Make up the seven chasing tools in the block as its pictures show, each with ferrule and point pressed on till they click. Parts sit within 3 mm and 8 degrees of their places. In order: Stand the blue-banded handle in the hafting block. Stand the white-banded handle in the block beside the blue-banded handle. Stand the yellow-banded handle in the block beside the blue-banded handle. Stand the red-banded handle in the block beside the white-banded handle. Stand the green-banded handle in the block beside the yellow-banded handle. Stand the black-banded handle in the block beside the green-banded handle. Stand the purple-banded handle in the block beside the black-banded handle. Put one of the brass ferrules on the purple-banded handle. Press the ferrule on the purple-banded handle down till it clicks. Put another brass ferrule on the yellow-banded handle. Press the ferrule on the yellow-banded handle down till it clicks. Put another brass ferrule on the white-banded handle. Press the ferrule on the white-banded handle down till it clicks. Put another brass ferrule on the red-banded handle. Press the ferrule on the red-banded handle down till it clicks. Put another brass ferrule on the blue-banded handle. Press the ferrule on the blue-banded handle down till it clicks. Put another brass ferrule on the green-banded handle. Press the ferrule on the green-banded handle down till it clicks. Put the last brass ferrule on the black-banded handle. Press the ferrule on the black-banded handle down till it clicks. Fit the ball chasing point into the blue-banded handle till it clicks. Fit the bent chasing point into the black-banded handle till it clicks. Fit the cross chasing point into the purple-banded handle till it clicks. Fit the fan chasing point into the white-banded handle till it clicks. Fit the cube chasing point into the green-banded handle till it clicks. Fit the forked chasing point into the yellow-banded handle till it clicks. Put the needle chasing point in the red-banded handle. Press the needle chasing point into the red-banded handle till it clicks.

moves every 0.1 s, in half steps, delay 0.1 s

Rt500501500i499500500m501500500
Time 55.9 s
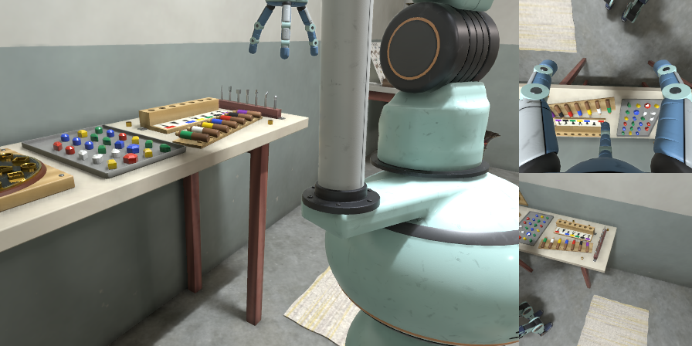C522 R513512465500600499412500453142t500418647i571541647m429541647e557413401

Rt500512500i490494500m510494500
R500502500
Rt500510499i491495499m509495499
Rt500507499i491495499m509495499
Rt500506500i490495500m510495500
Rt500505500i490494500m510494500
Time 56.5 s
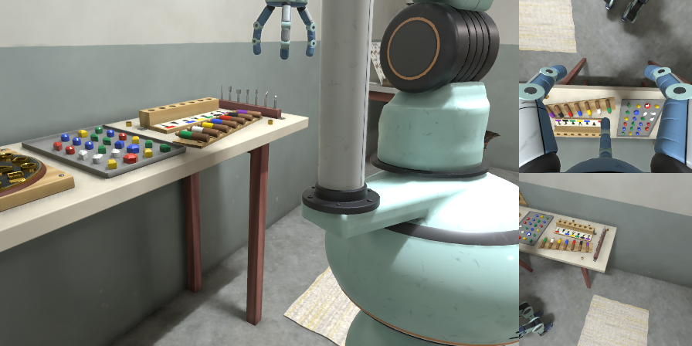C522 R513513465500600499412500453114t500434646i556532646m444532646e557413401

Rt500506500i489494500m511494500
Rt500507500i490494500m510494500
Rt500508500i496497500m504497500 B501499501
Rt500509500i497498500m503498500 B504496504
Rt500509500 B509492508
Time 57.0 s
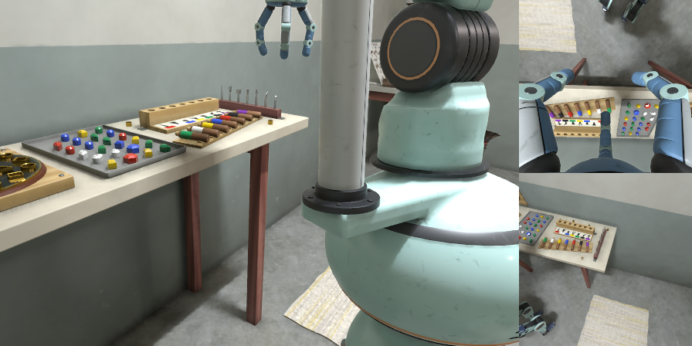C522 R513513465500600499412500453088t500444647i543525647m457525647e557413402

Rt500502500i492495499m508495499 B514488513
R501502504t500502500i499499500m501499500 B519484517
Rt500507499i492496499m508496499 B523480521
Rt500503500i503502500m497502500 B527476525
B531473528
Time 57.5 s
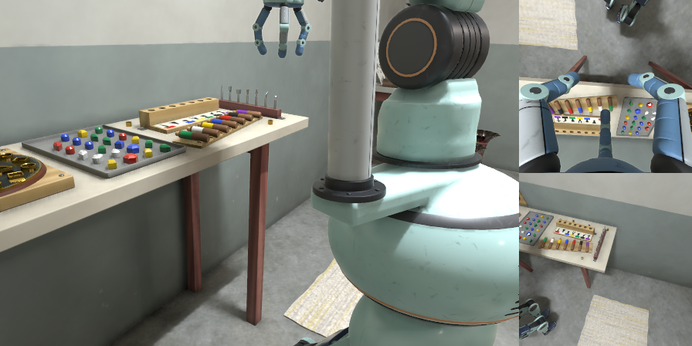C522 R512513475500600499415500447072t500453646i537522646m463522646e560413415

B534470531
B537468534
B539466536
B541465537
B542465538
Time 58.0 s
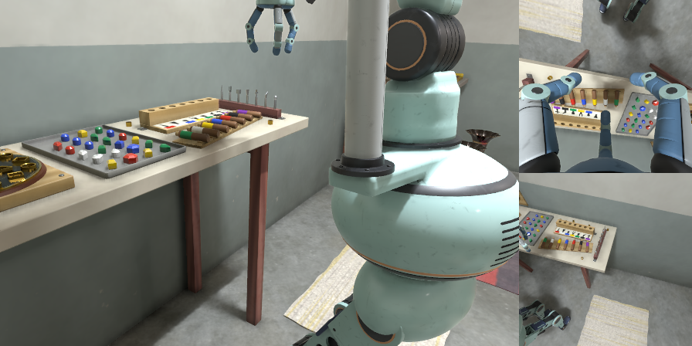C522 R507513494500600499422500437080t500453646i542524646m458524646e562413442

B542465538
B542465537
B541465537
B539466536
B537468534
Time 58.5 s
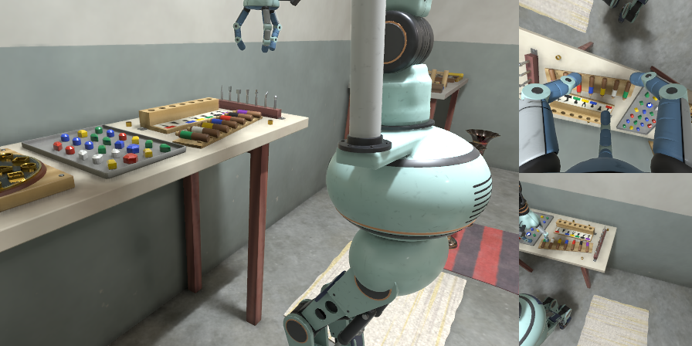C522 R498513515500600499432500426080t500453646i542524646m458524646e560413471

B535470532
B532473529
B528476525
B523479521
B519483518
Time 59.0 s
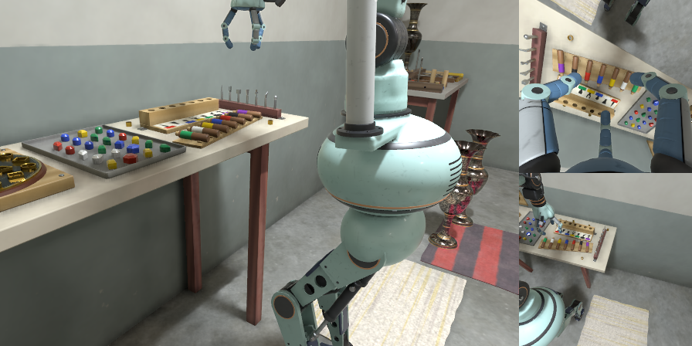C522 R490513530501600499441500419080t500453646i542524646m458524646e557413492

B515487514
B510492509
B505496504
hold
hold
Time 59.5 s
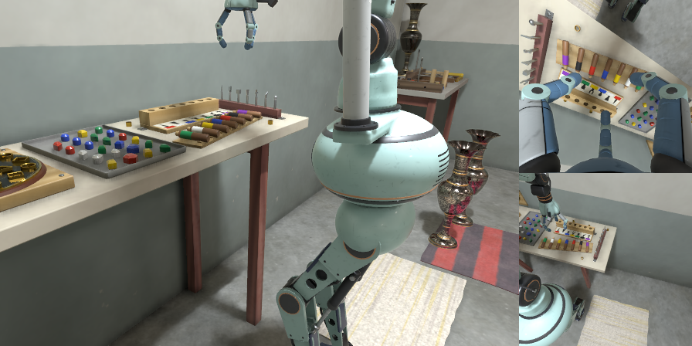C522 R486513535501600499444500417080t500453646i542524646m458524646e555413498

hold
hold
R499498501t500501500i499499500m501499500
R493492501500504500500t500512500i490494500m510494500
R484488503500510500500
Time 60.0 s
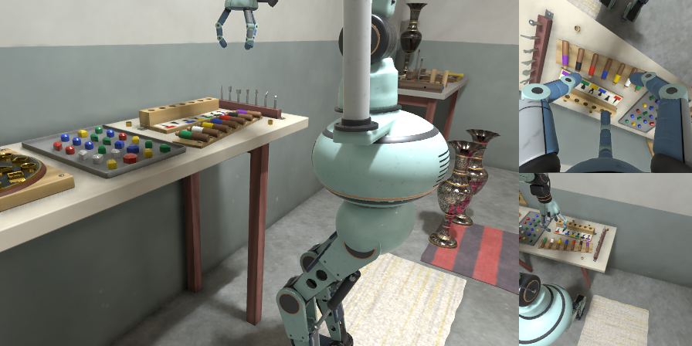C522 R486512535500600499444500417078t500453647i541524646m459524646e555413498

R470508505500534500500t500512500i490494500m510494500
R459534508500562500500t500512500i490494500m510494500
R454552509500586500500t500505500i490495500m510495500
R454564509499602501500t500505500i496498500m504498500
R460572506500608503500t500503500i496498500m504498500
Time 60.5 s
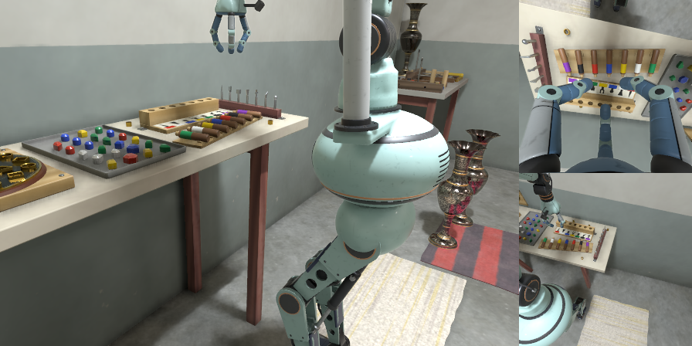C522 R476520537501600499409501458043t500471647i525515646m475515646e542416504

R463574507501610501500t500506498i496497498m504497498
R467576505500610500500t500501500i498499500m502499500
R471578504499610501500t500504499i495497499m505497499
R479578503500610503500t500498501i502501501m498501501
R484580503501610501500i501501501m499501501
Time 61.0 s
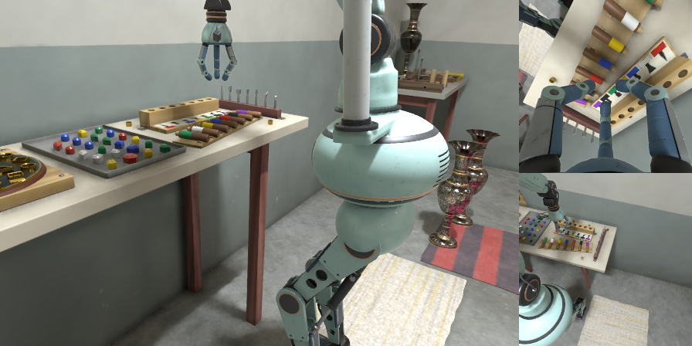C522 R467541538500600499418501557032t500476646i521512646m479512646e526424512

R487578501501604501500
R490574501501594501500
R496562501501568501500
R499548501500538500500
R500524500499516501500
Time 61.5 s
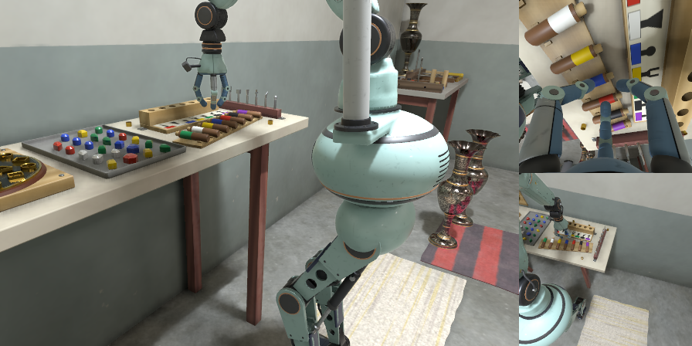C522 R465560539500600500485500599037t500473647i523514647m477513647e515432517

hold
hold
R500500500
hold
hold
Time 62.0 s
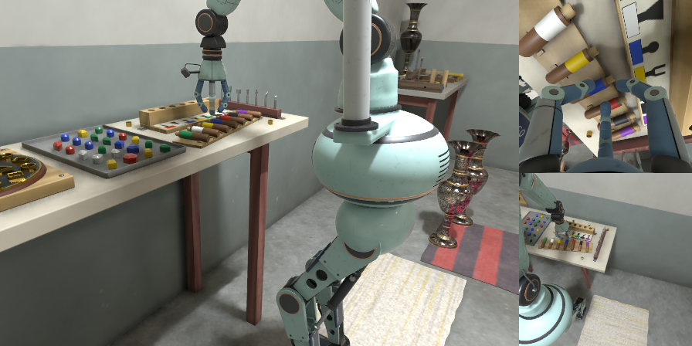C522 R464562539500600500489500599037t500473647i523514647m477513647e514432517

hold
R499514501501498499500
R496530501
R496538501
R499536501t500505500i496497500m504497500
R503524500
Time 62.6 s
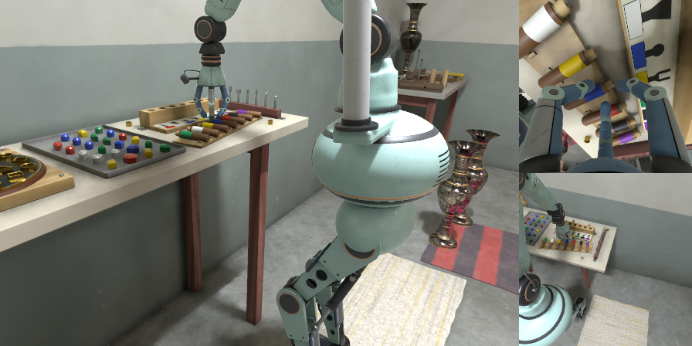C522 R464568539501600500488500599037t500473647i523513647m477513647e510436519

Rt500505500i496497500m504497500
R500502500t500505500i495497500m505497500
Rt500502499i498499499m502499499
Rt500505498i494497497m506497497
Rt500507497i491495495m510495495
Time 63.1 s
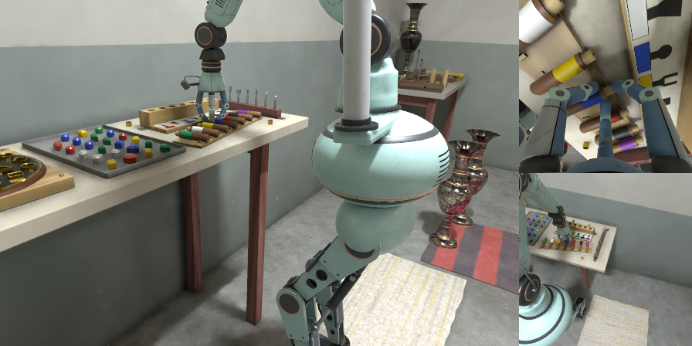C522 R464571539500600500488500599025t500480646i518510647m482510647e509437519

hold
R500498500t500507497m509495496
R500486500i491495496
R500470500501500504500m508494496
R500454500507504520500m509494496
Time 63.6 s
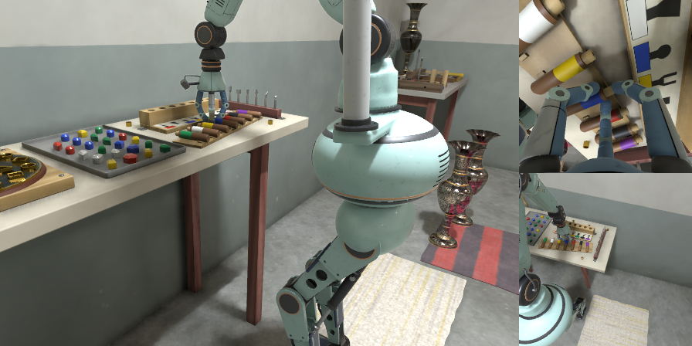C522 R464569539500600500488500599022t500481646i516509645m484510646e511435518

R496444501513506539500t500507497
R490442504520508552500
R480442507525510561500
R468442510528512567500
R460444515530510567500
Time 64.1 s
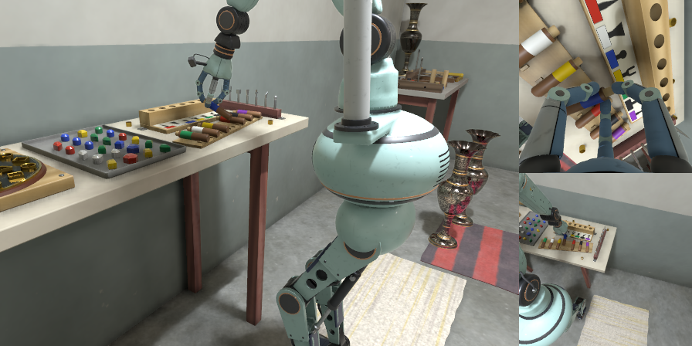C522 R459553541458589518500480598022t500481646i516509645m483510646e527423511

R451450520532510563500
R442454520535510563500
R437464522539510562500
R434472525542510559500
R435482523541508555500
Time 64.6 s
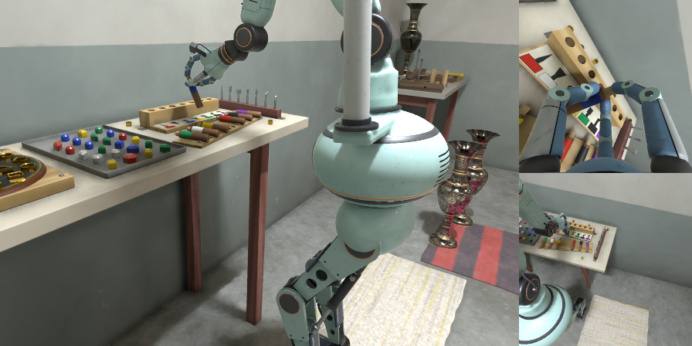C522 R443539547421542546528457586022t500481646i516509645m483510646e512432513

R442490520537508547500
R457504515527506533500m509493495
R470514511515504519500
R483512508
hold
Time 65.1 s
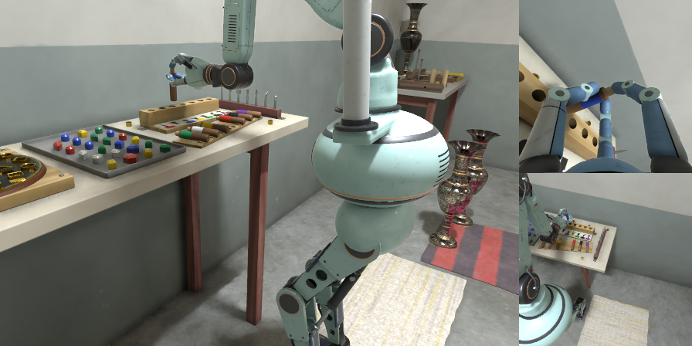C522 R431538552417504556547450573022t500481646i516509645m483509646e495450516

hold
hold
R499500499
Rt500508497i493495497
hold
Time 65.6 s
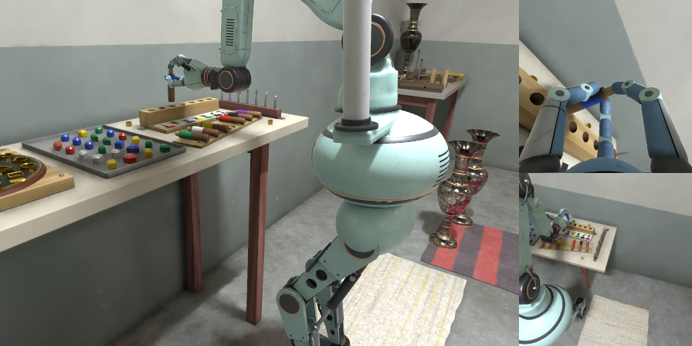C522 R431538552417504556547450573022t500481646i516509645m483509646e495450516

hold
R500506500501500499500
R499512501500502497500
R499514501500502497500
R500514500500502497500
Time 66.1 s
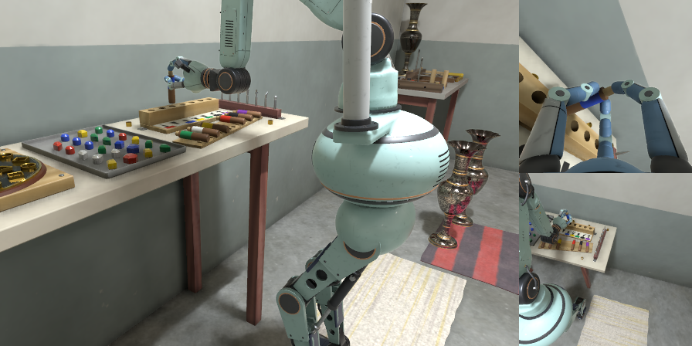C522 R431540552418505557547449572022t500481646i516509646m483509646e494451516

R500516500500502497500
R500518500
R500514500
hold
hold
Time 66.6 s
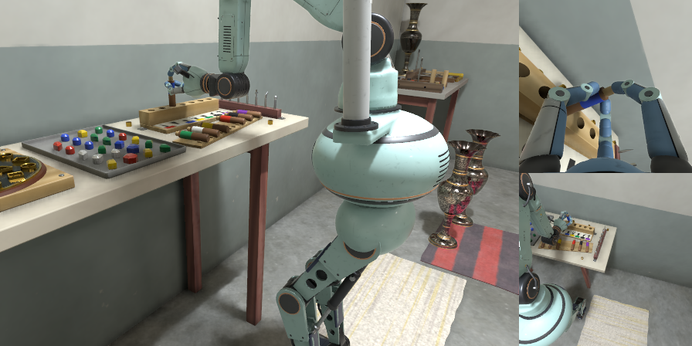C522 R431543552418506558547448572022t500481646i516509646m483509646e492454516

hold
R501516501
R501534501
R500538500
R499532499t500506498i494496498m507495497
R500520500t500502499i498499499m502498499
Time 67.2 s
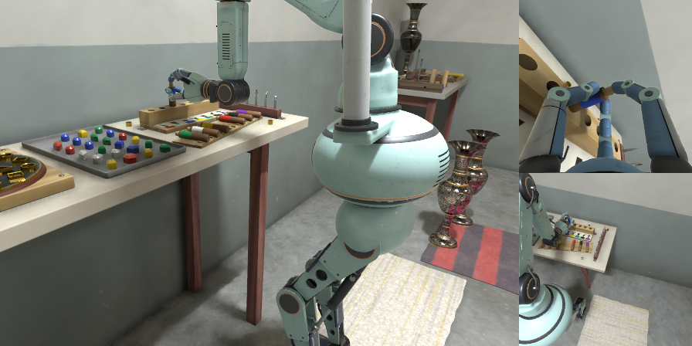C522 R431550552418505558547448572022t500481646i516509646m483509646e488461518

Rt500499500i501501500m499501500
R500500500t500498500m499501500
R501498499t500499500
R509486492
R518474484497498497500t500496500i504502500m497502500
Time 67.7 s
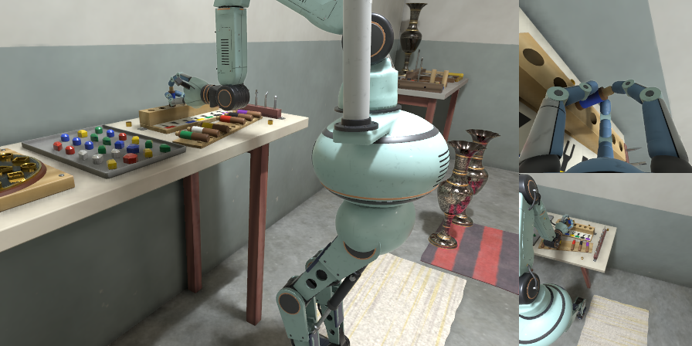C522 R431551552418506558547448572026t500478647i517510646m482510646e488460517

R523474471486494488500
R525480462474488477500i504502500m497502500
R527488452461486465500m498501500
R530496444451484455500t500499500m498501500
R532502437449484449500i501501501
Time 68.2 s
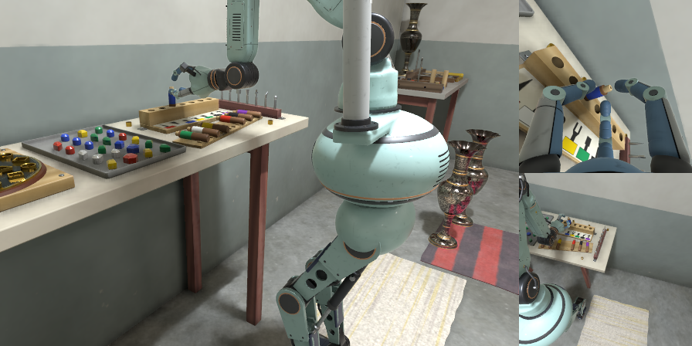C522 R438547542418534546530459586034t500475647i521512646m478512646e506437512

R533510435451484445500i501501501
R532516437458484441500
R527520438464484436500
R524526443473484431500
R522532450480484430500
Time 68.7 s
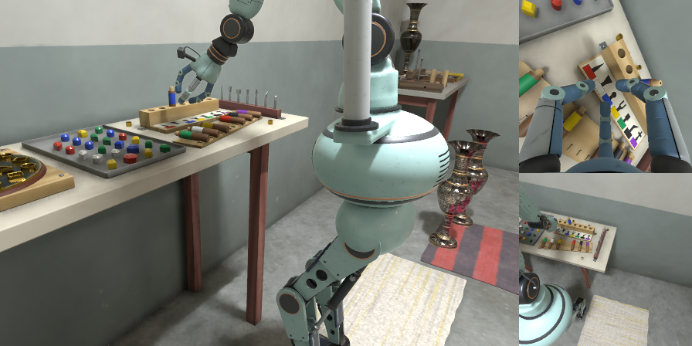C522 R448552523448584512502487599036t500474647i523513647m477513646e522424506

R515538454485486433500
R508542461491488439500
R504542478495492453500
R502536490499496472500
R503522497499500487500
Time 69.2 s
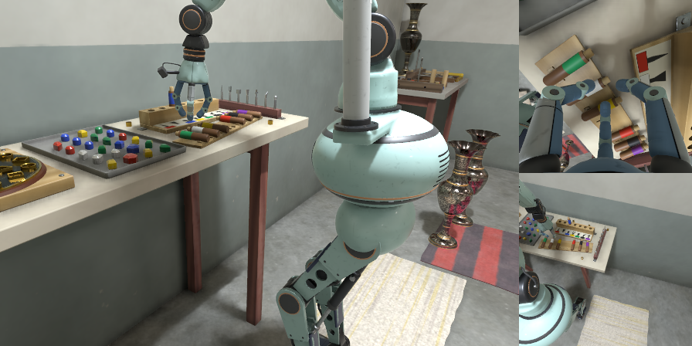C522 R453563513498600500488499599036t500474647i523513647m477513646e508434506

R501508499
hold
hold
hold
R500510500
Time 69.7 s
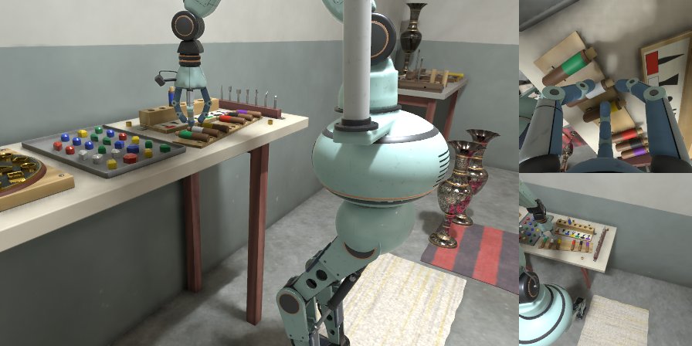C522 R453564513501600500489500599036t500474647i523513647m477513646e507435506

R499520501
R499526501
R500524500t500505500i495497500m504498500
R500518500
R500508500499498501500t500505500i495497500
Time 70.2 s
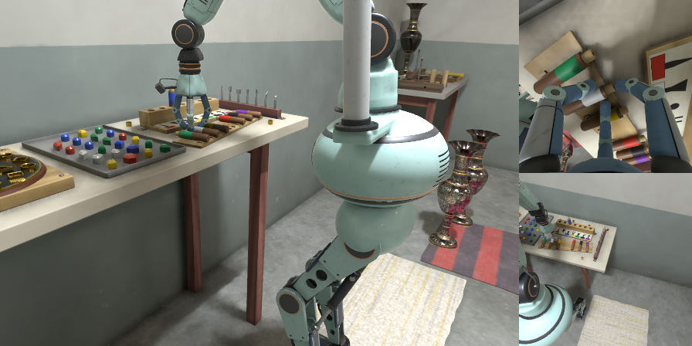C522 R453570513501600500489500599030t500477647i520511647m480512646e503438507

Rt500505500i496497500m504498500
R501500501500500500500m504498500
Rt500501500i499499499m502499500
Rt500503498i494497497m504498498
Rt500507497i490495495m507495496
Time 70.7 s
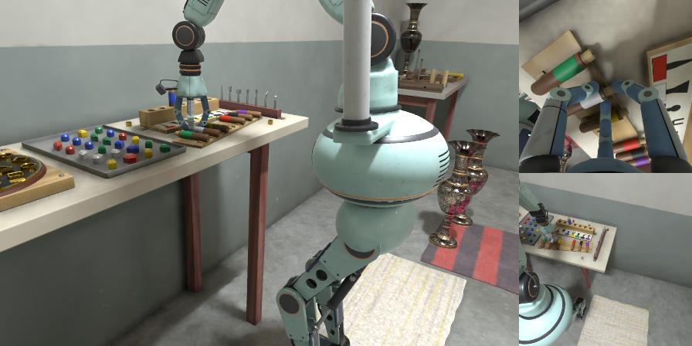C522 R453570513501600500488500599024t500480647i517509647m482510647e503438507

R500496500t500508496i490494495m508495495
R500484500500500503500m508495496
R500468500501502507500
R498450504500506524500i491495496m508495496
R495440510502510544500m509494496
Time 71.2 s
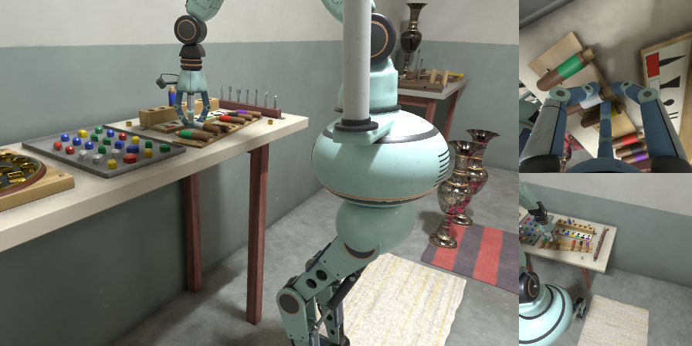C522 R452564514492600500490499600021t500482646i515509646m483510646e510432506

R488436519505516560500
R479436524509520567500
R470442532518520568500
R464448541526522565500
R458456549535522560500
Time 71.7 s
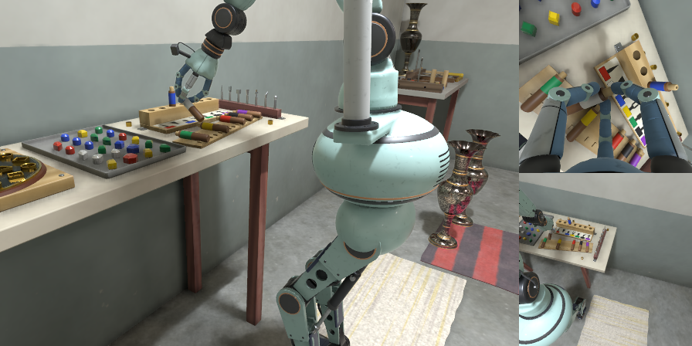C522 R444547522438577518512487598021t500482646i515509646m483510646e524423505

R450462553544522558500
R446470551552524552500
R446476551557526548500
R451486547556526541500
R455496540551524535500
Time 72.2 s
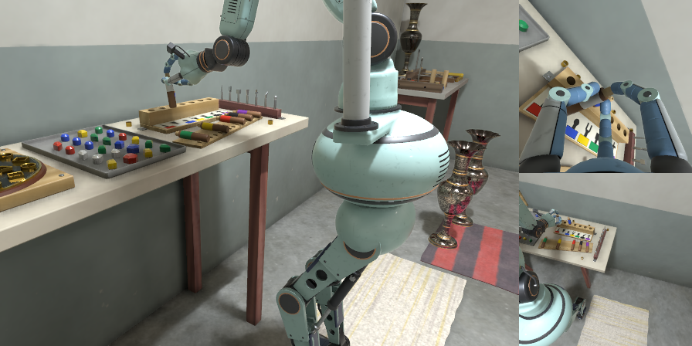C522 R430537537422525558545457578021t500482646i515509646m483510646e502438503

R464506529537518523500
R473514521521512514500
R485512513510506508500
Rt500508497i492494496
hold
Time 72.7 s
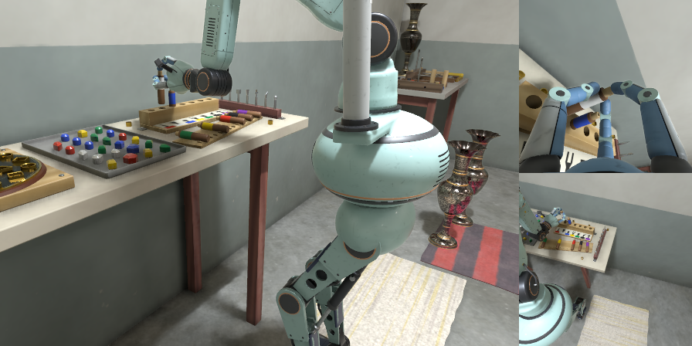C522 R424538543427503568558450564021t500482646i515509646m483510646e490452503

hold
hold
hold
R500504500499500499500
R500508500
R500510500497498500500
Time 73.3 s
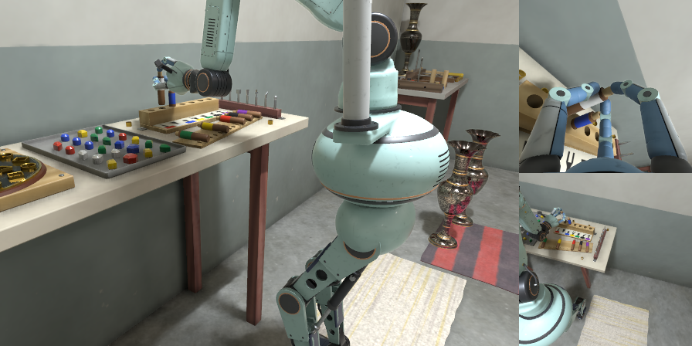C522 R424539543427504568558450565021t500482646i515508646m483510646e490452503

R499512499496498498500
R500516500
R500518500
R500512500
hold
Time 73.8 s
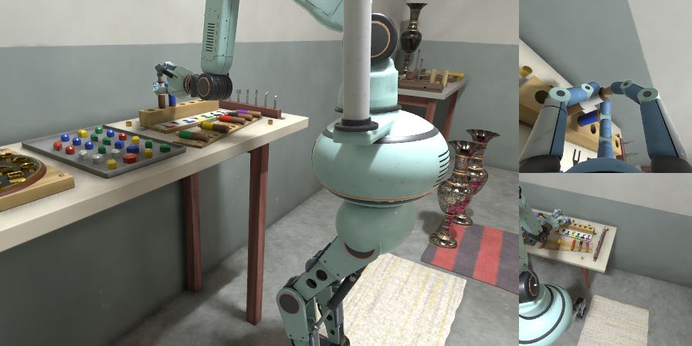C522 R424543543426506567557451566021t500482646i515508646m483510646e488455504

hold
R500518500
R500534500
R499538499
R500532500t500506497i494496497m506495497
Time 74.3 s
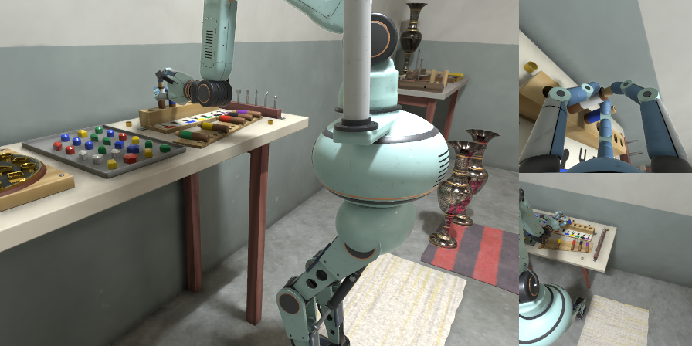C522 R424549543426506567557451566021t500482646i515508646m483510646e485460504

R500520500t500502499i498499499m502498499
Rt500499500i501501500m499501500
Rt500498500i502501500m498501500
hold
hold
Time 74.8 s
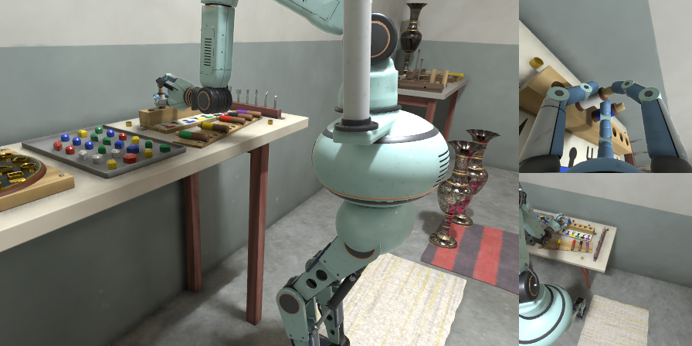C522 R424551543426506567557451566026t500479646i517510646m481511646e484462504

R501498499
R509486492
R518476484497498497500t500496500i505503500m496502500
R528474483488492489500t500495500
R535480485473488479500m497502500
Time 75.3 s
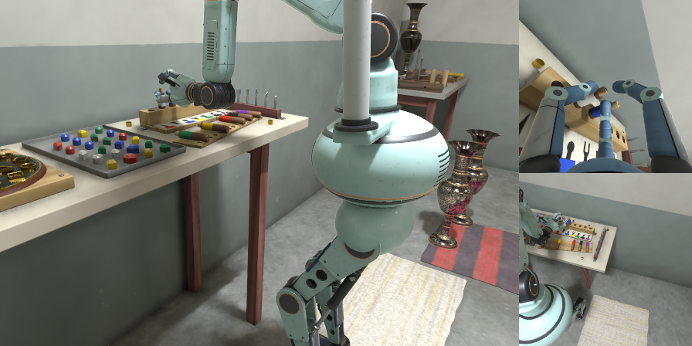C522 R428547540425511565553451569032t500476646i520511646m478512646e488455503

R545488484458484468500
R552496480448482460500i501501500
R556504479446482455500m500500501
R557510476447480450500
R557516476453480445500
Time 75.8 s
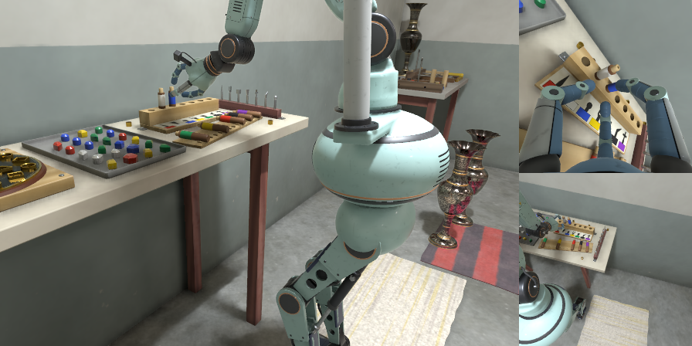C522 R442548533430562536525474593036t500474646i522513646m477513647e515428507

R554522479458480438500
R548528481467480433500
R540534485475478431500
R529538485481478434500
R520540490488482438500
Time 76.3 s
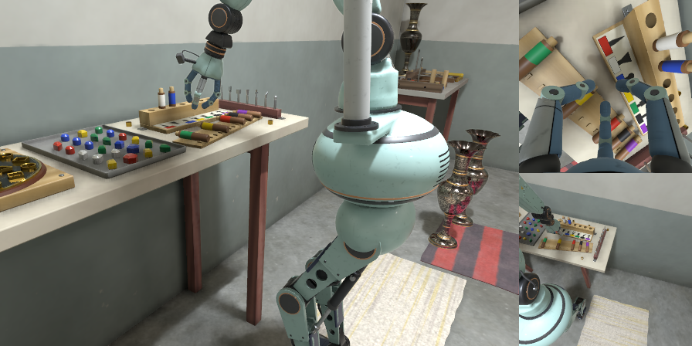C522 R456557527476597504497495600036t500474646i522513646m477513647e520427510

R510538493493488453500
R503534497496492471500
R501522499499496487500
hold
R500500500
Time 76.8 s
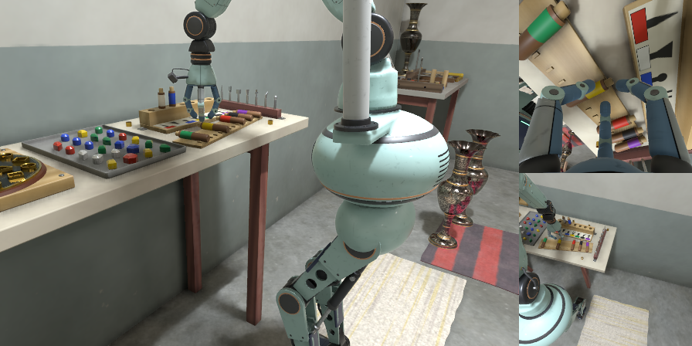C522 R458564526501600500490500599036t500474646i522513646m477513647e510434512

hold
hold
R500510500500498500500
R501522501497496500500
R500528500
R500526500500500500500t500504501i497498501m505497500
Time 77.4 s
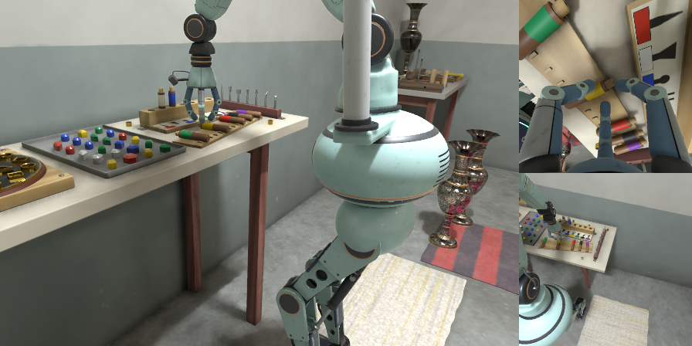C522 R459567526501600499488501599036t500474646i522513646m477513647e508436513

R500516500
R500508500t500505500i496498500m505497500
Rt500506500i495497500m505498500
Rt500503499i497498499m503499499
Rt500505498i493496497m507496497
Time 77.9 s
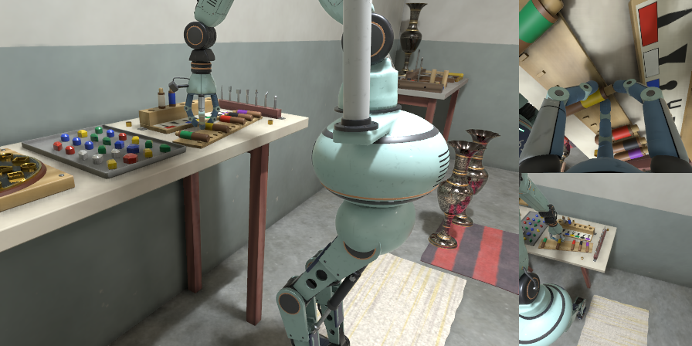C522 R458570526501600499488501599025t500480647i519511647m483510647e506437513

Rt500507496i490494494m510494494
hold
R500498500t500507497i491495496
R500484500501500501500
R500468500503500506500
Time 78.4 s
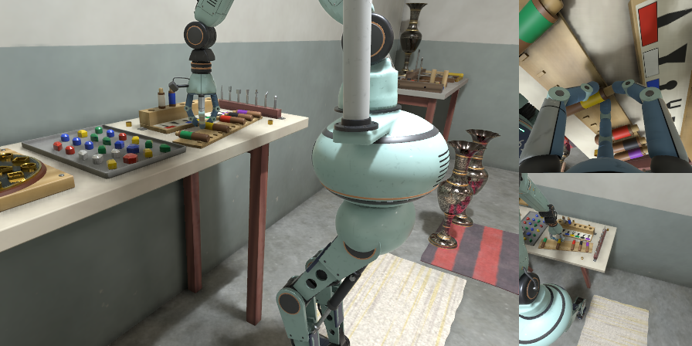C522 R458570526501600499488501599023t500481646i517510646m484509646e507436513

R500454503506502522500m509494496
R498444510509504540500t500508497i490495496
R493438519515506556500
R489438529521508565500
R481440539523510568500
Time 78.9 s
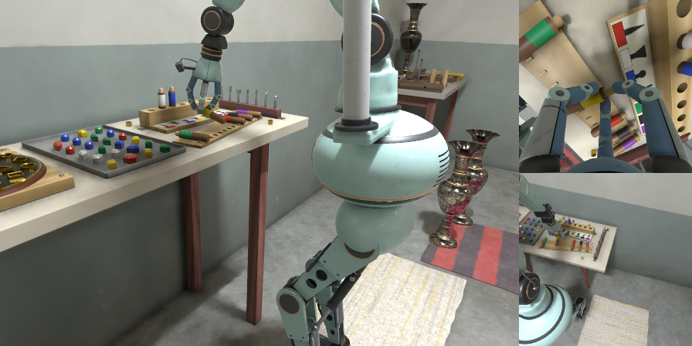C522 R456556530467594510494488599022t500481646i517510646m483509646e524424509

R473446548528512567500
R467454556533514564500
R463460563536514564500
R461466567539514562500
R459474569542514559500
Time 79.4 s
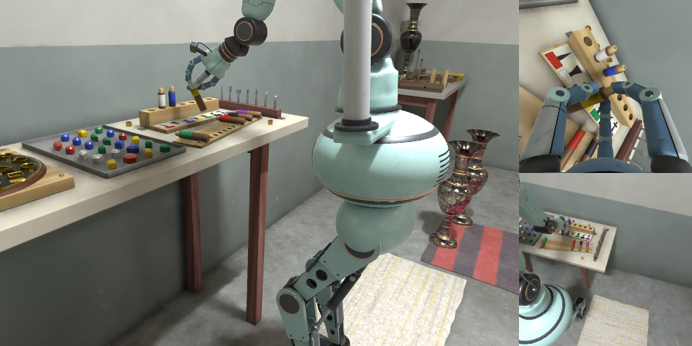C522 R447541545423552537520464591022t500481646i517510646m483509646e519428514

R460484563542514553500
R464494556539512546500
R472506544528510531500
R483514532515506516500
R492510515507502507500
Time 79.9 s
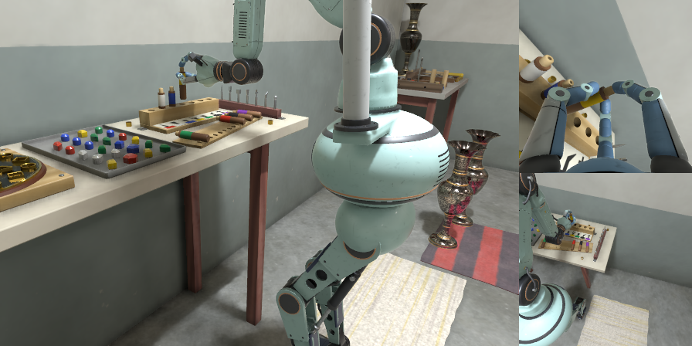C522 R438537560417506555546451574022t500481646i517510646m483509646e499449524

hold
R497502500
hold
hold
hold
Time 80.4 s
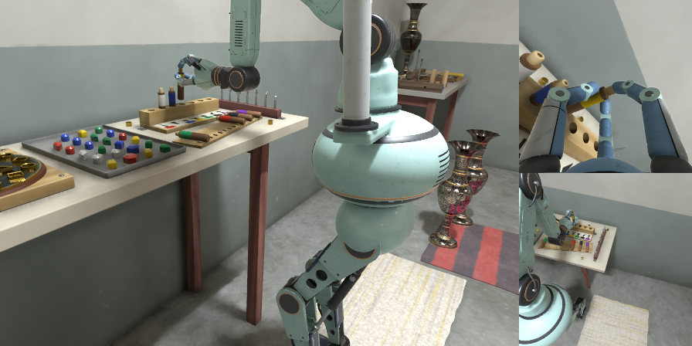C522 R437538562417503556547450573022t500481646i517510646m483509646e498450524

R500506500500502497500
R500512500500504494500
R500514500500504494500
R500514500
R500518500500502497500
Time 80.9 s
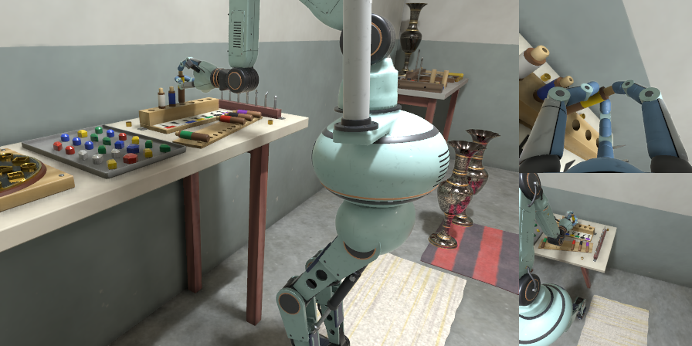C522 R437541561418506557547449572022t500481646i517510646m483509646e497451524

R500520500
R500512500
R500504500i492494496m510493495
hold
hold
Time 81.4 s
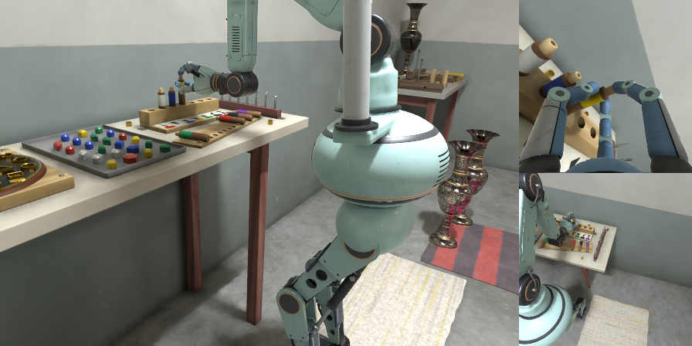C522 R437544561419506558547448571022t500481646i517510646m484509646e495454524

R500516500
R500534500
R500540500
R500532500t500506497i493496497m507495496
R501518501t500502499i498499499m502498499
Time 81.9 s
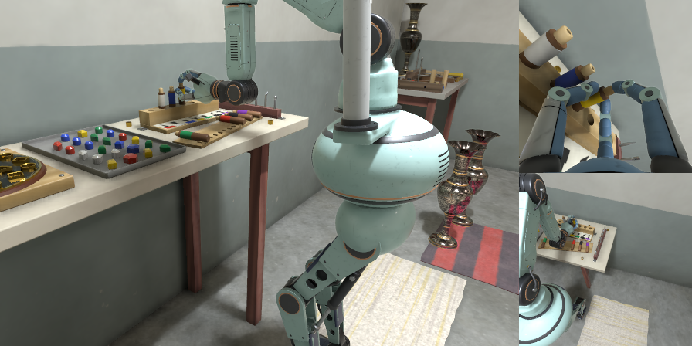C522 R437551561419506558547448571023t500480646i517509646m484509646e491461526

Rt500499500i501501500m499501500
Rt500498500i502501500m498501500
R501498499i501500500
R509488492
R518476487499500499500t500496500i503502500m496502500
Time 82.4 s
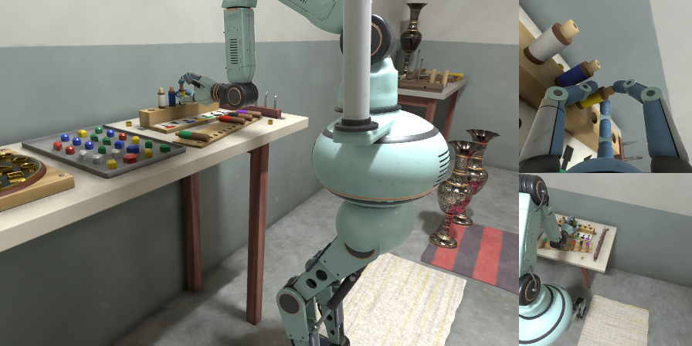C522 R438551561419506558547448571027t500478646i519511646m481510646e492460526

R528474486491498487500t500496500i504502500m496503500
R534478491482498474500
R543488491471498459500i502501500
R550498490465496449500
R556504487462494443500
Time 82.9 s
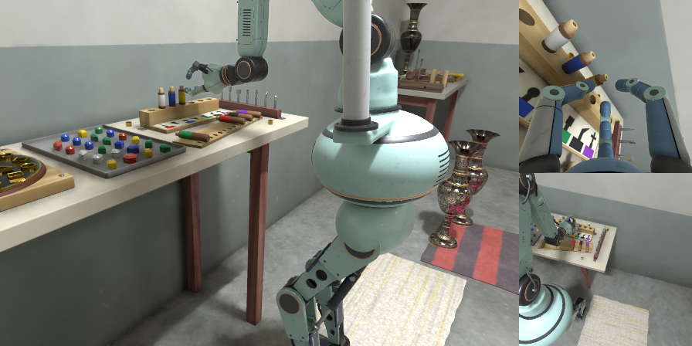C522 R448547558424540552531452582036t500474646i523513646m477513646e509437520

R557510486461494438500
R553518487461494438500
R549522488462492437500
R544528492464492436500
R536534495464490436500
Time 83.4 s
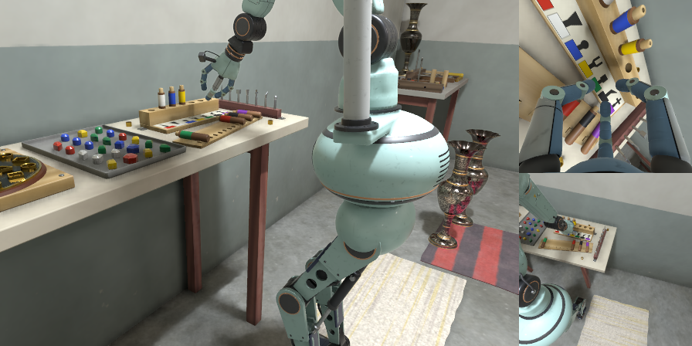C522 R464554553460588524503475597036t500474646i523513646m477513646e527424515

R524536497466490439500
R517538498470492446500
R510538499478494461500
R503534500487496477500
R500520500493498490500
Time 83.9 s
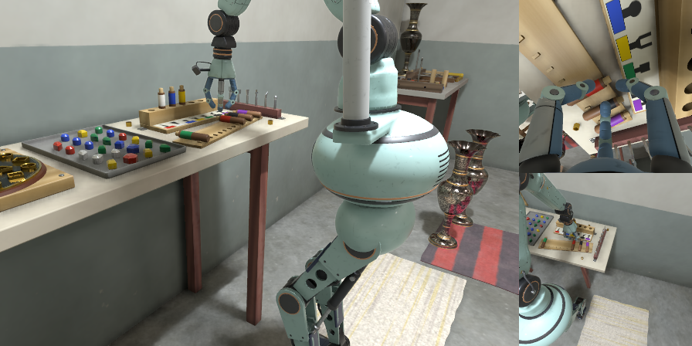C522 R470564552499600501490499600036t500474646i523513646m477513646e516433523

R500506500
hold
hold
hold
R500512500501498499500
R501522499
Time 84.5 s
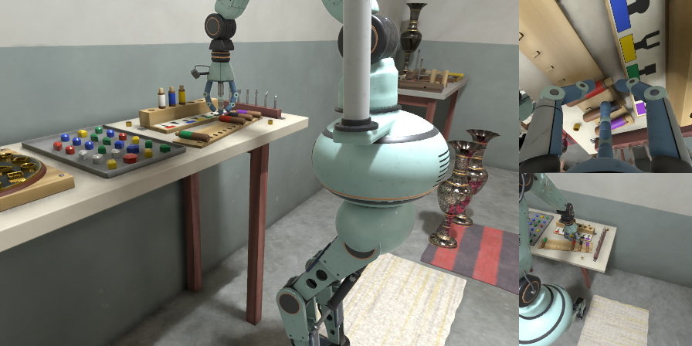C522 R470564552500600500490500599036t500474646i523513646m477513646e515434524

R500526497500498500500
R500526500t500504500i496498500m504498500
R500518500
R500508500t500504500
Rt500504500i496498500m504498500
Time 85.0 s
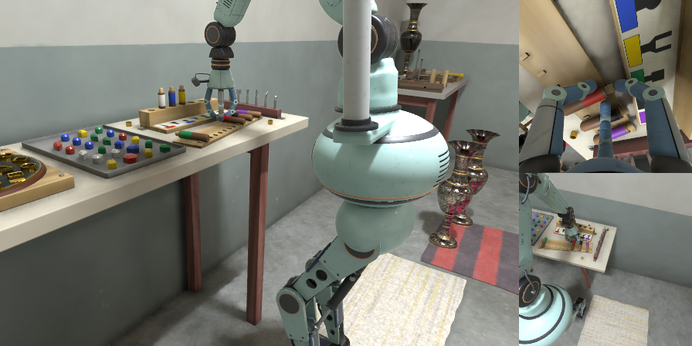C522 R470570552501600500488500599029t500477646i520511646m480511646e512437525

Rt500504500i496498500m504498500
Rt500502500i499499500m501499500
Rt500502499i497498498m503498498
Rt500505497i493496496m507496496
R500498500
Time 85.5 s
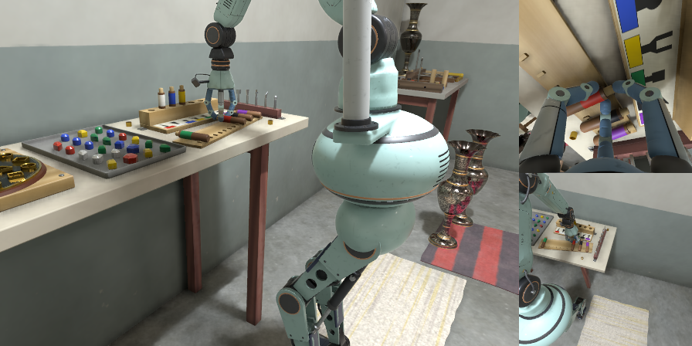C522 R470570552501600500488500599024t500480646i517510646m483510646e512437525

R500484500501500501500t500506498i493496497m507496497
R499468499503502506500t500506498
R493446495509506522500m507495497
R485430492516512539500
R473424484523516552500t500506498i493496497m508495497
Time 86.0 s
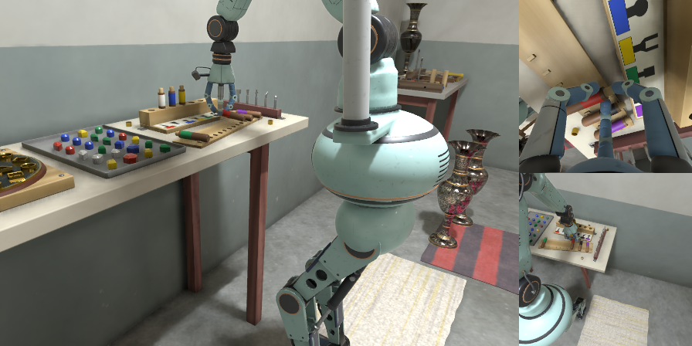C522 R468561551489599505492494600022t500481646i517509645m483510646e521428519

R455424476526518562500
R438428473532516565500t500507497i492495497m508495496
R425434470535516566500t500508496i491495496m510494495
R410438465536514564500
R400446461541514563500t500508497
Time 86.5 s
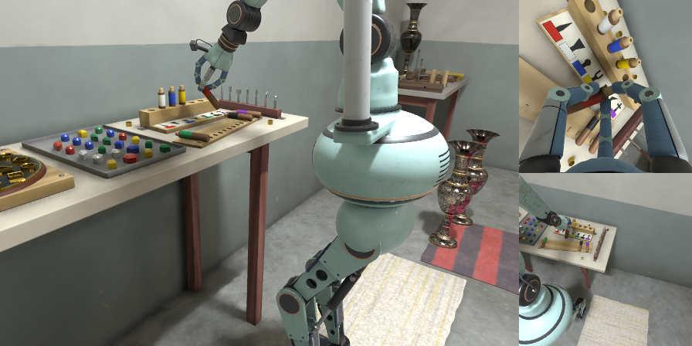C522 R451541546440572536519469593022t500481646i516509646m484510646e528422508

R395462458546514561500
R395478458547516555500
R402500459544516549500
R418520466540516539500
R446534476527510524500
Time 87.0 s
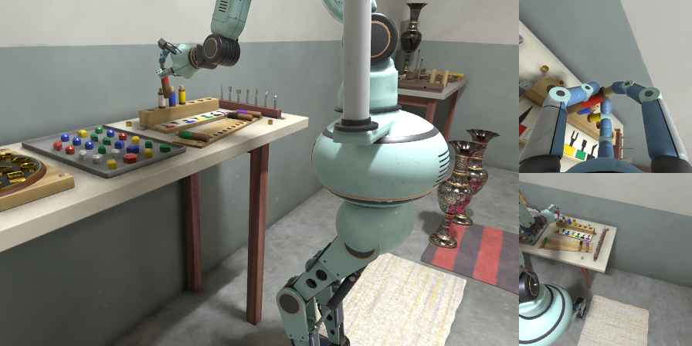C522 R424533536425516565551452571022t500481646i516509646m484510646e496444498

R471536486514504512500
R488524495
R496510498
Rm509493495
hold
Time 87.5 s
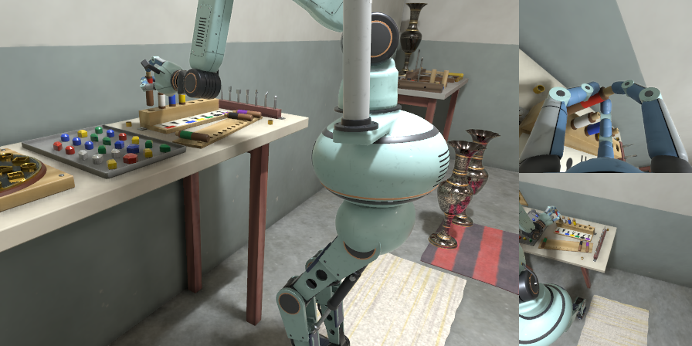C522 R418538534427503568558450565022t500481646i516509646m484510646e488453496

hold
R500506500499500499500
R500510500496500496500
R500512500496500496500
R500512500496500498500
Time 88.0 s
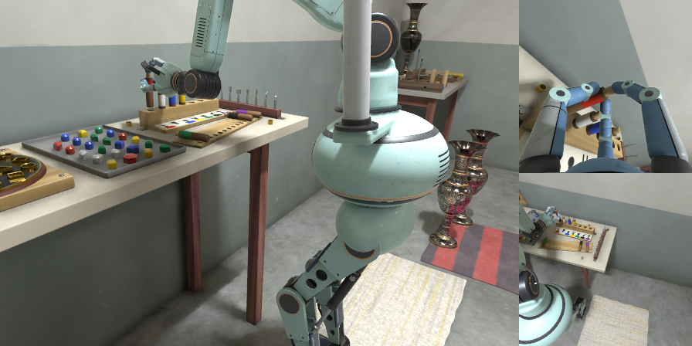C522 R418540534427506568557450566022t500481646i516509646m484510646e488453496

R500516500496500498500
R500518500
R500512500
R500504500
hold
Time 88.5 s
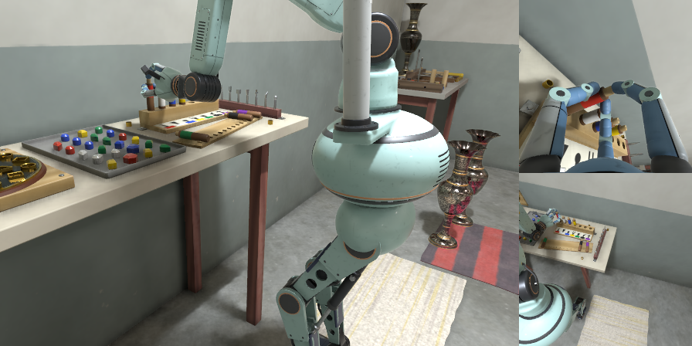C522 R418543534427508568556451567022t500481646i516509646m484510646e487455497

hold
R500518500
R500534500
R500538500
R500532500t500506497i494496497m507495496
R500520500t500502499i498499499m502498499
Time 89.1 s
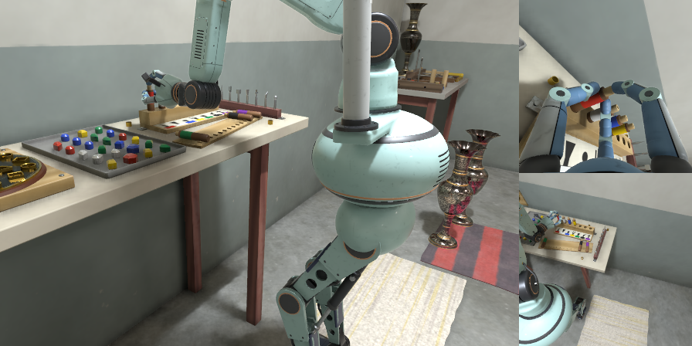C522 R418550534427508568556451567022t500481646i516509646m484510646e483462497

Rt500499500i501501500m499501500
Rt500498500i501501500m498501500
R501498499m499500500
R509486492500498500500
R518474484497496497500t500496500i504502500m496502500
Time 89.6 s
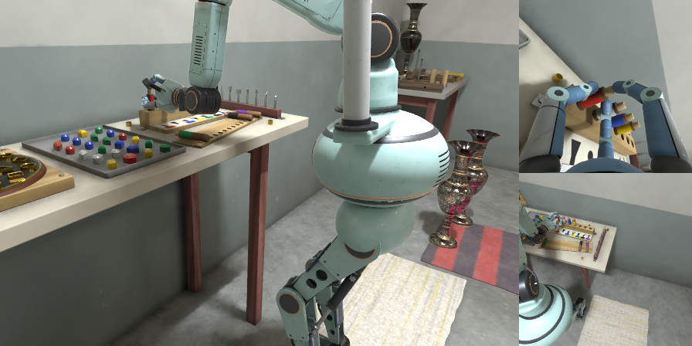C522 R418551534427508568556451567026t500479646i518510646m482511646e484461496

R525474474485488489500t500495500
R530480468470482481500
R533486462455476473500i502502501m498501501
R539494457444474464500i502501501
R544502453441474459500
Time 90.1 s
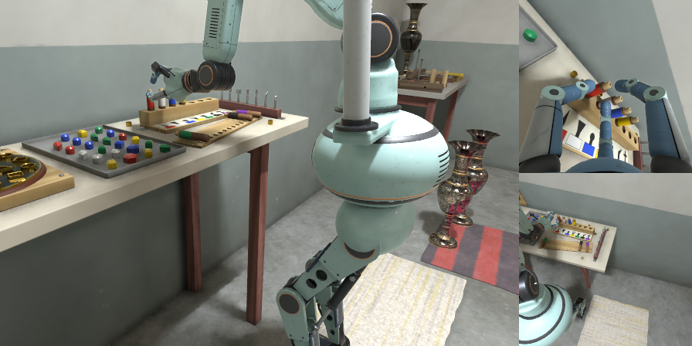C522 R426547524421536550538464585035t500474646i522513646m478513646e502438499

R544508450442474453500
R542514448452474446500
R541518450461474441500
R538524452471474435500
R536530457481474428500
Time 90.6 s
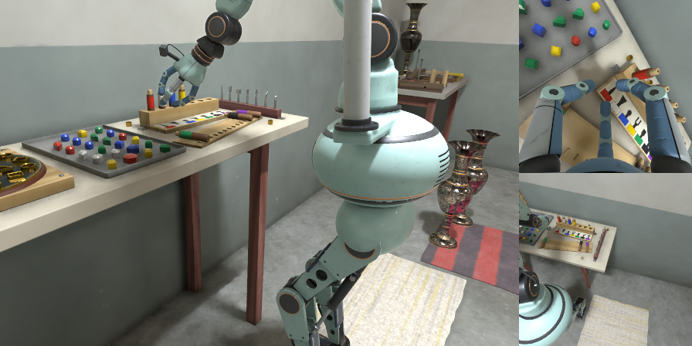C522 R439552509445583507506496600036t500474646i523513647m477513647e519426502

R526538458492476429500
R519542464502478434500
R511542479504484451500
R505538490503492470500
R503524495504496486500
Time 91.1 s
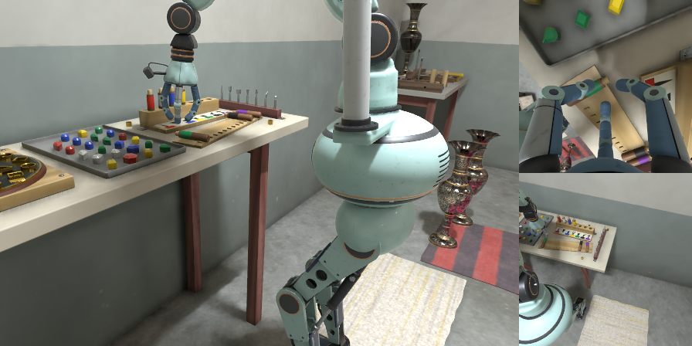C522 R447562500497600499487501599036t500474646i523513647m477513647e505435500

hold
R500500500500500500500
hold
hold
R500512503
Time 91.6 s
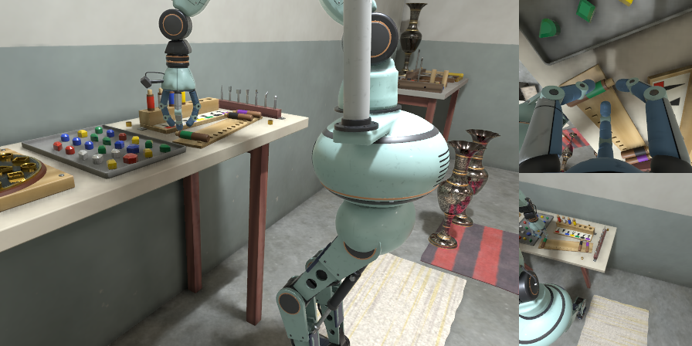C522 R447564500500600500486500599036t500474646i523513647m477513647e504436500

R500524503
R500528503
R500526500t500504500i495498500m505497500
R500518500
Rt500504501i495497500m505497500
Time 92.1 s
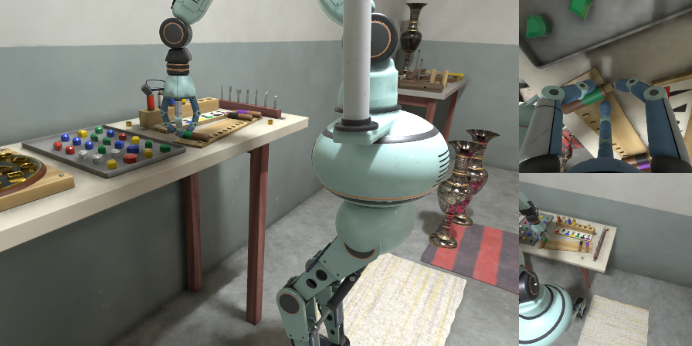C522 R447570501500600500486500599032t500476646i521512647m480512647e500440501

R500502500t500504501i495497500m504497500
Rt500505500
Rt500503498i496498498m504497498
Rt500505497i492495496m509495496
Rt500505497i492495495m509495495
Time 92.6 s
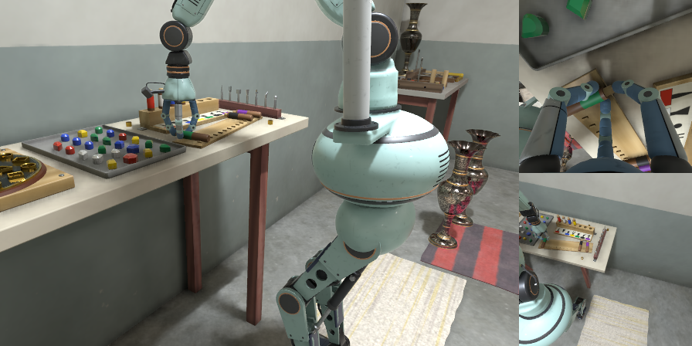C522 R447571501500600500486500599023t500480647i517510647m483510647e500440501

R500496500t500506497i492495496m510495495
R500484500t500507497i491495496m510495495
R500470500
R500458500i491496496m509494495
R501452501500500503500m510494495
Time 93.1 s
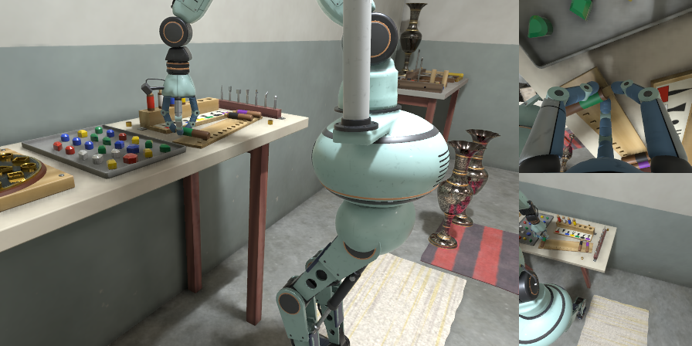C522 R447566501500600500486500599021t500480646i516509646m485509646e504436500

R501442501501500516500
R503430503501498531500
R507406507502498547500
R506386516502498560500
R506378527506500567500
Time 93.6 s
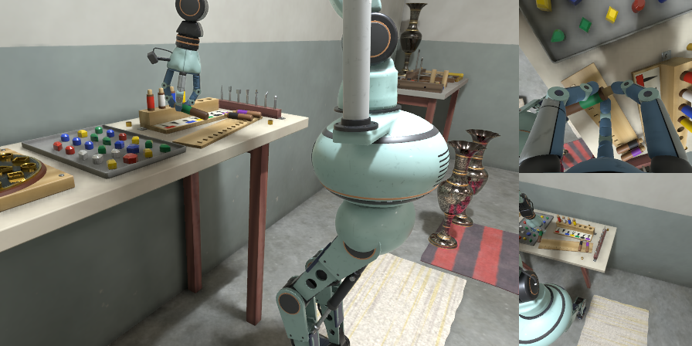C522 R447545502472596501486495599021t500480646i516509646m485509646e528420500

R504380537509504570500
R503390551512508567500
R499398568515512565500
R497414589521516559500
R496432603524520554500
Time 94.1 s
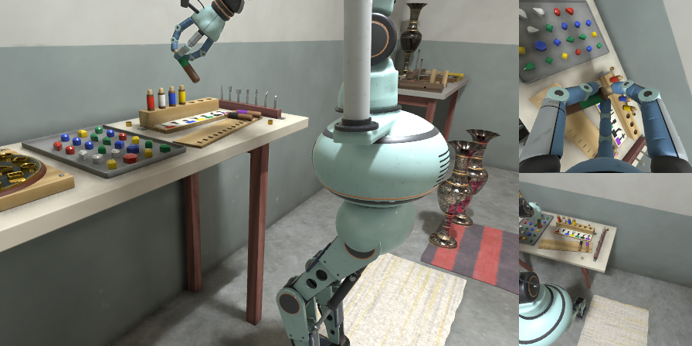C522 R446514516421560513500479598021t500480646i516509646m485509646e555413498

R494464616525524542500
R491494624525526537500m509493495
R489526623525524528500
R491554616526524523500
R492580604526522520500
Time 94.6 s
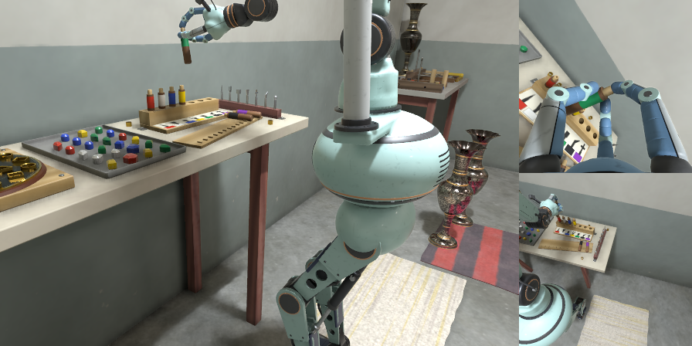C522 R444509548412524540530463588021t500480646i515509646m484509646e534420509

R494598592525520515500
R496608573522516513500
R499604552518512508500
R500582533511508503500
R500552518
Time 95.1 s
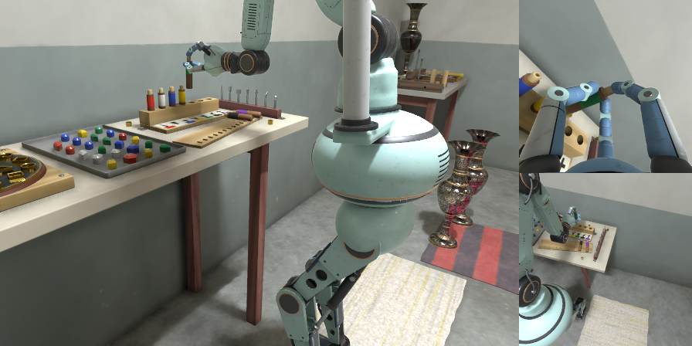C522 R443534569417504555546451574021t500480646i515509646m484509646e504447530

R500526508
hold
R500502500
hold
hold
hold
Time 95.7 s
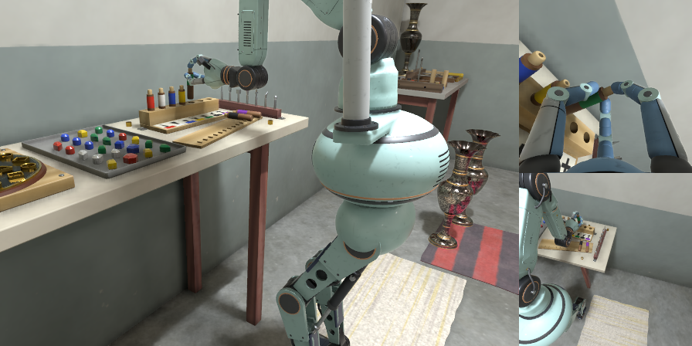C522 R443538571417503556547451573021t500480646i515509646m484509646e502450532

R500504500501502499500
R500510500503504497500
R501512501502504496500
R500512503
R501514501501502499500
R500518500
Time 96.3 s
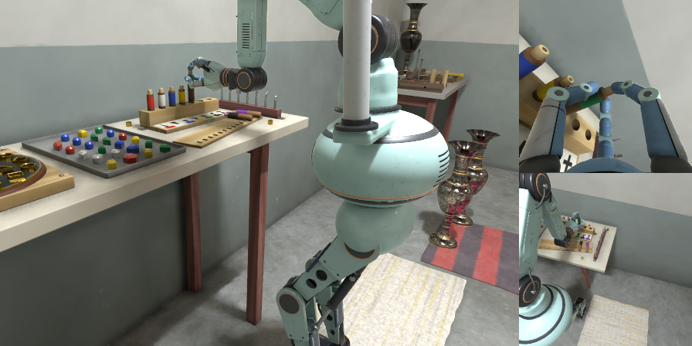C522 R443541571419505558548448571021t500480646i515509646m484509646e500453532

R500514500
hold
hold
hold
R500516500
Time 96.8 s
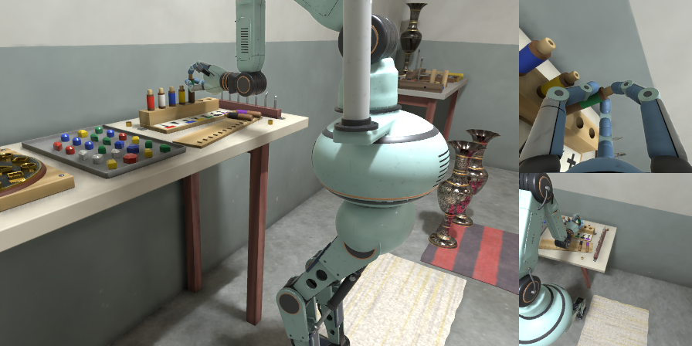C522 R443543571419504558548448571021t500480646i515509646m484509646e499454532

R500534500
R500538500
R500532500t500506498i494496497m508495496
R500520500t500502499i498499499m503498499
Rt500499500i501501500m499501500
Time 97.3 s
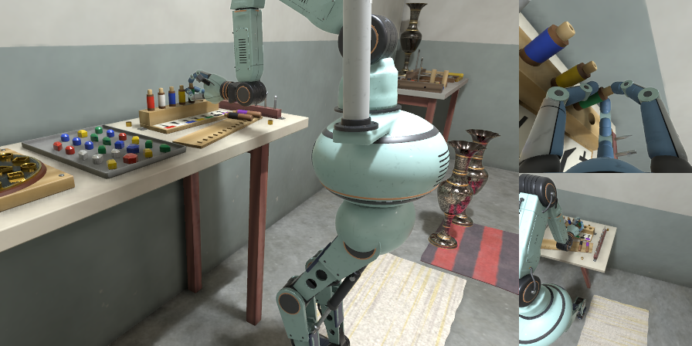C522 R443551571419504558548448571022t500479646i516509646m484509646e495462535

Rt500498500i501501500m498501500
hold
hold
R501498499
R509486492
R519476488497500497500t500496500i505503500m495503500
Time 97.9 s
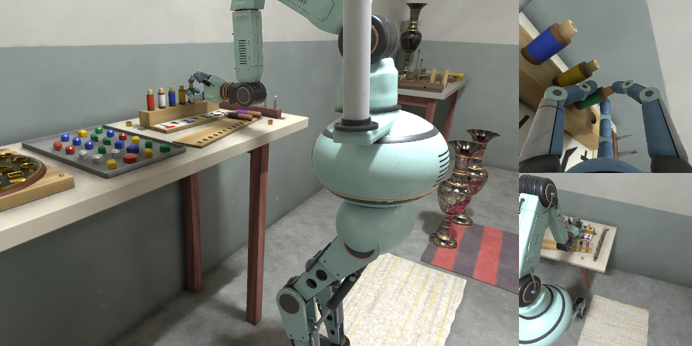C522 R444550570419505558548448571026t500477646i517510646m482510646e496461534

R528474489492500485500
R536478492485500471500
R543488494476500455500i503501500
R550498493470500443500
R554506492466500439500
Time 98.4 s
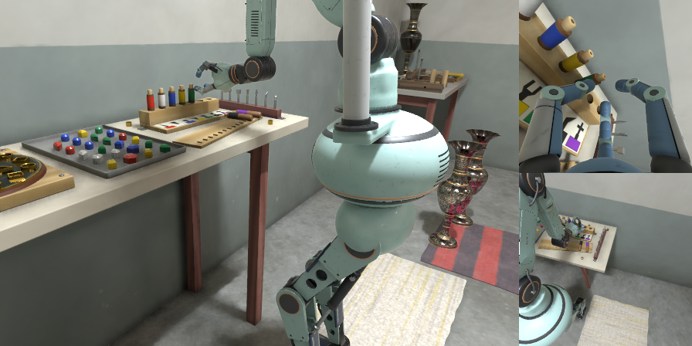C522 R455547568426539555531448579036t500473646i523513646m477513646e513437526

R557512492464498436500
R553518493462496434500
R547522495461494436500
R541528495459494437500
R536534498459494440500
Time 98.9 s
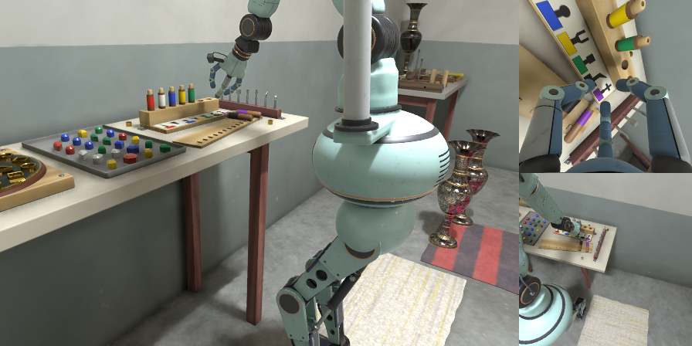C522 R470554565463588529502469595037t500473646i523513646m477513646e529425519

R525538501461492444500
R517540504463492450500
R508538500472494463500
R504532499483498478500
R501518499493500490500
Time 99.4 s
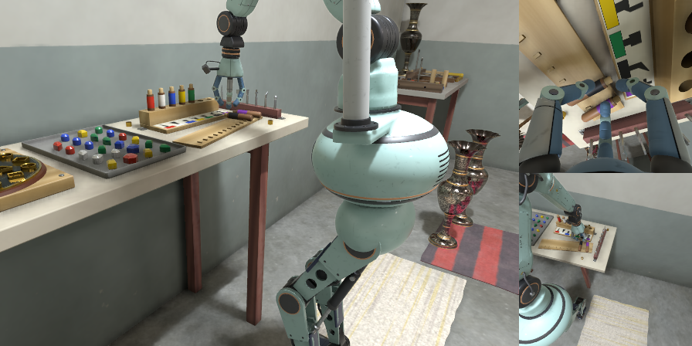C522 R475563564499600501489499599037t500473646i523513646m477513646e519434528

R501506501497500497500
hold
hold
hold
R500506500
R499512501500498500500
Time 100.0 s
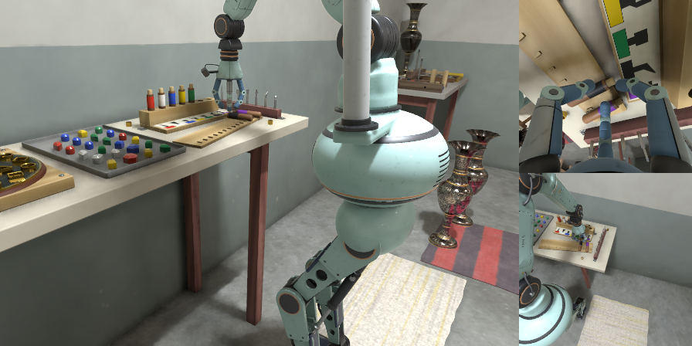C522 R475564564500600500489500599037t500473646i523513646m477513646e518435529

R498518504
R498520504
R500522503
R500520500t500504500i496499500m504498500
R500512500
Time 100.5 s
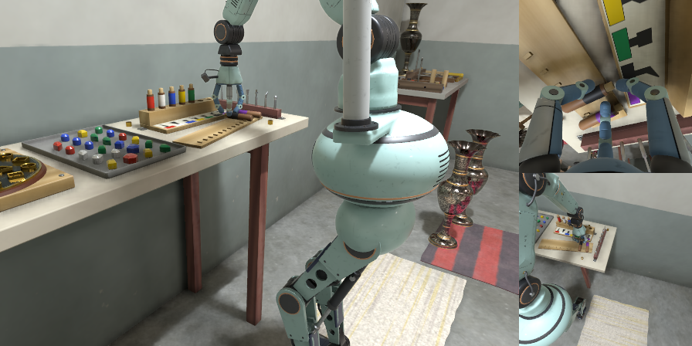C522 R475570565501600499489501599037t500474646i523513646m477513646e515438532

R500506500t500504500i496498500m504498500
Rt500504500i497498500m504498500
Rt500504500i497498500m504498500
Rt500504500i497498500
Rt500501499i498499499m503498498
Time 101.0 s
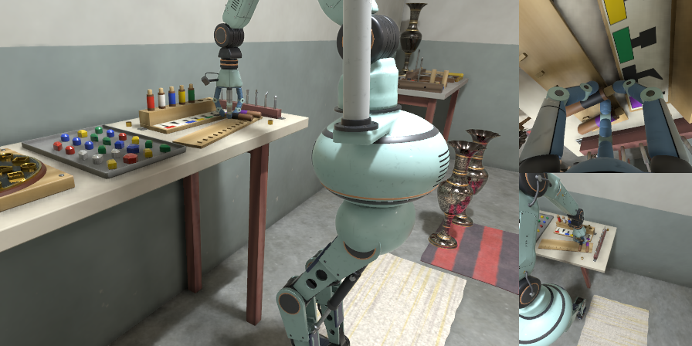C522 R475571565501600500489500599025t500480647i518511647m483510647e515439532

Rt500504498i494496497m507496496
R500498500t500507497i491494495m510494495
R500486500t500507497i491495496m508495496
R500470500503500506500m508495496
R500456500513502518500t500507497
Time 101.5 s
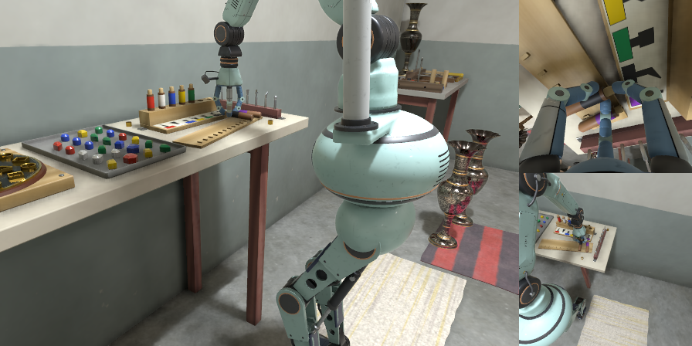C522 R475568565499600500488499599022t500480646i517509645m484509646e517436530

R497448500527504530500
R491444502536504543500m509494496
R487444506541506552500t500507497
R481444512541508557500
R471446515539506562500
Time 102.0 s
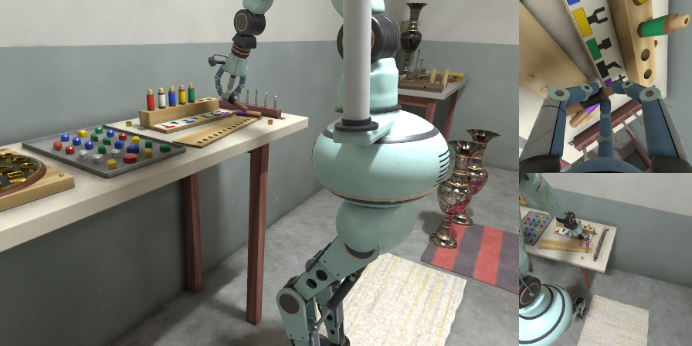C522 R471553567460586533502465594022t500480646i517510646m484509646e530424519

R461450519538504563500
R456456523535504563500
R450462528533504567500
R449468533530502567500
R452480530526500562500
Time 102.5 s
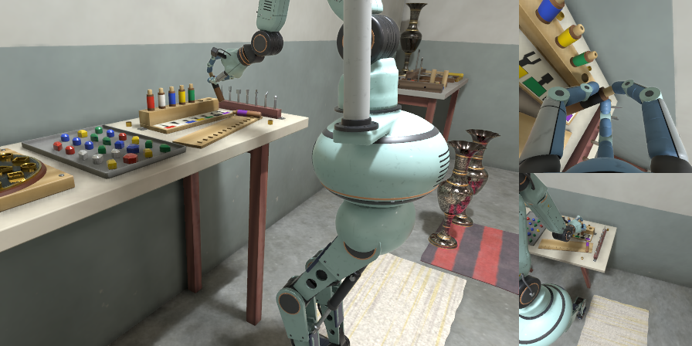C522 R458539575424535555533448579022t500480646i517510646m484509646e520433527

R456490526524498554500
R463504522518498538500
R474512516509498522500
R487510509504498510500
R496506504
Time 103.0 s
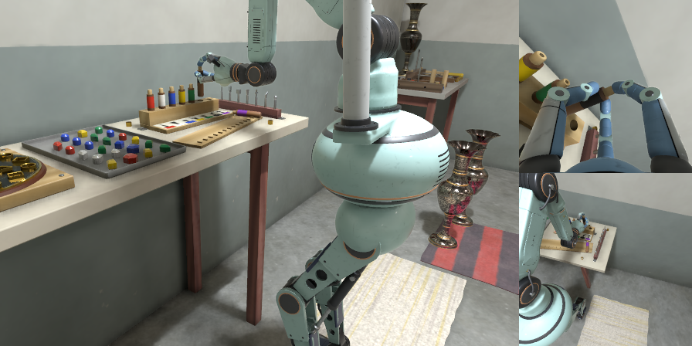C522 R449538580417504556547450573022t500480646i517510646m484509646e508449538

hold
hold
hold
R499506501
R500510503501498499500
R500512503
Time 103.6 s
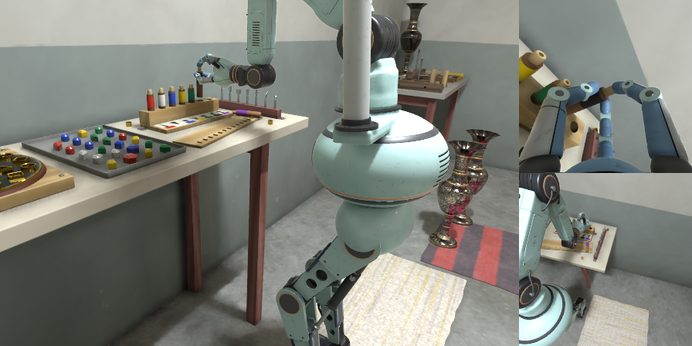C522 R449539580417504556547450573022t500480646i517510646m484509646e507451539

R501512501501498499500
R500516500
R500520500
R500514500
hold
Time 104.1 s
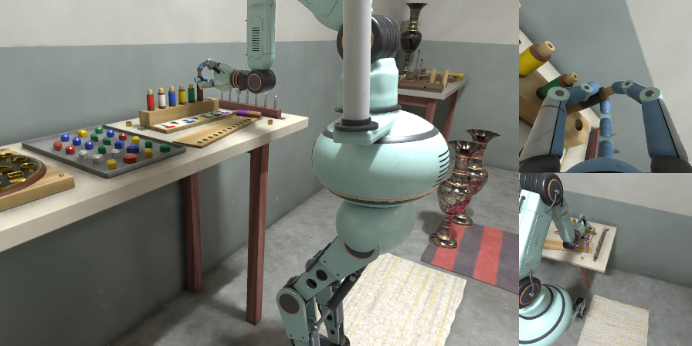C522 R449543580417504555546449573022t500480646i517510646m484509646e505455541

hold
R500518500
R500534500i492495496m508493495
R500538500
R500532500t500506498i494496498m506495497
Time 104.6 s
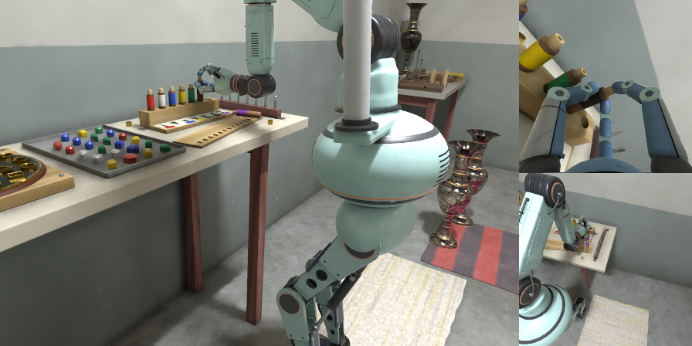C522 R449548580417504555546449573022t500480646i516509645m484509646e503460543

R500518500t500502499i498499499m502499499
R501504499t500499500i501501500m499501500
R510488493499498499500t500499500i501501500
R519476488499500496500
R529472490495502483500t500498500i502501500m498501500
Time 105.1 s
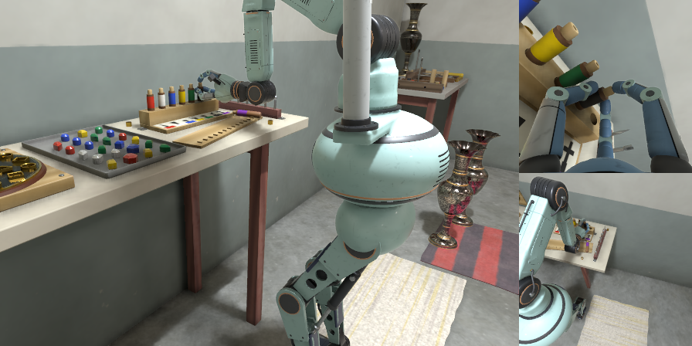C522 R451550579416505555545449573026t500479646i517510646m482510646e504459543

R536478495491504466500t500496500i504502500m496503500
R543488497486506448500t500496500m496503500
R550498496482504435500t500497500i503502501m497502500
R554506494478502431500i502501501
R555512496474500429500
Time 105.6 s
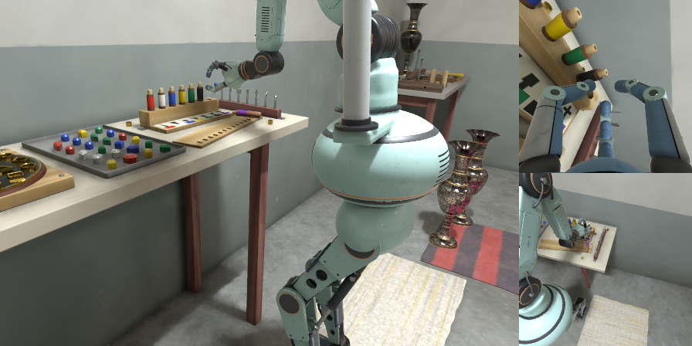C522 R462548578429545554524443578035t500474646i521512646m478513646e522433529

R551518497470498430500
R550522498465498432500
R543528499459496437500
R535534500455494441500
R528538504455492447500
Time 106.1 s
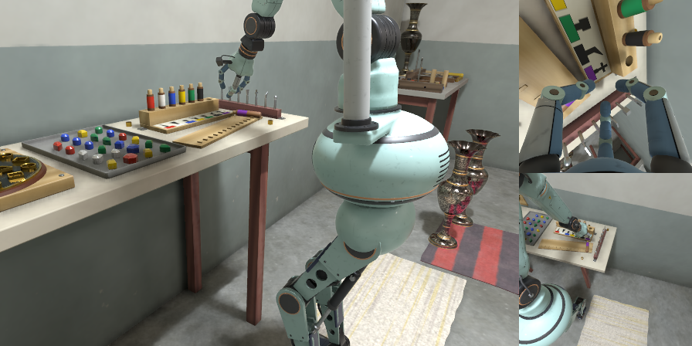C522 R477555576471591530491466594036t500474646i522513647m478513646e529427524

R520538504456494454500
R511538503465496467500
R504532502478496482500
R501520499490498492500
R501508499497500497500
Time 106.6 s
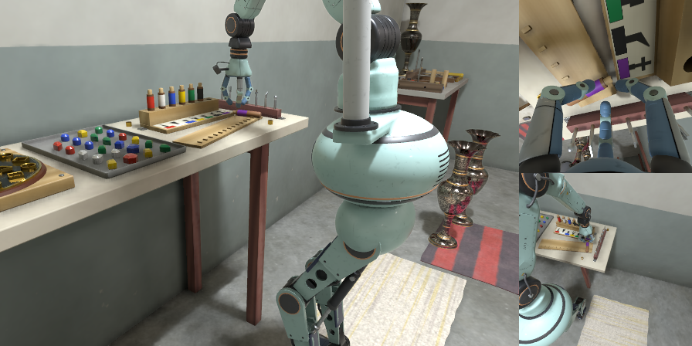C522 R482564575500600500480500598036t500474646i522513647m478513646e521436534

hold
hold
hold
R500510500
R499520501500498500500
R499526501
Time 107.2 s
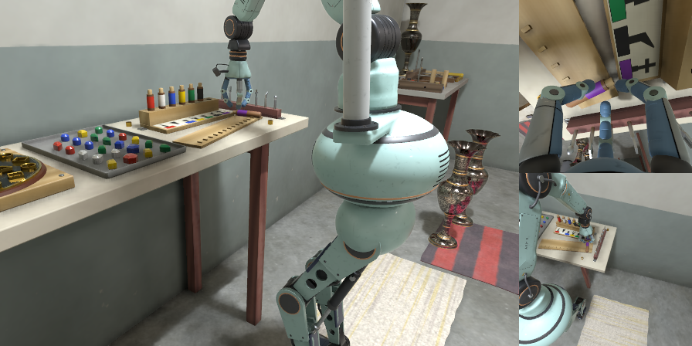C522 R482566575500600499480501598036t500474646i522513647m478513646e519438536

R500526500t500505500i496498500m503498500
R500518500
Rt500505500i496497500m503498500
R500500500t500505500i496497500m503498500
Rm503498500
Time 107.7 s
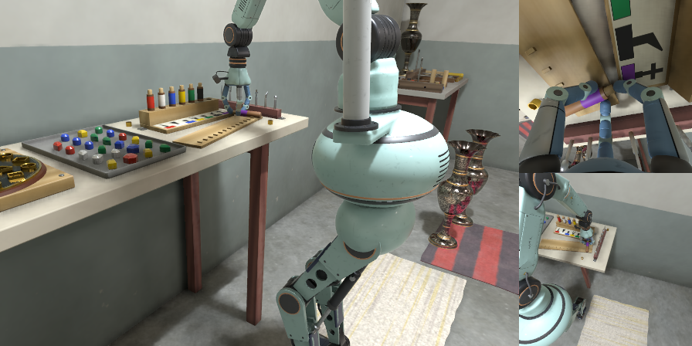C522 R481570576500600499479501598027t500479646i518511647m481511646e518440537

Rt500501500i499500500m504498500
Rt500502499i496498498m503499499
Rt500506497i492495496m506496497
R500498500i491495496m506496496
R500486500503500500500m506496497
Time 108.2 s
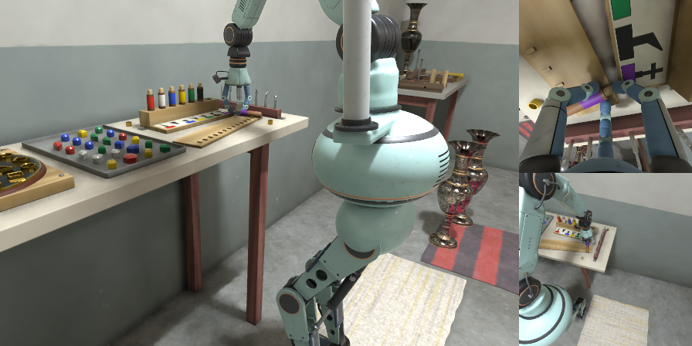C522 R481570576500600499479501598023t500481646i516509646m483510646e518440537

R500470500505500503500
R499456499516502515500t500506498i493496497m507496497
R497448500531506529500
R493444501540508542500i493495497
R486444505544508549500t500506497i493495496
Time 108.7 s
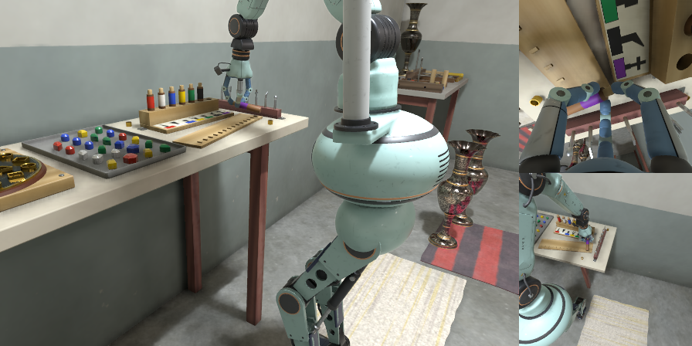C522 R480560576485597517483481597022t500482646i516509646m482510646e527428527

R480446510542508553500t500507497i492495496m508495496
R474450513539508556500i491494495m509494495
R464454514534506561500t500507497i494497497
R458456522532506565500i496498498
R452460527529502571500
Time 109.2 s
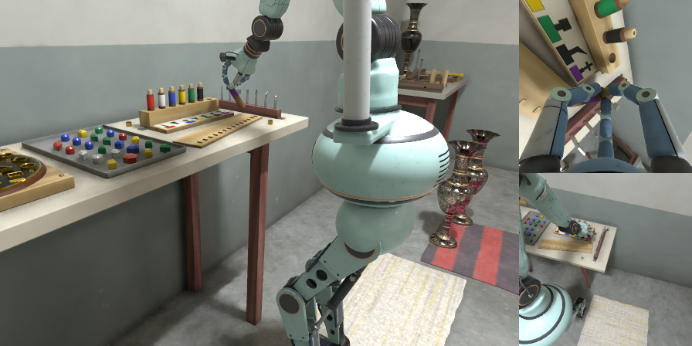C522 R472545580443565550512446583016t500483645i512507644m485509645e530426524

R449468527524500572500m507494496
R452478527520498568500
R455488527518496562500i497498499m506493497
R463502522513494545500
R472512517508496527500
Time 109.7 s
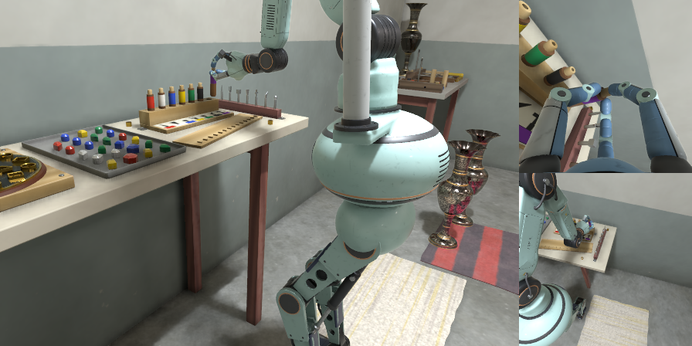C522 R458537587419512557544448573016t500483645i512507645m484509645e516445542

R484510509504498513500t500504498i500499500m503495498
R494506503
hold
Rt500503498i501501500m502496498
Rt500502499i502502501m501497499
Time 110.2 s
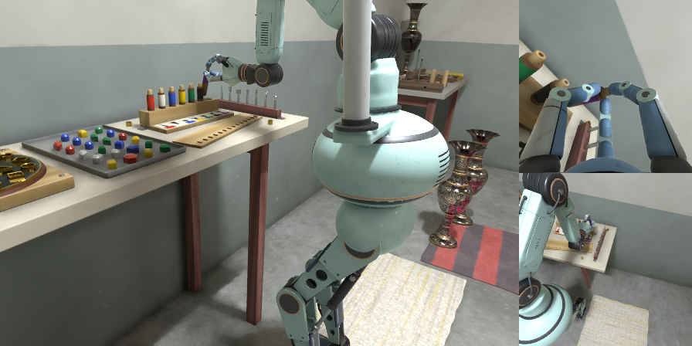C522 R456538589418504556547450573017t500483645i513507645m484509645e513450545

Ri502501501m502497499
Ri498499499m503498499
hold
hold
hold
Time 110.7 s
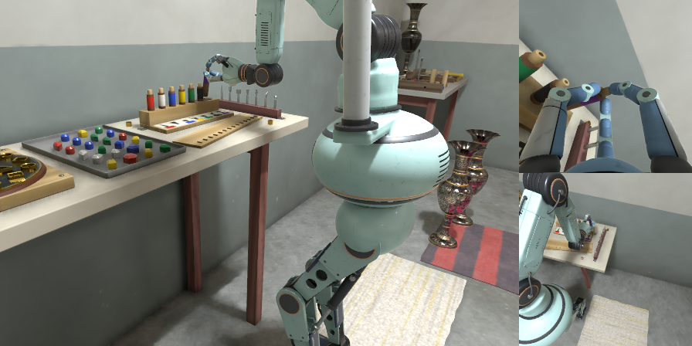C522 R455538589418504556547450573018t500483645i513507645m484509646e513450545

R500500500499500499500t500504499m504496498
R500498500499500496500i497499499m505495498
R500498500496502493500t500505498i497498498m505495497
R501498499495502491500i496498498m505495497
R500498497496502490500i497498499
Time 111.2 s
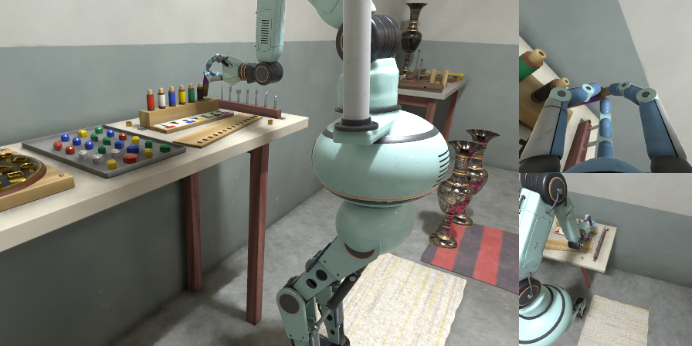C522 R456538589418508557546450573016t500483646i512507644m484509645e514447543

R500498500495502488500
R500498500495502488500
R501498499493500490500
R501498499495500491500
R500500500497502494500
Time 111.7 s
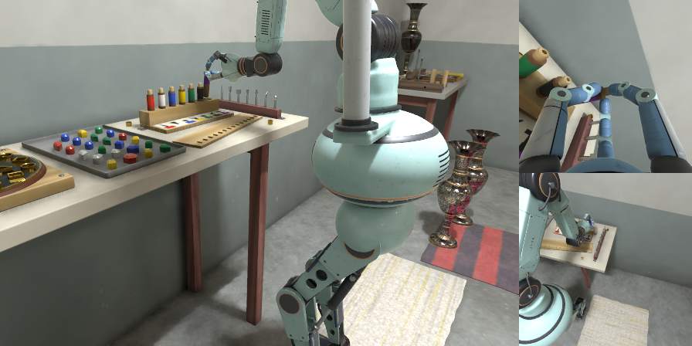C522 R456538589420519557542449575016t500484645i511507645m484508645e517441538

R499500499499502496500
hold
R500500500499500499500
hold
Ri497497499m505496498
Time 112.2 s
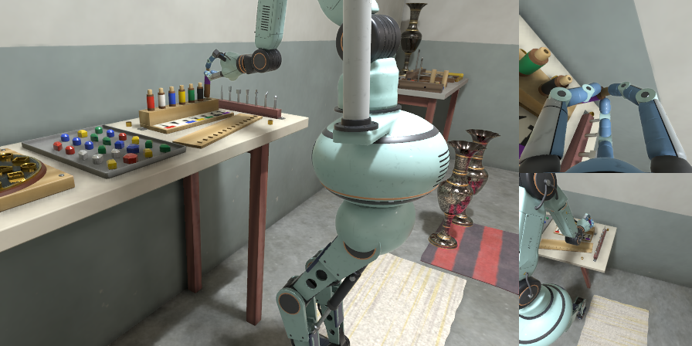C522 R456538589421522558541449576016t500484645i511507645m484508645e518440537

hold
hold
Rt500503499i498499498m504499498
Rt500496503i506504503m497503503
Rt500495503
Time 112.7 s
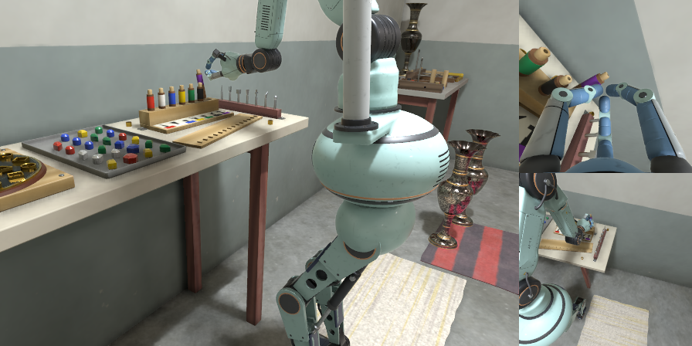C522 R456538589421522558541449576007t500487644i509504643m489505643e518440537

hold
hold
hold
Rm500501500
hold
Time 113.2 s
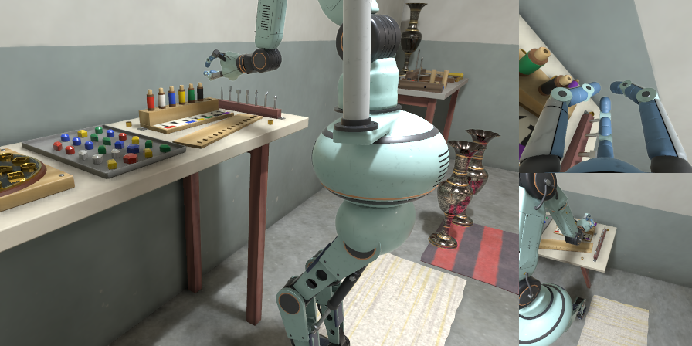C522 R456538589421522558541449576018t500483647i515508647m485508647e518440537

hold
hold
hold
R497488503503500500500t500493500i506504500m494503500
R494478508506498495500t500489500i509506500m491505500
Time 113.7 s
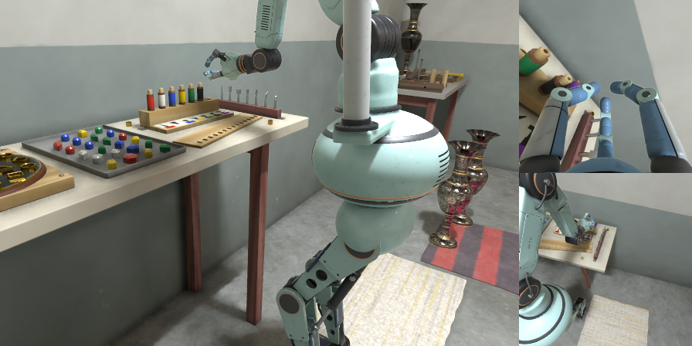C522 R456538589421522558541449576019t500482647i515508647m485509647e518440537

R488486516511498477500
R483502526516496458500m495503500
R477514531519490440500
R476522533517484426500
R476526530513480421500
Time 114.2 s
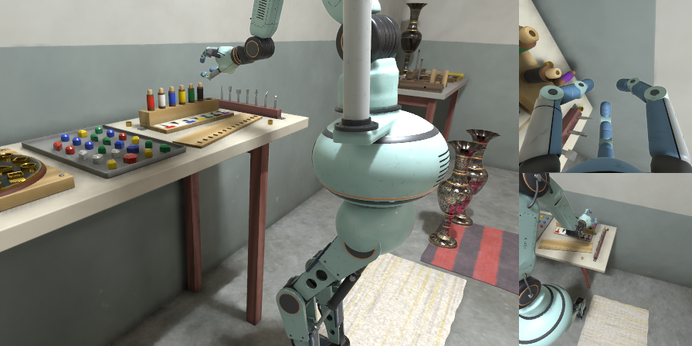C522 R451538595429541557513429569040t500472647i524514647m476514647e522434532

R477530529508474423500
R476534527501466424500
R480538526495464429500
R486534521490464441500
R488530514487466453500
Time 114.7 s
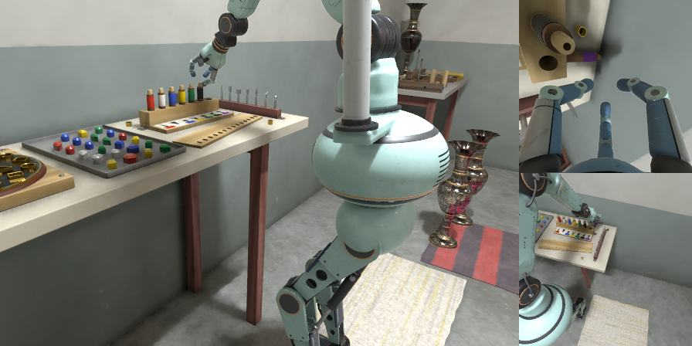C522 R446548602457580542446440559040t500472647i524514647m476514647e517438534

R488530511484464458500
R489538512480456456500
R489546512473448457500
R490546509468446464500
R491542508469448471500
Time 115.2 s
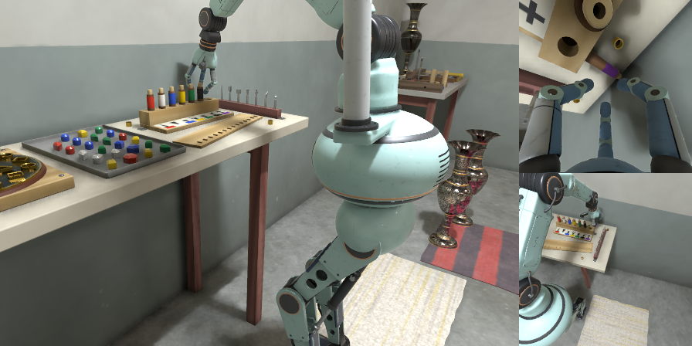C522 R443559604482598510409479535040t500472647i524514647m476514647e507458546

R496538504477462483500
R497532500486478491500
R499516499493490495500
hold
R500500500
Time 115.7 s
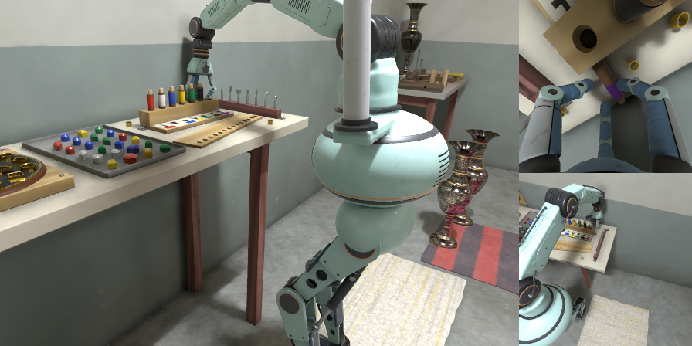C522 R442566604494599491401495512040t500472647i524514647m476514647e503472552

hold
hold
hold
R497512500
R496522498
R496528498500498500500
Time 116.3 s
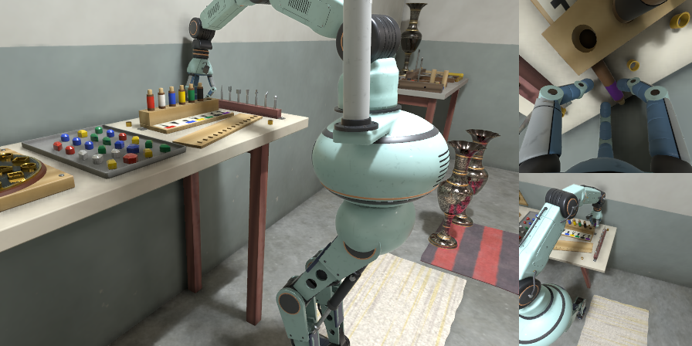C522 R442568604494599491401495513040t500472647i524514647m476514647e503474553

R496524498
R497514500
hold
hold
hold
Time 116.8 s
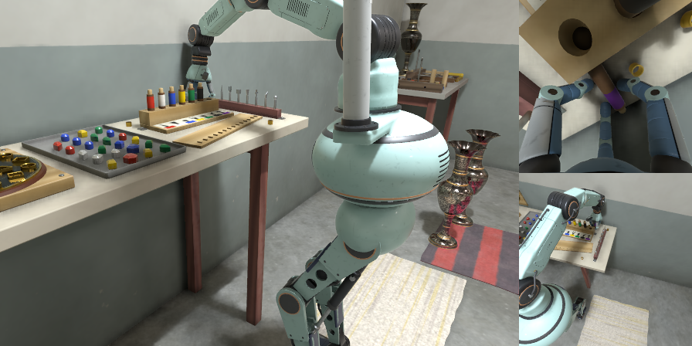C522 R441572604494599491401495512040t500472647i524514647m476514647e502476553

Rt500505500i495497500m505497500
hold
Rt500505500i495497500
Rt500505500i495497500m505497500
Rt500505500i499499499m505497500
Rt500506500m500500499
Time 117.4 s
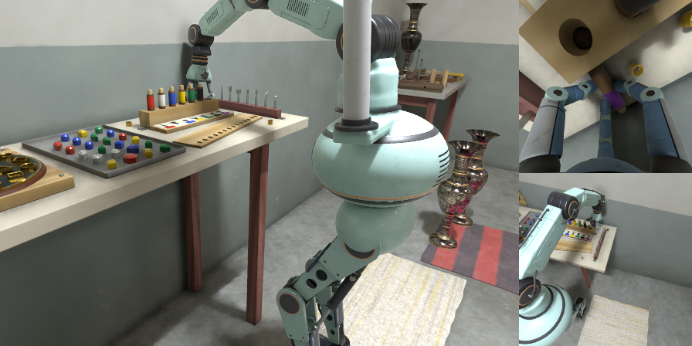C522 R441572604494599491401495512028t500478647i520512648m481510647e502476553

Rt500506499m499501499
Rt500502499i495497498m504498499
Rt500504497i490493496m509495497
Rt500507496i486491494m513493495
Rt500509496i486491494
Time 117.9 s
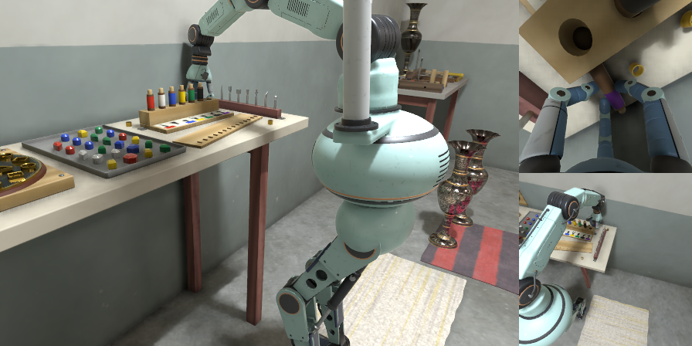C522 R441572604494599491401495512023t500482646i520512647m485507646e502476553

Rm510498496
Rm508501498
Rt500505498i487491494
Rm508502498
R500490500i487490494m508502497
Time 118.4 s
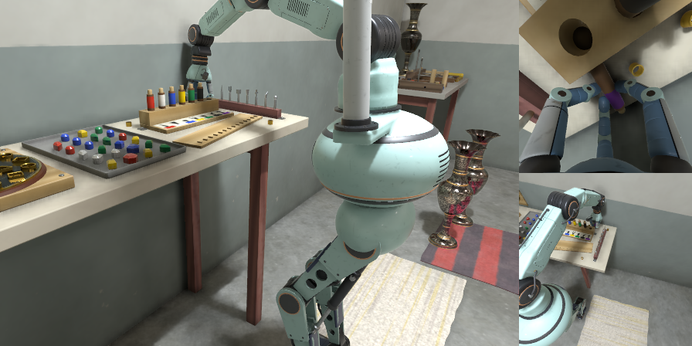C522 R441572604494599492401495512020t500484645i520512647m487505645e502476553

R500474500
R501456499
R501440499t500506497i486492493m507497496
R508422488500498500500
R519402470501494499500
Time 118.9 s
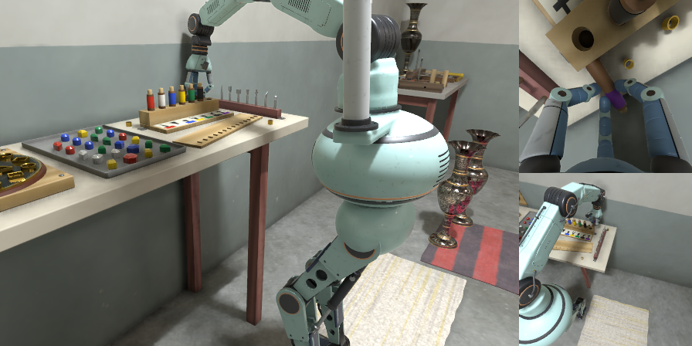C522 R442559603493599492401494511018t500485645i520513648m488504644e504468551

R537400445503490497500
R552416423503490497500
R563444406502490496500
R569470395503488495500
R572496392504488496500
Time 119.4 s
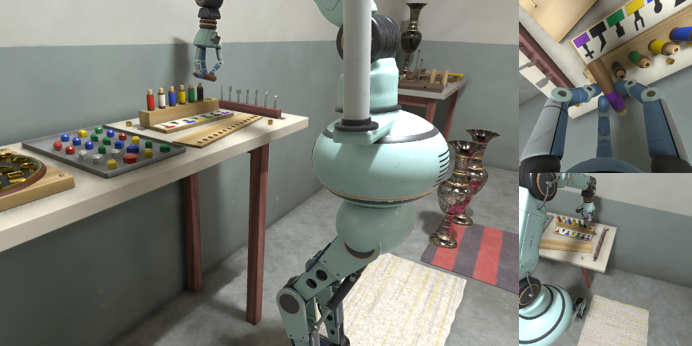C522 R457540582496600495400496502018t500485645i520513647m488503643e517438533

R574518391503490497500
R571540396502490496500
R563558406502490496500m507501498
R554578419502490496500
R542592438502490496500
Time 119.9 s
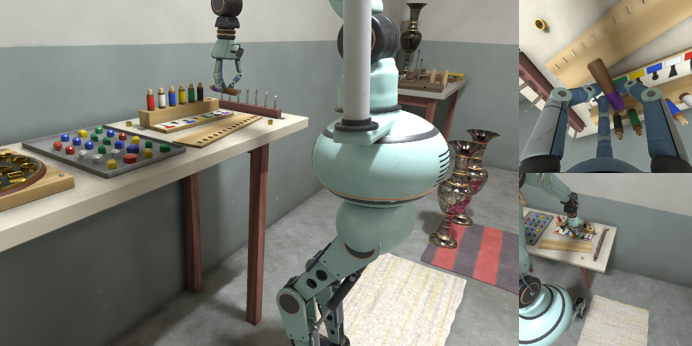C522 R475553555499600499400499492018t500485645i520513647m488503644e524427521

R526586460503492497500
R512566481
R505538493
R501514499
hold
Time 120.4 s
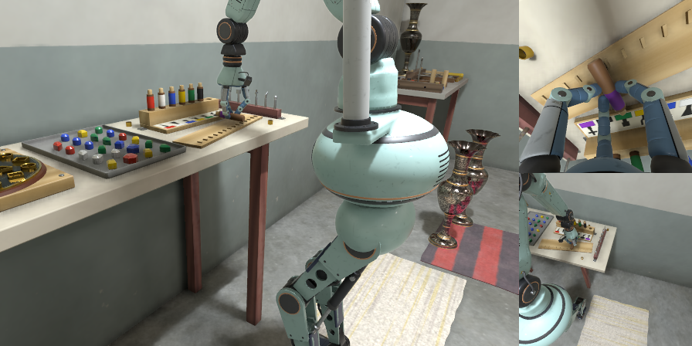C522 R479568550500600500401500488018t500485645i520513647m488503644e518432523

hold
hold
hold
R499506501496496496500
R500512503495492491500
R500510503497494494500
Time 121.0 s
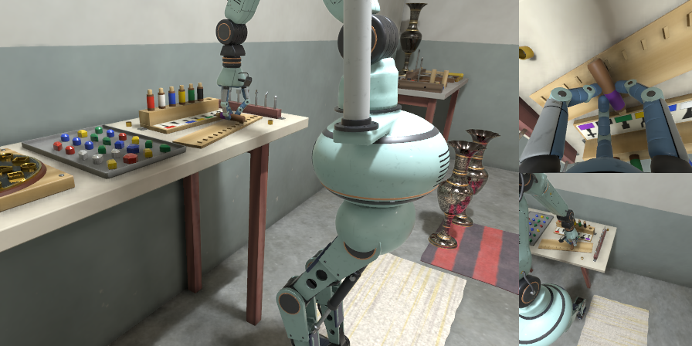C522 R479569550503600498401503485018t500485645i520513647m488503644e516434525

hold
hold
R500500500i488490494m508502497
R500504500
R500510500
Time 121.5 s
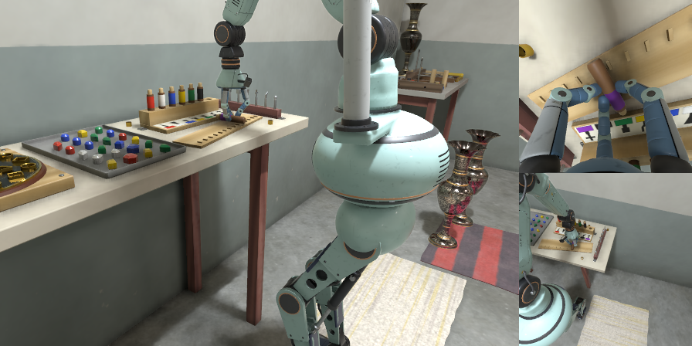C522 R479570550504600498401504485018t500485645i520513648m489504644e516434525

R500510500
Rt500504498i486491493m506499497
R500500500
hold
hold
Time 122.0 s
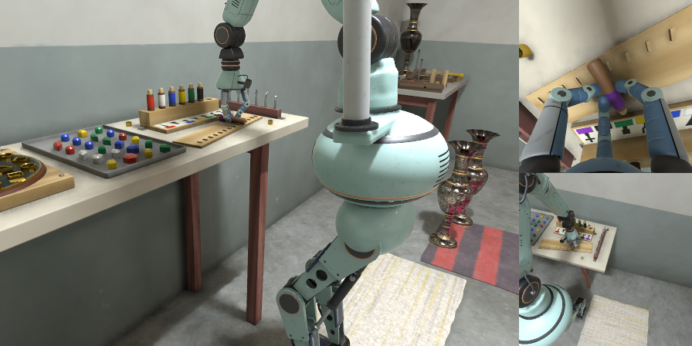C522 R479570550504600498401504485018t500485644i520513647m489503643e515435525

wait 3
Rt500502499i493495497m503500499
Rt500501500i499500500m501500500
Rt500498500i502501500m498501500
Rt500496500i503502500m496502500
Rt500488501i508504499m488508501
Rt500486502i508504499m487510503
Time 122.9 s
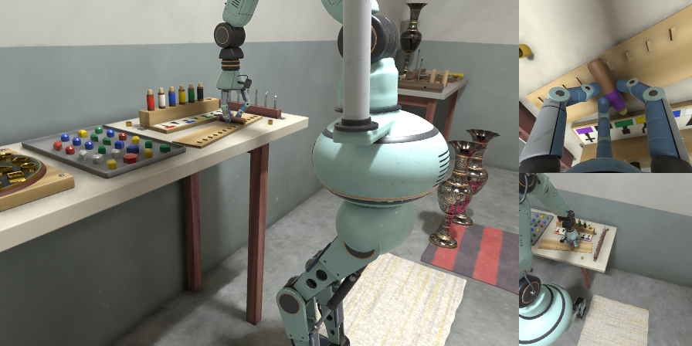C522 R479570550504600498401504485028t500479645i524515648m484506644e515435525

Ri503501499m490509502
Rm495506502
Rm497503501
Ri499499500
R500490500
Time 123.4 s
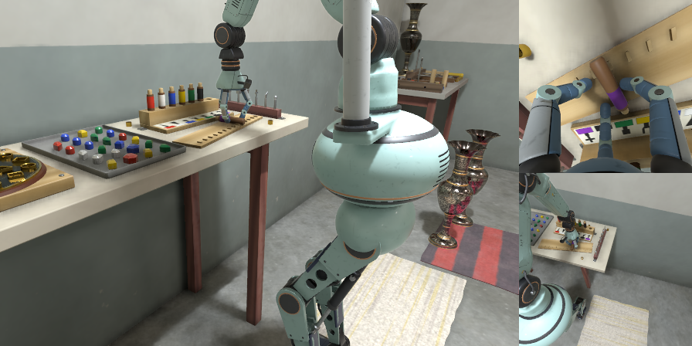C522 R479570550504600498401504485046t500469647i527516647m474515646e515435525

R500476500
R500468500500510500500t500502500i498499500m501500500
R497470500500528500500t500504499i495497499m505498499
R493474501501552499500t500504500i496497500m504498500
R489480502501572499500t500503499i497498499m503498499
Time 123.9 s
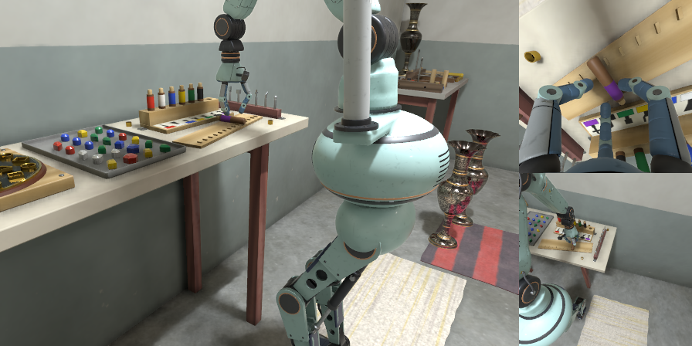C522 R478563550504600497400504506039t500472646i524514646m477514646e519431523

R484484503503586500500t500501501i499499501m500499501
R479488503503592500500t500502499i497498499m503498499
R476494503501594501500t500499500i501500500m499501500
R476502506501596501500t500500501i501500500m500501500
R480506505503590500500t500499501m499501501
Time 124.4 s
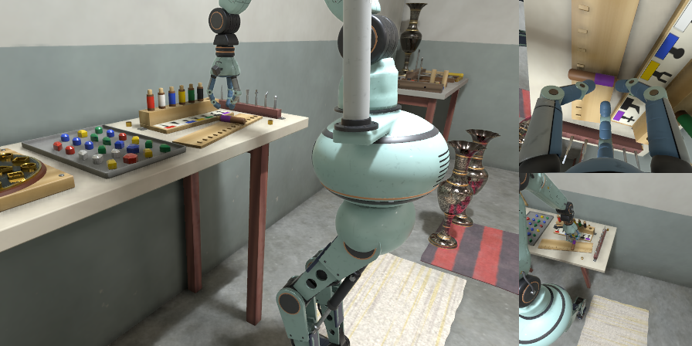C522 R473561551502600497440503580036t500473646i523513646m477513646e518432523

R481510503504580502500
R487514501504564502500
R494516500501544501500
R497512500501524501500
R500506500
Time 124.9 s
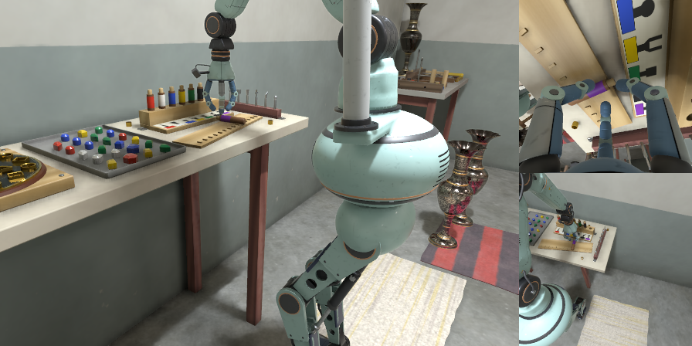C522 R470564551500600499488501599037t500473647i523513646m477514647e515434523

hold
R500500500
hold
hold
R501504501
R501510504
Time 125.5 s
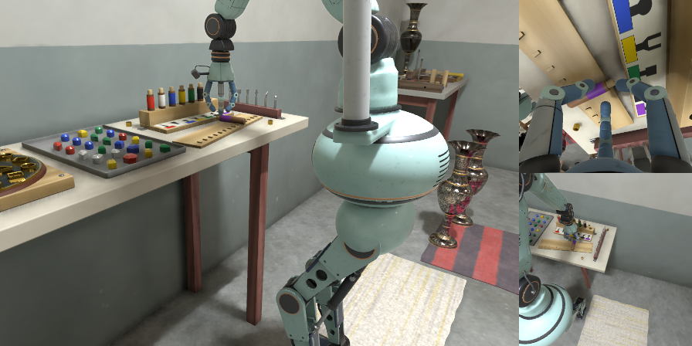C522 R470565552500600500488500599037t500473647i523513646m477513647e515434523

R500518506
R498520504
R500522503
R501518501t500505500i496498500m504497500
R500512500
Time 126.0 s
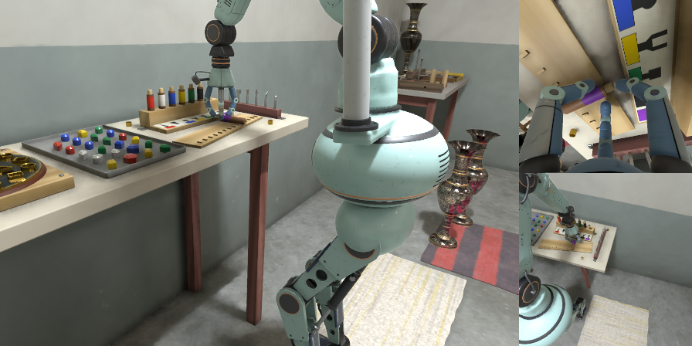C522 R470570553500600500488500599035t500474647i522513646m478513647e513437526

R500506500t500505500i496498500m505497500
Rt500505500i496498500m505497500
Ri496498500
Rt500502499i499499499m502499499
Rt500504498i495497497m506497497
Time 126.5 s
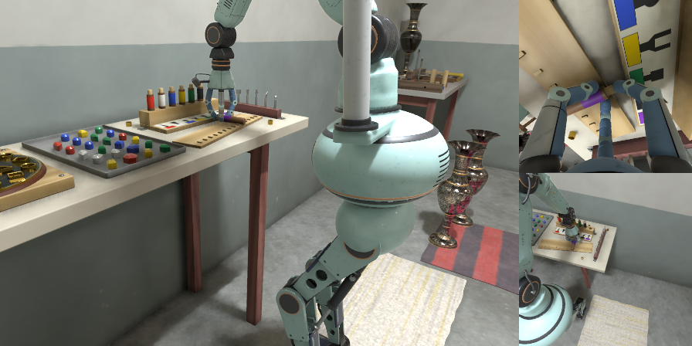C522 R470570553500600500488500599025t500480647i519511647m483510647e512437526

Rt500506497i492495496m508495496
R500498500m508495496
R500486500t500507497i492495497m508495496
R500470500503500503500
R501454501513500518500m508495496
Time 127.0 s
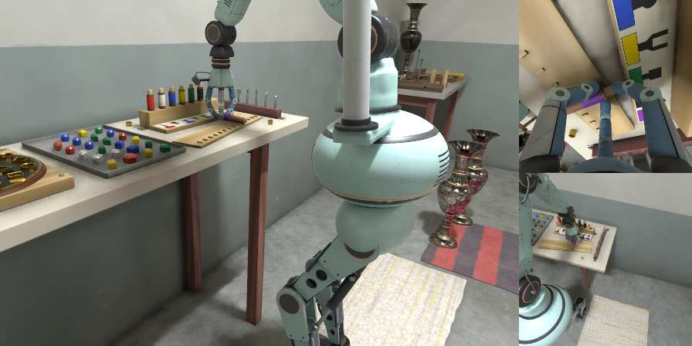C522 R470567553499600501488499599023t500480646i517510646m484510646e514435525

R500444506522500534500
R498438515531502547500
R494440529537504556500
R489442539538506560500
R485446549536506561500t500508497i491494496m510494495
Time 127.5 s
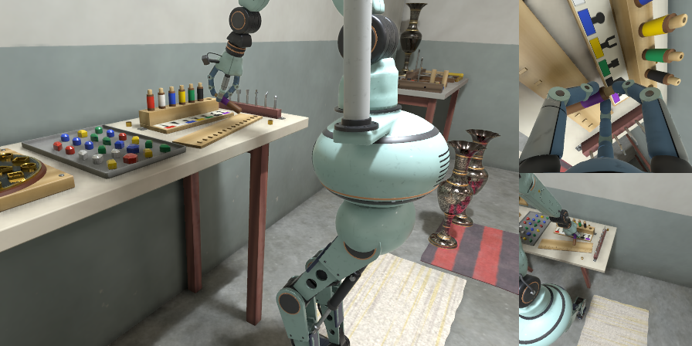C522 R467551559457586529499467594023t500480646i517510646m484510646e530423516

R481452557535506563500t500509497m510493495
R477458564535508566500t500509496
R475466571533508567500
R475474574530506567500
R476484570528504561500
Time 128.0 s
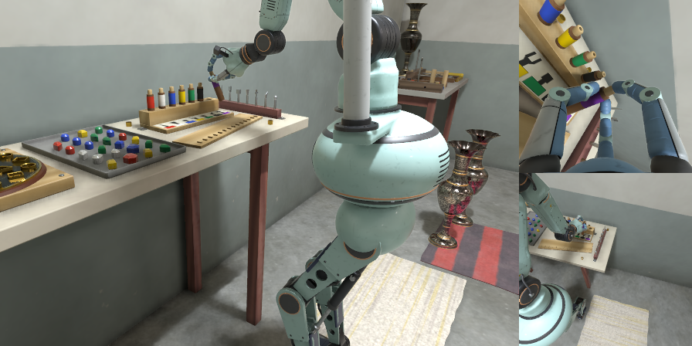C522 R460539577422535552531449580022t500481646i517510646m484509646e522433530

R478492563526502552500
R483504547518502538500
R488514532512502522500
R495512518
hold
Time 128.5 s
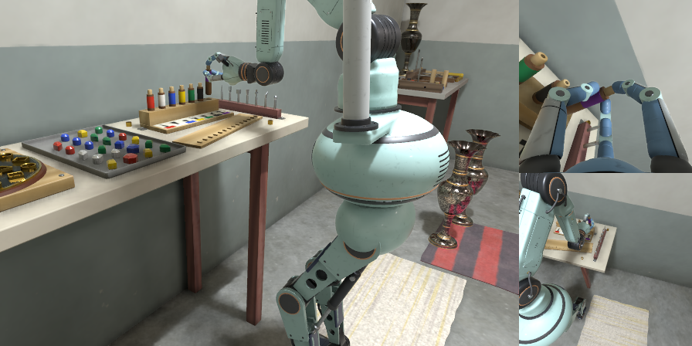C522 R456538589417504556547450573022t500481646i517510646m484509646e513450544

hold
hold
hold
R499506501
R499512501499500499500
R499514501497500497500
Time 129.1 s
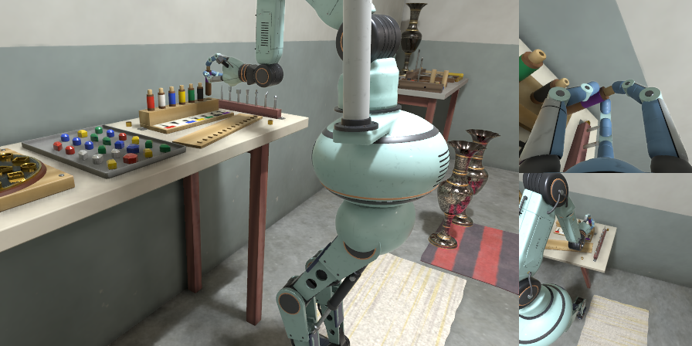C522 R456539589418504556547450572022t500481646i517510646m484509646e513451545

R499514501497500497500
R500518500
R500520500499500499500
R500514500
hold
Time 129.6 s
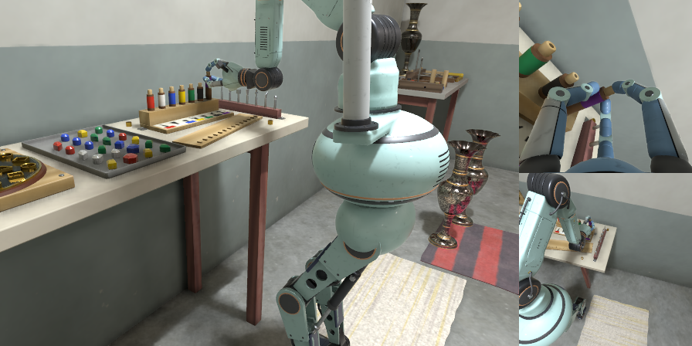C522 R455544589418507556546450573022t500481646i517510646m484509646e511454547

hold
hold
R500516500
R500534500
R500538500
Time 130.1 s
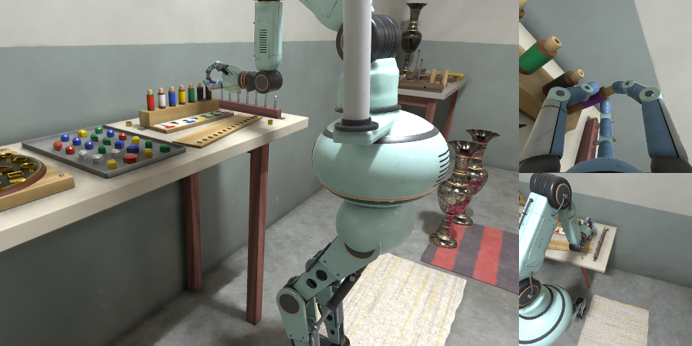C522 R455548589418507556546450573022t500481646i517510646m484509646e510457548

R500532500t500506498i493496497m507494497
R500518500t500502499i497499499m502498499
Rt500499500i501500500m499501500
R500502500t500498500i502501500m498501500
hold
hold
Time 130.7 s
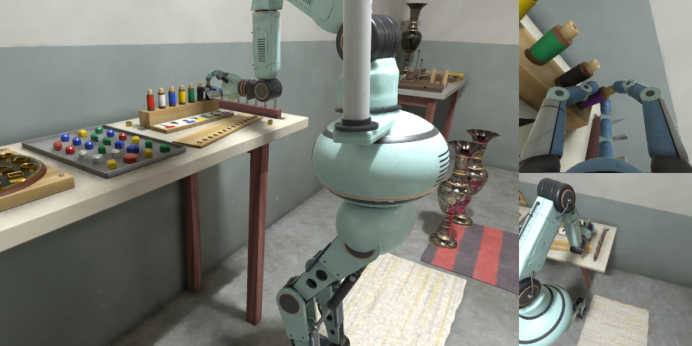C522 R455552589418507556546450573027t500478647i519511646m482511647e508461550

R501498499
R509486492
R516468491502500496500
R511448501507502483500t500499500m499501500
R503434516512502465500
R498430542517502441500
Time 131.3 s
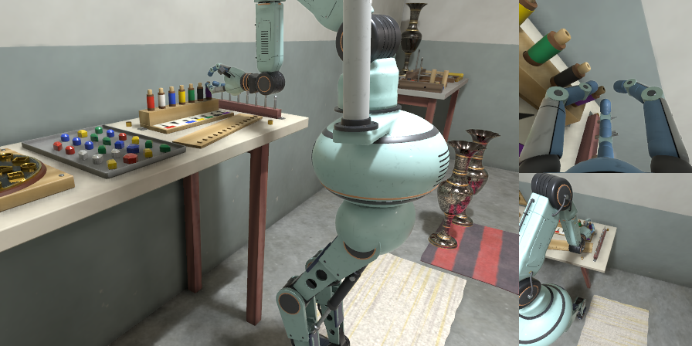C522 R458544589419512557542444571028t500478647i519511646m481511647e515447543

R496438568521502425500
R497460583516500416500
R498484591507496415500
R497508583496490423500
R499526576490488429500
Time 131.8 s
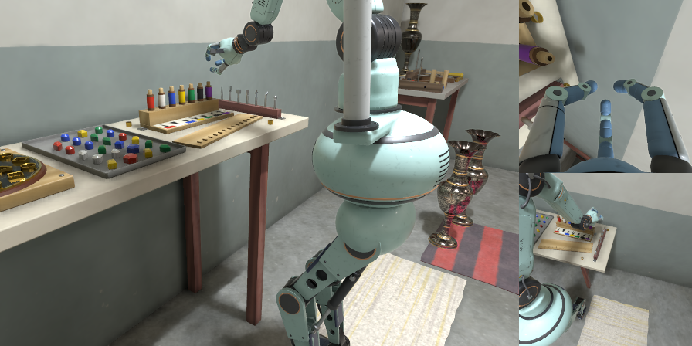C522 R457534609441555560490422562029t500477647i519511646m481512647e527431532

R499542571481484431500
R497556562471478432500i501500500
R498568555464470436500
R500576548461464441500
R498578534459462451500
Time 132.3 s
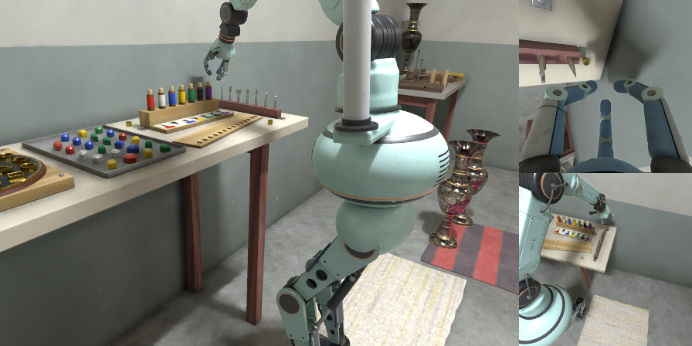C522 R457549625478592532435462566029t500477647i520511646m481512647e516452549

R497574521462464464500
R499568514466468474500
R500554508478480485500
R500538503489490494500
R500518500
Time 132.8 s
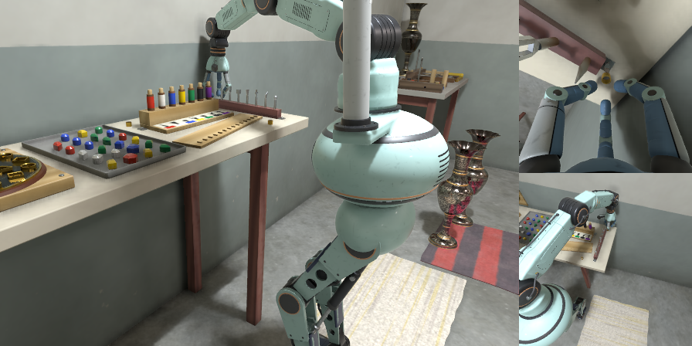C522 R458568629500600500414500551030t500477647i520511646m481512647e509485563

hold
hold
hold
hold
hold
R499504501
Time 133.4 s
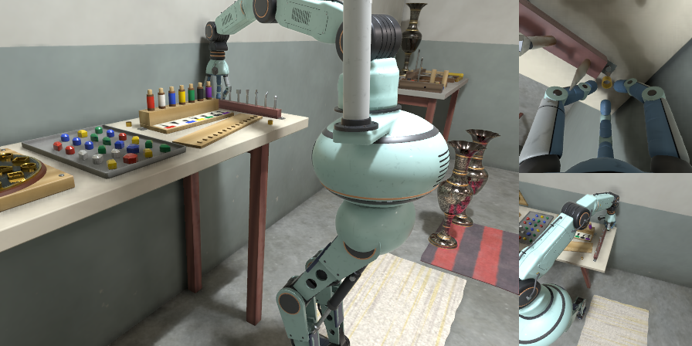C522 R458569629500600499413500550030t500477647i520511646m481512647e509485563

R497508503
R494512503
R496514501
R499514501
R500512500t500505500i496498500m504497500
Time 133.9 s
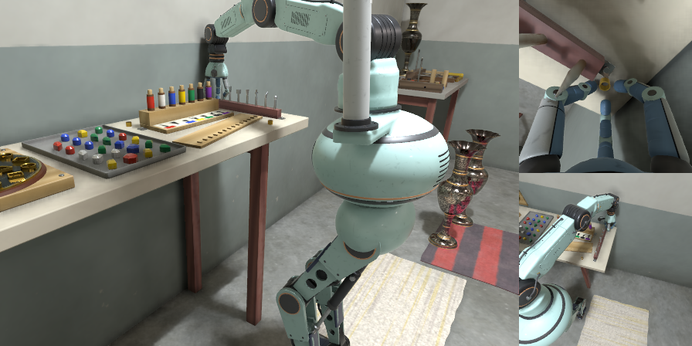C522 R457572630500600499413500550030t500477647i520511646m481512647e509489564

R500508500
R500504500t500505500i496498500m504497500
Rt500505500i496498500m505497500
Ri496498500
Rt500501499i498499499m502499499
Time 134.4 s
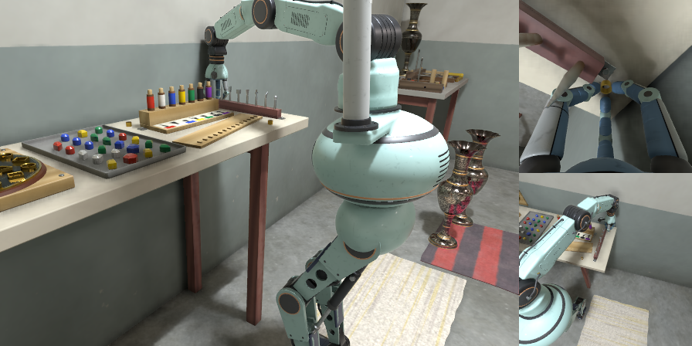C522 R457573630500600499413500550017t500484647i516510647m487508647e509490564

R500498500t500504498i495496497m505497497
R500482500t500505497i494495496
R500460497t500506498i494495497m505497498
R499430490
R498406477
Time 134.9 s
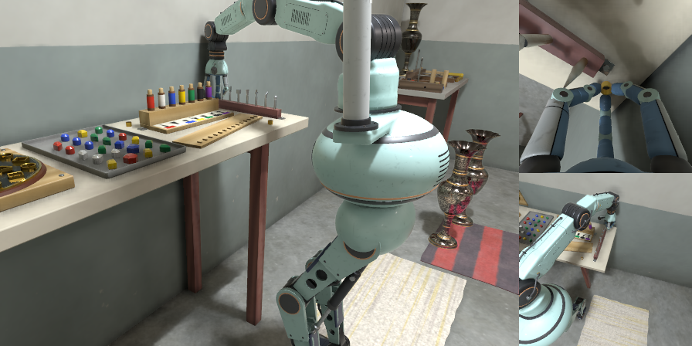C522 R457565629500600499413500550011t500485646i514510646m492504644e509483562

R497398452i495494497
R494404425
R494420403
R493440391
R492466389499500499500i496493497m501500499
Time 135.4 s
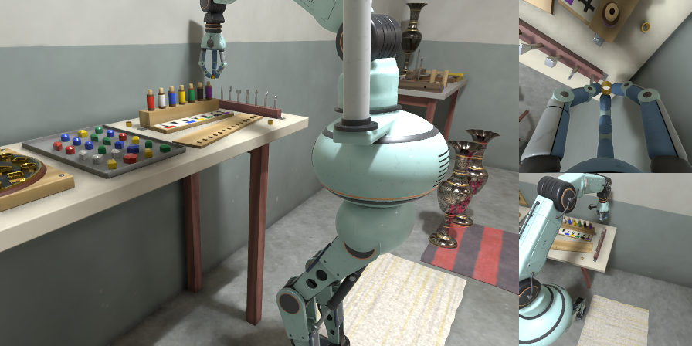C522 R456541607499600500413500550011t500485646i514510646m493504644e512453547

R493490399
R495510432
R498520467
R498518489
R500510497
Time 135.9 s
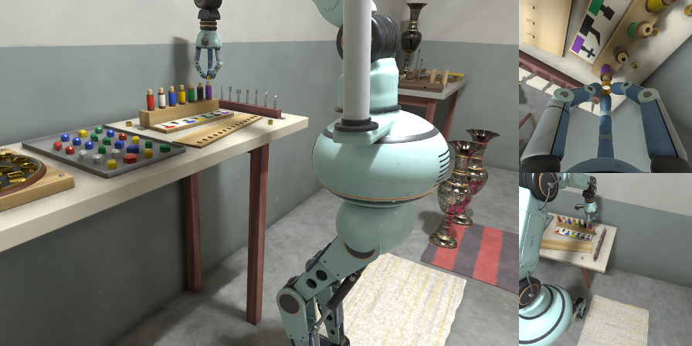C522 R455543591500600500413500550011t500485647i515509646m493504643e513445538

hold
hold
hold
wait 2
R499502501496500498500
R498504504487500498500
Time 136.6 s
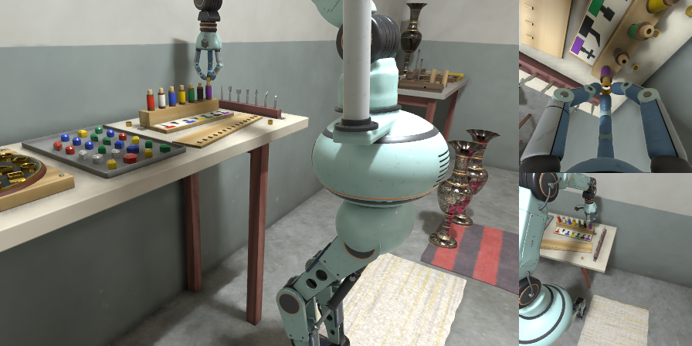C522 R455543591500600499413501550011t500485647i515509646m493504643e512446539

R498508504486500496500
R500510503
R500510500
R501512499
R500512500
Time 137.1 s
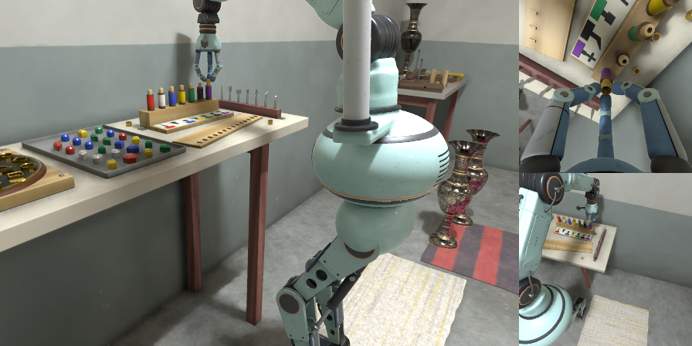C522 R455546592502600492413506550011t500485647i515509646m493504643e511450542

R500512500
R500508500i496493497
R500504500
hold
hold
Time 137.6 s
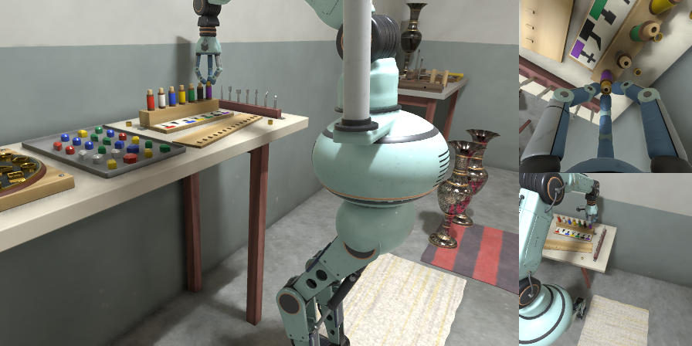C522 R455547592502600492413506550011t500485647i515509646m493504643e510450542

Rt500504498i497495498
R500500500t500501499i499498499
Rt500499500i501501500m499501500
R499500499t500497500i503501500m497502500
R499494496504500502500t500495500i504502500m495503500
R498488491507500502500t500493500i505503500m492505502
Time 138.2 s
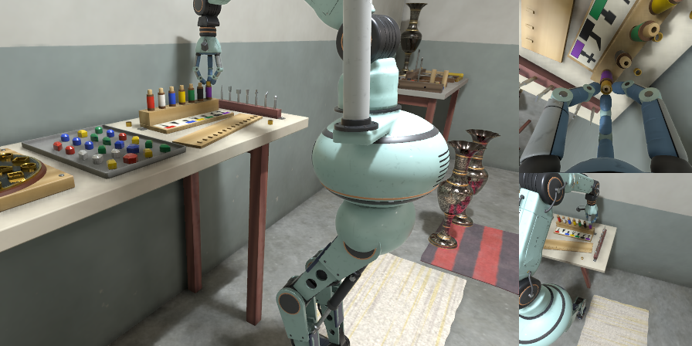C522 R455547592502600492413506550016t500482647i517510646m492505643e511449541

R498484489508500503500t500496500i502501500m492504503
R499484490510500502500t500507500i496497501m498500503
R500488494t500512500i491494501m505496502
R499494499i490494500m503498501
Ri494497500m505498500
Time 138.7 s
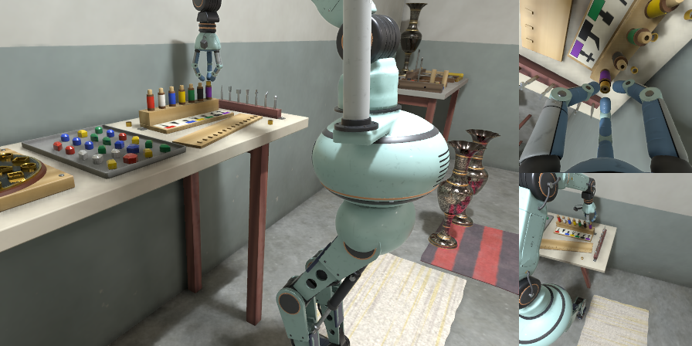C522 R454544589500600499413501550014t500487647i515508647m487507647e512445538

Ri497499499m502499499
Rt500501499m503499499
Ri498499499m501499499
Rt500501500
hold
R500502500
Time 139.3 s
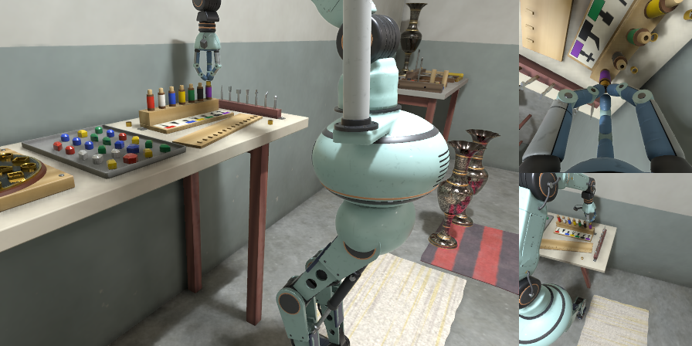C522 R454544590501600499413501550005t500490646i509505646m491505646e512445538

R500506500
R500512500
R500518500t500499500i500500501m500500501
R500522500t500499500i500499500
R500526500
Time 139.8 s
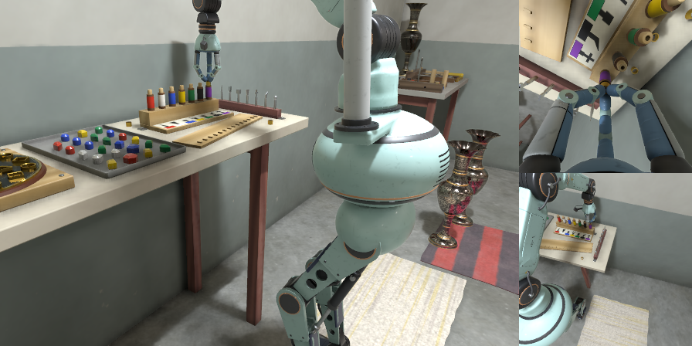C522 R454545590500600499413501550004t500491645i509505646m491505646e512445538

R500526500t500500501m500501500
hold
hold
R500512500t500498501i501500500m499500500
R499502501t500494502i503501501m497502501
R499500501t500491501i506503501m494503501
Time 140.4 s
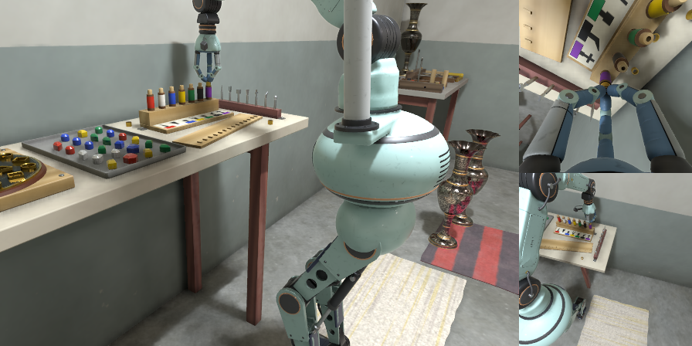C522 R454545590501600499413501550005t500491645i510506646m490506646e512445538

R501496499t500490501i507503501m494503501
R509486495t500492501
R522478488
R548484473t500499500
R576500456
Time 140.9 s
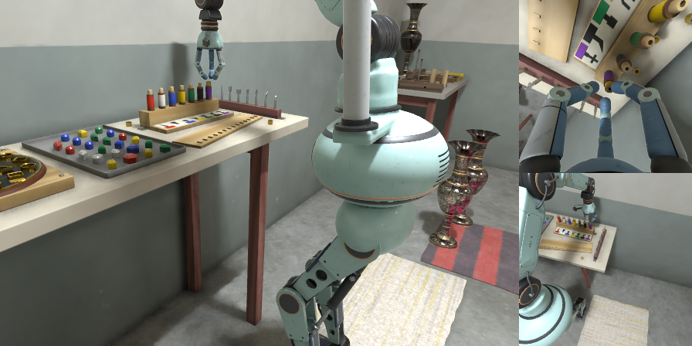C522 R460542586500600499413501550022t500480647i516509647m484509647e516440535

R598512442
R608520438
R610528436
R610536436
R608546435
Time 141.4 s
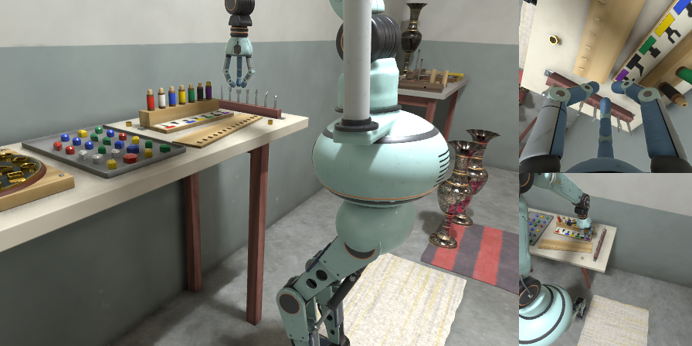C522 R488548570500600499413500550022t500481647i516509647m484509647e531426524

R604556439
R591568448
R575574457
R545564473
R519548488
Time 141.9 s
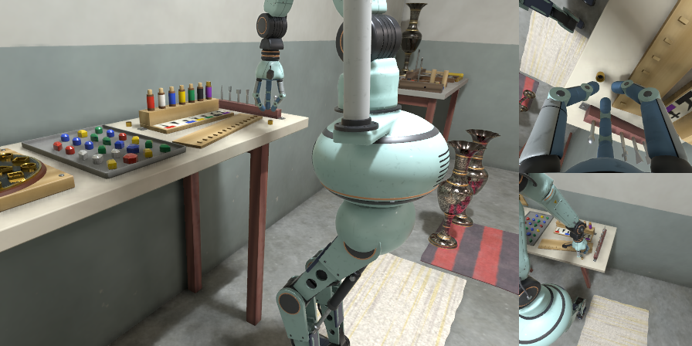C522 R510566557500600499413501550022t500481647i516509647m484509647e533426526

R506526497501500499500
hold
hold
hold
hold
R497508500
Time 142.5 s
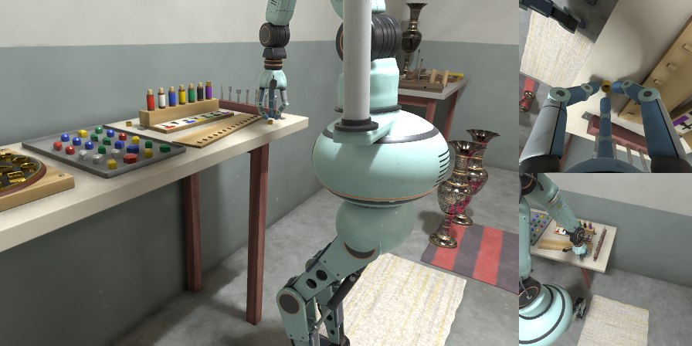C522 R511569557501600500413501550022t500481647i516509647m484509647e531427528

R497516500499500501500
R497520500
R499518501t500505500i495498500m505497500
R500512500
Rt500505500i495497500m505497500
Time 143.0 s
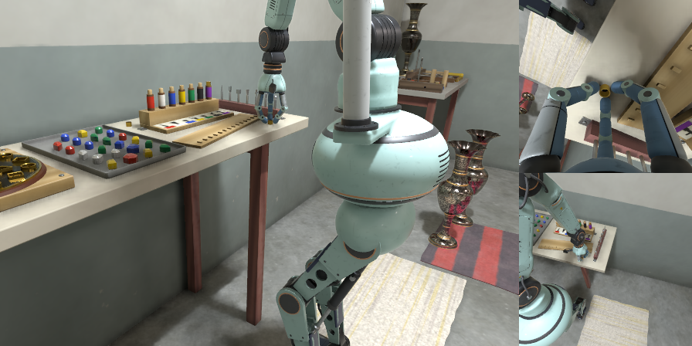C522 R511573557500600499413501550017t500483647i514508647m486508647e529430532

Rt500501499i498499499m502499499
Rt500504497i494496496m506496496
hold
R500498500i495497497
R500482500t500503499i496499498m504497498
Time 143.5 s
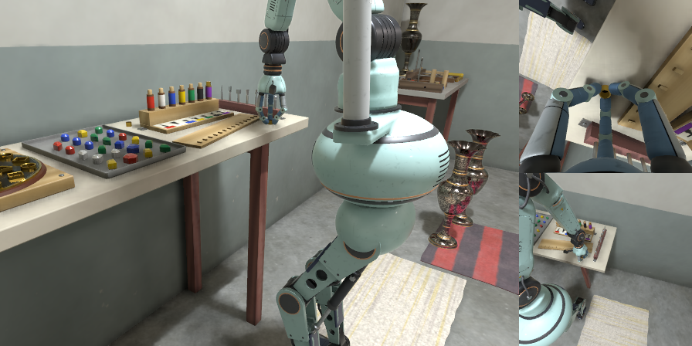C522 R511573557500600499413501550013t500484646i512507646m488507646e529430531

R496460501
R477438502
R452424503500502500500t500504499
R422426506500504500500
R398436506500504500500t500505498i495497498m505496497
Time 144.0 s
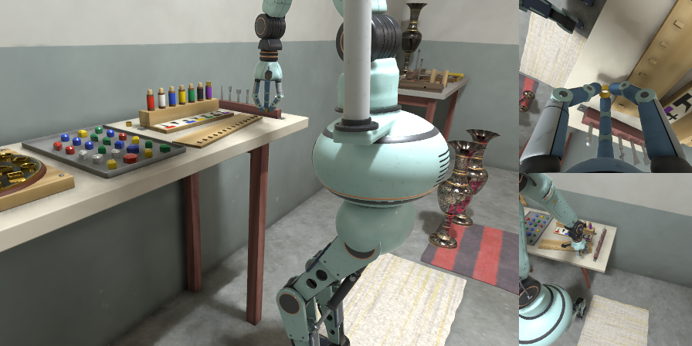C522 R503559557500600499414500551014t500484646i513507646m488507646e534423521

R385448507500504500500m506496497
R381458508500504500500i494497497
R379466509499504501500
R376470509499504501500
R375476510500504500500t500505498
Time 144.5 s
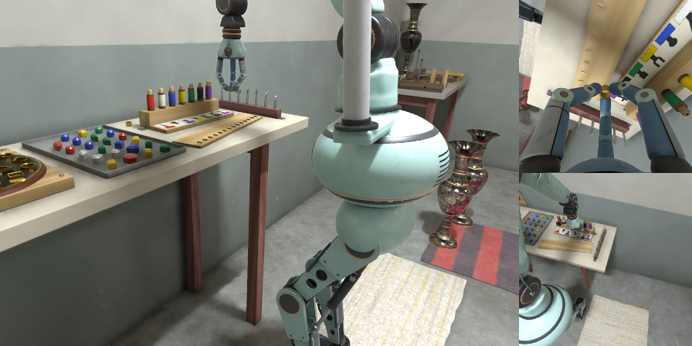C522 R471546559501600499416501554013t500485646i512507646m488507646e523428521

R376482509501504501500
R383488508500504503500
R396494507
R426502505
R457510503501502501500
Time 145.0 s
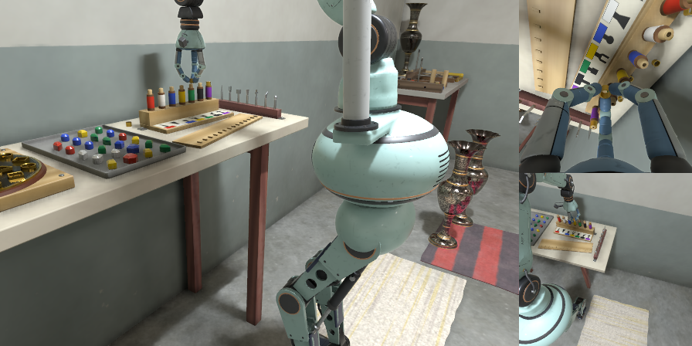C522 R440542561501600499418501557013t500485646i512507646m488507646e507442525

R481508503t500504498i496498498m505496497
R493504501t500503499i497498499m504496498
hold
R500500500
Rt500504498i496498498
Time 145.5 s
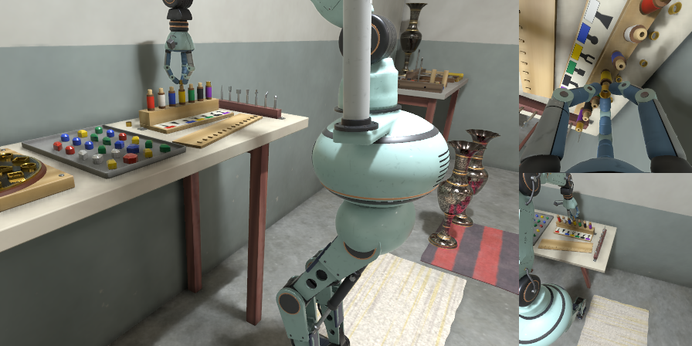C522 R436543562501600500418501557014t500484647i513507647m488507646e505444525

hold
hold
hold
R499502501499500499500
R498502504497500497500
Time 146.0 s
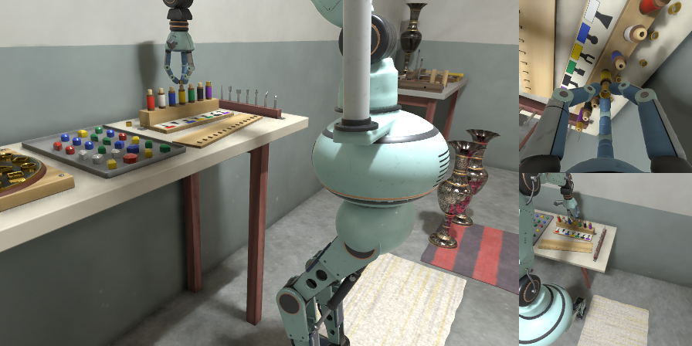C522 R436543562501600499418501557013t500485646i513507646m488507647e504444525

R498502504
R498504504500500497500
R499508501
R500512500
R500512500
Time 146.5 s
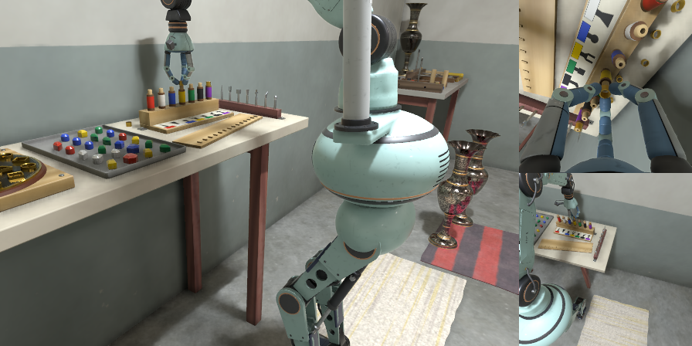C522 R436545563503600499418503557013t500485646i513507646m488507647e503446526

R500510500
R500510500
R500508500
R500504500
hold
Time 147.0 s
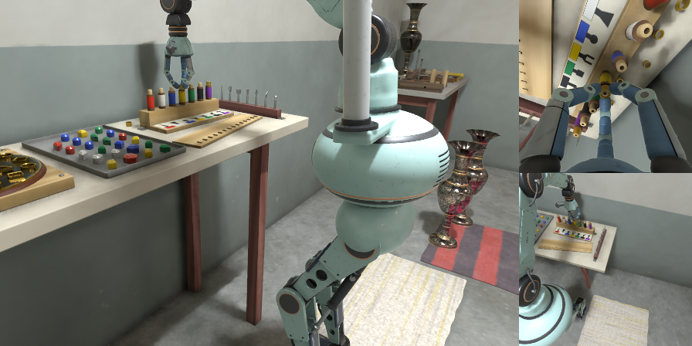C522 R436547563503600499418503557013t500485646i513507646m488507647e502447527

hold
Rt500502499i498499499m502498499
R500498500t500499500i499500500m501500500
Rt500498500i502501500m498501500
R500498500t500497500i503502500m497502500
R500488497500500503500
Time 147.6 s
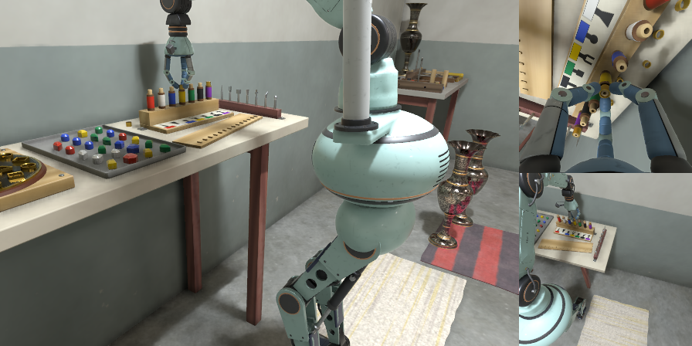C522 R436547563503600499418503557017t500482646i514508646m486508647e503447527

R500476497501500507500t500505500i496498500m505498500
R501480499t500505500i496498500m505498500
R500492500t500505500i496498500m505497500
Rt500503500m501499499
Rt500501500m502499499
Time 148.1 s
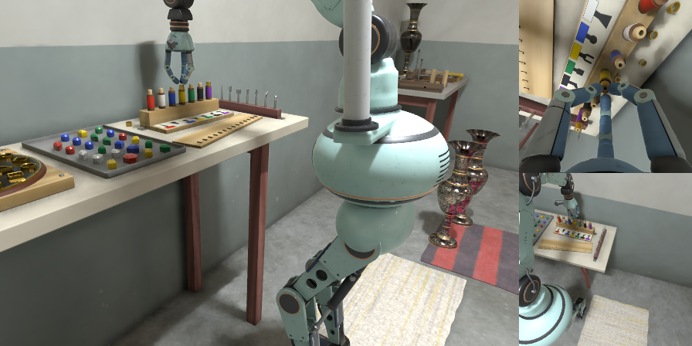C522 R436544562500600499418500557009t500487646i511506647m490506647e505444526

Rt500503500i498499500m501499500
Rt500501500m502499500
R500502500i499499499
R500506500t500501499i498499499
R500512500t500501500i499500500m499500500
R500518500m499500500
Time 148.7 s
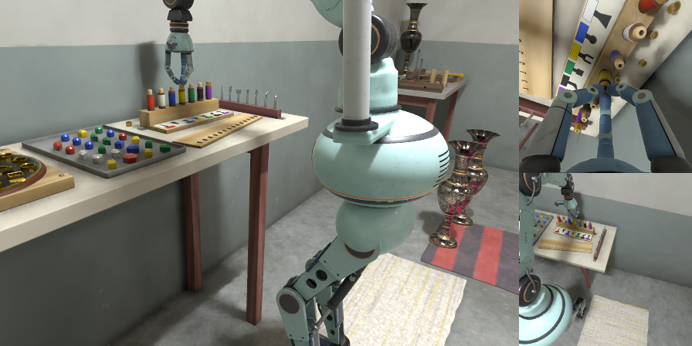C522 R436545562500600499418500557004t500490646i509505646m493504646e504444526

R501520499
R501524499m498501502
R499526499
hold
Rt500499501
Ri500499501m497501503
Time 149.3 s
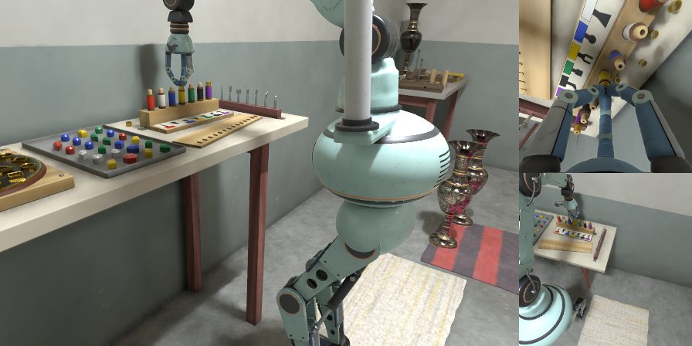C522 R436545562499600500418500557003t500490646i509506646m493504645e504445526

R501522499t500491502i507503501m490505504
R501512499t500488502i510504501m486507504
R500502500t500487502i511505501m484509504
R500498500t500492501i504503500m484509505
R500496500t500500499i500501499m487508503
R494482500t500503499m501500499
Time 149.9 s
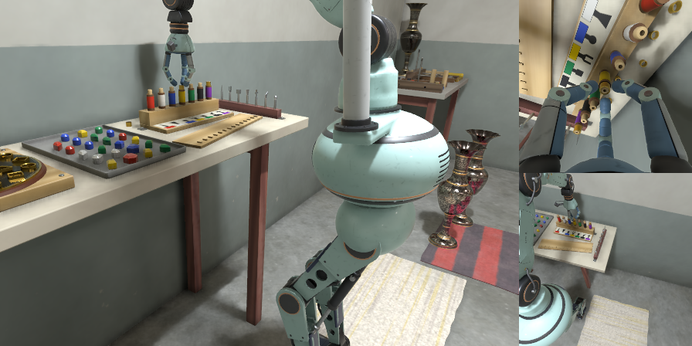C522 R436545562500600499418500557029t500478648i518510647m478512649e504444526

R483476499500504500500m506497498
R455492498500516500500
R428518498500530500500m504498499
R414550500500542500500
R414576500500550500500
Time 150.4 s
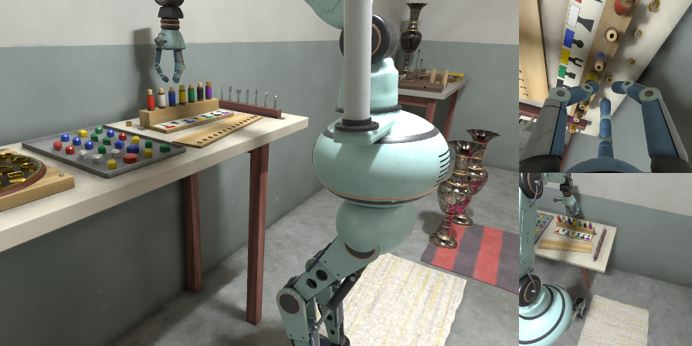C522 R424545562500600499429501570023t500481647i517510646m483510647e495456527

R432594499500550500500
R456598499500544500500
R479578500501530501500
R493552501500516503500
R500524500
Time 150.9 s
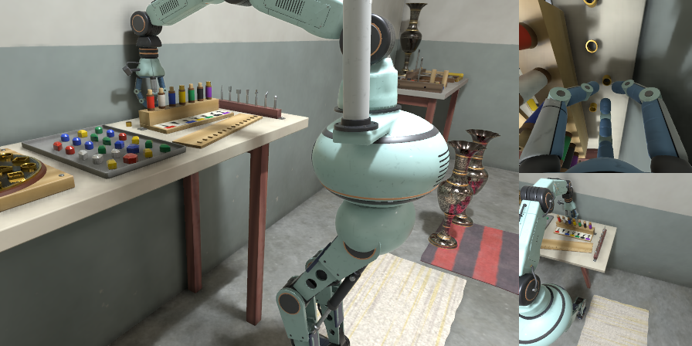C522 R410567562501600499459501591023t500481647i517510646m483510647e485477529

hold
R500500500
hold
hold
hold
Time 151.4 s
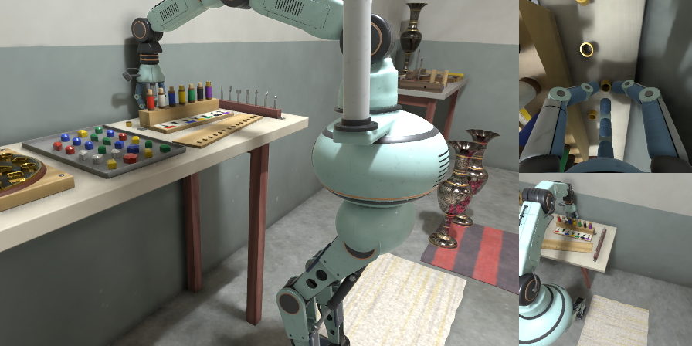C522 R411569562500600499460501592023t500481647i517510646m483510647e485477529

hold
hold
hold
hold
R497508500503500500500
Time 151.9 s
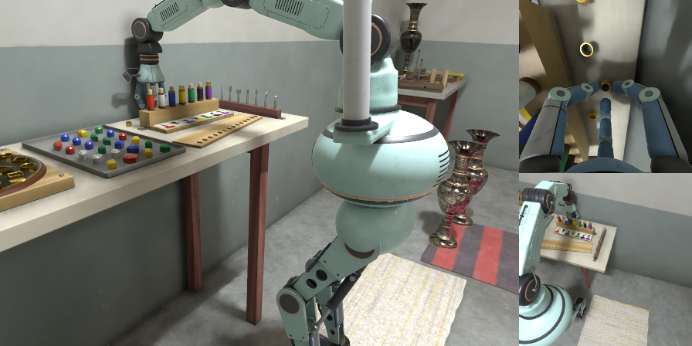C522 R411569562500600499460501592023t500481647i517510646m483510647e485477529

R497518500
R497520500501502499500
R500518500t500505500i496498500m504497500
R500512500500500500500
R500506500t500505500m504497500
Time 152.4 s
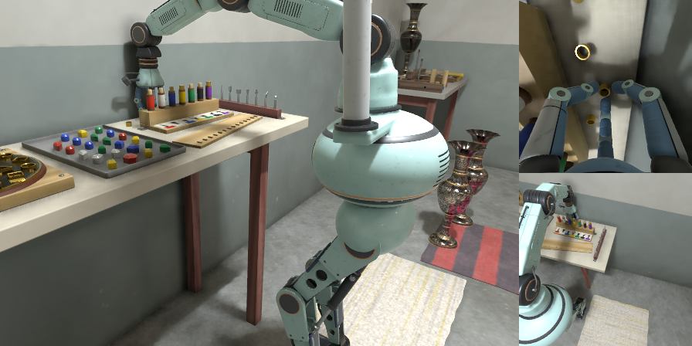C522 R410573562501600500461500592019t500483647i515509646m485509647e484480529

R500502500t500505500i496498500m505497500
Rt500500499i496498500m501500499
Rt500503498i497498498m504497497
R500500500t500506497i494496496m508495496
R500486500t500506498i496497497m507496497
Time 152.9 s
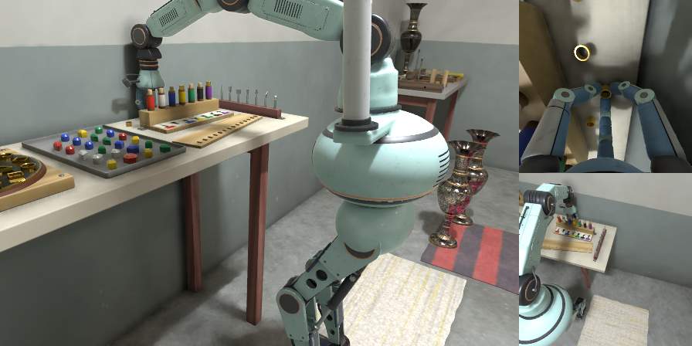C522 R410573562500600500461500592014t500485647i513507646m487507647e484480529

R500466500500498500500t500504498i496498498m505497498
R503444497500490500500
R506426492500480500500
R514410479500468500500
R524404467499460499500
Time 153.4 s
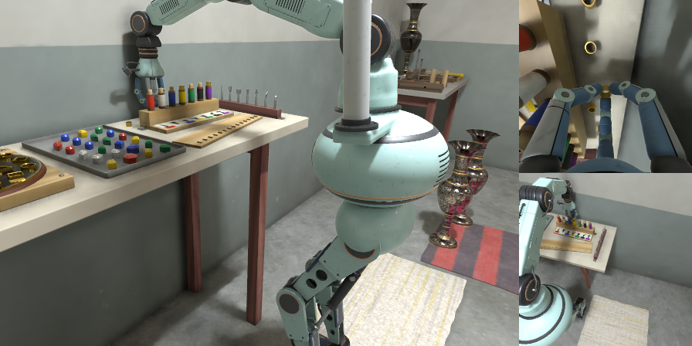C522 R411559560500600500451500587013t500486646i513507646m488508647e488468527

R535410452499458499500
R540426443499460499500t500505498i495497497m505496497
R540452443499464499500i494497497m506495497
R537482451499474499500t500506498m506495496
R523506469499484499500
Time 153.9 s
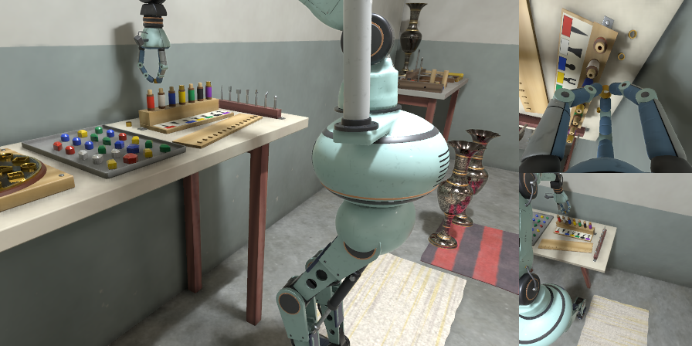C522 R421540547500600500423500564013t500486646i513507646m487507647e498447518

R511518485
R503516495500498500500
hold
hold
hold
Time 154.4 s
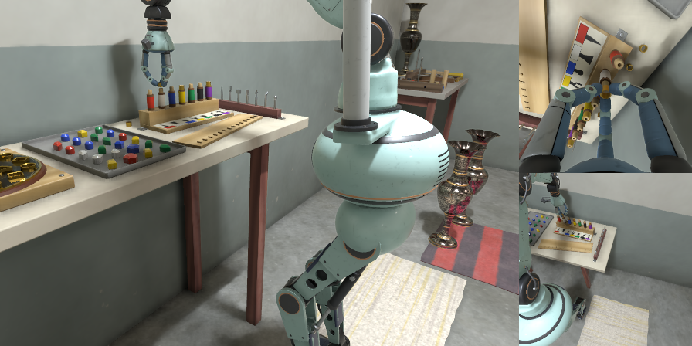C522 R424543544500600500420500560013t500486647i513507646m487507646e499446518

hold
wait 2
R500502500499500499500
R499506499497500494500
R499510499499500493500
R500512500
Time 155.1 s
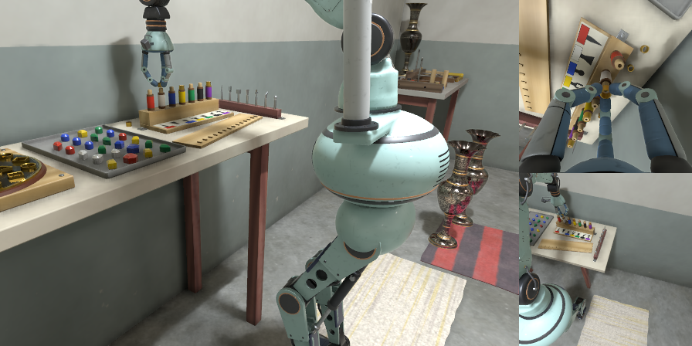C522 R423544543503600499420503560013t500486647i513507646m487507646e497448518

R501510499
R501510499
R500512500
R499512501
R500508500
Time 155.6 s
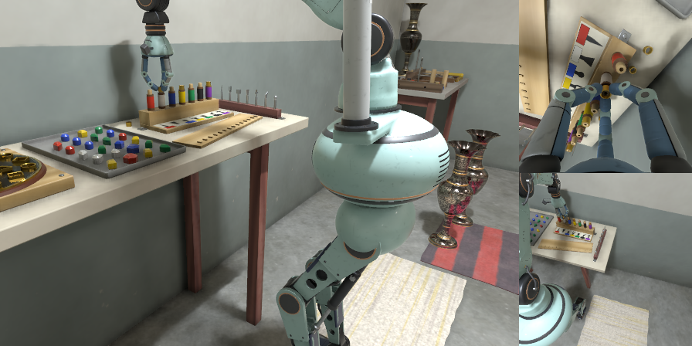C522 R423547543504600499420504560013t500486647i513507646m487507646e496450518

R500504500
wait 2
R500500500t500503499i497498499m503498499
Rt500501500i500500501m500500501
Rt500498500i502501500m498501500
R500498500t500496500i504502500m497502500
R499488499500500503500m497502499
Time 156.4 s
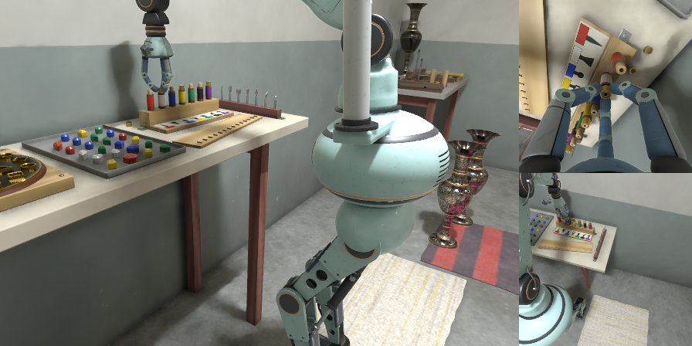C522 R424547543504600499420504560016t500485647i514508646m486508647e496449518

R499478499501500507500t500506499i496498500m504498500
R500480500t500506499i496498500m504498500
Rt500506500i496498500
Ri496498500m504497500
Rt500501500i499499500m502499500
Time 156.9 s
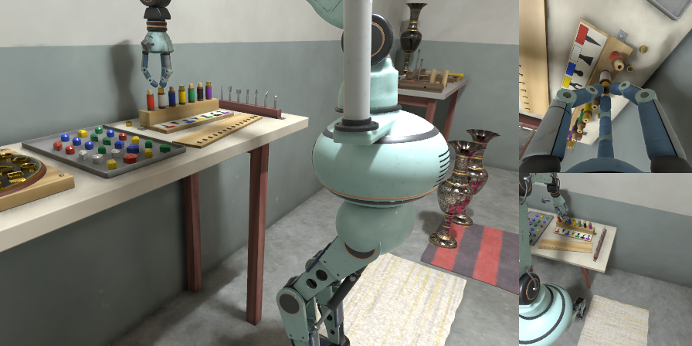C522 R423544543500600499420501560010t500489647i512507646m488507647e498447518

Rt500501499i498499499m502499499
Rt500500499i498499500m502499500
R500502500t500500501m501499500
R500506500t500500501
R500512500
R500518500
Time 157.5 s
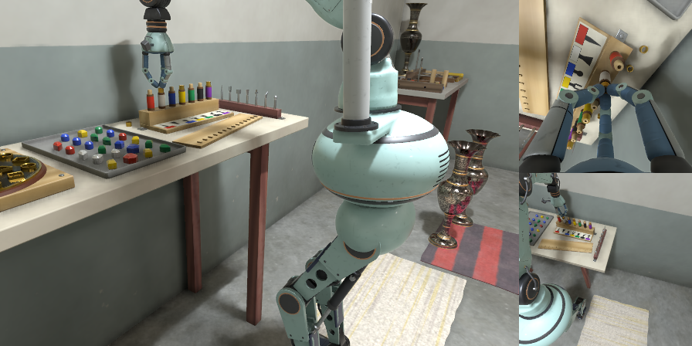C522 R423544543500600499420501560004t500490647i509505647m491505646e498447518

R499522499
R499528499m499501502
Rt500499500
hold
hold
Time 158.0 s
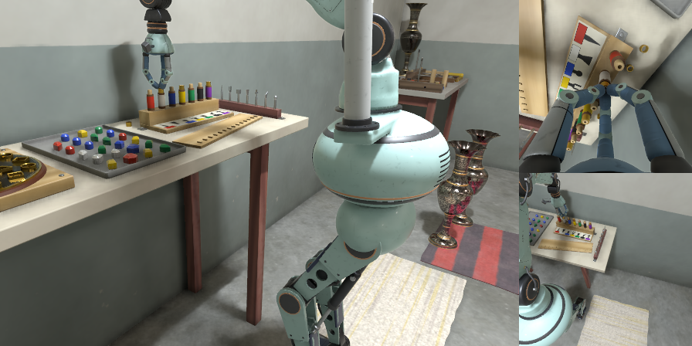C522 R423545544500600500420500560003t500490646i509505646m492504645e498447518

R500514497t500489500i508505500m489507503
R500504497t500487500i510506500m487508503
R499500499t500488500m486509503
R499496499t500498500i503502500m488508503
R499482499t500502500m497502501
R493468498i499499500m503498499
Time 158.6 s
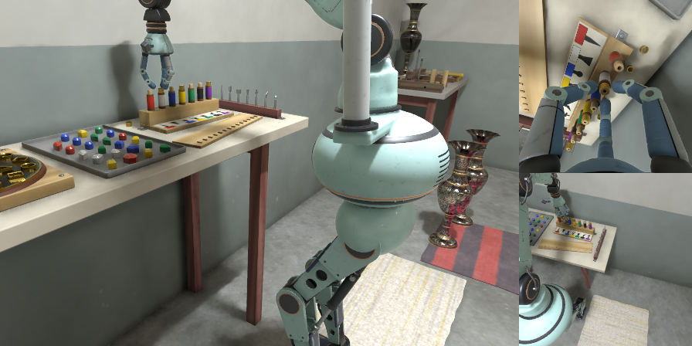C522 R423544543501600499420501560029t500478646i518510646m479513648e498447518

R476466492500504500500t500502500
R454476485500508500500
R433510477500510500500m502499500
R419544473500512500500
R423574475501512501500
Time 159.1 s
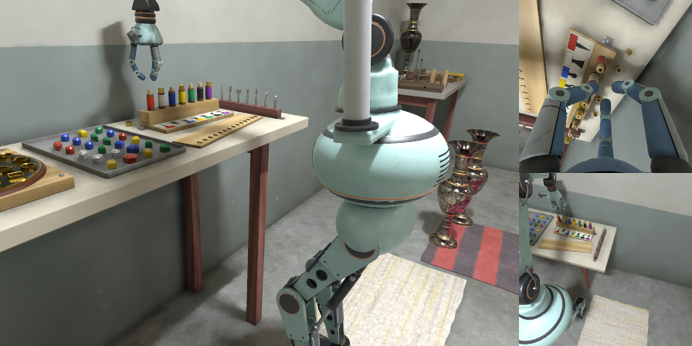C522 R412541539501600499424501564023t500481646i517509646m483510647e489458516

R436592480501514501500
R457598485501514501500
R475594493501512501500
R489570497
R496546498500502503500
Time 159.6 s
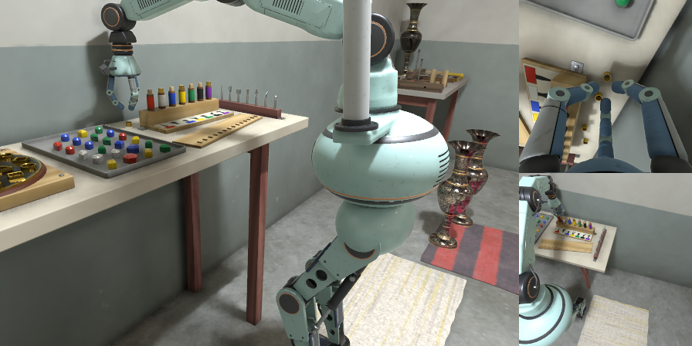C522 R399565535501600500432501573023t500481646i517509646m483510647e479479515

R500522500
hold
R500500500500500500500
hold
hold
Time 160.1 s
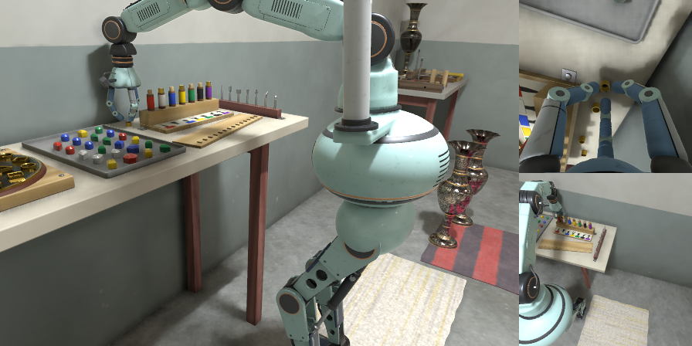C522 R398569535500600500432500573023t500481646i517509646m483510647e479480515

hold
R500508500
R500516500499502499500
R500520500
R500518500t500504501i496498501m505497500
R500510500
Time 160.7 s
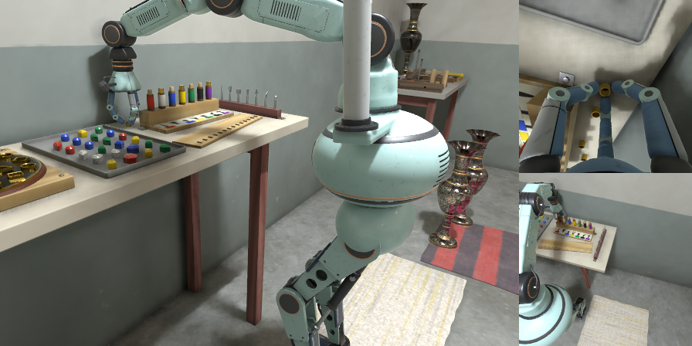C522 R398573535501600499433501574021t500482646i516509647m484509647e478483515

R500506500t500505500i495498500m505497500
Rt500502499i498499499m501499499
Rt500504498i495497497m505497497
Ri494496496m506496496
R500498500i495497497m505497497
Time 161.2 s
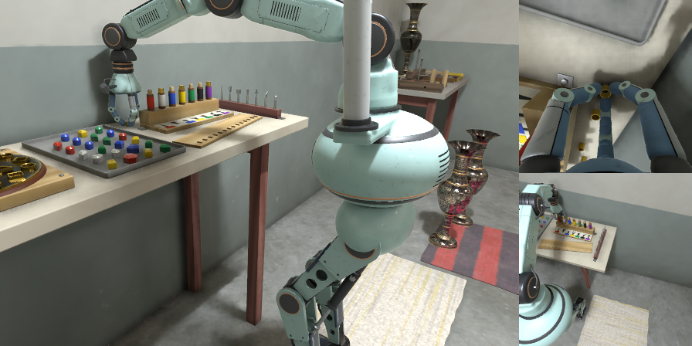C522 R398573535501600499433501574014t500485646i513507646m488507646e478484515

R500480500i496498498
R500458500500498500500m504498498
R508428500500490500500
R520406498500482500500
R540392499500476500500
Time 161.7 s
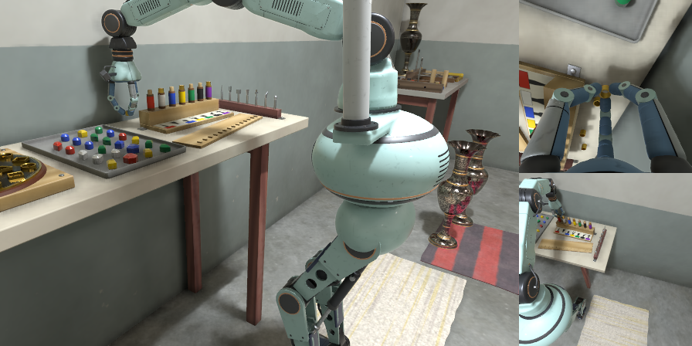C522 R400558535500600500427500569014t500485646i513507646m487507646e481473515

R558398499500474500500
R567418499500476500500
R564450499499482499500t500504498i496497498m506497498
R545486500499490499500t500505498i495496498m507497497
R524510500500494497500m507496497
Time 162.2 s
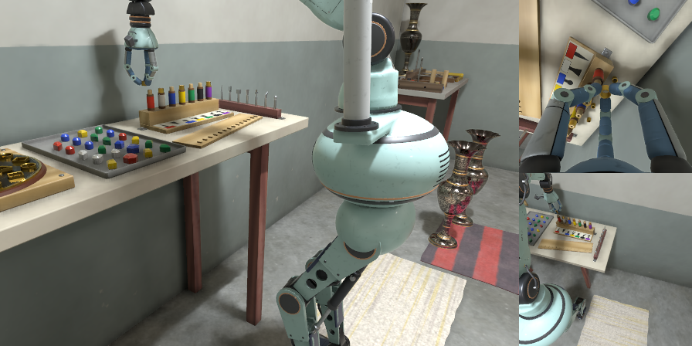C522 R416541535499600499416500554013t500485646i513507646m488507646e495449514

R510516499t500503499i497497499m504497498
Ri496498498
hold
R500502500t500504498m504498498
R500502500
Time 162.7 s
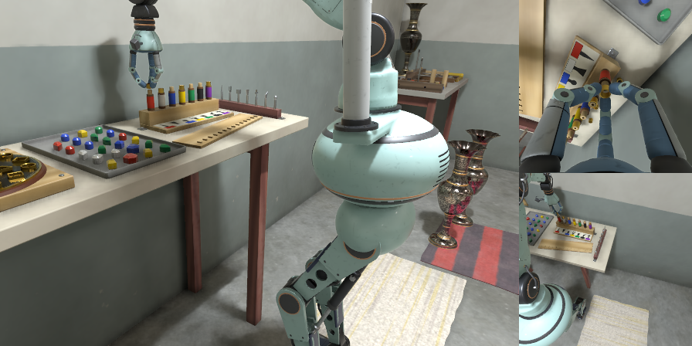C522 R417543534501600500415501553013t500485647i513507646m487507646e495449514

hold
hold
R501502501499500499500
R501504501497500497500
R500506500497500497500
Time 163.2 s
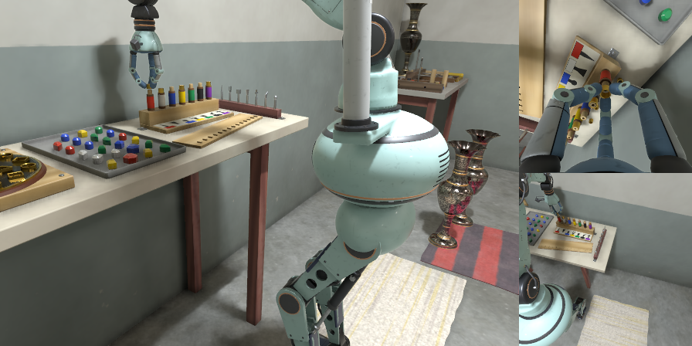C522 R417544535502600499415502553013t500485646i513508647m487507646e494450514

R500508500
R500510500
R500512500
R500512500
R500510500
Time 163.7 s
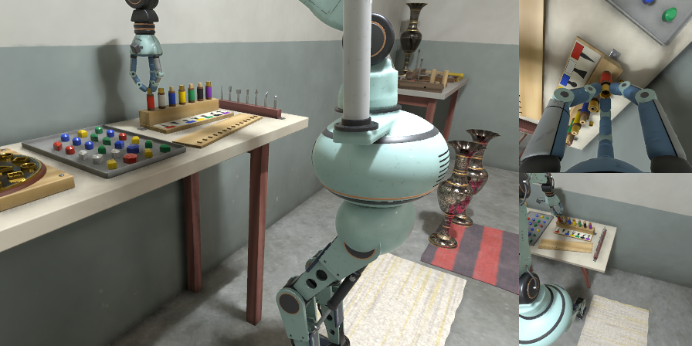C522 R417546535502600498415503553013t500485646i513508647m487507646e493451515

R500508500
hold
Ri497497498
hold
hold
R500500500t500502499i498498499m502499499
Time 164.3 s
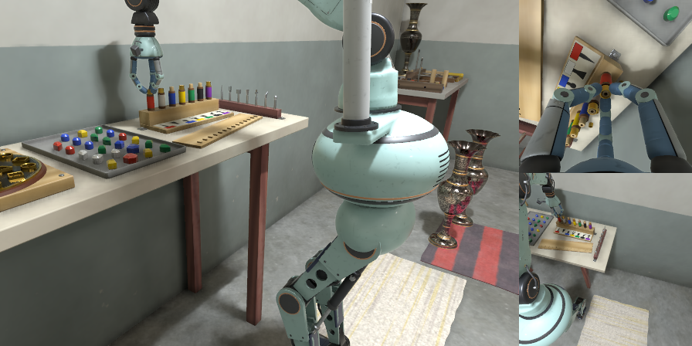C522 R417547535502600498415503553013t500485646i513507646m488507646e493452515

Rt500501500i499500500m500500501
Rt500498500i502501500m498501500
R499498499t500496500i503502500m497502500
R499486499501500501500
R499476499503500506500t500505500i496498500m504497500
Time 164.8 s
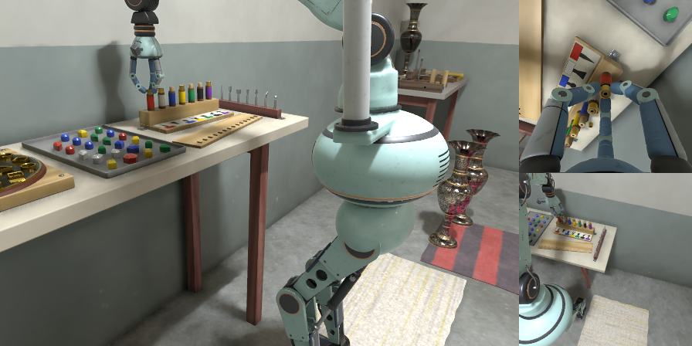C522 R417546534502600498415503553020t500482646i515509646m485509647e494451514

R501482499t500505500i496498500m504497500
R501492499t500505500i496497500m505497500
Rt500501500i499499500m501499500
Rt500501499i499499499m502499499
Rt500503500i497499500m502499500
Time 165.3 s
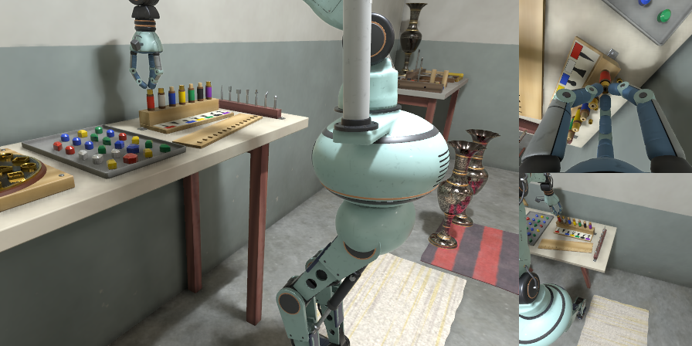C522 R417544534500600499415500553007t500489646i510506646m490505647e495449514

Rt500501500i499499500m502499500
R500502500i499500500m501500500
R500506500
R500514500t500501500i499499500m501499500
R500518500m501499500
R500522500
R501526499
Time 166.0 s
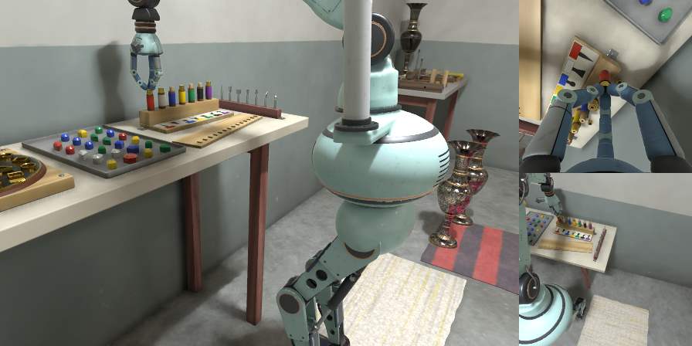C522 R417545535499600499415500553004t500489646i510505646m493504645e495449514

R500524497
Rm498501501
hold
hold
R500512500t500499501m498501502
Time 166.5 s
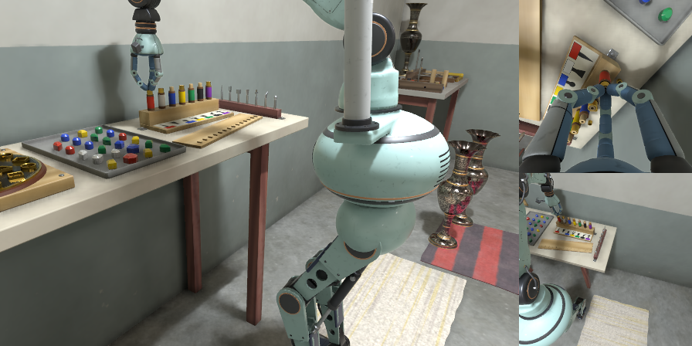C522 R417545534499600499415499553003t500490646i509505646m494504644e495449514

R500502500t500496501i503502500m495503502
R499498499t500492501i506503500m491505502
R499494499t500491500i507504500m490505502
R500482500500502500500t500495500m491505502
R498468504500506500500t500498500m496502501
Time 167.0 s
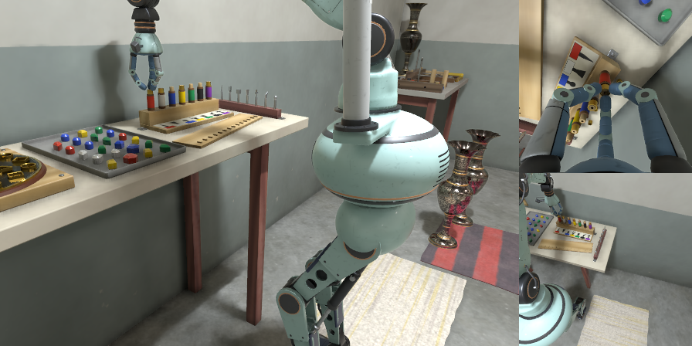C522 R417544534500600499415500553018t500482646i515508646m486508646e495449514

R488462514499520499500
R479470524499534499500
R470502532499548499500
R465540539497560497500
R467578538496574496500
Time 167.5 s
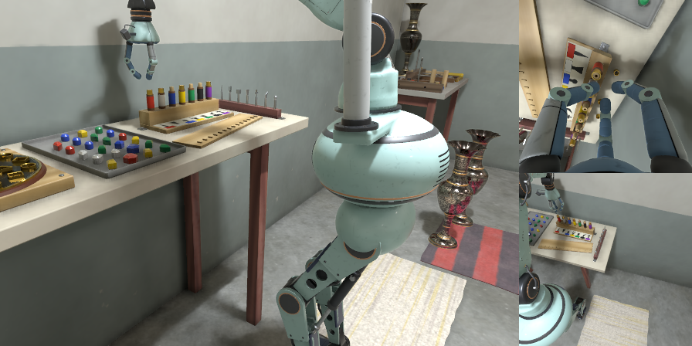C522 R412539540501600498435502576022t500481647i517509646m483510647e490457518

R473600533496584496500
R483604520499582496500
R491594511502572496500
R496570504500548497500
R499546501500522500500
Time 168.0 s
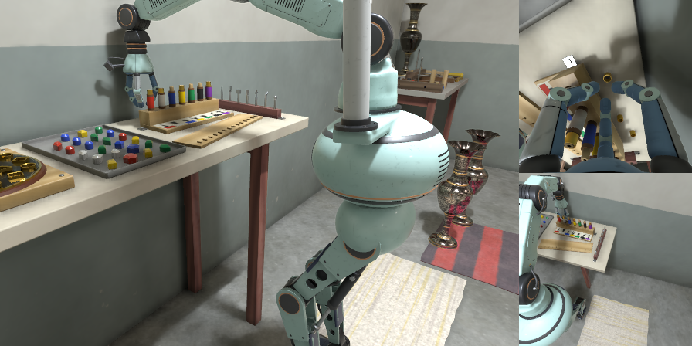C522 R407564546504600495501505600022t500481647i517509646m483510647e482477522

R500522500
R501506499500502500500
hold
hold
hold
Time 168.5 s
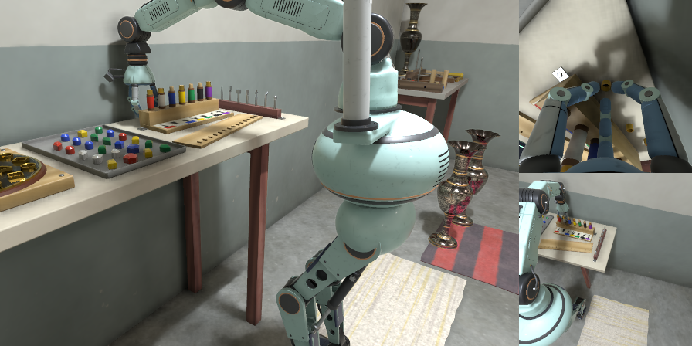C522 R407569546504600494507505600022t500481647i517509646m483510647e482478523

hold
hold
R499508501501498501500
R499516501
R499520499
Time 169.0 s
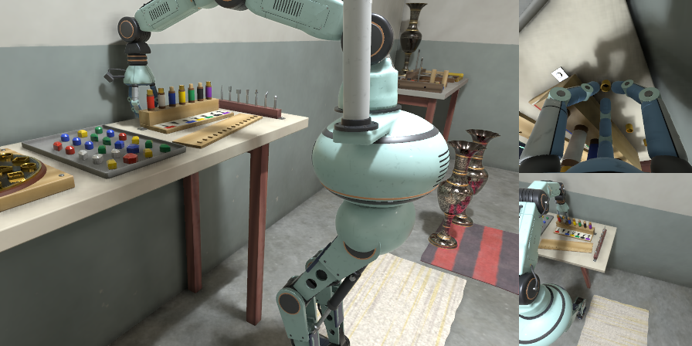C522 R406570546503600495506505600022t500481647i517509646m483510647e482479523

R500518500t500505500i496498500m505497500
R500512500
R500506500t500505500m505497499
Rt500501500i496498500m502499499
Rt500502499i498499499m503498498
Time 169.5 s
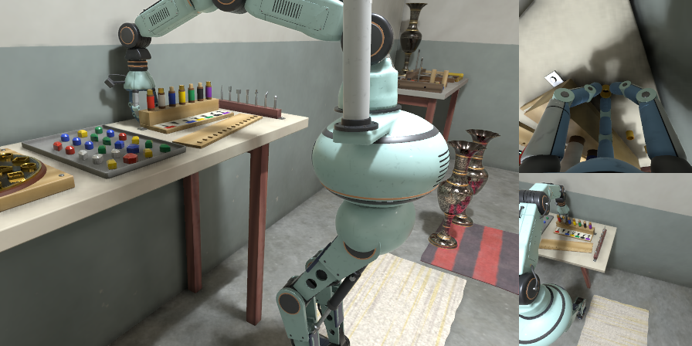C522 R406573546503600495506505600015t500485647i514508647m487508647e481480523

Rt500505498i494497497m507495497
R500498500i495497497
R500484500t500504498i496498498m506497498
R500466500
R504444502
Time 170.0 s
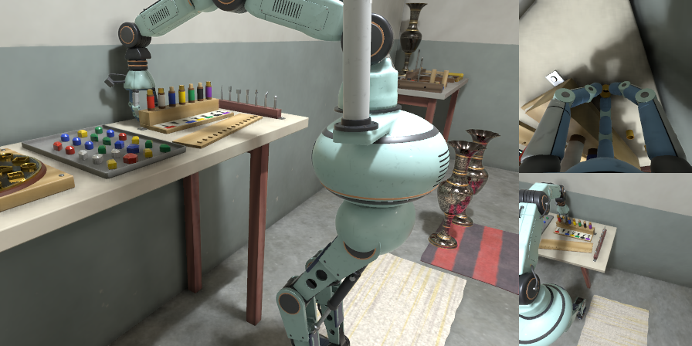C522 R406571546503600495506505600013t500486647i513507646m488508647e482478523

R511424503m505496497
R525408507
R543404512
R561412517499502499500
R573426521i495497497m505496497
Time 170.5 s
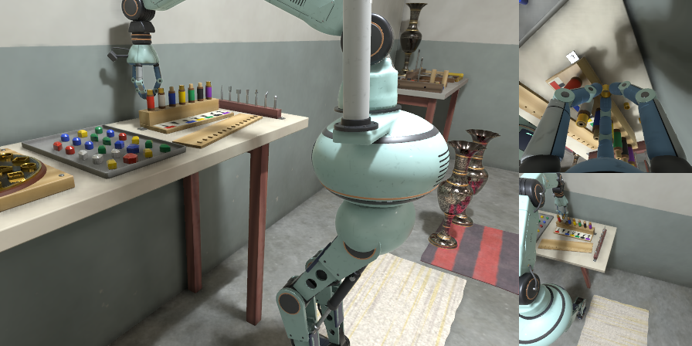C522 R414548548502600495506505600013t500486646i513507646m488508647e491458522

R570454521t500505498i494497497m506495497
R563482519
R540506512i495498498m506496497
R519518507t500504498i496498498m505497497
R507516502
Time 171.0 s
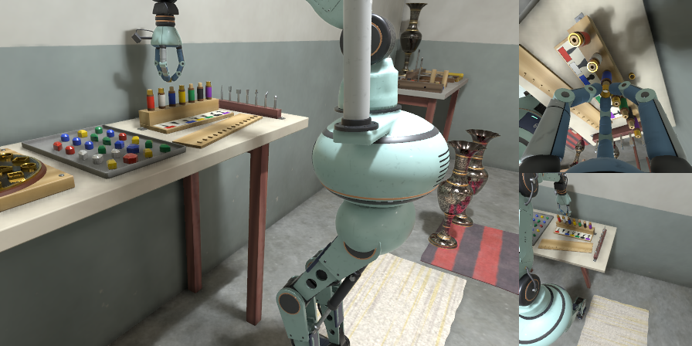C522 R429541553503600494507505600013t500486646i513507646m487507647e500447523

R501506501
R500502500
hold
hold
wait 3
R501504501503500500500
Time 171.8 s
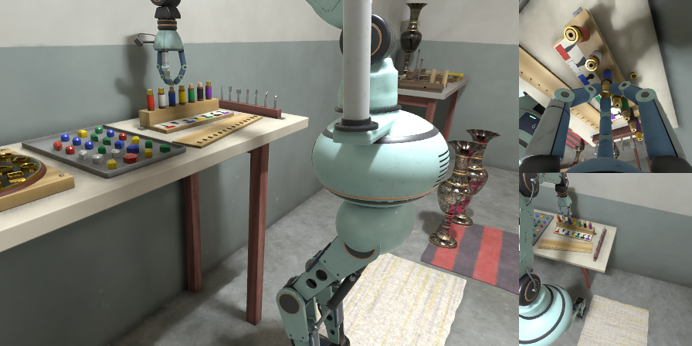C522 R430543553503600495507505600013t500486646i513507646m487508647e500447523

R503508500
R501510499
R500510500
R500512500
R500512500
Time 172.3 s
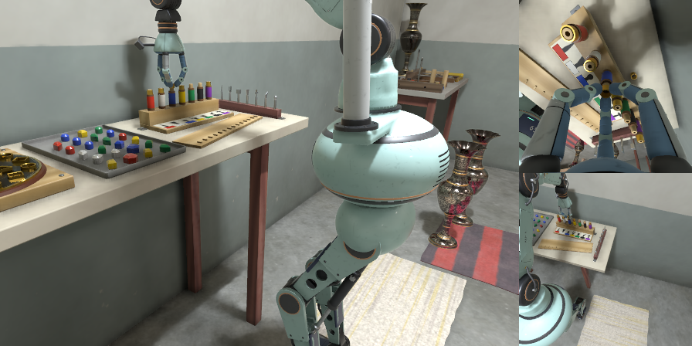C522 R430546553503600496507504600013t500486646i513507646m487508647e500447523

R500510500
R500508500
hold
Rm504496498
hold
hold
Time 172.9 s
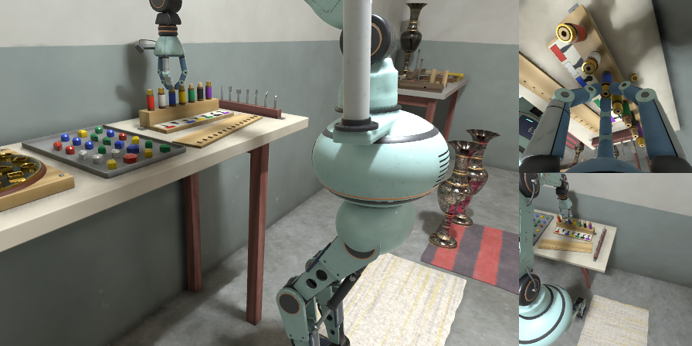C522 R430547553503600496507504600013t500486646i513507646m487507647e499448523

R500500500t500502499i498499499m502498499
Rt500501500i500500501m501500500
R500498500t500498500i502501500m498501500
R500498500501500501500t500496500i503502500m497502500
R499488501504500504500
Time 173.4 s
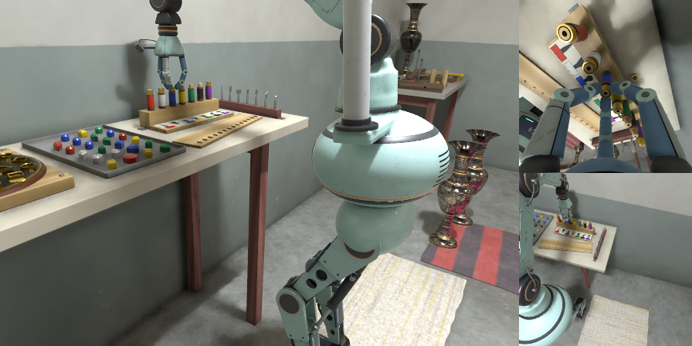C522 R430547553503600496507504600017t500484646i515508646m486509647e500448523

R499480501507500505500t500505500i496498500m505497500
R500484500t500505500i496498500m505497500
R500492500501500501500t500505500i496498500m505497500
Rt500503500i496497500m503498499
Rt500501500i499499500
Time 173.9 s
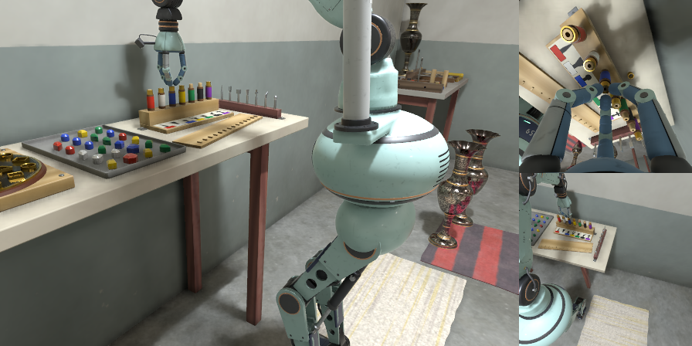C522 R430544553500600499507501600008t500488647i511507647m490506647e502445522

R500500500t500502500i498498500m501499500
Ri499500499m502499499
R500502500t500501500i499500500m500499500
R500506500i499500500
R500514500
R500518500
R500522500m499501501
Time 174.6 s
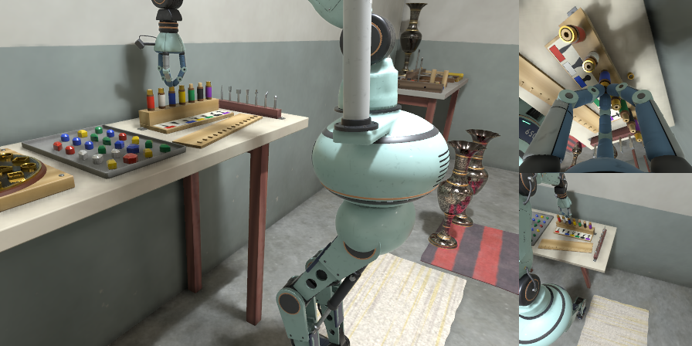C522 R430545553500600499507501600004t500490646i509505646m492504645e501445522

R500526500m499502502
R500526500
Rt500499501
hold
Ri499499500m498502503
R499522499t500491501i506503500m491506503
R499512499t500487501i509505500m487508504
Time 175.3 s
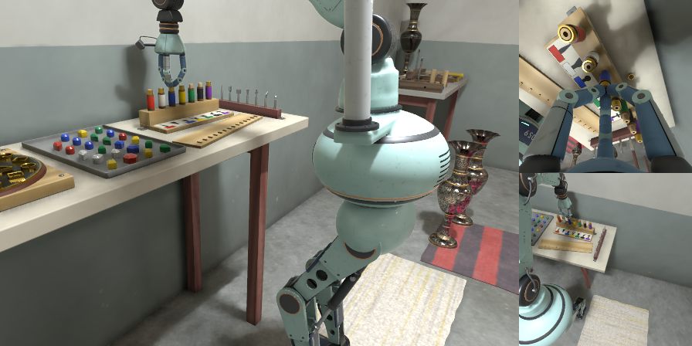C522 R430545553500600499507501600003t500490646i509505646m493504645e501446522

R499502501t500486501i509506500m485509504
R499496501t500493501i504503500m484509505
R500494500t500501500i501500500m487508504
R500480503m501500500
R498468513t500500499i502501501m503498499
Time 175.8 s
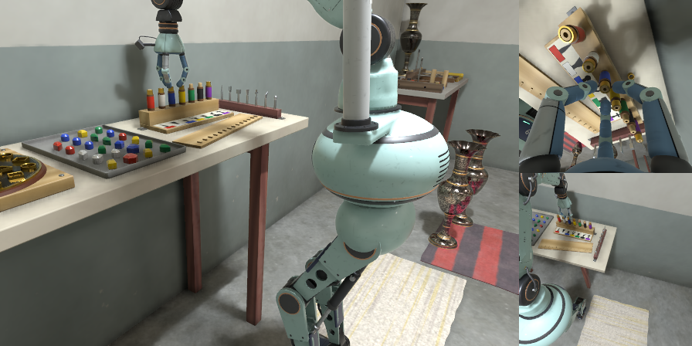C522 R430544553500600499507501600030t500479647i517510646m477514649e502445522

R492478536499500499500t500498500m504497498
R487504560497500497500i501501500
R482548573497500497500
R482582573496502496500
R487604557496502496500
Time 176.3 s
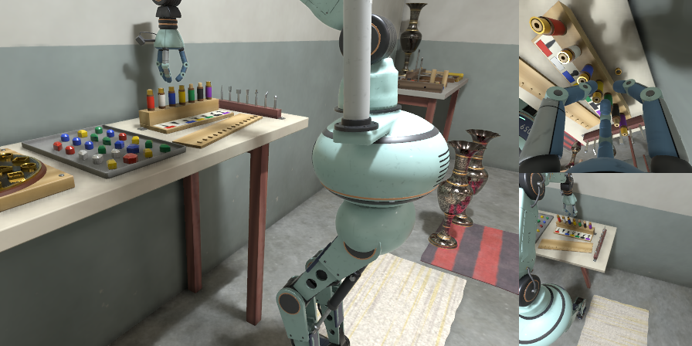C522 R426547567502600497507503600028t500478647i519511646m481511647e496459531

R491606535497500497500
R496582517
R498552504
R500526500
hold
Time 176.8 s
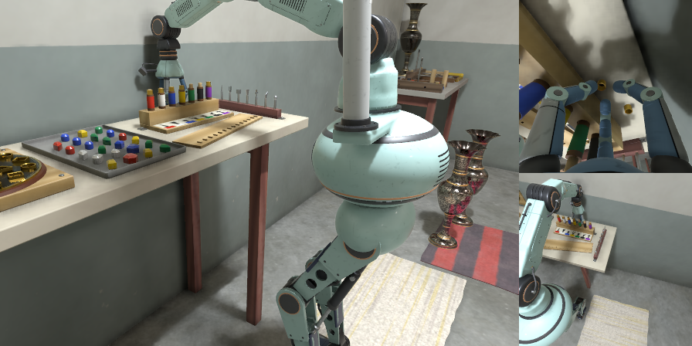C522 R425568573505600495508505600028t500478647i519511646m481511647e491472536

hold
hold
hold
hold
hold
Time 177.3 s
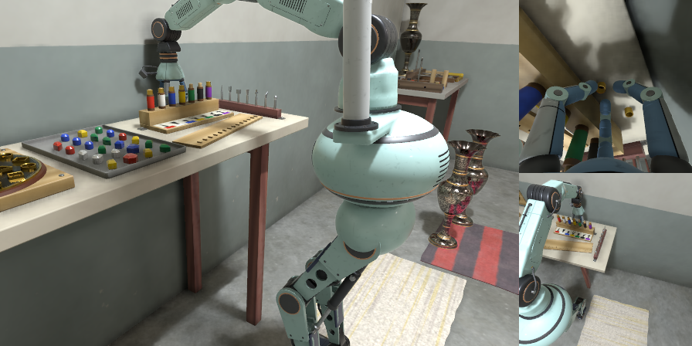C522 R425568573504600495508504600028t500478647i519511646m481511647e491472536

R500510500499502499500
R500518500
R500520500
R500518500t500505500i496498500m504498500
R500512500
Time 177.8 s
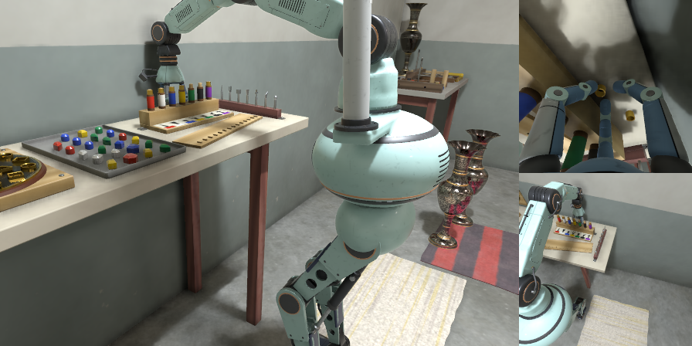C522 R425572573505600494509505600027t500478647i519511646m481511647e490475537

Rt500505500i496498500m504498500
R500502500
Rt500503498i496498498m504497498
Rt500505497i494497497m507495496
R500496500i495497497
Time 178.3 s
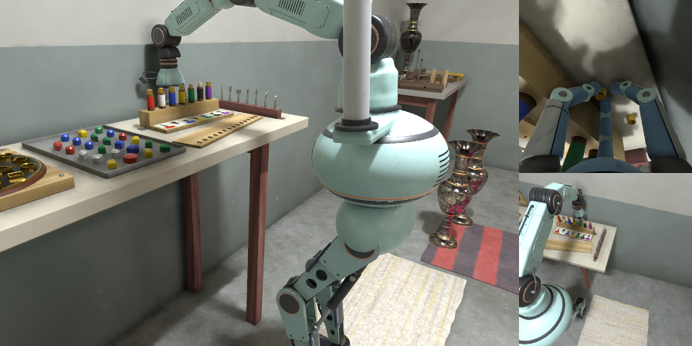C522 R425573573505600495508505600017t500483646i513508646m485509646e490475537

R500480500t500505498i496498498
R500460500m504494498
R500442500500502500500i499499500
R504430499500508500500
R517410495500528500500
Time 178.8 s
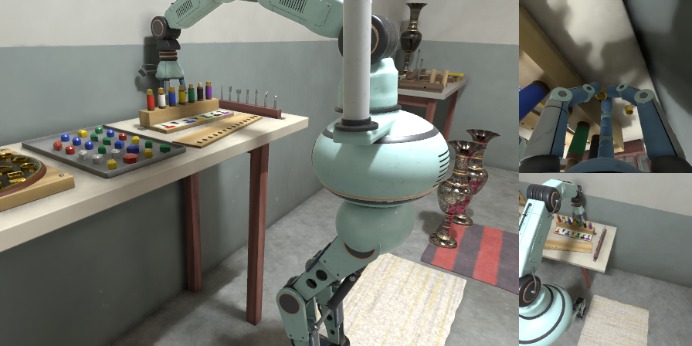C522 R425563573505600495510505599012t500484646i508505643m488510646e492468535

R534398491499546499500
R553400487499554499500t500505498m503493497
R564418488499554499500
R557452500500546500500
R540486512500534500500
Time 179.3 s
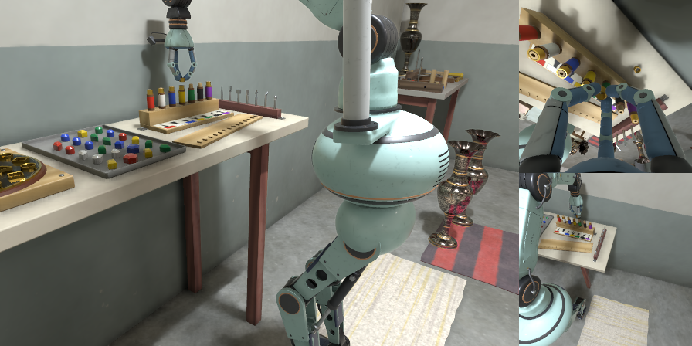C522 R437539571502600493551505586012t500484646i508505643m487509646e505446531

R522514513499520499500
R507528507499510499500
R500524503500506497500
R500512500m502493498
hold
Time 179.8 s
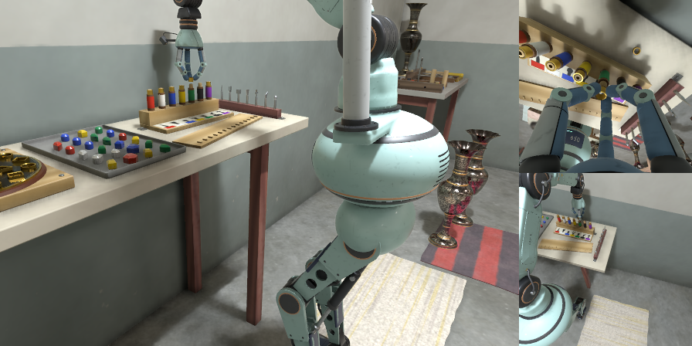C522 R441543573502600493563504577012t500484646i508505643m487509646e506447532

hold
hold
hold
hold
R501502501
R501506501497500500500
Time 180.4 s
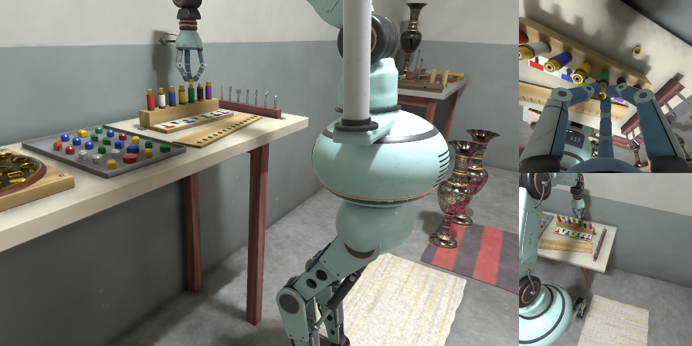C522 R441543573502600493563504577012t500484646i508505643m486509646e506447532

R501510501
R501512501
R500512500
R500512500
R500512500
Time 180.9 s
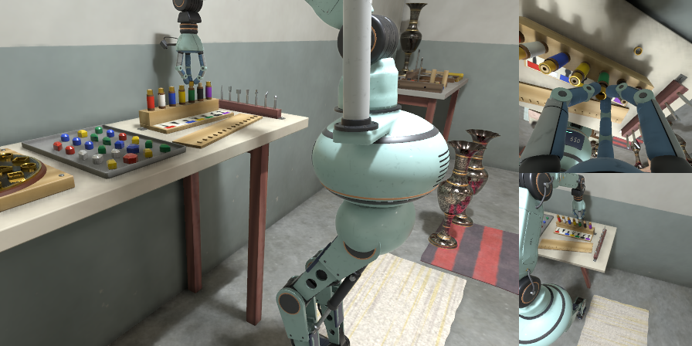C522 R442546573502600492563505577012t500484646i508505643m486509646e505448533

R500510500
R500508500
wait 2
Rt500504499m503495498
R500500500t500501500m501498500
Rt500499500i501501500m499501500
R501500499t500497500i503502500m497502500
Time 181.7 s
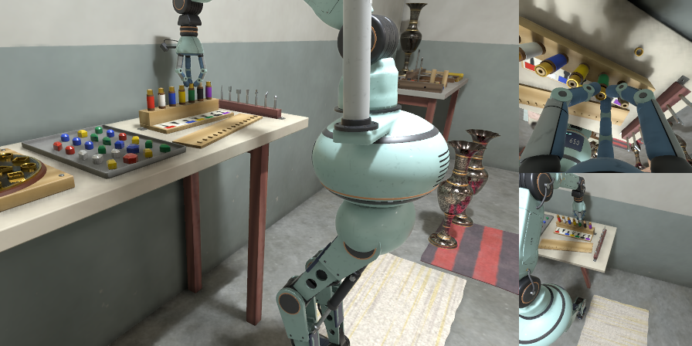C522 R441547573502600492563505577013t500483647i508505643m486509646e505449534

R502496496504500502500t500497499i504502500
R502488493508500503500
R502484490511500503500t500499500i504502501m498500500
R502486490511500503500t500505501i502501503m504497500
R500490494t500510501i499499503m508495500
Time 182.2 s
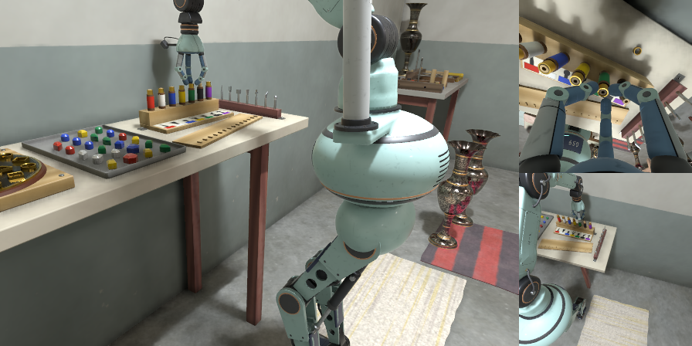C522 R442545572500600498563502578021t500480646i513507644m483510646e507444530

R501494499t500500499i502501502m501499500
Rt500500499i498499500m502498499
Rt500502500m501499500
Rm502499500
Rt500503500
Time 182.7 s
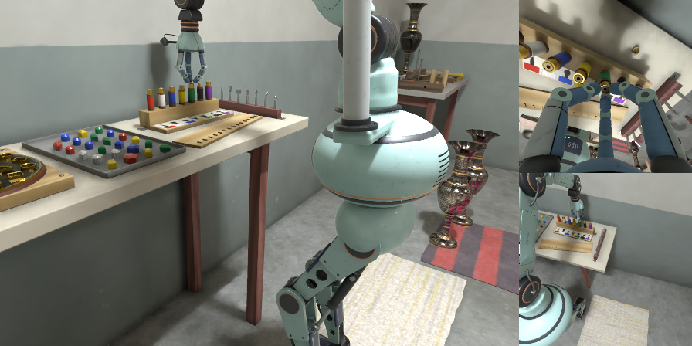C522 R442544571499600499563501578012t500486646i512507646m488507646e508443529

Rt500503500i497498500m503498500
Rt500501500i499500500m501499500
R500502500t500502500i498499500m502499500
R500506500t500501500
R500512500
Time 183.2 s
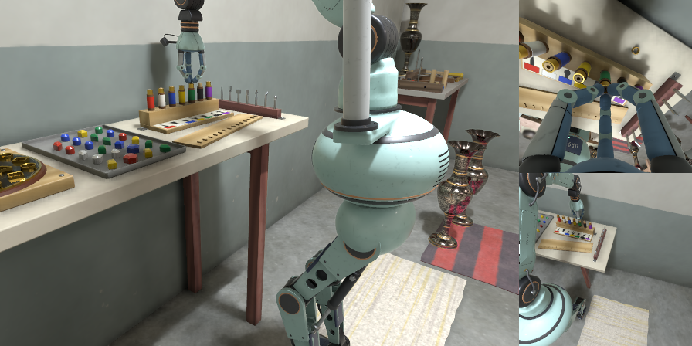C522 R442544571499600499563501578006t500489646i510506646m490505646e508443530

R500518500
R500520500
R499526501
hold
hold
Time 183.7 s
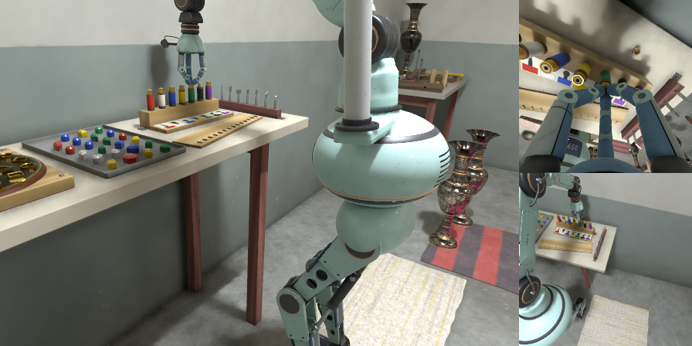C522 R442545571499600500563501578005t500491646i510505646m491505645e507444530

R500512500
R500502500t500498501i501501501m499501501
R499498501t500494501i504503501m495503501
R499494501t500491501i506504501m493504501
R501480501t500492500i506503500
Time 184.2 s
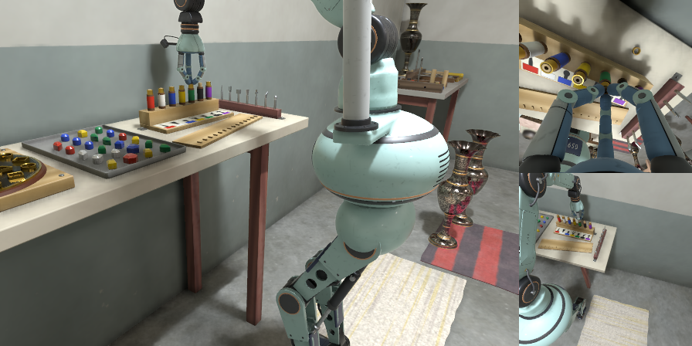C522 R442545571500600499563501578011t500487646i512507647m489507646e507444530

R501466504501496499500m496502500
R505464517501488499500
R504474531500480500500
R493504549500472500500
R480542558500466500500
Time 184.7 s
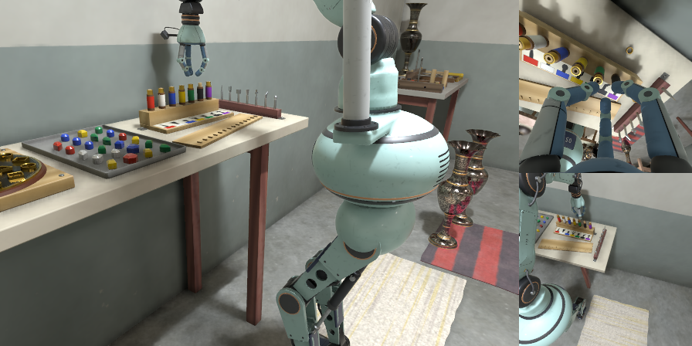C522 R443538577500600500554500584022t500481646i517509647m484509646e508444532

R470576562500458500500
R464592556500452500500
R472600541500454500500
R483596526501460501500
R492574512501472501500
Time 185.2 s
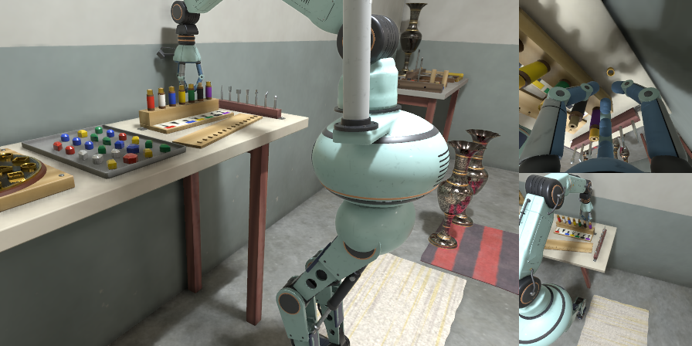C522 R435560590500600499517501599022t500481646i517509647m484510646e498467543

R497548503501486501500
R500524500
hold
R500500500
hold
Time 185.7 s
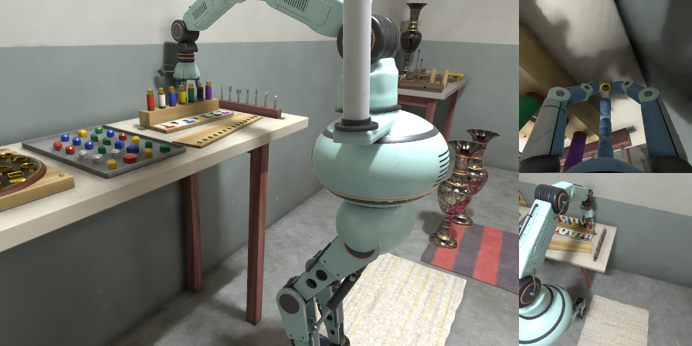C522 R434569592500600499507501600022t500481646i517509647m484510646e497470544

hold
hold
R499508501501500499500
R497516500
R499520499
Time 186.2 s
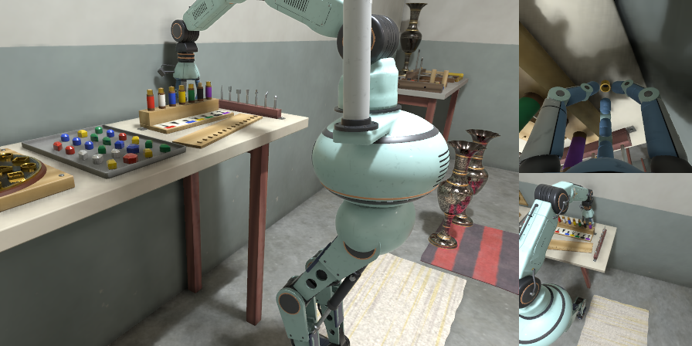C522 R434570592500600500507500600022t500481646i517509647m484510646e496472544

R500516500t500504500i496498500m504498500
R500510500
R500504500t500504500i495498500m504498500
R500502500t500504500i495497500m504497500
Rt500501500i498499499m501499499
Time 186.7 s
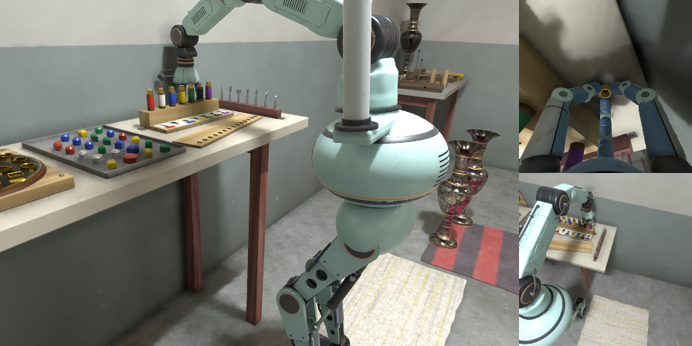C522 R434573592500600500507500600015t500485646i513508647m487508647e496473544

Rt500503498i495497497m505497497
R500500500t500505497i493496495m507496495
R500484500i494496496m507496496
R500462500
R504436496i494497497m506497497
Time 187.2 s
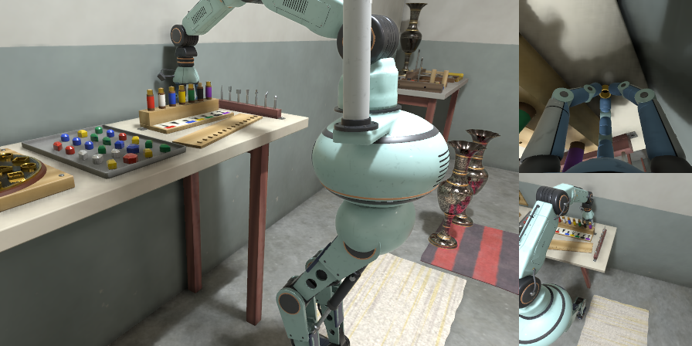C522 R434571592500600500507500600013t500485646i512507646m488507646e497471544

R512414489
R527402479
R541402468
R549420462
R549446462
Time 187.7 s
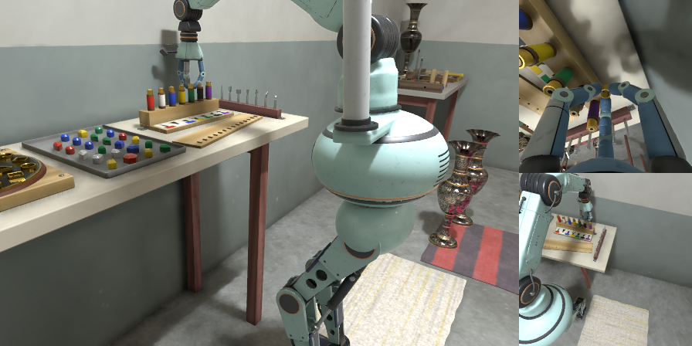C522 R441547586500600500507500600013t500485646i512507646m488507646e506449536

R536478471
R521500481
R509508492
R503504497497500500500
hold
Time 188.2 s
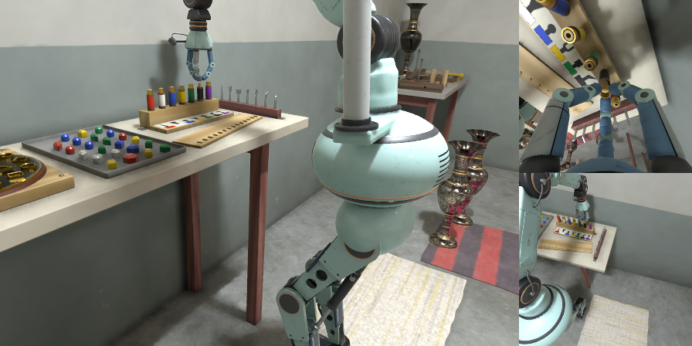C522 R448543580500600500507500600013t500485646i512507646m488507646e510443533

hold
Rm505496498
hold
hold
R501502501
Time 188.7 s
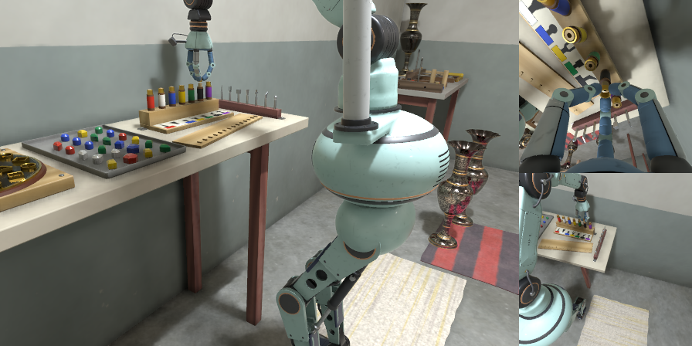C522 R448543580500600499507501600013t500485646i512507646m487507646e510443533

R504506502499500499500
R504510502497500500500
R501510501
R500510500
R500510500
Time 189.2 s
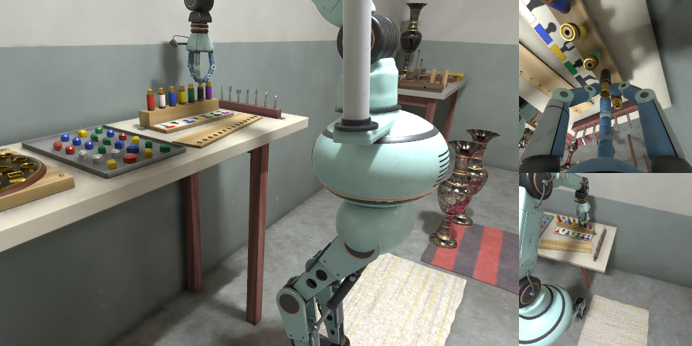C522 R449545581500600498507502600013t500485646i512507646m487507646e510444534

R500510500
R500512500
R500510500
hold
hold
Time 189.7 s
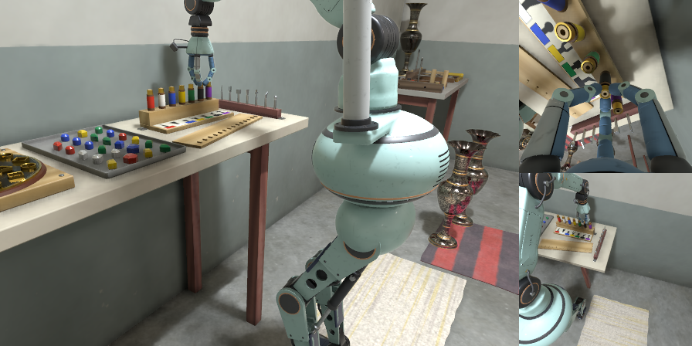C522 R449547581500600498507502600013t500485646i512507646m487507646e509445535

R500502500t500502499i497498499m503498498
R500500500t500499500i499500500m501500500
Rt500498500i502501500m498501500
R500500500t500497500i503502500m497502500
R499490499503500500500
R499478499504500499500t500504500i497498500m504498500
R499480499t500504500m504498500
Rt500504500i496498500m504498500
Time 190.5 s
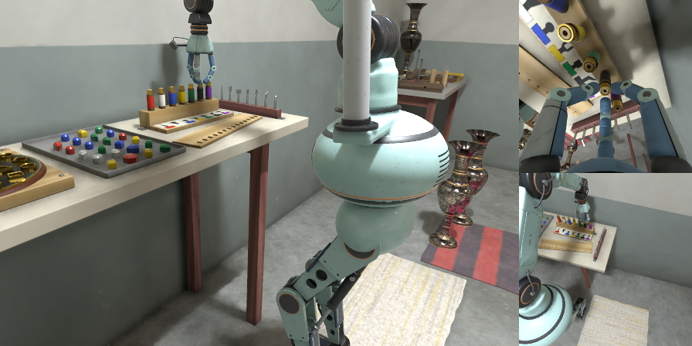C522 R448544580500600500507500600015t500484646i513508646m487508647e510444533

Rt500504500i496498500m504498500
Rt500499500i499500500m501500500
Rt500501500i499499499m501499499
R500500500501500501500t500502500i499499500m501499500
R500502500t500501500i499499500m501499500
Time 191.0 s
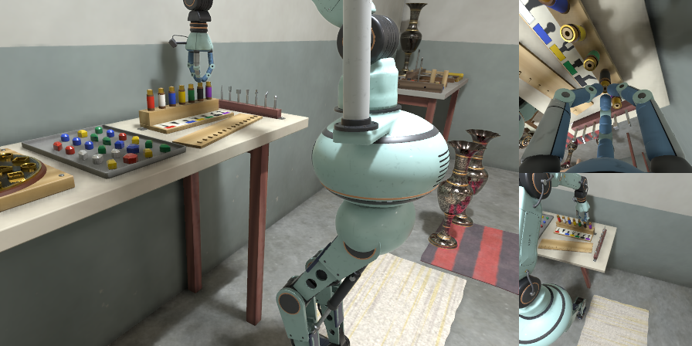C522 R448544580500600500507500600008t500487646i510506646m490506646e510443533

R500504500
R500512500i501500500
R500518500t500501500i499500500
R500520500
R500526500
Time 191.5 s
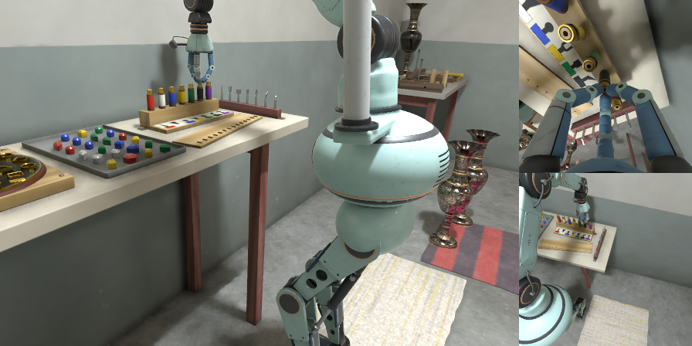C522 R448545581500600501507499600005t500488646i509505646m491505646e510444533

hold
hold
R500512500
R500502500t500498501i502502501m499501501
R500500500t500495501i505503501m495503501
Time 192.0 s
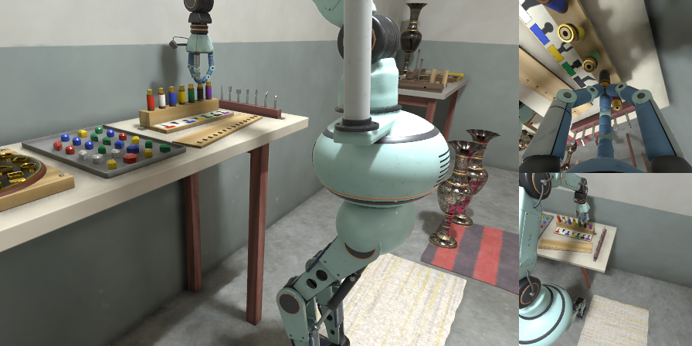C522 R448545580500600500507500600005t500489646i509505646m491505646e510444533

R500496500t500493501i507505501m493505501
R508484500t500493500
R521476500500504500500t500495500
R551480500500514500500t500498500i502501500
R582488502499524499500
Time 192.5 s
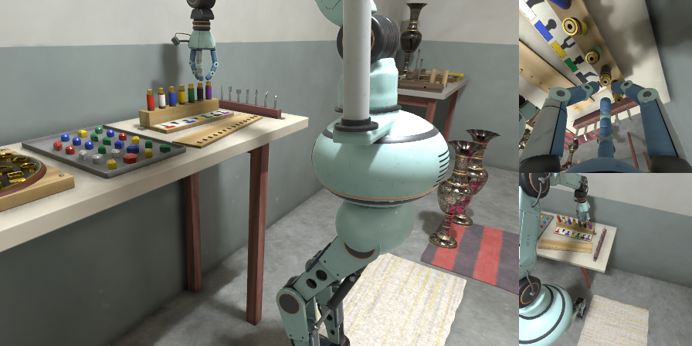C522 R454542580500600500511500599022t500480647i516510647m484510647e514439532

R606496504499532499500t500501500
R619502504500538500500
R626506503500542500500
R627512501499544499500
R625518501499544499500
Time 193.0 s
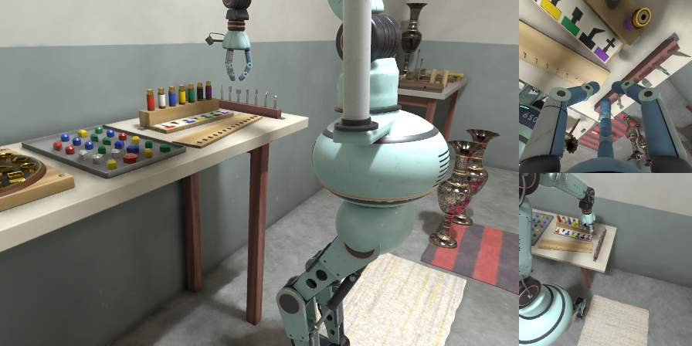C522 R486542581499600500546500589022t500481647i516510647m484510647e530428528

R622522504499542499500
R613528503499538499500
R599536502500534497500
R565538501500522497500
R531534499500510497500
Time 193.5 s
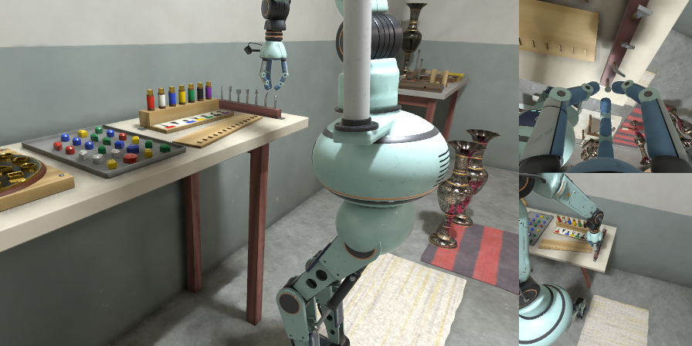C522 R514551582500600499572501569022t500481647i516510647m484510647e539425529

R511520501
R503506500500500500500
R500500500
hold
hold
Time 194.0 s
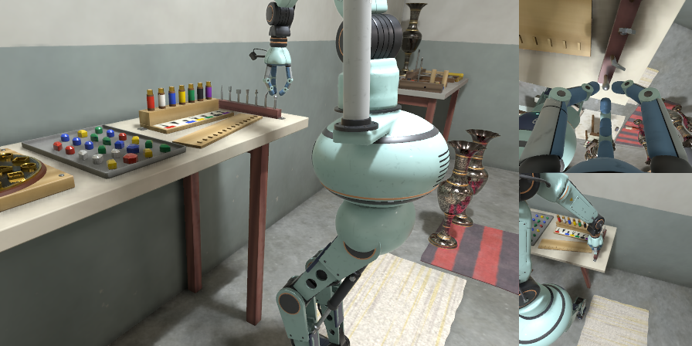C522 R515553582500600499573501568022t500481647i516510647m484510647e539425531

hold
R499508501
R499518501503498500500
R499532501
R500542500t500505500i496497500m505497500
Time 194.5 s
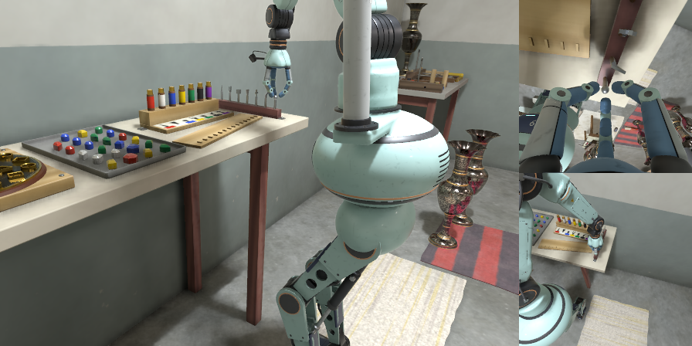C522 R515557582500600500573500569022t500481647i516510647m484510647e538427533

R500536500
R500524500t500505500i495497500m505497500
R501512499t500505500i495497500m505497500
Rt500505500i495497500m505497500
R500500500t500505500i495497500m505497500
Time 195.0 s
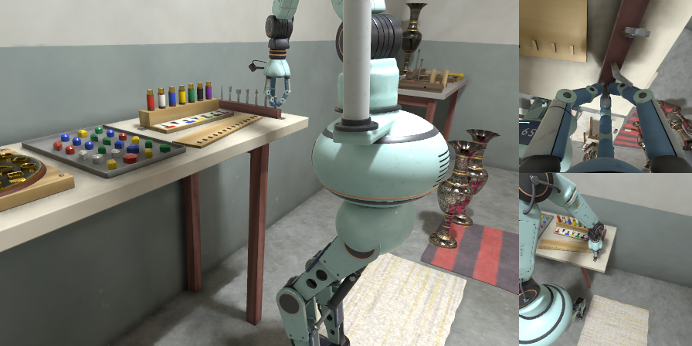C522 R515563582500600500573500569007t500489647i510506647m490506647e536430536

Rt500501499i498499499m502498499
Rt500510494i487493492m513492491
R500498500t500519488i477487482m524486481
R500486500t500525483i470483474m531482473
R500470500t500524484m529483474
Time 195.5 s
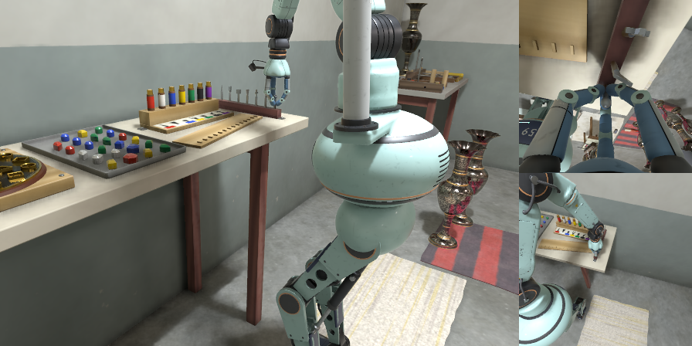C522 R515562582500600500573500569002t500491646i508505646m493505646e536429536

R494458500i471484476
R485450495t500518489i477487483m523485482
R456444483t500516491i479488485m521487485
R426442475
R405448469m521487484
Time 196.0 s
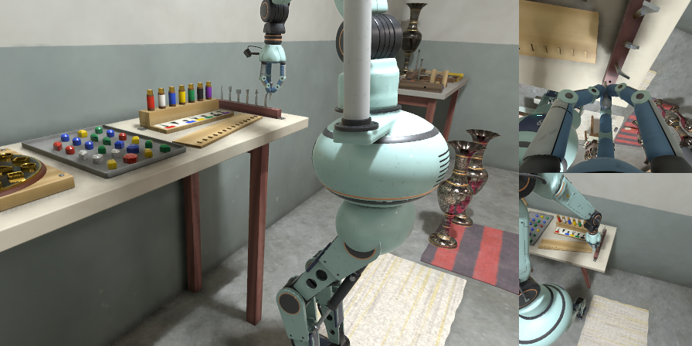C522 R506548579500600501573499569003t500491646i508505646m493505646e537424526

R396458465t500519489i476486482m524485481
R389466463499502501500t500522487i474485479m526483478
R387472461t500524485i471483476m529482475
R389476463499500501500
R387480461
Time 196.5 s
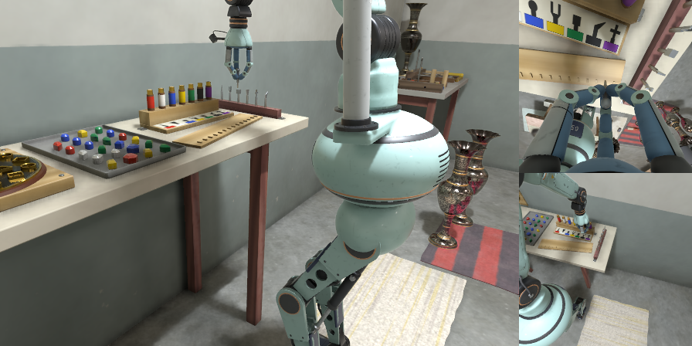C522 R476538569501600500573499568002t500491646i508505646m493505646e528426522

R387482461
R385484461
R386488463499500501500
R389492463
R396496465
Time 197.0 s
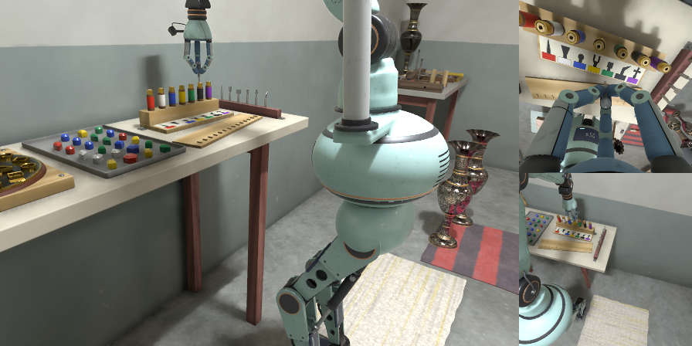C522 R445534558501600500573499568002t500491646i508505646m493505646e513435521

R408500470
R437506478
R465512488t500521487i474484479m526483478
R485508495t500519488i477486482m524485481
Rt500517490i480487485m521486484
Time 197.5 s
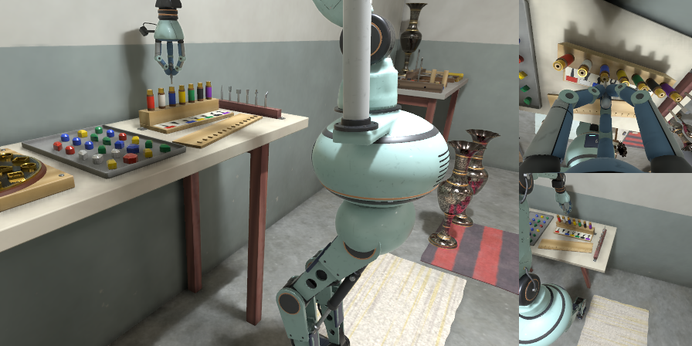C522 R430536553501600500573500568002t500491646i508505646m493505646e503443521

R500500500
R500502500499500501500
hold
hold
hold
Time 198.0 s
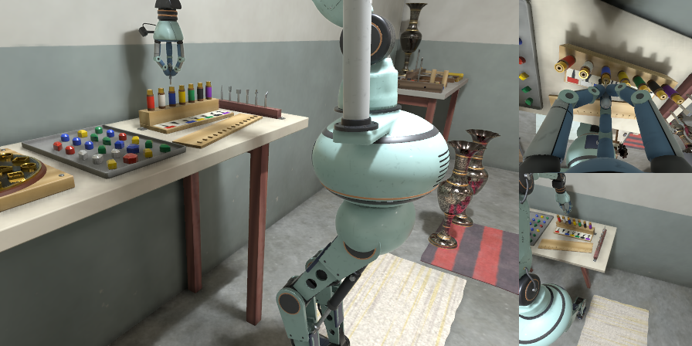C522 R429536553500600499573501568002t500491646i508504646m492505646e503443521

hold
R503502500
R504506499503500500500
R504506499
R501506499
R500508500
R500510500
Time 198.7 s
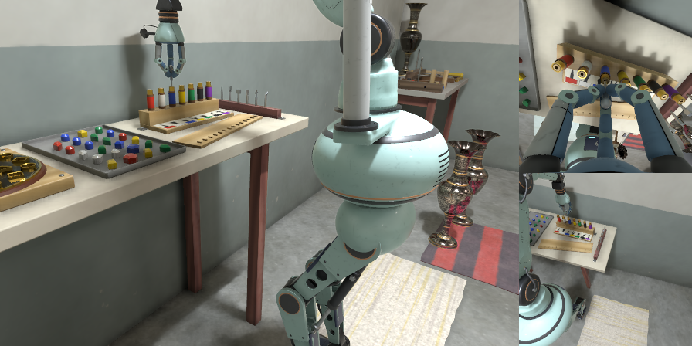C522 R430538553500600500573500568002t500491646i508504646m492505646e504442521

R500510500
R500508500
hold
hold
hold
R500510500
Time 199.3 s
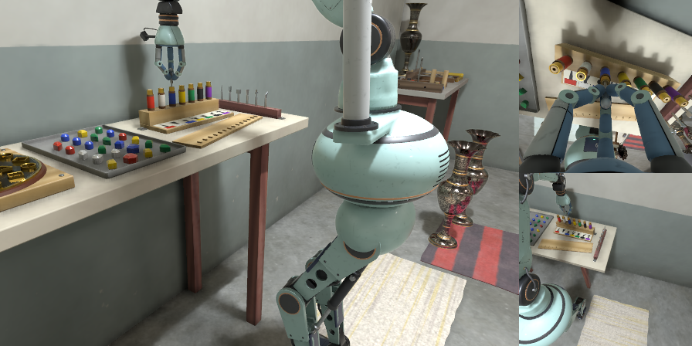C522 R430539553500600500573500568002t500491646i508504646m492505646e503443521

R500520500
R500520500
R500516500
R500514500t500519488i477486482m523484481
R500518500t500521486i474484479m526483478
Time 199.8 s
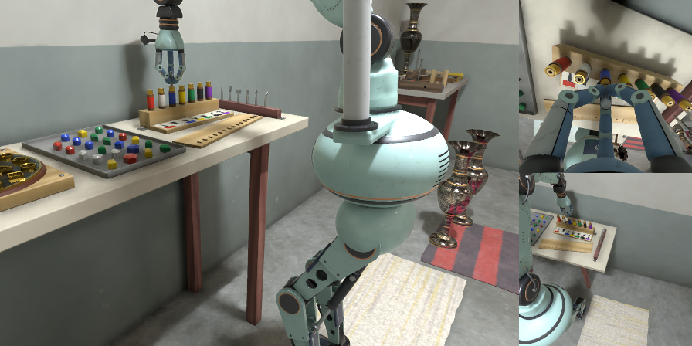C522 R430542553500600500573500568002t500491646i508504646m493505646e502444521

Rt500524484i472483476m528482475
Ri471484476m529483475
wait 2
R500508500t500512494i484491490m516490490
R500502500t500499500i500499500m500499500
R500502500t500498500i502501500m498500500
R500502500t500496500i503502500m497502500
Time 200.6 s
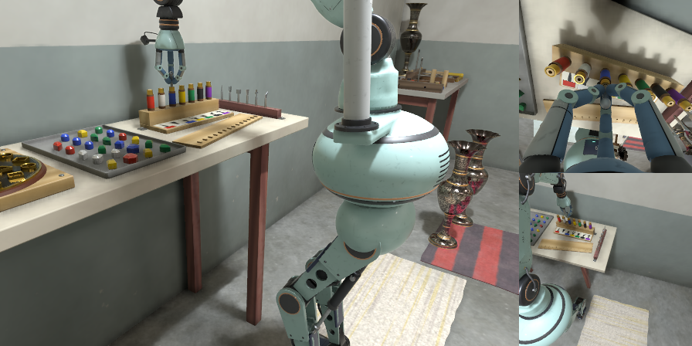C522 R430542553500600500573500568005t500489646i509505646m492505647e502444521

Rt500493500i506504500m493504500
R500498500t500492500i507505500m491505500
R500482500t500495500i505503500m494503500
R501464501
R504448502
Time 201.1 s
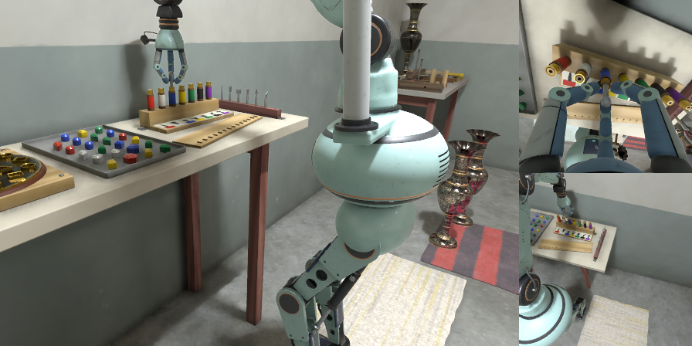C522 R430540553500600500573500568022t500481646i516509646m484510646e504442521

R510442505
R533456516t500503499i495498498m505497498
R561478529t500502500i498499500m501499500
R587494540500498500500t500504498i494497497m506496497
R602504548500496500500t500498501i502501501m498501501
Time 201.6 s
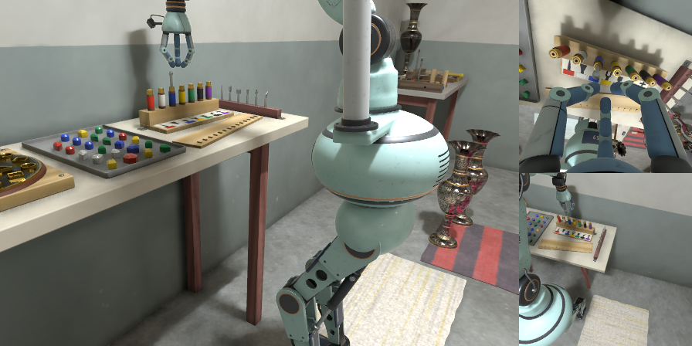C522 R440529557500600500573500568018t500483646i514508645m486508646e514434521

R608508548500496500500t500503499i496497498m505497498
R608512548500496497500t500508497i491495496m510495495
R609516550500496497500t500498501i503502502m498501502
R608520551500496497500t500496502i505503503
R606524550500496497500m493504504
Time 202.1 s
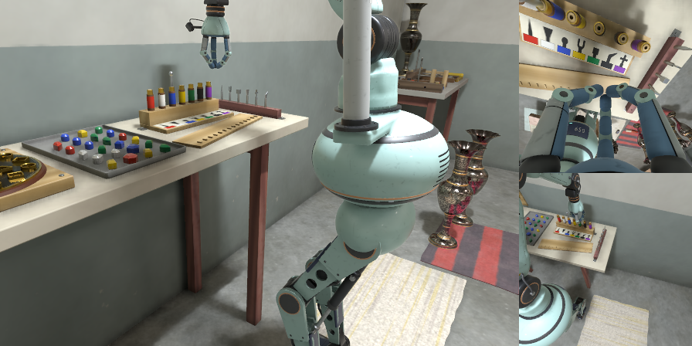C522 R469533571499600500570500571010t500485645i511506644m490506644e528426523

R605528548501496499500t500499501
R605532548500496500500
R601538546499496499500
R588548542500496497500
R573552534
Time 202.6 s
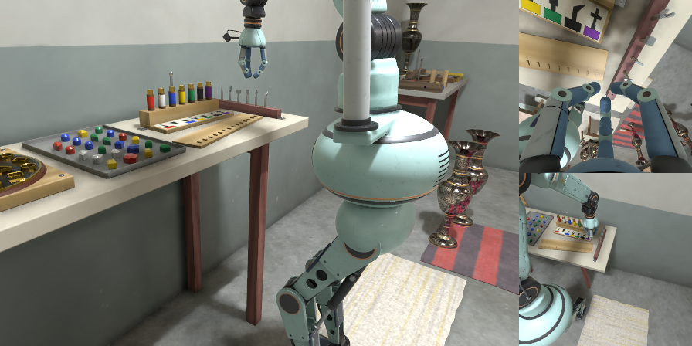C522 R498542584499600499567501574018t500483647i515509646m485508647e536426529

R546546521
R521536508
R507520502
R500506500
hold
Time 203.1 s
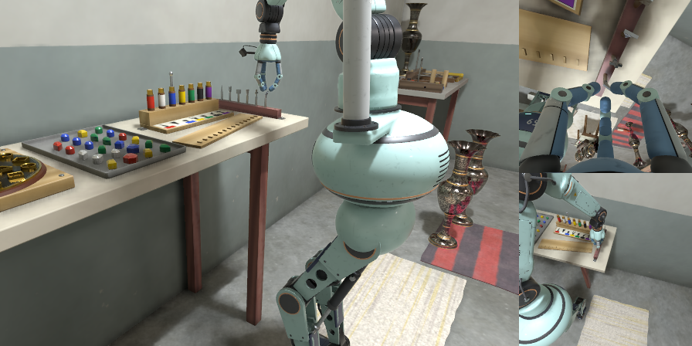C522 R507551588500600500567500574018t500483647i515509646m485508647e536428534

hold
hold
R500510500
R500522500
R499538501
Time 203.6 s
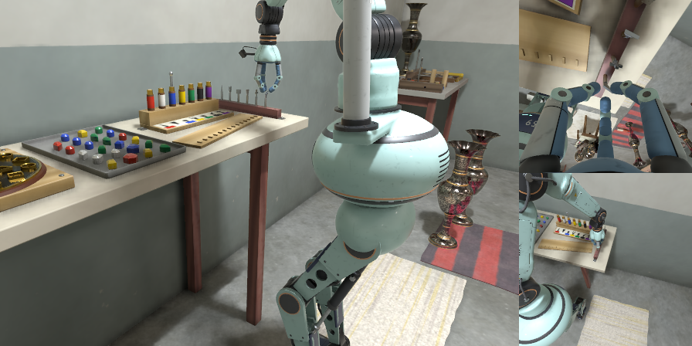C522 R506553588500600500567500574018t500483647i515509646m485508647e535429535

R499550501t500505500i496498500m505497500
R499544499
R500530497t500505500i496498500m505497500
R501514499t500505500i496498500m505497500
Rt500505500i496498500m505497500
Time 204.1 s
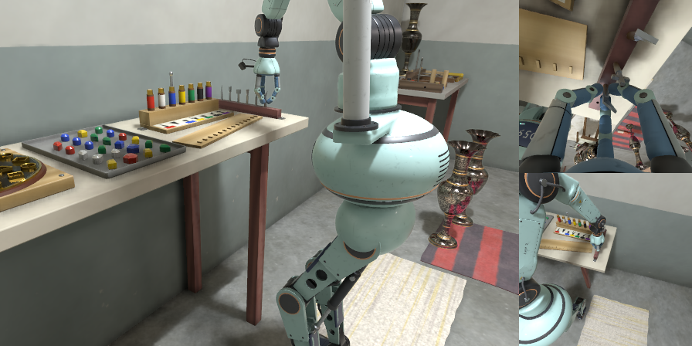C522 R506563588500600500567500574007t500489647i511506647m490505647e532433540

Rt500501500i498499500m501499499
R499498501t500509495i489493493m513493492
R499488501t500518488i478487483m524487481
R500472500t500524483i471483474m530483473
R499458499t500523484i471483475m529483474
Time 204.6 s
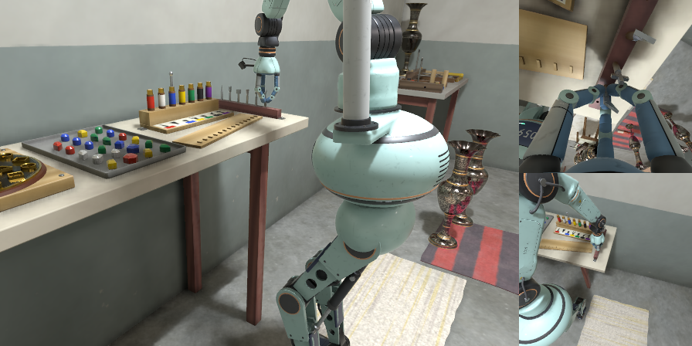C522 R506560588500600500567500574002t500491646i509505646m493504646e533432538

R490450498t500517490i477487483m523487483
R463442495t500515491i479488485m521488485
R435434494
R413440490
R400448488
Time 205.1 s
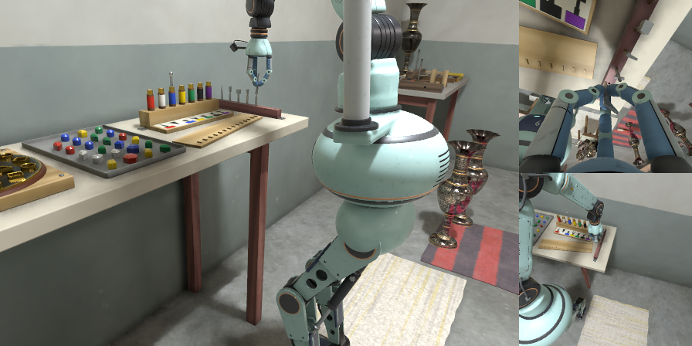C522 R493544586500600500567500574002t500491646i509505646m493504646e532428531

R393460486t500517490i478487484m523487483
R389466487t500516491i479488485m521488485
R386474487t500518489i477487482m524487482
R387480485t500517490i478488484m523488484
R397488487
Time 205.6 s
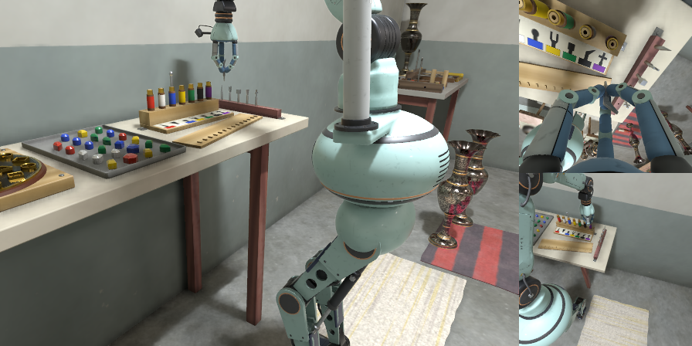C522 R463535582501600500567499574002t500491646i509505646m493504646e520434530

R410496490t500519488i475486481m525486481
R440506493t500522486i473484478m528484477
R468510494t500517490i479488484m522488484
R487508498t500516491i479488485m521489485
R494504500500498503500
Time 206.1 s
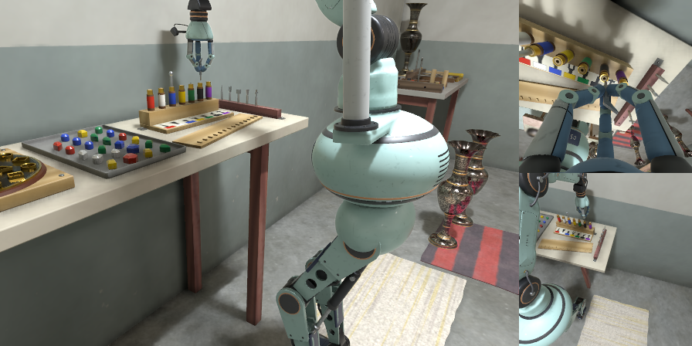C522 R448536580501600500567500574002t500491646i509505646m493504646e512441532

hold
Rt500516490
hold
hold
hold
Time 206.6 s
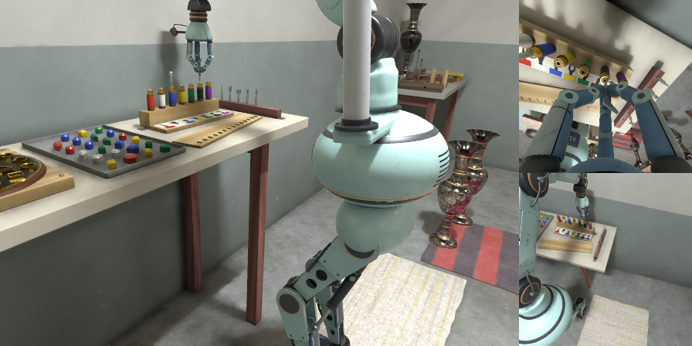C522 R448536581500600500566500575002t500491646i509505646m493504646e512441532

R501502499501504501500
R504506496503512503500
R504508496503514506500
R503508497
R500508500
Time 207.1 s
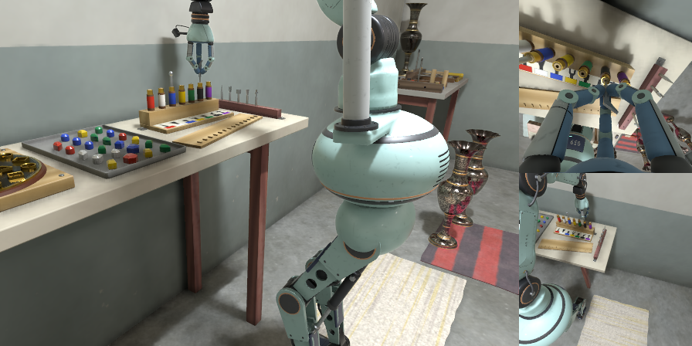C522 R449537580497600501572501570002t500491646i509505646m493504646e513439531

R500510500
R500508500
hold
hold
R500510500
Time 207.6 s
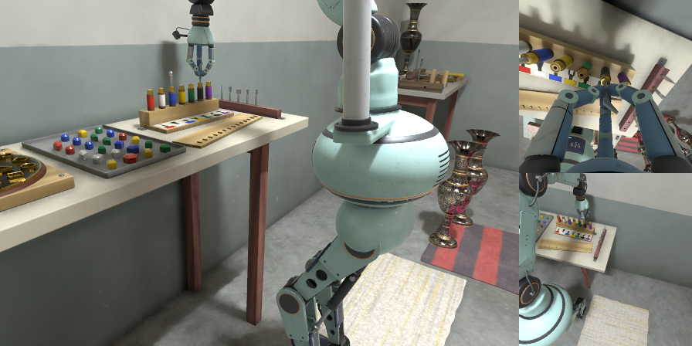C522 R449539580497600501572501570002t500491646i509505646m493504646e513440531

R500520500
R499520501
R500516500
R500514500t500518489i476487482m523487482
R500516500t500521487i473486479m526485479
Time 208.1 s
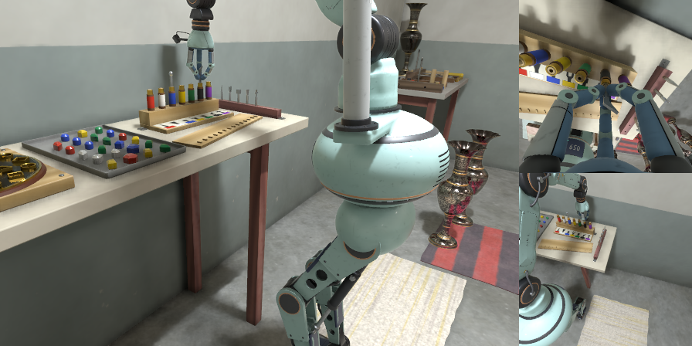C522 R449542580497600502572501570002t500491646i509505646m493504646e512441532

R500516500t500523485i471484475m528484476
Ri471484476
Rm528485477
hold
Rt500517490i477488484m522488484
R500508500t500506497i492495496m508495496
R500500500t500499500i501500500m499500500
R500500500t500497500i502501500m497501500
R500498500t500496500i503502500m496502500
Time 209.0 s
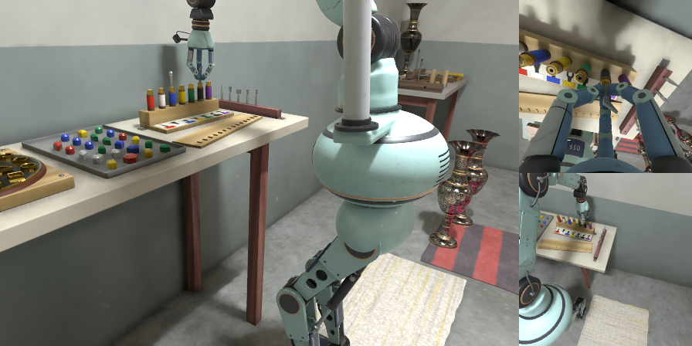C522 R449542580497600501572501570006t500489646i511506646m491505646e512441532

R500484500t500494500i505503500m493504500
R500466500i505503500
R500446500i502502501
R504436502t500496501i503502501m496503501
R524454506499502499500
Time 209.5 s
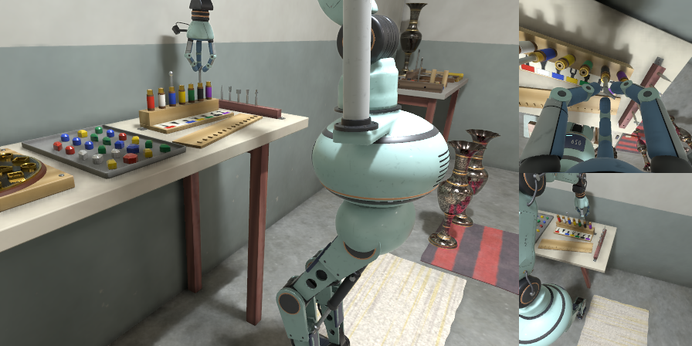C522 R449532580497600501572501570020t500482646i516509647m484509646e515437530

R546478512
R575500521499506499500t500499500
R598510528500510497500
R609520531500512497500
R609528531499514499500
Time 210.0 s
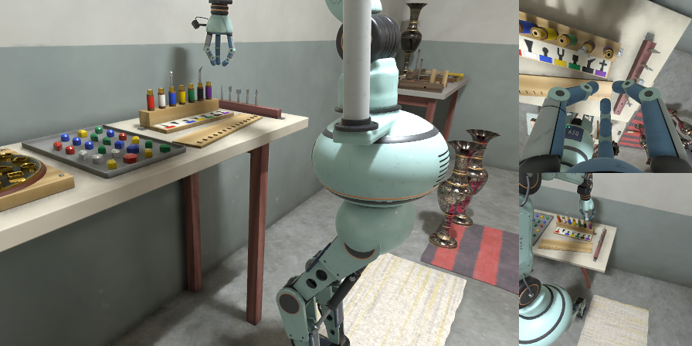C522 R470531586498600501576501565024t500480647i517510647m482510647e526430529

R607538530499514499500
R603548528499512496500
R586558524499510496500
R567564521500510497500
R539556511
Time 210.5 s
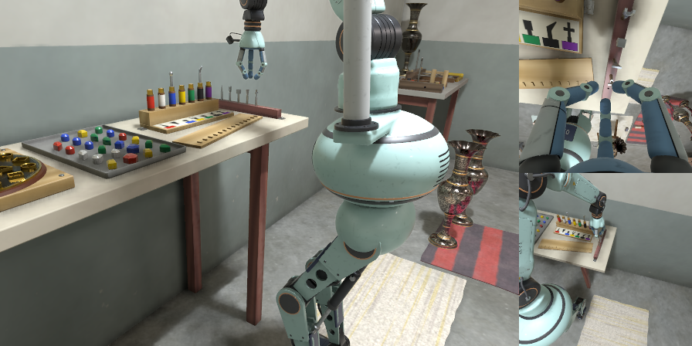C522 R496545593500600500583500556024t500480647i517510647m482510647e532430535

R515538502
R503520500
hold
R500500500
hold
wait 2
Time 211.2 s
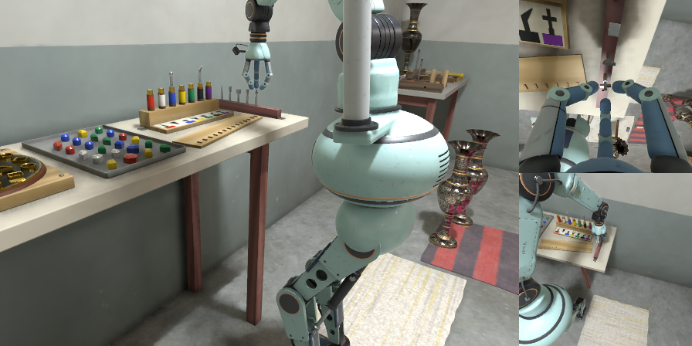C522 R498551594500600500583500555024t500480647i517510647m482510647e532432537

R500510500500504500500
R501524501500506500500
R501542501
R500552500t500505500i495497500m505497500
R500544500
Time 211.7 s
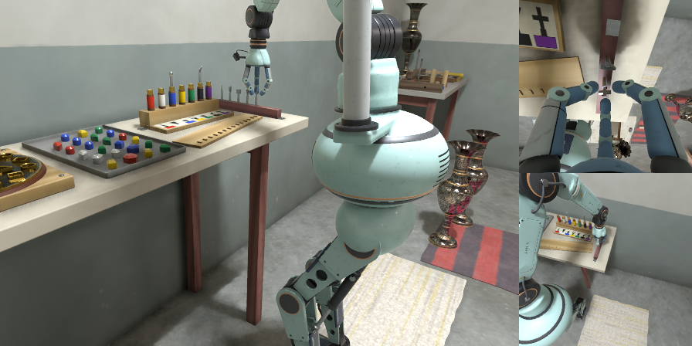C522 R498559594500600500585500553023t500481647i517509647m483510647e529435541

R501530499t500505500i495497500m505497500
R501516499t500505500i495497500m505497500
Rt500505500i495497500m505497500
Rt500505500i495497500m505497500
Rt500505500i494497499m506497499
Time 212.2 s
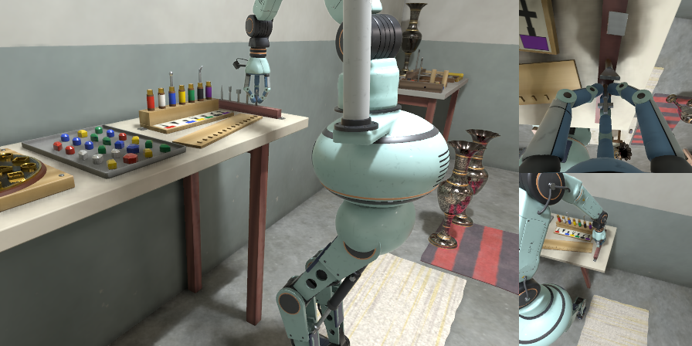C522 R498563594500600500585500553007t500488647i510506648m491505647e528437542

Rt500502499i497498498m502499498
R500498500t500510494i486492491m513492491
R499486501t500519488i475485481m524486482
R499472501t500525483i469482473m530483474
R499460499499502501500
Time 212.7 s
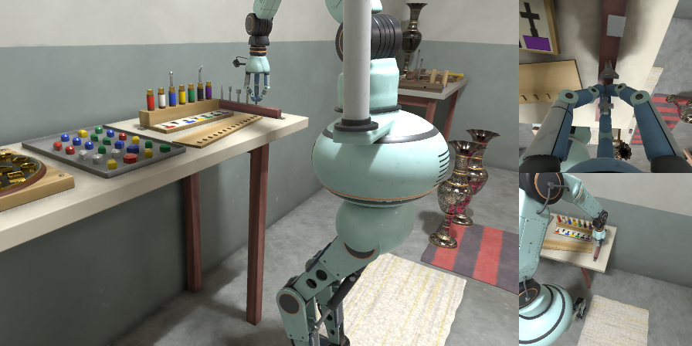C522 R498560594500600500585500553002t500491646i508505647m492504646e529436541

R492450500t500519489i476485481m524487482
R469436498499504499500t500516490i478486483m521488484
R444428494499508499500
R420432491500510500500
R403442491500510500500t500518489i476486482m523487483
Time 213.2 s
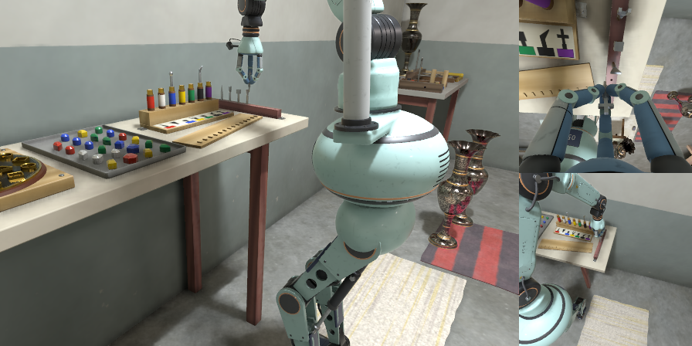C522 R487543592500600500588500548002t500490646i508505647m492504646e529432535

R393454491500510500500t500517490i478486483m521488485
R391466490500510500500t500518489i476485481m523488483
R399480489500510500500t500521487i474484478m525486480
R413490490499508501500t500518489i476485481m523488483
R441502494t500521487i474484478m525486480
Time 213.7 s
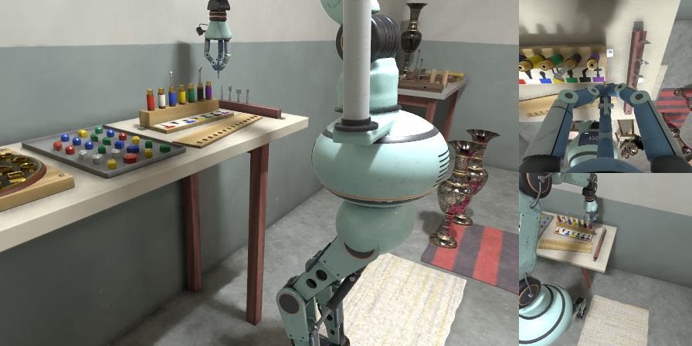C522 R459534590501600499592499540002t500490646i508505647m493504646e517439535

R468510497501502501500t500519488i475485480m524487482
R486510499t500517490i478486483m521488485
hold
hold
R500500500
hold
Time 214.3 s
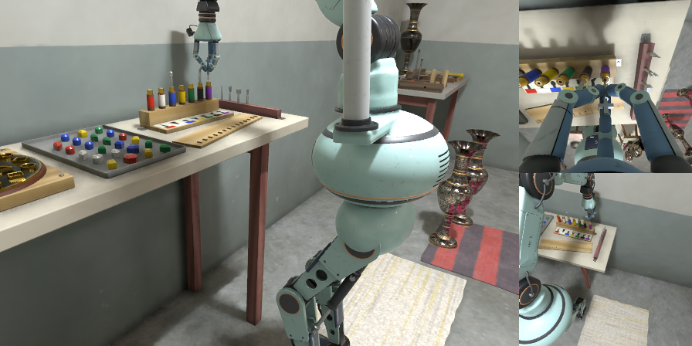C522 R454536589500600500592500539002t500490646i508505647m492504646e514442536

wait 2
R500502500500496500500
R500504500503490500500
R501508499504490499500
R501508499
R500510500
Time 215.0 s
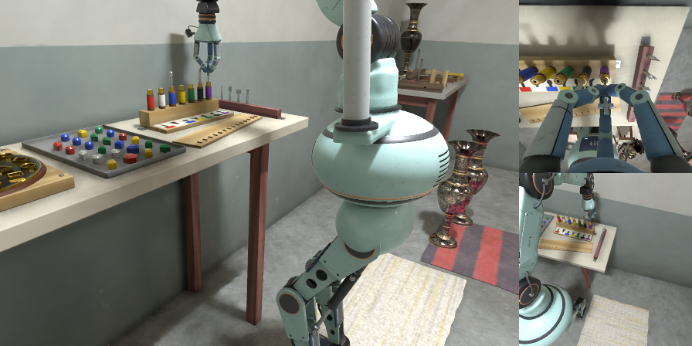C522 R455537589501600502590498544002t500490646i508505647m492504646e514442535

R500510500
R500508500
hold
hold
hold
R500510500
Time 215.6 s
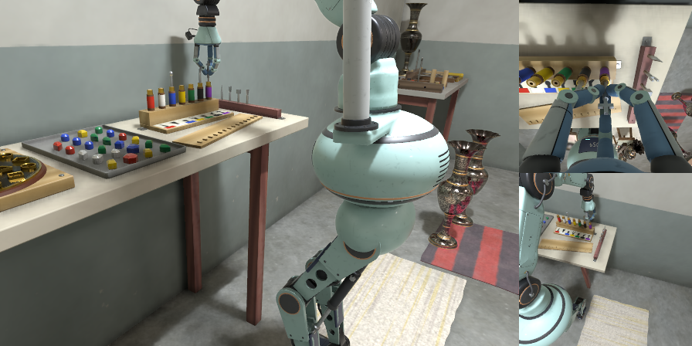C522 R455539589501600502590498544002t500490646i508505647m492504646e514442536

R500518500
R500520500
R500516500
R500516500t500520488i476484480m524487482
R500516500t500522486i473482477m527486479
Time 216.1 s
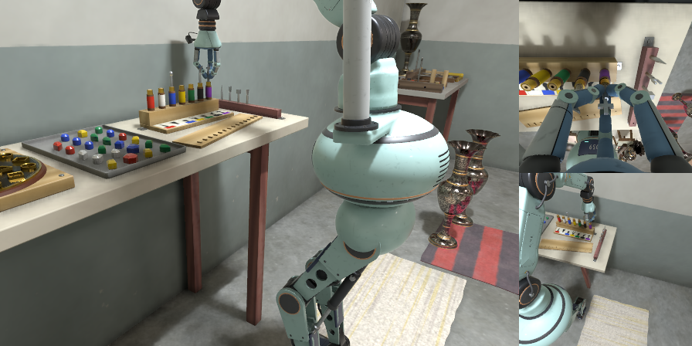C522 R454542589501600502590499544002t500490646i508505646m492504646e513443536

Rt500524484i471481474m529485476
hold
Rm528484477
hold
Rt500518489i477485482m522487484
R500506500t500506497i491494495m508495496
R500500500t500499500i501500500m499501500
R500500500t500497500i502501500m498502500
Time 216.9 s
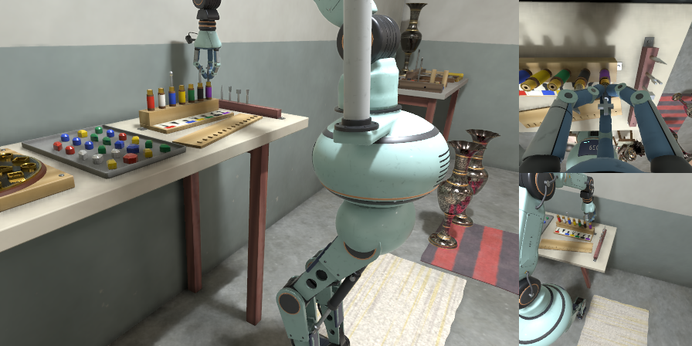C522 R454542589501600502590498544004t500489646i509505647m492505646e513443536

Rt500496500i504502500m497503500
Rt500490500i509505499m491506500
Rm491505500
Rt500495500m494503500
R500496500i502501500
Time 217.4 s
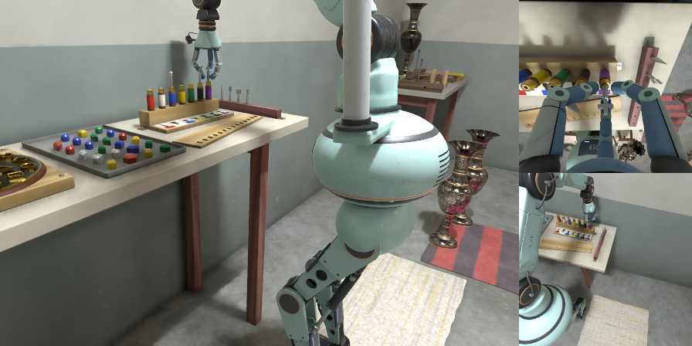C522 R455542589501600502590498544025t500479646i518510646m483510646e513443536

R500480500i500500501
R500462500
R500440500
R504428502
R528444507
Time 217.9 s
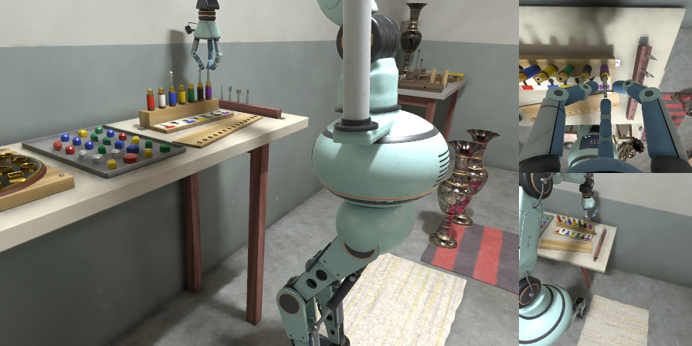C522 R455530589501600502590499544025t500479646i518510647m483511646e516439534

R553472514
R581502524499498501500
R600526531497498500500
R603546531499498499500
R595564528499496499500
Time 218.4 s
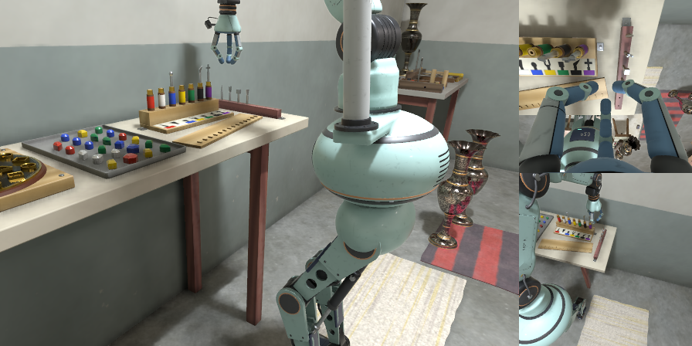C522 R477532596500600501589500545025t500479646i518510647m483511646e526433535

R575580521
R553584514499498499500
R529568509
R511546503
R503524500
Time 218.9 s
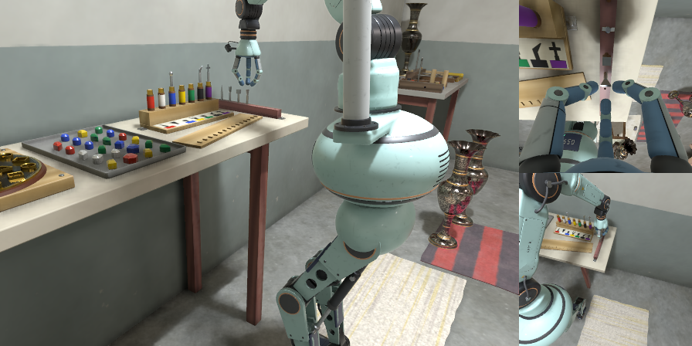C522 R489551599501600500588500547025t500479646i518510647m483511646e527437541

hold
hold
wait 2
R499508501
R499520501500500503500
R499536501
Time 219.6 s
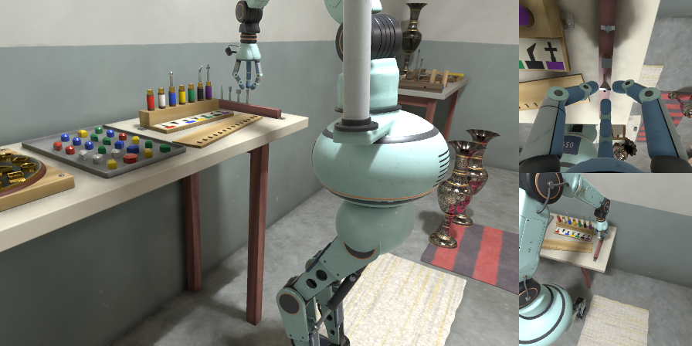C522 R489553599500600500588500547025t500479646i518510647m483511646e527438542

R500546500t500504501i495497500m503498501
R499542499
R500528500t500505500i495497500m504497500
R500514500t500506500i495497500m505497500
Rt500506500i495497500m505497500
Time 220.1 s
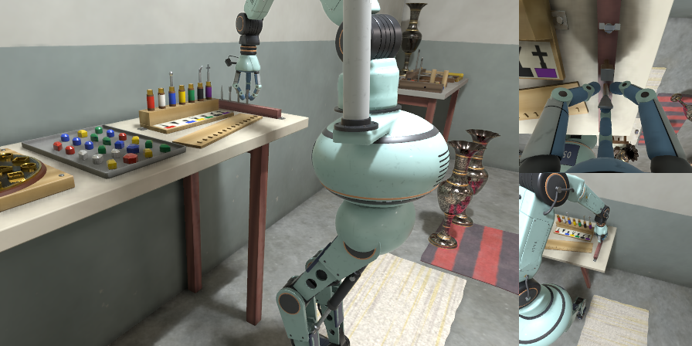C522 R489562599500600500588501547015t500484647i513507647m486508647e524442546

Rt500505500i495497500m505497500
Rt500506499i494497499m505497499
Rt500504499i498499499m501499499
R500498500t500509495i487493492m513493492
R500484500t500518489i477486482m524486482
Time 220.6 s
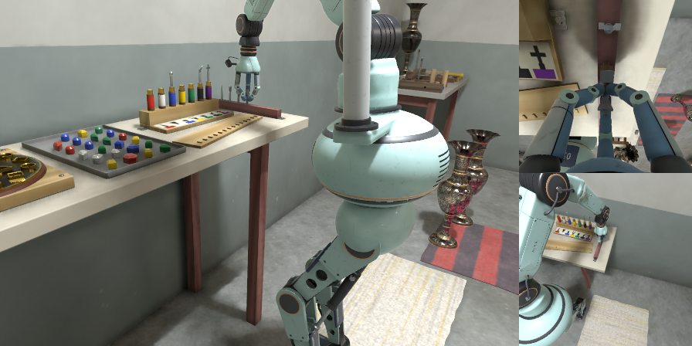C522 R489563600499600500588501547005t500490647i508505647m490506647e524442546

R500468500t500524484i470482473m531482474
R496454496
R486444488i471484475
R462430470
R439424450t500522485
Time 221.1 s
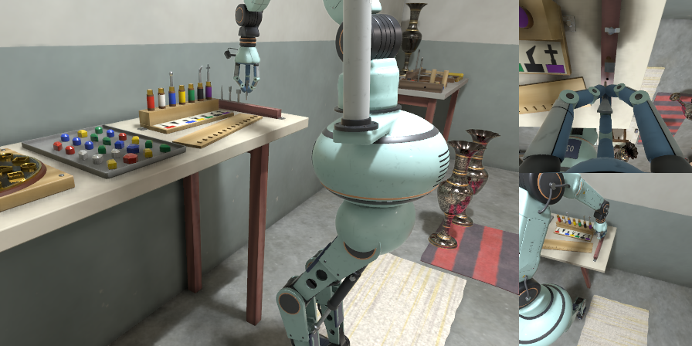C522 R487551598499600500588501547002t500492646i507504646m491506646e526436539

R424426436
R419436430
R413442427
R411448424
R408456421
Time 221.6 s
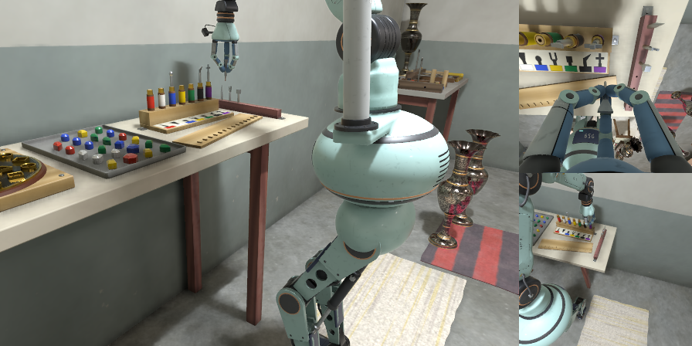C522 R465533579500600500588500547002t500492646i507504646m491506646e522431527

R407462420497502500500
R405470421
R405478421
R404490417
R408506421
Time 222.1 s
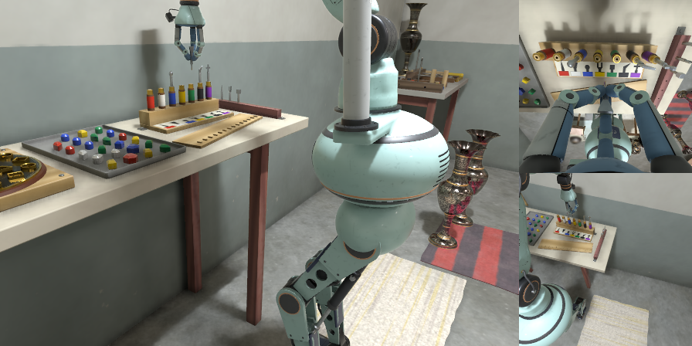C522 R440524557501600500589500546002t500492646i507504646m491506646e511435519

R421532433
R440552449
R467550473
R489538491
R499524499
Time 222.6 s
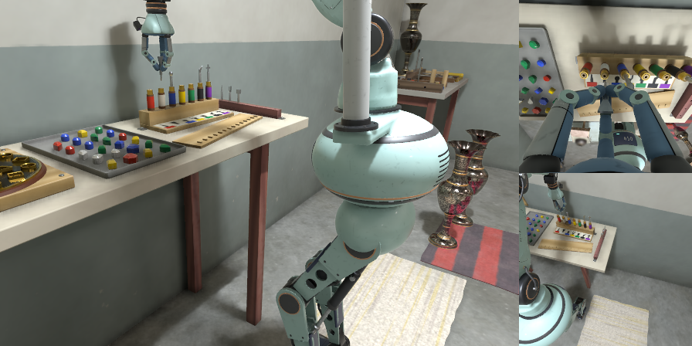C522 R423534544501600499589500546002t500492646i507504646m491506646e501444517

R500510500
R500502500
hold
hold
Ri471485476m530482474
hold
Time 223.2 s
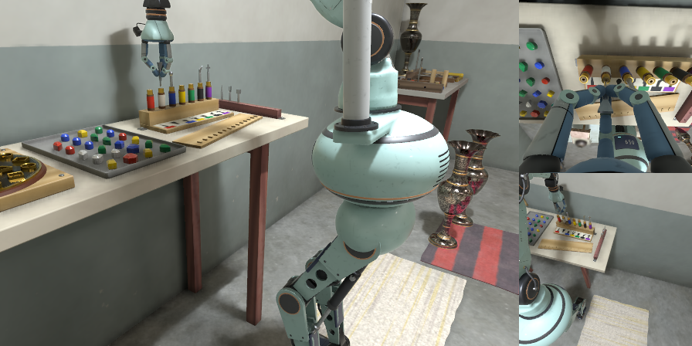C522 R423536543500600499589500546002t500492646i507504646m491506646e500444517

hold
R500502500500496500500
R501506501503490500500
R500510503503490500500
R500510500503494500500
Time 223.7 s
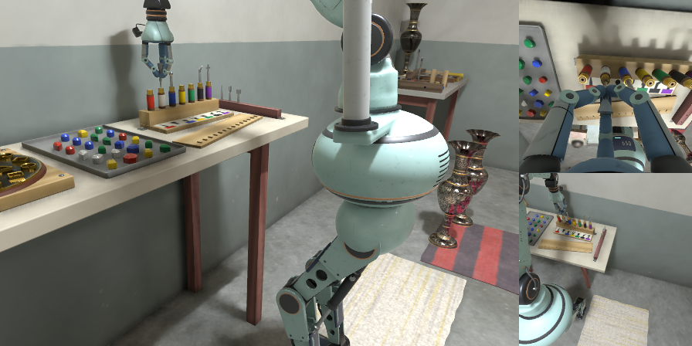C522 R423537544500600500586500551002t500492645i507504646m491506646e500444517

R500510500
R500510500
R500508500
hold
hold
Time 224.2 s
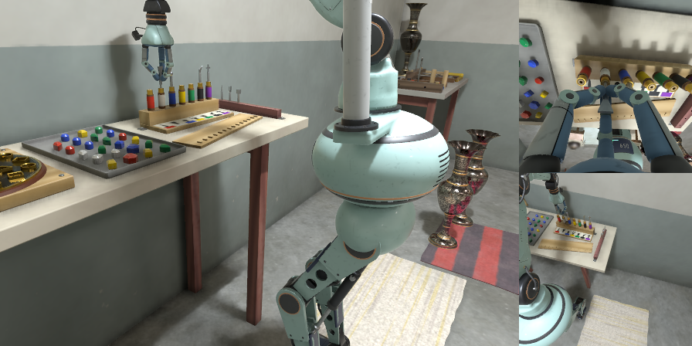C522 R423539544500600501586499552002t500492645i507504646m491506646e500445517

R500510500
R500520500
R500522500
R500516500
R500514500
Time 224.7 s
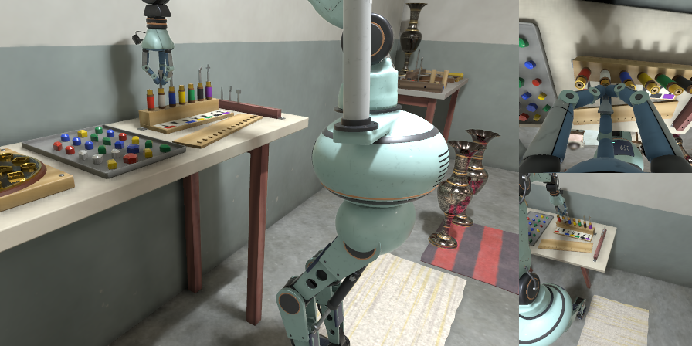C522 R423542544500600501586499552002t500492645i507504646m491506646e499446517

R500518500
R500520500
Ri471483475m529482476
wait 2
R500510500499500499500t500512494i484491490m516491490
R500504500t500501500i499500500m501500500
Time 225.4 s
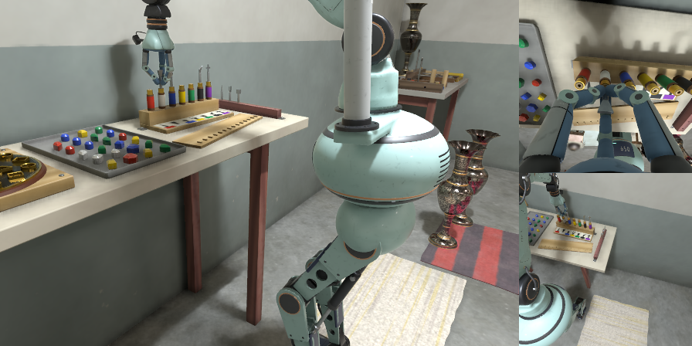C522 R423542544500600501586500551002t500491645i507504646m491505646e499446517

R500504500t500498500i502501500m499501500
R500504500t500496500i503502500m497502500
Rt500491500i509505500m492504500
Rt500489500i510506500m491505500
Rt500493500i507505500m495503500
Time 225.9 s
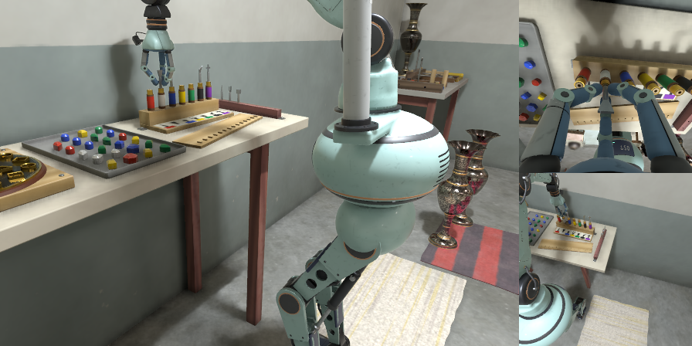C522 R423543544500600501586499551020t500482646i515508646m484510646e499446517

R500496500i503502500
R500480500t500500501
R500462500
R501442501
R507432507
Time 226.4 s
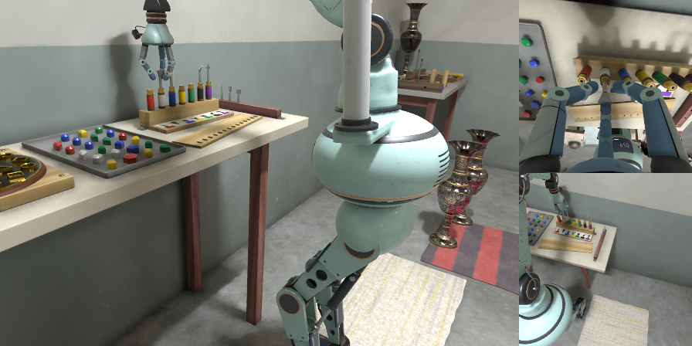C522 R423535544500600501586500552025t500479647i518510646m482511646e501443517

R524448527
R547474549
R568490573499502499500
R580496586
R584504591500502500500
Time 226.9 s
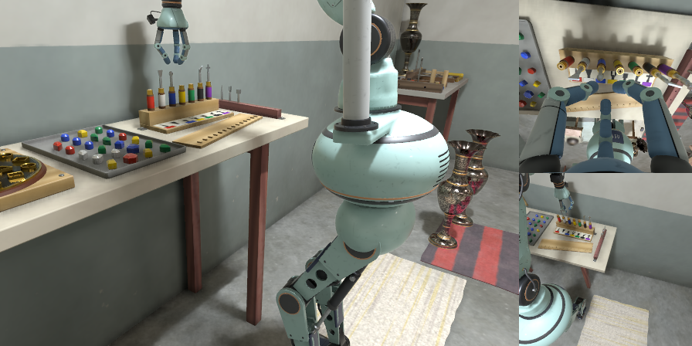C522 R437527559500600500586500551025t500479647i518510646m482511646e510437521

R586508592500502500500
R584514591
R585520588501502499500
R583526589501504499500
R582530588
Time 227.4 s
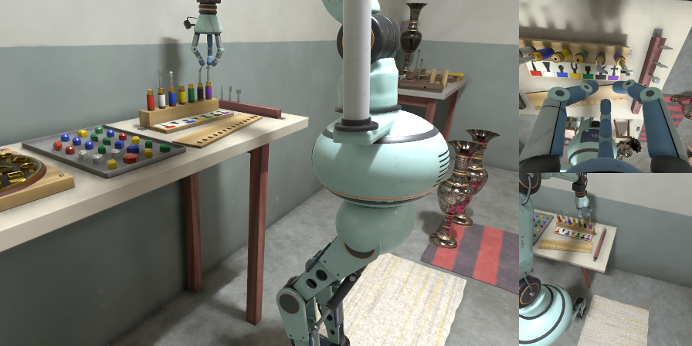C522 R461531584500600500587500549025t500480647i518510646m482511646e520434531

R580542586499502499500
R575552580
R564564569501502499500
R550572552
R530562530
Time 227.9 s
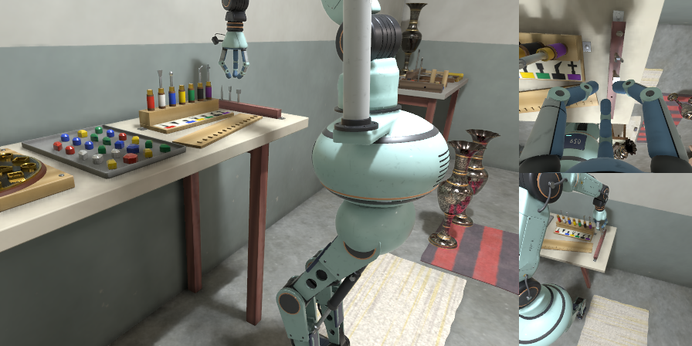C522 R479547604500600499588500547025t500480647i518510646m482511646e523441543

R511544512
R501522501
hold
hold
hold
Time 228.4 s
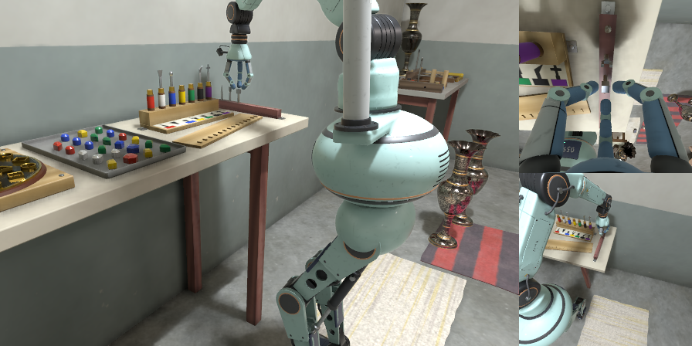C522 R481553605500600500588500547025t500480647i518510646m482511646e522443546

R500500500
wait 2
R500508500500502500500
R499518501
R499532501500502500500
R500542500t500506500i497498501m503498501
R500538500
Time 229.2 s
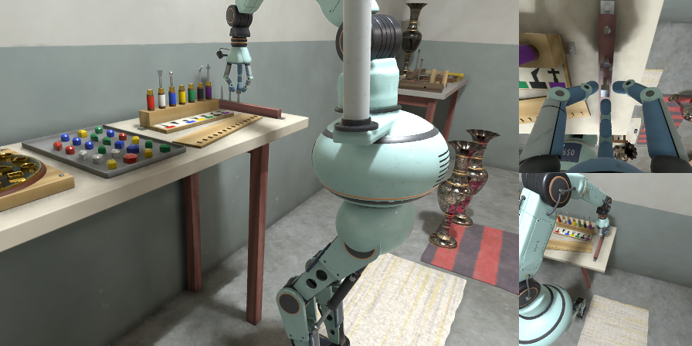C522 R480558605500600500589500546025t500480647i518510646m482511646e521446548

R500526500t500506500i496498500m504497500
R500512500t500506500i495497500m505497500
Rt500506500i495497500m505497500
Rt500506500i495497500m505497500
Rt500506500i495497500m505497500
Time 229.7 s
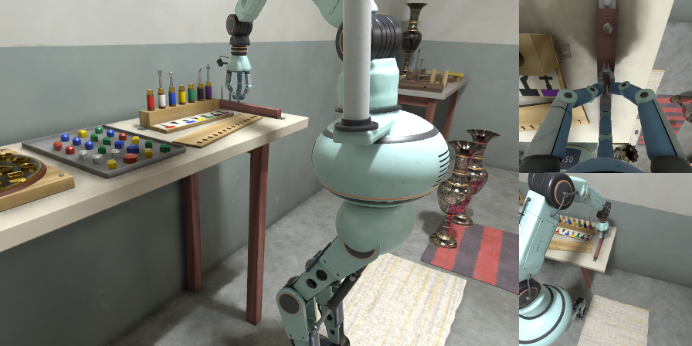C522 R480563605500600500589500546009t500490647i511507647m488507647e520448549

Rt500501499i495497499m501499499
R501498501t500506497i494496496m507496496
R501486501t500515491i482490488m519489487
R500468500t500520488i478487483m524486483
R496452496
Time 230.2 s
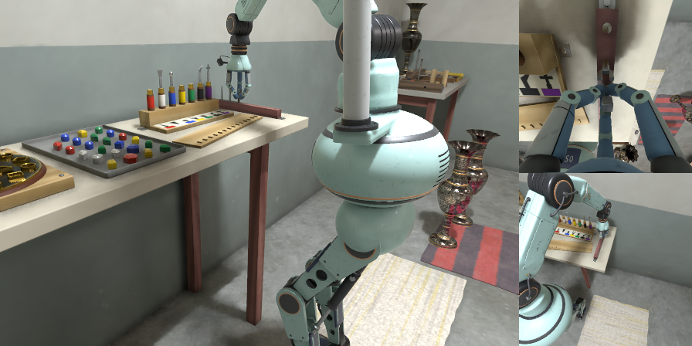C522 R480560606500600500589500546003t500493647i508505647m490506647e521446548

R489440491
R473422476i479488485
R454410461i479489485
R438410446
R427416437t500520488i476487482m526485481
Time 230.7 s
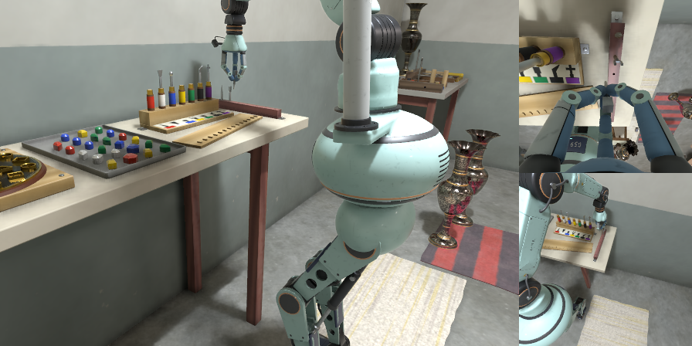C522 R473540599500600500589500546002t500493646i508504646m490506647e522438538

R420428429t500518489i477488483m525486482
R415440426t500520487i475486480m527484479
R413462425t500522485i472485477m530483476
R416488428t500520487i475486480m527484479
R432522443499500501500t500522485i472485477m530483475
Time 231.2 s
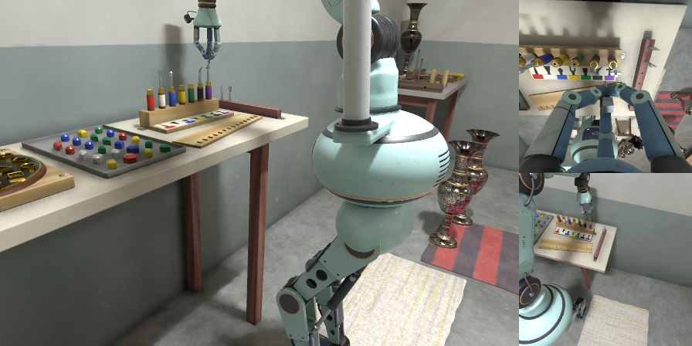C522 R451525579501600500589499546002t500494646i508504646m490506647e515437528

R454550461t500517490i478489484m524486483
R477554480t500516490i478490485
R492542491
R499524499
R500510500
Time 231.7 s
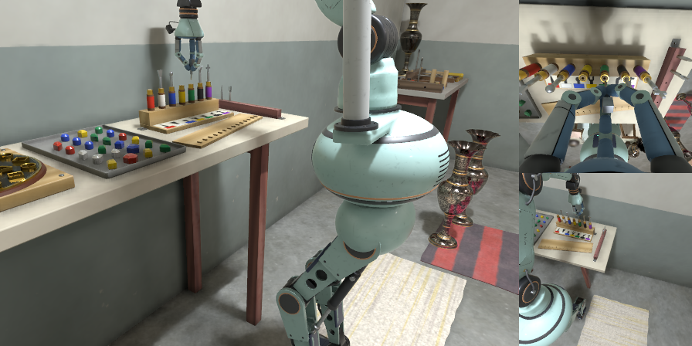C522 R442535571500600500589500546002t500494646i508505646m490506647e509441528

hold
hold
hold
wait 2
R499502499503500500500
R497506497506500500500
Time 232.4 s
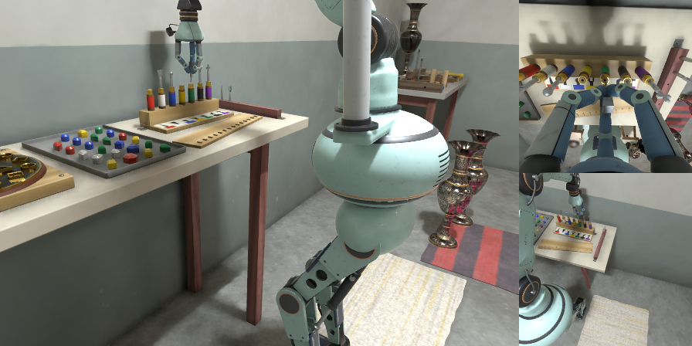C522 R442536571500600501589500546002t500494646i508505646m490506647e509441528

R496508496507500499500
R497508497
R500510500501502499500
R501512501t499518489i475488482m527485480
R500500500500500500500t499520487i473486479m529483477
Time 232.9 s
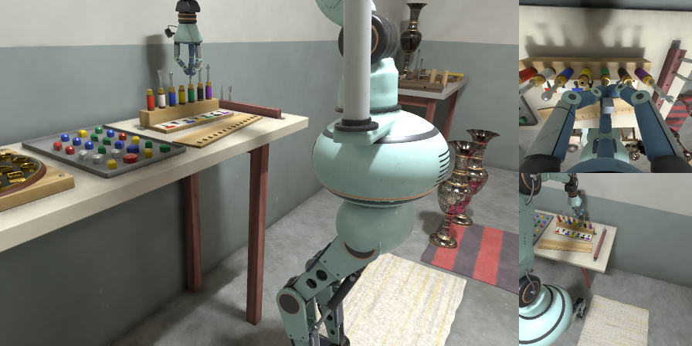C522 R441537571501600504589498545002t500494646i508505646m490506647e509441527

Rt499520487m529483476
Rt499520487i473487479
Rt499520487
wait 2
R501498501t499515491i478490485m524487483
R501494501499500499500t499515491
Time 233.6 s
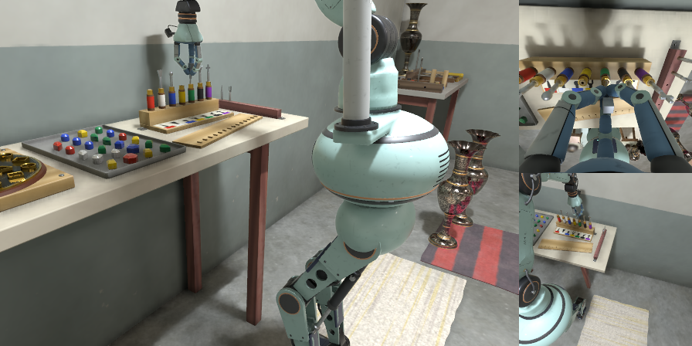C522 R441537571501600504589498546002t500494646i508505646m490506646e509441527

Rt499516491
R500498500t499516491
R500498500
hold
hold
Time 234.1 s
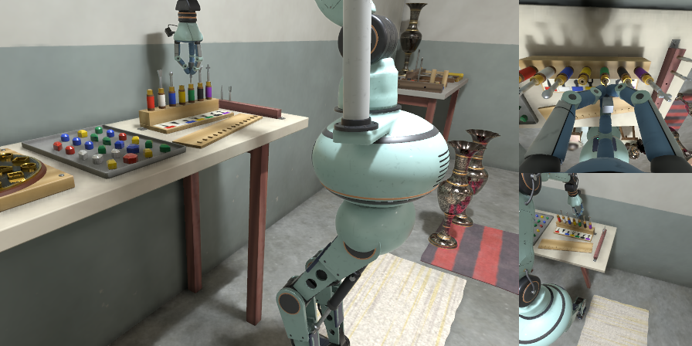C522 R442536571501600503589497546002t500494646i508505646m490506647e509441527

hold
hold
R500502500499500496500
R499504499496500493500
R499508499495500491500
R500510500
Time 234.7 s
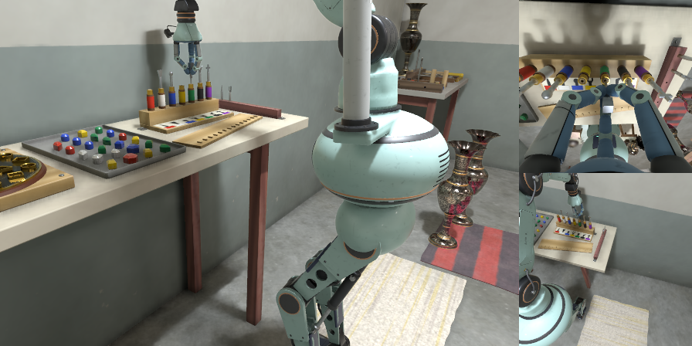C522 R442537571506600501589495546002t500494646i508505646m490506647e507443528

R500510500
R500508500t499516490i477491484m525487482
R500508500
hold
hold
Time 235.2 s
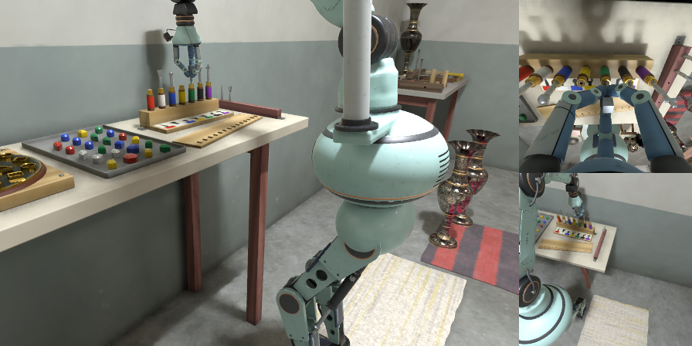C522 R442539571506600501589494546002t500494646i508505646m490506647e506444528

Rt499515491
hold
R500504500
R500514500
R500520500
R500518500
R501516499t499518489i475489482m527485479
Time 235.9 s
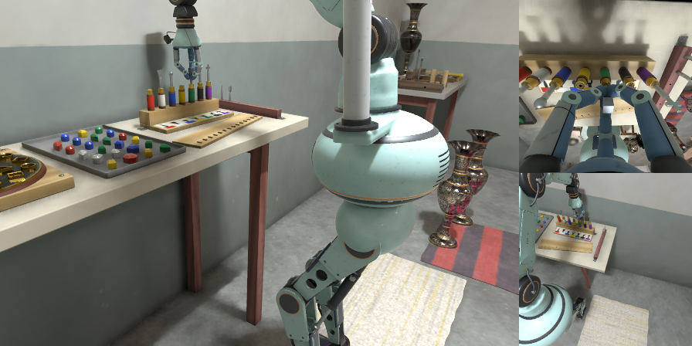C522 R441542571506600501589494546002t500494646i508505646m490506647e505445529

R501518499t499520488i472487479m530484476
R500520500t499522486i470486476m532482473
Rt500523484i471483476m530482475
hold
hold
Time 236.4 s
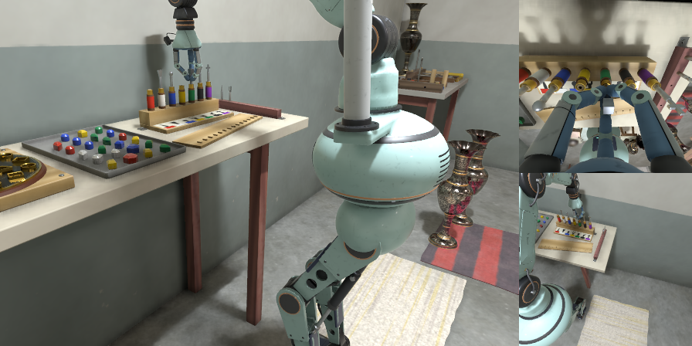C522 R441542571506600501589494546001t500495645i508504646m491506646e505445529

R503510500t500512493i484491490m517490490
R503504500t500500501i499500500m500500501
R500504500t500498500i501501500m498501500
R500504500t500496500i503502500m497502500
Rt500488499i509505499m492505499
Rt500486500i510506500m491505499
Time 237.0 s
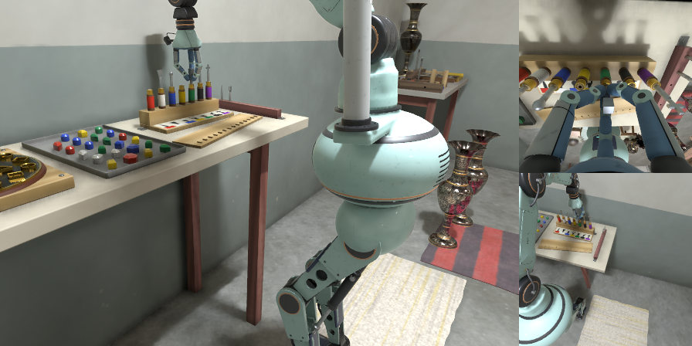C522 R442542571506600501589494546008t500491646i511506646m488507647e505445529

Rt500491501i506504501m495503500
R500498500m499500501
R500482500
R500462500m501499500
R501442501
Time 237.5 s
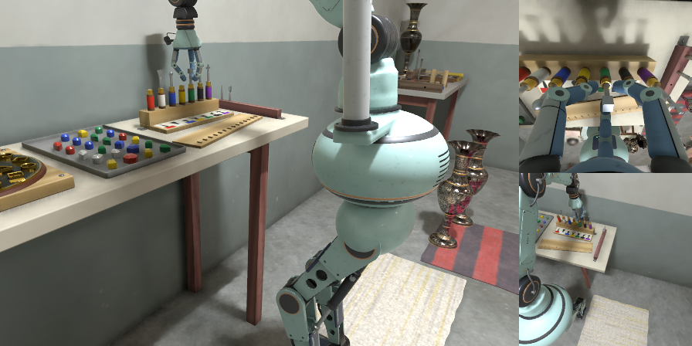C522 R442540571506600501589494546026t500479647i518511647m482510647e506444528

R507430507t500502499i499499499m502499499
R522442531499500501500t500505498i495497498m506497498
R542460556t500501500i499500500m501500500
R560480578500500503500t500503499i496498499m503498499
R569496589t500499501i501501501m498501501
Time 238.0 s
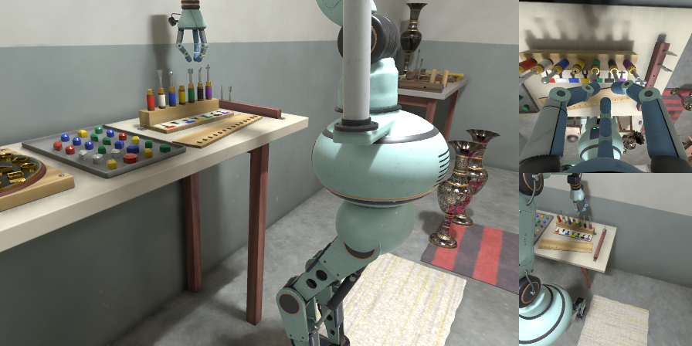C522 R448525579505600500589495546020t500482646i516509646m485509646e513439531

R573516593500500503500
R569532591500498503500
R565550587t500499500
R558568577500500503500
R544582558
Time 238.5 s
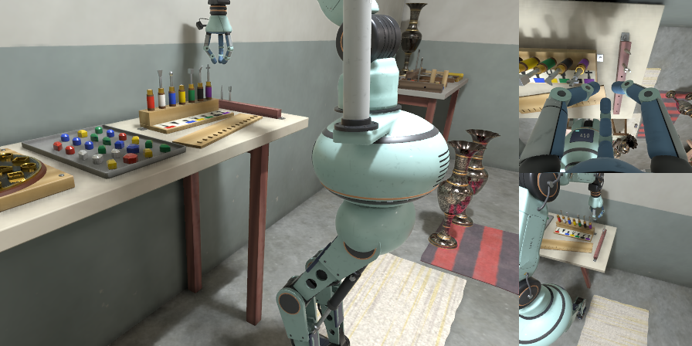C522 R467534604502600499589498546022t500481647i516510647m484509647e519444544

R531584537
R516568518501498501500
R505544506
R500522500500500500500
hold
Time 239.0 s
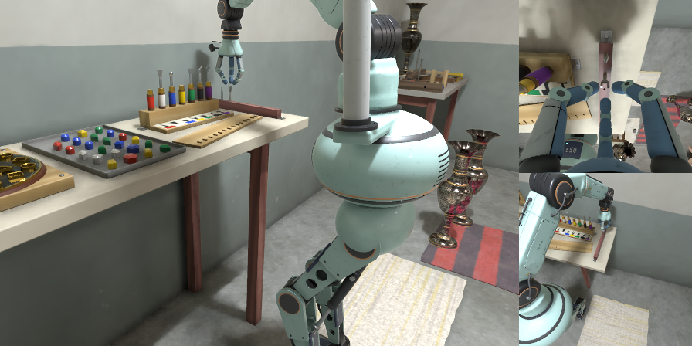C522 R472551611500600499588500547022t500481647i516510647m484510647e518450550

hold
hold
hold
R500510500
R499522501503502500500
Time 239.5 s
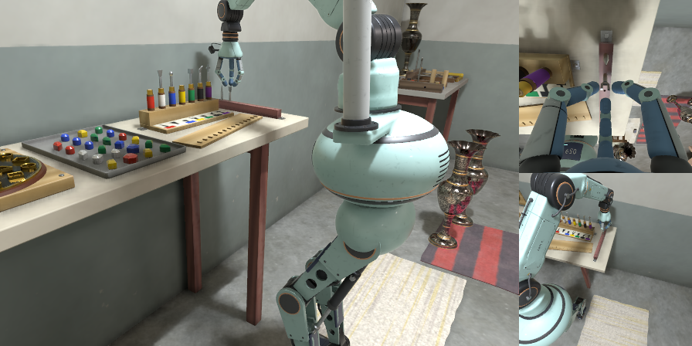C522 R472551611501600499588500547022t500481646i516510647m484510647e518451550

R499536501
R499544499t500505500i496497500m504497500
R499542499
R500530500t500505500i496497500m504497500
R500514500t500505500i495497500m505498500
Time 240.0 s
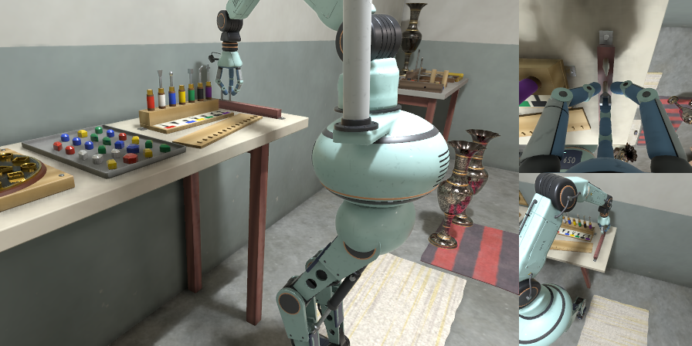C522 R472561611501600500589499546014t500485647i514508647m487507647e516455552

Rt500505500i495498500m505498500
Rt500505500i495498500m505498500
Rt500501500i495497500m501499500
Rt500505497i493496495m507495495
R500498500t500515491i482489486m519488486
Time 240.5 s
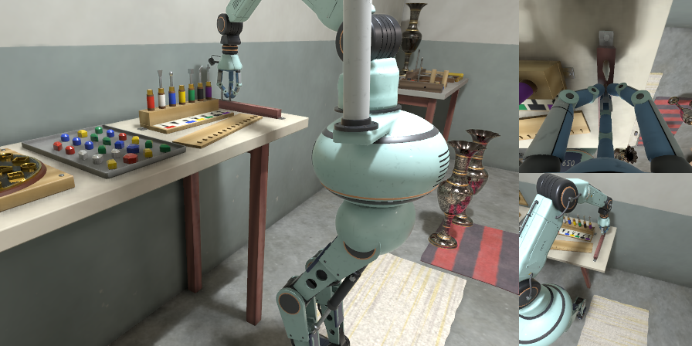C522 R472562611501600500589499546006t500489647i509505648m490506648e516455552

R500484500t500518489i478488483m523487483
R500468500i480488485
R500452500
R497434497
R489412485
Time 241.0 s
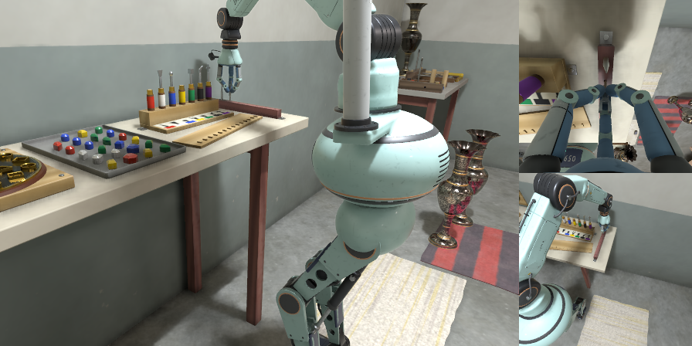C522 R472554611500600501589499546003t500491646i508504646m491505646e518450549

R479394471
R466392453
R452400438t500519489i477487483m525486482
R442416423497500500500t500521487i475486480m527485479
R435434413t500523484i472484476m529483475
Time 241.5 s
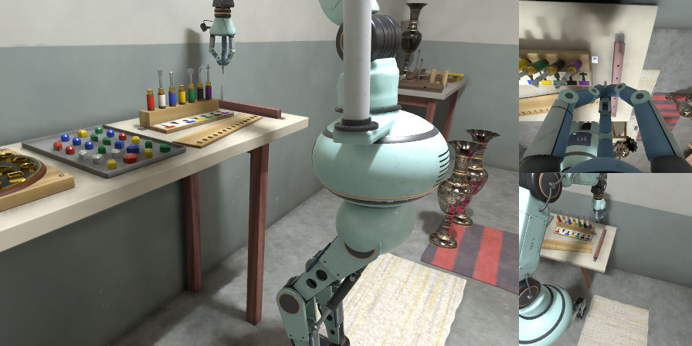C522 R463527599500600501589499546002t500491646i508504646m491505646e519439537

R429454406t500523485
R426476403i472484477
R425504398t500520487i475486480m527484478
R430530404t500516491i480489486m521487485
R442558423
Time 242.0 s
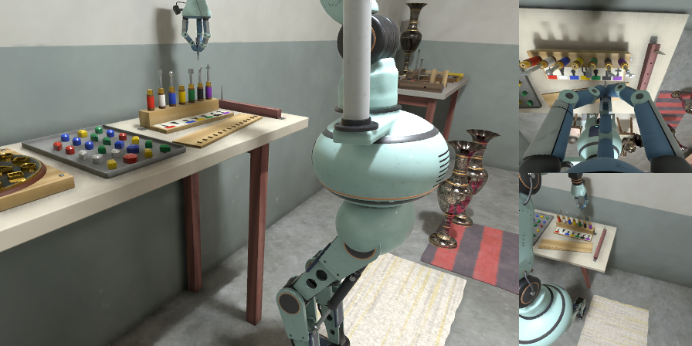C522 R443520572501600500589499546002t500492645i508504646m492505646e512437525

R459576445t500518489i477487483m524486481
R479568471t500521487i475486480m527484479
R493544490t500523485i472484477m529483475
R499522499t500521486i475486480m527484478
R500510500t500516490i480489486m522487484
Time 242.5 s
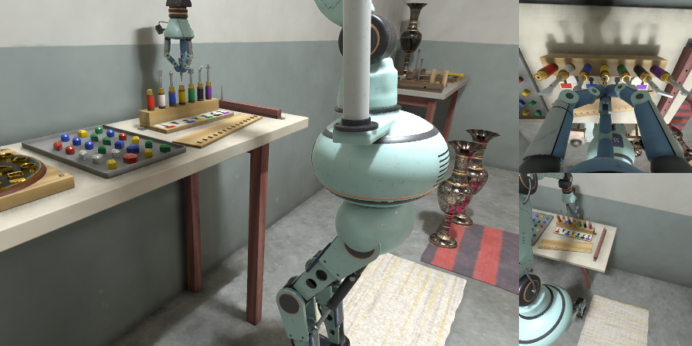C522 R436536562501600500589499546002t500491646i507504646m491505646e506441524

hold
hold
hold
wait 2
R500502500500494500500
R501506499499486499500
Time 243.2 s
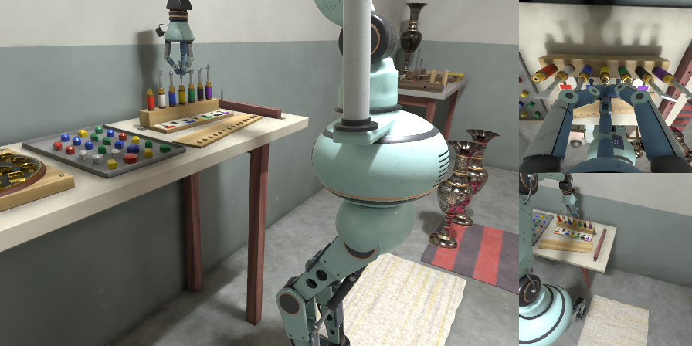C522 R436536562501600500588500547002t500491646i508504646m491505646e506442524

R503508497497486500500
R501508499
R500508500
R500510500
R500508500
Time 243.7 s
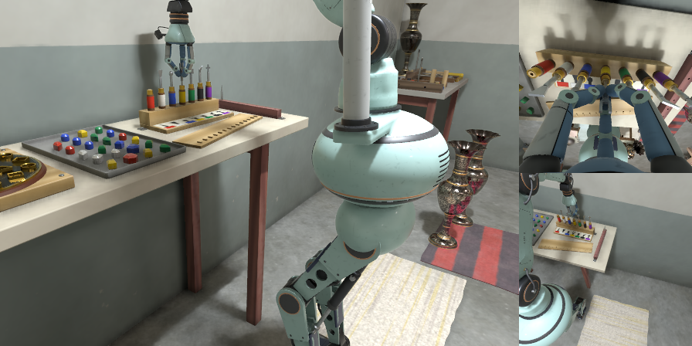C522 R436538562501600499585500553002t500491646i508504646m491505646e506442525

hold
hold
hold
R500510500
R500520500
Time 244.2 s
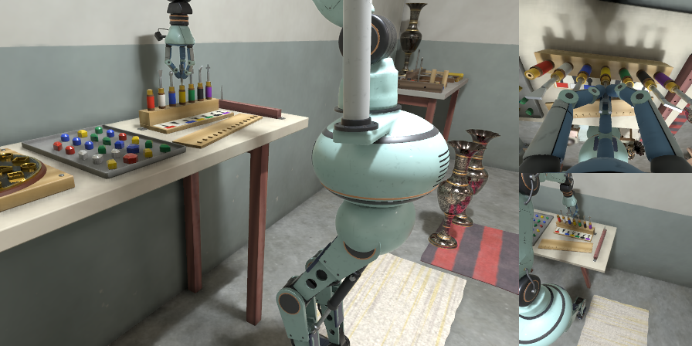C522 R436540562501600499585500553002t500491646i508504646m491505646e506443525

R500520500
R500516500t499517490i479488485m523486483
R500516500t499520488i476487482m526485480
R500520500t499522486i474485479m528483477
R500520500t499523485i473485477m529483475
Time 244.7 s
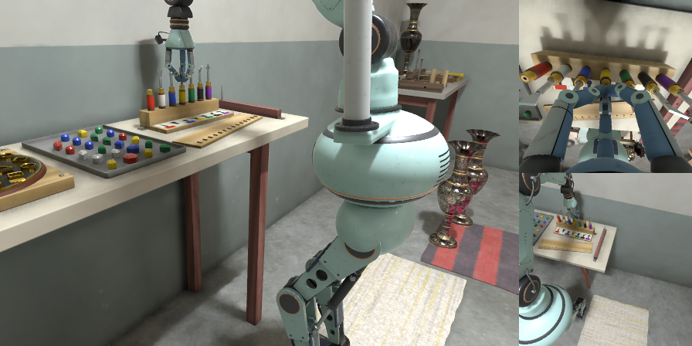C522 R436542562500600499585501553002t500491646i507504645m492505646e505443526

R501520499i472484476m529483476
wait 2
R500510500t500517490i478488484m523487484
R500504500t500506497i492495496m508495496
R500504500t500499500i501500500m499500500
Rt500497500i502501500m498501500
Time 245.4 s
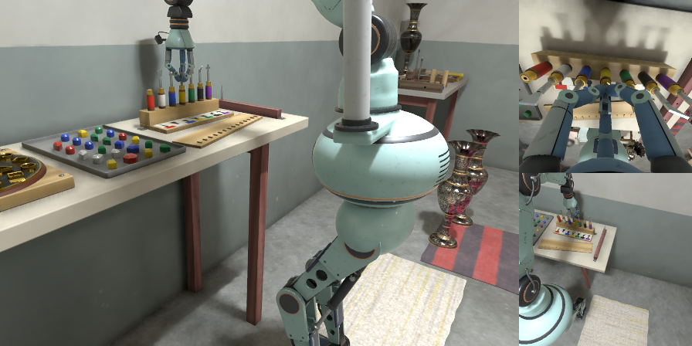C522 R436542562501600499585500553004t500490646i508504646m491505646e505443525

Rt500496499i504502499m496502499
R500500500t500492500i507505500m494504500
R500480500t500492501i507505501m494504501
R500456500t500495501i505503501
R503434503i502501501
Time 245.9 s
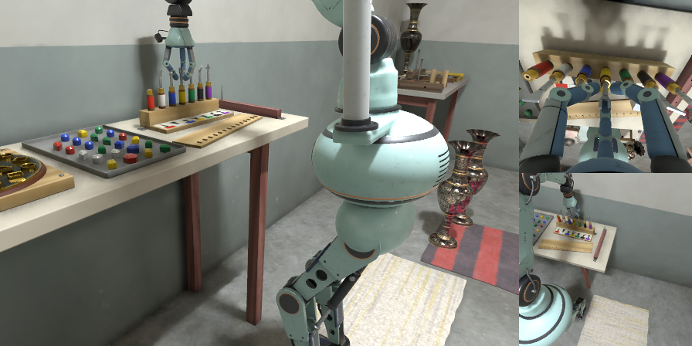C522 R436538562501600499585500553021t500481646i516509646m484509646e506442525

R507424510m501500500
R520440541501502499500t500504499i496498499m505497498
R536466573t500500501i499500500m501499500
R547490600500504500500t500504499i495497498m505497498
R556506613500504500500t500499500i500500501m499500500
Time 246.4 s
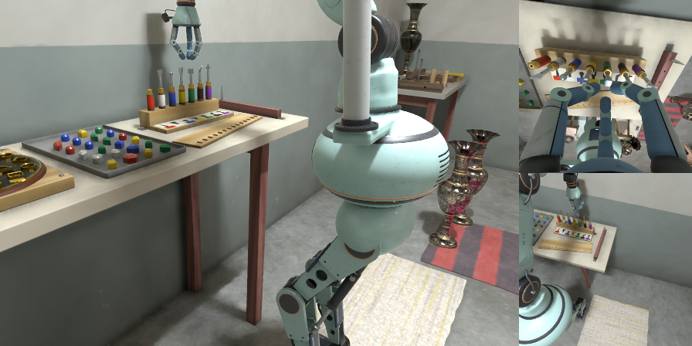C522 R443525576501600499586500551017t500482646i514508646m486508646e511440529

R559520616500504500500t500501500m499501501
R558530615501504499500t500499501i502501501
R556544611501504499500
R553558603503504500500m499500500
R545574589503504500500
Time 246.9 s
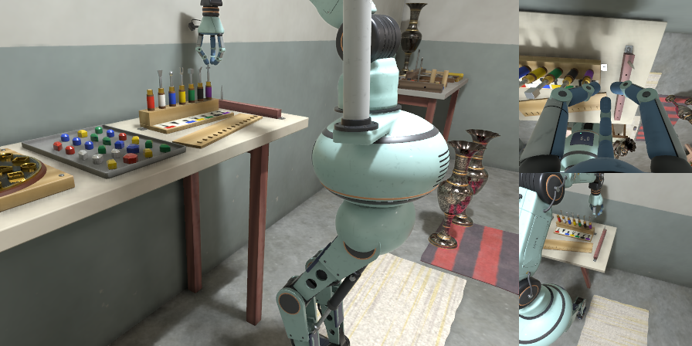C522 R459535607501600499588500548019t500482647i515509647m485509647e514450546

R533582567
R518572538
R506550513501502501500
R503526503
hold
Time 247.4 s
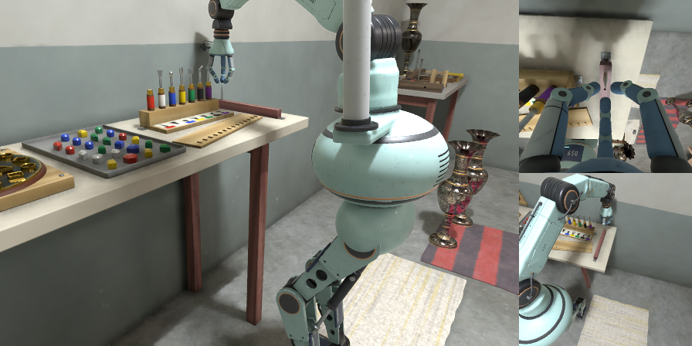C522 R463550617500600499589500547019t500482647i515509647m485508646e514459553

hold
hold
hold
R497510500501498499500
R496522501
R497540500
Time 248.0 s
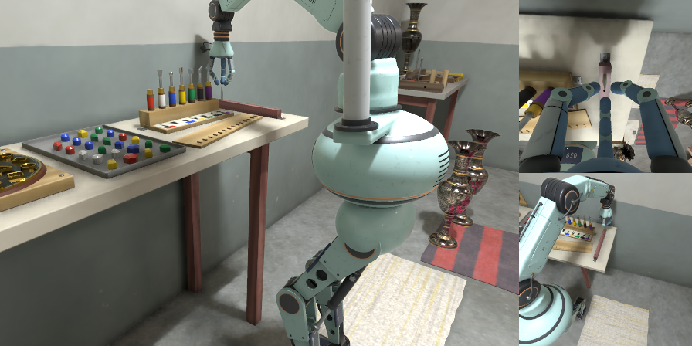C522 R463553617501600500588499547019t500482647i515509647m485508646e513460554

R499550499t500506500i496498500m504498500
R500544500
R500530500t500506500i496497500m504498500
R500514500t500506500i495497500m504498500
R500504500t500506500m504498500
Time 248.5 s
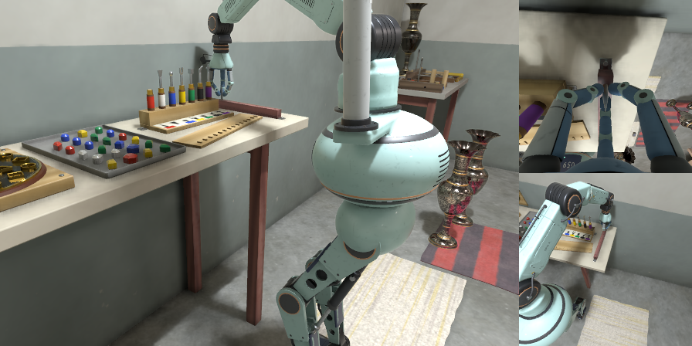C522 R463562617501600500588499547008t500490647i511506647m489506647e512464555

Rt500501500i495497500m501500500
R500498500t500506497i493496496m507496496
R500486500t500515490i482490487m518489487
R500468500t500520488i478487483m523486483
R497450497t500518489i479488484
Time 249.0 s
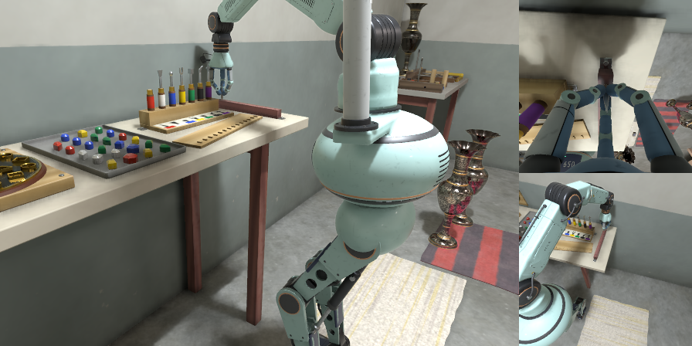C522 R463559617501600500588499547002t500493646i508503646m490505646e512462555

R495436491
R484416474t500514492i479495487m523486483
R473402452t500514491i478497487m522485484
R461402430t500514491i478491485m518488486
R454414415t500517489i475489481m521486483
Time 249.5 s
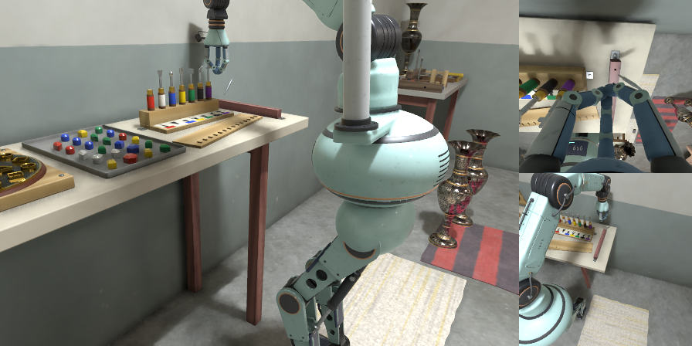C522 R457536607501600501588499547000t500497644i508502645m495505644e514450545

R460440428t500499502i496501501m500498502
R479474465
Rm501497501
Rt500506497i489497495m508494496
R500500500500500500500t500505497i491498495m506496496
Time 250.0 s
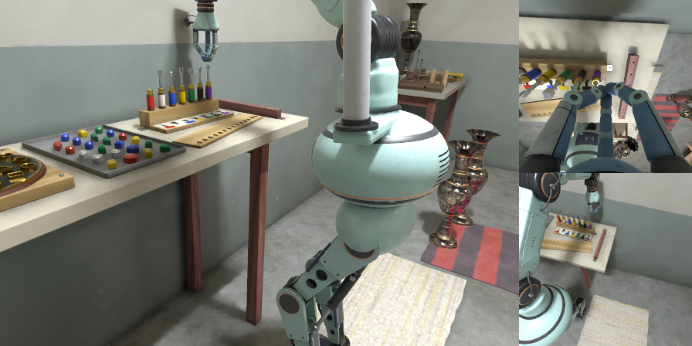C522 R452528598501600500588499547000t500494647i509503648m494505647e513446539

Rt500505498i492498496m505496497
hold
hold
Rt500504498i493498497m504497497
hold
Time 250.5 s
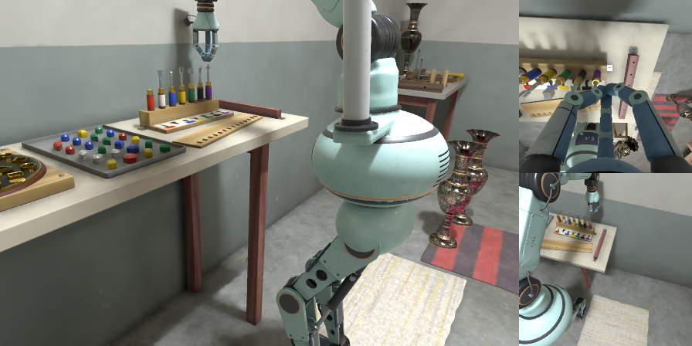C522 R452528597501600501588499547000t500495647i509503648m494505647e513445539

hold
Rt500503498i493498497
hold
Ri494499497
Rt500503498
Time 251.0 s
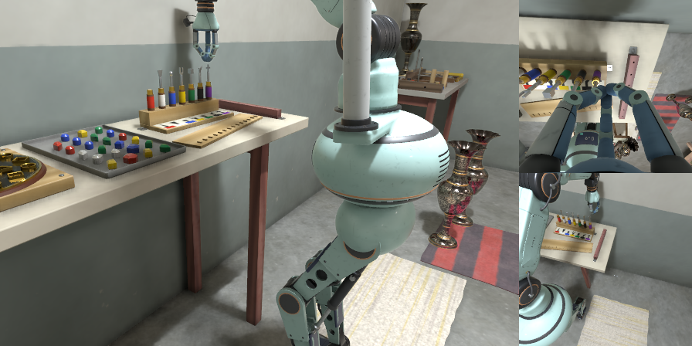C522 R452528597501600501588499547000t500494647i509503648m494505647e513446539

R503496495500496500500t500501498i496500497m502498498
R511488482500490500500t500490500i505505499m493503500
R523482460500472500500t500478501i517512500m482510501
R542482433500440500500t500476500i521513500m478512500
R556484410499412499500t500482500i516510500m483509500
R567488395499398499500i508505500
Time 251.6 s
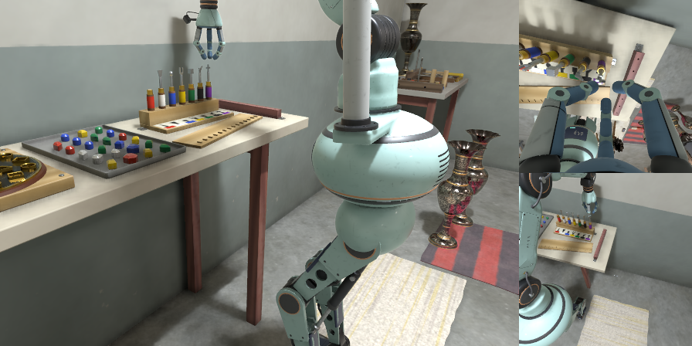C522 R459525586500600501567499574040t500472647i524514647m477514647e521432529

R567494392499396499500
R564496394499396499500i501500500
R554496411496416498500i500499500m500499500
R539498438496450498500
R522500464499478499500t500501500
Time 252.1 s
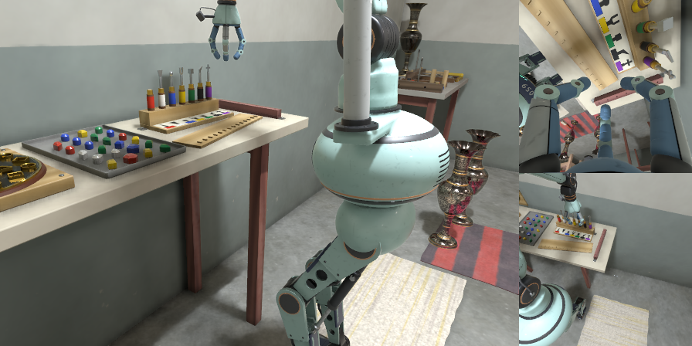C522 R476523560500600500487500599051t500466647i529517647m471517647e537419512

R508500485
hold
hold
hold
hold
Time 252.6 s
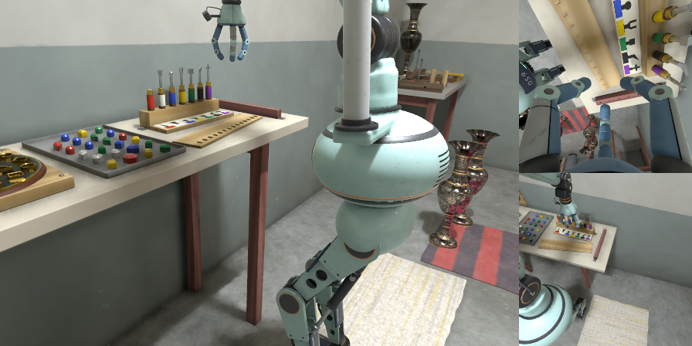C522 R477523556500600500481500598050t500467647i529516647m471516647e538419511

Rt500498501i501501501m499501501
Rt500487503i511506503m490507503
Rt500471504i526515504m475515504
Rt500459500i532519500m466520500
Rt500465496i531518496m468518496
Rt500481497
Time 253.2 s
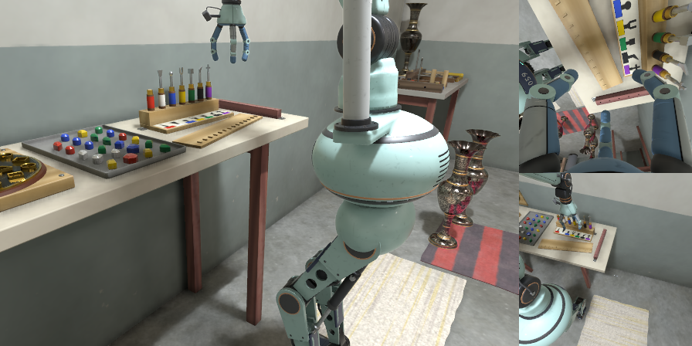C522 R477523556500600500481500598117t500431650i556532650m443533650e538419511

Rt500490497m491505497
Rt500496499
hold
Rt500501500
Rt500513500i490495500m510495500
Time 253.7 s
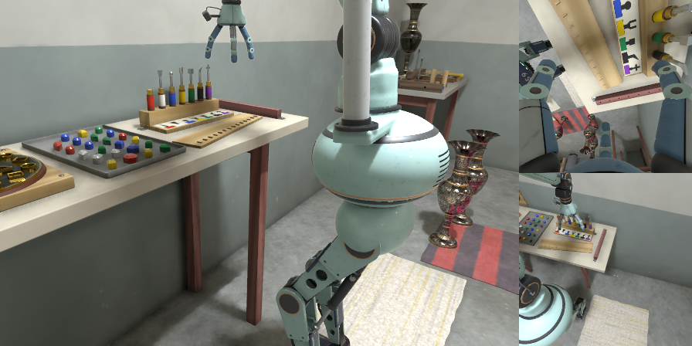C522 R477523556500600500482500598142t500417646i570541646m430541646e538419511

Rt500513500i489494500m511494500
Rt500511500i490494500m510494500
Rt500507500i491494500m509494500
Rt500506500i490494500m510494500
Rt500505500i490494500m510494500
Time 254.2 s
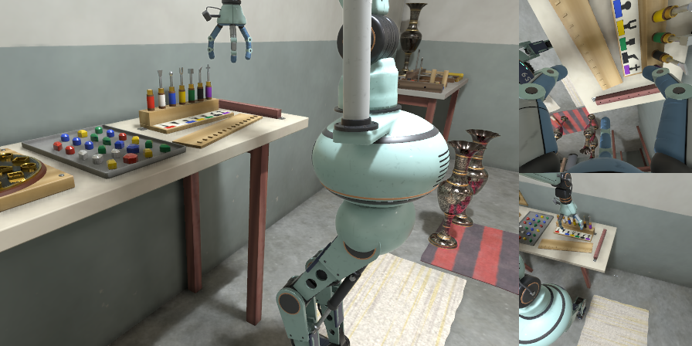C522 R477523556500600500482500598111t500434647i554531647m446531647e538419511

Rt500506500i490495500m510495500
Rt500507500i490494500m510494500
Rt500508500i490494500m510494500
Rt500509500i490494496m510494496
Rt500509500i490494491m510494491
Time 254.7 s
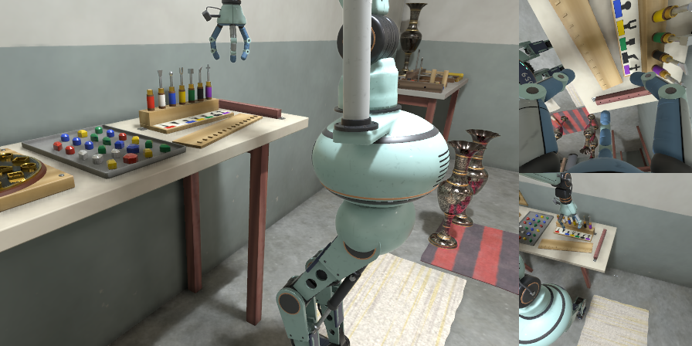C522 R477523556500600500482500598080t500445647i539522646m461522646e538419511

Rt500509500i488493487m512493487
Rt500510497i490494490m510494490
Rt500512492i491495494m509495494
Rt500512489i492496498m508496498
Rt500512489i495497499m505497499
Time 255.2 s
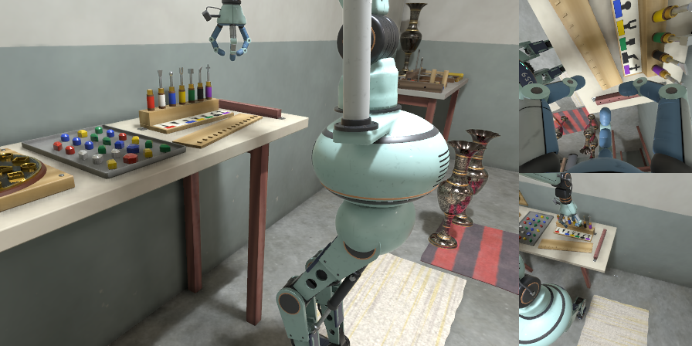C522 R477523556500600500482500598044t500463640i523513633m477513633e538419511

Rt500510493
Rt500508497
Rt500506499
Rt500500501
Rt500497500i494497497m506497497
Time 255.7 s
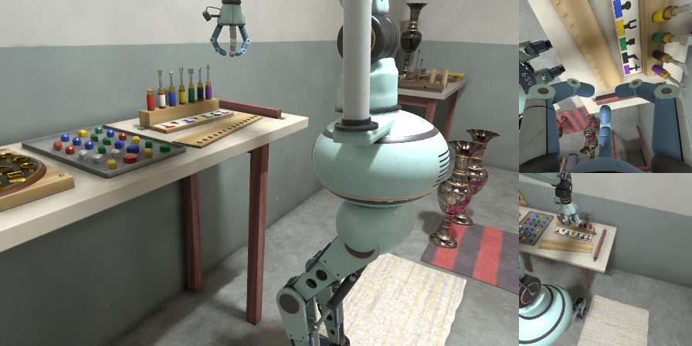C522 R477523556500600500482500598032t500475633i521512632m479512632e538419511

Rt500502499i499500500m501500500
Rt500504499
hold
hold
hold
B500498500
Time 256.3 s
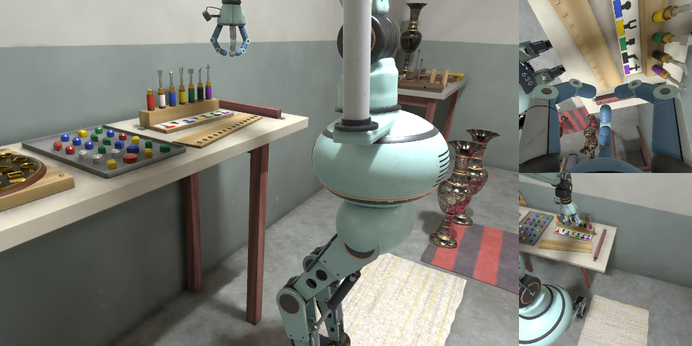C522 R477523556500600500482500598029t500477632i519511632m481511632e538419511

B500495500
B500493500
B500491500
B499488500
B499486500
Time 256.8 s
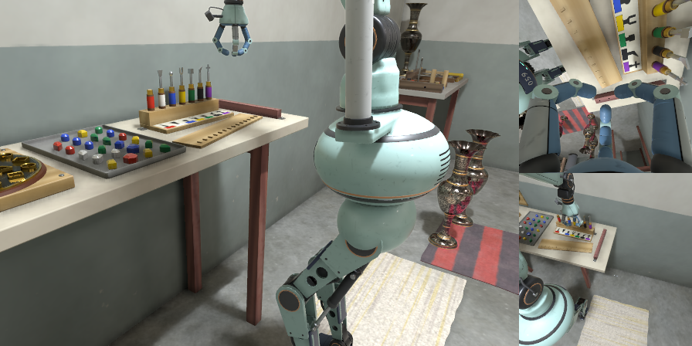C522 R480523560500600500482500598029t500477632i519511632m481511632e540419515

B500484500
R501500501 B500481500
B499479500
B499477500
B499475500
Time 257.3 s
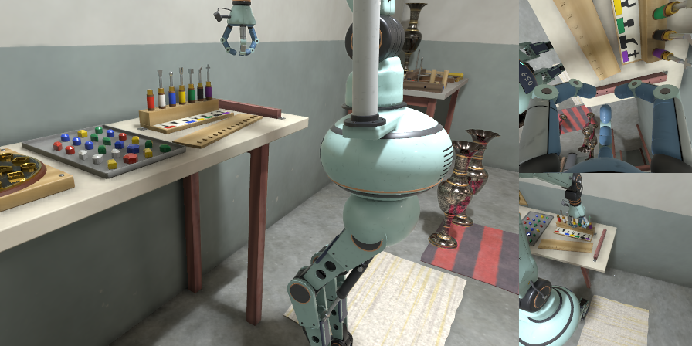C522 R486523569500600500482500598029t500477632i519511632m481511632e547419523

B499473500
B499472500
B499470501
B499468501
B499466500
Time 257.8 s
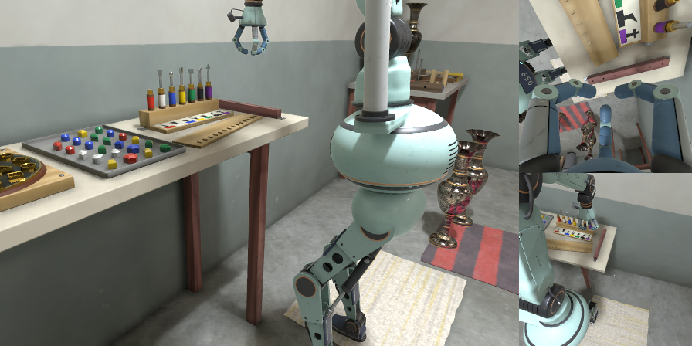C522 R496523581500600500481500598029t500477632i519511632m481511632e556419536

B499465500
B499465500
B499463500
B499462500
B499462500
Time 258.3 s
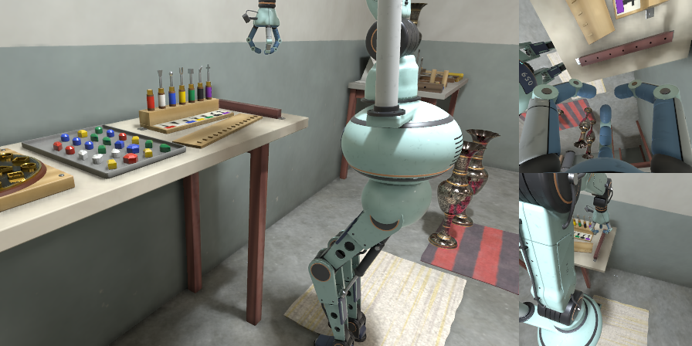C522 R507523598500600500481500598029t500477632i519511632m481511632e568419552

B499461500
B499461500
B499461500
B499460501
B499460501
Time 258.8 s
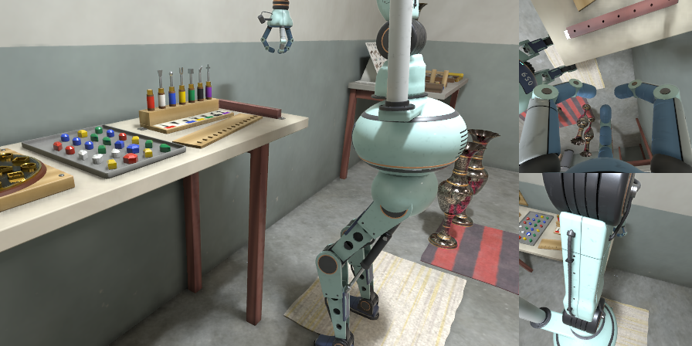C522 R520523615500600500481500598029t500477632i519511632m481511632e581419570

B498461500
B498461500
B499461500
B499462500
B499462500
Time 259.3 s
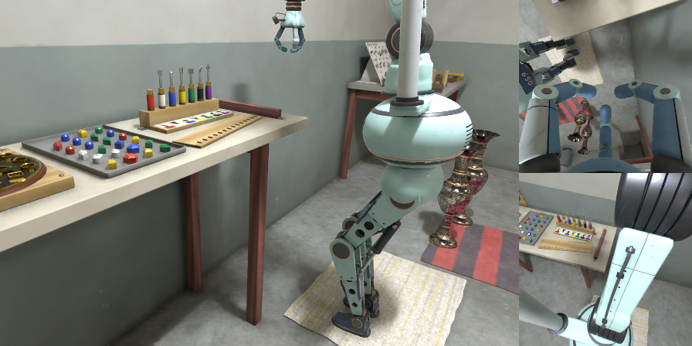C522 R533523633500600500481500598029t500477632i519511632m481511632e593419587

B499463500
B499465500
B499467500
B499468500
B499468501
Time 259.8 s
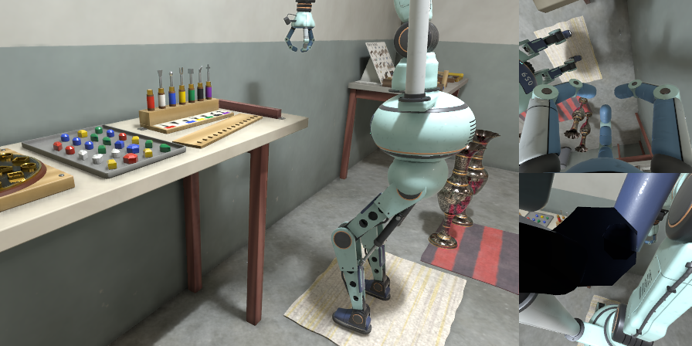C522 R544523648500600500481500598029t500477632i519511632m481511632e604419603

B499470501
B499472500
B499475500
B499476500
B500478500
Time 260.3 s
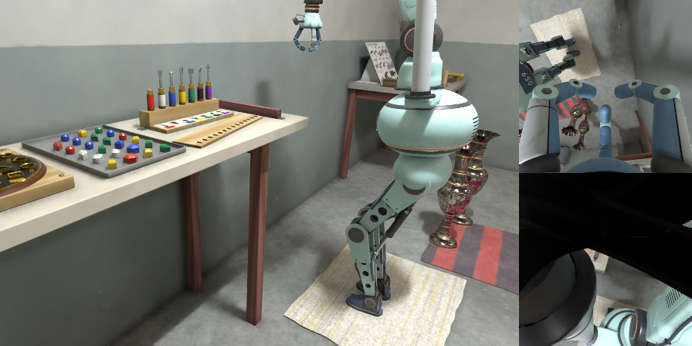C522 R553523660500600500481500598029t500477632i519511632m481511632e613419615

B500480500
B499482500
B499485500
B500487500
B500489500
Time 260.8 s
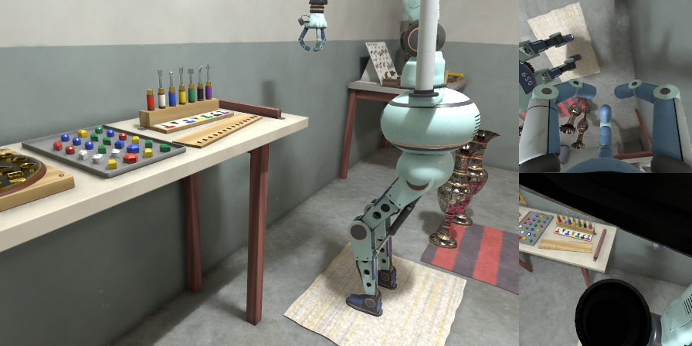C522 R558523668500600500481500598029t500477632i519511632m481511632e619419623

B500492500
B500494500
hold
B500498501
B501497504
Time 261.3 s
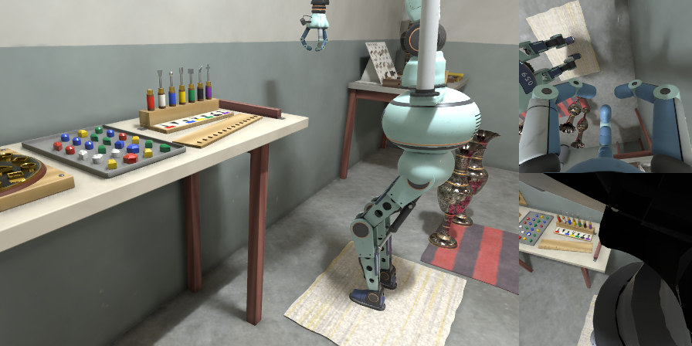C522 R560523670500600500481500598029t500477632i519511632m481511632e620419625

B503494509
B505490515
B507485522
B510481527
B512478532
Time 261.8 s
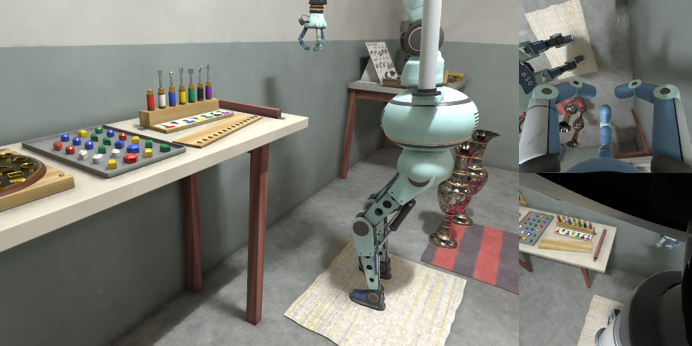C522 R557523671500600500475500597029t500477632i519511632m481511632e620419631

B513475537
B514473541
B516470545
B518468548
B519466550
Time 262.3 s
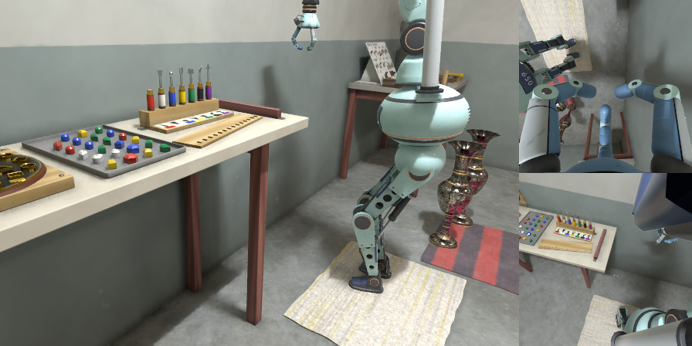C522 R549523674500600500459500591029t500477632i519511632m481511632e618419644

B520465553
B520464555
B520463556
B520463555
B521463555
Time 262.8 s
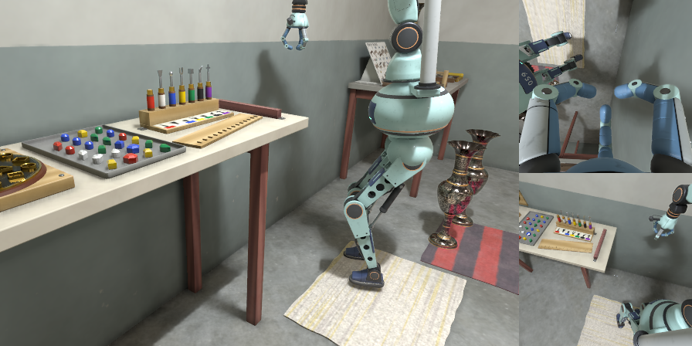C522 R537523676500600500441500581029t500477632i519511632m481511632e611419661

B520465553
B519466552
B518467550
B517468547
B516471544
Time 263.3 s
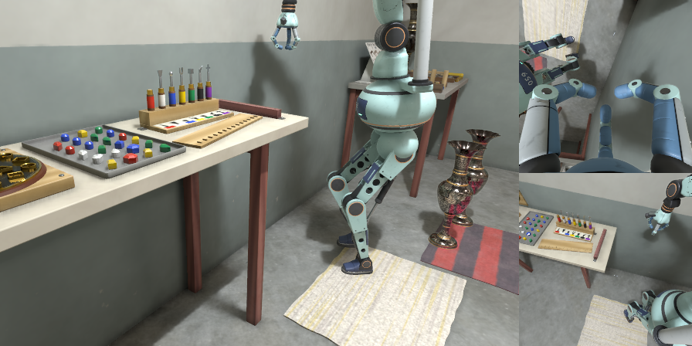C522 R527523675500600500427500568029t500477632i519511632m481511632e602419675

B514474540
B512477534
B510480529
B508484524
B507487519
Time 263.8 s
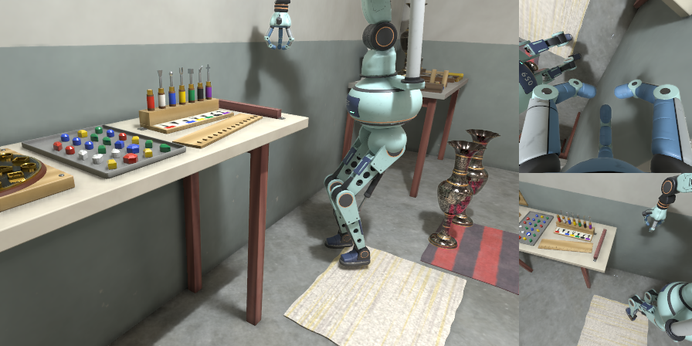C522 R520523674500600500419500558029t500477632i519511632m481511632e595419683

B505491514
B502495508
hold
hold
hold
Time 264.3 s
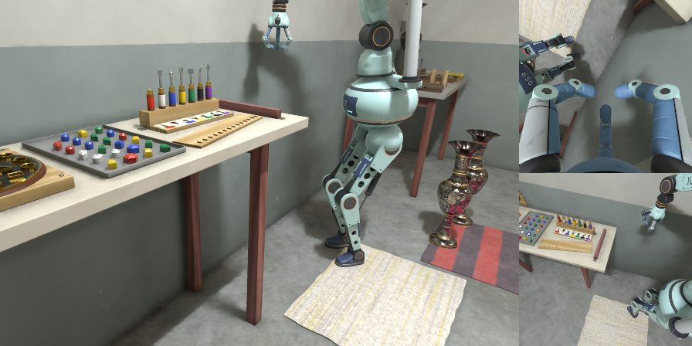C522 R519523673500600500417500556029t500477632i519511632m481511632e594419684

hold
hold
hold
hold
R500502500
R500510500e500508500
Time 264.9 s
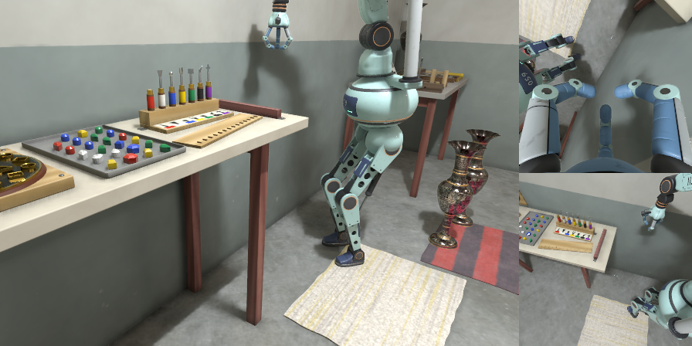C522 R519523673500600500417500556029t500477632i519511632m481511632e594419684

R503518500e503520500
R503526500e503532500
R503532500500500500500e503542500
R500540500e503548500
R500546500e500548500
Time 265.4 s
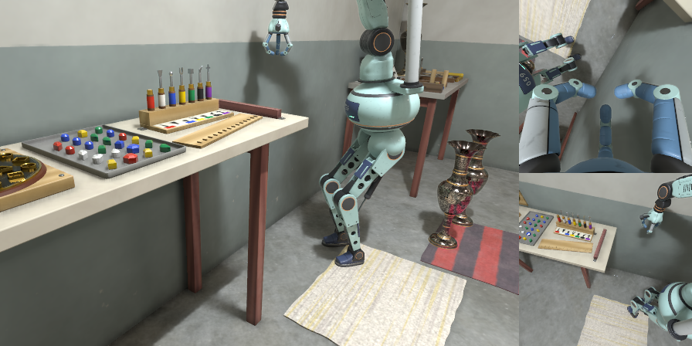C522 R520532673501600500417500556029t500477632i519511632m481511632e594428684

R500548500e497544500
R497544500e499542499
R497538500e500542500
R500538500e503542500
R500538500e503540500
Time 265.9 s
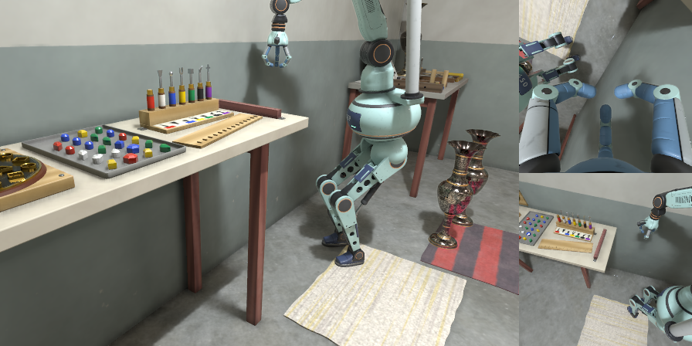C522 R519544673501600500417500556029t500477632i519511632m481511632e594440684

R500540500e500540500
R500542500e497540500
R500542500e499540499
R500542500e499540499
R497540500e499540499
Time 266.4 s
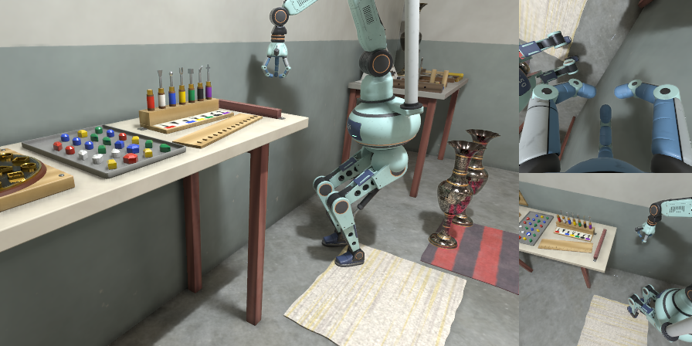C522 R519555673501600500417500556029t500477632i519511632m481511632e594451684

R497538500e500540500
R500542500e500540500
R500544500e499540499
R499540499e499540499
R499542499e499540499
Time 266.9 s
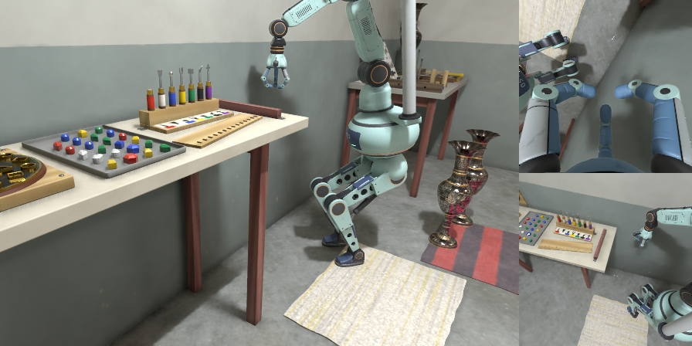C522 R519567673501600500417500556029t500477632i519511632m481511632e593462684

R500540500e500542500
R499540501e500542500
R499542501e500542500
R500538500e501540499
R500538500e501540499
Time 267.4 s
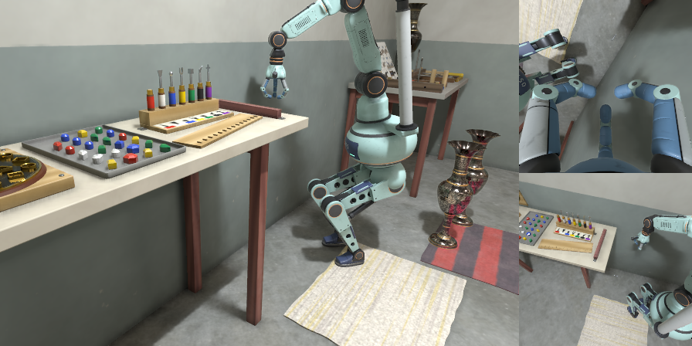C522 R519578673500600500417500556029t500477632i519511632m481511632e593473684

R500540500e500540500
R500538500e501538499
R500536500e501536499
R500534500e501534499
R501528501e503532500
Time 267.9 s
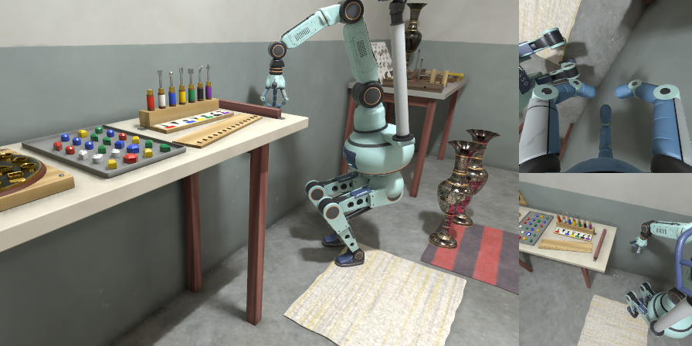C522 R519588673500600500417500556029t500477632i519511632m481511632e594484684

R503522500e506526500
R501514499
R500506500
hold
hold
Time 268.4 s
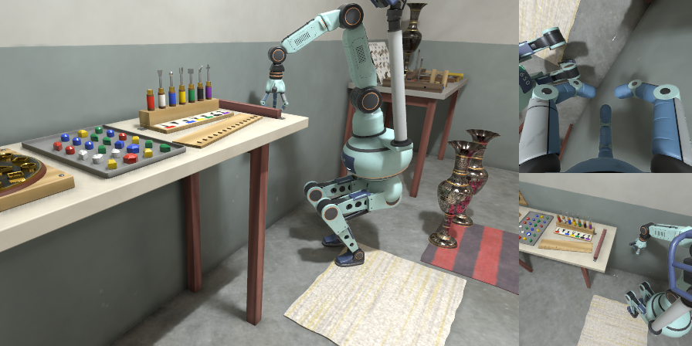C522 R519591673501600500417500556029t500477632i519511632m481511632e594487684

R500520500t500502500i498499500m502499500
R500544500t500504500i496498500m504498500
R500574500t500504500
R501598499500502500500t500501499i498498499m502498499
R501612499t500505498i493496496m507496496
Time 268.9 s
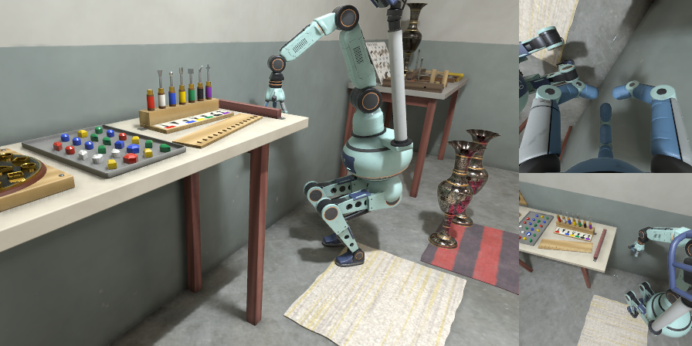C522 R519607673501600500417501556022t500481632i516510632m484510632e586491682

R501620499t500500499i498499499m502499499
R504624499500502500500t500503499i495497498m505497498
R506622497t500499502i503501503m497501503
R507624499500502500500
R506624497500502497500
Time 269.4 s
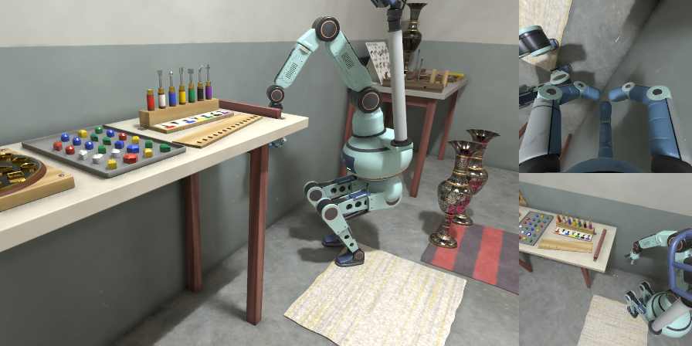C522 R520640673502600501418501558017t500483632i514508632m486508632e565504679

R507624496502502496500
R510622496500502497500i501501500m499501500
R511622498500502497500
R511622498500502497500
R513622496500502497500
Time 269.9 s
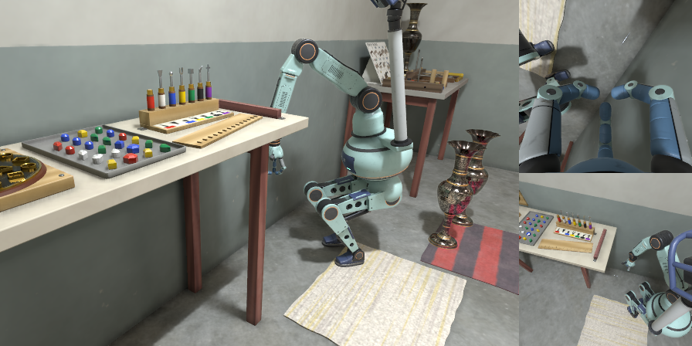C522 R523674672506600502420504559020t500482633i516509633m484509633e545529675

R514624498502502496500
R514622498502502496500
R517622498500502497500
R517622498
R519620497500500500500
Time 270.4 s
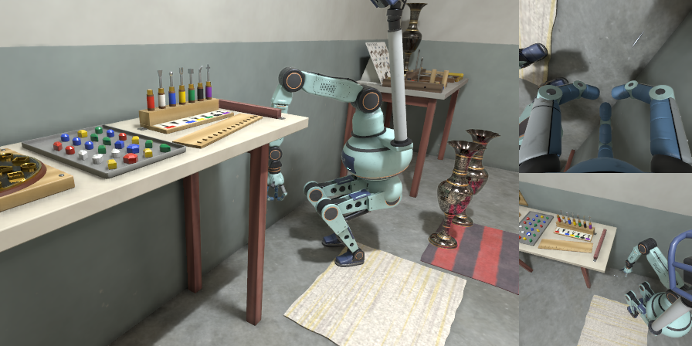C522 R527708671510599502421507561020t500482633i516509633m484509633e534560673

R520620498500502500500
R521622500
R524622500
R524620500500502503500
R523618501
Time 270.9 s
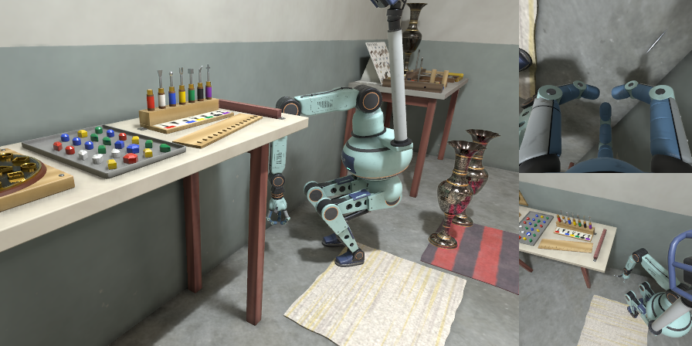C522 R533742671511599503422507562020t500482633i516509633m484509633e535594672

R524616503500502503500
R524610503498502504500
R523600501498502504500
R518574502
R510546502
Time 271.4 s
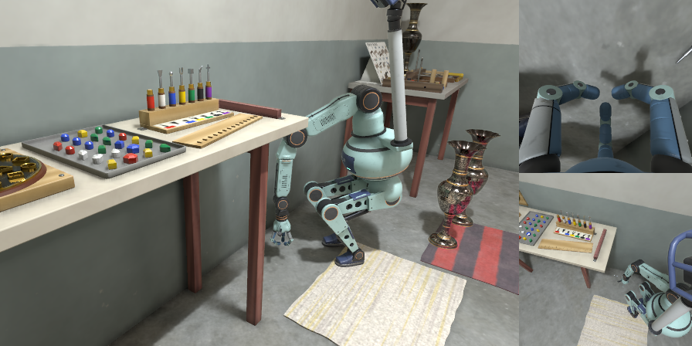C522 R539770672509600502423506563020t500482633i516509633m484509633e545622673

R504522502
hold
hold
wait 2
B504500500
B514499500
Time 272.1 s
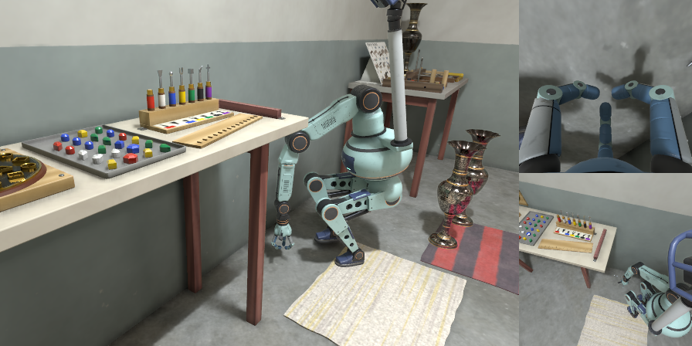C522 R540773672509600502423506563020t500482633i516509633m484509633e547625674

B529499500
B543498500
B552497500
B557497500
B557497500
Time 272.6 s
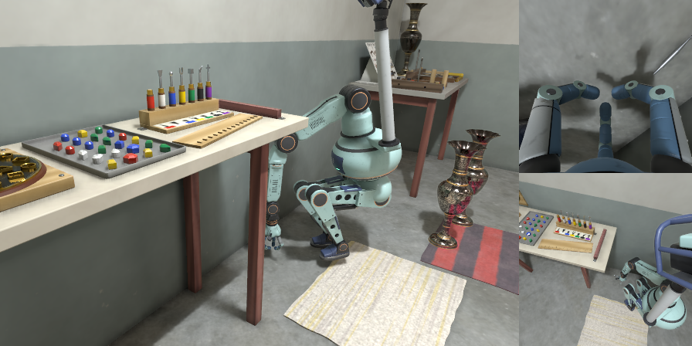C522 R519773669509600502423506563020t500482633i516509633m484509633e523625670

B552498500
B543498500
B530499500
B515499500
hold
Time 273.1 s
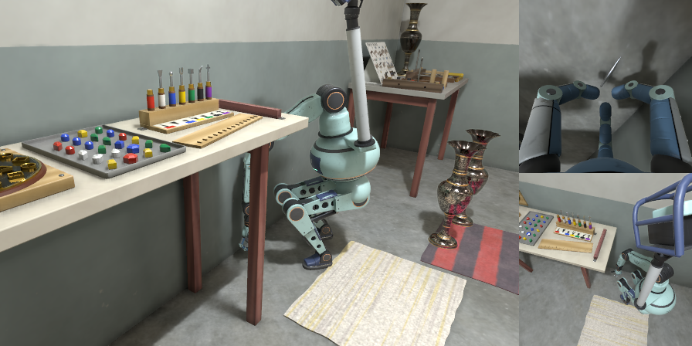C522 R496773665509600502423506563020t500482633i516509633m484509633e503625667

hold
hold
hold
hold
R500520500498500504500t500497500i502501500m498501500
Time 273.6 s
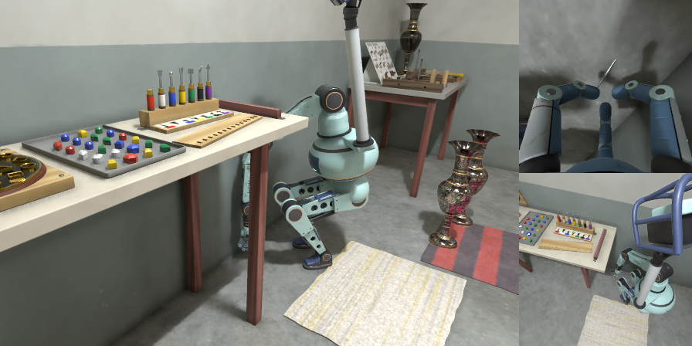C522 R496773665509600502423506563020t500482633i516509633m484509633e504625667

R503540500498500507500
R504548502498500510500i502501500m498501500
R501542501498500510500
R500526500
hold
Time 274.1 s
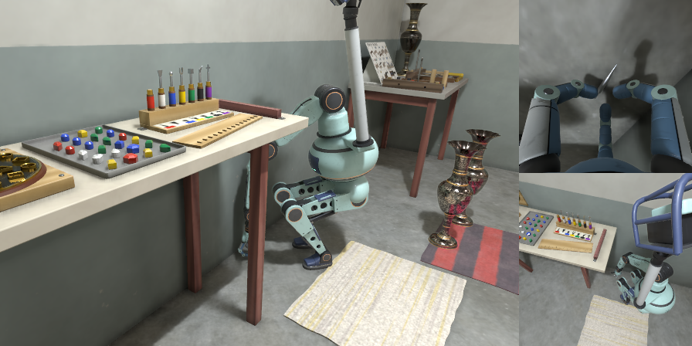C522 R496783666502600500423502563025t500479633i518510633m482510633e511635669

hold
hold
hold
R500512500500500503500t500502499i498499499m502499499
R500522500t500505498i495497497m505497497
R500526500500500503500t500502499i498499499m502499499
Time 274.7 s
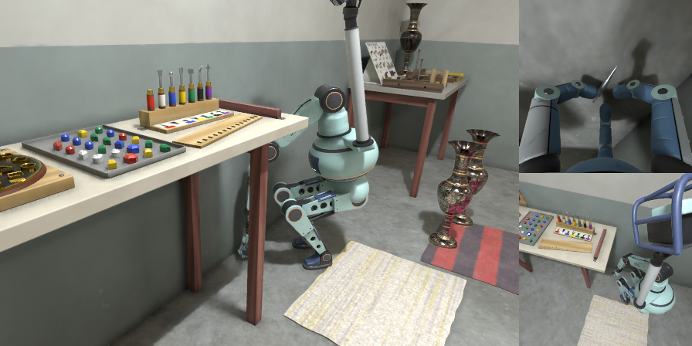C522 R496786666501600500423501563022t500481632i516509632m484509632e513638669

R499524501t500500501i500500501m500500501
R501514501
R500504500
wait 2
R500500500
R500504500
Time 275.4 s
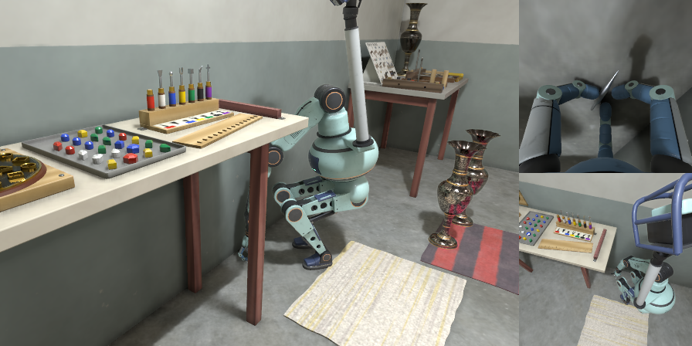C522 R496789666500600500423500563021t500481633i516509633m484509633e517642670

R500506500
R500508500
R501508501
R500500500
hold
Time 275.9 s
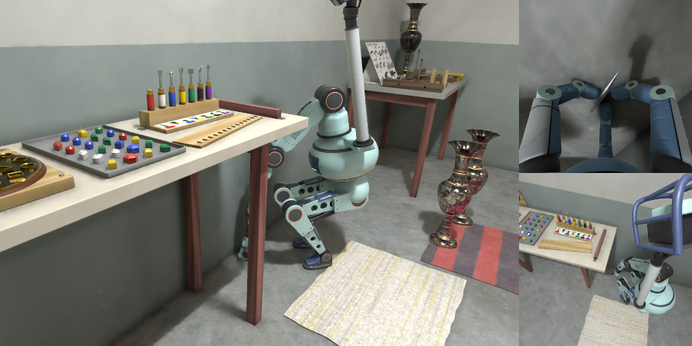C522 R496790666500600500423500563021t500481633i516509633m484509632e518643670

R503500500
hold
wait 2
Rt500505500i496498500m504498500
hold
Rt500505500i495497500m505497500
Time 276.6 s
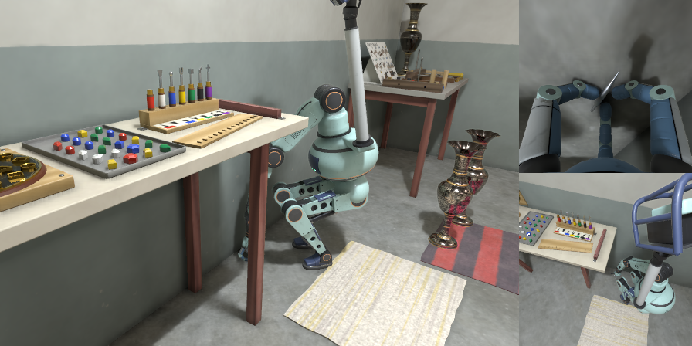C522 R496790666500600500423500563017t500484633i515508633m485509633e518643670

R500502500t500504500i495497500m505497500
Rt500499500i495497500m505497500
Ri495497499m505497499
Ri495497499m505497499
Ri495497499m505497499
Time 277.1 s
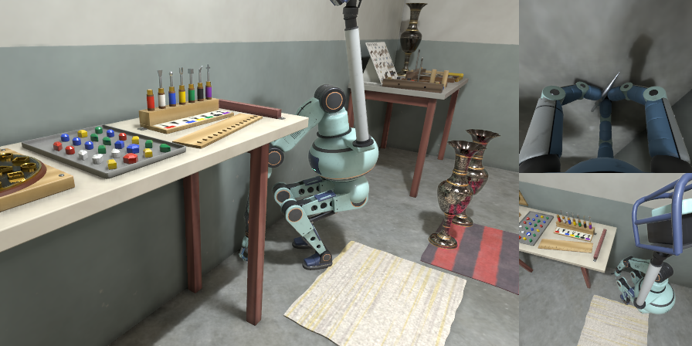C522 R496790666500600500423500563009t500485633i509506633m491506633e518643670

R503500500i495497499m505497499
R503502500t500501499i499499499m501499499
Rt500504498i497498497m503498497
Rt500505497i496497496m504497496
hold
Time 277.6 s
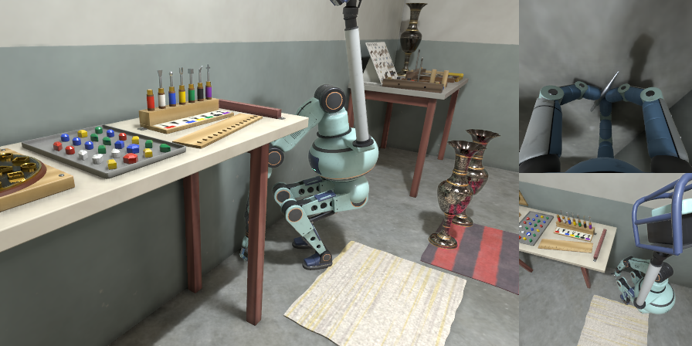C522 R496790666500600500423500563005t500485633i507505633m493505633e518643670

R500500500
hold
R500502500
hold
hold
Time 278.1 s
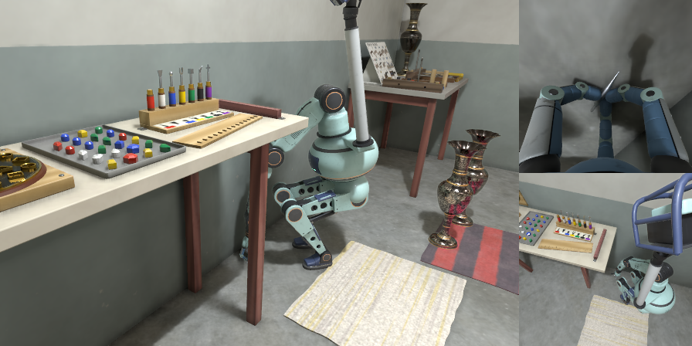C522 R496790666500600500423500563005t500485632i507505632m493504632e518643670

hold
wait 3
R500496500
R500490500
R500484500
R500482500
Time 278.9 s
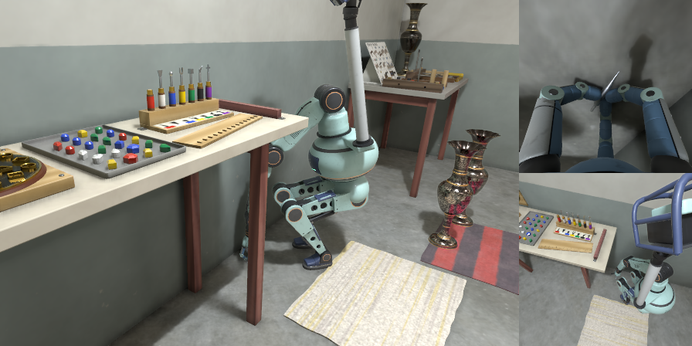C522 R496788666500600500423500563005t500485632i507505632m493504632e515640670

R500478500
R497474500500500497500
R497470500500500494500
R500466500502500493500
R500464500502500493500
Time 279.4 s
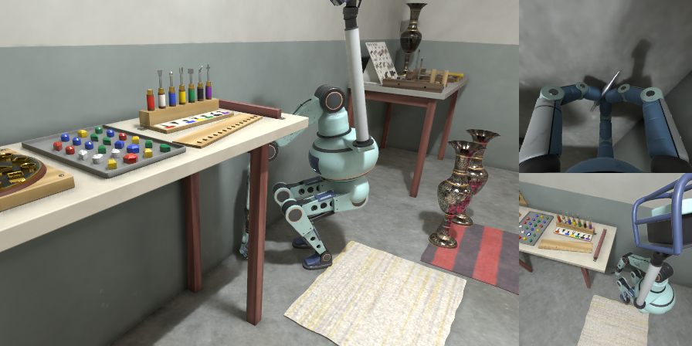C522 R496781666502600500423502563005t500485632i507505632m493504632e508632668

R500466500500500494500
R500472500502500496500
R499480499502500496500
R500490500
R499496501
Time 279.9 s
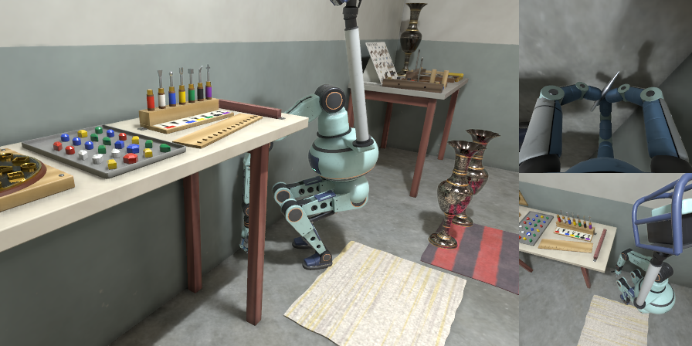C522 R496774666507600501423504563005t500485632i507505632m493504632e504625667

hold
hold
hold
B496500500
B485500500
B470500500
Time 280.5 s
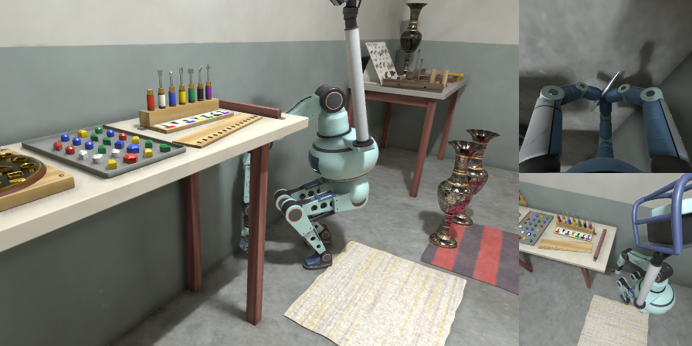C522 R497774666507600502423505563005t500485632i507505632m493504632e506625668

B456500500
B447500500
B444500499
B447500499
B454500500
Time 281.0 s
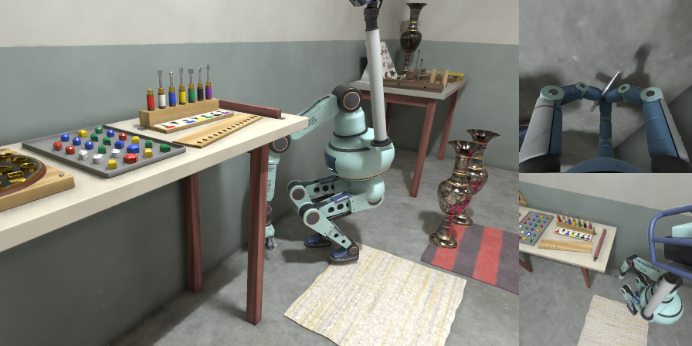C522 R523773671507600501423504564005t500485632i507505632m493504632e533625674

B466500500
B480500500
hold
hold
hold
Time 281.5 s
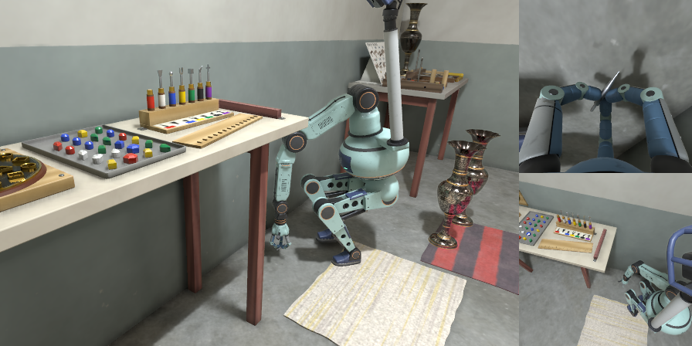C522 R536773674507600501423504564005t500485632i507505632m493504632e543625675

hold
hold
R497484500
R493464498500500497500
R486440496
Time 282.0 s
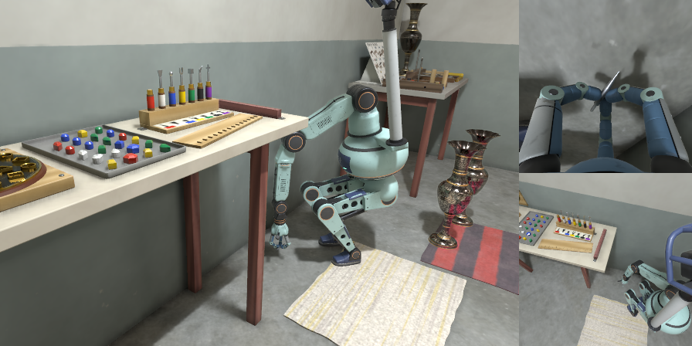C522 R535771674507600501423505564005t500485632i507505632m493504632e540621675

R480420496502500496500
R478396496500500494500
R476380494500500494500
R475374496502500496500
R476374494
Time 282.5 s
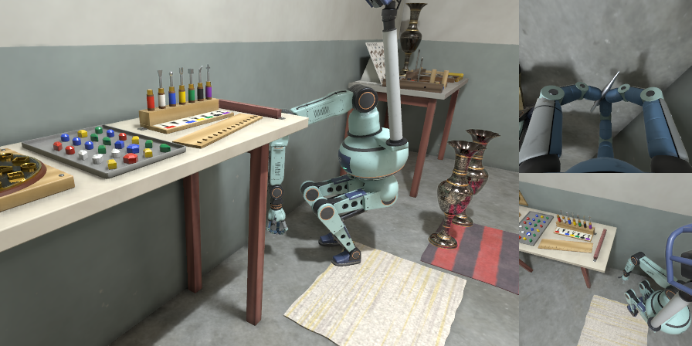C522 R529744672510599502423507564005t500485632i507505632m493504632e530592673

R478372496
R480374496
R480376496
R480374496500500500500
R483372496500500503500
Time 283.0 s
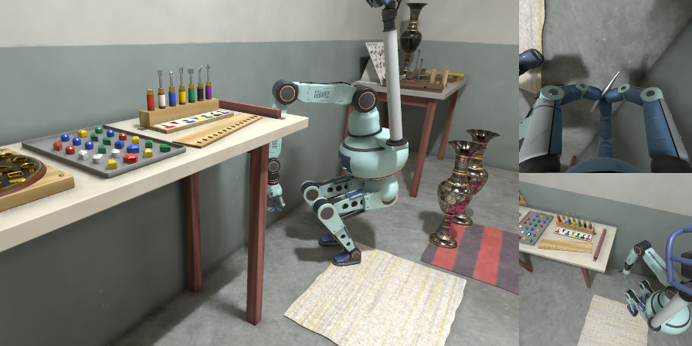C522 R524709671510599502423507563005t500485632i507505632m493504632e531558673

R485372495500500503500
R486372496500500503500
R485370498498500504500
R487370498498500504500
R490372498500500503500
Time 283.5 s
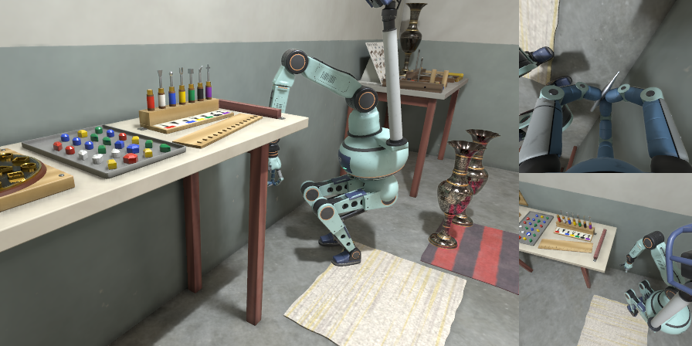C522 R520674670506600501423504563005t500485632i507505632m493504632e543526675

R490372498500500503500
R490372498500500503500
R490372498500500503500
R493372498500500503500
R494370500
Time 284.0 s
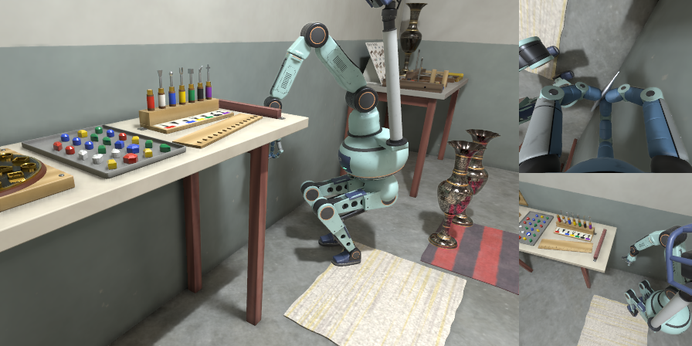C522 R518639670502600501423501563005t500485632i507505632m493504632e565501680

R496372498500500500500
R496372498
R497376500500500500500
R497390500
R497410500
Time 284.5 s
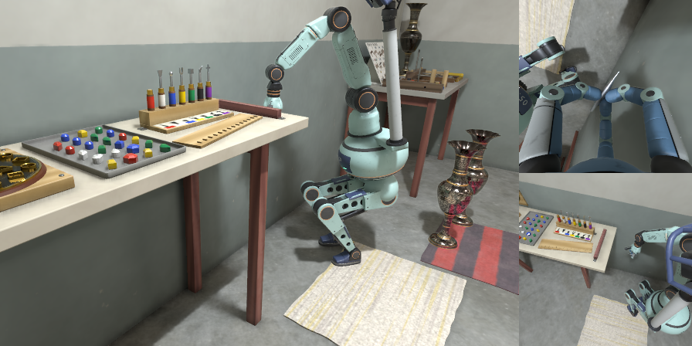C522 R517604670500600500423500563005t500485632i507505632m493504632e586488684

R497436500
R497460500
R499480499
hold
hold
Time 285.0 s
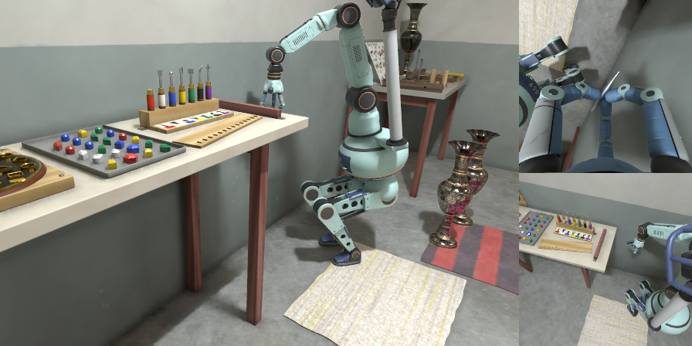C522 R517591670500600500423500563005t500485632i507505632m493504632e591487685

hold
hold
hold
R499502501
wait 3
R499498499
R500492500e503494500
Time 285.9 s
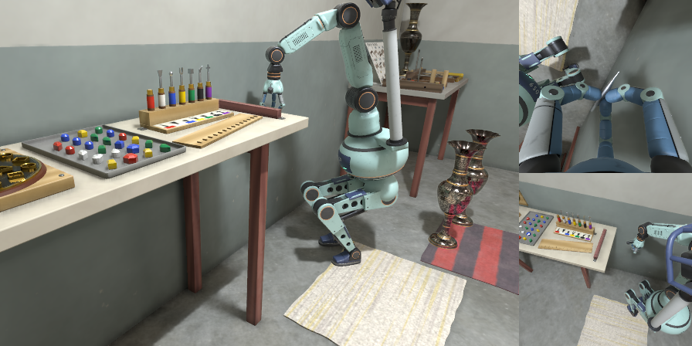C522 R517592670500600500423500563005t500485632i507505632m493504632e591487685

R500484500e504486502
R500474500e504476502
R501466499e504468502
R503456500e507462502
R501448501e510458502
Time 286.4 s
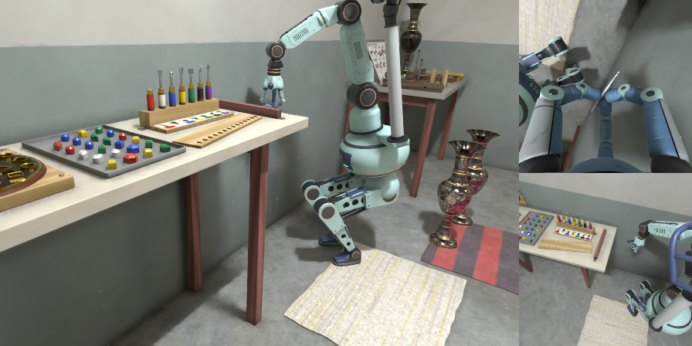C522 R517585670500600500423500563005t500485632i507505632m493504632e592480685

R500446500499500501500e508458500
R500454500e504458502
R500460500e500458500
R500460500e497458500
R500460500e499458499
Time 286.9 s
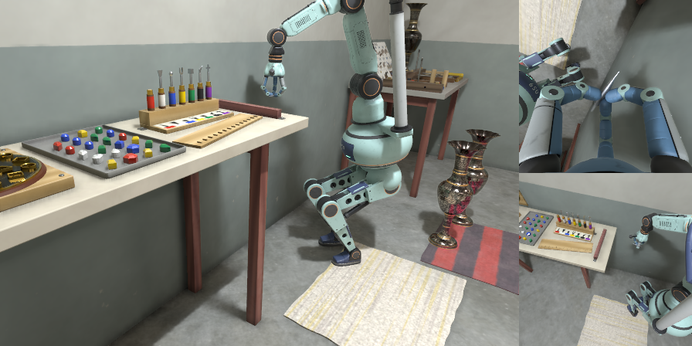C522 R517571670500600500423500563005t500485632i507505632m493504632e593468685

R500458500e500458500
R497462500e497460500
R497460500e497460500
R499456499e500458500
R500460500e500460500
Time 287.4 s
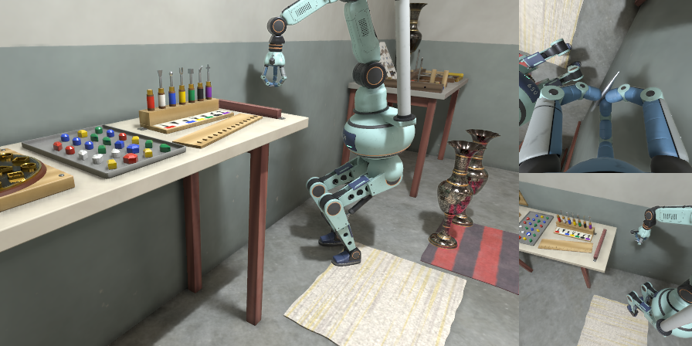C522 R517560670500600500423500563005t500485632i507505632m493504632e593457685

R500464500e499462499
R500462500e500462500
R499460499e500462500
R500464500e497462500
R499458501e500460500
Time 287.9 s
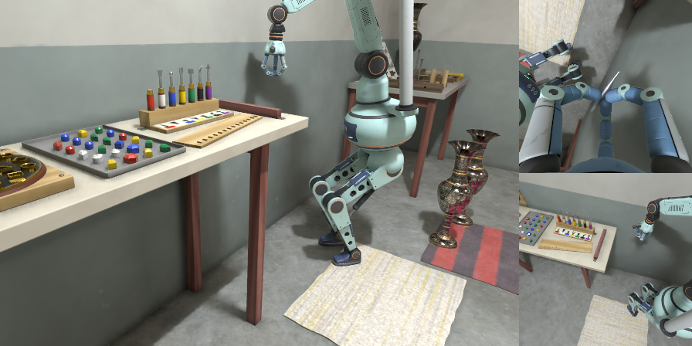C522 R517549670500600500423500563005t500485632i507505632m493504632e592446685

R499458501e500460500
R500462500e499462499
R499462499e499462499
R499458499e500460500
R500458500e500458500
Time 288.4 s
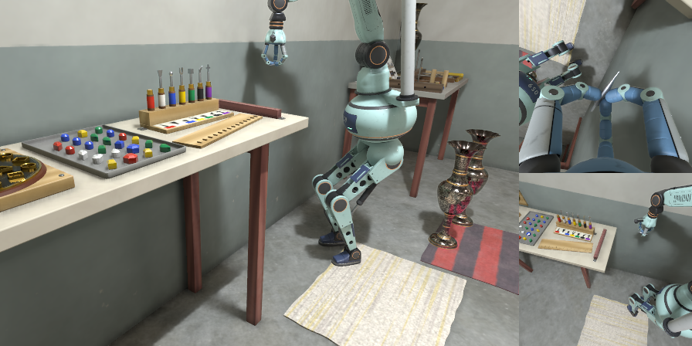C522 R516538670500600500423500563005t500485632i507505632m493504632e592435685

R500460500e497456500
R500460500e497456500
R499458499e497454500
R500462500e494454500
R500470500e490454498
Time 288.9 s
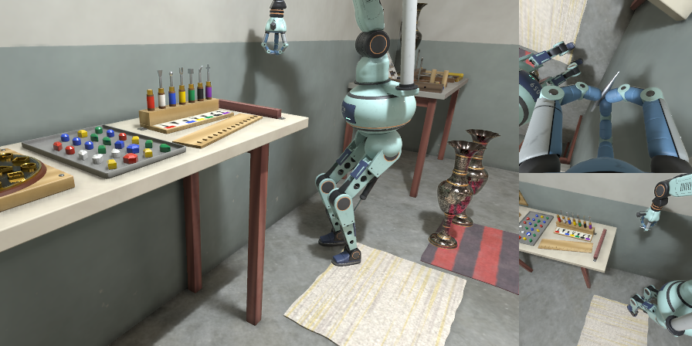C522 R516526669500600500423500563005t500485632i507505632m493504632e592423685

R500482500e490466498
R500492500e496482498
R504500502
hold
hold
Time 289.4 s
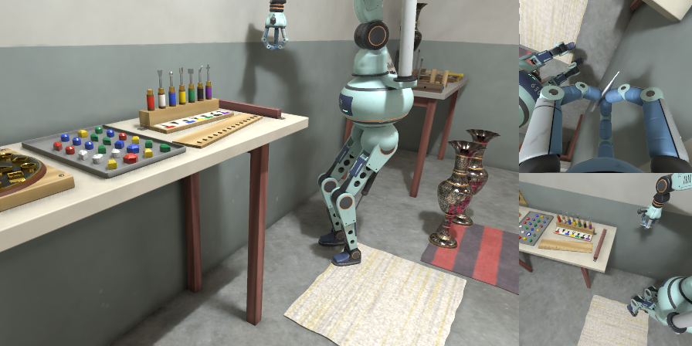C522 R517524670500600500423500563005t500485632i507505632m493504632e591418685

hold
hold
B500501499
B499503496
B497507490
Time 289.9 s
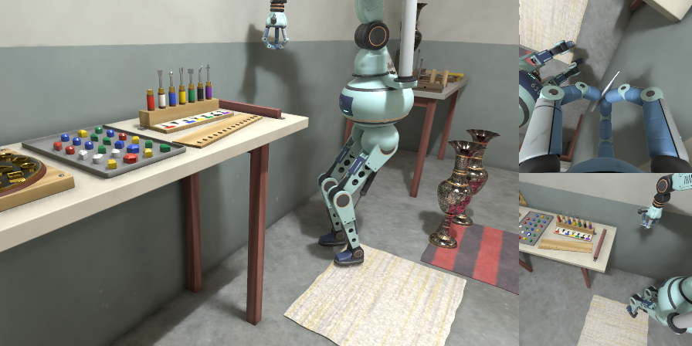C522 R517523670500600500423500563005t500485632i507505632m493504632e591418684

B494511484
B491515479
B489519473
B488522468
B486526464
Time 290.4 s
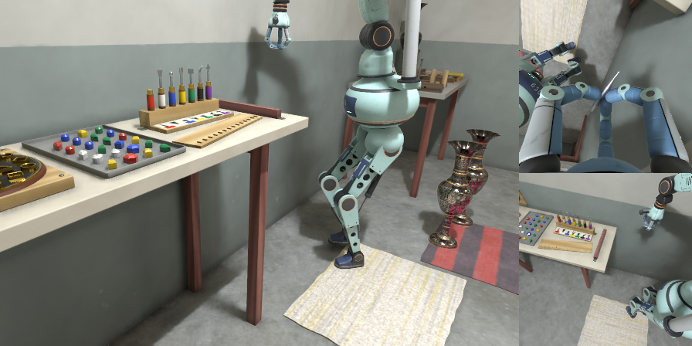C522 R521523671500600499428500569005t500485632i507505632m493504632e597418679

B485529460
B484531456
B482533452
B481535450
B481538448
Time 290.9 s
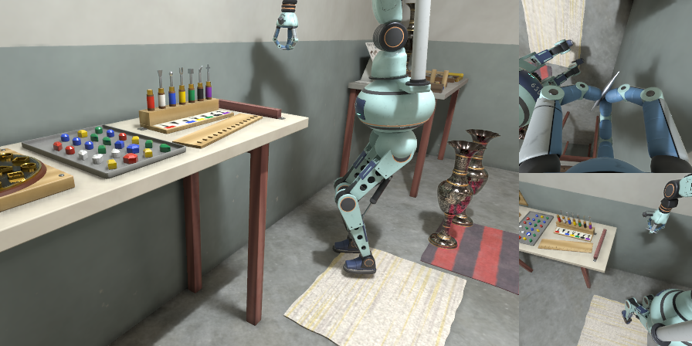C522 R530523672500600499440500580005t500485632i507505632m493504632e607418667

R500498497501500499500 B480539446
B480539445
B480539445
B480538446
B480538446
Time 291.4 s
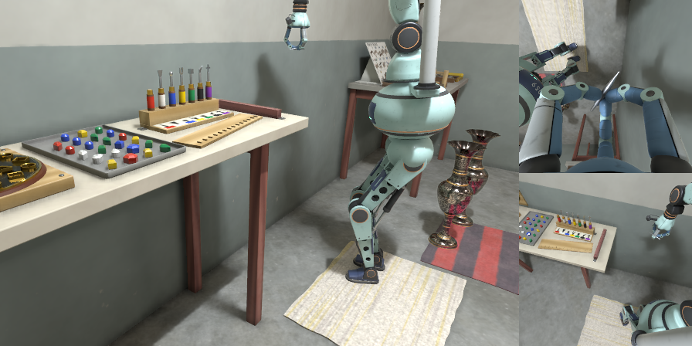C522 R543523671500600500458500591005t500485632i507505632m493504632e616418650

B481537448
B482535451
B483533454
B484531457
B485528461
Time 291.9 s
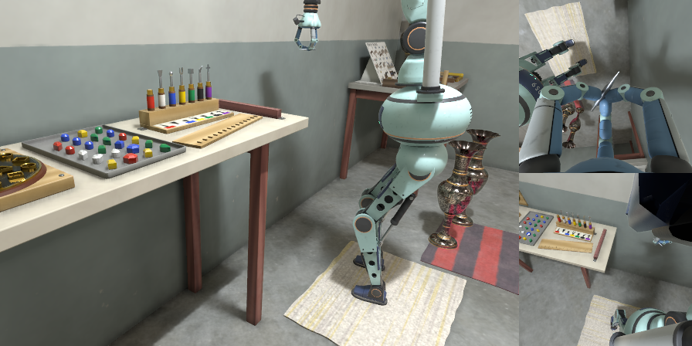C522 R553523667500600500476500597005t500485632i507505632m493504632e621418634

B487524465
B489521470
B490517475
B492513480
B495510486
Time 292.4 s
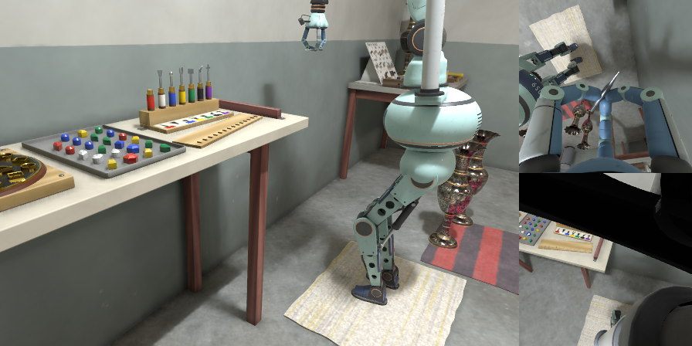C522 R559523665500600500488500599005t500485632i507505632m493504632e623418624

B497506492
hold
B500501500
B500504500
B500507500
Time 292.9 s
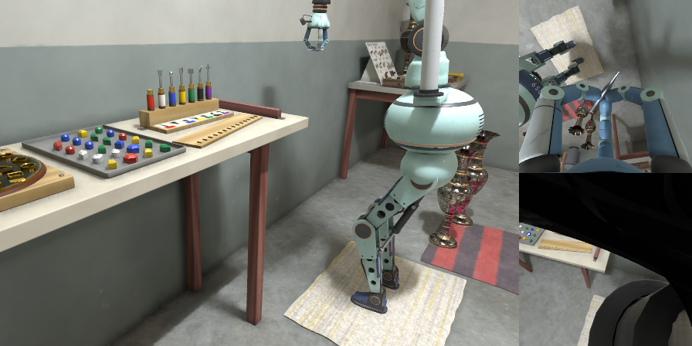C522 R560523664500600500490500599005t500485632i507505632m493504632e623418622

R497500497 B500510500
B500513500
B500515500
B501517500
B501519500
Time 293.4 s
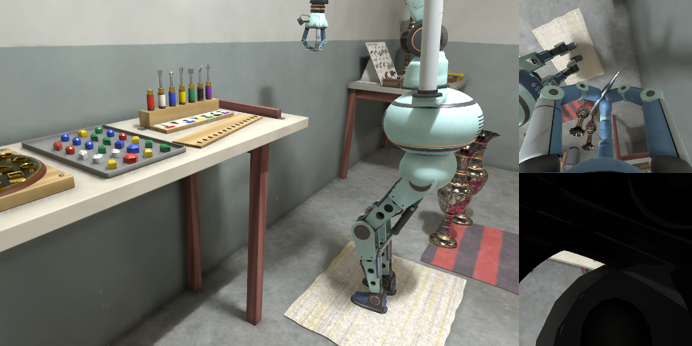C522 R556523659500600500490500599005t500485632i507505632m493504632e618418616

B500521500
B500524500
B501526500
B501528500
B501529500
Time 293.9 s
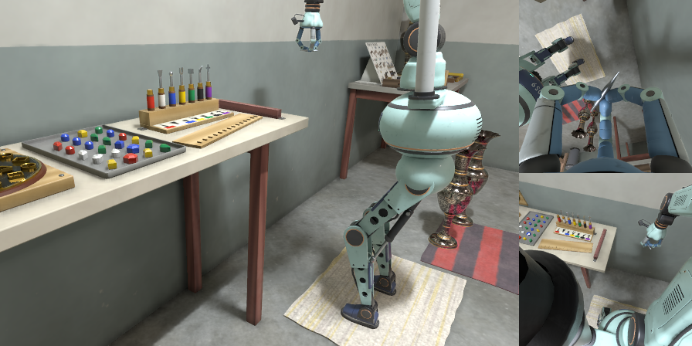C522 R549523648500600500490500599005t500485632i507505632m493504632e611418605

B501531500
B501533500
B500534500
B500536500
B501537500
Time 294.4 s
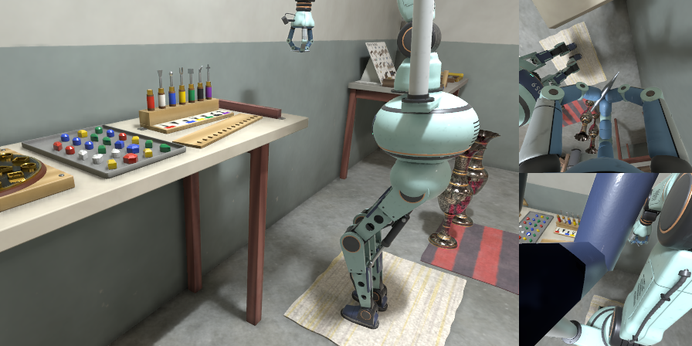C522 R538523633500600500490500599005t500485632i507505632m493504632e600418590

B501538500
B501538500
B501539500
B501539500
B501539500
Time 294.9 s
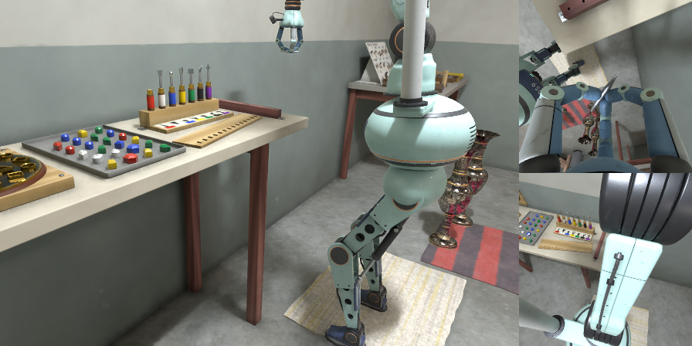C522 R526523616500600500490500599005t500485632i507505632m493504632e588418573

B501540500
B501539500
B501539500
B501539500
B501538500
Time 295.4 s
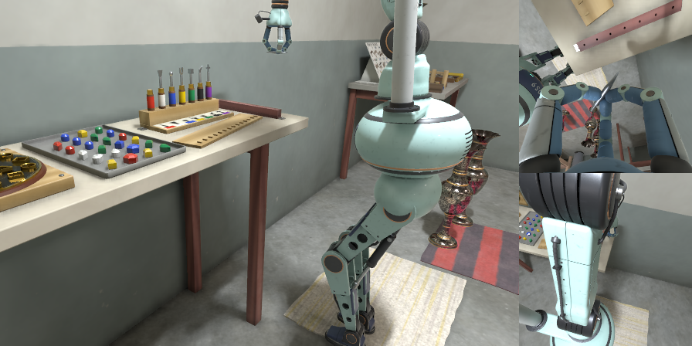C522 R514523598500600500490500599005t500485632i507505632m493504632e575418555

B501537500
B501536500
B501535500
B501533500
B501532501
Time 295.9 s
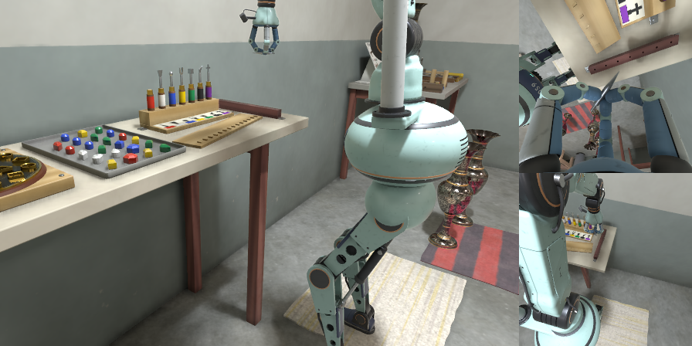C522 R502523582500600500490500599005t500485632i507505632m493504632e564418539

B500531501
B500529500
B501527499
B501525500
B501523500
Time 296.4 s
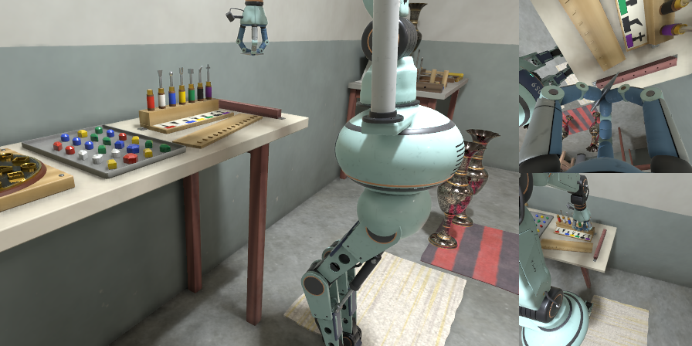C522 R493523569500600500490500599005t500485632i507505632m493504632e555418526

B500521500
B500518500
B500516500
B501514500
B501512500
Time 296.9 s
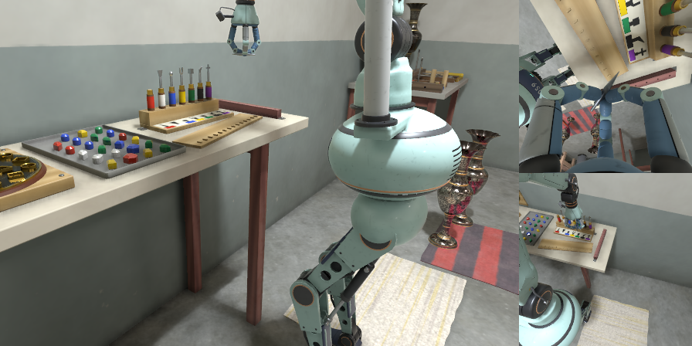C522 R487523560500600500490500599005t500485632i507505632m493504632e549418518

B500509500
B500506500
hold
hold
hold
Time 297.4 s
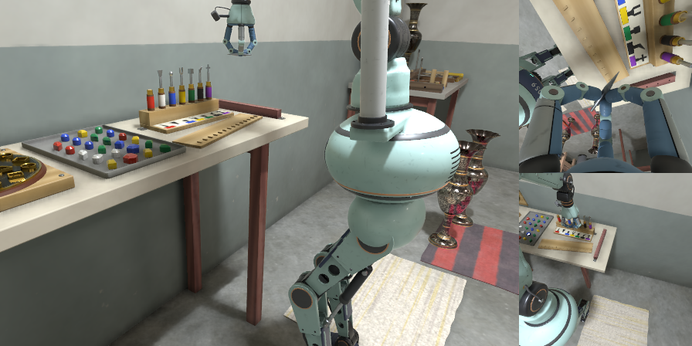C522 R485523557500600500490500599005t500485632i507505632m493504632e548418516

hold
hold
hold
hold
R489494497501500504500
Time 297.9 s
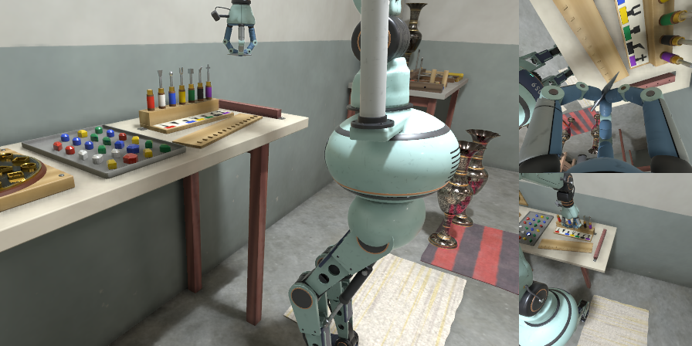C522 R485523557500600500490500599005t500485632i507505632m493504632e548418516

R474490492504500513500
R458490484506508527500
R446492479508516544500
R435494475508524557500
R425496473509532564500
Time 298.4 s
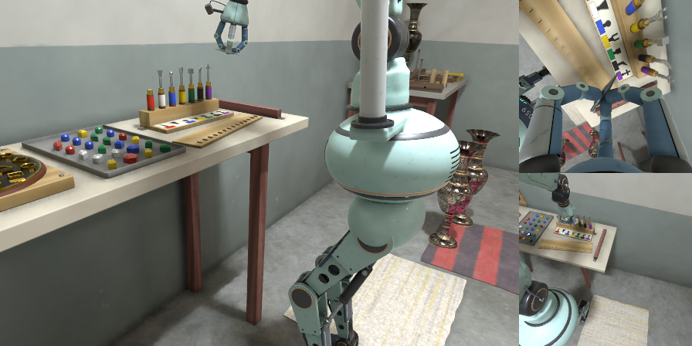C522 R471521553470595507502493600005t500485632i507505632m493504632e553416511

R418500472509536564500
R410502465511538566500
R403506464514540563500
R397512461517540560500
R394518460522542558500
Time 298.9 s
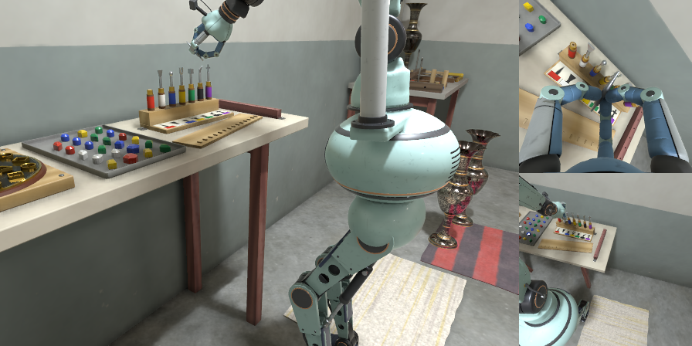C522 R445522545431562536542494591005t500485632i507505632m493504632e545418510

R397522461528542555500
R407530462531542550500
R418538466534540547500
R434548471533538543500
R450554478529532536500
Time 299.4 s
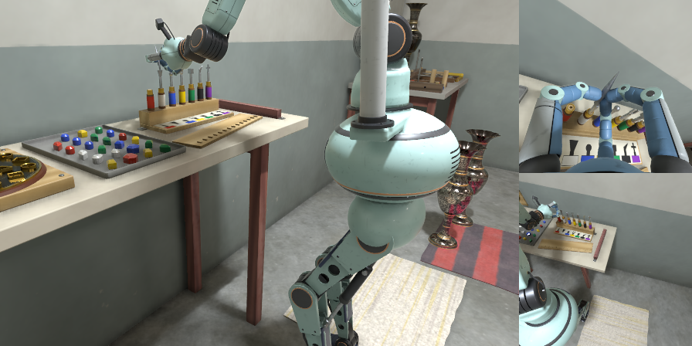C522 R421529538434515574574498567005t500485632i507505632m493504632e505444499

R472548487520520522500
R489538494511510509500
R497520497
R500510500501500501500
hold
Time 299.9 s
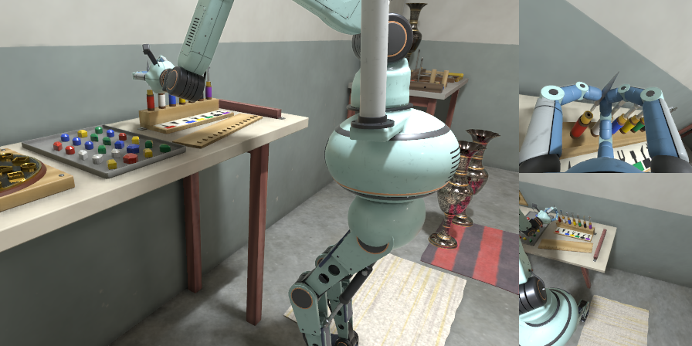C522 R418537536441501581581500559005t500485632i507505632m493504632e494460495

R500502500
hold
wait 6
R500500500499500499500
R501504501497500497500
R501506501496500498500
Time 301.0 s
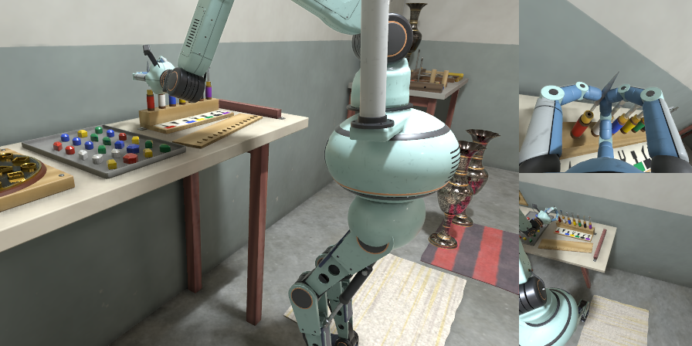C522 R418537536441502581581500559005t500485632i507505632m493504632e494459495

R500508503496500498500
R499508501496500498500
R500510500
R500510500
R500510500
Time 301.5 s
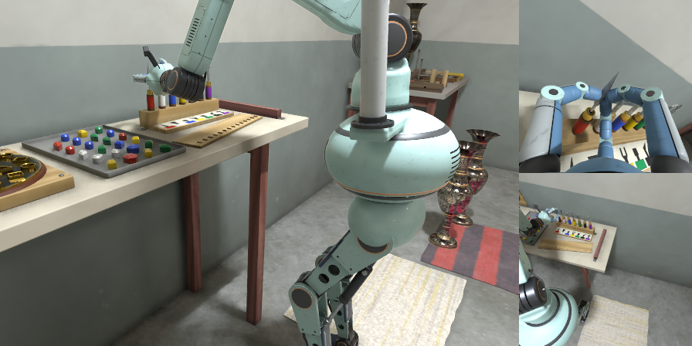C522 R418540537441505581581500559005t500485632i507505632m493504632e494460495

R500512500
R500500500
Rm503497497
hold
hold
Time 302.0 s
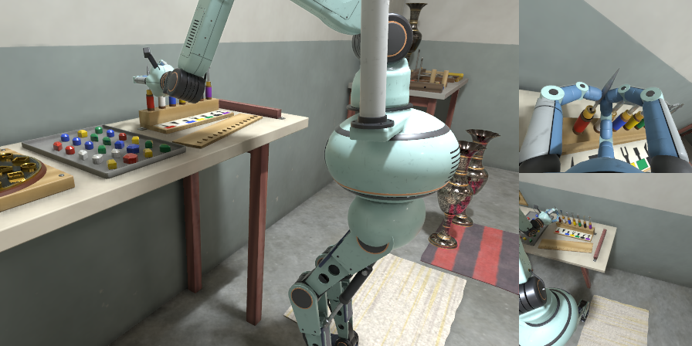C522 R418540537441505581581501559005t500485632i507505633m494505632e494460495

hold
hold
hold
hold
R500492500
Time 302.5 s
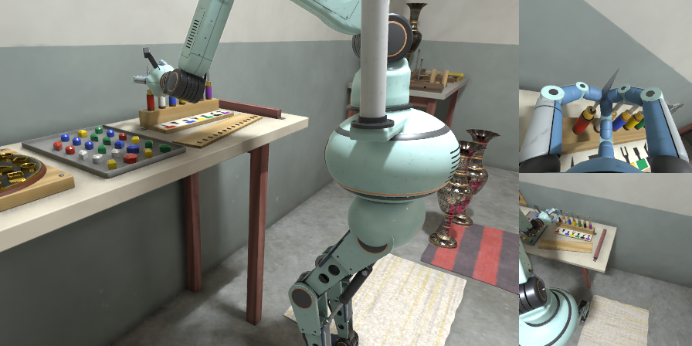C522 R418540537441505581581500559005t500485632i507505633m494505632e494460495

R500484500
R500488500500502500500
R499494501
hold
hold
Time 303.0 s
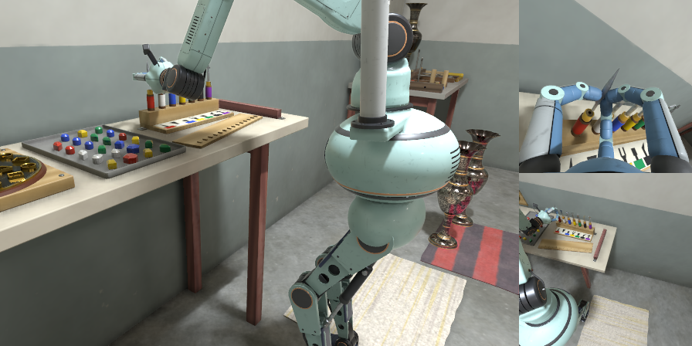C522 R417538537442505581581500558005t500485632i507505633m494505632e494459495

hold
hold
hold
hold
hold
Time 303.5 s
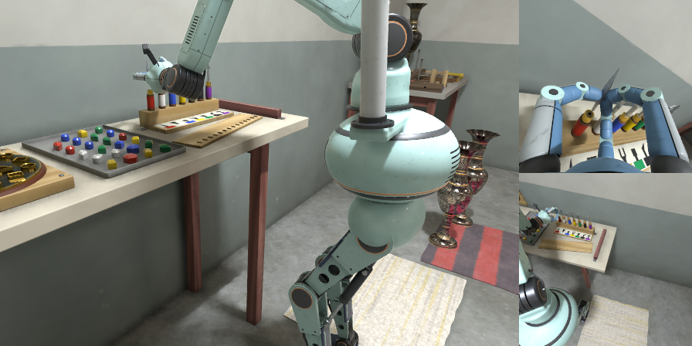C522 R417537537442505581581500558005t500485632i507505633m494505632e494459495

hold
hold
R501504499503500503500
R500508497507500507500
R500510497509500510500
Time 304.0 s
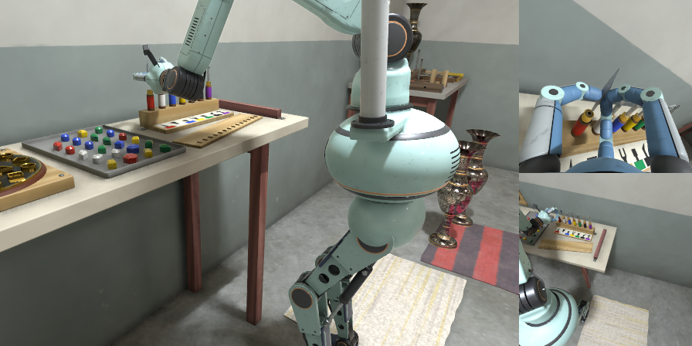C522 R417538537442501581581501558005t500485632i507505633m494505632e493461495

R500510497509500510500
R501510499
R501510499
R500510500
R500510500
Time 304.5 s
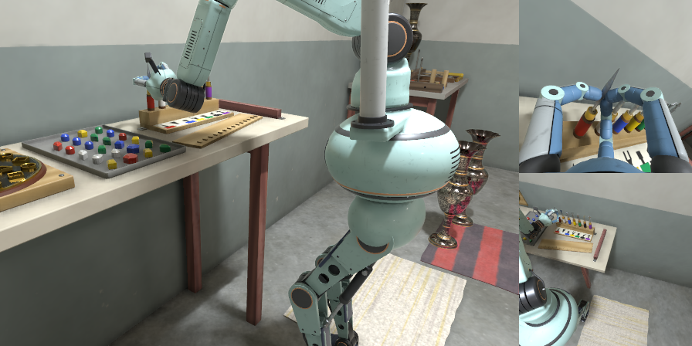C522 R418541536442495581581503558005t500485632i507505633m494505632e491466494

R500510500
R500510500
hold
R500502500
hold
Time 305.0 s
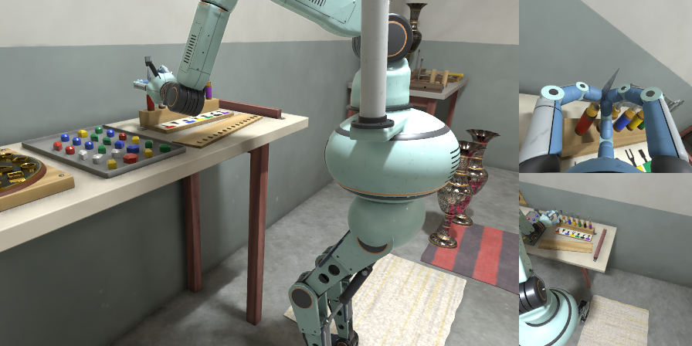C522 R418543536442495581581503558005t500485632i507505633m494505632e490467494

hold
Ri497497497m502497497
Rt500501500i502500499m497500499
Rt500498500i507503500m492503500
Rt500497501i509504501m491504501
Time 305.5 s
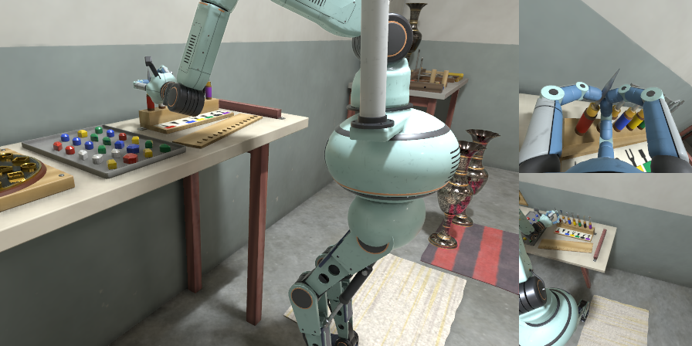C522 R418543536442495581581503558008t500485632i509506632m491506632e490467494

Rt500497500i508504500m492504501
Ri504502500m496502501
hold
hold
R506498492
R515494478
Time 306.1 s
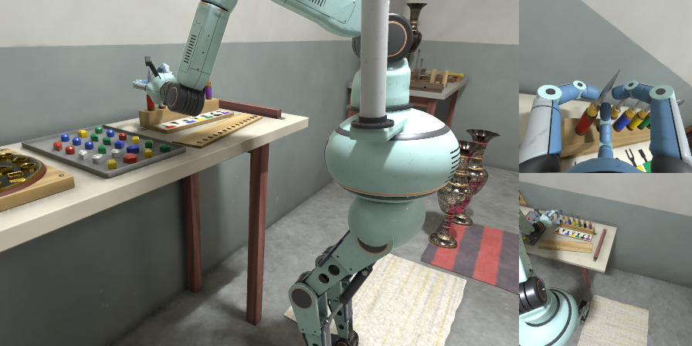C522 R418543536442495581581503558021t500482632i516509632m484509633e490467494

R518490473499496499500
R518486475495488491500
R512484486481480488500
R506480497460476488500
R501478504443474487500
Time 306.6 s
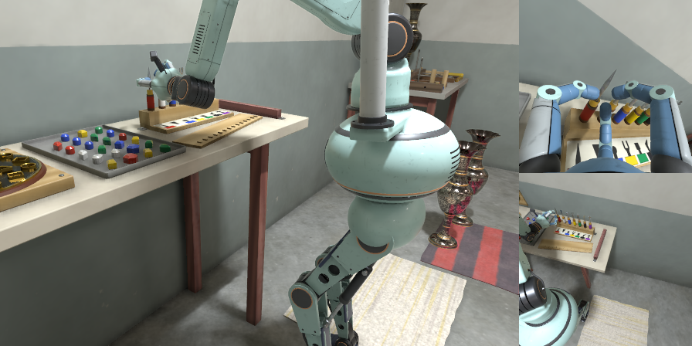C522 R421540530433508574574505567021t500482632i516509632m484509633e498452495

R500476506434472487500
R498476507430474485500
R497476508429478483500
R495476510433480477500
R495478510443482473500
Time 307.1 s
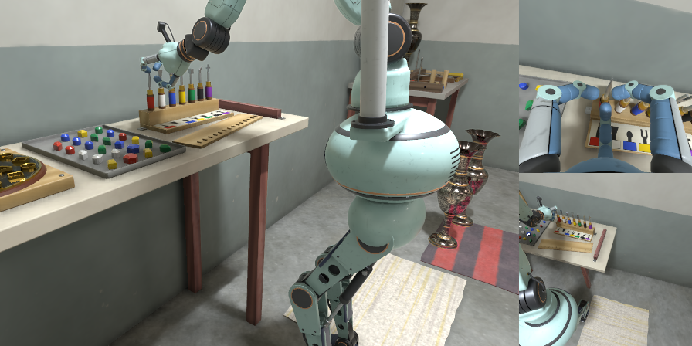C522 R421535531424554538562539568021t500482632i516509632m484509633e521430508

R491476505448482469500
R488476508454484458500
R488476514460486447500
R485476513472490436500
R484480509484492431500
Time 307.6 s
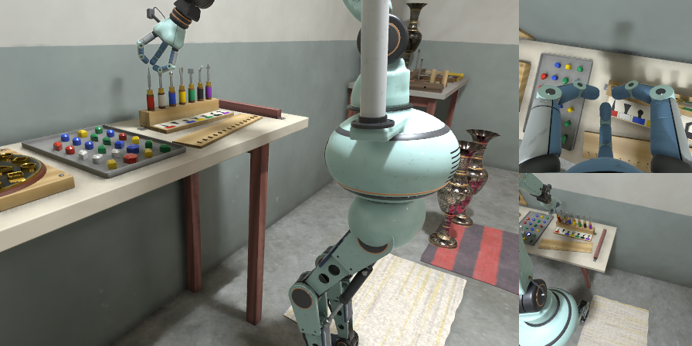C522 R419529532450587498570541559021t500482632i516509632m484509633e521432516

R485486508496500433500
R487492506505504442500
R491504505506504459500
R496514501506504476500
R499510499503502489500
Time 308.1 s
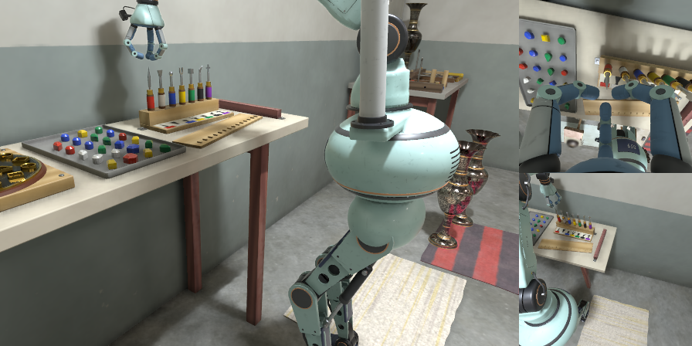C522 R417527535498600498582503557021t500482632i516509632m484509633e501452517

hold
hold
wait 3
Rt500500501i500500501
Rt500493507i506504507m494504506
Rt500475515i523513515m477513515
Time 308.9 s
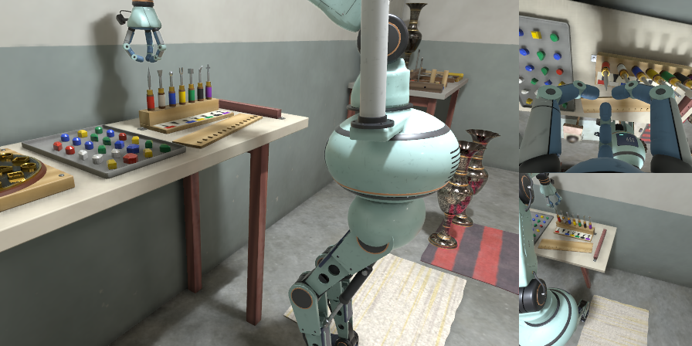C522 R417528534501600499582500557024t500480635i517510635m483510634e501453517

Rt500451515i539523515m461523515
Rt500451507i546526507m454526507
Rt500464499i531518500m469518500
Rt500482496i518510496m482510496
Rt500492498m493504498
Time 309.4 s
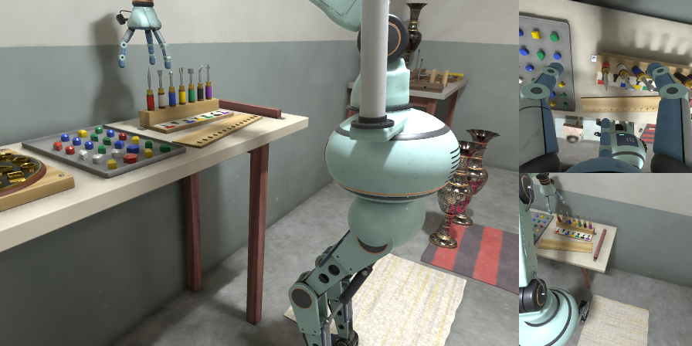C522 R417528534501600499582500557140t500421647i567539648m433539648e501453517

Rm496502499
hold
Rt500505500i496498500m504498500
Rt500513500i489494500m510494500
Rt500512500m510494500
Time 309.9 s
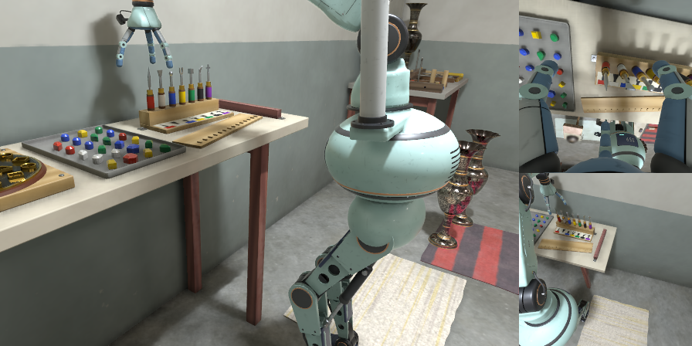C522 R417528534501600499582500557135t500424647i565538647m434538647e501453517

Rt500509500i490494500m509495500
Rt500506500i490494500m509495500
Rt500505500i490494500m509495500
Rt500505500i490494500m509495500
Rt500507500i490494500m509495500
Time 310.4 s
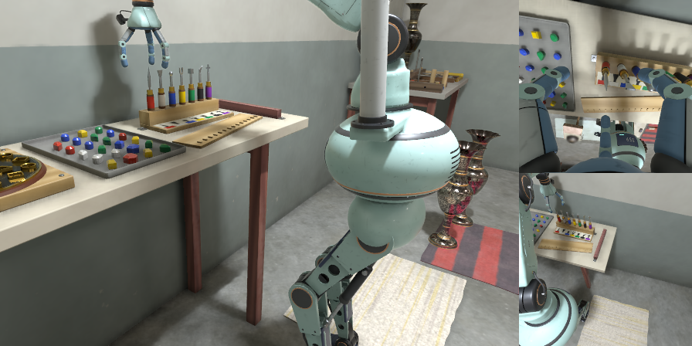C522 R417528534501600499582500557104t500437647i549528647m449530647e501453517

Rt500508500i490494500m509495500
Rt500508500i490494500m509494500
Rt500508500i490494500m510494500
Rt500508500i489494500m510494500
Rt500508500i489494500m511494500
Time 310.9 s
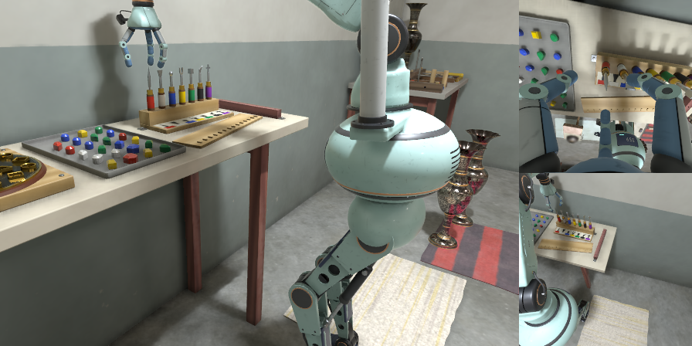C522 R417528534501600499582500557073t500449647i534520647m463521647e501453517

Rt500511500i489494500m511494500
Rt500512500i489494500m511494500
Rt500512500i495497500m511494500
Rt500513500i495497500m506497500
Rt500513499m505497499
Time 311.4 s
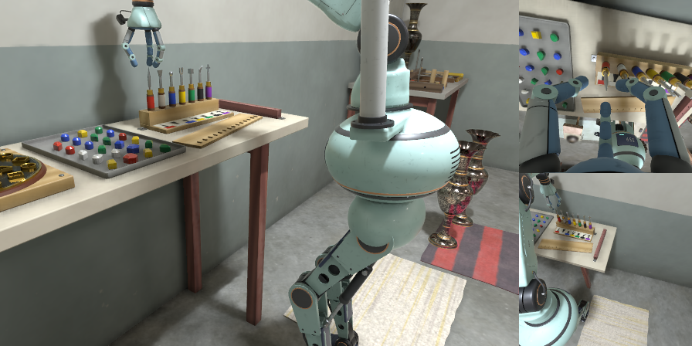C522 R417528534501600499582500557040t500467647i522513647m478513647e501453517

Rt500503499i495497499m505497498
Rt500504498i492495497m509495497
Rt500501500i499499499m501499500
Rt500505499i497498498m503498499
Rt500505499i497498498m503498498
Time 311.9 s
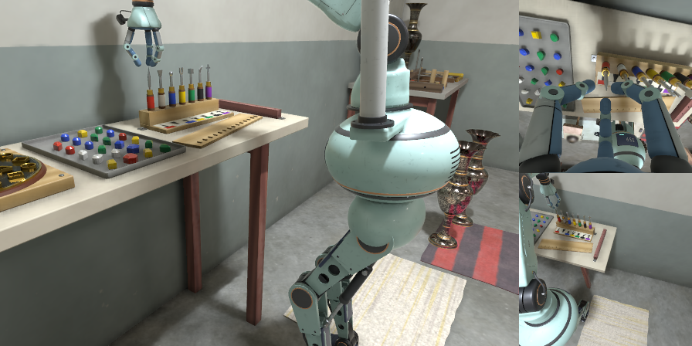C522 R417528534501600499582500557026t500475646i516509645m483510646e501453517

Rt500502501i504502502m497502501
Rt500499501i502501501m499501501
Rt500499501i505503502m495503502
hold
Rt500504500i497499501m502499501
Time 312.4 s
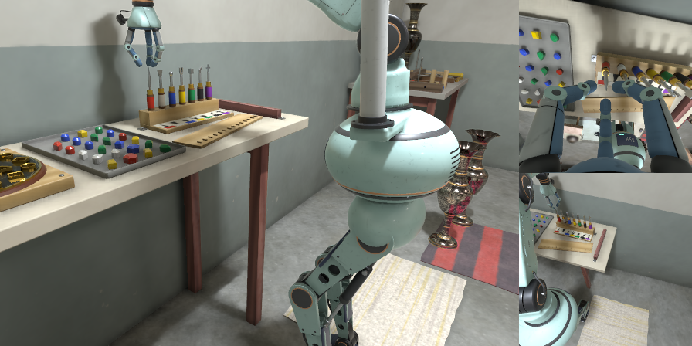C522 R417528534501600499582500557028t500477646i519511646m481511646e501453517

R500488500i496498500
R500476500t500504500
R500486500500502500500i497498499m503498499
R500508500500504500500t500505498i493496497m507496496
R500522500500504500500t500501500i498499500m502498499
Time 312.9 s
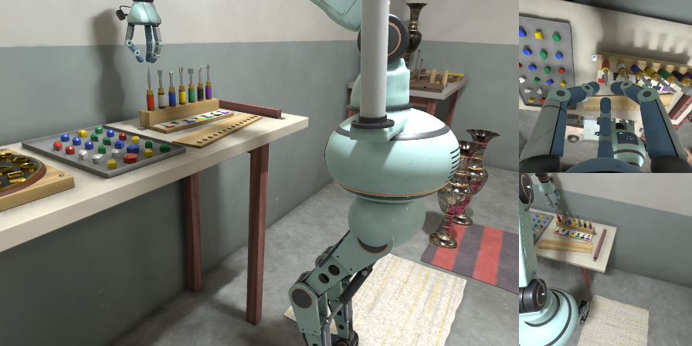C522 R417526534501600499583500556017t500482646i513508646m486508646e501452517

R500528500t500503499i496498498m505497498
R500520500t500499501i504502502m497502502
hold
hold
hold
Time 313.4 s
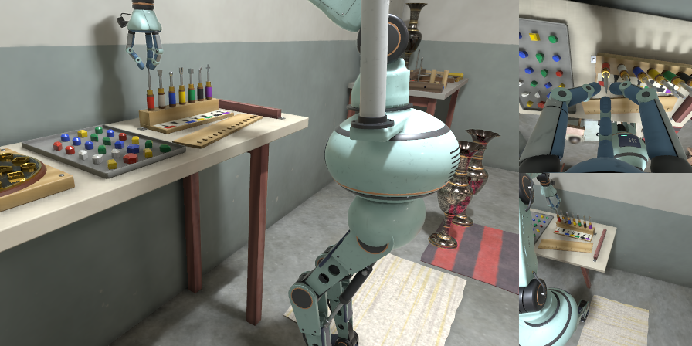C522 R417529534501600499584500555018t500483646i515508647m486508646e500453517

hold
R500486500
R501476499
R504482499500502500500
R507496499
R506512500
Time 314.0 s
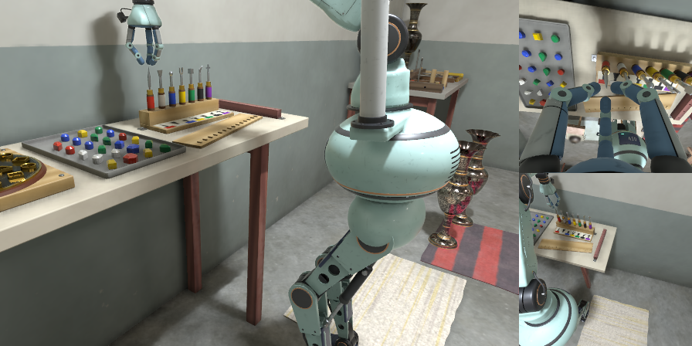C522 R418526534501600499584500554018t500483646i515509647m485509646e502451517

R503520500
R500516500
R500506500501500501500
hold
hold
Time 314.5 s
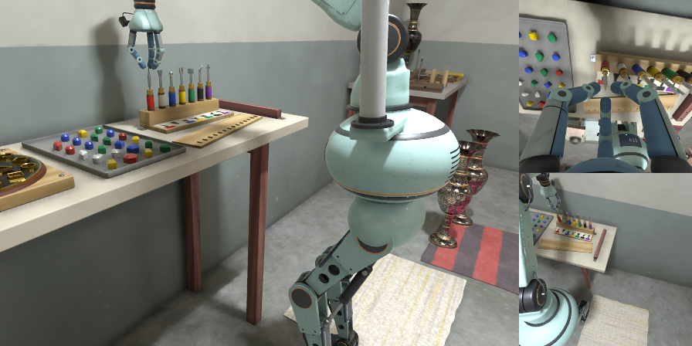C522 R418529534500600500584500554018t500483646i515509647m485509646e502451517

hold
R500510500
R500524500501498499500
R499540501
R497550500t500504500i495497500m504498500
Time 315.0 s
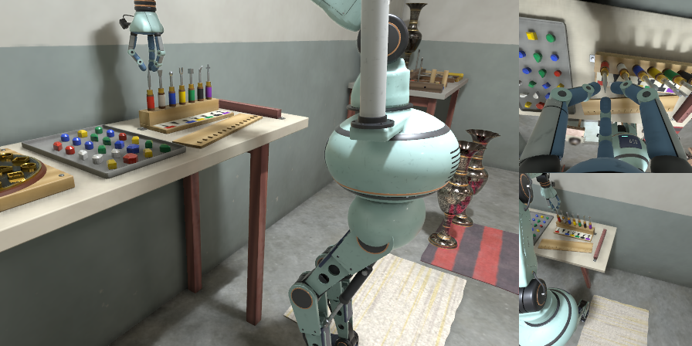C522 R419533534501600500584499555018t500483646i515509647m485509646e501453517

R500544500
R501532499t500504500i495497500m504497500
R500516500t500504500i495497499m504497500
Rt500504500i495497499m504497500
Rt500499500i499500500m505497500
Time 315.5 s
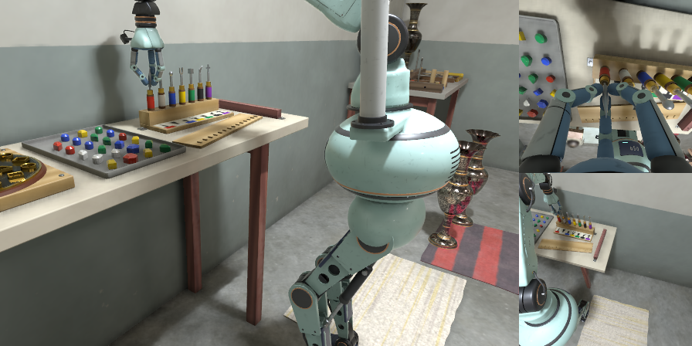C522 R418541534501600500584499555007t500488647i510506647m490505647e499455517

Rm503499500
Rt500510495i487492492m511494493
Rt500518491i478487485m520489485
Ri480488486m519490486
Rt500518490i478487483m520488484
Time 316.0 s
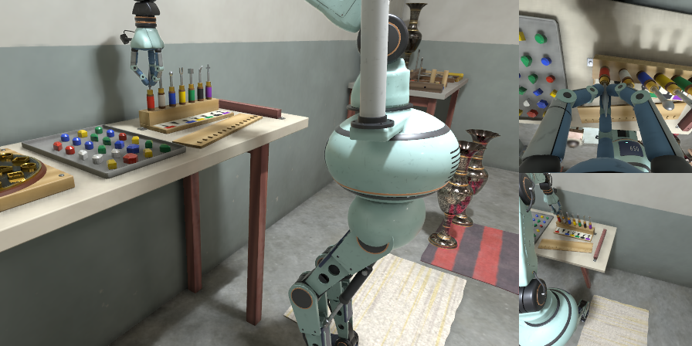C522 R418541534501600500584499555003t500489646i508505647m494504646e499455517

R500500500
R497502500
R496502501m520489485
R496508501
R497512500
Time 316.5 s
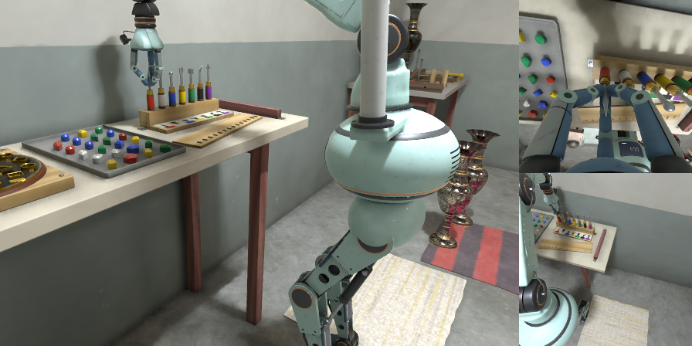C522 R418542534501600500584499555002t500489646i508505646m494504646e499456517

R500514500
R500514500t500518489i477485482m521488483
Rt500521488i474484480m524487481
Rt500523485i472482476m526485478
Rt500524485i471482475m527485477
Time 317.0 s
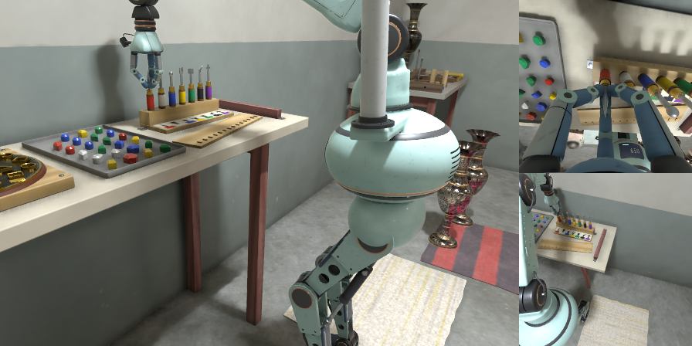C522 R418544534501600501584499555002t500490646i507506646m494504645e498456517

Ri471481475
R500506500t500518490i477485483m521488484
R500500500t500506497i492494495m508495495
R500492500t500499500i501500500m499500500
Rt500497500i503501500m498501500
R500492500t500495500i504502500m496502500
R500478500t500494500i506503500m493504500
R500456500t500496500i505502500
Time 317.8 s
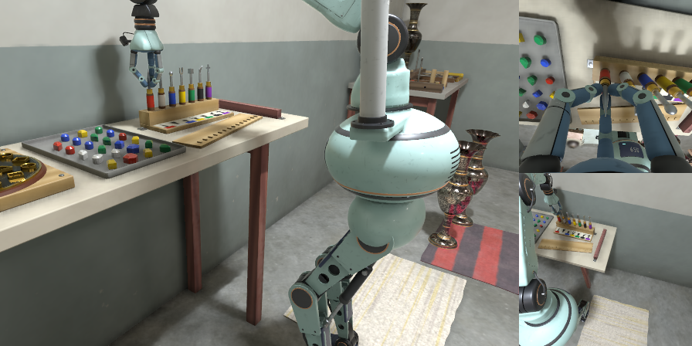C522 R418542534501600500584499555010t500485646i511508647m491505646e499455517

R501432499t500499500i503501500
R507418493t500495500i506503500m494504500
R532428476t500483500i515508500m484509500
R560450459t500481500i517509500m483510500
R581470446t500486500i513507500
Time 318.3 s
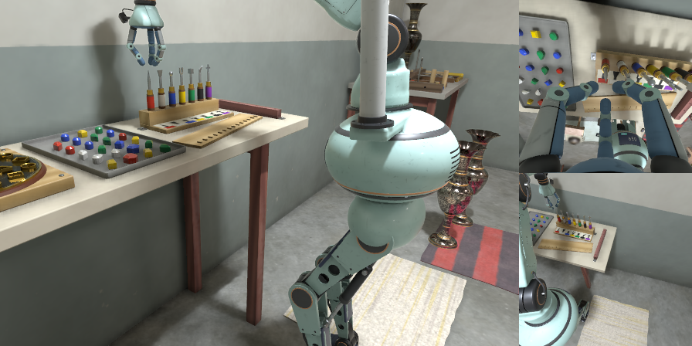C522 R422524531500600501584499555038t500472646i523514647m477513646e508443514

R587482441
R569488451
R546492470
R521498487
hold
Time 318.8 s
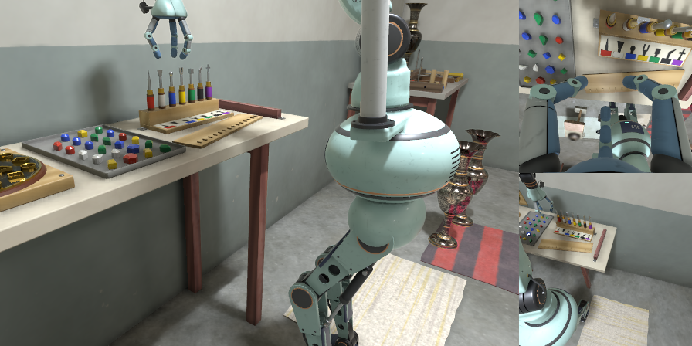C522 R440520519500600501584499555059t500462646i533519647m468519646e522430509

hold
hold
hold
hold
hold
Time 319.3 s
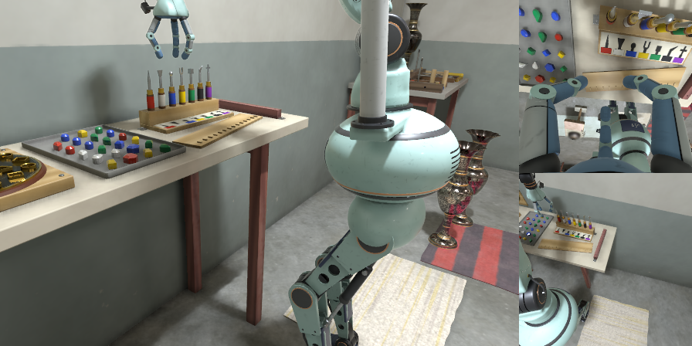C522 R440520519501600501584499555059t500462646i533519647m468519646e522430509

hold
hold
hold
hold
hold
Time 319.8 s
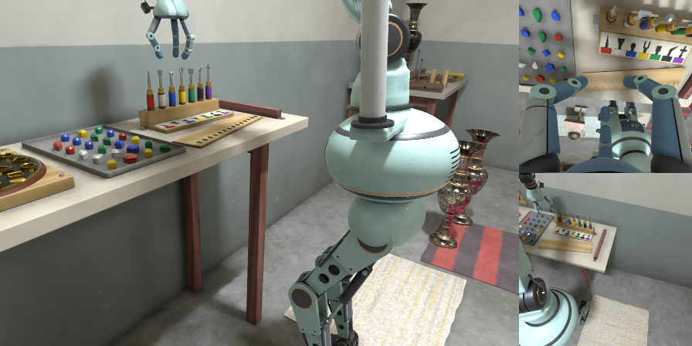C522 R440520519501600501584499555059t500462646i533519647m468519646e522430509

done
